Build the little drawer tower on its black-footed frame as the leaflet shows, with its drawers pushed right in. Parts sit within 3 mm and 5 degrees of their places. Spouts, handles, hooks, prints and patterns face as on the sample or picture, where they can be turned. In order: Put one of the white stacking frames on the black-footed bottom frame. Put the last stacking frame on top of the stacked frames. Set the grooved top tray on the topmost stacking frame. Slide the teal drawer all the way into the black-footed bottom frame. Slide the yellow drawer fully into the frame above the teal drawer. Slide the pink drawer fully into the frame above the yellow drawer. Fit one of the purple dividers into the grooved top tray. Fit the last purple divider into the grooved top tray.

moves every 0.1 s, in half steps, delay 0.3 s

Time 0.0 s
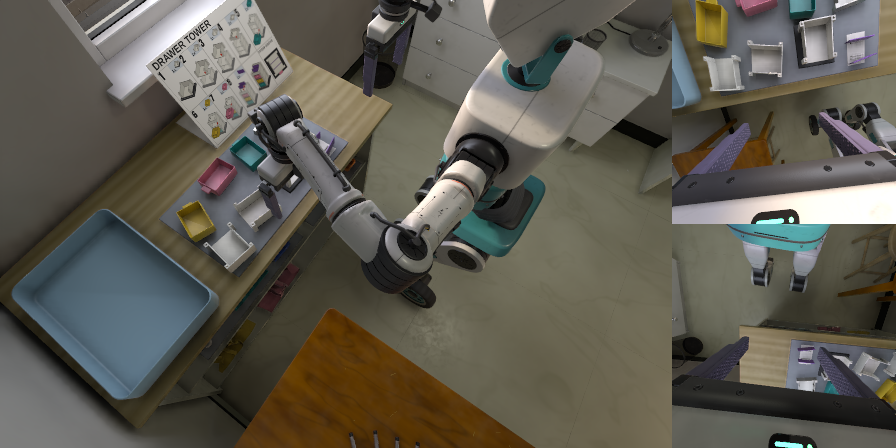C566 R533666427500600500440500420128e589610476 L479681350500600500560500580128e524621291

hold
B500500502
B500500508
B500500517
B500500526
L500500497 B500500533
R499500499 B500500541
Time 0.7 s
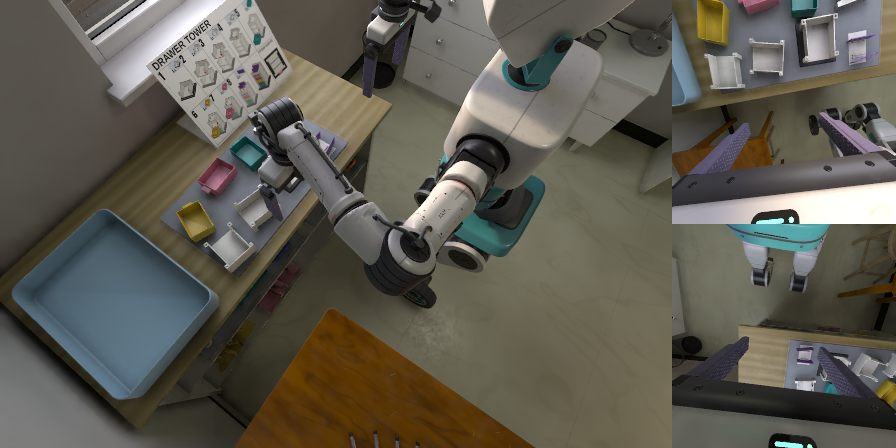C566 R533666426500600500441500419128e589610476 L479681348500600500559500581128e525621290

B500500548
B500500554
B500500560
L501500499 B500500566
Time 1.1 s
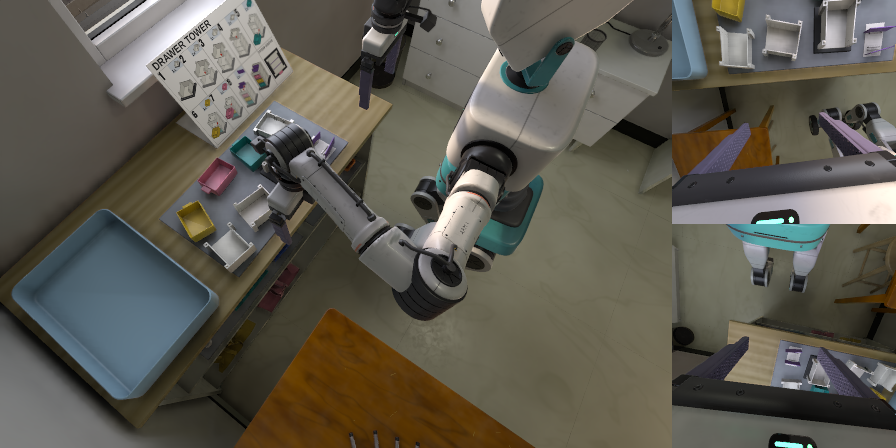C566 R529666416500600500450500413128e580610473 L484681332500600500550500587128e535621281

R501500499 B500500570
B500500574
B500500577
B500500579
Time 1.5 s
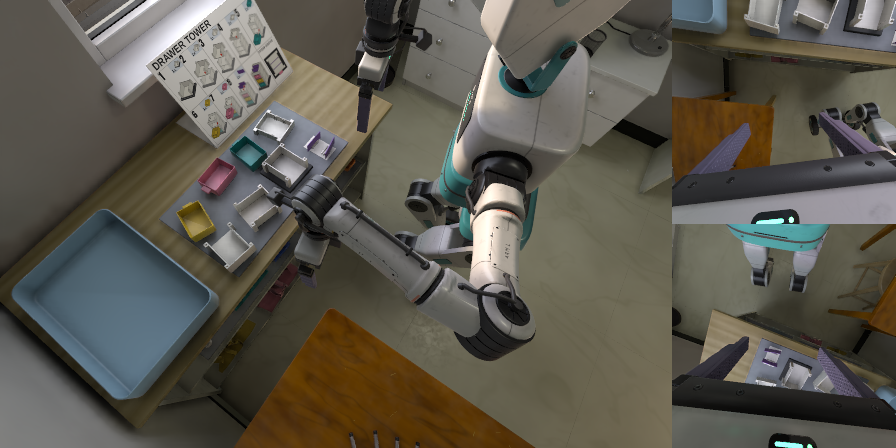C566 R524666399500600500468500405128e564610464 L497681308500600500532500595128e556621268

B500500580
B500500581
B500500580
B500500579
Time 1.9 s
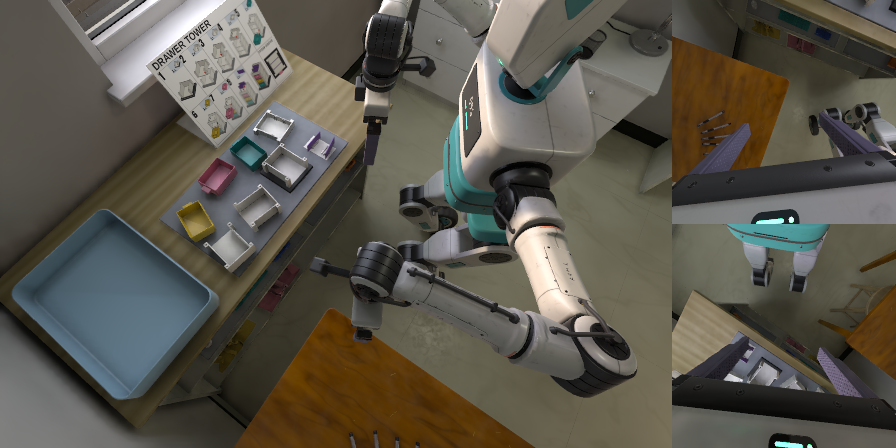C566 R524666376500600500492500400128e547610450 L519681282500600500508500600128e585621257

B500500576
B500500573
B500500569
B500500565
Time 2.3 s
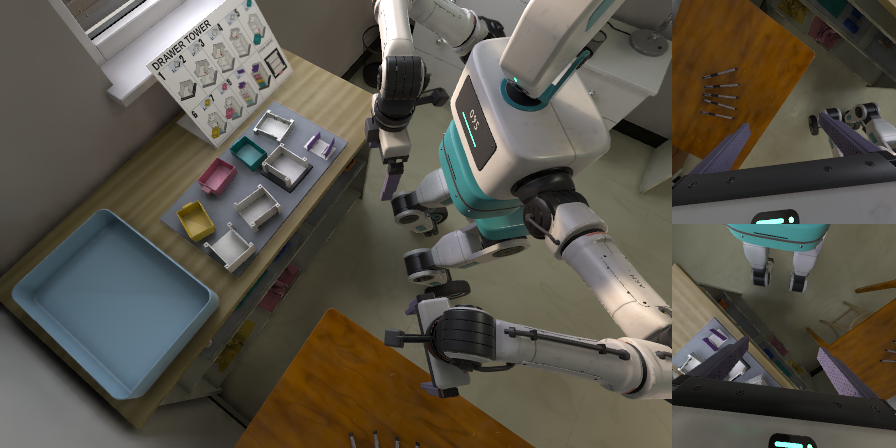C566 R529666354500600500516500401128e533610431 L547681261500600500484500599128e618621253

B500500560
B500500553
B500500546
B500500540
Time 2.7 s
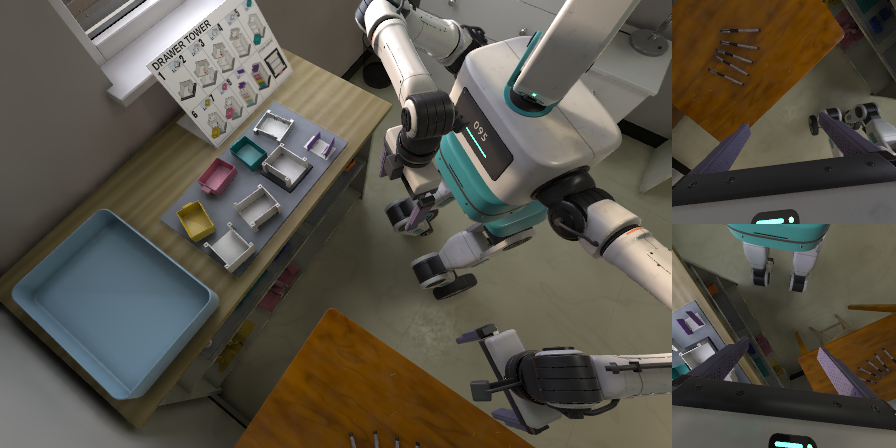C566 R537666336500600500537500407128e525610411 L575681249500600500463500593128e646621257

B500500532
L497500500 B500500524
R499500501 B500500516
B500500507
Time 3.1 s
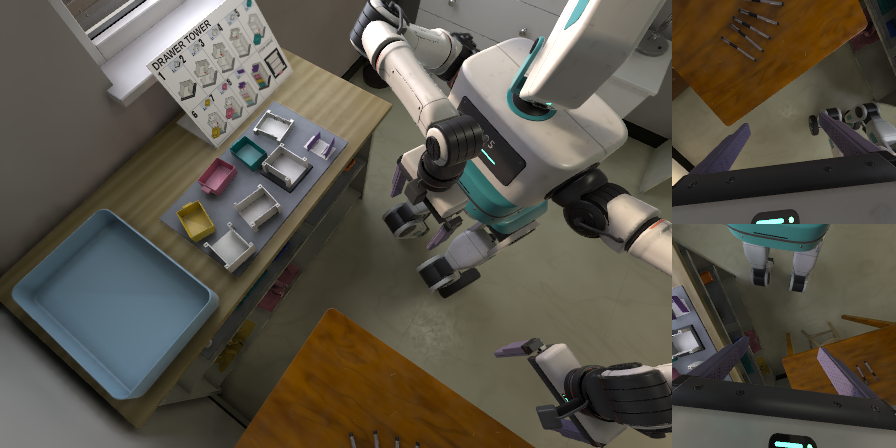C566 R545666326500600500549500413128e522610398 L594681245500600500451500587128e665621263

R499500501 B504500501
B515500500
B528500501
B540500501
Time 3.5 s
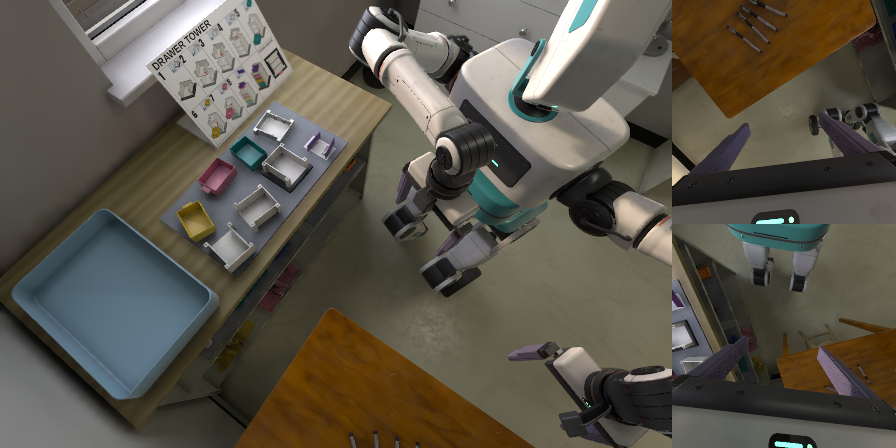C566 R547666323500600500553500415128e521610393 L599681244500600500447500585128e671621265

B550500501
B557500501
B560500501
B561500501
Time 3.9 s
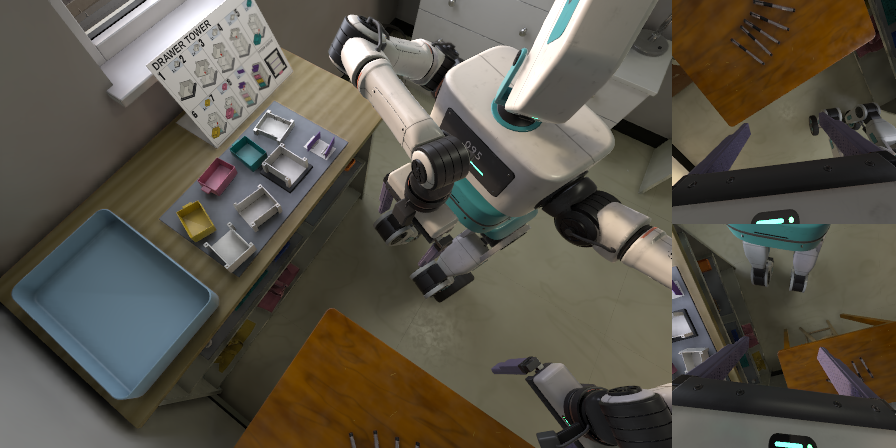C566 R535666316500600500553500415128e512610387 L588681237500600500447500585128e662621260

B558500501
B553500501
B545500501
B535500501
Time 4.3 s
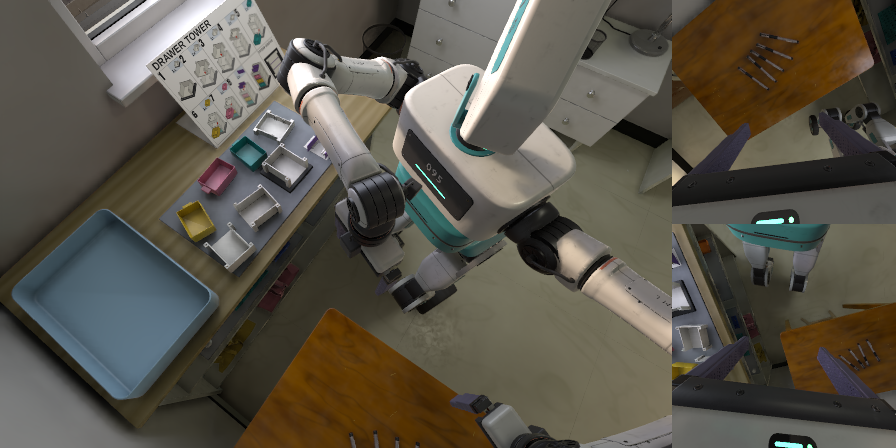C566 R512666301500600500553500415128e489610373 L565681223500600500447500585128e640621246

B523500501
L501498501 B510500500
B502500496
B500500487
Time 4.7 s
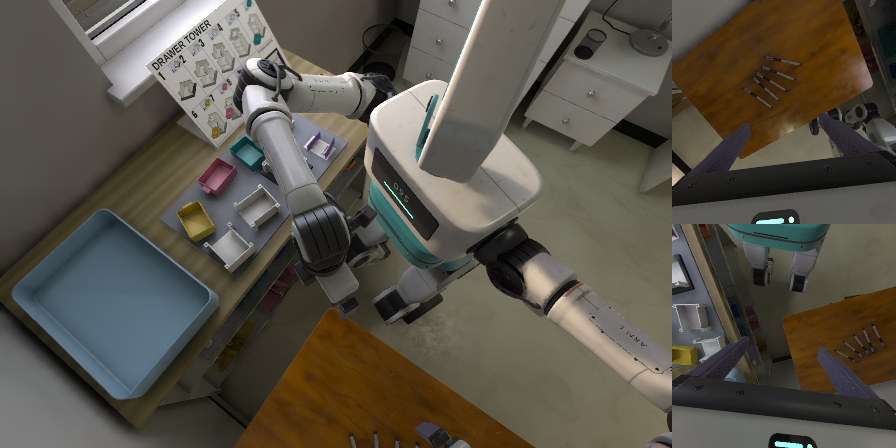C566 R497666291500600500553500415128e472610362 L550681213500600500447500585128e623621235

B501500476
L497502500 B502500466
B503500456
R499500501 L499500501 B504500447
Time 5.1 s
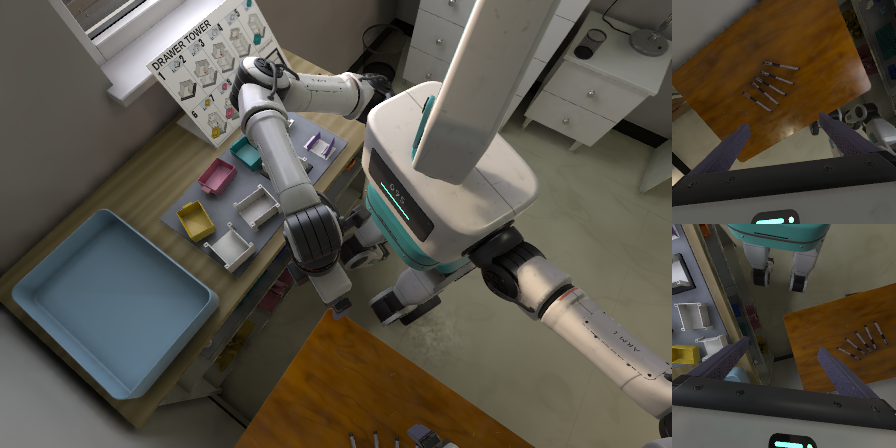C566 R494666292500600500551500414128e470610362 L545681212500600500449500586128e618621233

B505500440
B505500434
L499498501 B504500429
L499498501 B504500425
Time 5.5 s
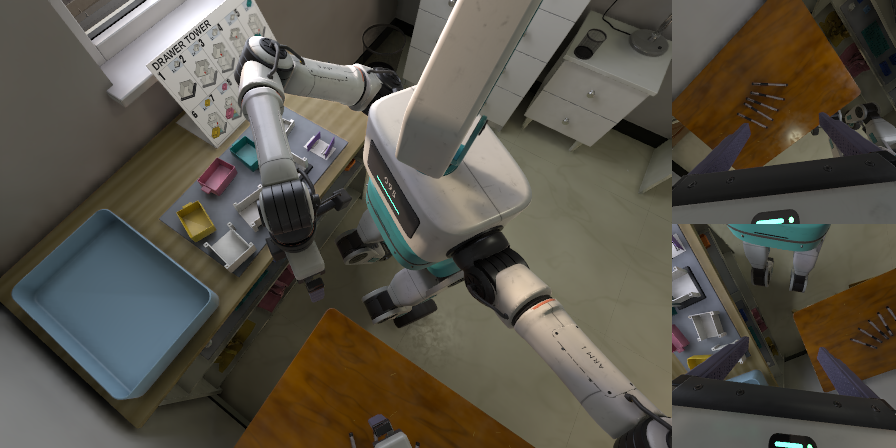C566 R485666303500600500538500407128e471610374 L523681216500600500462500592128e601621226

B505499423
R499500501 B505499423
B505500424
B505500426
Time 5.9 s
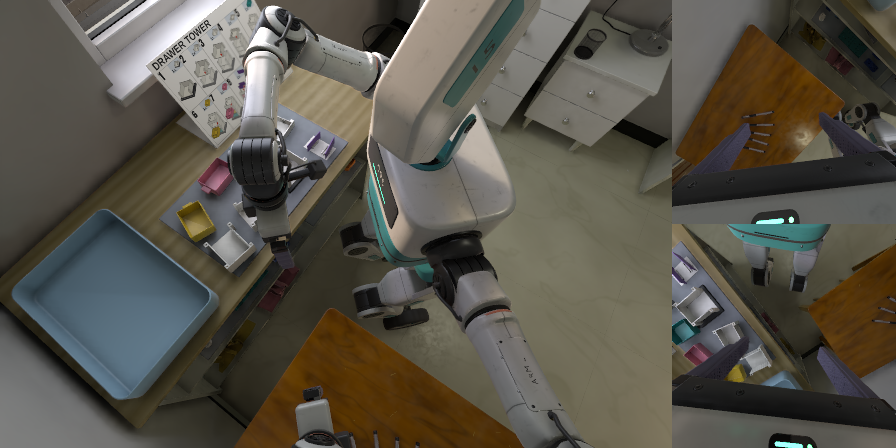C566 R474666321500600500516500401128e476610393 L492681228500600500484500599128e571620221

B505500430
B504500436
B503500443
L501500499 B503500451
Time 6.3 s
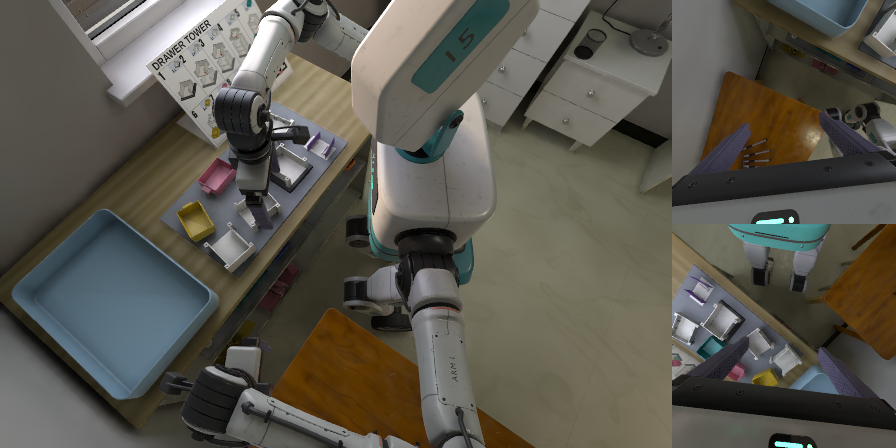C566 R467666342500600500493500400128e485610412 L463681248500600500507500600128e537620222

R501500499 B503500460
R500500497 B502500469
L501500499 B501499479
B501500490
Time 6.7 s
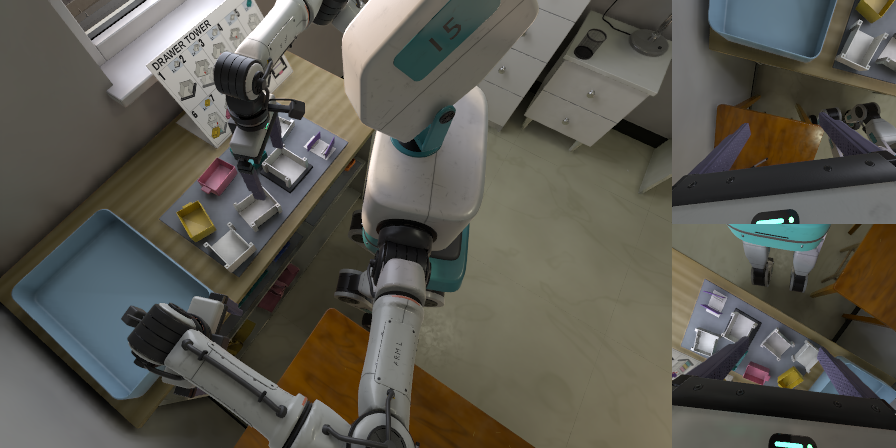C566 R465666358500600500476500403128e496610424 L445681265500600500524500597128e513620228

L500500497
R499500499
hold
hold
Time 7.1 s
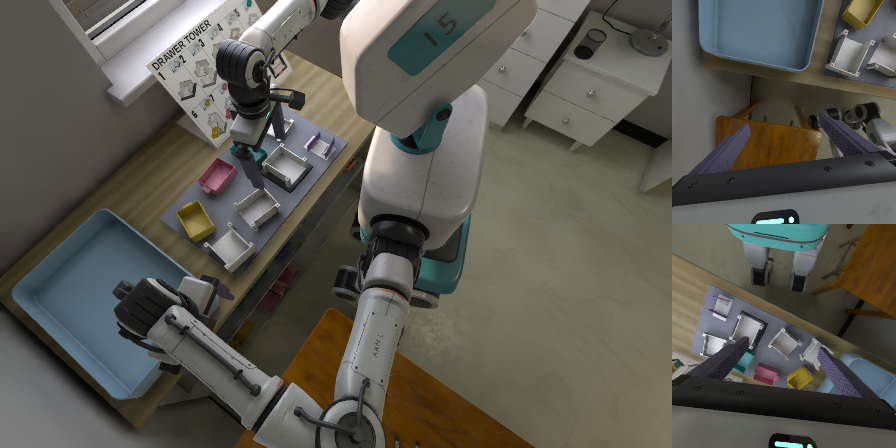C566 R465666363500600500471500404128e500610429 L440681272500600500529500596128e504621232

hold
hold
B501500498
B503500489
B506500479
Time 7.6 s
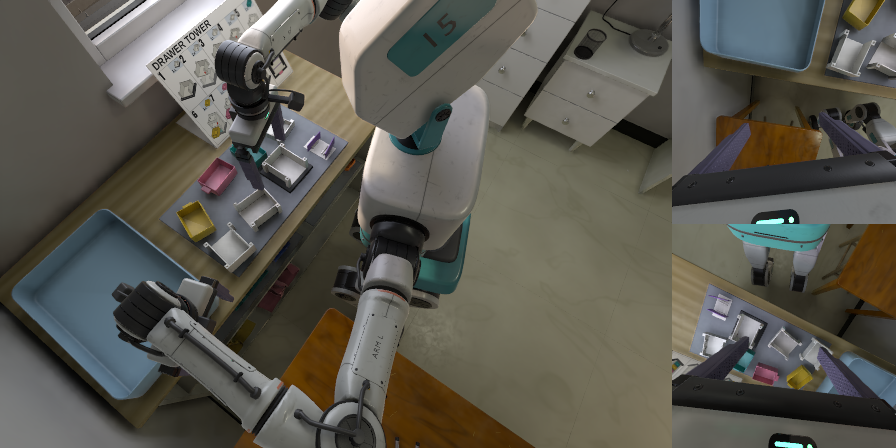C566 R465666363500600500471500404128e500610428 L440681271500600500529500596128e504621232

B507500477
hold
hold
hold
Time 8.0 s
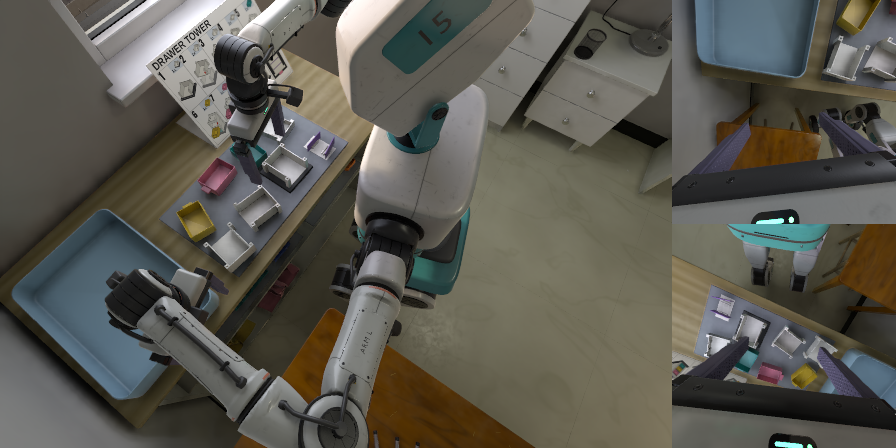C566 R464666367500600500467500406128e501610430 L435681277500600500533500595128e499621234

hold
hold
hold
hold
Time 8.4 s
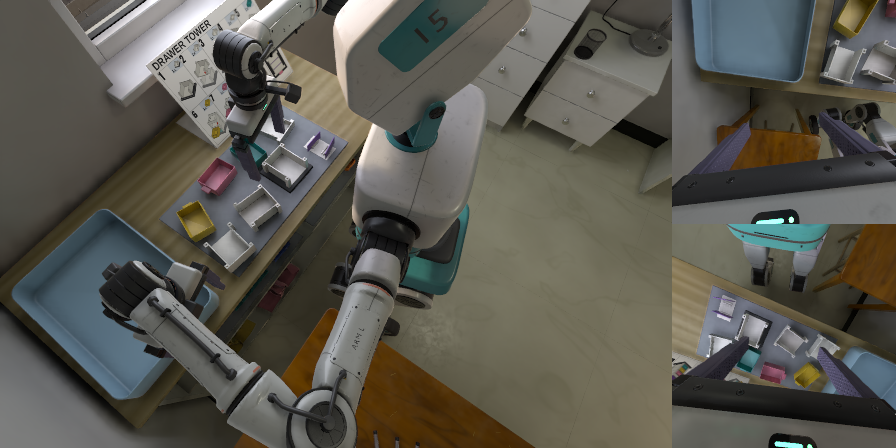C566 R463666368500600500466500406128e502610432 L434681278500600500534500594128e495621235

hold
L501502499
L502504496503498500500
L502504493504496499500
L502508493504494499500e507508493
L505510493507494499500e510514491
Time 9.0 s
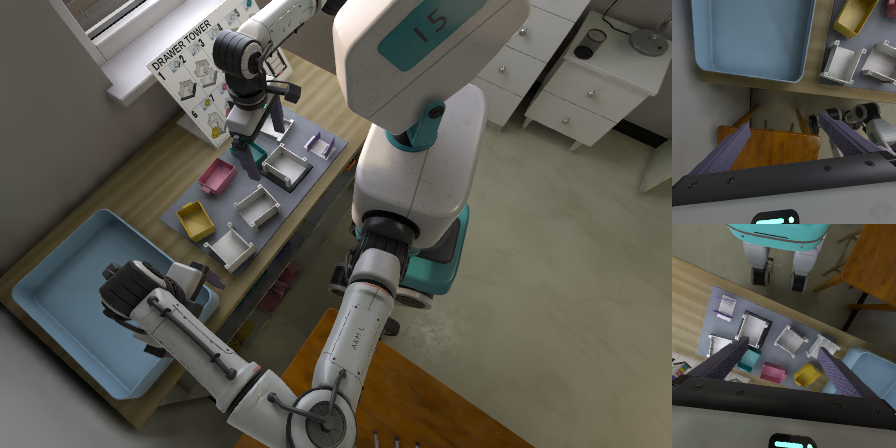C566 R463666368500600500466500406128e502610432 L434681278500600500534500594128e495621235

L506512492508494500500e511526485
L505516493510494499500e511526485
L506520497510494496500e508530485
L507524502513494496500
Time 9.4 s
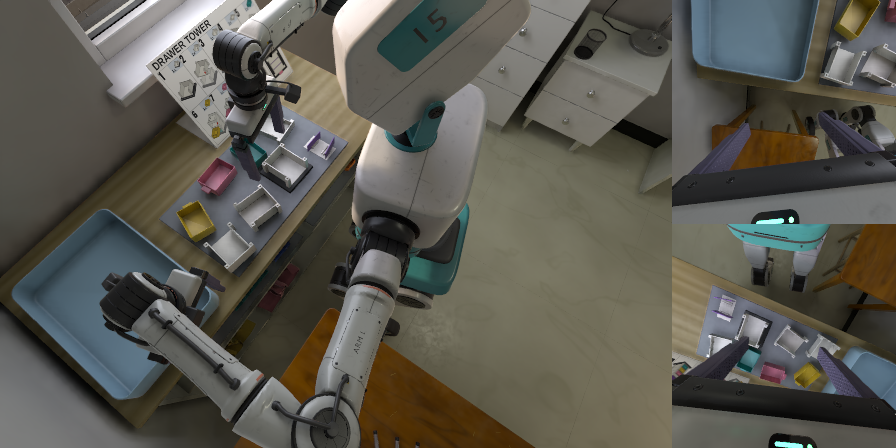C566 R463666369500600500466500406128e502610432 L435683277500600504530496595128e497624233

L505526506513494496500
L505528512513496496500e501542489
L505528520514498495500e498552489
L504530529516502496500e489552494
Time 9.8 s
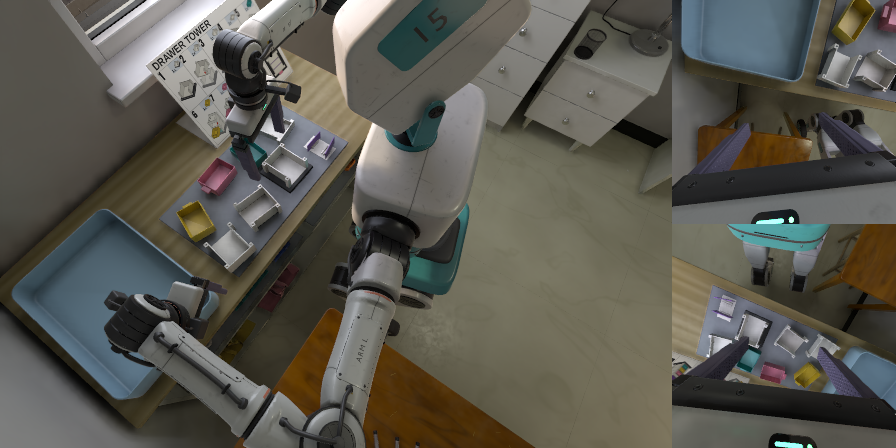C566 R463666368500600500466500406128e502610432 L436687276502599513525487596128e499632229

L503530536514504495500e486550497
L501526545514504495500e474550502
L499524552513506496500e470546506
L500520559511510498500e465540513
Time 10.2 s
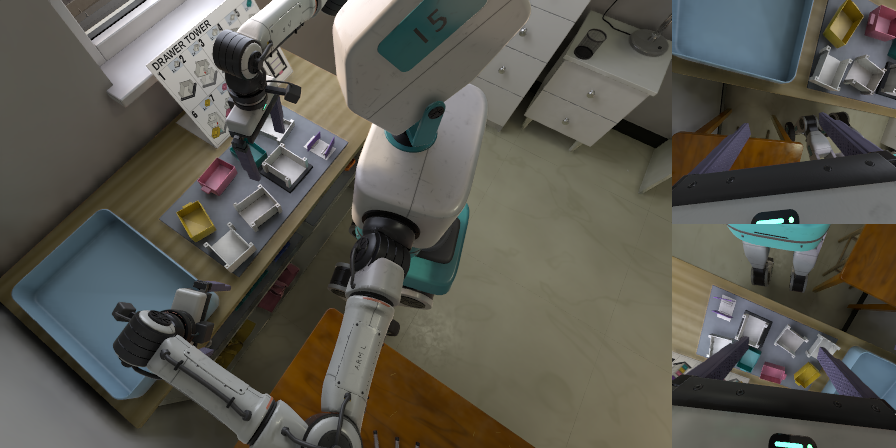C566 R463666368500600500466500406128e502610432 L437693280504597525523475594128e498642227

L501518564510514496500e458538516
Re500496500 L498512566509516498500e455530522
L500506568504516499500e454520523
Re501500499 L500500568501518501500e451512529
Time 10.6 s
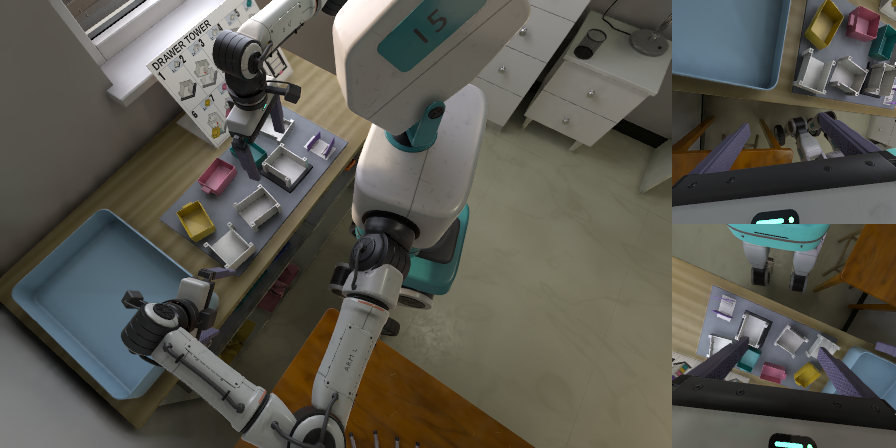C566 R463666368500600500466500406128e502610432 L437699292509594534528465590128e492652229

L501500567500518503500e450504532
Re501500499 L500496562497518503500e452494533
L502492555496518504500e453484535
L501490548493518507500e457478533
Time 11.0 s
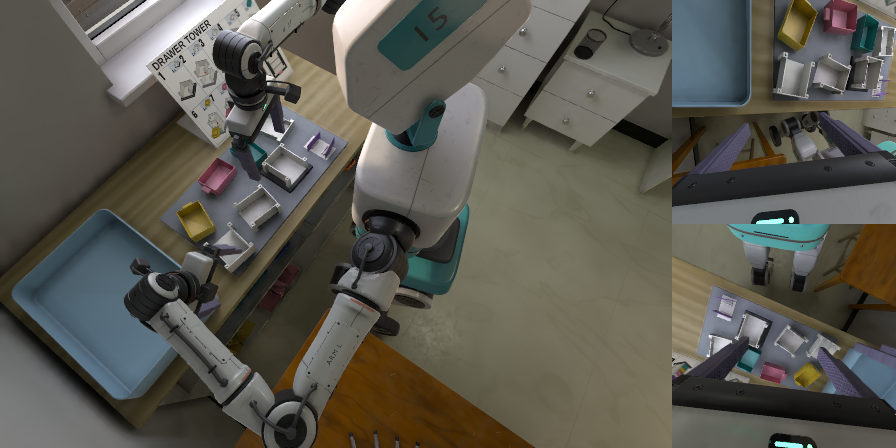C566 R463666368500600500466500406128e502609432 L437700307515592535539462584128e481657234

Re499506501 L501490543491518508500e462472535
L500488535488516508500e467466532
L499486528487514509500e472464531
L496486522485512511500e476460530
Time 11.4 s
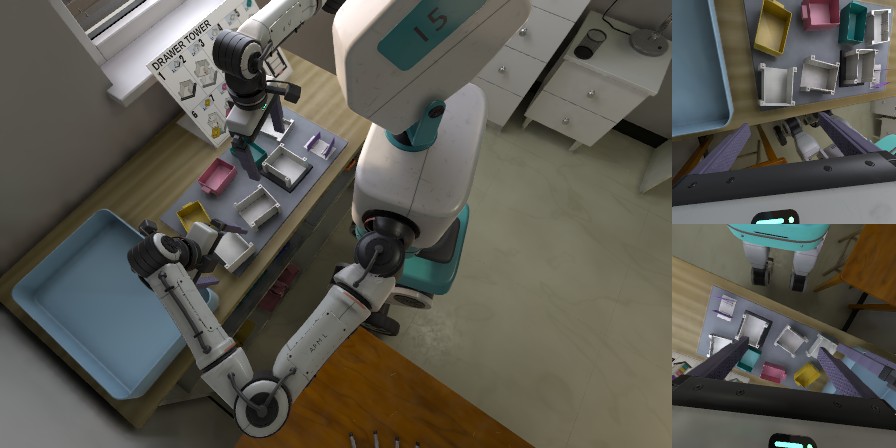C566 R463666368500600500466500406128e502609432 L437699319516594529551467579128e471655242

L496488517485510511500e482460527
L494486511487508509500e486458526
L493486507487506509500e489462524
L493488504488504511500e493464520
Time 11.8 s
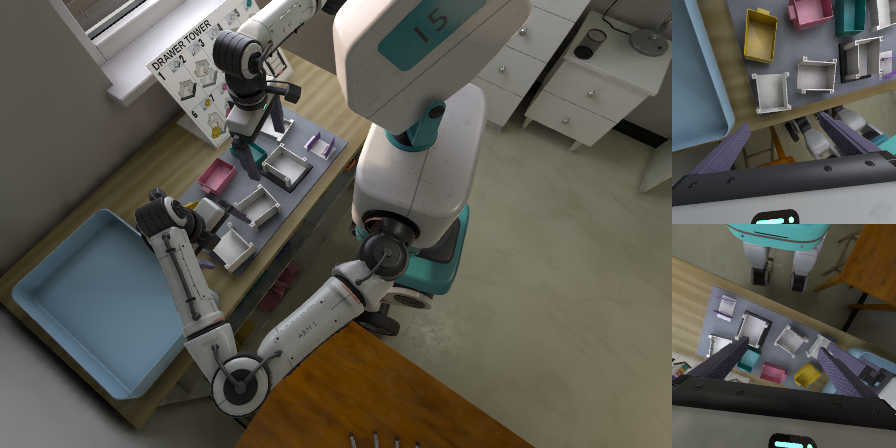C566 R463666368500600500466500406128e502610432 L437696326512598518562479576128e464646250

L494490500490504509500e498470513
L494490500490504507500e498474513
L496492498491502505500e498478513
L496492498496500504500e501482507
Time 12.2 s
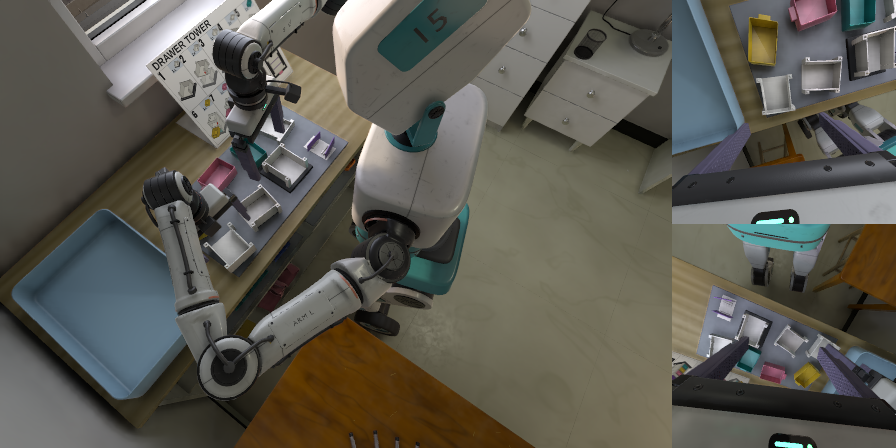C566 R463666368500600500466500406128e502610432 L435693328505600507567492574128e462638255

L497494500497502503500
hold
hold
hold
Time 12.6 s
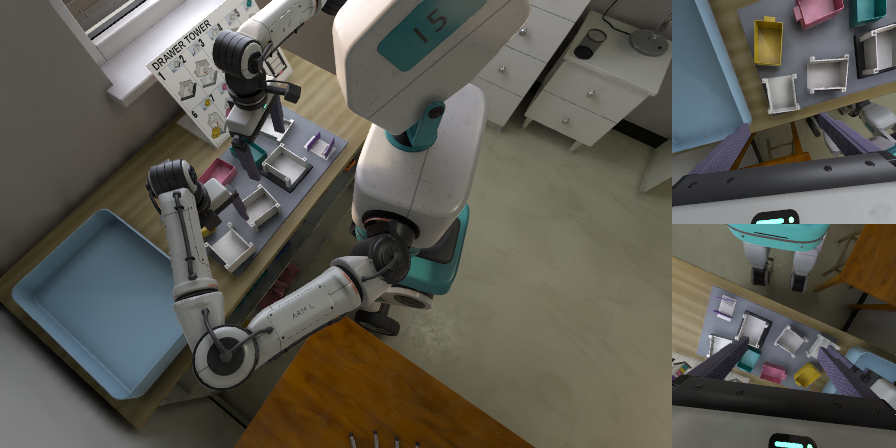C566 R463666368500600500466500406128e502610432 L434691327501600501568499573128e461633257

R499504511500500500473 L499510501500498500473
R499510525 L496522504
R498520545500502500500 L490542509
R496530564500504500500 L484558515
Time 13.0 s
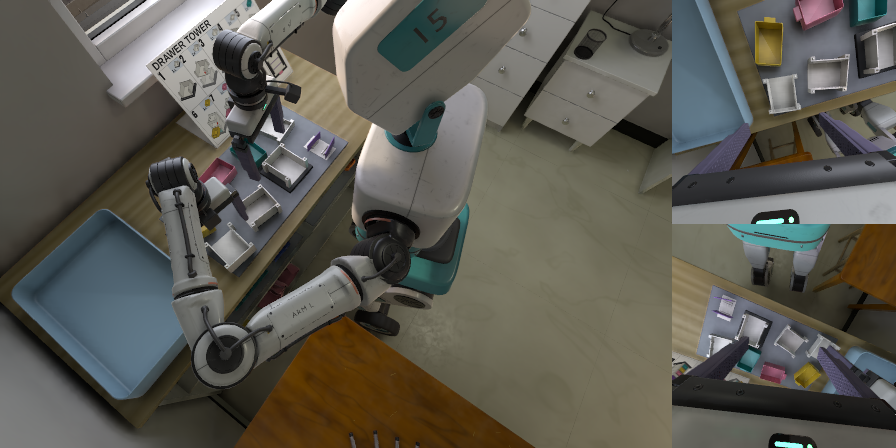C566 R463666368500600500466500406128e502610432 L434691327500600500569500573128e461632258

R495536580 L481574520
R494538589500502500500 L479582522
R496538590500504500500 L481578518e485522516
R496540590501504499500 L484566515e488514516
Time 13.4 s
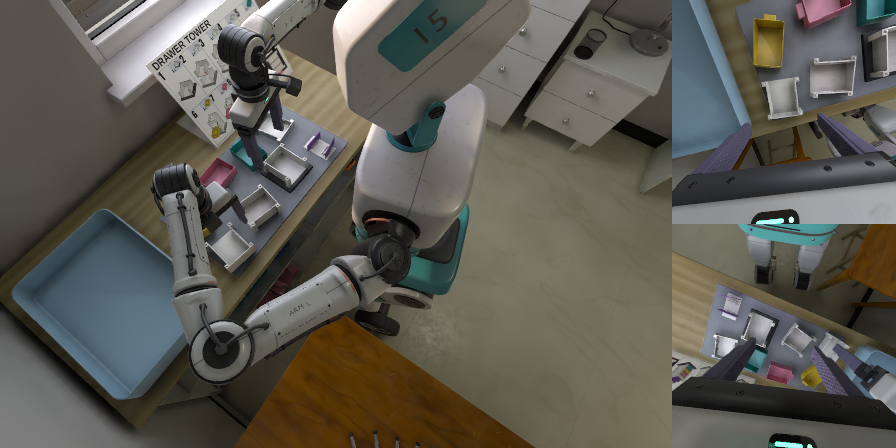C566 R463670378500600500465500406101e504613441 L432700329500600500568500573111e459635260

R496540590501504499500e531524558 L490544509
R496538590e534522555 L497528506
R496538590500504500500 L499512501501500501500
R496540590
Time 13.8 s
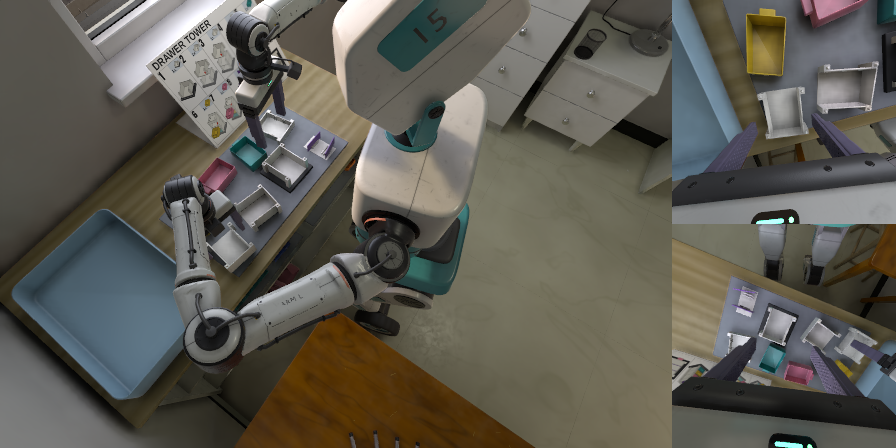C566 R462679398500600500463500407101e509619456 L428717333500600500568500573101e455640264

R496540590503504500500
R496540590503504500500
R494538589500504500500
R493540590500504500500e533522530
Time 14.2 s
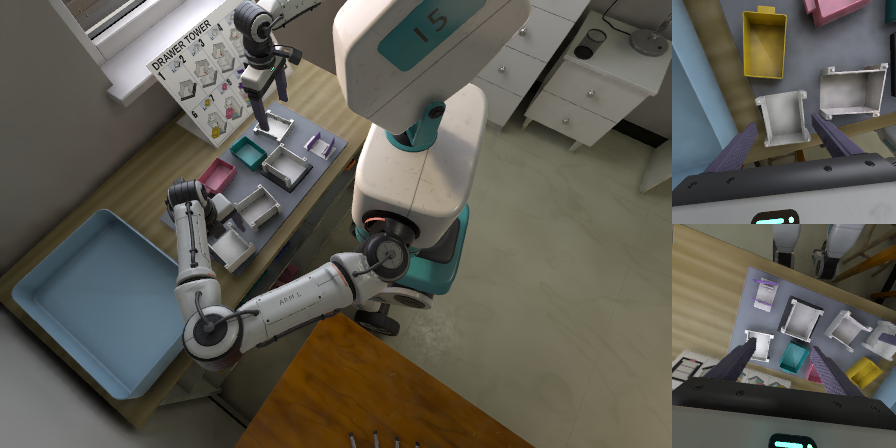C566 R460687418500600499460499408101e517625468 L427720334500600500568500573101e455641265

R494540592
R496538590503504500500
R496536582
R497532571
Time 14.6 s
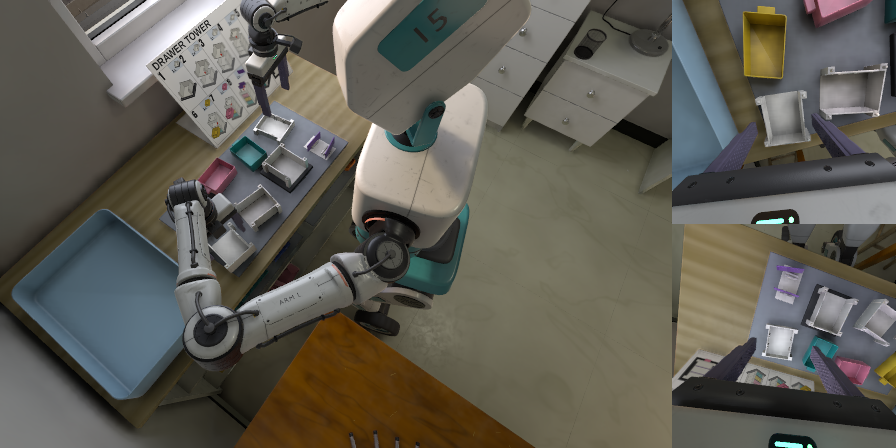C566 R459697438500600499457499410101e524632477 L427720334500600500568500573101e455641265

R496522552501502501500
R499512531
R499504514
hold
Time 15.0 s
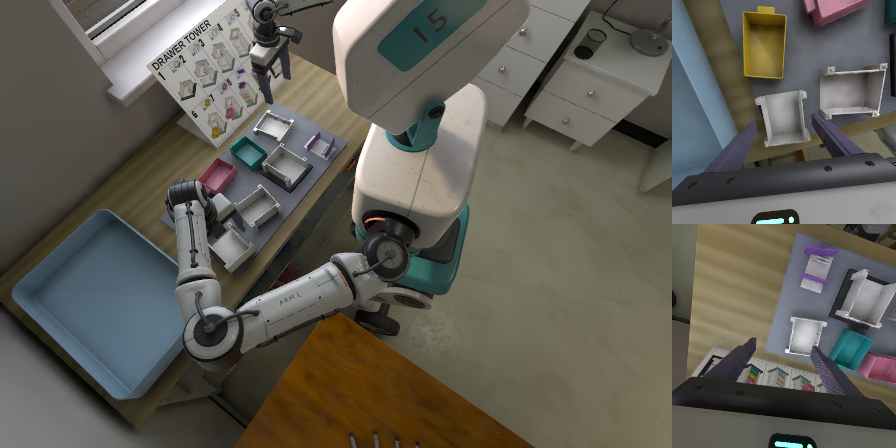C566 R458704456500600500456500410101e529637481 L427720334500600500568500573101e455641265

hold
hold
hold
hold
R499500499
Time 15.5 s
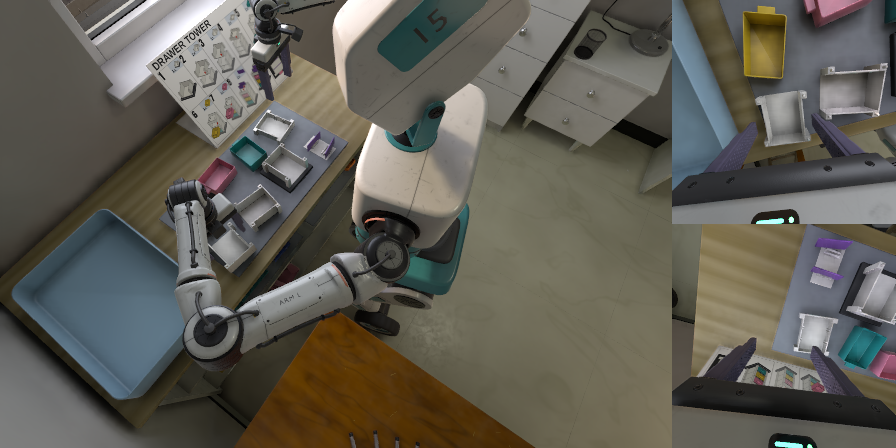C566 R458706461500600500455500411101e530638482 L427720334500600500568500573101e455641265

hold
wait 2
L500512500
L501526501
L500542500
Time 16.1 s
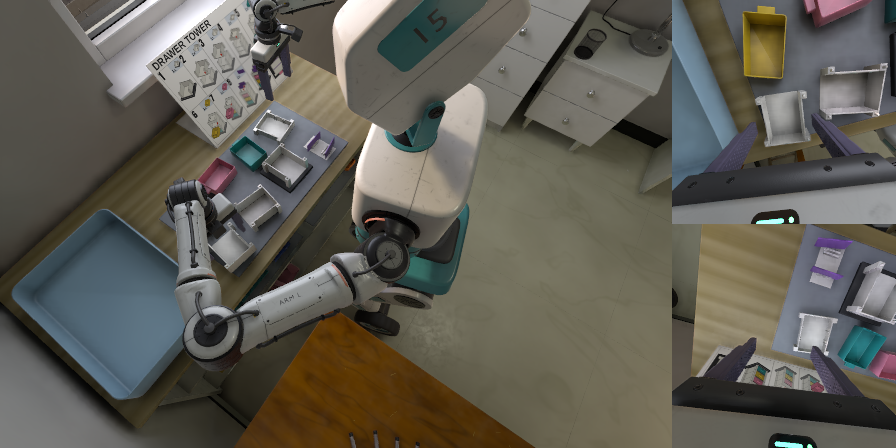C566 R458706461500600500455500411101e530638482 L427720334500600500568500573101e455641265

L500550500
L501544499
L500530500
L500514500
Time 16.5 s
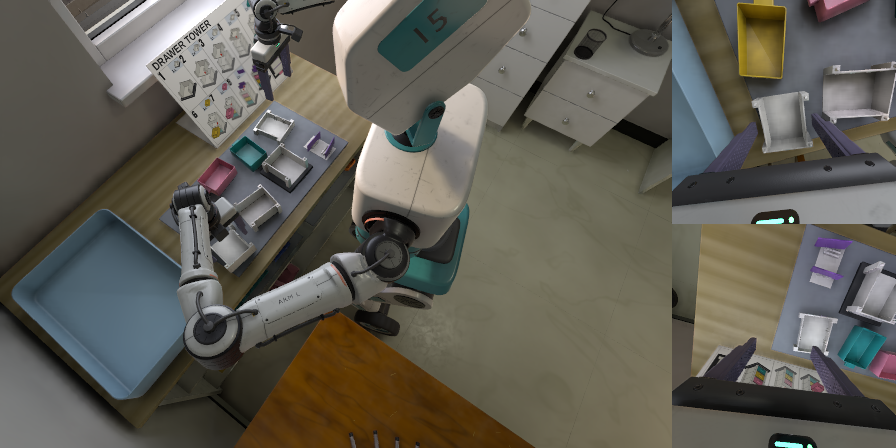C566 R458706461500600500455500411101e530638482 L427727334500600500568500573101e454644265

L500504500
hold
L500500500500500500460
L500500500500500500460
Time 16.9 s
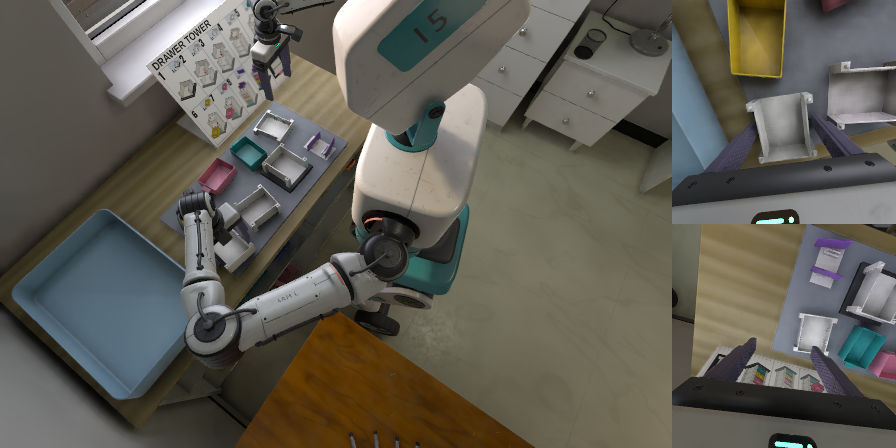C566 R458706461500600500455500411101e530638482 L428733334500600500568500573101e453647266

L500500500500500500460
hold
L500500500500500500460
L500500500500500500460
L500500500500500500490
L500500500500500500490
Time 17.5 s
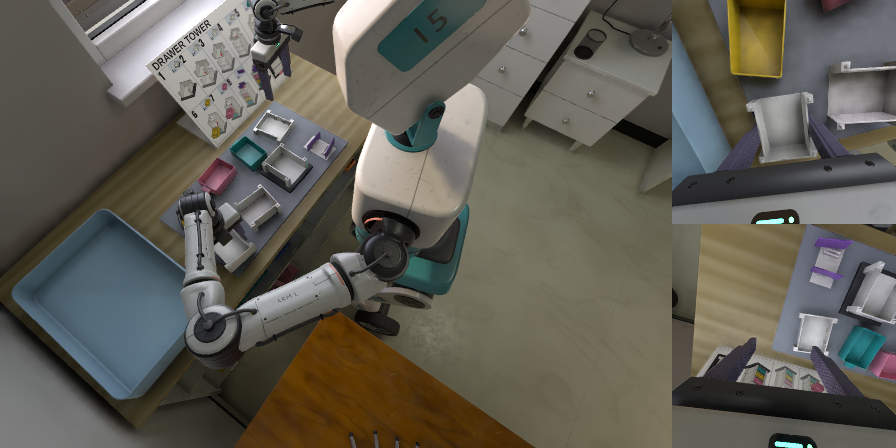C566 R458706461500600500455500411101e530638482 L428733334500600500568500573078e453647266

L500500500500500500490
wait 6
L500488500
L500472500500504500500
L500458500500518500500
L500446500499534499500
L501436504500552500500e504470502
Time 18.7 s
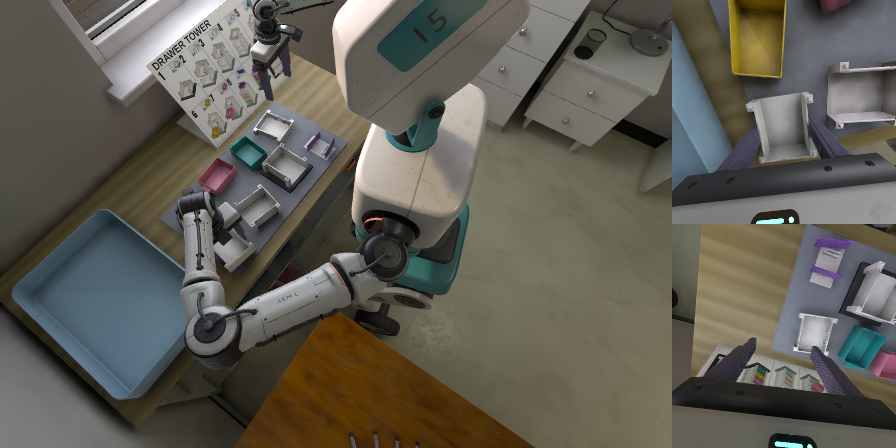C566 R458706461500600500455500411101e530638482 L427731334500600500569500573078e454646266

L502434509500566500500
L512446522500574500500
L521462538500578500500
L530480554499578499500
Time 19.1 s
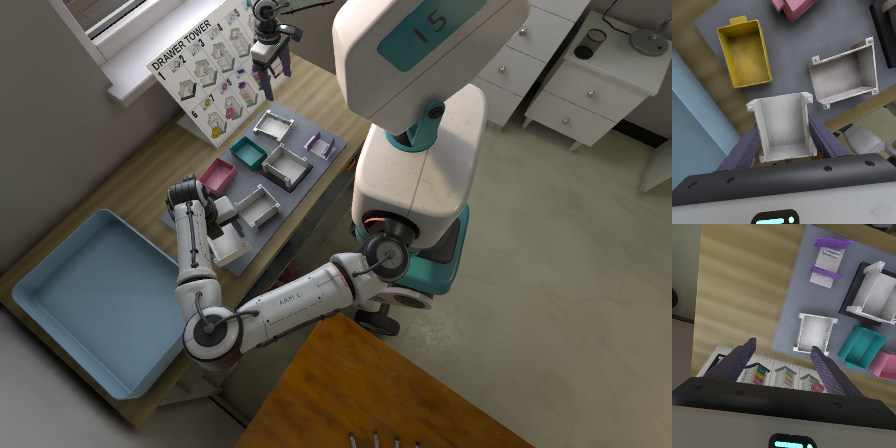C566 R458706461500600500455500411101e530638482 L428718334500600500588500548079e455642265

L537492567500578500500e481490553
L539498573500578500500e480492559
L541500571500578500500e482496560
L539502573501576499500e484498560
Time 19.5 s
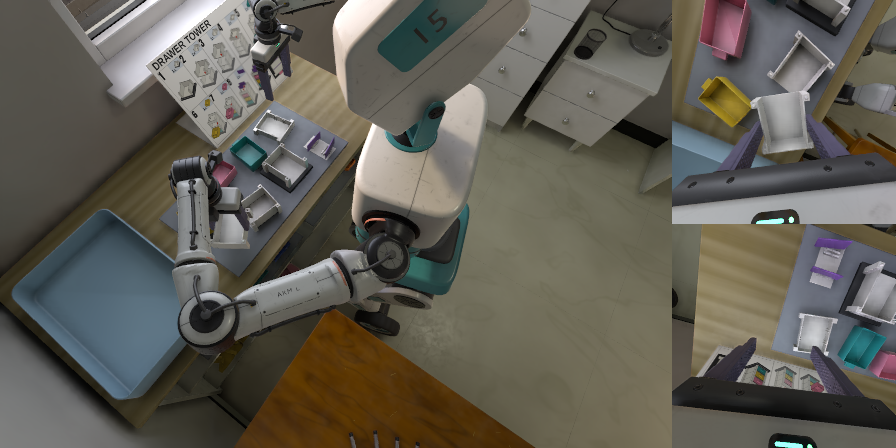C566 R458706460500600500455500411101e530638482 L433711344501600500600499490078e453639270

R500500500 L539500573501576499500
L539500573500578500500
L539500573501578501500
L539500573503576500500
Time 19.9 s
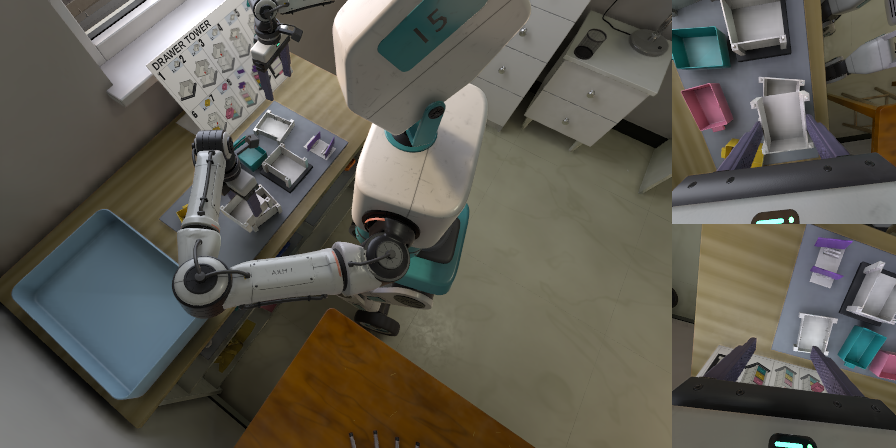C566 R458706461500600500455500411101e530638482 L442711360501600500577499436078e448638284

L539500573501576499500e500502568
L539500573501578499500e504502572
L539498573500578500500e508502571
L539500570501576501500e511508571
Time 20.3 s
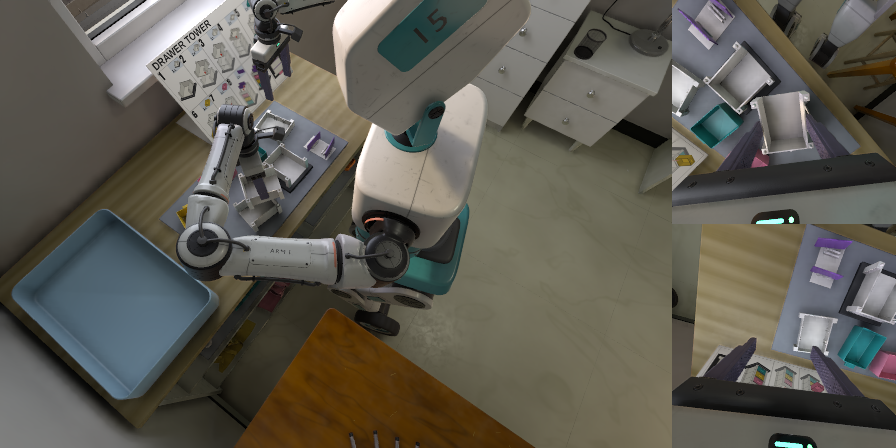C566 R458706461500600500455500411101e530638482 L450711376501600499527499404078e446639300

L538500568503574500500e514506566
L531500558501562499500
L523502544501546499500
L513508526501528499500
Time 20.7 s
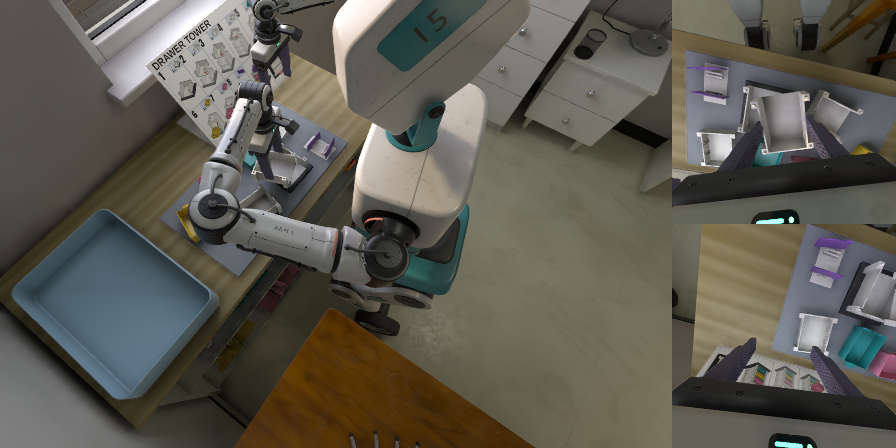C566 R458706461500600500455500411101e530638482 L459711392500600499469499405078e448640317

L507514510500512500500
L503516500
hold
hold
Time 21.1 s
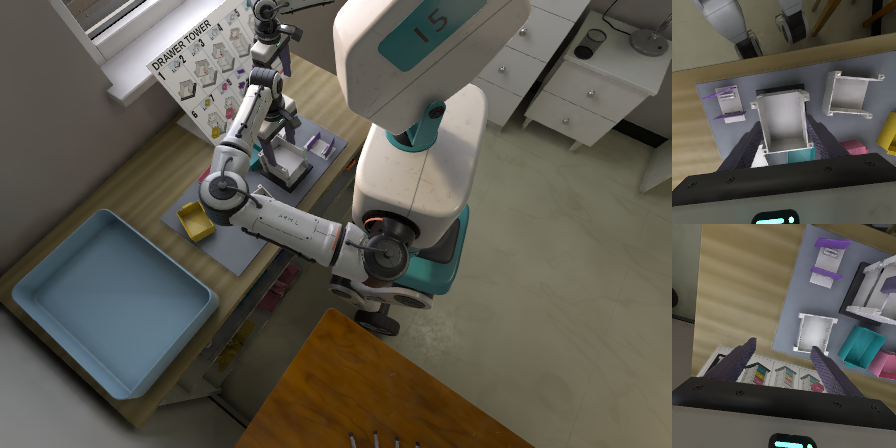C566 R458706460500600500455500411101e530638482 L463712401500600500441500419078e451641327

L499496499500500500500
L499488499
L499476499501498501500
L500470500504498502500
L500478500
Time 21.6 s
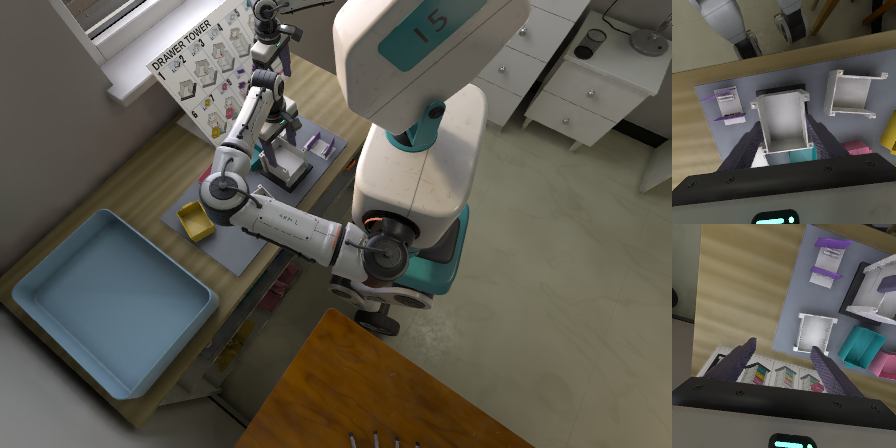C566 R458706461500600500455500411101e530638482 L464713401500600500441500419078e451642327

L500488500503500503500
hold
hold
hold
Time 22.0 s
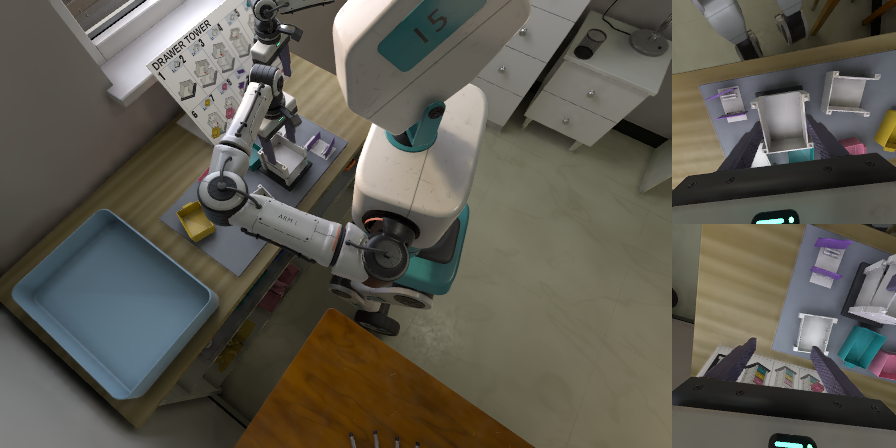C566 R458706461500600500455500411101e530638482 L464709400499600501441500419078e451640326

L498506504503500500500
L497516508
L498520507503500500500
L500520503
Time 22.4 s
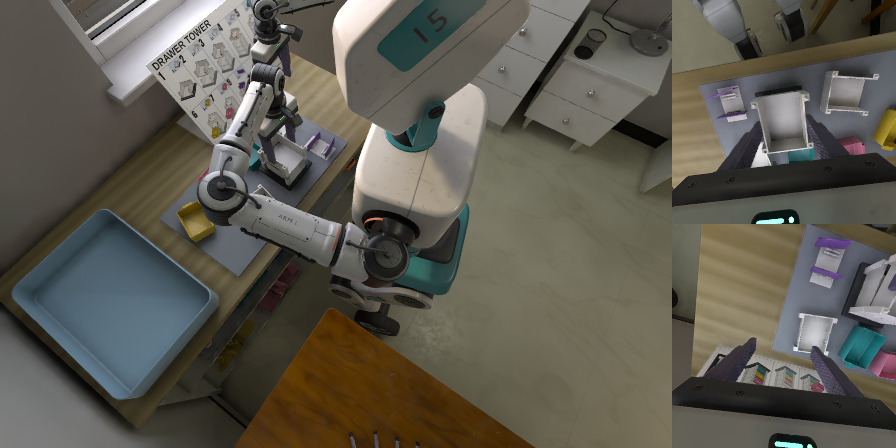C566 R458706461500600500455500411101e530638482 L464708400498600501441500419078e451639326

L500520500
L501518499
L499520499
L500524497e499504499
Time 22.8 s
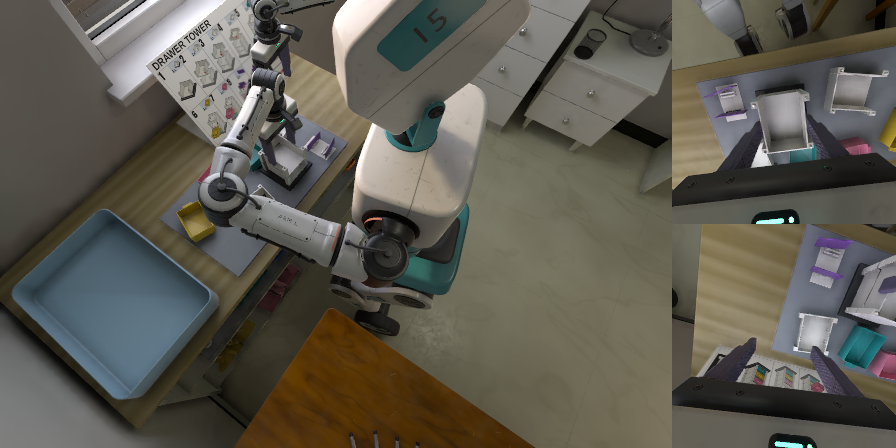C566 R458706461500600500455500411101e530638482 L463712402498600502441501419078e451642326

L500524497
hold
hold
hold
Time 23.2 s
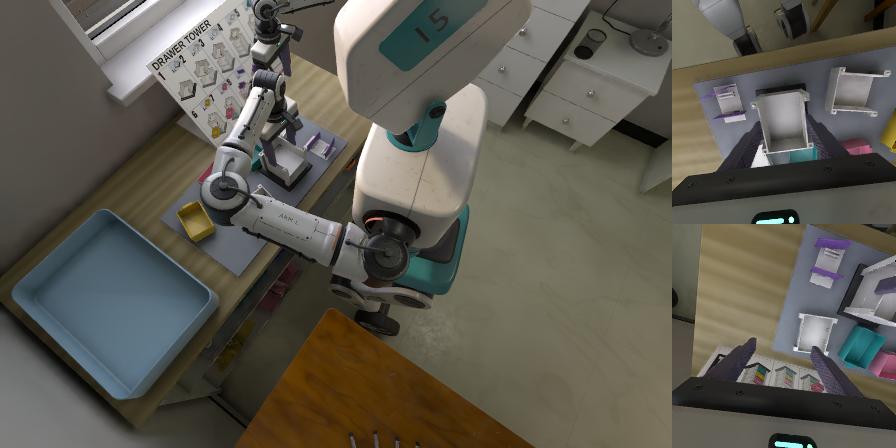C566 R458706460500600500455500411101e530638482 L463713402498600501441500419078e451642327

L500512497
L500502497503500500523
L500500497
hold
hold
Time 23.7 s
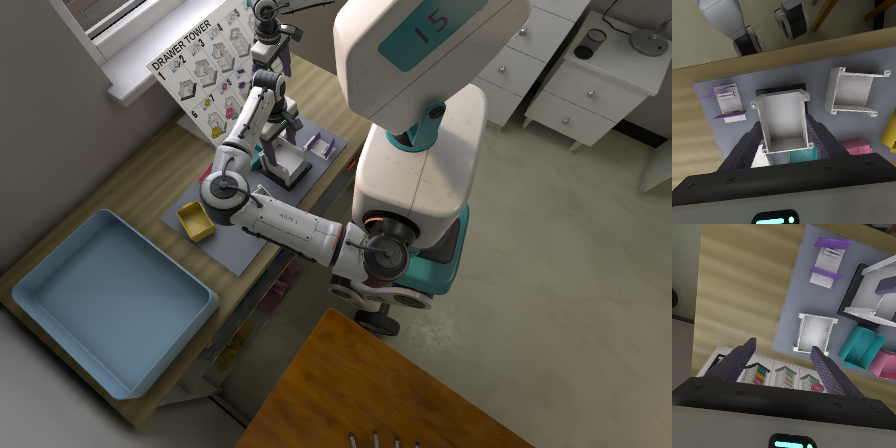C566 R458706461500600500455500411101e530638482 L463713402498600501441500419078e451642327

hold
hold
hold
hold
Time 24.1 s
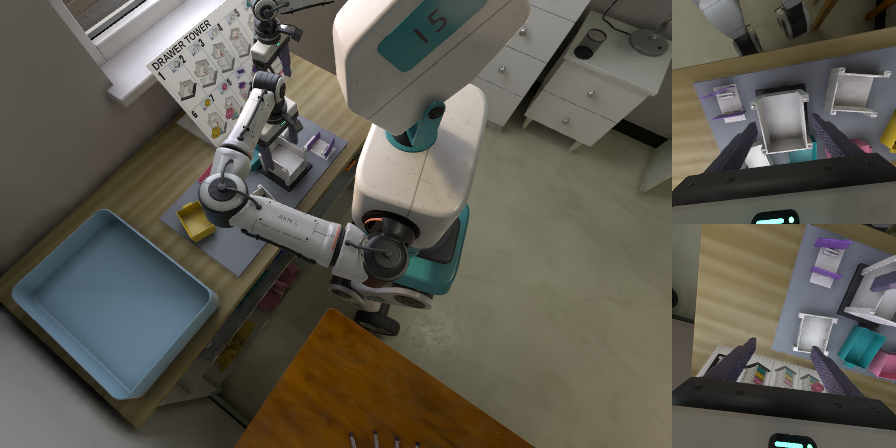C566 R458706461500600500455500411101e530638482 L463713401498600502441501419101e451642326

L500490500
L499476499500498500500
L495460491500490500500
L488450481499482499500
L479460462499464499500
L470480443499448499500e490480447
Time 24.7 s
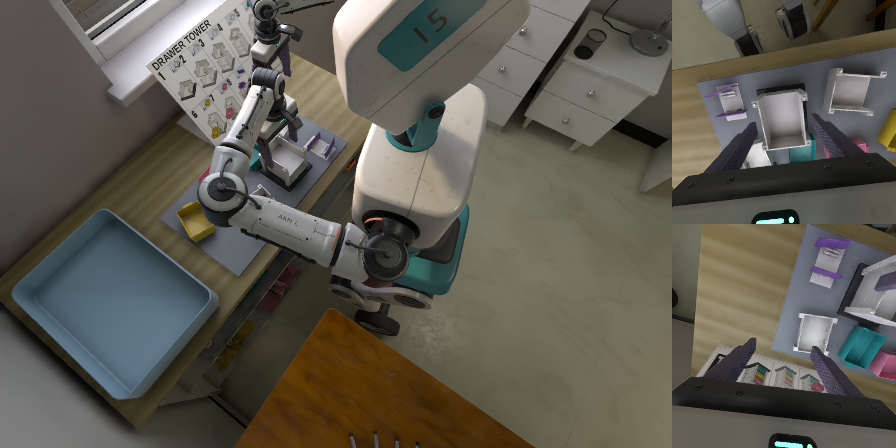C566 R458706461500600500455500411101e530638482 L463710401498600502443501418101e451641326

L465498432499436499500e488486433
L464510428499430499500e488496430
L464520430499430499500e490504433
L465532435499428499500e493510439
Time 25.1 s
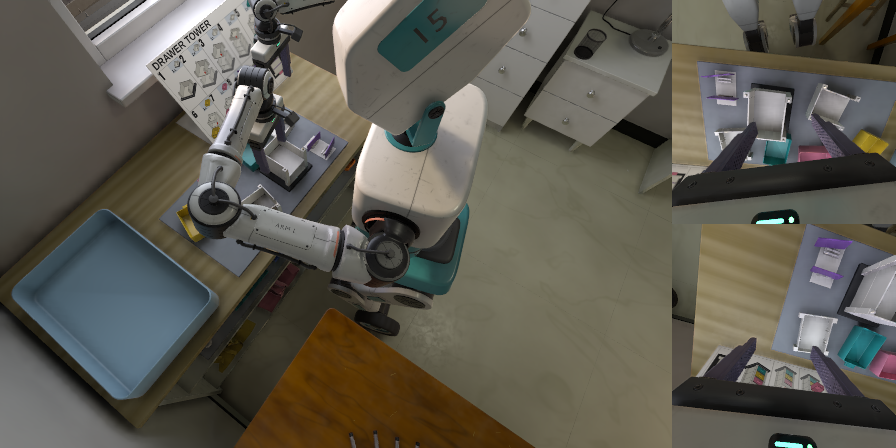C566 R458706461500600500455500411101e530638482 L458703391498600501471501404101e449636318

L467542438499428499500e494516443
L470548441499430499500e495522445
L475548449500438497500e498522453
L479542459500450497500e500516462
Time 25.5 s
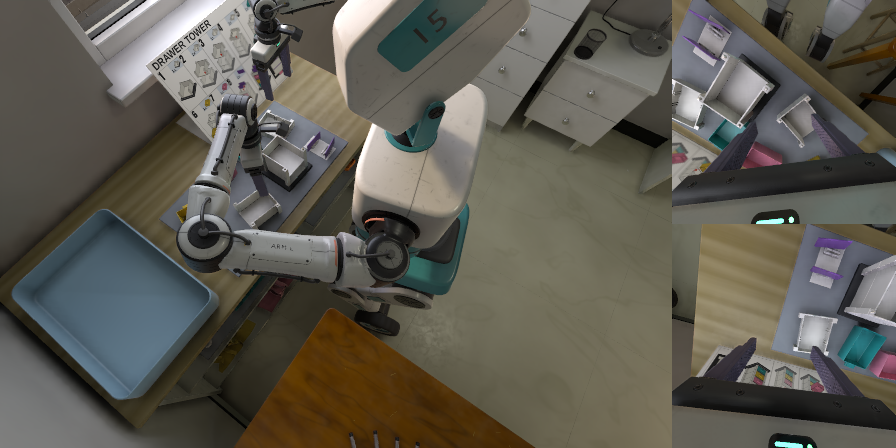C566 R458706461500600500455500411101e530638482 L450708376499600500526501403101e447636303

L487532474499468499500
L495524488500486500500
L499512496499496501500
hold
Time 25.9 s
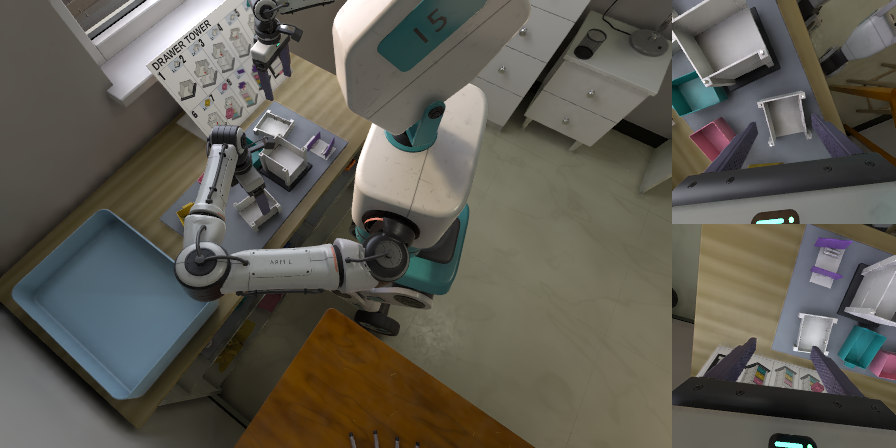C566 R458706461500600500455500411101e530638482 L445718366501600500564500423101e447641292

L499500501500500500500
hold
L500500500
hold
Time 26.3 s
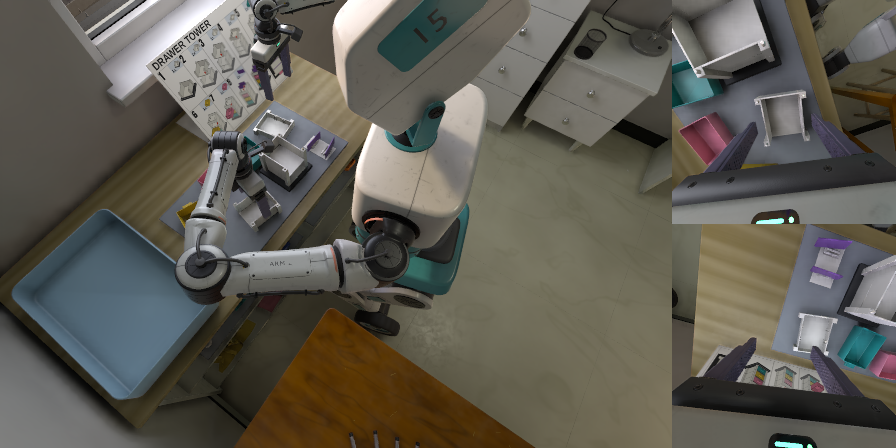C566 R458706461500600500455500411101e530638482 L444720365500600500567500426101e447642291

hold
L500510500
L501524501
L501542501
L500552500
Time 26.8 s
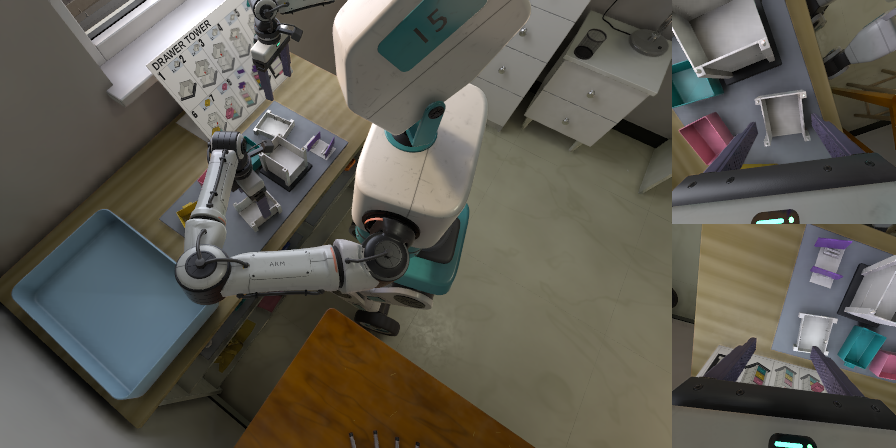C566 R458706461500600500455500411101e530638482 L444721365500600500567500426101e447642291

L499544499
L500530500
L500514500
hold
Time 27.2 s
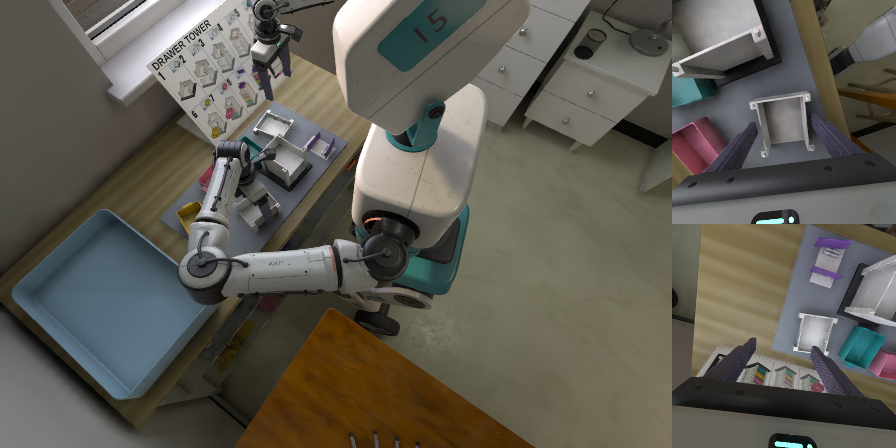C566 R458706461500600500455500411101e530638482 L445730365501600500567499426101e446647291

L500500500
L500500500500500500460
L500500500500500500460
L500500500500500500460
hold
L500500500500500500460
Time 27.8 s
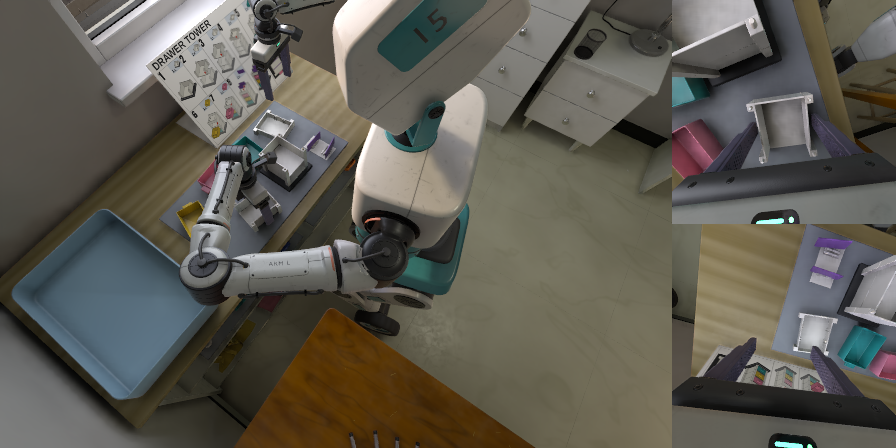C566 R458706461500600500455500411101e530638482 L444733365500600500567500426101e446649292

L500500500500500500490
L500500500500500500490
L500500500500500500490
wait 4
L500486500
L500472503500498500500
L497456511501482501500e502470509
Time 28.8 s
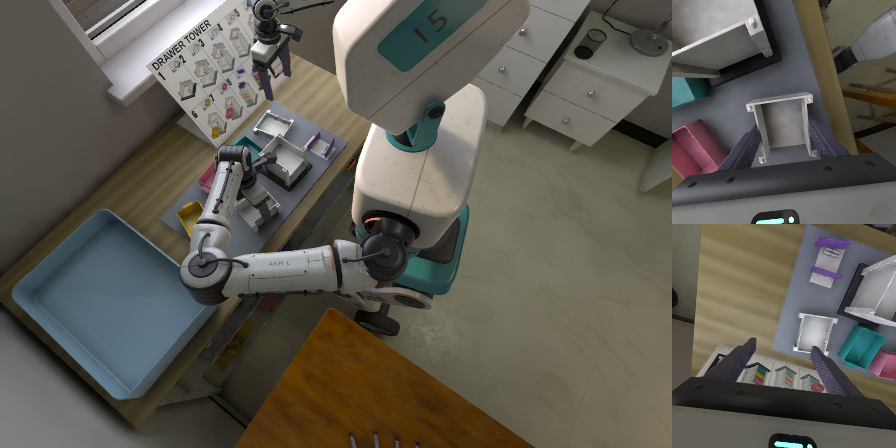C566 R458706461500600500455500411101e530638482 L444733365500600500567500426078e446649292

L493440520500464500500
L490426534500446500500
L487418542500430500500
L488418543500424500500
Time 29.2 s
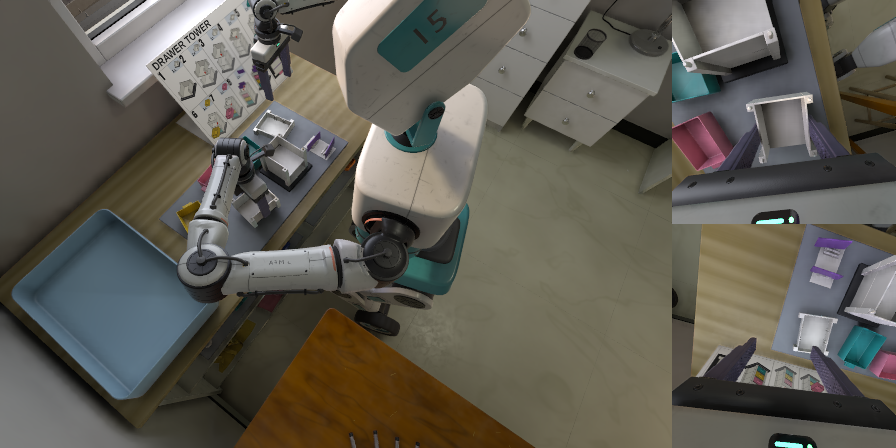C566 R458706460500600500455500411101e530638482 L444725366500600500574500433078e446645292

L494422546500424500500e511454544
L509436551500422500500e512458549
L526454555500422500500e515462552
L545476559501424501500
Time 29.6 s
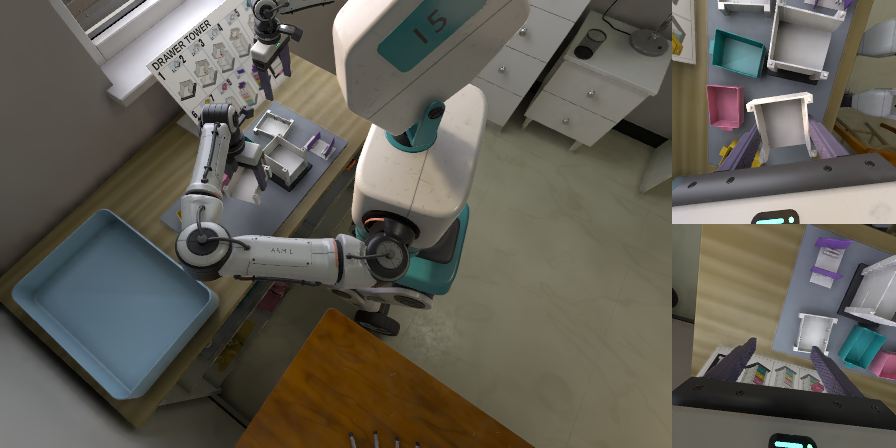C566 R458706461500600500455500411101e530638482 L441708375500600500598500479078e447637299

L561490564501424501500
L568496565500424500500
L567500561501428499500
L553504549501442499500e522484548
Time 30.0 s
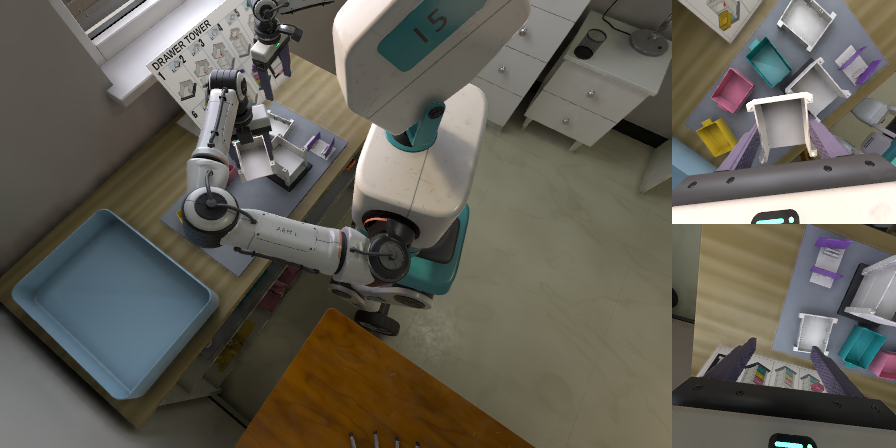C566 R458706461500600500455500411101e530638482 L449699388499600500593501537078e450629311

L537508534501458499500
L519516518501478499500
L508520506
L503514500500498500500
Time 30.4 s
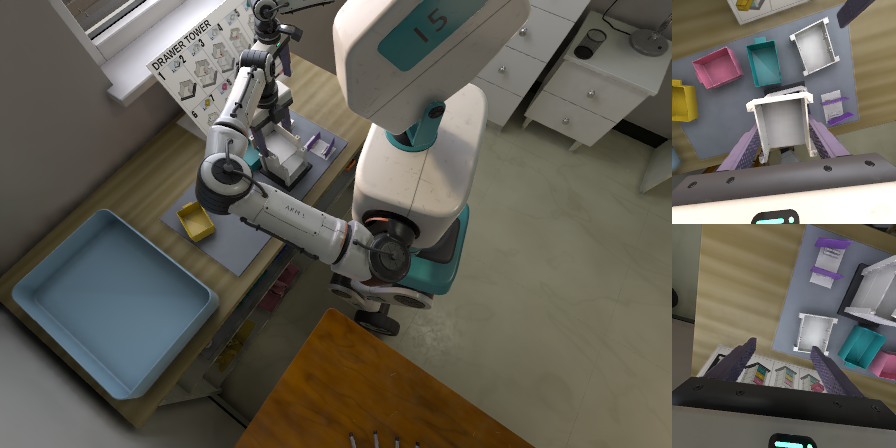C566 R458706461500600500455500411101e530638482 L462699400500600500564501577078e455625325

hold
hold
hold
L497510500
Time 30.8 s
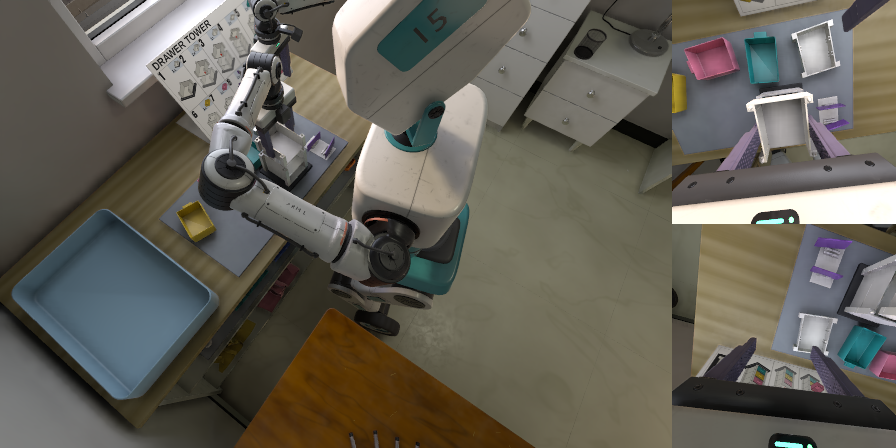C566 R458706460500600500455500411101e530638482 L464702402500600500559500581078e456626328

L494520500501500499500
L496524498
L499522499
L500522500
L499520501
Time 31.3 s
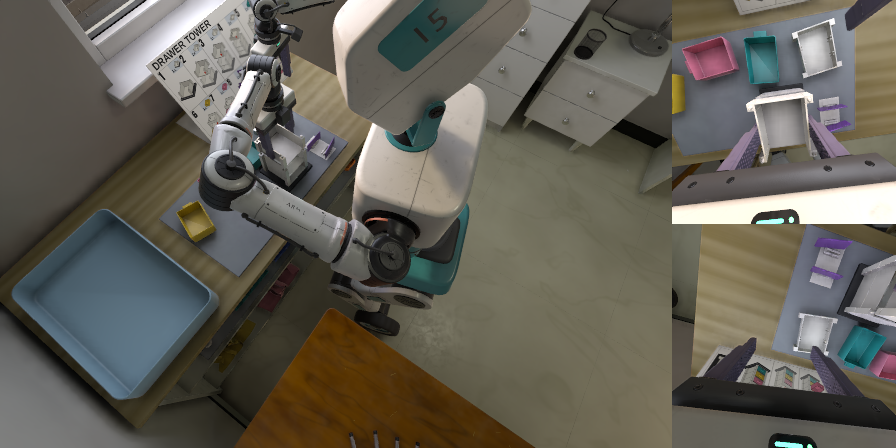C566 R458706461500600500455500411101e530638482 L463705402500600500559500581078e455627328

L500520500
L499526499
hold
hold
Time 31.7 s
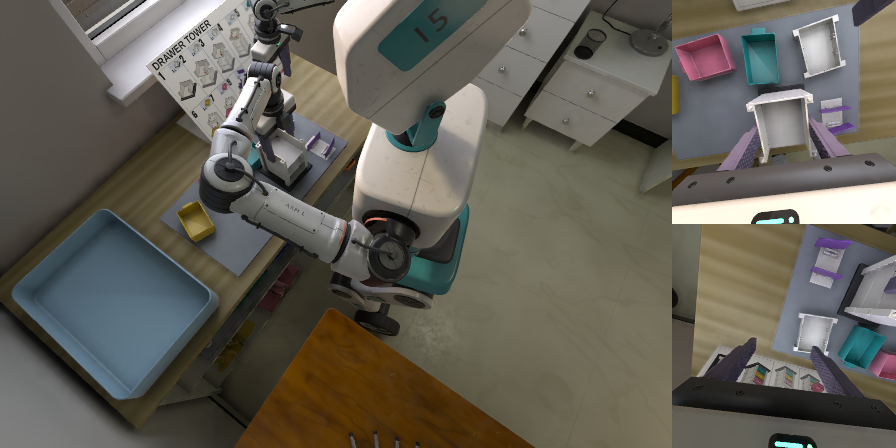C566 R458706461500600500455500411101e530638482 L463708402500600500559500581078e454629328

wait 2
L499514499
L499504499500500500523
L499502499
hold
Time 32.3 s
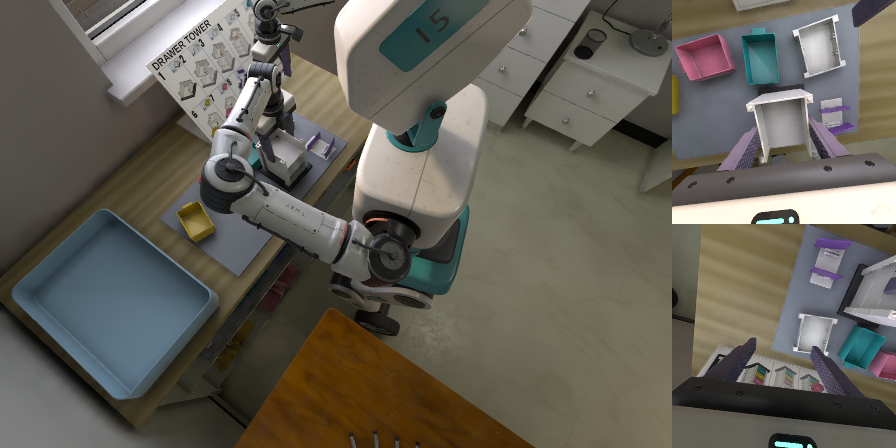C566 R458706460500600500455500411101e530638482 L463708402500600500559500581078e454629328

hold
L500500500
hold
hold
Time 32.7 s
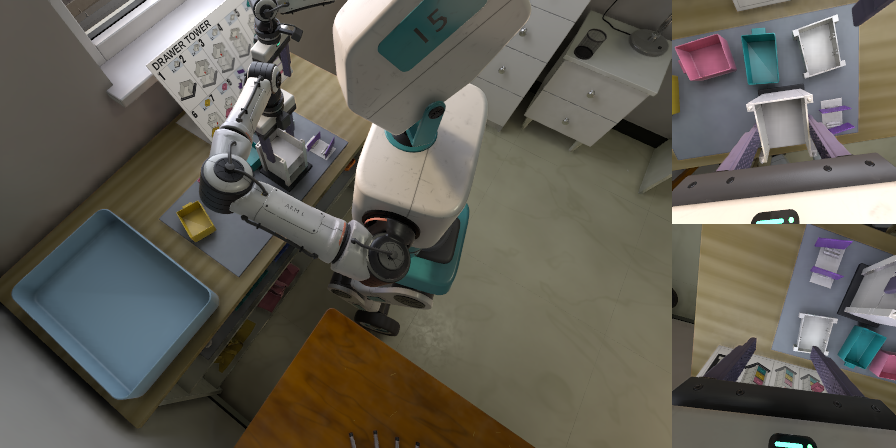C566 R458706461500600500455500411101e530638482 L463708402500600500559500581088e454630328

hold
R497508494 L500486500
R495516486 L500470500e506482497
R490528471 L499450501e510472496
R486540458499502499500 L496436498e510470493
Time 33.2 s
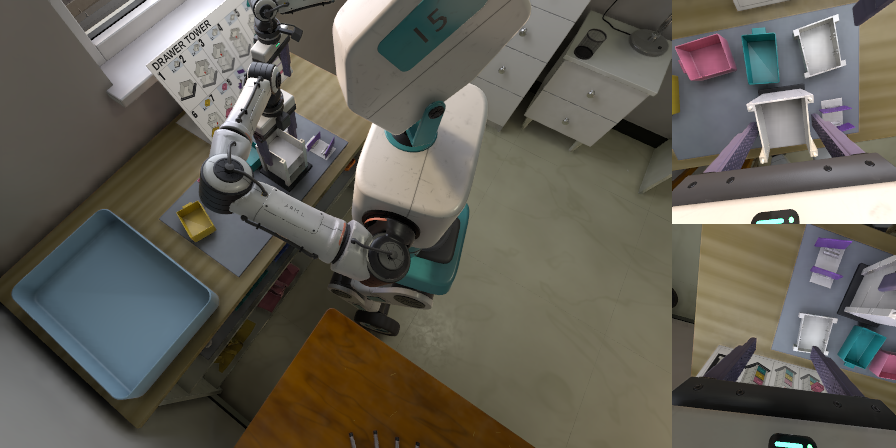C566 R458706460500600500455500411101e530638482 L463708402500600500559500581101e454629328

R483552448 L483438491e506474486
R480558442 L466450480500500500460
R480554445 L442470469500506500460
R484546455 L424488458500510500460
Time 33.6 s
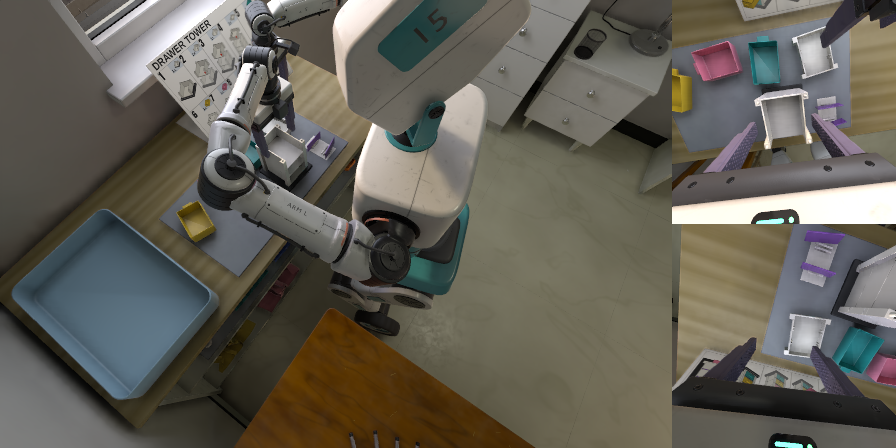C566 R455713453500600500454500411101e526640480 L462696401500600501559500581101e456624327

R490536474e481508488 L413510452500512500460
R495524488 L409524450500514500477
L410528449499514501500
R500504500 L412528451499514501500
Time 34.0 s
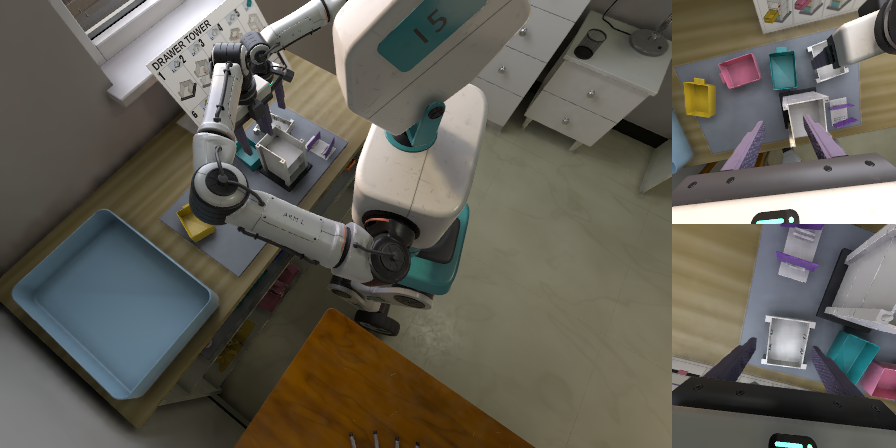C566 R451725442501600500455500411101e518644476 L448691394500600501563499578060e454623319

L410528452499516501500e490522474
L409528450500516500500e491520481
L409526450500514500500
L412528451499514501500
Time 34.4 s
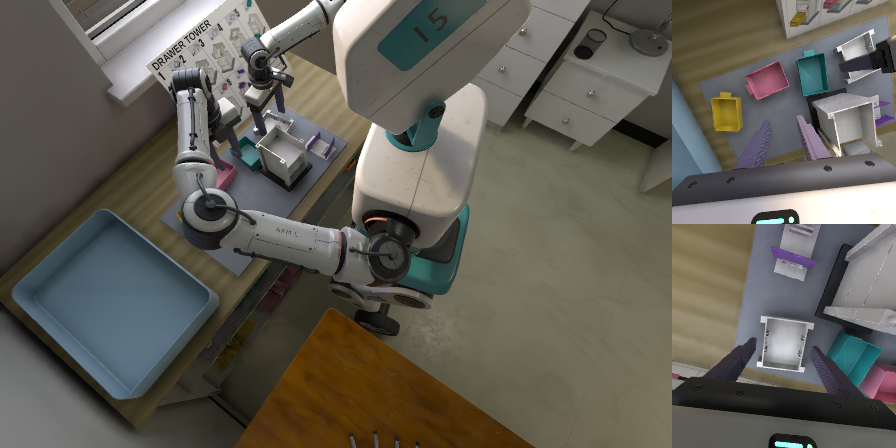C566 R451727442500600500454500411101e517645475 L428697382501600501571499570048e450629311

L417526454500514503500
L424522458500512503500
L443516470499510501500
L467510484499506501500
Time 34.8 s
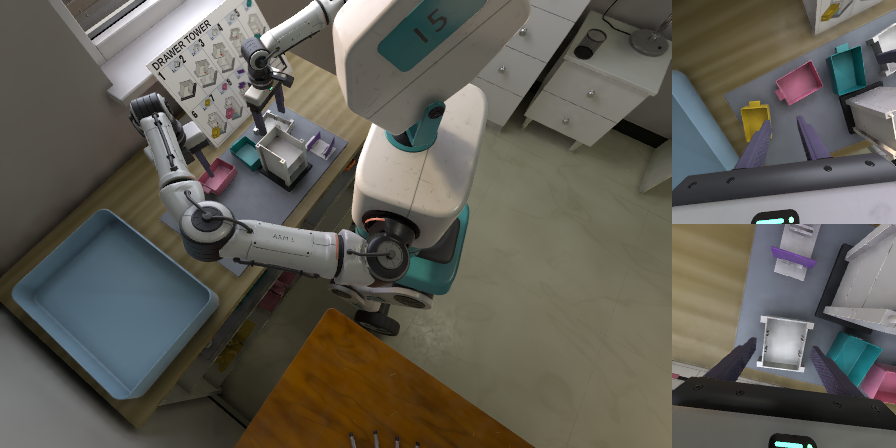C566 R451727441500600500454500411101e517645475 L408703371501600500579499562048e448635308

L486504494
hold
L500500500
hold
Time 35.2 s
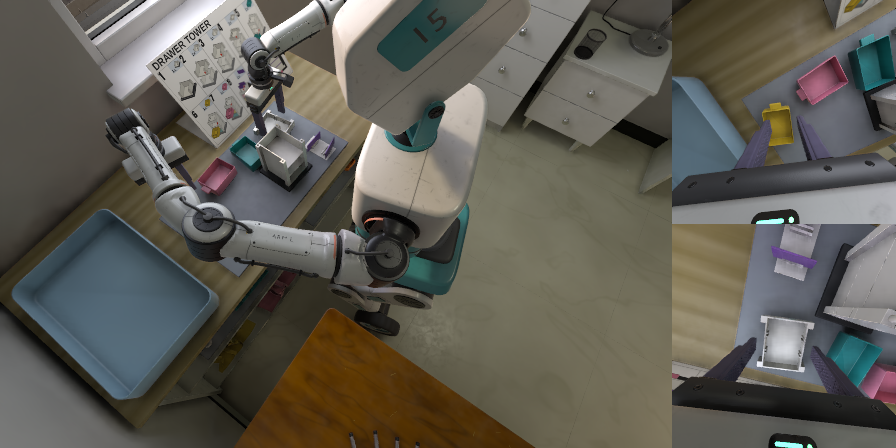C566 R451727442500600500454500411101e517645475 L398706365501600500582499557048e447639309

hold
hold
hold
R501500501
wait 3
R500514500
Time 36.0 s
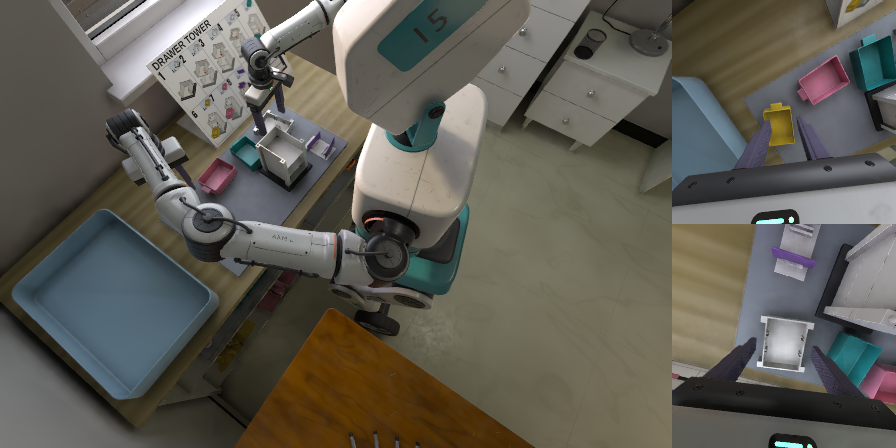C566 R451727442500600500454500411101e517645475 L398706365500600500582500557048e447639309

R500530500501500501500
R500536500
R499530499
R500518500
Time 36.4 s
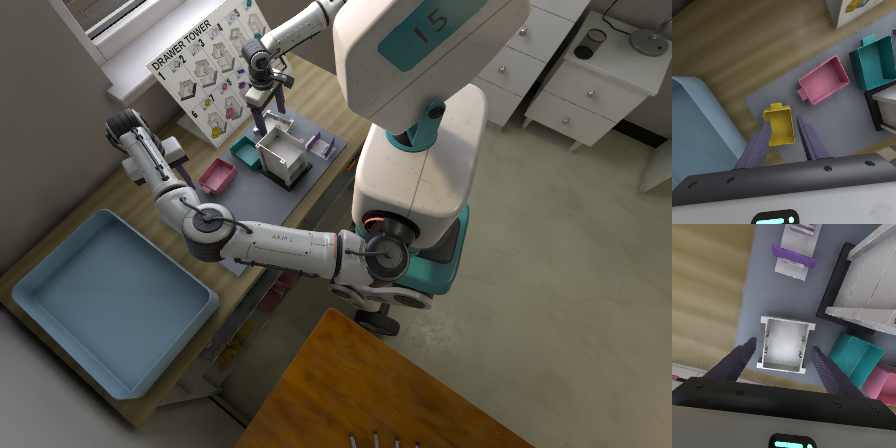C566 R451729442500600500454500411101e517646475 L398706365500600500582500557048e447639309

R500506500
hold
R500500500500500500460
R500500500500500500460
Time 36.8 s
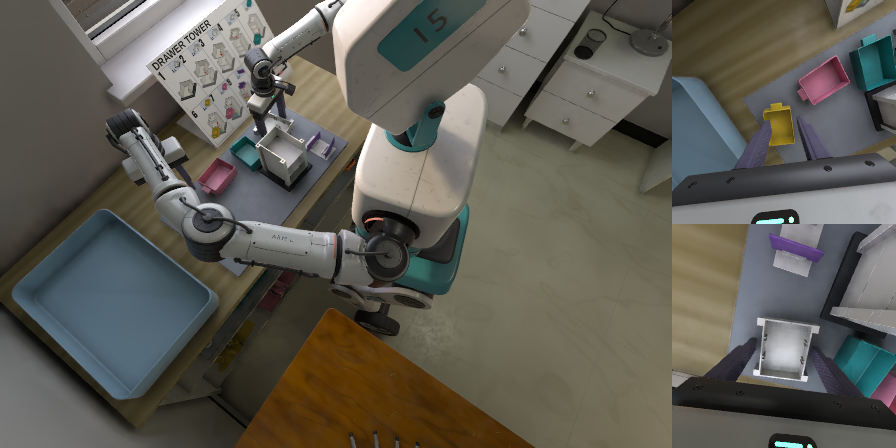C566 R451734442500600500454500411101e516649475 L398706365500600500582500557048e447639309

R500500500500500500460
hold
R500500500500500500460
R500500500500500500460
R500500500500500500490
R500500500500500500490
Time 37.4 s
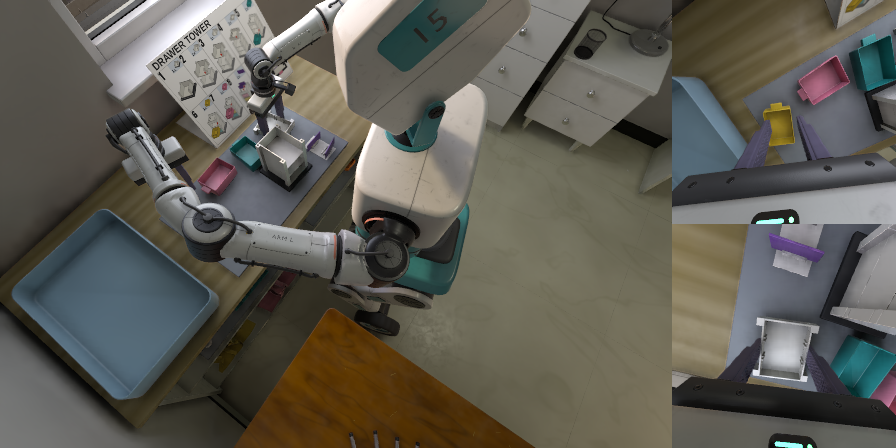C566 R451734442500600500454500411078e516649475 L398706365500600500582500557048e447639309

R500500500500500500490
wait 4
R500488500
R500472500
R497448497
R492426494500502500500
R482412489500504500500
R475406485499506499500e483458478
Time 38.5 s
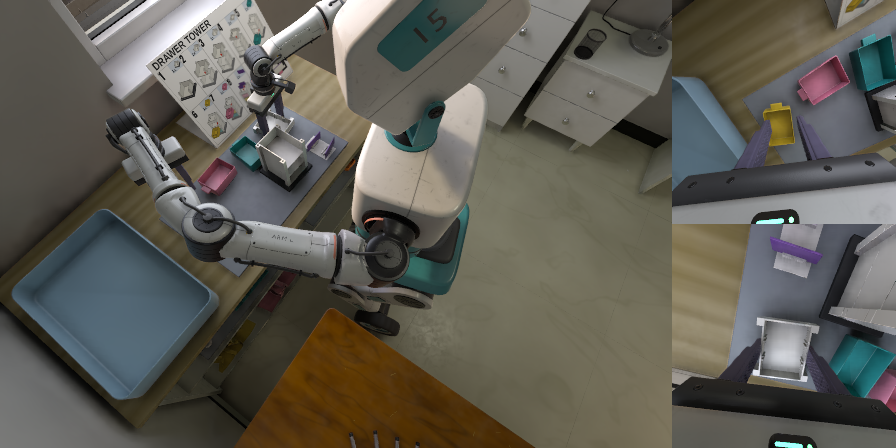C566 R451731442500600500454500411077e517647475 L398706365500600500582500557048e447639309

R474404483499506499500e480454472
R474406480500506500500e482456471
R481412474503506500500
R495422464501506499500
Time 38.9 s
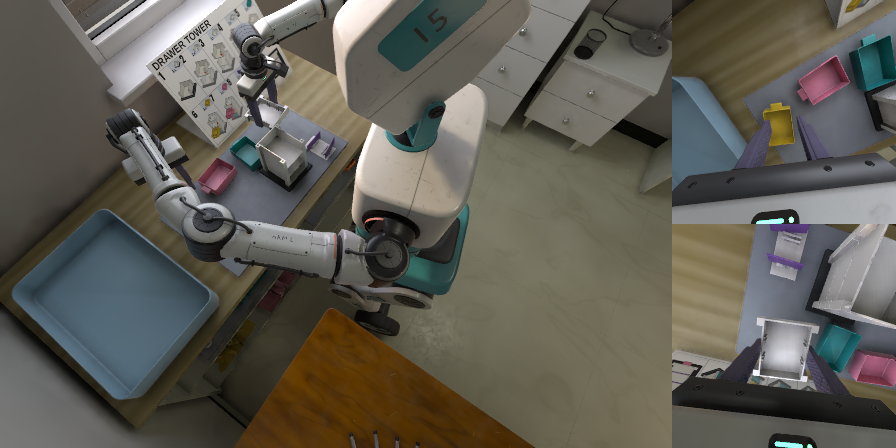C566 R448713440500600500452500412077e515640473 L398706365500600500582500557048e447639309

R514446447500506500500
R532472431499506501500
R546488420500506500500
R553496416500506500500
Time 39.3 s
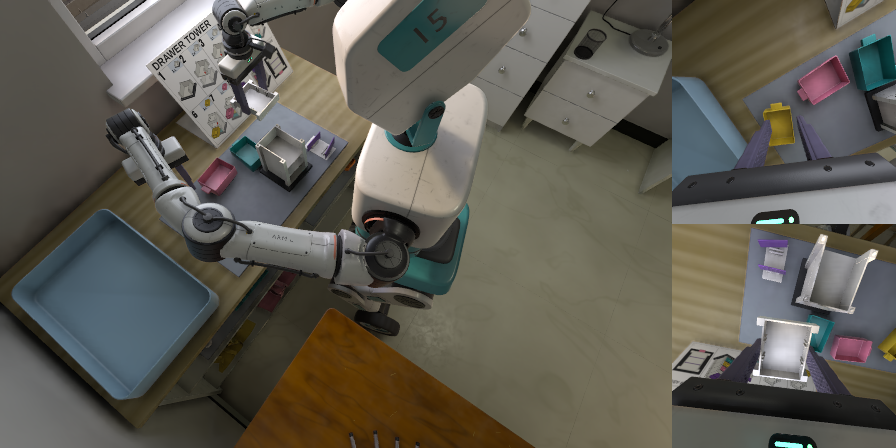C566 R444693433500600500448501415077e511630466 L398706365500600500582500557048e447639309

R553500416499506499500e498480486
R550500422499506499500
R540504440499504499500
R528508456497502500500
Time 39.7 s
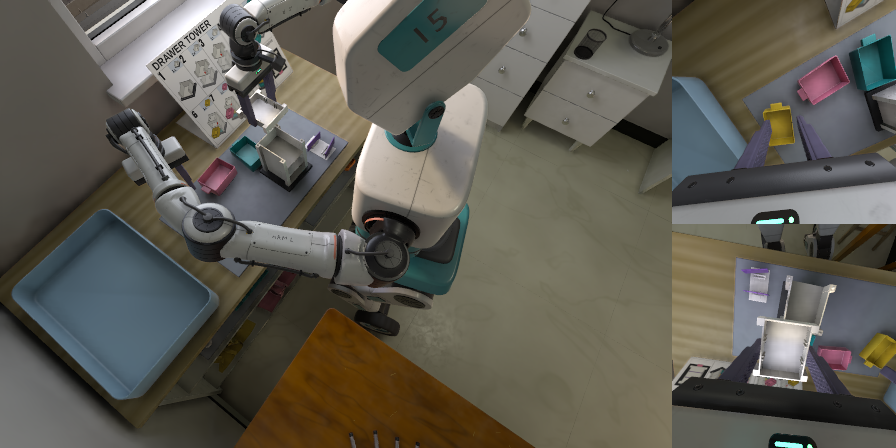C566 R453690417499600501444501417077e511626464 L398706365500600500582500557048e447640309

R515516478
R505522493
R500514500
R500504500
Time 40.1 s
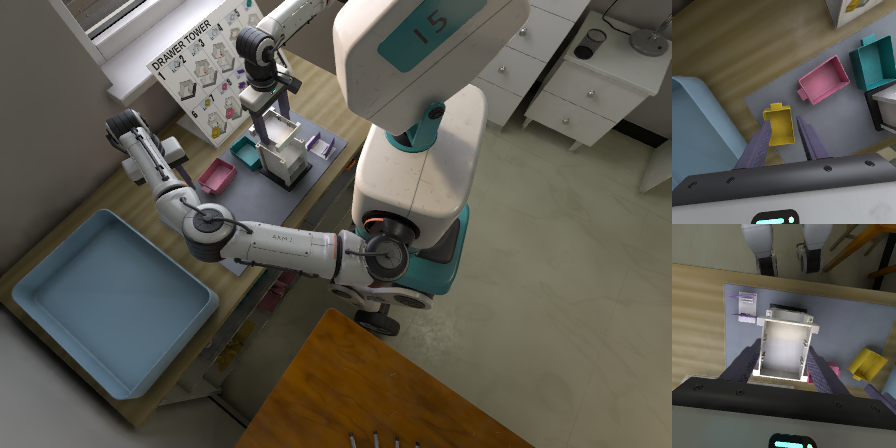C566 R462690403500600501441500419077e510623461 L398706365500600500582500557048e447640309

hold
hold
R500510500
R500522500501502499500
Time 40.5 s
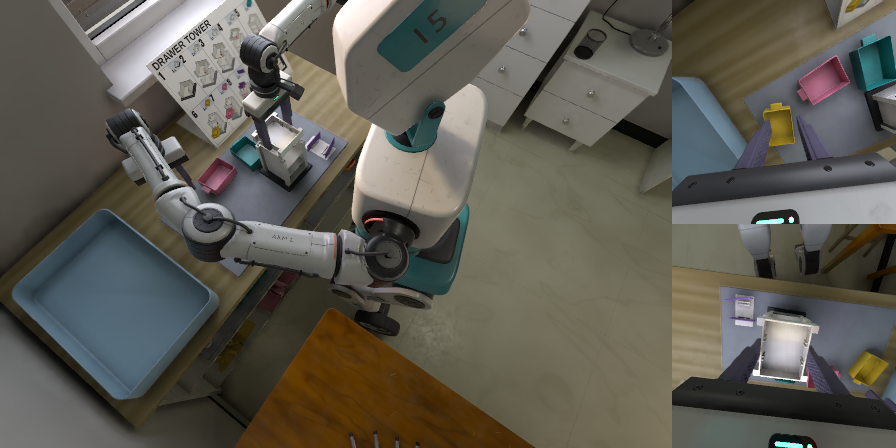C566 R463693402500600500441500419077e510625461 L398706365500600500582500557048e447640309

R500526500
R499524499
R499522501
R500520500
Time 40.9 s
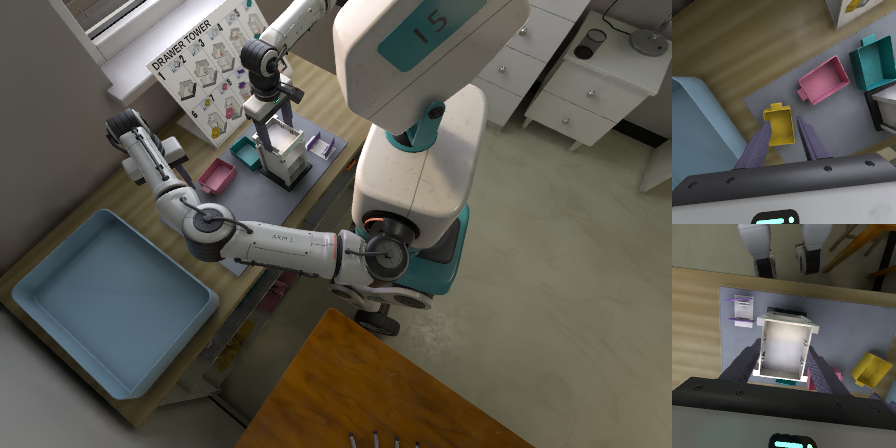C566 R463696402500600501440501420077e509626461 L398706365500600500582500557048e447640309

R500522500
R500526500
R501528501
hold
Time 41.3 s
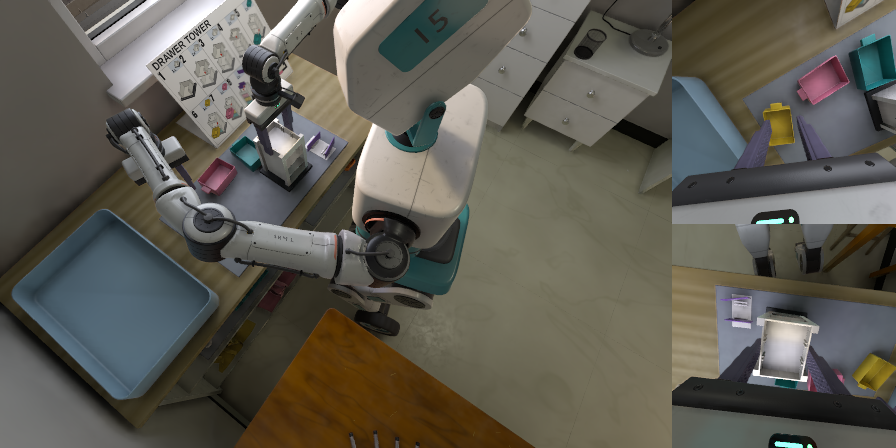C566 R463699402500600500441500420077e508627461 L398706365500600500582500557048e447640309

hold
hold
R499514501
R500504500500500500523
R500502500
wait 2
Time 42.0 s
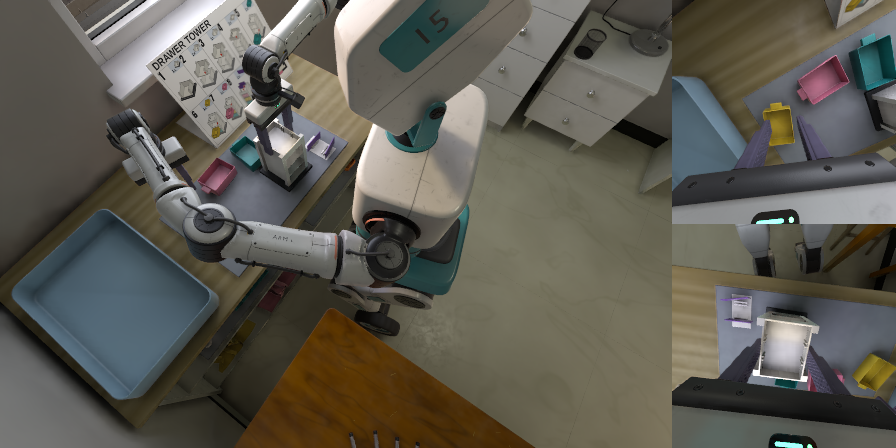C566 R463699402500600500441500420077e508628461 L398706365500600500582500557048e447640309

hold
hold
hold
hold
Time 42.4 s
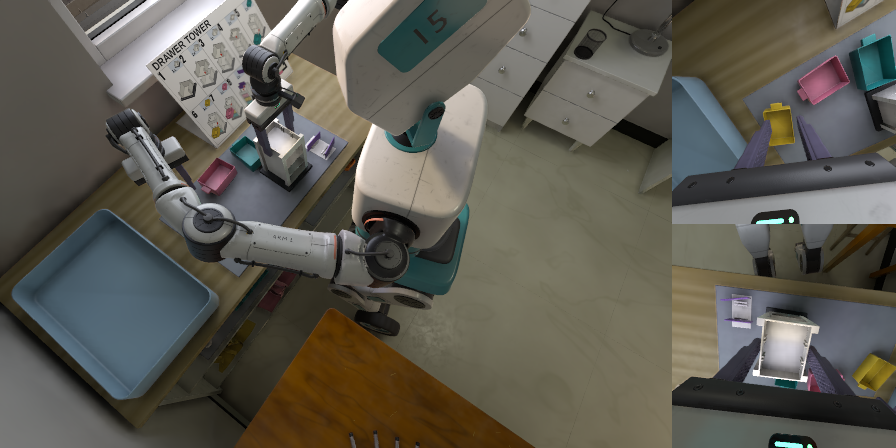C566 R463699402500600500441500420096e508628461 L398706365500600500582500557048e447640309

R499488501
R499474501e504482496
R496460504
R485452508499500499500
R464460520497502497500
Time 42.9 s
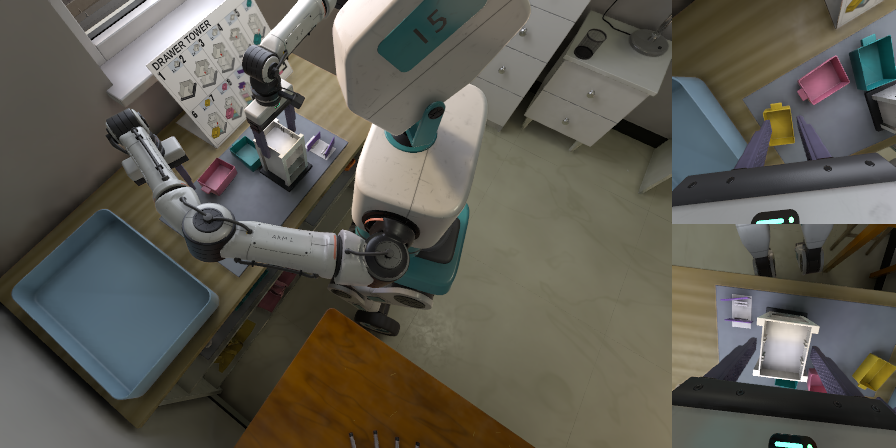C566 R463698402500600500441500420100e508627461 L398706365500600500582500557048e447640309

R442476531499502496460
R427498539497502494460
R423518543496504496460
R429542541497504497460
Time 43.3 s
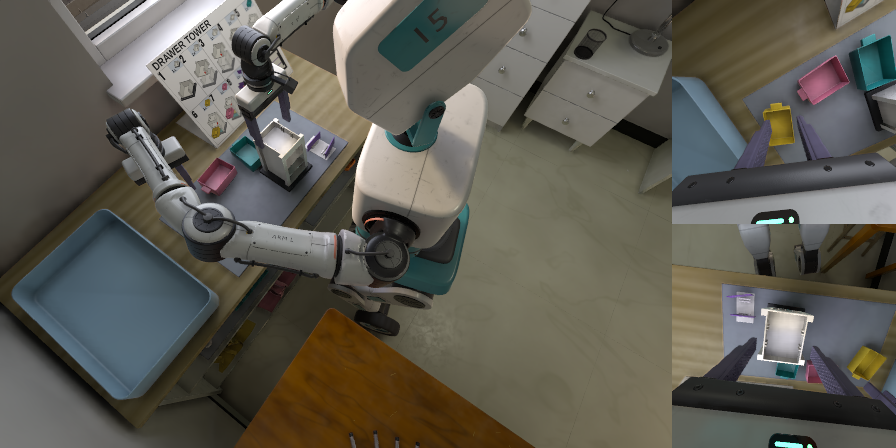C566 R459689404501600499440500420100e509624460 L398706365500600500582500557048e447639309

R436562537497502497500
R439572531497502497500
R442576531497504497500
R445578529497504497500
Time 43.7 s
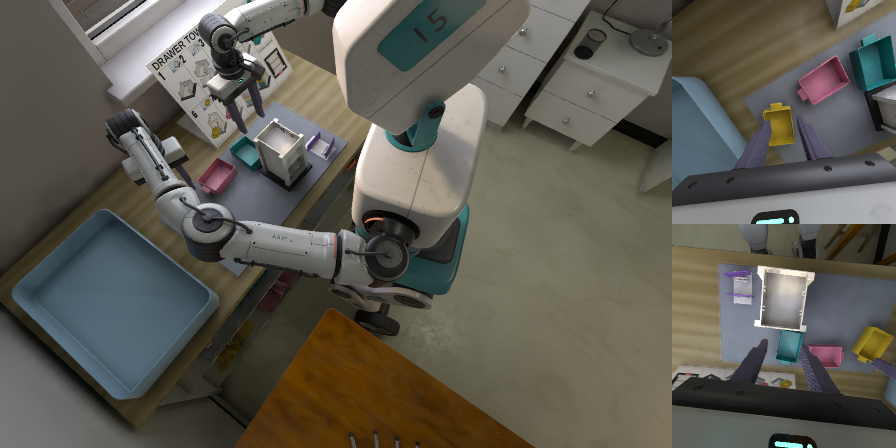C566 R443693413505600496438501421050e503630455 L398706365500600500582500557048e447639309

R445576529497504497500
R449568527497504497500
R458558522
R474544513499500501500
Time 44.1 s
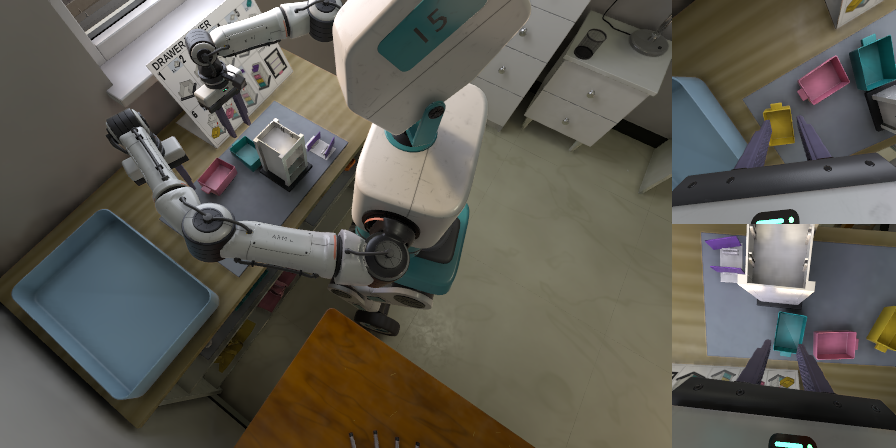C566 R430709420509599493436501423048e495641448 L398706365500600500582500557048e447639309

R487530506 L500500500
R494516503
hold
hold
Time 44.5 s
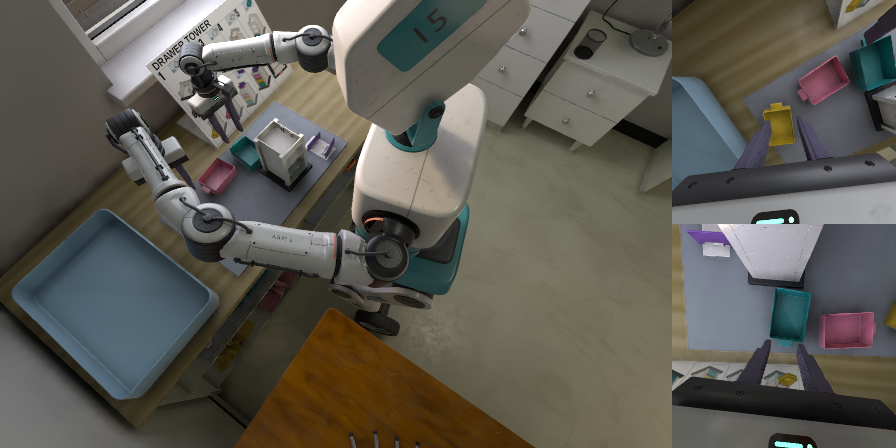C566 R422721424511599490435500424048e489651435 L398706365500600500582500557048e447639309

hold
R499500501
hold
R499508499
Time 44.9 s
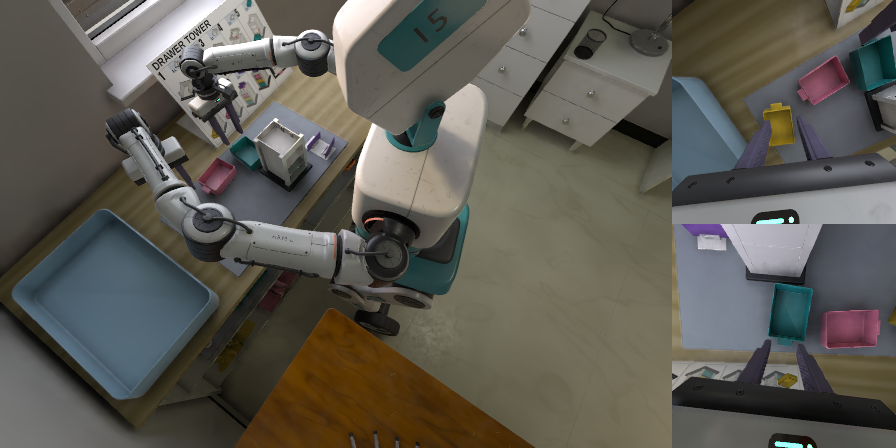C566 R421723424511599491435500424048e489653434 L398706365500600500582500557048e447639309

R499516499501502499500
R499526499
R499534499
R500532500
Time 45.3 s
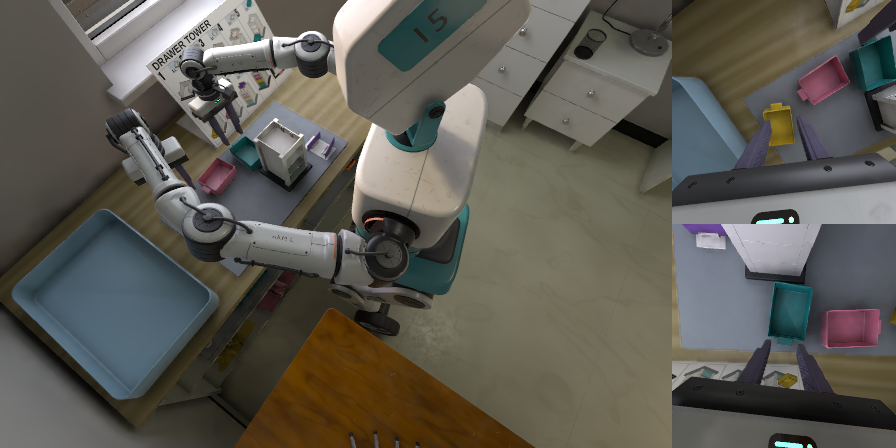C566 R421725425511599491435500424048e489653433 L398706365500600500582500557048e447639309

R500522500
R499512499
hold
hold
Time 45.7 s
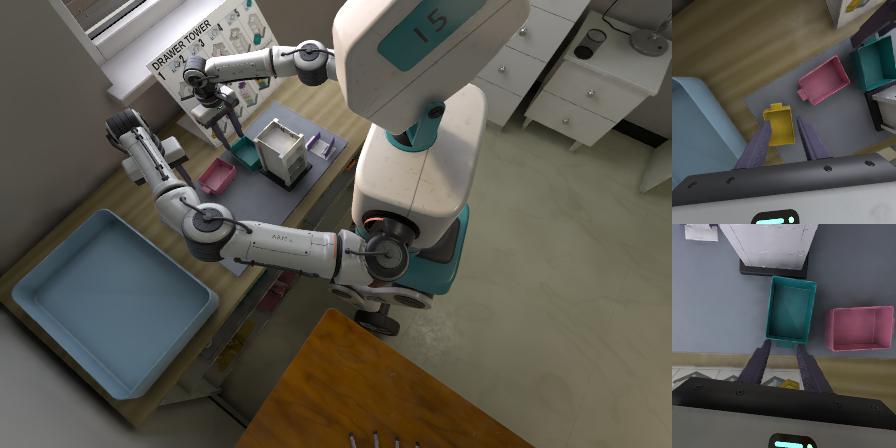C566 R421731424511599491434501424048e488657430 L398706365500600500582500557048e447639309

R500498503500500500460
R500498503500500500460
R500500500500500500460
hold
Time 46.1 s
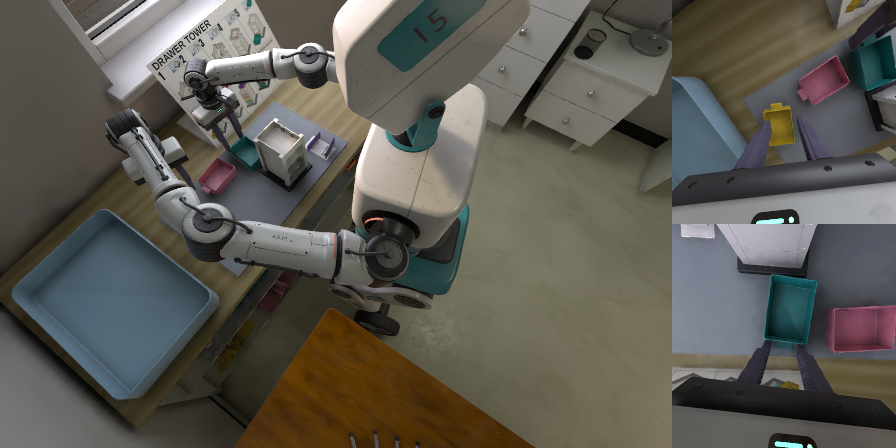C566 R420732424511599491435501424048e488658429 L398706365500600500582500557048e447639309

R500500500500500500471
hold
hold
hold
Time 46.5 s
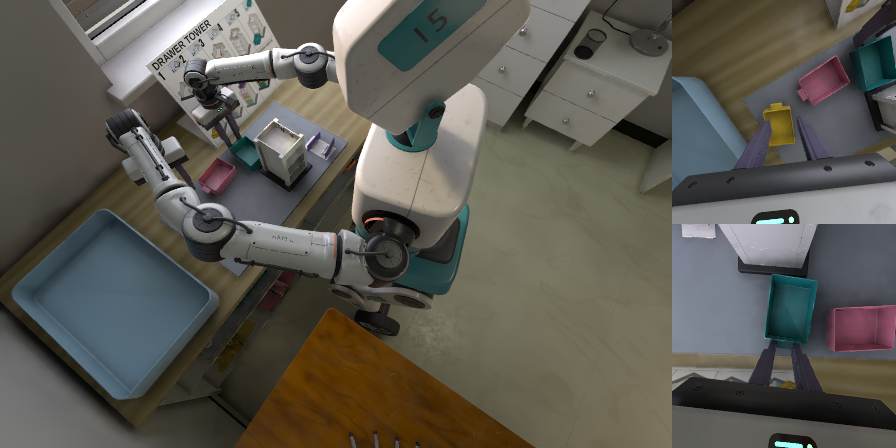C566 R420732424511599491435501424029e488658429 L398706365500600500582500557048e447639309

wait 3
R500488500
R500472500500504500500
R500444500499516501500
R500422497499528501500
R501406499500540500500
R503400497500548500500
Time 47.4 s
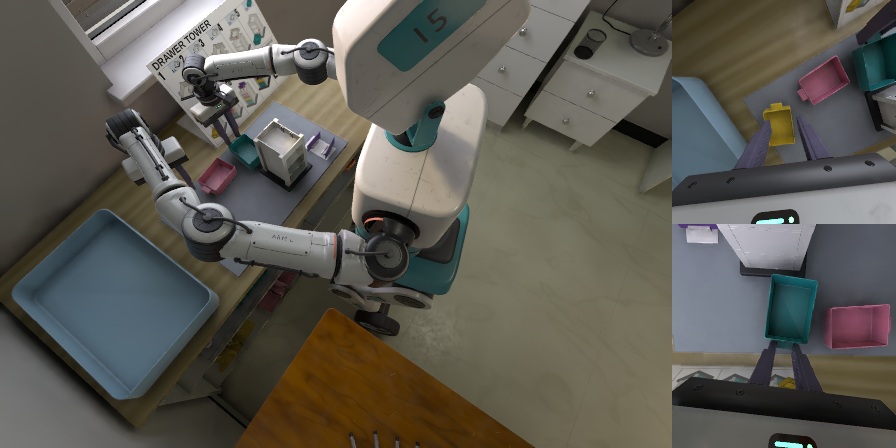C566 R420727424511599491432501426029e488656431 L398706365500600500582500557048e447639309

R504398496499552499500
R512400489499554499500e520438522
R529410479499558499500
R550424468500560500500
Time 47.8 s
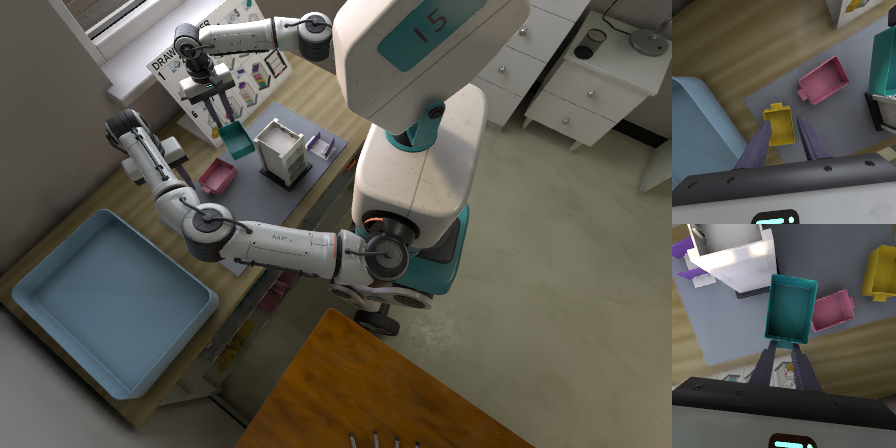C566 R421706424506599488413500452029e491645438 L398706365500600500582500557048e447640309

R569448456497556500500
R579470447497550500500
R585486444499544499500
R586496443499540499500e544470536
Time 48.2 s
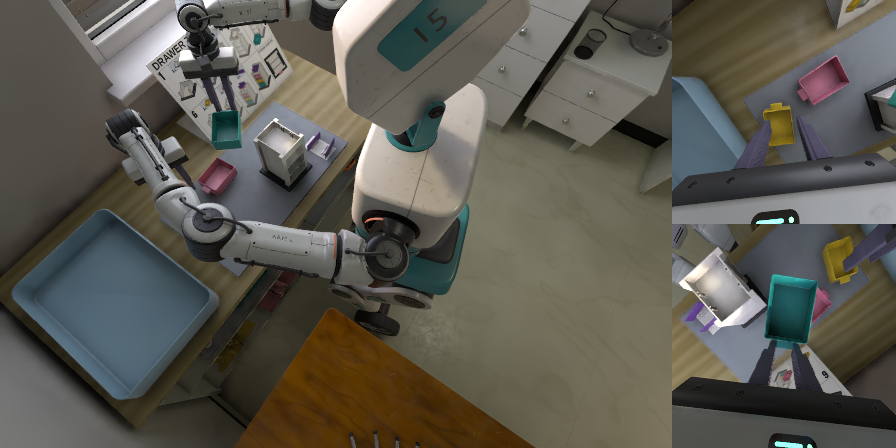C566 R429688419500599487400499494029e498631448 L398706365500600500582500557048e447639309

R586500443497538497500e540470526
R586502443497536497500e535470517
R586502443499536499500
R586502443499538499500
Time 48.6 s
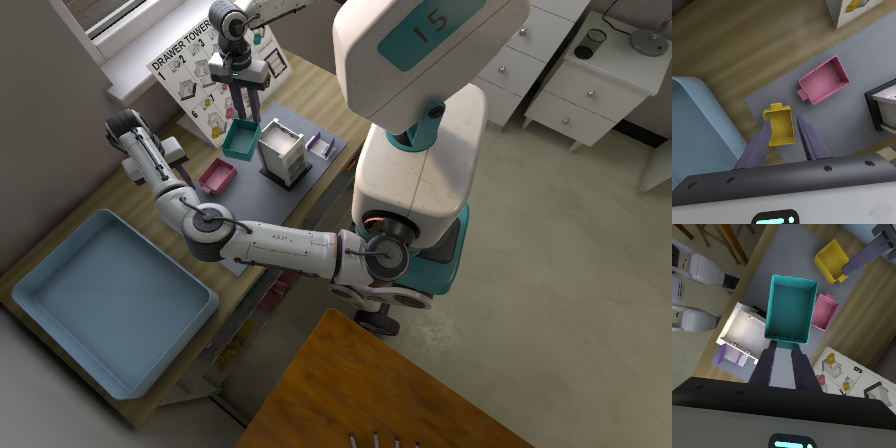C566 R447685406495599487404499527029e509623460 L398706365500600500582500557048e447640309

R586500443499538499500
R586500443499538499500
R586500443497538500500e519456480
R585504444497538500500e520452471
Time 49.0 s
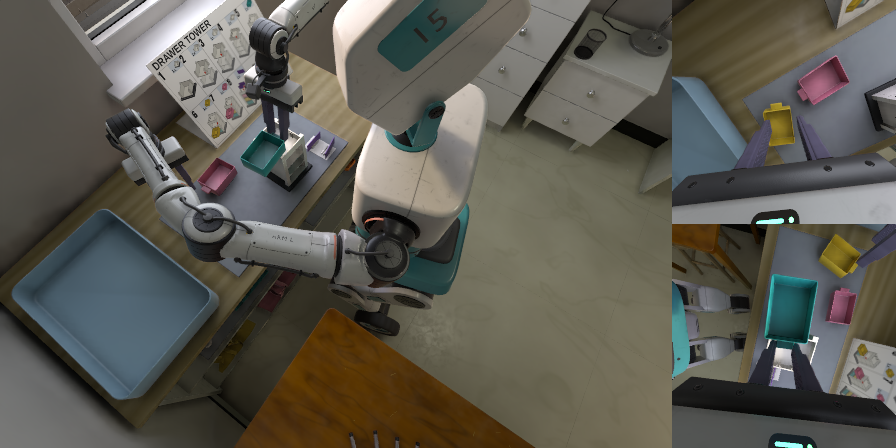C566 R467685394492599488415499553029e516616462 L398706365500600500582500557048e447640309

R583512446499546499500e513450458
R580524449499554499500e511448444
R569544456499566499500e507446431
R552562468499574499500e501450418
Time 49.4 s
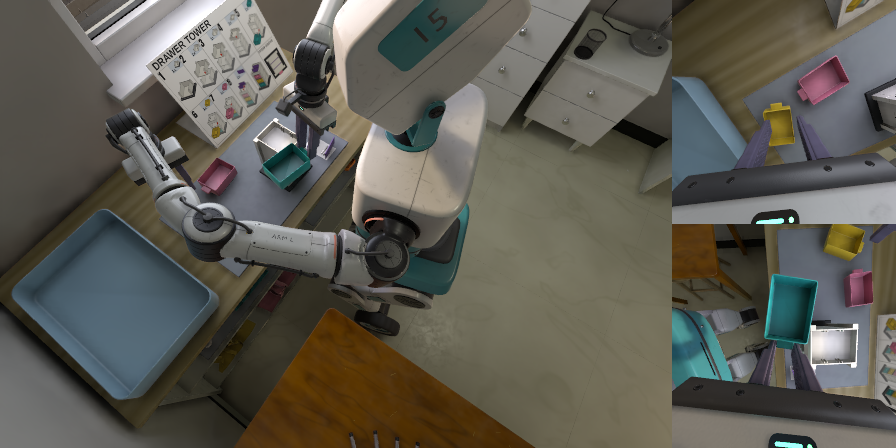C566 R486686382488599491434499576029e521606458 L398706365500600500582500557048e447639309

R533576480497576500500e494460408
R517584489497578500500e490470400
R507588499497578500500e485480389
R501590501497578500500e483492383
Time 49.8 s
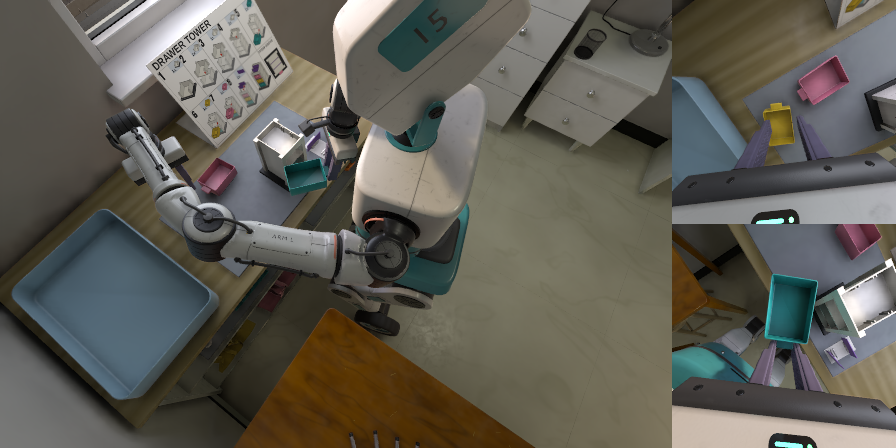C566 R500697374485599498480499598029e523594442 L398706365500600500582500557048e447640309

R500584503499570501500e481506390
R498570504499558501500e471524424
R496550504499538501500e465530467
R493532507500518500500e469528496
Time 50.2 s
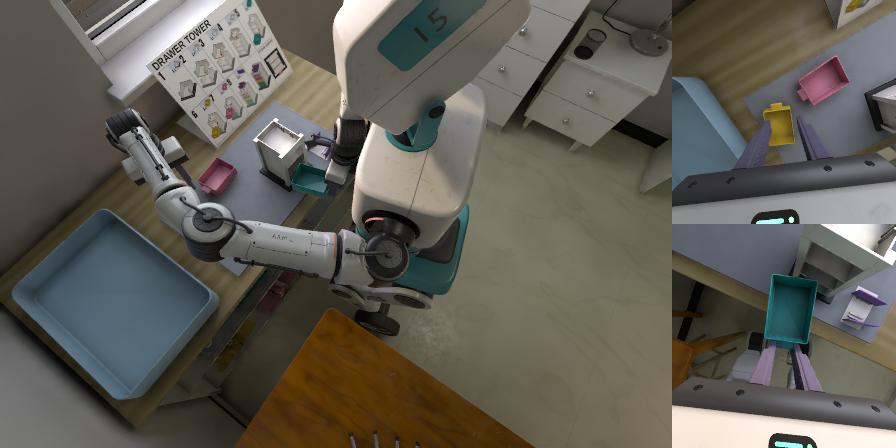C566 R501717373487599505538500592029e519590417 L398706365500600500582500557048e447639309

R494514505500506500500e483516505
Re494504503
hold
hold
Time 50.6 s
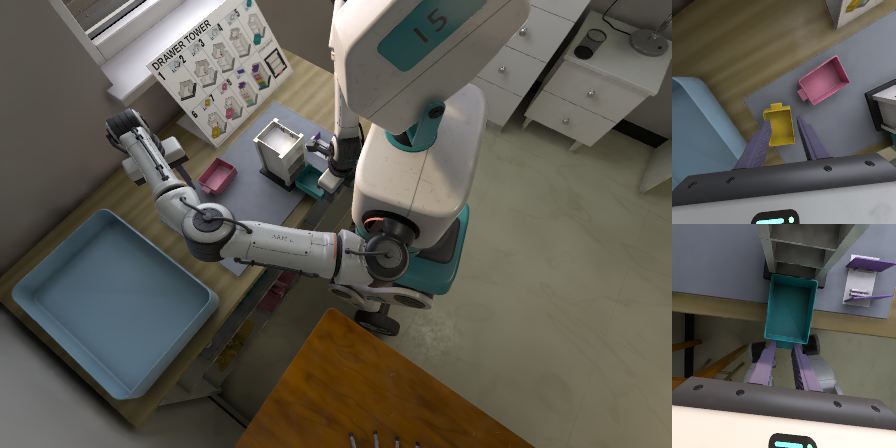C566 R500727374488599508559501581029e512596407 L398706365500600500582500557048e447640309

hold
Re494508511
Re479520533
Re467532547
Re465538548
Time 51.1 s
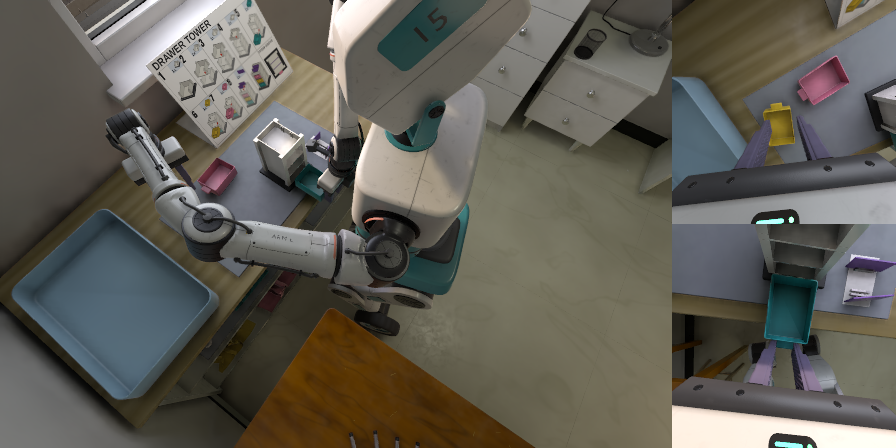C566 R500727375488599508559501581029e512596408 L398706365500600500582500557048e447639309

Re467542547
Re467548547
R497502503503500503500e474540534
R492504510505496506500
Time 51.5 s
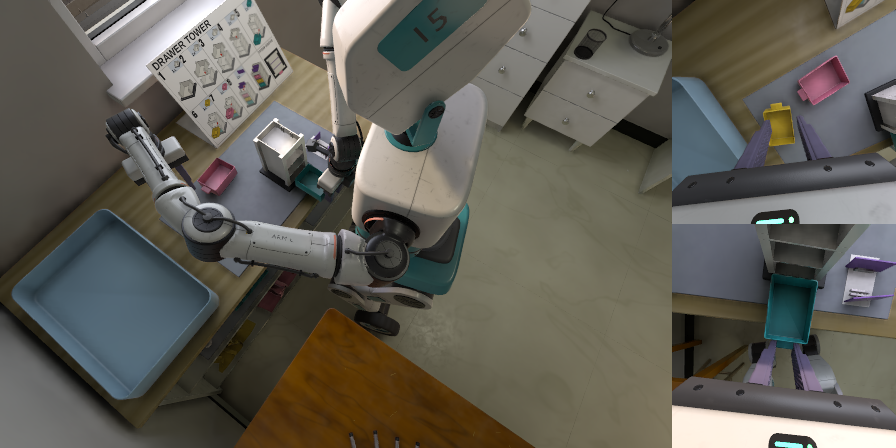C566 R500727375488599508559501581029e505602417 L398706365500600500582500557048e447639309

R491506514505492506500
R492508512505492506500
R492506510504494504500
R494502508
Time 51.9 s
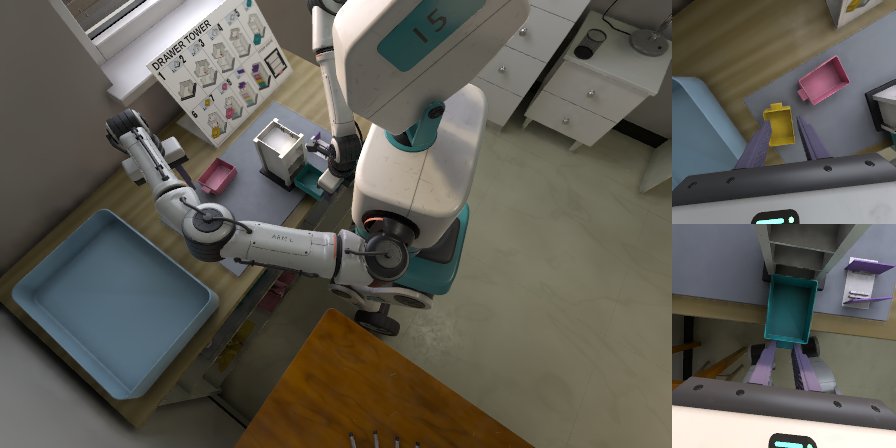C566 R499728375486599509558501581029e500610423 L398706365500600500582500557048e447640309

R497502508
R500506508
R500504506499502499500
R493498501496506496500
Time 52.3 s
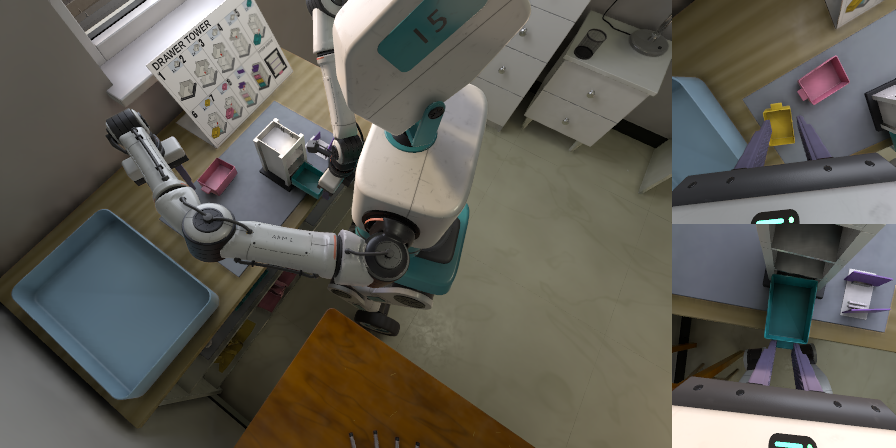C566 R498729378483598511554500584029e500609422 L398706365500600500582500557048e447640309

R490492498495510494500
R487490498495510494500
R487492498497506494500
hold
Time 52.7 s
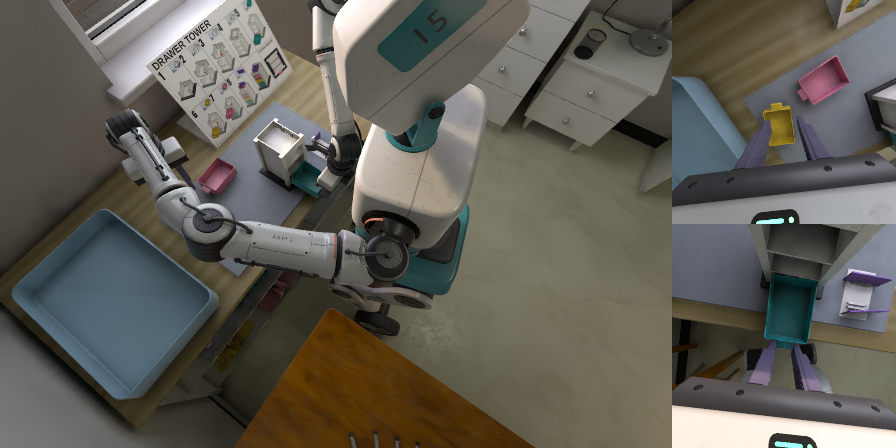C566 R497729379484598510556501583029e500610425 L398706365500600500582500557048e447640309

hold
hold
R490500509500500503500
R476500519500498503500
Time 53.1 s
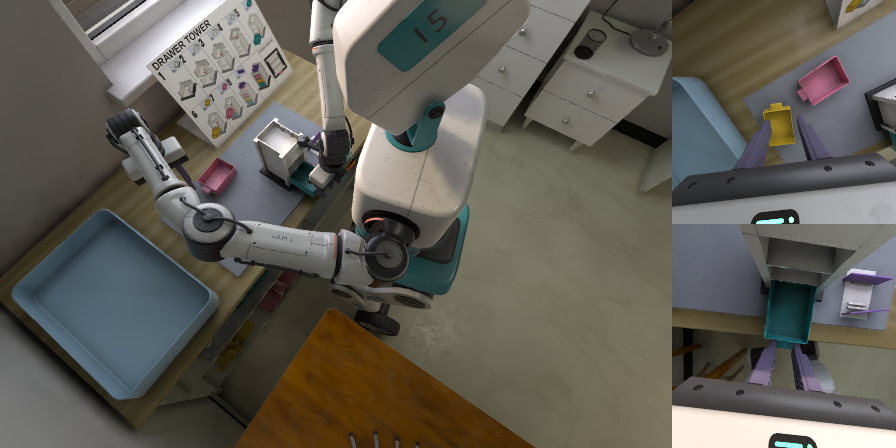C566 R495728378489599508560500580029e501611429 L398706365500600500582500557048e447640309

R462500529
R452500536500500500513
R455500533
R465500527
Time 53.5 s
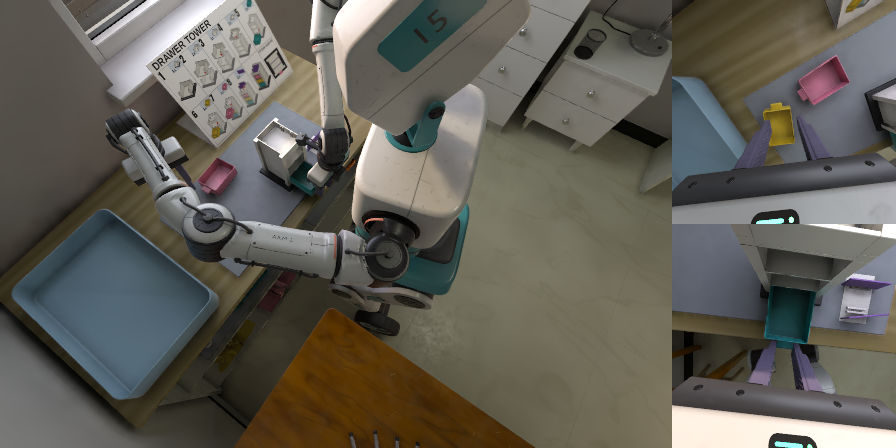C566 R492728380487599508559501581029e501611431 L398706365500600500582500557048e447640309

R474500521
R476500519
R478500517e504498507
R479500516
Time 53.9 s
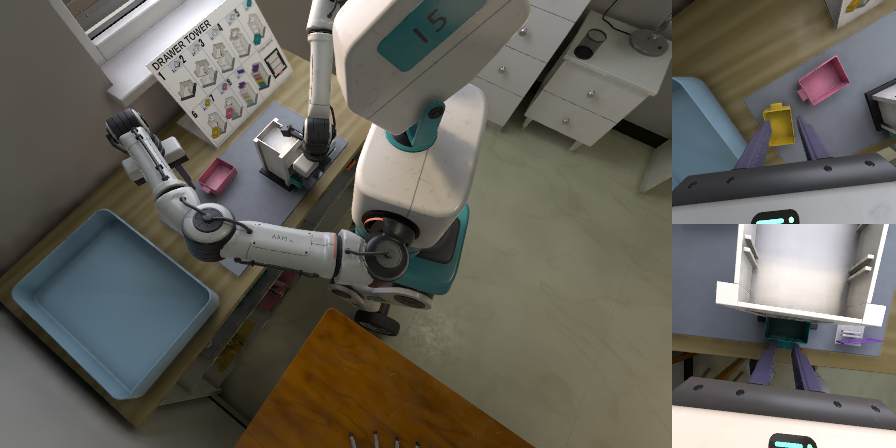C566 R483728387488599508559501581037e502613439 L398706365500600500582500557048e447640309

R480498513
R481500512
hold
R497500503
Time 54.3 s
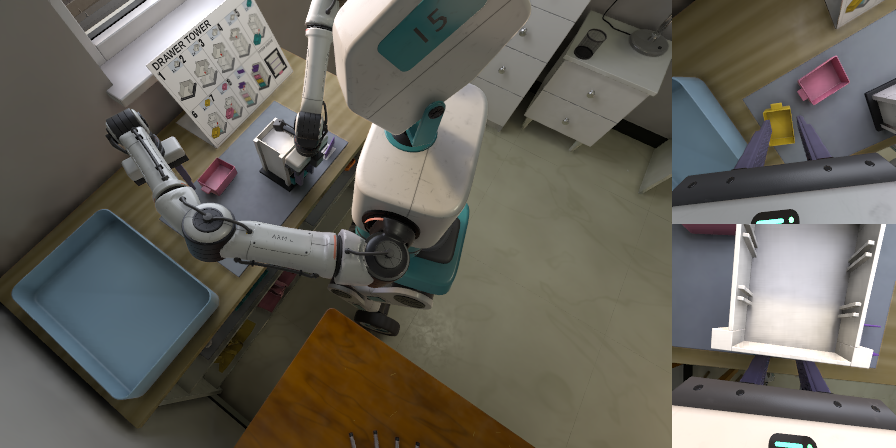C566 R478728391488599508559501580042e503613441 L398706365500600500582500557048e447639309

hold
hold
R510498493 L496508501
R520494487500500500540 L491518502
R528490483500500500540 L484536506497502497500
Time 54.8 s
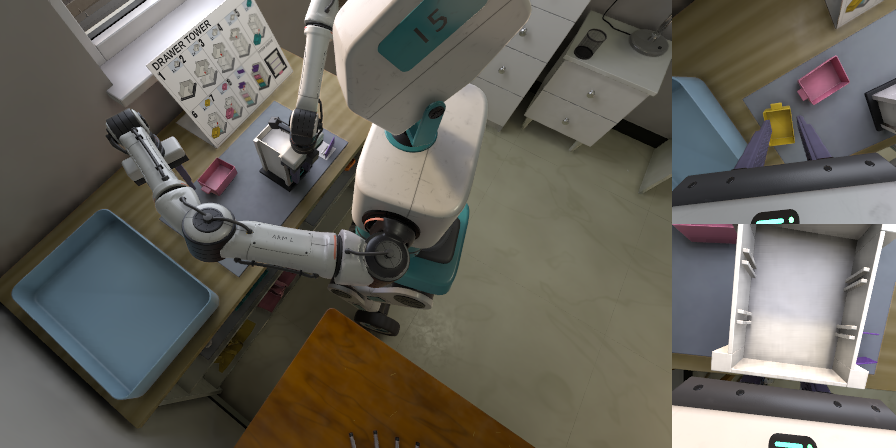C566 R476728393488599508559501581042e503614443 L398706365500600500582500557048e447640309

R530486486500500500540 L477550507
R532480509499498499540 L476556509496500498500
R531472534497498497540 L476552509496500498500
R536462557499500496529 L484540506496500498500
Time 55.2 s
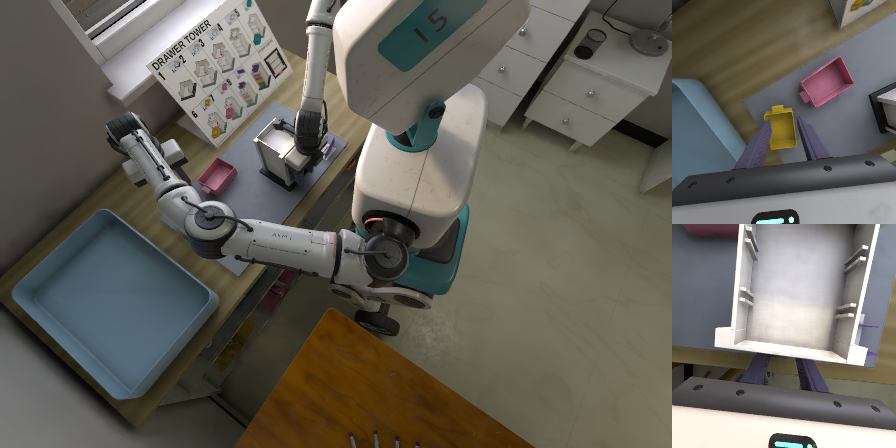C566 R479727390487599508559501581042e504613441 L396710366501600499583500556048e447643313

R542454570497500494500 L494526503
R545450573497500494500 L497510500
R545452576497500494500e601492578
R539456581497498494500e607506576
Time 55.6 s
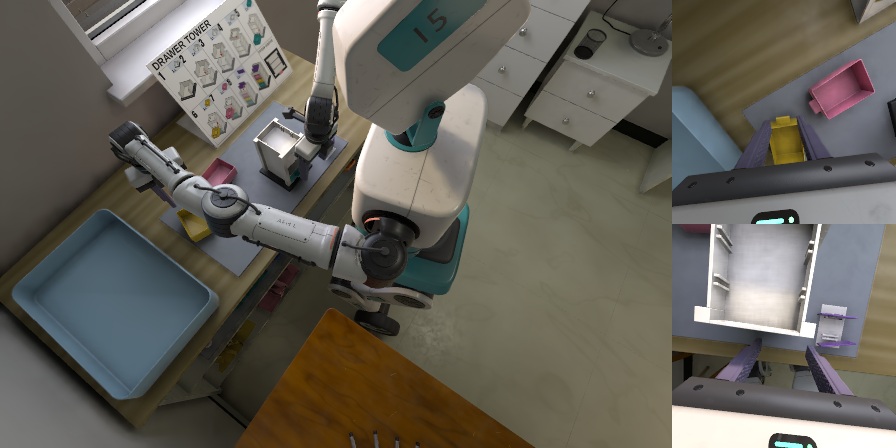C566 R487720397489599507559501581082e512609450 L391722368504600496583499556048e450651326

R530462586499498493500e602538583 L499500499
R517476593499498493500e588576585
R503488598499500493500e579584572
R494496603500500494500e568578551
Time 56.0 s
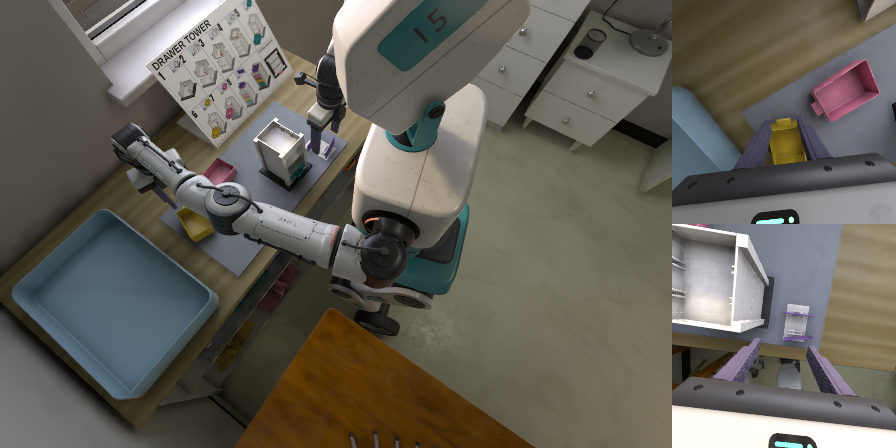C566 R496710414492600504558502581085e535608469 L391723368503600496583500556048e450652327

R490500601500500494500e556566535
R489502594500500494500
R490502584500500494500
R491500562
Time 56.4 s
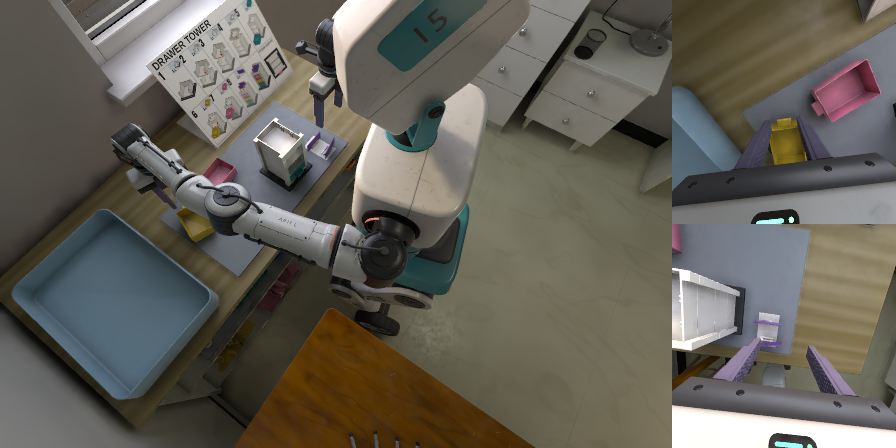C566 R497706435496600501557501582085e553625485 L391723368503600496583500556048e450652326

R494500538501500499500
R498500518
hold
hold
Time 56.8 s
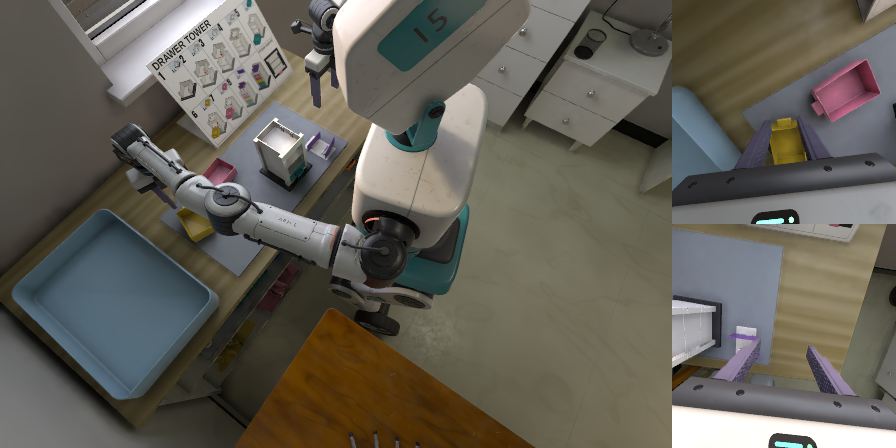C566 R495706452499600500557501582085e561633488 L391723368503600496583500556048e450652326

hold
L500508500
L500516500
L500528500
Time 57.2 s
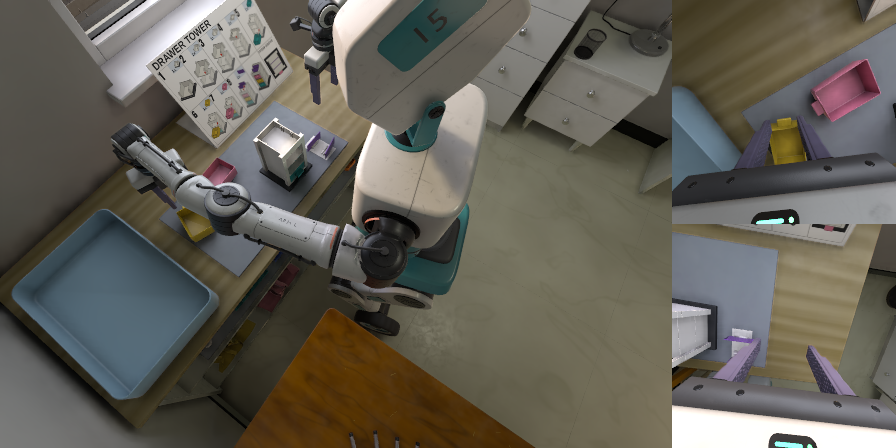C566 R495706454500600500557500582085e562634489 L391723368503600496583500556048e450652326

L499534501
L499532501
L500520500
L500510500
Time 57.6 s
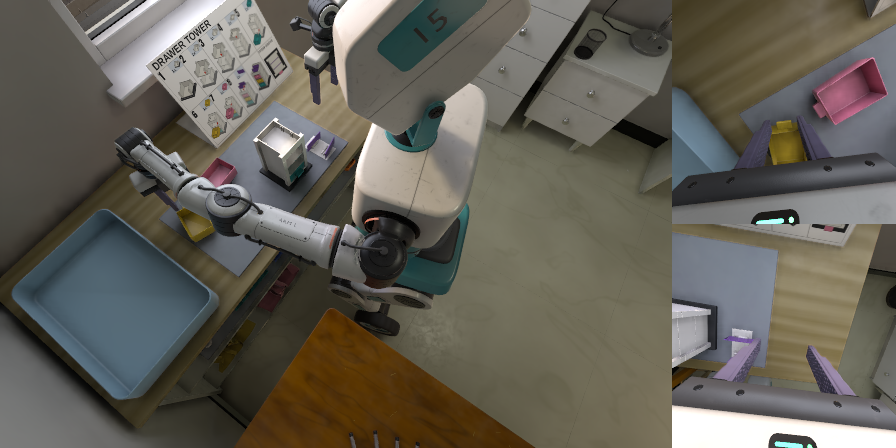C566 R495706454500600501557500582085e562634489 L391728368503600496583500556048e450654327

hold
hold
L500500500499500501460
L500500500499500501460
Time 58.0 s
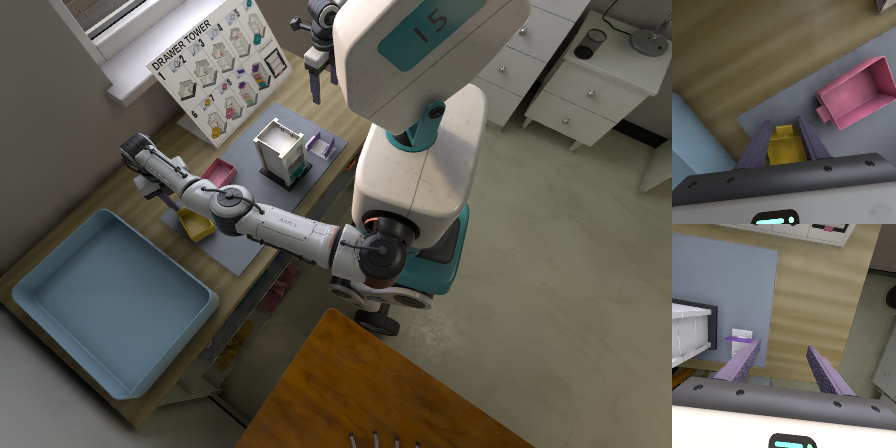C566 R495706454500600501557500582085e562634489 L391732368503600496583500556048e450657328

L500498500500500500460
L500500500500500500461
hold
hold
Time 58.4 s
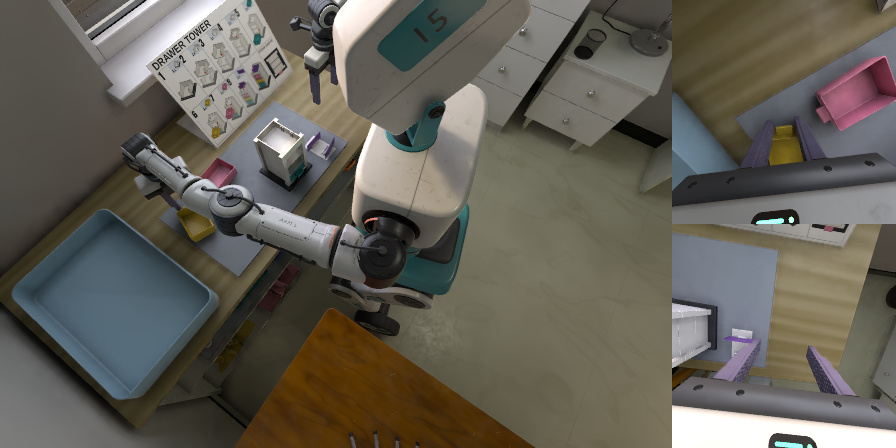C566 R495706454500600501557500582085e562634489 L391732368503600495583500556030e450657328

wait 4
L500486500
L504474499500502500500
Re500500500 L519472497500514500500e484466453
L536478495501526499500e480458434
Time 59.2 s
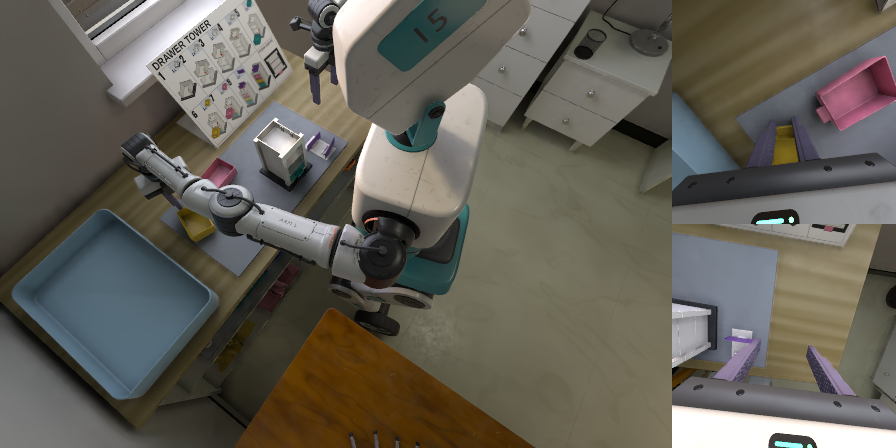C566 R495706454500600501557500582085e562634489 L391731368503600495583500556029e450657328

L554486491501538499500e482464421
L571490489500550497500e488472422
L583490490500558497500e493478427
L594490490500566497500e499476433
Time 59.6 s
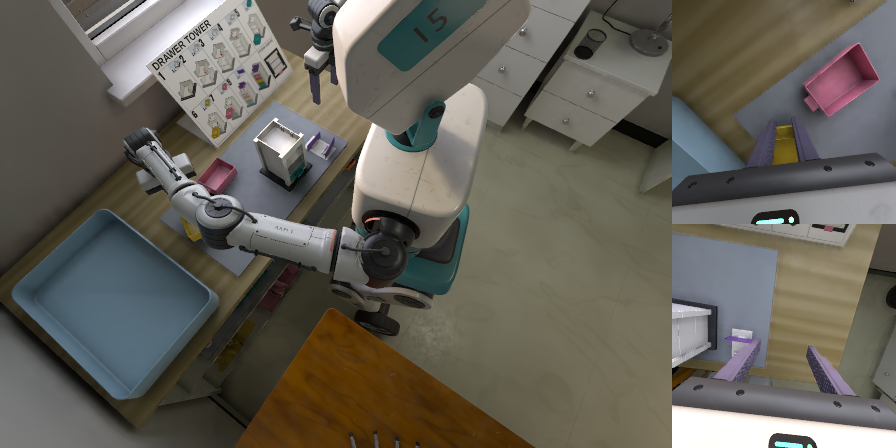C566 R495706454500600500557500582085e562634489 L396726367501600495590501544029e447650319

L604490489499574499500e503474438
L608488488499578499500
L608488488500578497500
L605490488500576497500
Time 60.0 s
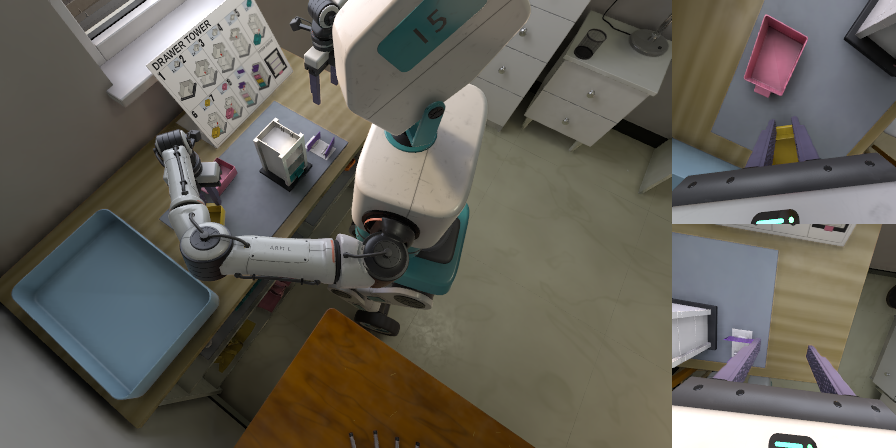C566 R495706454500600500557500582085e562634489 L415724365499600495600501499029e446644302

L605490488499576499500e505486473
L607488489499578499500e505484485
L608488488499578499500e505486490
L608488488499576499500
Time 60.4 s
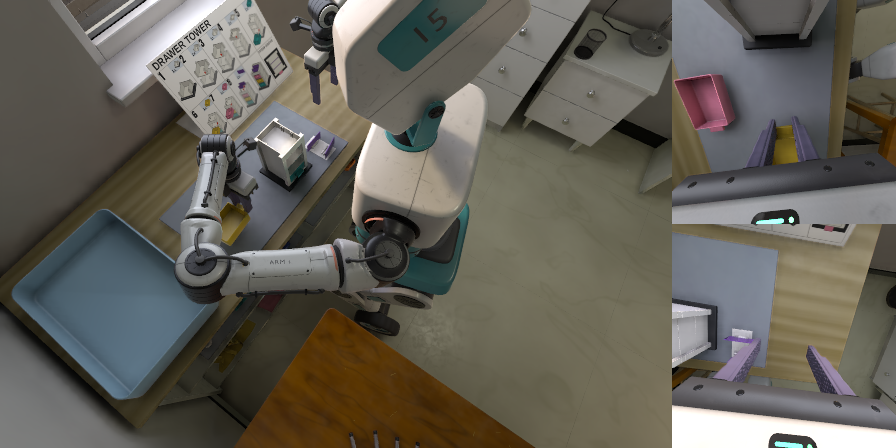C566 R495706454500600500557500582085e562634489 L439722362496600497583501444029e447641291

L607488489499576499500
L607488489499576499500
L607490489499576499500e499488525
L608490497500578497500e500484541
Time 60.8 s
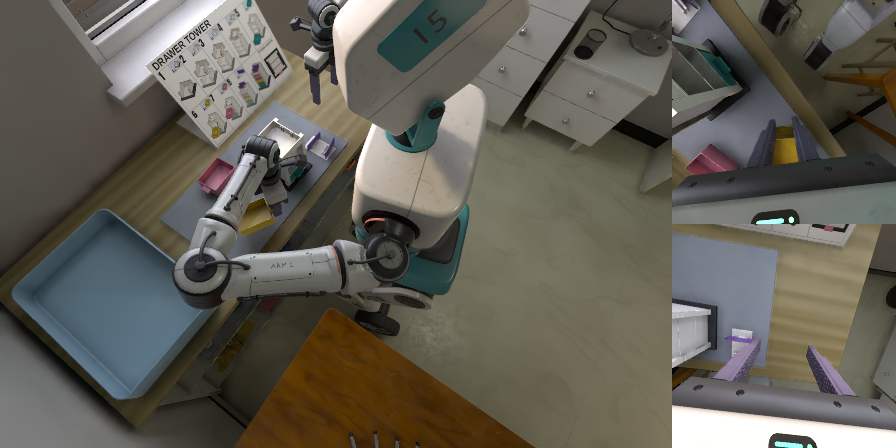C566 R495706454500600500557500582085e562634489 L462719359495600499538501407029e448638288

L603490512500574497500
L589492541500564500500
L571496563500552500500
L552498569500538497500
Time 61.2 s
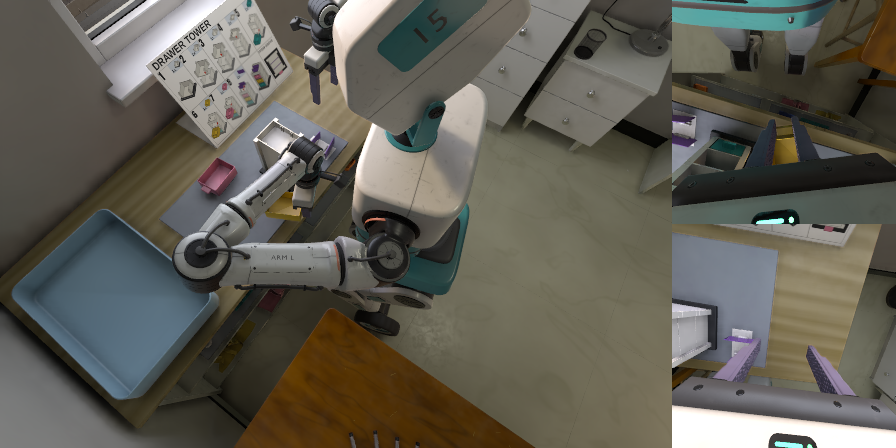C566 R495706454500600501557500582085e562634489 L486716358495600502479501402029e448635294

L533500562501526499500
L512500543501514499500
L499500523
L497500508
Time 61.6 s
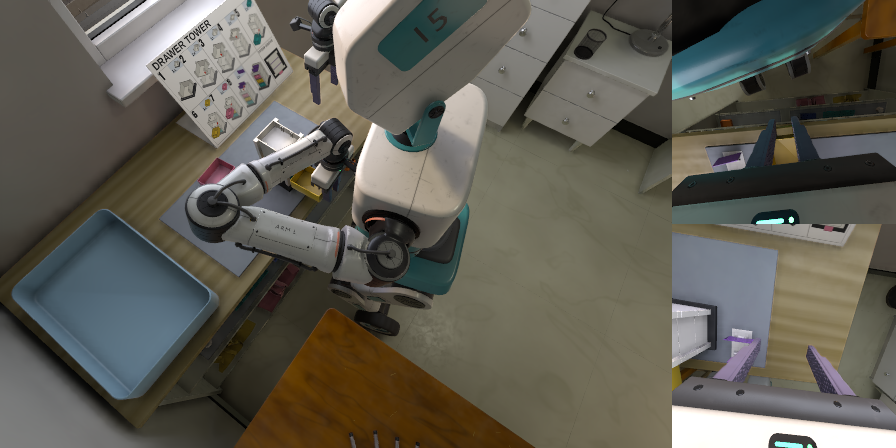C566 R495706454500600501557500582085e562634489 L500716371496600503446500416029e449634315

L499500501501500501500
hold
hold
L491506502503506503500
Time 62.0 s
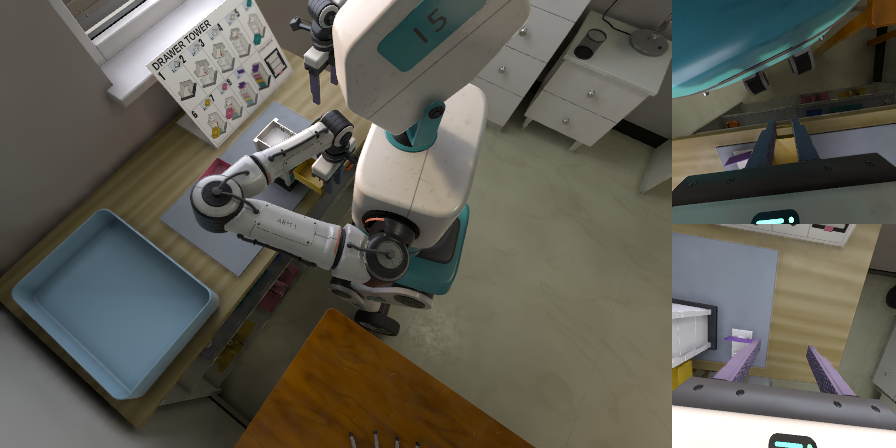C566 R495706454500600501557500582085e562634489 L500716375497600503443501418029e450635321

L483512505507510507500
L483512505507510507500
L484508504504508504500
L489504502
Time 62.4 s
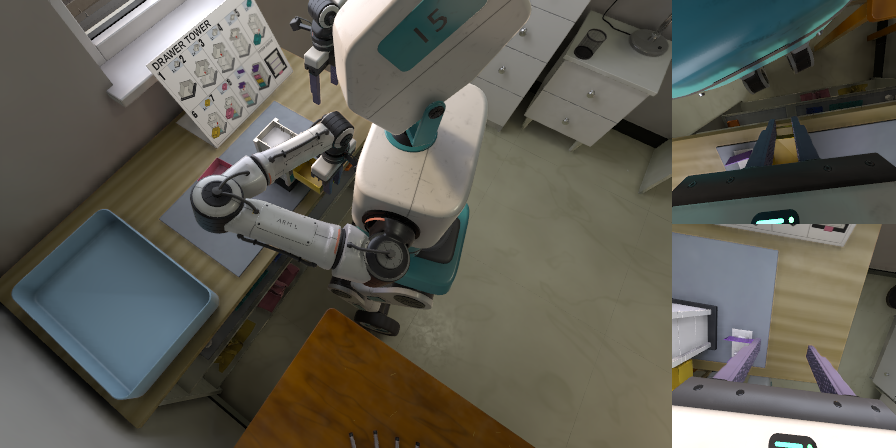C566 R495706454500600500557500582085e562634489 L499717376495600505440501420029e450635320

L493502501501500501500
L494504500
L494506497
L496500501497496497500
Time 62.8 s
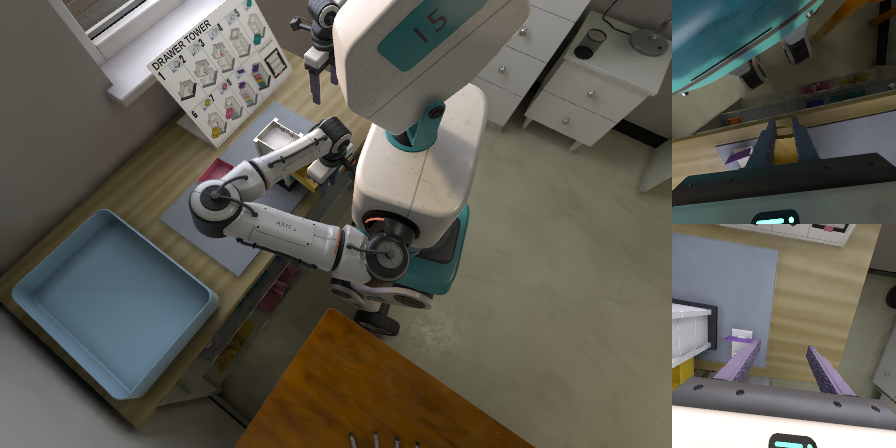C566 R495706454500600501557500582085e562634489 L496718376492599508436501423029e449636319

L498494510495492494500
L498490515495490494500
L499490514496492496500
L500494508499496496500
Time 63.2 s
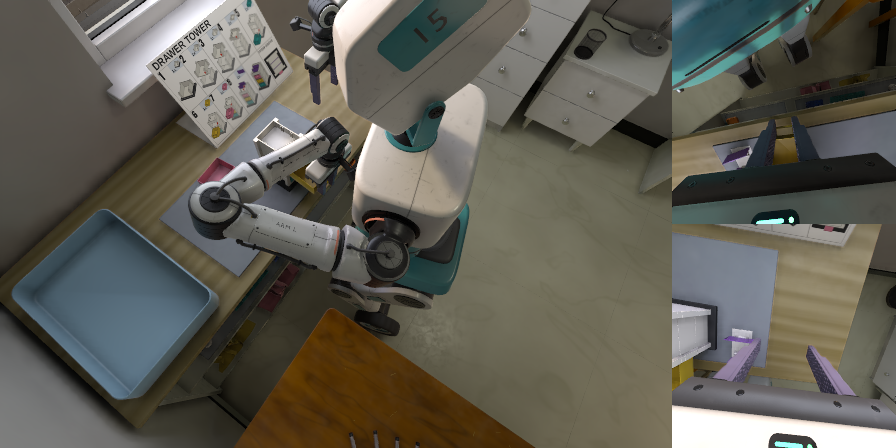C566 R495706454500600501557500582085e562634489 L495718377493600507438501422029e449636318

hold
hold
hold
L488500508e501492499
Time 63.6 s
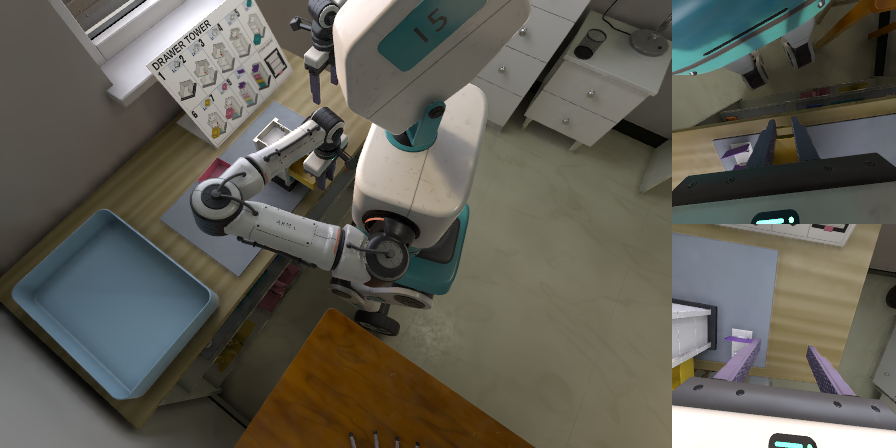C566 R495706454500600501557500582085e562634489 L495717379496600504442501419029e450637320

L475500517499498501500
L462500527
L452500533500500500513
L453500532
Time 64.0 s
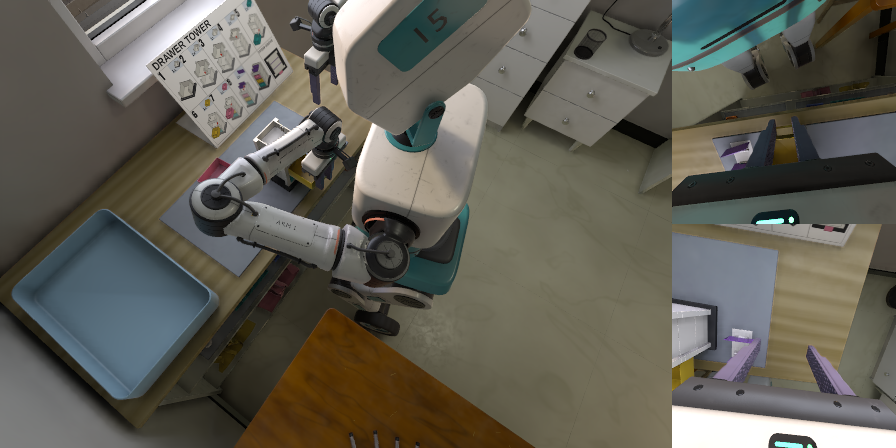C566 R495706454500600501557500582085e562634489 L493717380496600504442502419029e450636319

L463500525
L472500520
L477500516
L478500515
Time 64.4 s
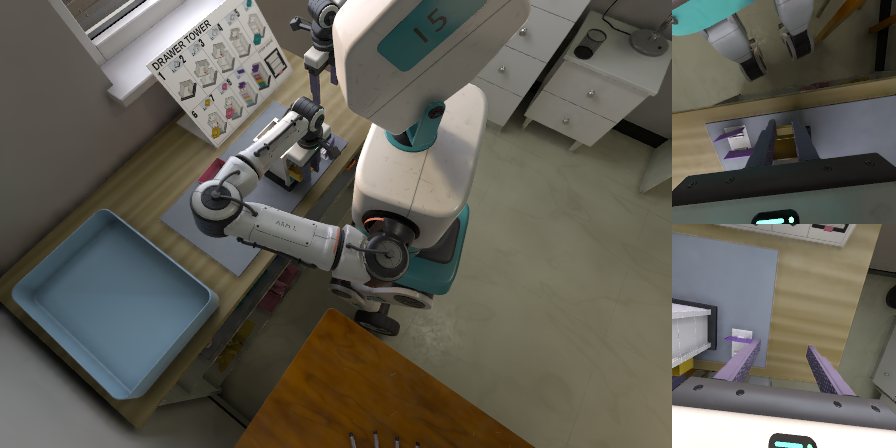C566 R495706454500600501557500582085e562634489 L484717387497600504442501418032e449638320

L479500516
L479500516
L484500512
L491500508
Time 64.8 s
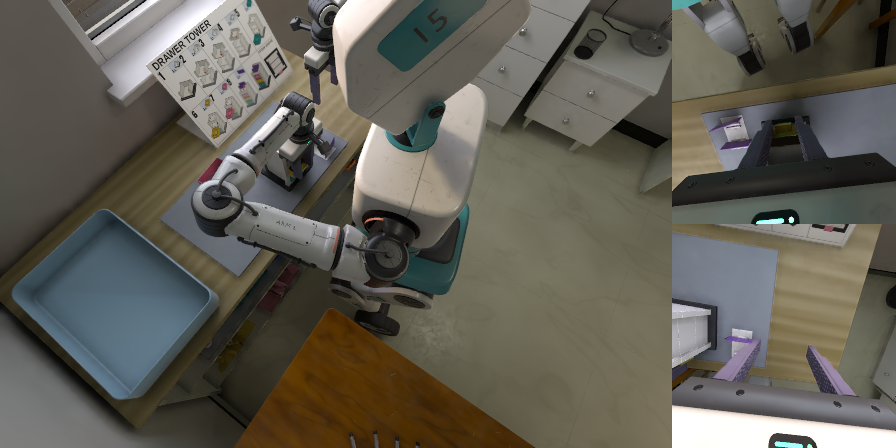C566 R495706454500600501557500582085e562634489 L478717390497600504442501418042e449639320

L497500503
hold
hold
hold
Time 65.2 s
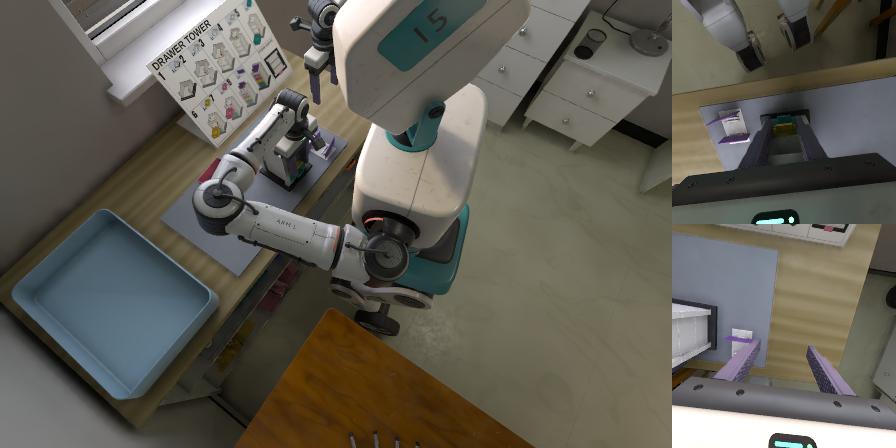C566 R495706454500600501557500582085e562634489 L476717393497600504442501418042e449639321

L510496493
L521494484500498500506
L528492472500490500500e502482490
L530492462500478500500
L522496456500458500500
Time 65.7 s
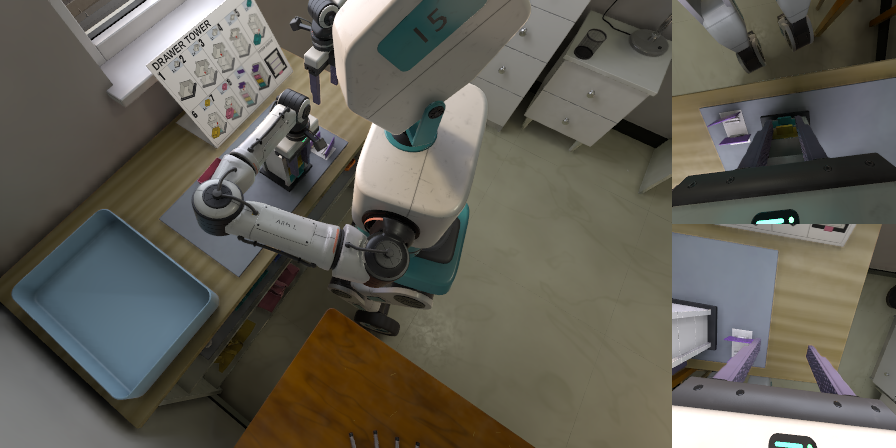C566 R495706454500600500557500582085e562634489 L477717392496600504442501418042e449639321

L512500451500440500500
L504500448500428500500
L501500448499422499500e499484469
L494500454499420499500e500484470
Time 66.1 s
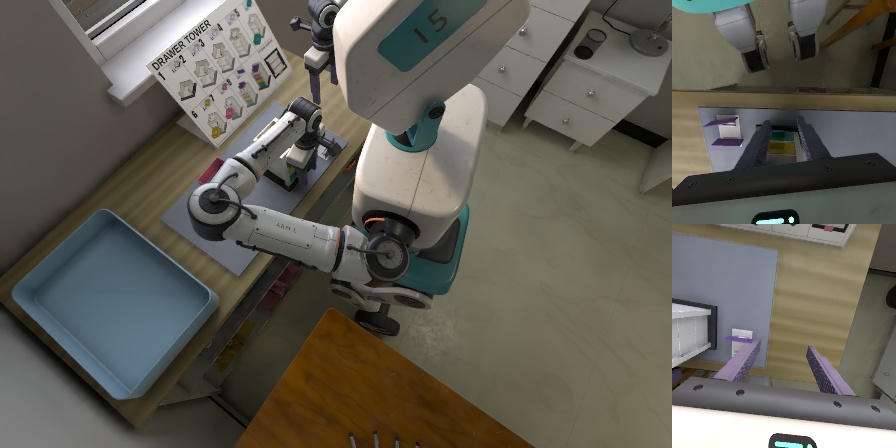C566 R495706454500600500557500582085e562634489 L482715383495600504464502407048e449636317

L485502465499420499500e500488473
L474504475499420499500
L464502484500420500500
L455502492499422501500
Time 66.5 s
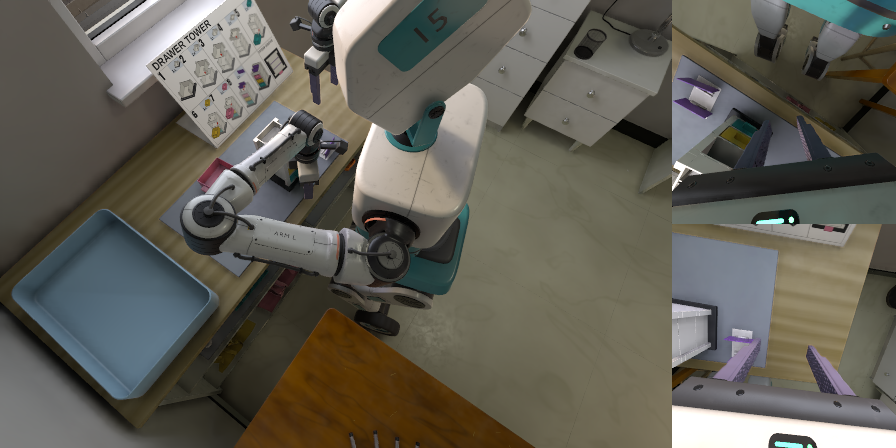C566 R495706454500600500557500582085e562634489 L482715372494600500522502403048e449633310

L449502500500422500500
L446504506500420500500e500498492
L443504506500422500500e502496496
L444502507500422500500e500498494
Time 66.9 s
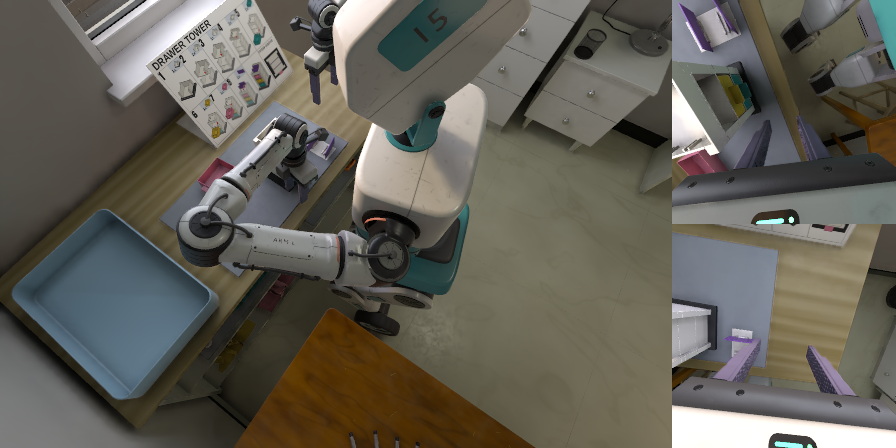C566 R495706454500600500557500582085e562634489 L473716369495600497574501433048e448632304

L443504506500422500500e500500497
L442504507500422500500
L443504509501422501500
L444504507501422501500
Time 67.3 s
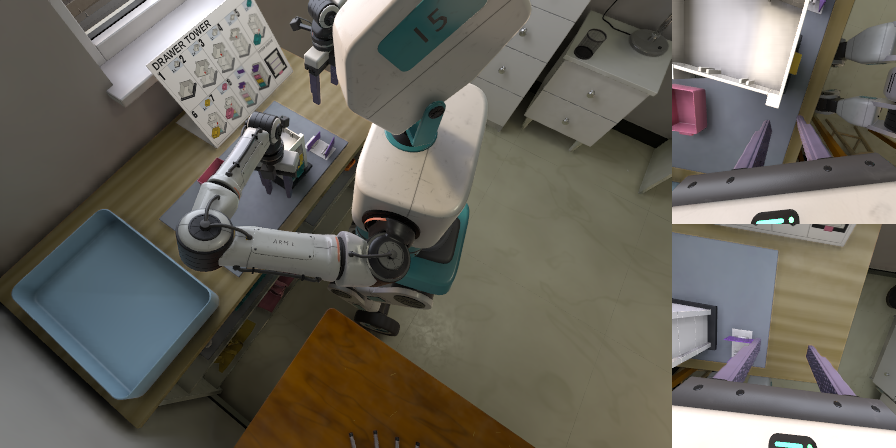C566 R495706454500600501557500582085e562634489 L461717371499600495599501488048e448632303

L444504507500420500500
L442504507500420500500e500502508
L443504509501422501500e501498510
L443502509501422501500e501498510
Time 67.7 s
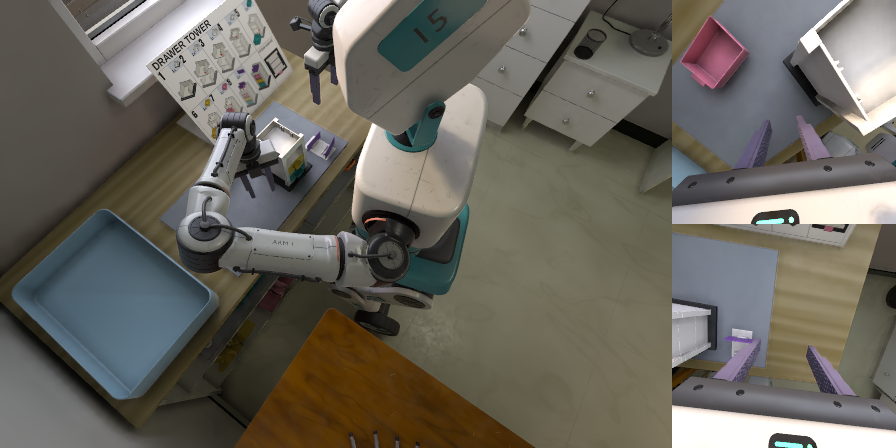C566 R495706454500600501557500582085e562634489 L448718372502600495588501547048e448633302

L443504509500422500500
L443504509501422501500
L443506509501422501500
L443504509501422501500
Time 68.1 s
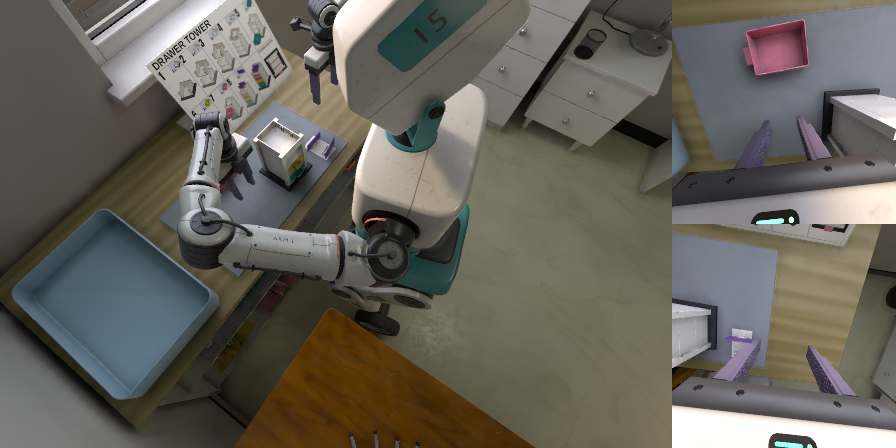C566 R495706454500600501557500582085e562634489 L435718374504600497545500589048e448634304

L443504509500422500500e502504520
L440504509500422500500e503502527
L440502509501422501500
L443504509501422501500
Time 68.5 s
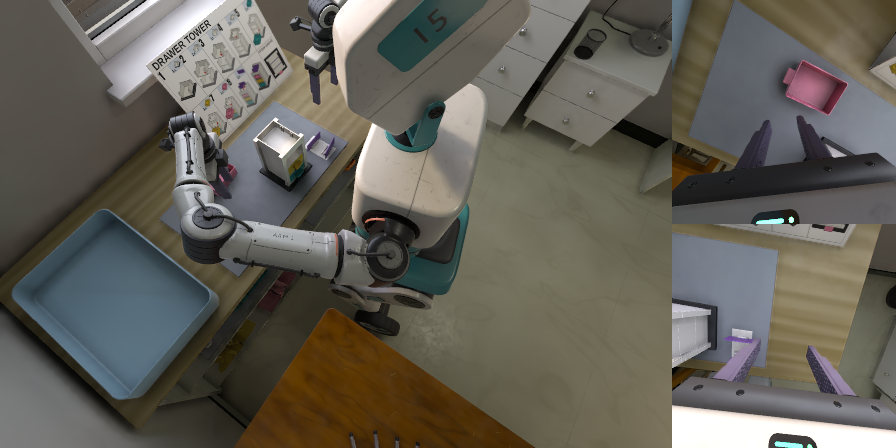C566 R495706454500600501557500582085e562634489 L422720376505600500486500599048e447636307

L444504507500424503500
L452504506500438503500
L464502505501454501500
L480508505501474501500
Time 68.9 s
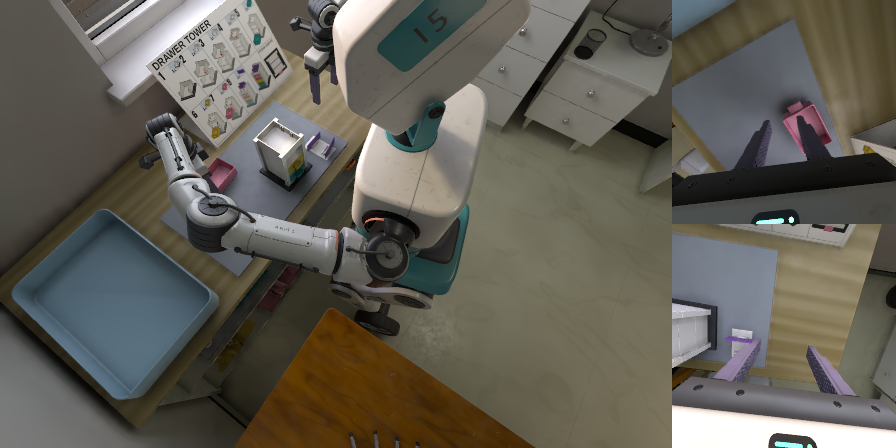C566 R495706454500600501557500582085e562634489 L409720378504600503432500574048e448638313

L491514502500488500500
L497510500
hold
L500500500
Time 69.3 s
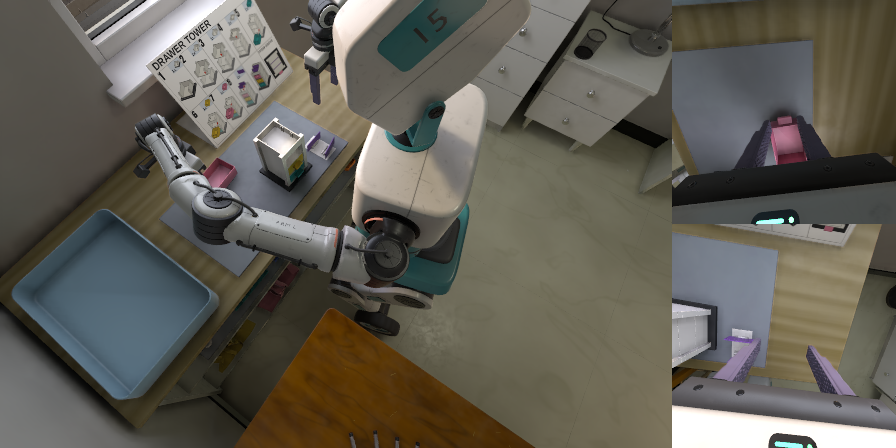C566 R495706454500600501557500582085e562634489 L403722379502600505414500550048e448642318

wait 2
L500508500
L500518500
L500530500500502500500e501508501
L500536500
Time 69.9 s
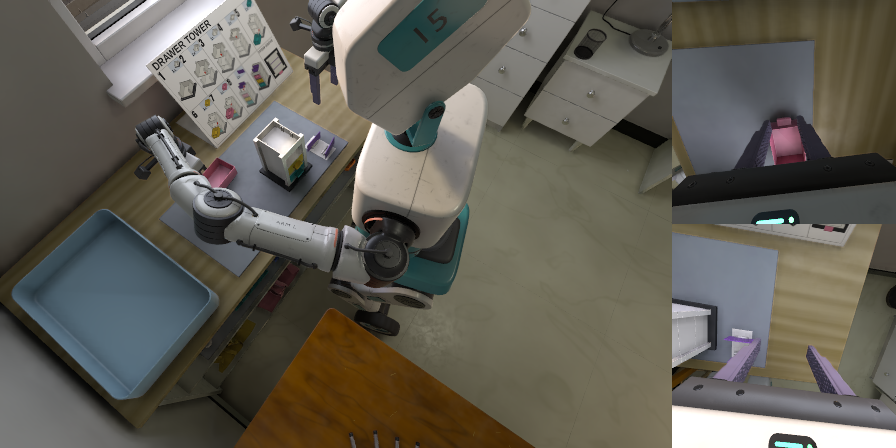C566 R495706454500600501557500582085e562634489 L403723379502600504413500549048e448643318

L500532500
L500522500
L500512500
hold
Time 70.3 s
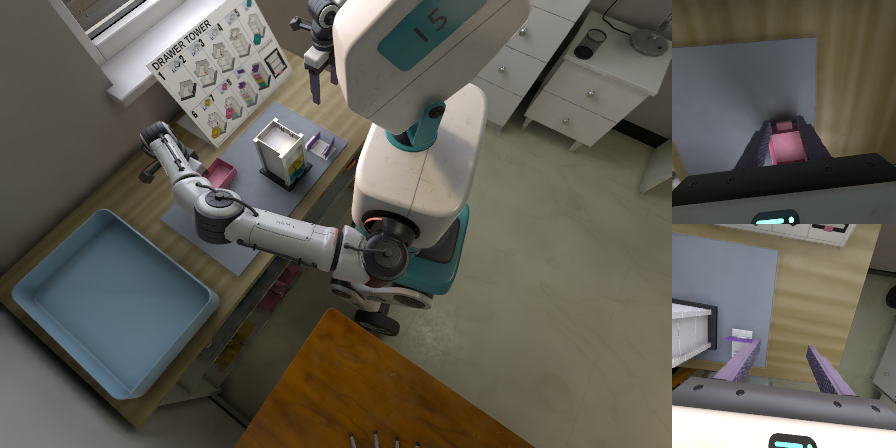C566 R495706454500600501557500582085e562634489 L403728379502600504414500550048e448645319

hold
L500498500500500500460
L500498500500500500460
L500500500500500500460
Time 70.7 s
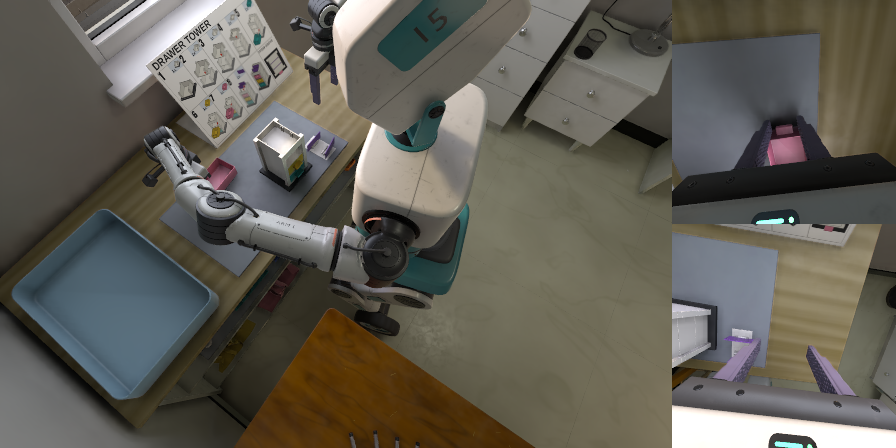C566 R495706454500600501557500582085e562634489 L403732379503600504414500550048e448647320

L499500499500500500465
hold
L500500500
hold
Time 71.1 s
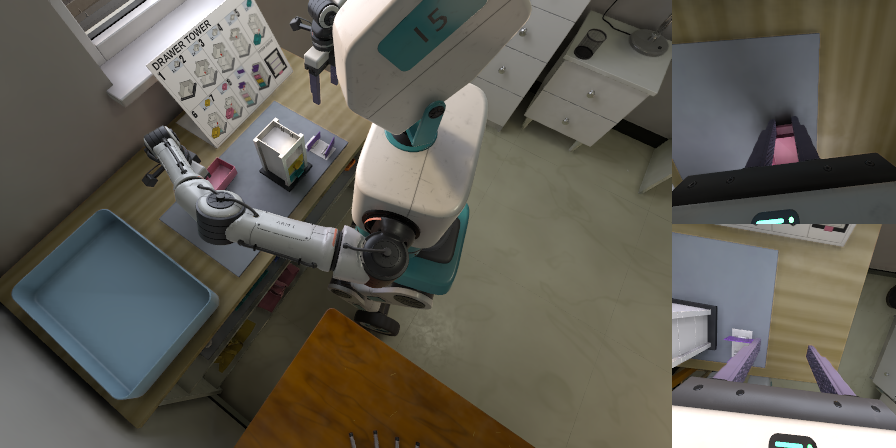C566 R495706454500600501557500582085e562634489 L403732379502600504414500550029e448647320

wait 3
L503488500500502500500
L507474499500508500500
L519470494500524500500
L534476490500542500500
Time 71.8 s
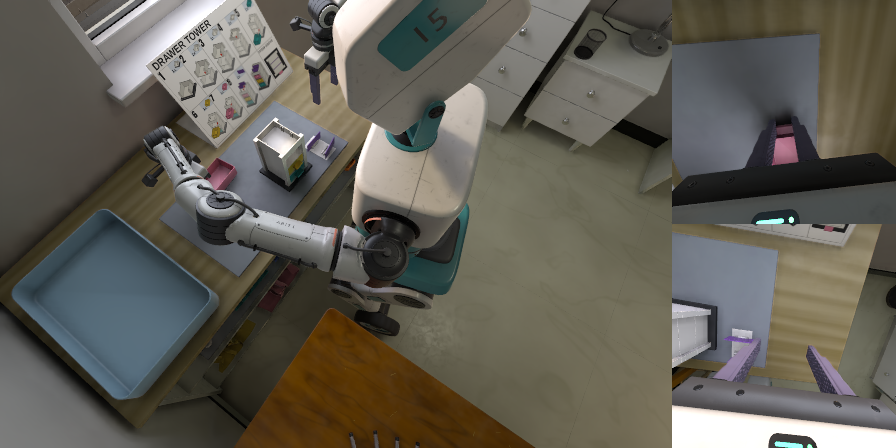C566 R495706454500600501557500582085e562634489 L403731379503600504414500550029e448647320

L547480487500560500500e498470462
L559482484499572499500e500470462
L563484483499578499500e500476465
L565486482499580499500e500482465
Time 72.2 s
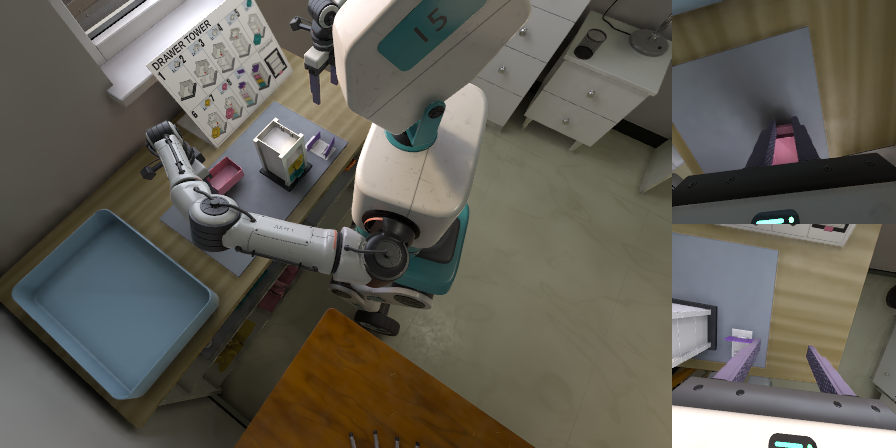C566 R495706454500600500557500582085e562634489 L408726377503600504428499570029e447642315

L565486482499580499500e500486467
L563486483499580499500e501486472
L563486483499580499500e503486473
L563484483499580499500e503488476
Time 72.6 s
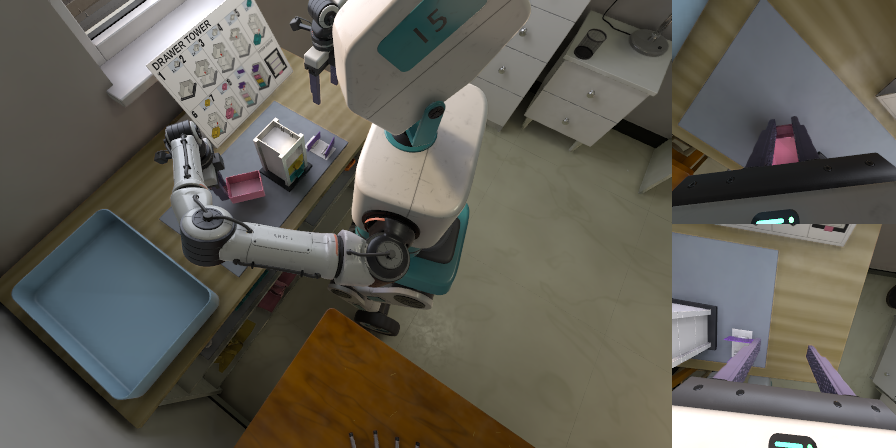C566 R495706454500600500557500582085e562634489 L422722373504600501481500598029e447637306

L563486483499580499500e502492479
L563486483499580499500e504490480
L563484483499580499500e504490483
L563484483499580499500e502492485
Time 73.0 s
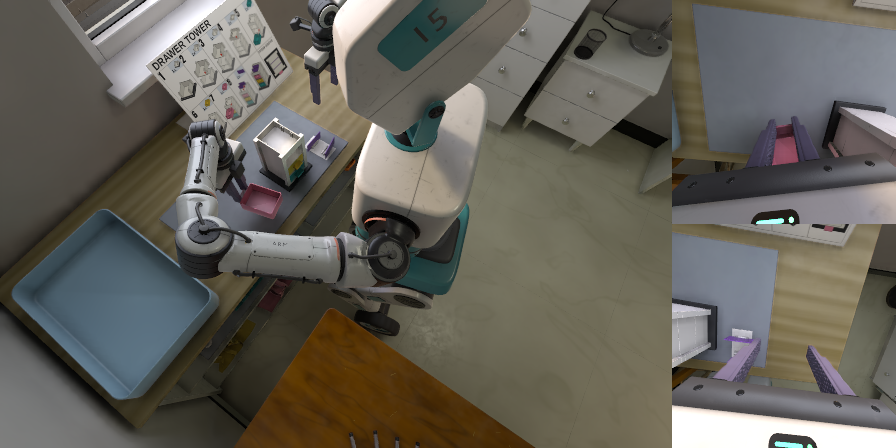C566 R495706454500600500557500582085e562634489 L436719370503600498542500591029e448633300

L563486483499578499500e502494487
L563486483499578499500e503492492
L562486484499580499500e503492492
L562486484499580499500e503492494
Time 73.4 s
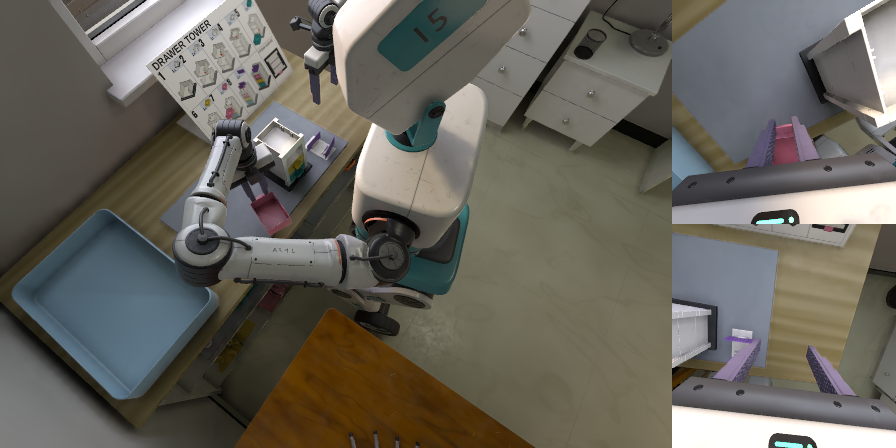C566 R495706454500600500557500582085e562634489 L450715366502600496587501550029e448631296

L562486484499580499500e503492497
L562484484499580499500e501494499
L563484483499580499500e501494501
L562486484499580499500e501494504
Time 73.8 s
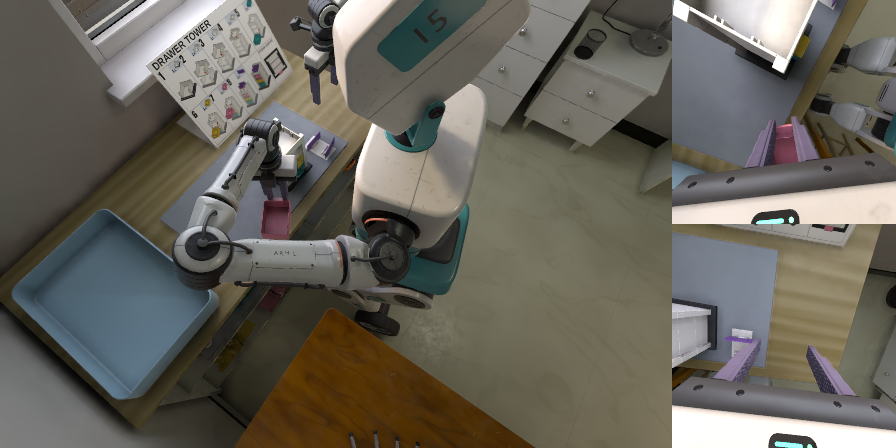C566 R495706454500600500557500582085e562634489 L464712362499600495600501490029e449629294

L561486487499580499500e501494510
L561488490499580499500e501496516
L558488496500578500500e500496521
L555490504500578500500e500498530
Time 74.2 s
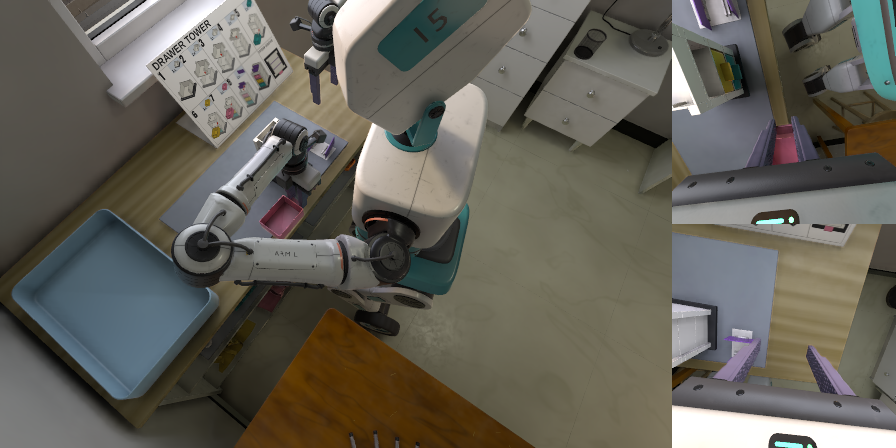C566 R495706454500600501557500582085e562634489 L478709359496600496575501434029e450628294

L549492515499580499500e500502541
L544494528499580499500e499506550
L538496541500580500500e502508558
L532498552500578500500e503514562
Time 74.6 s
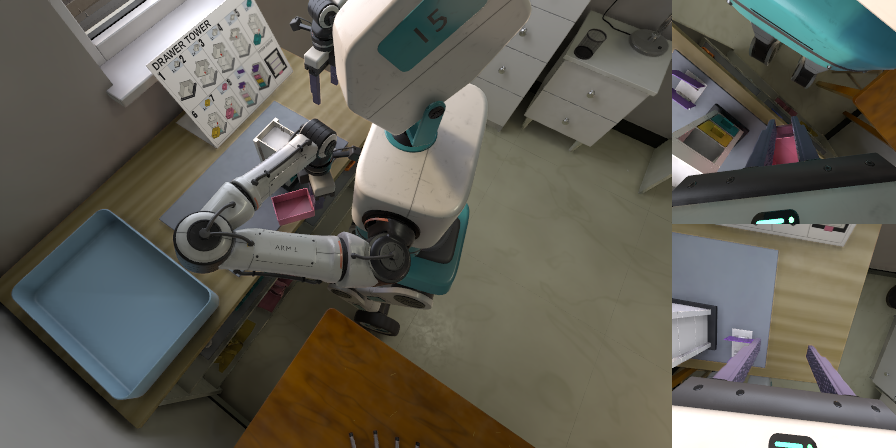C566 R495706454500600501557500582085e562634489 L491706359494600499523500403029e450627299

L526498552500570500500e505512555
L519500545501558499500e507510543
L508500533501538499500
L498500521500520500500
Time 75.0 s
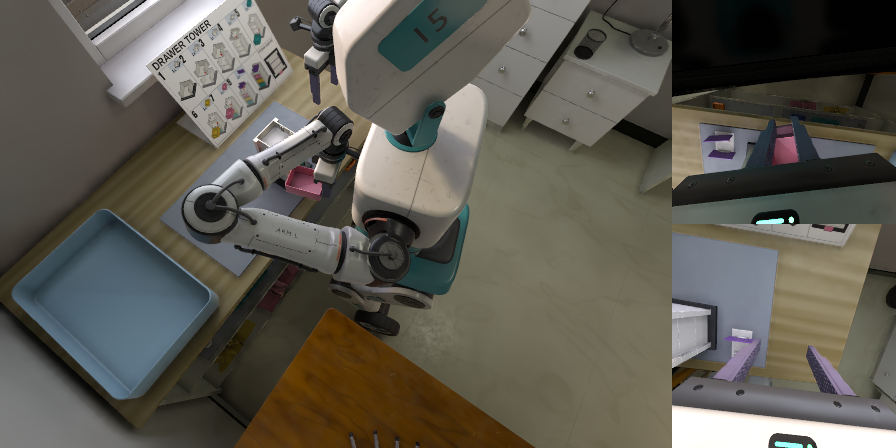C566 R495706454500600501557500582085e562634489 L499706369494600501464499407029e450629312

hold
L499500501
L500500500
hold
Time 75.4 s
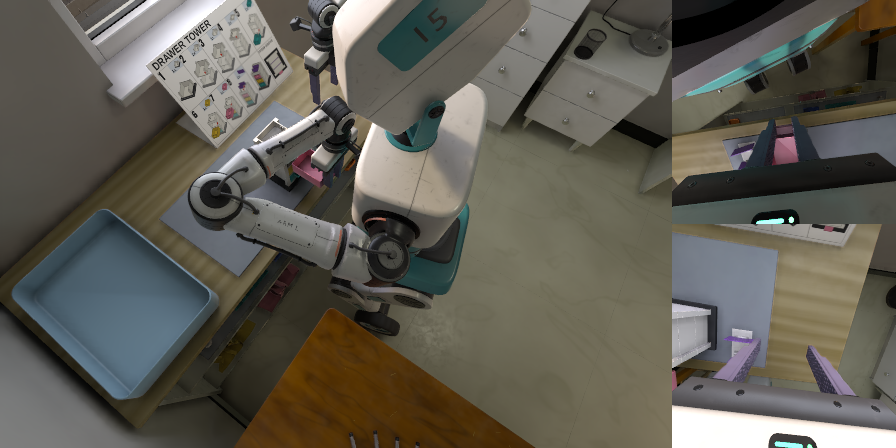C566 R495706454500600501557500582085e562634489 L500706375495600503441499419029e451630319

hold
L495502507506496503500
L489504515508492506500
L488506516507490505500
L491506514504492504500
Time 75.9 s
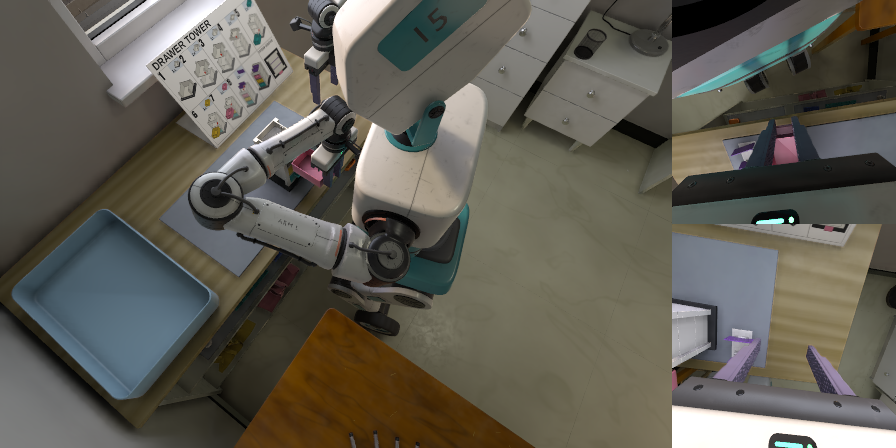C566 R495706454500600501557500582085e562634489 L500706375495600503442500419029e451630320

L495504510
L497502506
L498504507
L501506507
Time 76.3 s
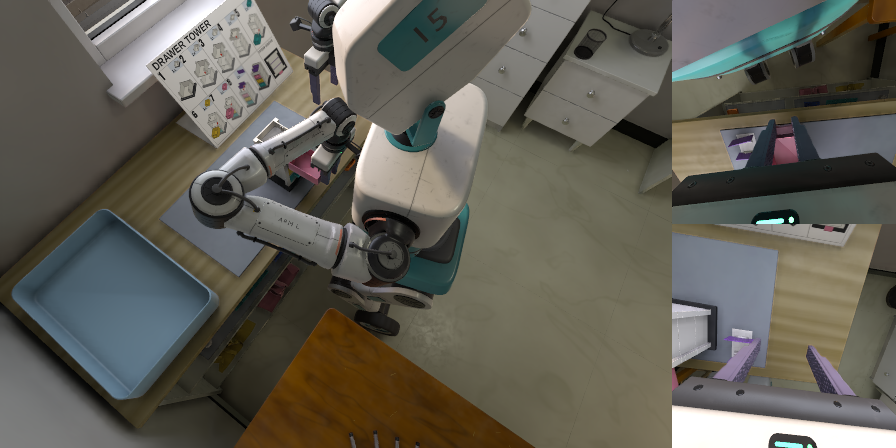C566 R495706454500600501557500582085e562634489 L498707378491599507447501415029e451630320

L496500504499504496500
L489494499496510493500
L487490498496510493500
L489492497496508496500
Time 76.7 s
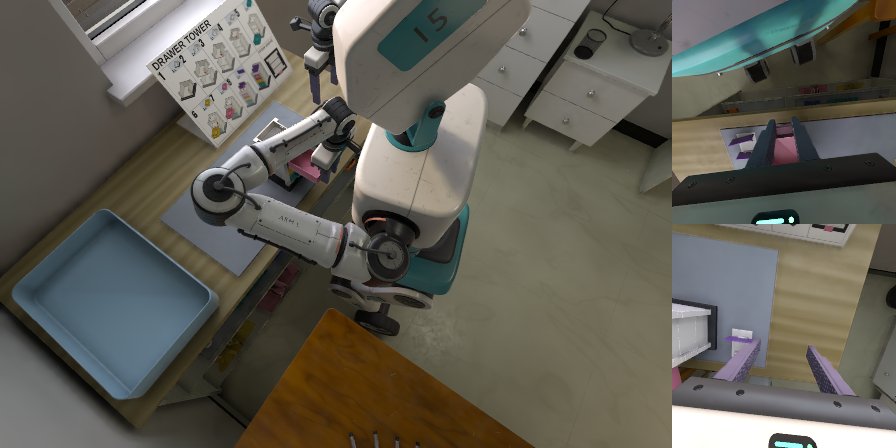C566 R495706454500600501557500582085e562634489 L497708380491599507447501415029e452630322

L493494498
L497498500500502500500
hold
hold
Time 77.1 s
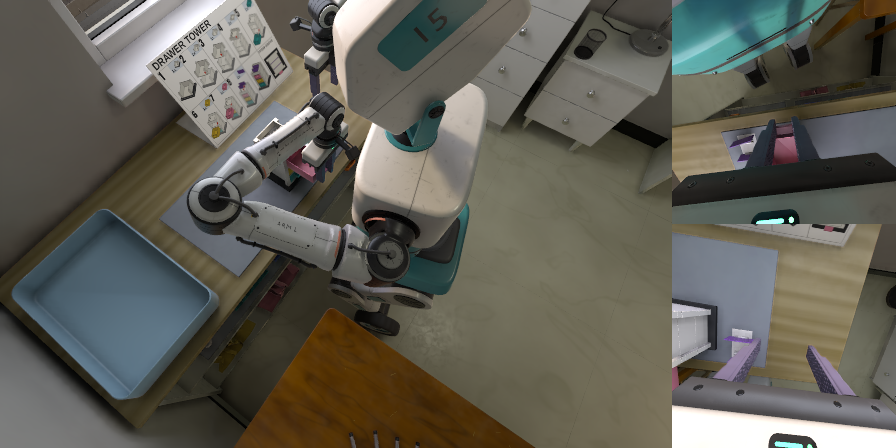C566 R495706454500600501557500582085e562634489 L495706379496600504441501419029e450632318

hold
L490500507499498501500
L477498516499496501500
L463500528
L453500535500500500513
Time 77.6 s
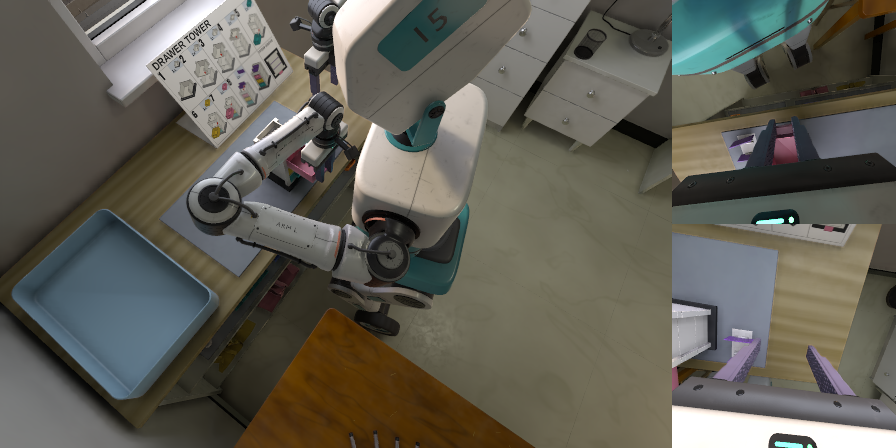C566 R495706454500600501557500582085e562634489 L494706379496600504441501419029e450632318

L456500532
L463500525
L471500518e501498501
L477500516
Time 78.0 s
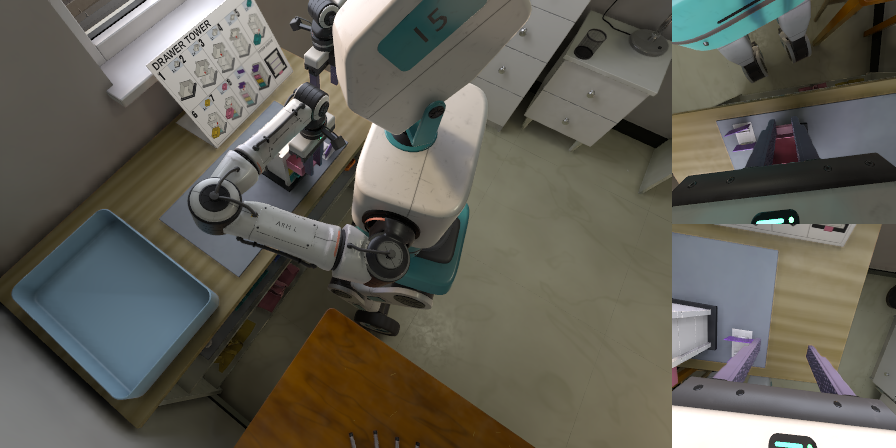C566 R495706454500600501557500582085e562634489 L486706386496600503442500419029e450634319

L479500516
L478500515
L480500513
L484500512
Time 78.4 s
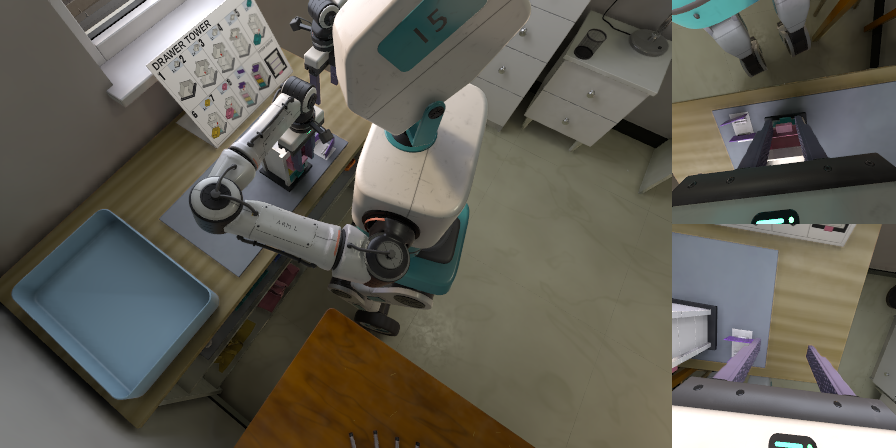C566 R495706454500600501557500582085e562634489 L480706390496600503442500419042e450634320

L491500508
hold
hold
R496506490 L512498492
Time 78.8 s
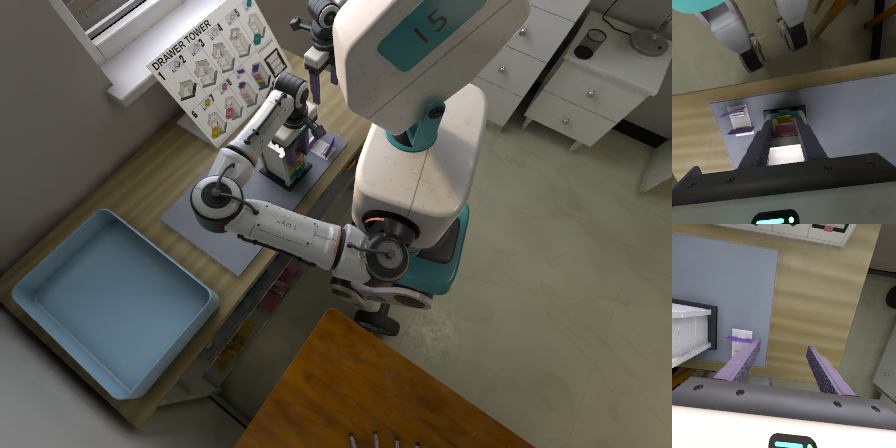C566 R495706454500600501557500582085e562634489 L476706393496600503442500419042e450635321

R491512476 L521494484
R484522455 L525488480
R477534439 L525486477
R474542427 L508488471
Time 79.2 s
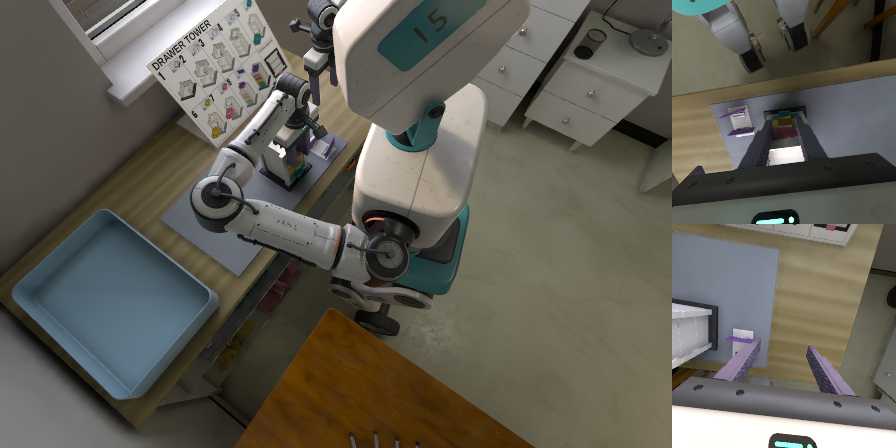C566 R495707453500600500557500582085e561633488 L477706392496600503442500419042e450635321

R470544419 L489492461499500499500e493492460
R471540421497500500500 L470494441e489496434
R476536432 L458496419497500497500e487504409
R485530457 L455498409
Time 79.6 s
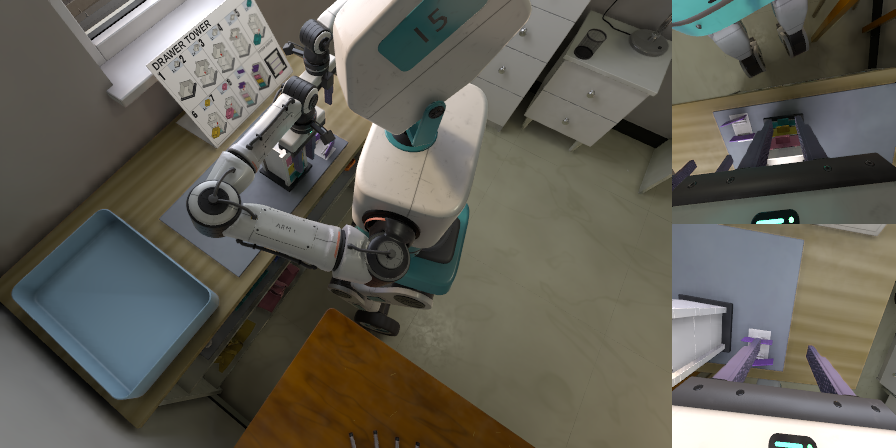C566 R490715439500600501557499582085e548630486 L480703386496600504442500419042e450634317

R492524480 L452498406497500497500
R497514494 L451496404497500497500
L452496406497500497500
L455498412496500498500e523512403
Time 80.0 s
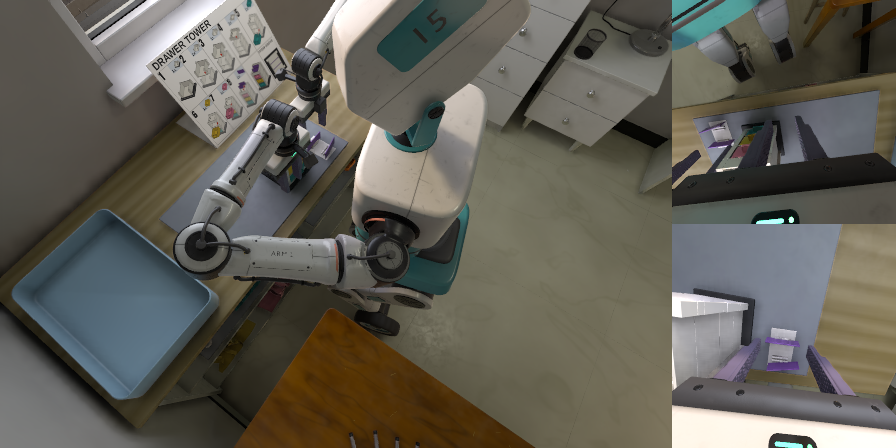C566 R485722426501600500557500582085e532629480 L471702368497600503442501419042e448634298

L458498422e528504418
L470498441497500500500e522508444
L482498462e514506468
L491500484
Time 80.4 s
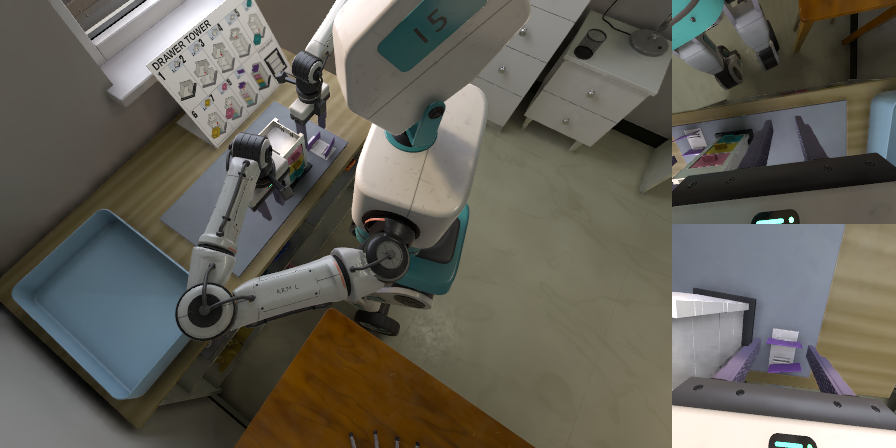C566 R485724426500600500557500582085e531630480 L461702348499600502442501418042e451638274

hold
hold
hold
R499508501
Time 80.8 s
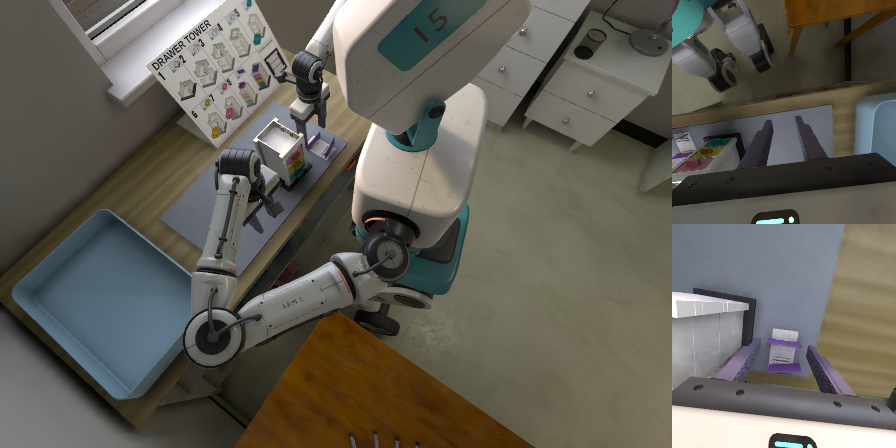C566 R485723426500600500557500582085e531630480 L457701341500600501442501419042e455639265

R499518501 L500498500499500499500
R500522500
R500520500501500501500
R500512500
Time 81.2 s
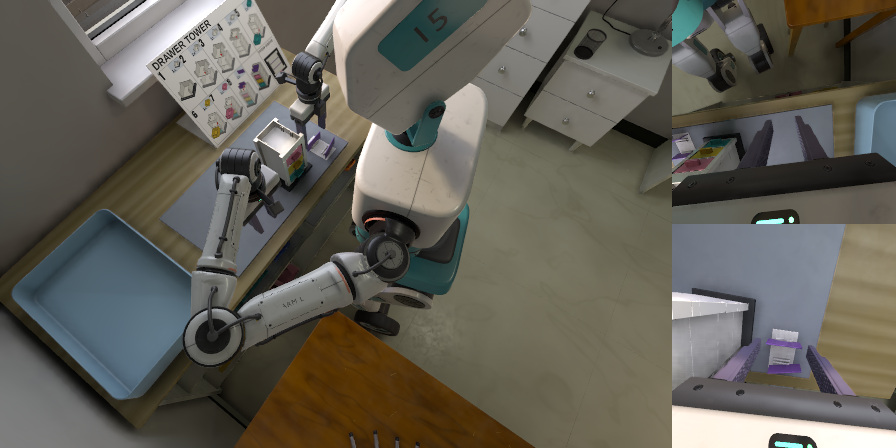C566 R485725426500600500557500582085e530630480 L457701341500600501442500418042e455639265

hold
hold
R500500500500500500460
R500500500500500500460
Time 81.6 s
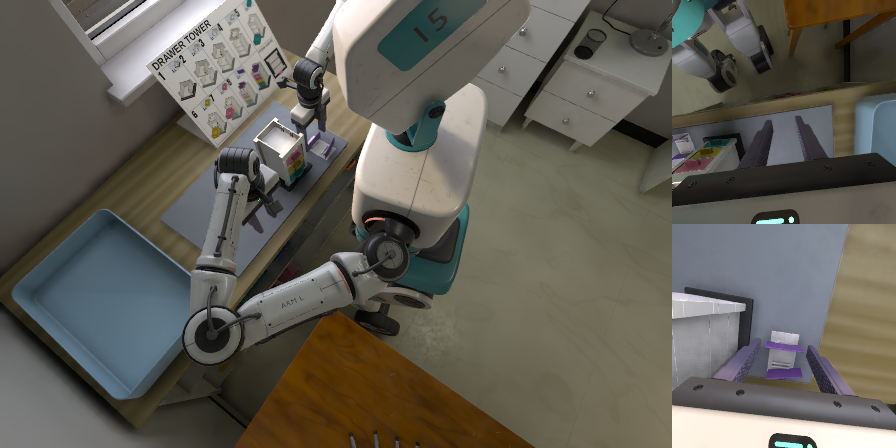C566 R485728426500600500557500582085e529632480 L457701341500600500442500418042e455639266

R500500500500500500460
R500500500500500500460
R500500500500500500490
R500500500500500500490
R500500500500500500490
hold
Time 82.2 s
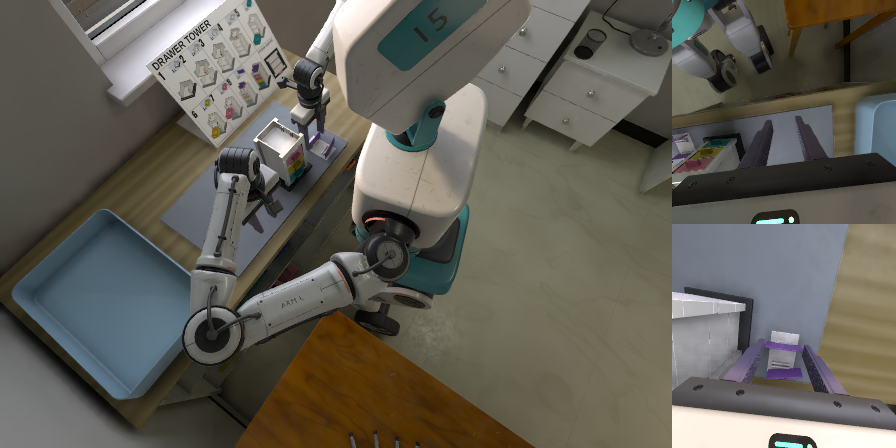C566 R485728426500600500557500582070e529632480 L457701341500600500442500419042e455639266

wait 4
R500488500
R500472500
R497448503
R494428505
R488412508e523464495
R484404509e522458491
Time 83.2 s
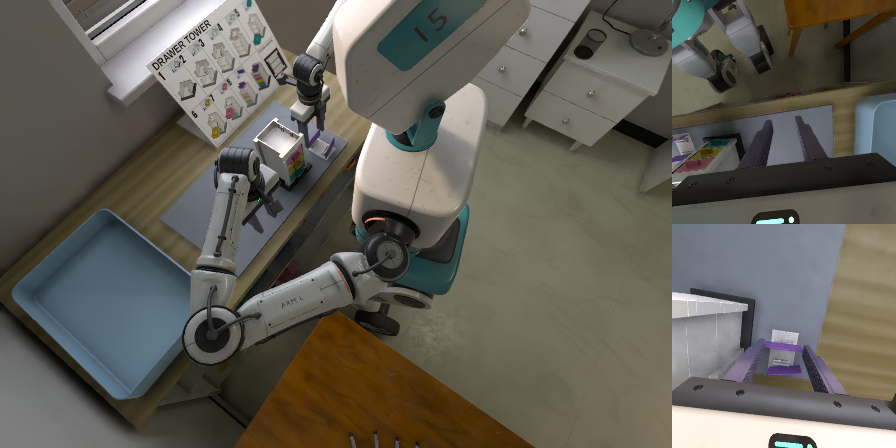C566 R485724426500600500557500582070e530630480 L457701341500600500442500419042e455639266

R481402509
R480402508
R472406496
R463414480501500501500
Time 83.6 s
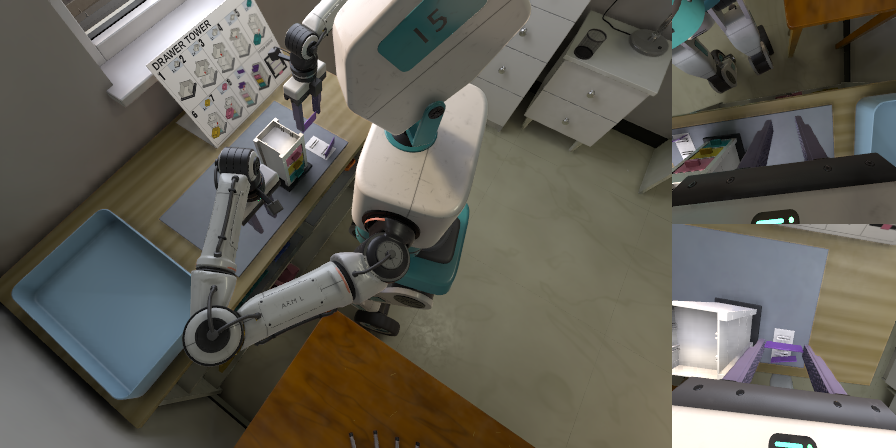C566 R482704428499600500557500582070e535623479 L457701341500600500442500418042e455639266

R452436460
R445458439501502501500
R441482426e435472438
R444498424
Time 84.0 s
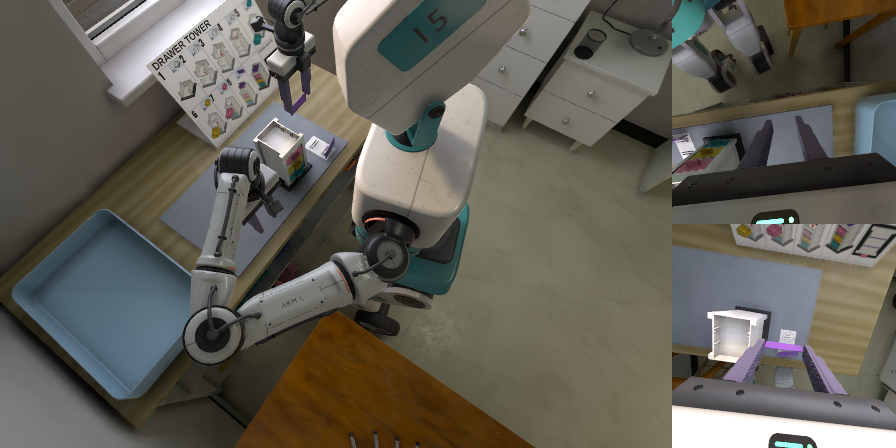C566 R475684425499600501557500582070e534616475 L457701341500600500442500419042e455639266

R455514436 L500502500
R467526452
R481530474
R495526491
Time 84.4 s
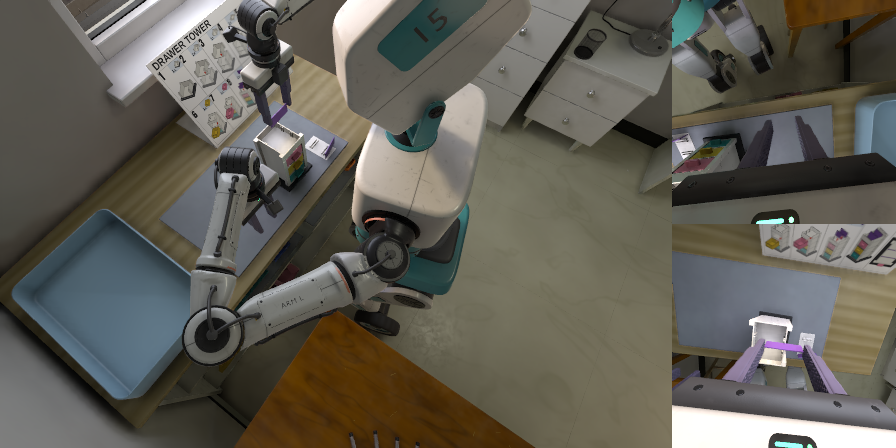C566 R463681409499600501558499582070e520610461 L457701341500600500442500419042e455639266

R500516500
hold
hold
hold
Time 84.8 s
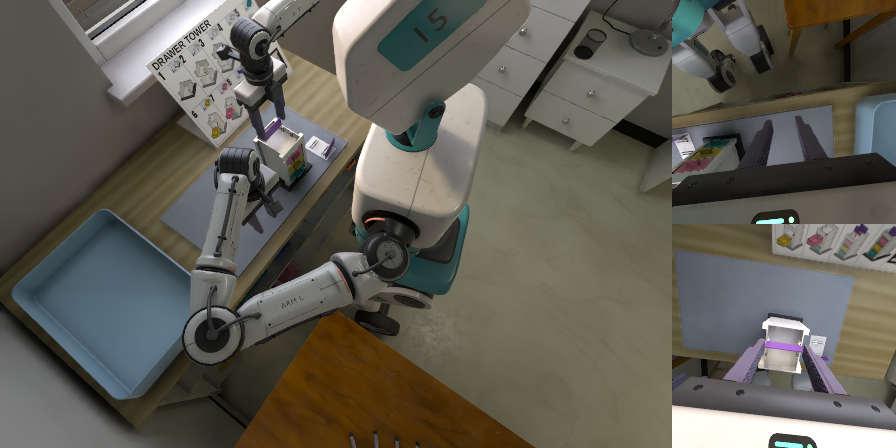C566 R460686404499600501558500582070e514612456 L457701341500600500442500419042e455639266

R499504501
R497508503
R497510503
R500510500
hold
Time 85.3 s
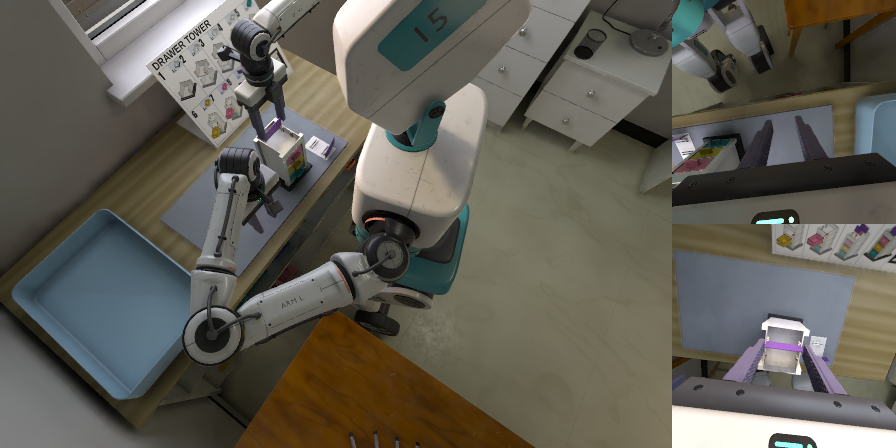C566 R459687405498600501558500582070e514612457 L457701341500600500442500419042e455639266

R501510499
R503510497
R504510496
hold
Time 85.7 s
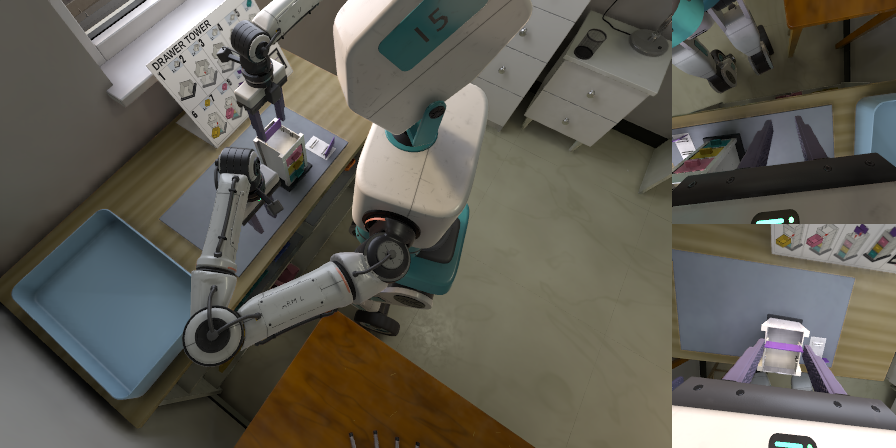C566 R459688405499600502558499582070e513613456 L457701341500600500442500419042e455639266

R504508499
R503502500
R500504500
R499506501
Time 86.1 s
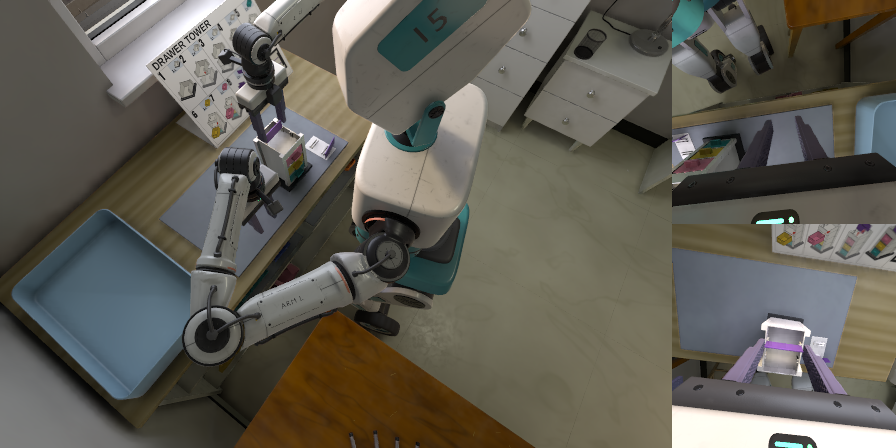C566 R460689404498600501558500582070e513613457 L457701341500600500442500419042e455639266

R497506503
hold
hold
hold
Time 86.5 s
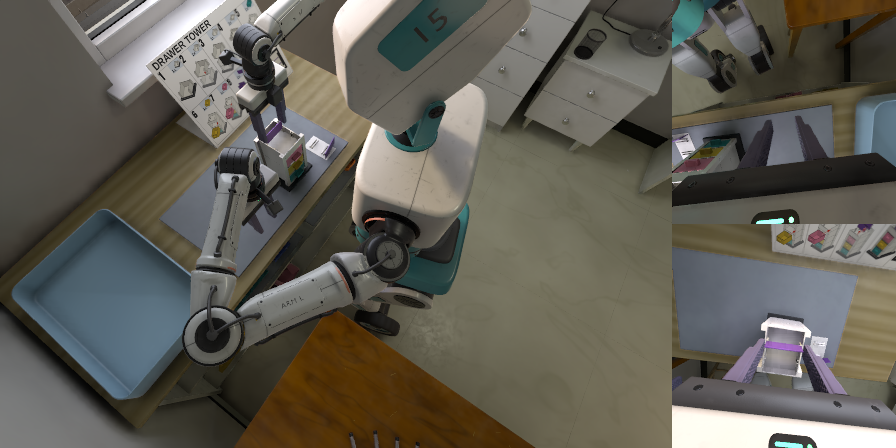C566 R460690404499600501558500582070e513613457 L457701341500600500442500418042e455639266

R499506501
R499512501
R499518501
R499518501
R500516500
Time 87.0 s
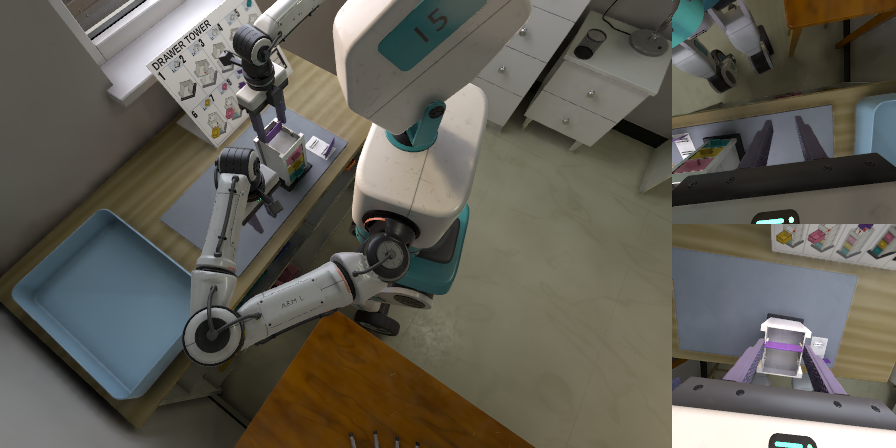C566 R459690405499600501558500582070e513614457 L457701341500600500442500419042e455639266

R500514500
R500512500
hold
hold
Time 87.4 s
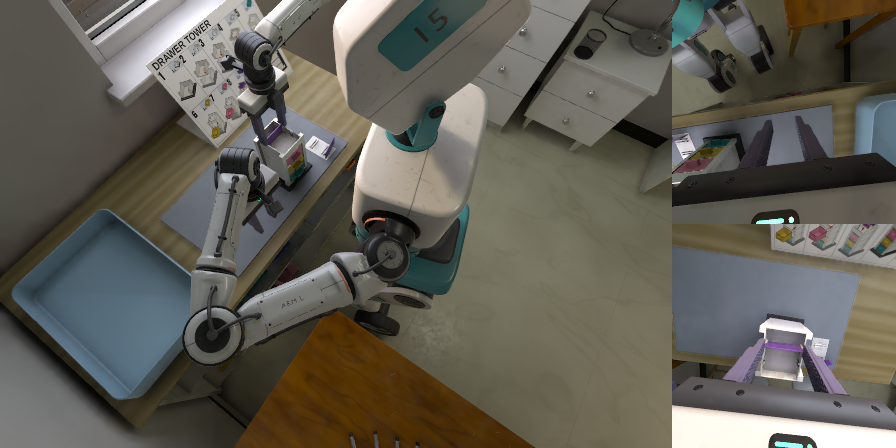C566 R459693405498600501558500582070e512615457 L458701341500600500442500419042e455639266

R500506500
R500500500499500499516
hold
hold
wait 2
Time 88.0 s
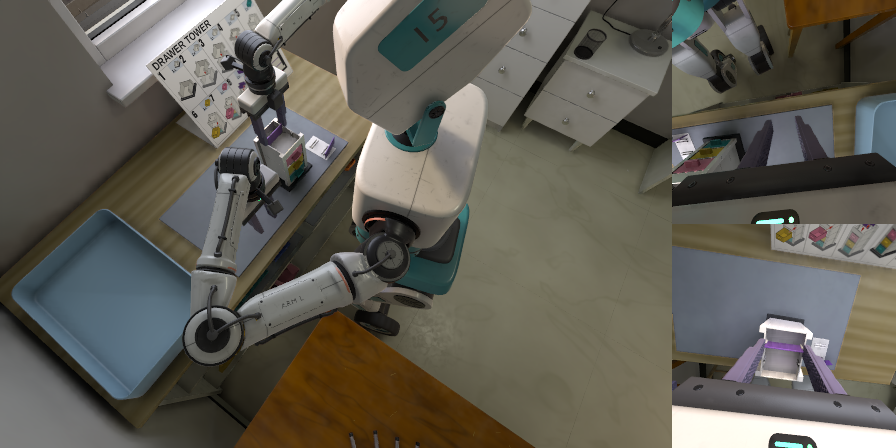C566 R459693405499600501558500582070e512615457 L457701341500600500442500419042e455639266

hold
hold
L500500500
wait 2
R500488500
R501476501
R510470508
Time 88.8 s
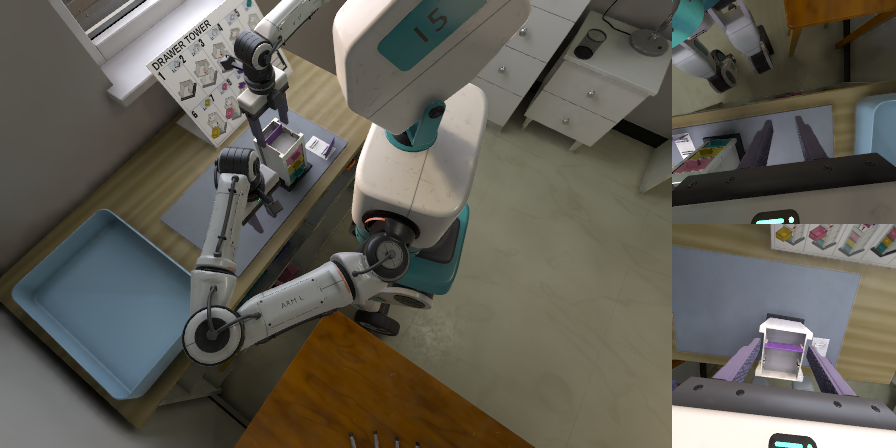C566 R459693405499600501558500582086e512615457 L457701341500600500442500419042e455639266

R523470517500498500500
R545482532500496500500
R564494547501494499500e559494547
R577500555501492499500
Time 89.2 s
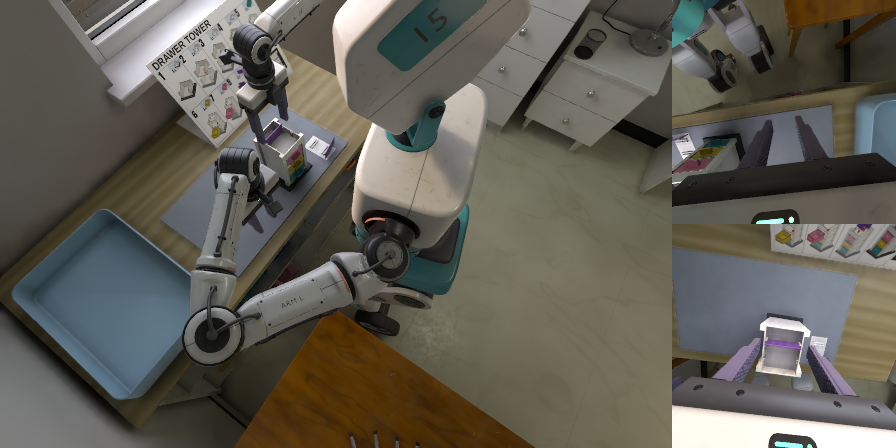C566 R460689405499600501558500582086e514613458 L457701341500600500442500419042e455639266

R581504553499490499500
R578520548499490499500
R572538537500492497500
R557562518500492497500
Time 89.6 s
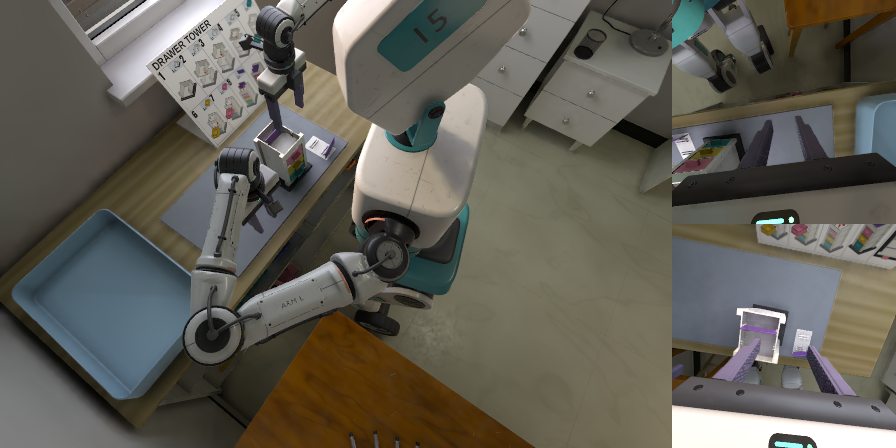C566 R473686415499600501554500584086e526612468 L457701341500600500442500419042e455640266

R542584502501490499500e508528517
R534594493501492499500e490526509
R530592489500492497500e480530508
R529586490499492499500e479530503
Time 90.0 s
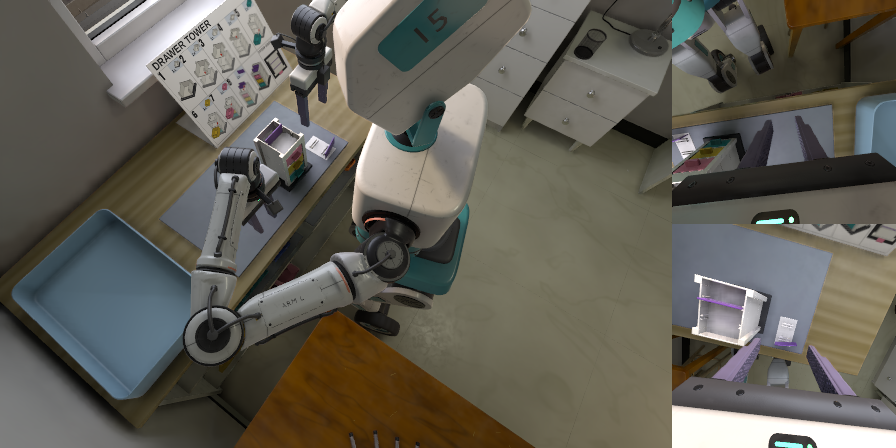C566 R489695422499600500548501588086e539619478 L457701341500600500442500419042e455640266

R524578491500494500500
R516556494500496500500
R507534496
R501514499
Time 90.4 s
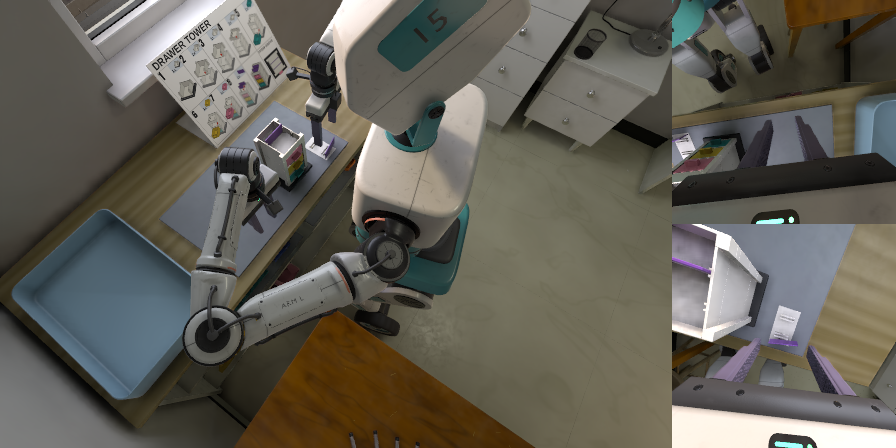C566 R496715421500600500542500591086e536625480 L457701341500600500442500418042e455639266

hold
hold
hold
R500510500500498500500
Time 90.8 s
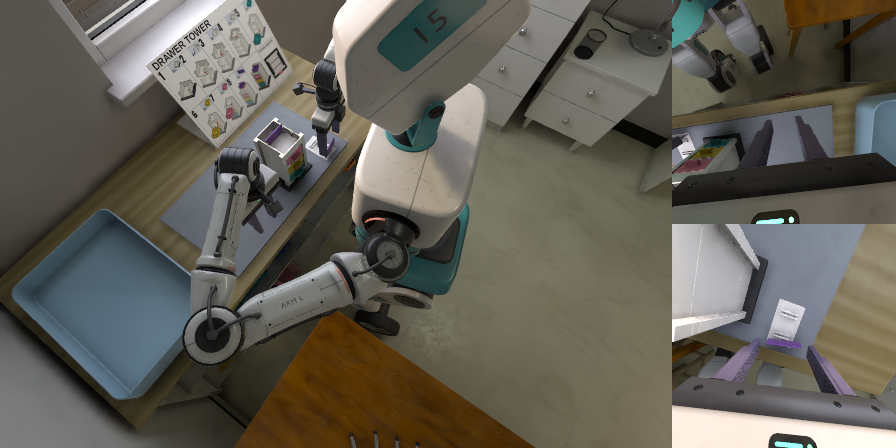C566 R498724420500600500541500591086e533629480 L457701341500600500442500419042e455639266

R500518500
R500520500
R500520500
hold
hold
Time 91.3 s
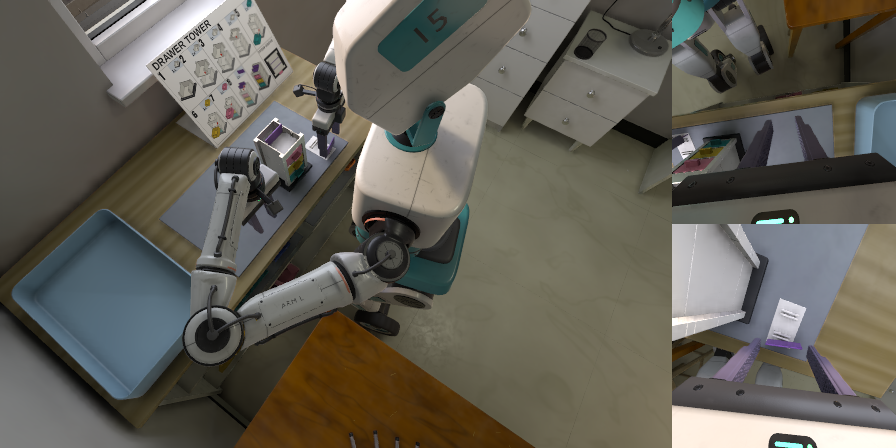C566 R498726420500600500540500592086e532630480 L457701341500600500442500419042e455639266

R500500500
R500500500499500501460
R500500500500500500460
R500500500500500500460
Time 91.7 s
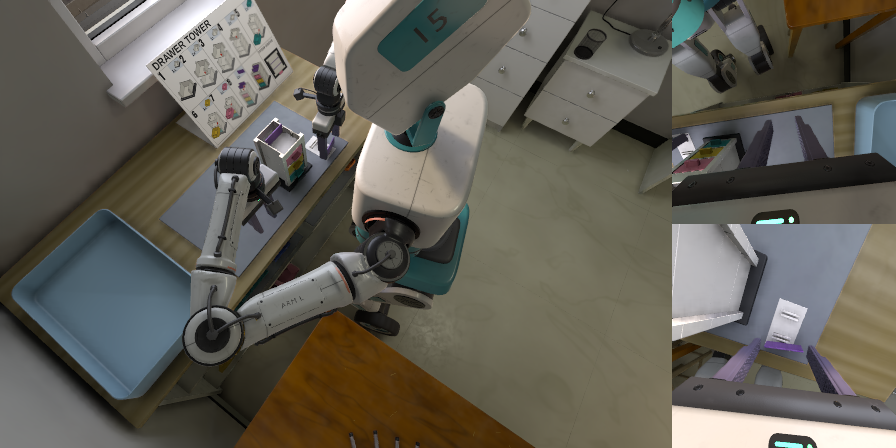C566 R498728420500600500540500592086e531631480 L457701341500600500442500419042e455639266

hold
hold
R500500500500500500460
R500500500500500500490
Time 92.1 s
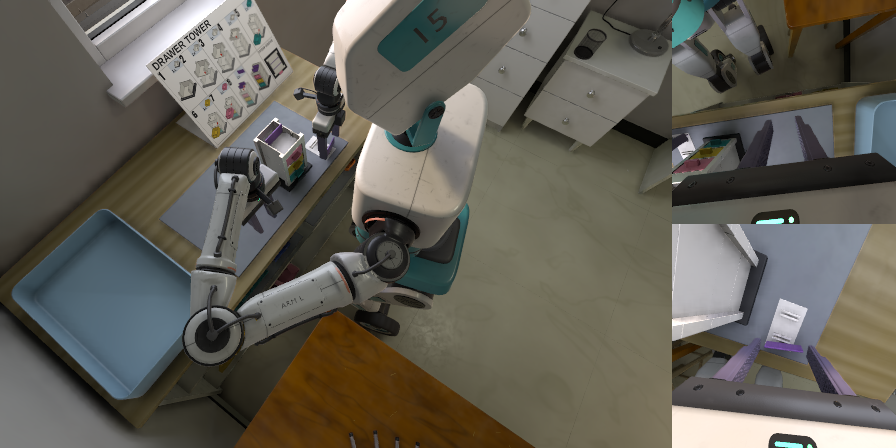C566 R498728420500600500540500592078e531631480 L457701341500600500442500419042e455639266

R500500500500500500490
R500500500500500500490
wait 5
R500488500
R499470499
R498446489500502500500
R497424479500506500500e506454483
R496410469501508499500
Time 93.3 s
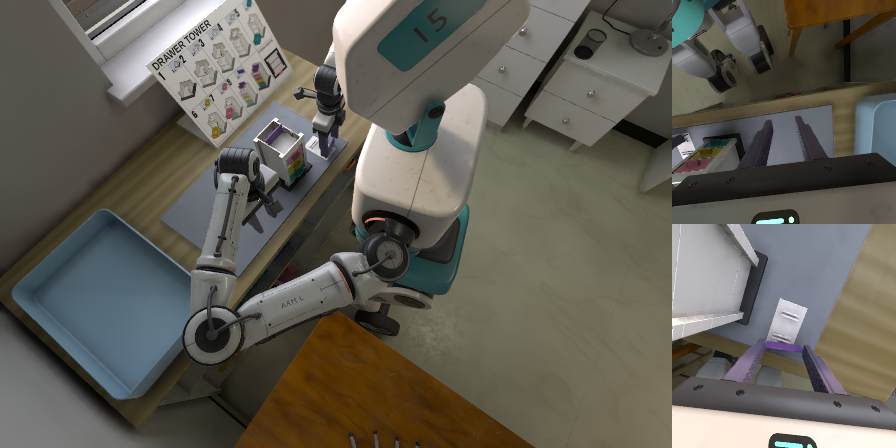C566 R498727420500600500540500592070e532631481 L457701341500600500442500419042e455639266

R495404464501508499500
R490402463500508500500
R486402461499508499500
R473406462499510499500
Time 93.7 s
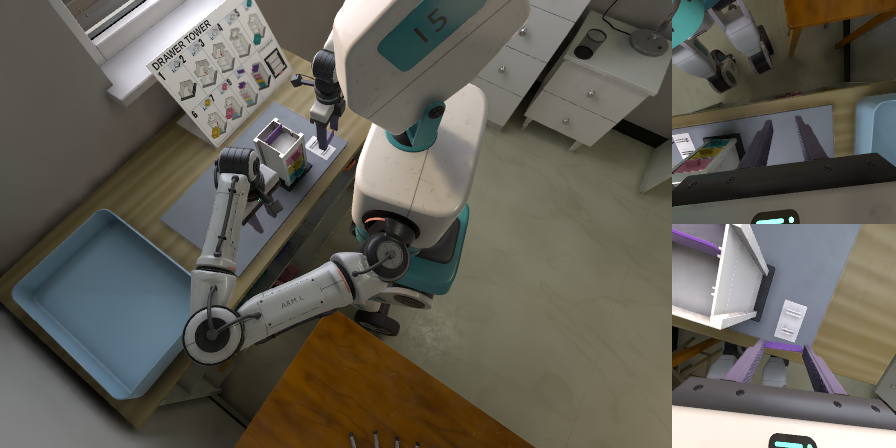C566 R497712415500600500543500590070e533622478 L457701341500600500442500419042e455640266

R458416463499510499500e479458457
R434438469500510500500
R413462473500510500500
R405484481500508500500
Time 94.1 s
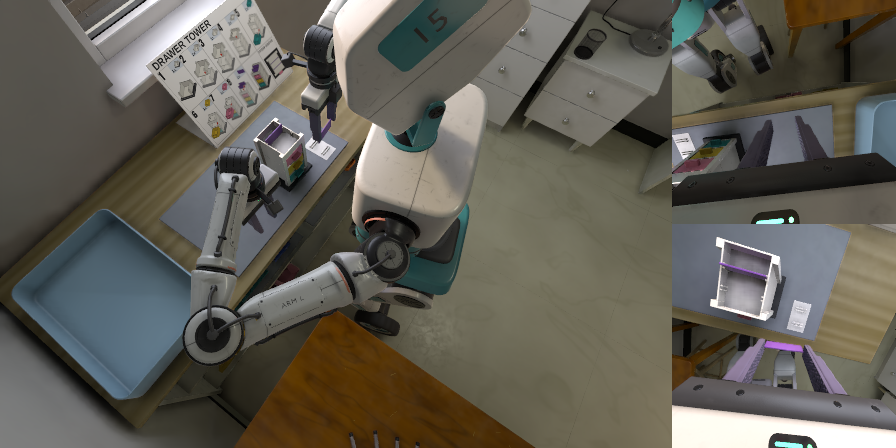C566 R494690407500600500549500587070e532612471 L457701341500600500442500419042e455639266

R409498489500508503500
R434514493500506503500
R459528497
R480532499
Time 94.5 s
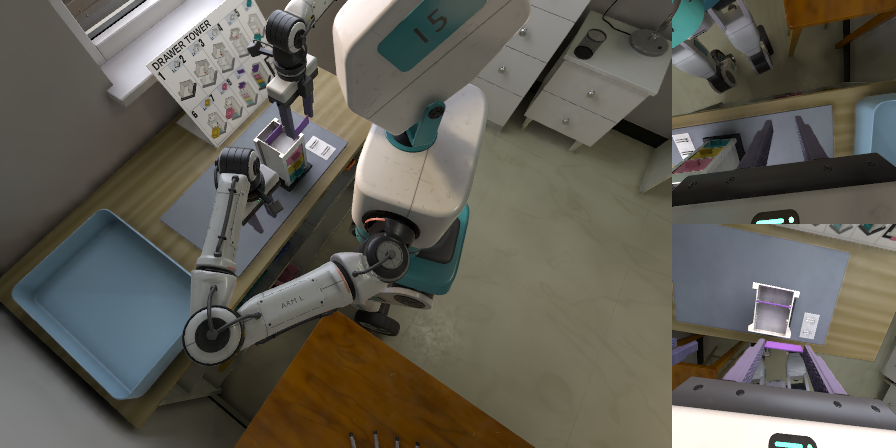C566 R477680401501600500555499583070e522608460 L457701341500600500442500419042e455639266

R494528500
R499516501
R501506501500502500500
hold
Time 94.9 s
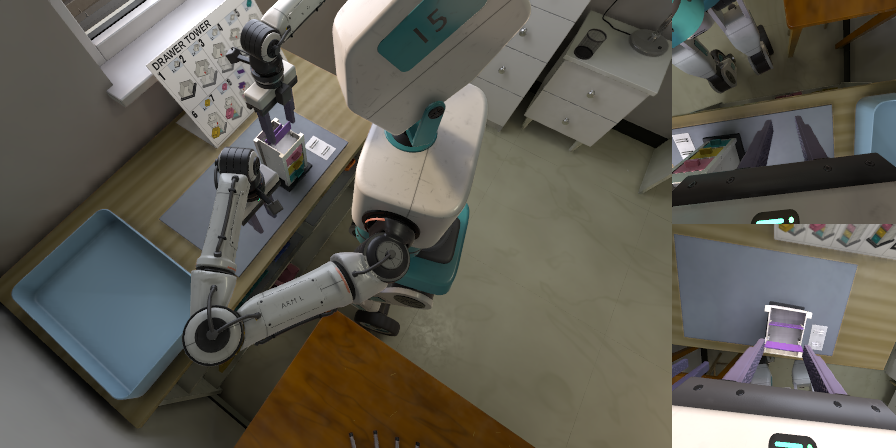C566 R466685399500600500557500582070e515611456 L457701341500600500442500419042e455639266

hold
hold
R501502499
R501506499499500499500
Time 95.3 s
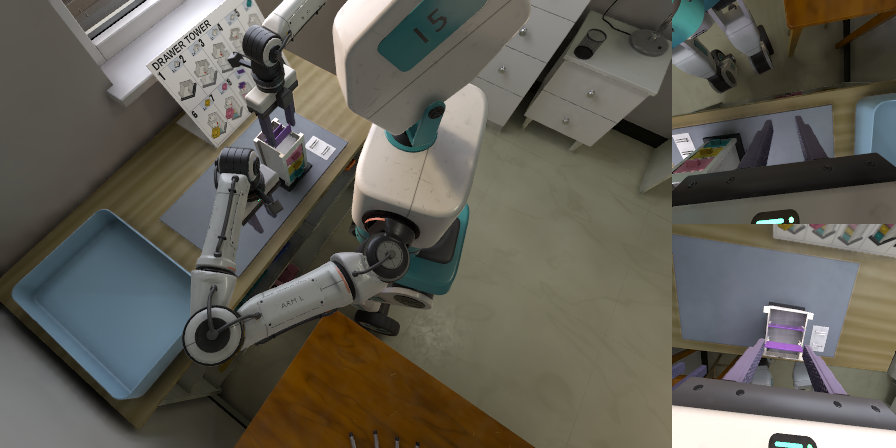C566 R466687400500600500558500581070e515611456 L457701341500600500442500419042e455639266

R501508499
R500508500
R499506501
hold
R497506503
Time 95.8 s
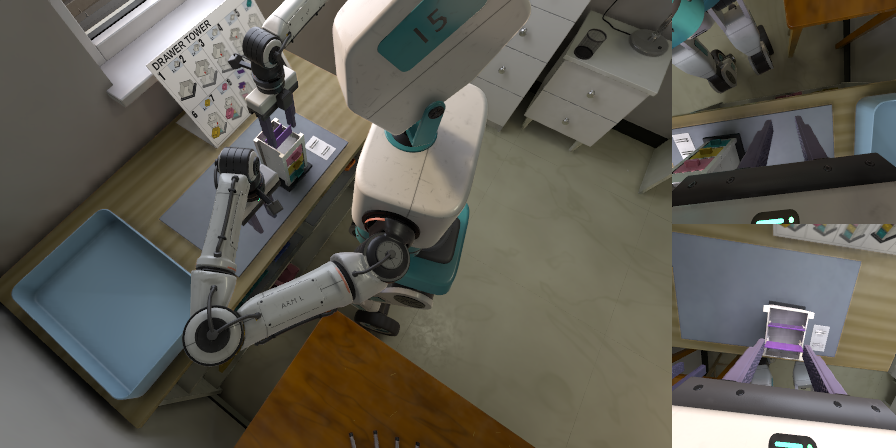C566 R467688399501600500558500581070e514612457 L457701341500600500442500419042e455640266

R496506504
R494506505
hold
R499504501
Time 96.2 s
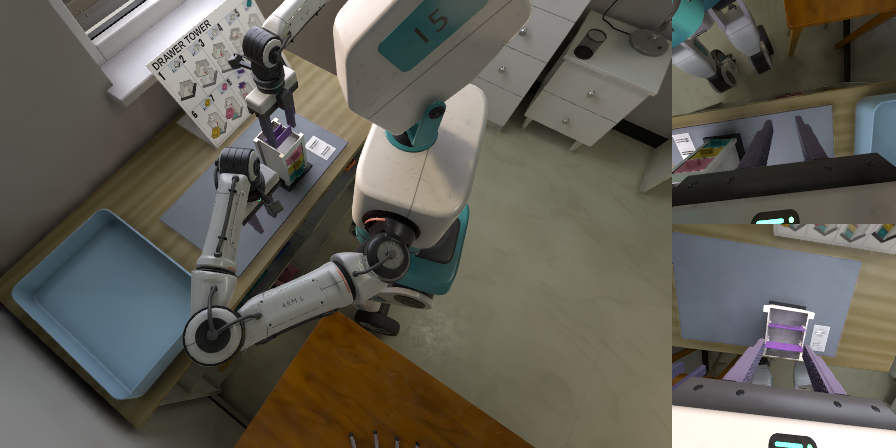C566 R467688399501600499558500582070e514612457 L458701341500600500442500419042e455639266

R500504500
R501506499
R501506499
R503504500
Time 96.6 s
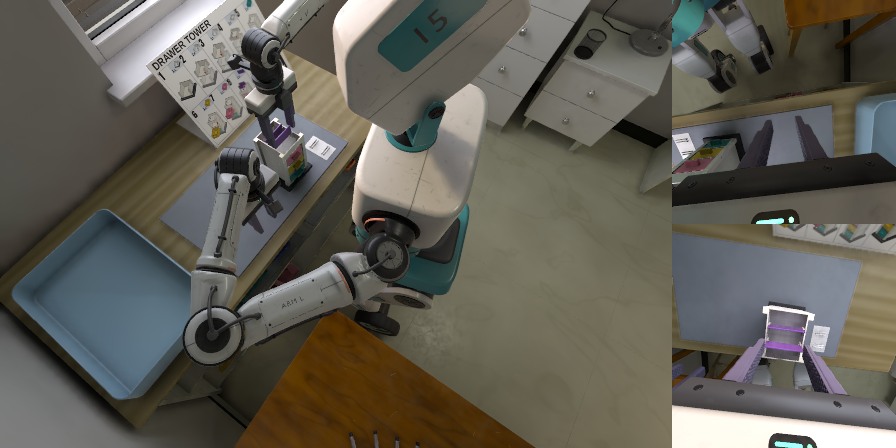C566 R466689400501600499558500581070e514613457 L457701341500600500442500419042e455640266

hold
hold
R500506500
R500512500
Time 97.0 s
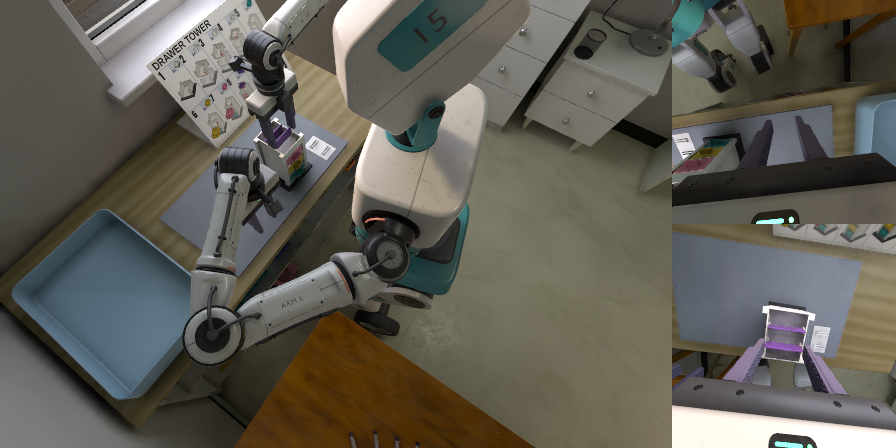C566 R466690400500600500558500581070e514613457 L457701341500600500442500419042e455639266

R501516499
R501518499
R500518500e499500499
R500514500
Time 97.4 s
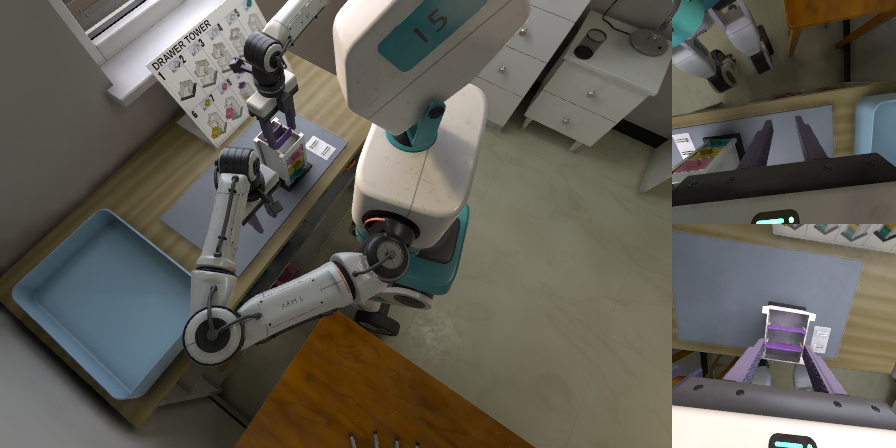C566 R466691400501600500558500581070e514613457 L457701341500600500442500419042e455639266

R500512500
hold
hold
R500506500
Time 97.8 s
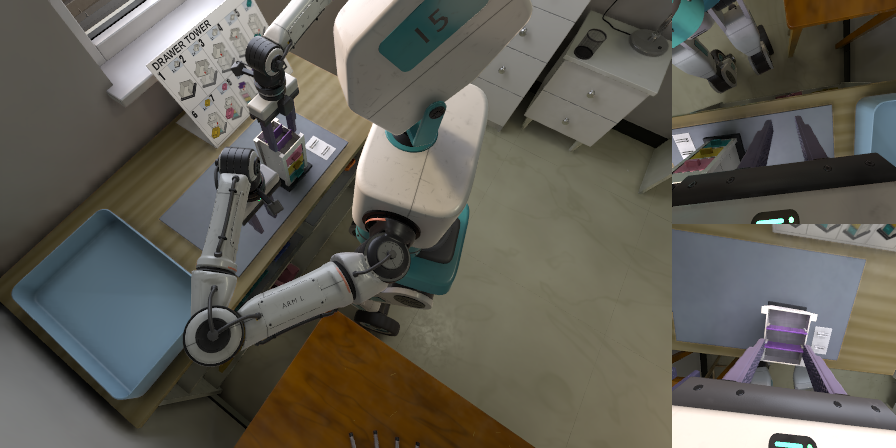C566 R466693400500600500558500581070e514613457 L458701341500600500442500419042e455639266

R500500500499500499516
hold
hold
hold
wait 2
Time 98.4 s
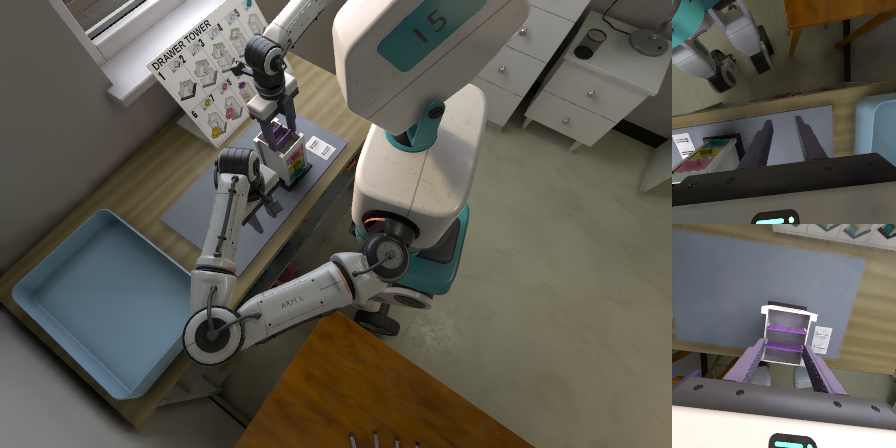C566 R466693400501600499558500581070e514613457 L457701341500600500442500419042e455640266

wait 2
R500486500
R503474503
R509468513
R521468526
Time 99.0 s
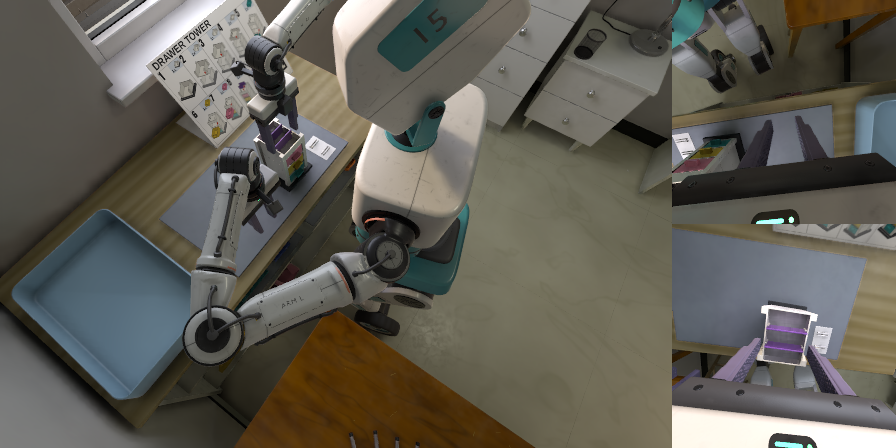C566 R467693400501600499558500581086e514613457 L457701341500600500442500419042e455639266

R539476549503502500500
R553486568
R563490578500500500500
R564490579
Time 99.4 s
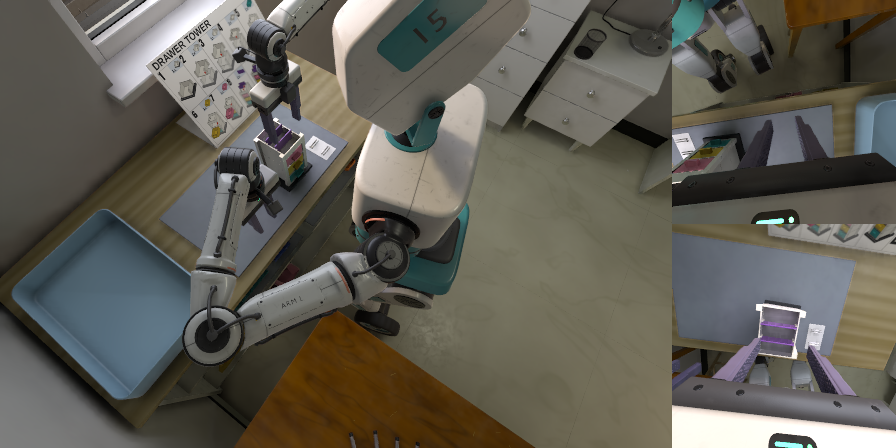C566 R470686404501600499558500581086e518611460 L457701341500600500442500419042e455639266

R562490576501500499500e583516552
R553492568
R539494549
R524496532
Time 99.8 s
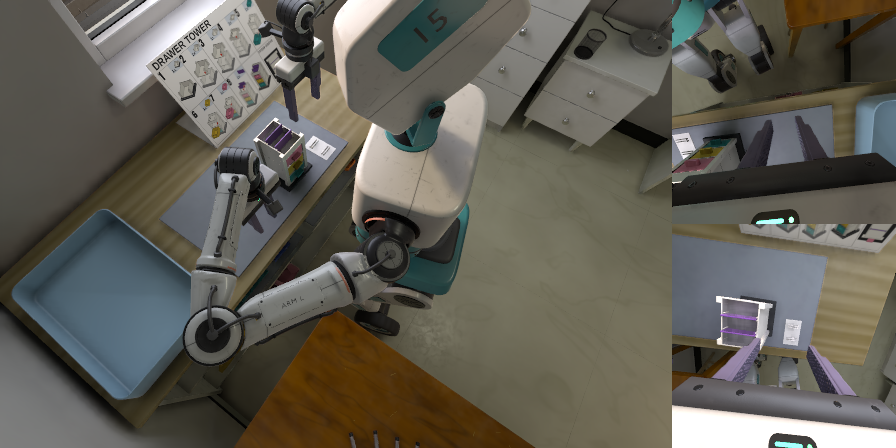C566 R483683421500600499558501581086e534614473 L457701341500600500442500419042e455640266

R511498515
hold
hold
hold
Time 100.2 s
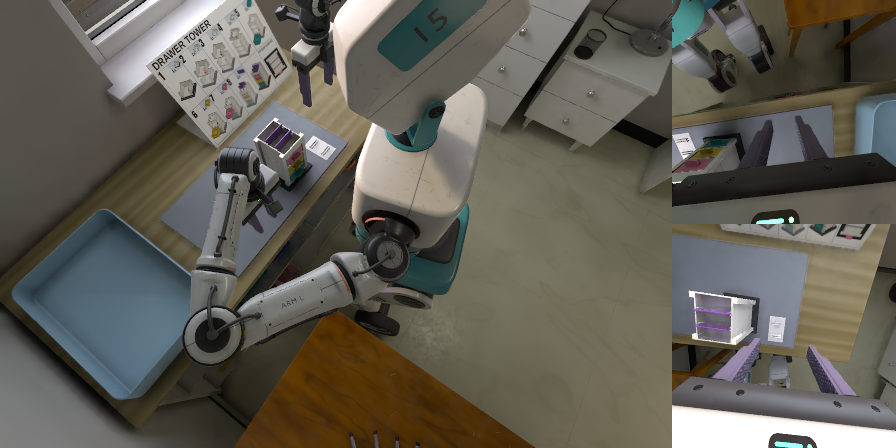C566 R491682431500600500559500581086e547618480 L457701341500600500442500418042e455639266

hold
hold
hold
hold
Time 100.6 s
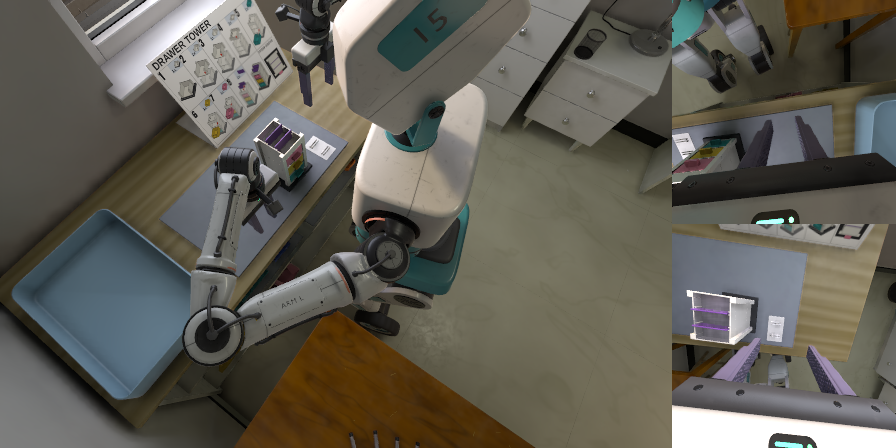C566 R491682431500600500558500581086e547618480 L457701341500600500442500419042e455639266

hold
hold
hold
hold
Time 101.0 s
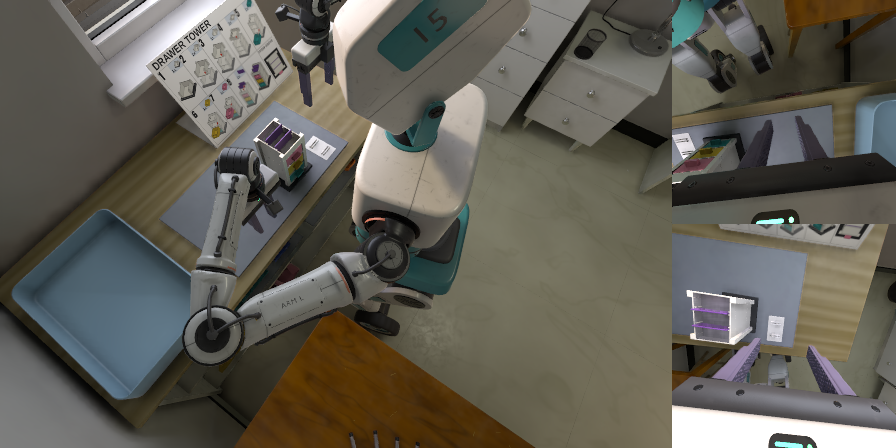C566 R491682431500600500559499581086e547618480 L457701341500600500442500419042e455639266

hold
hold
hold
hold
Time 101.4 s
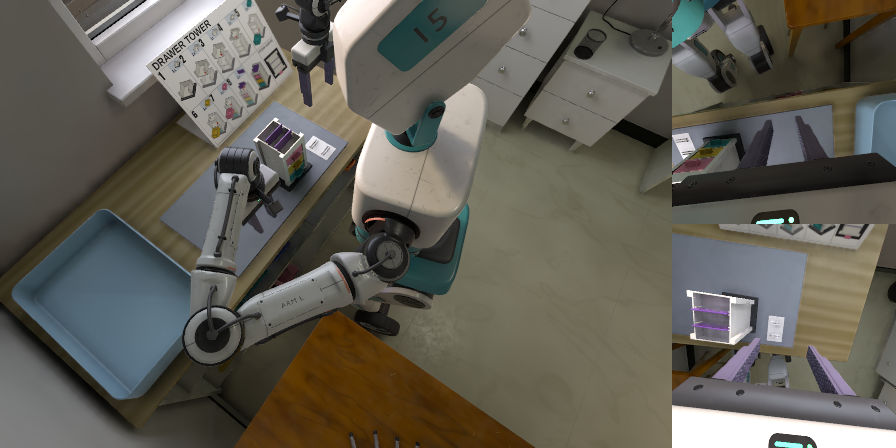C566 R491682431500600500559499581086e547618480 L457701341500600500442500419042e455639266

done
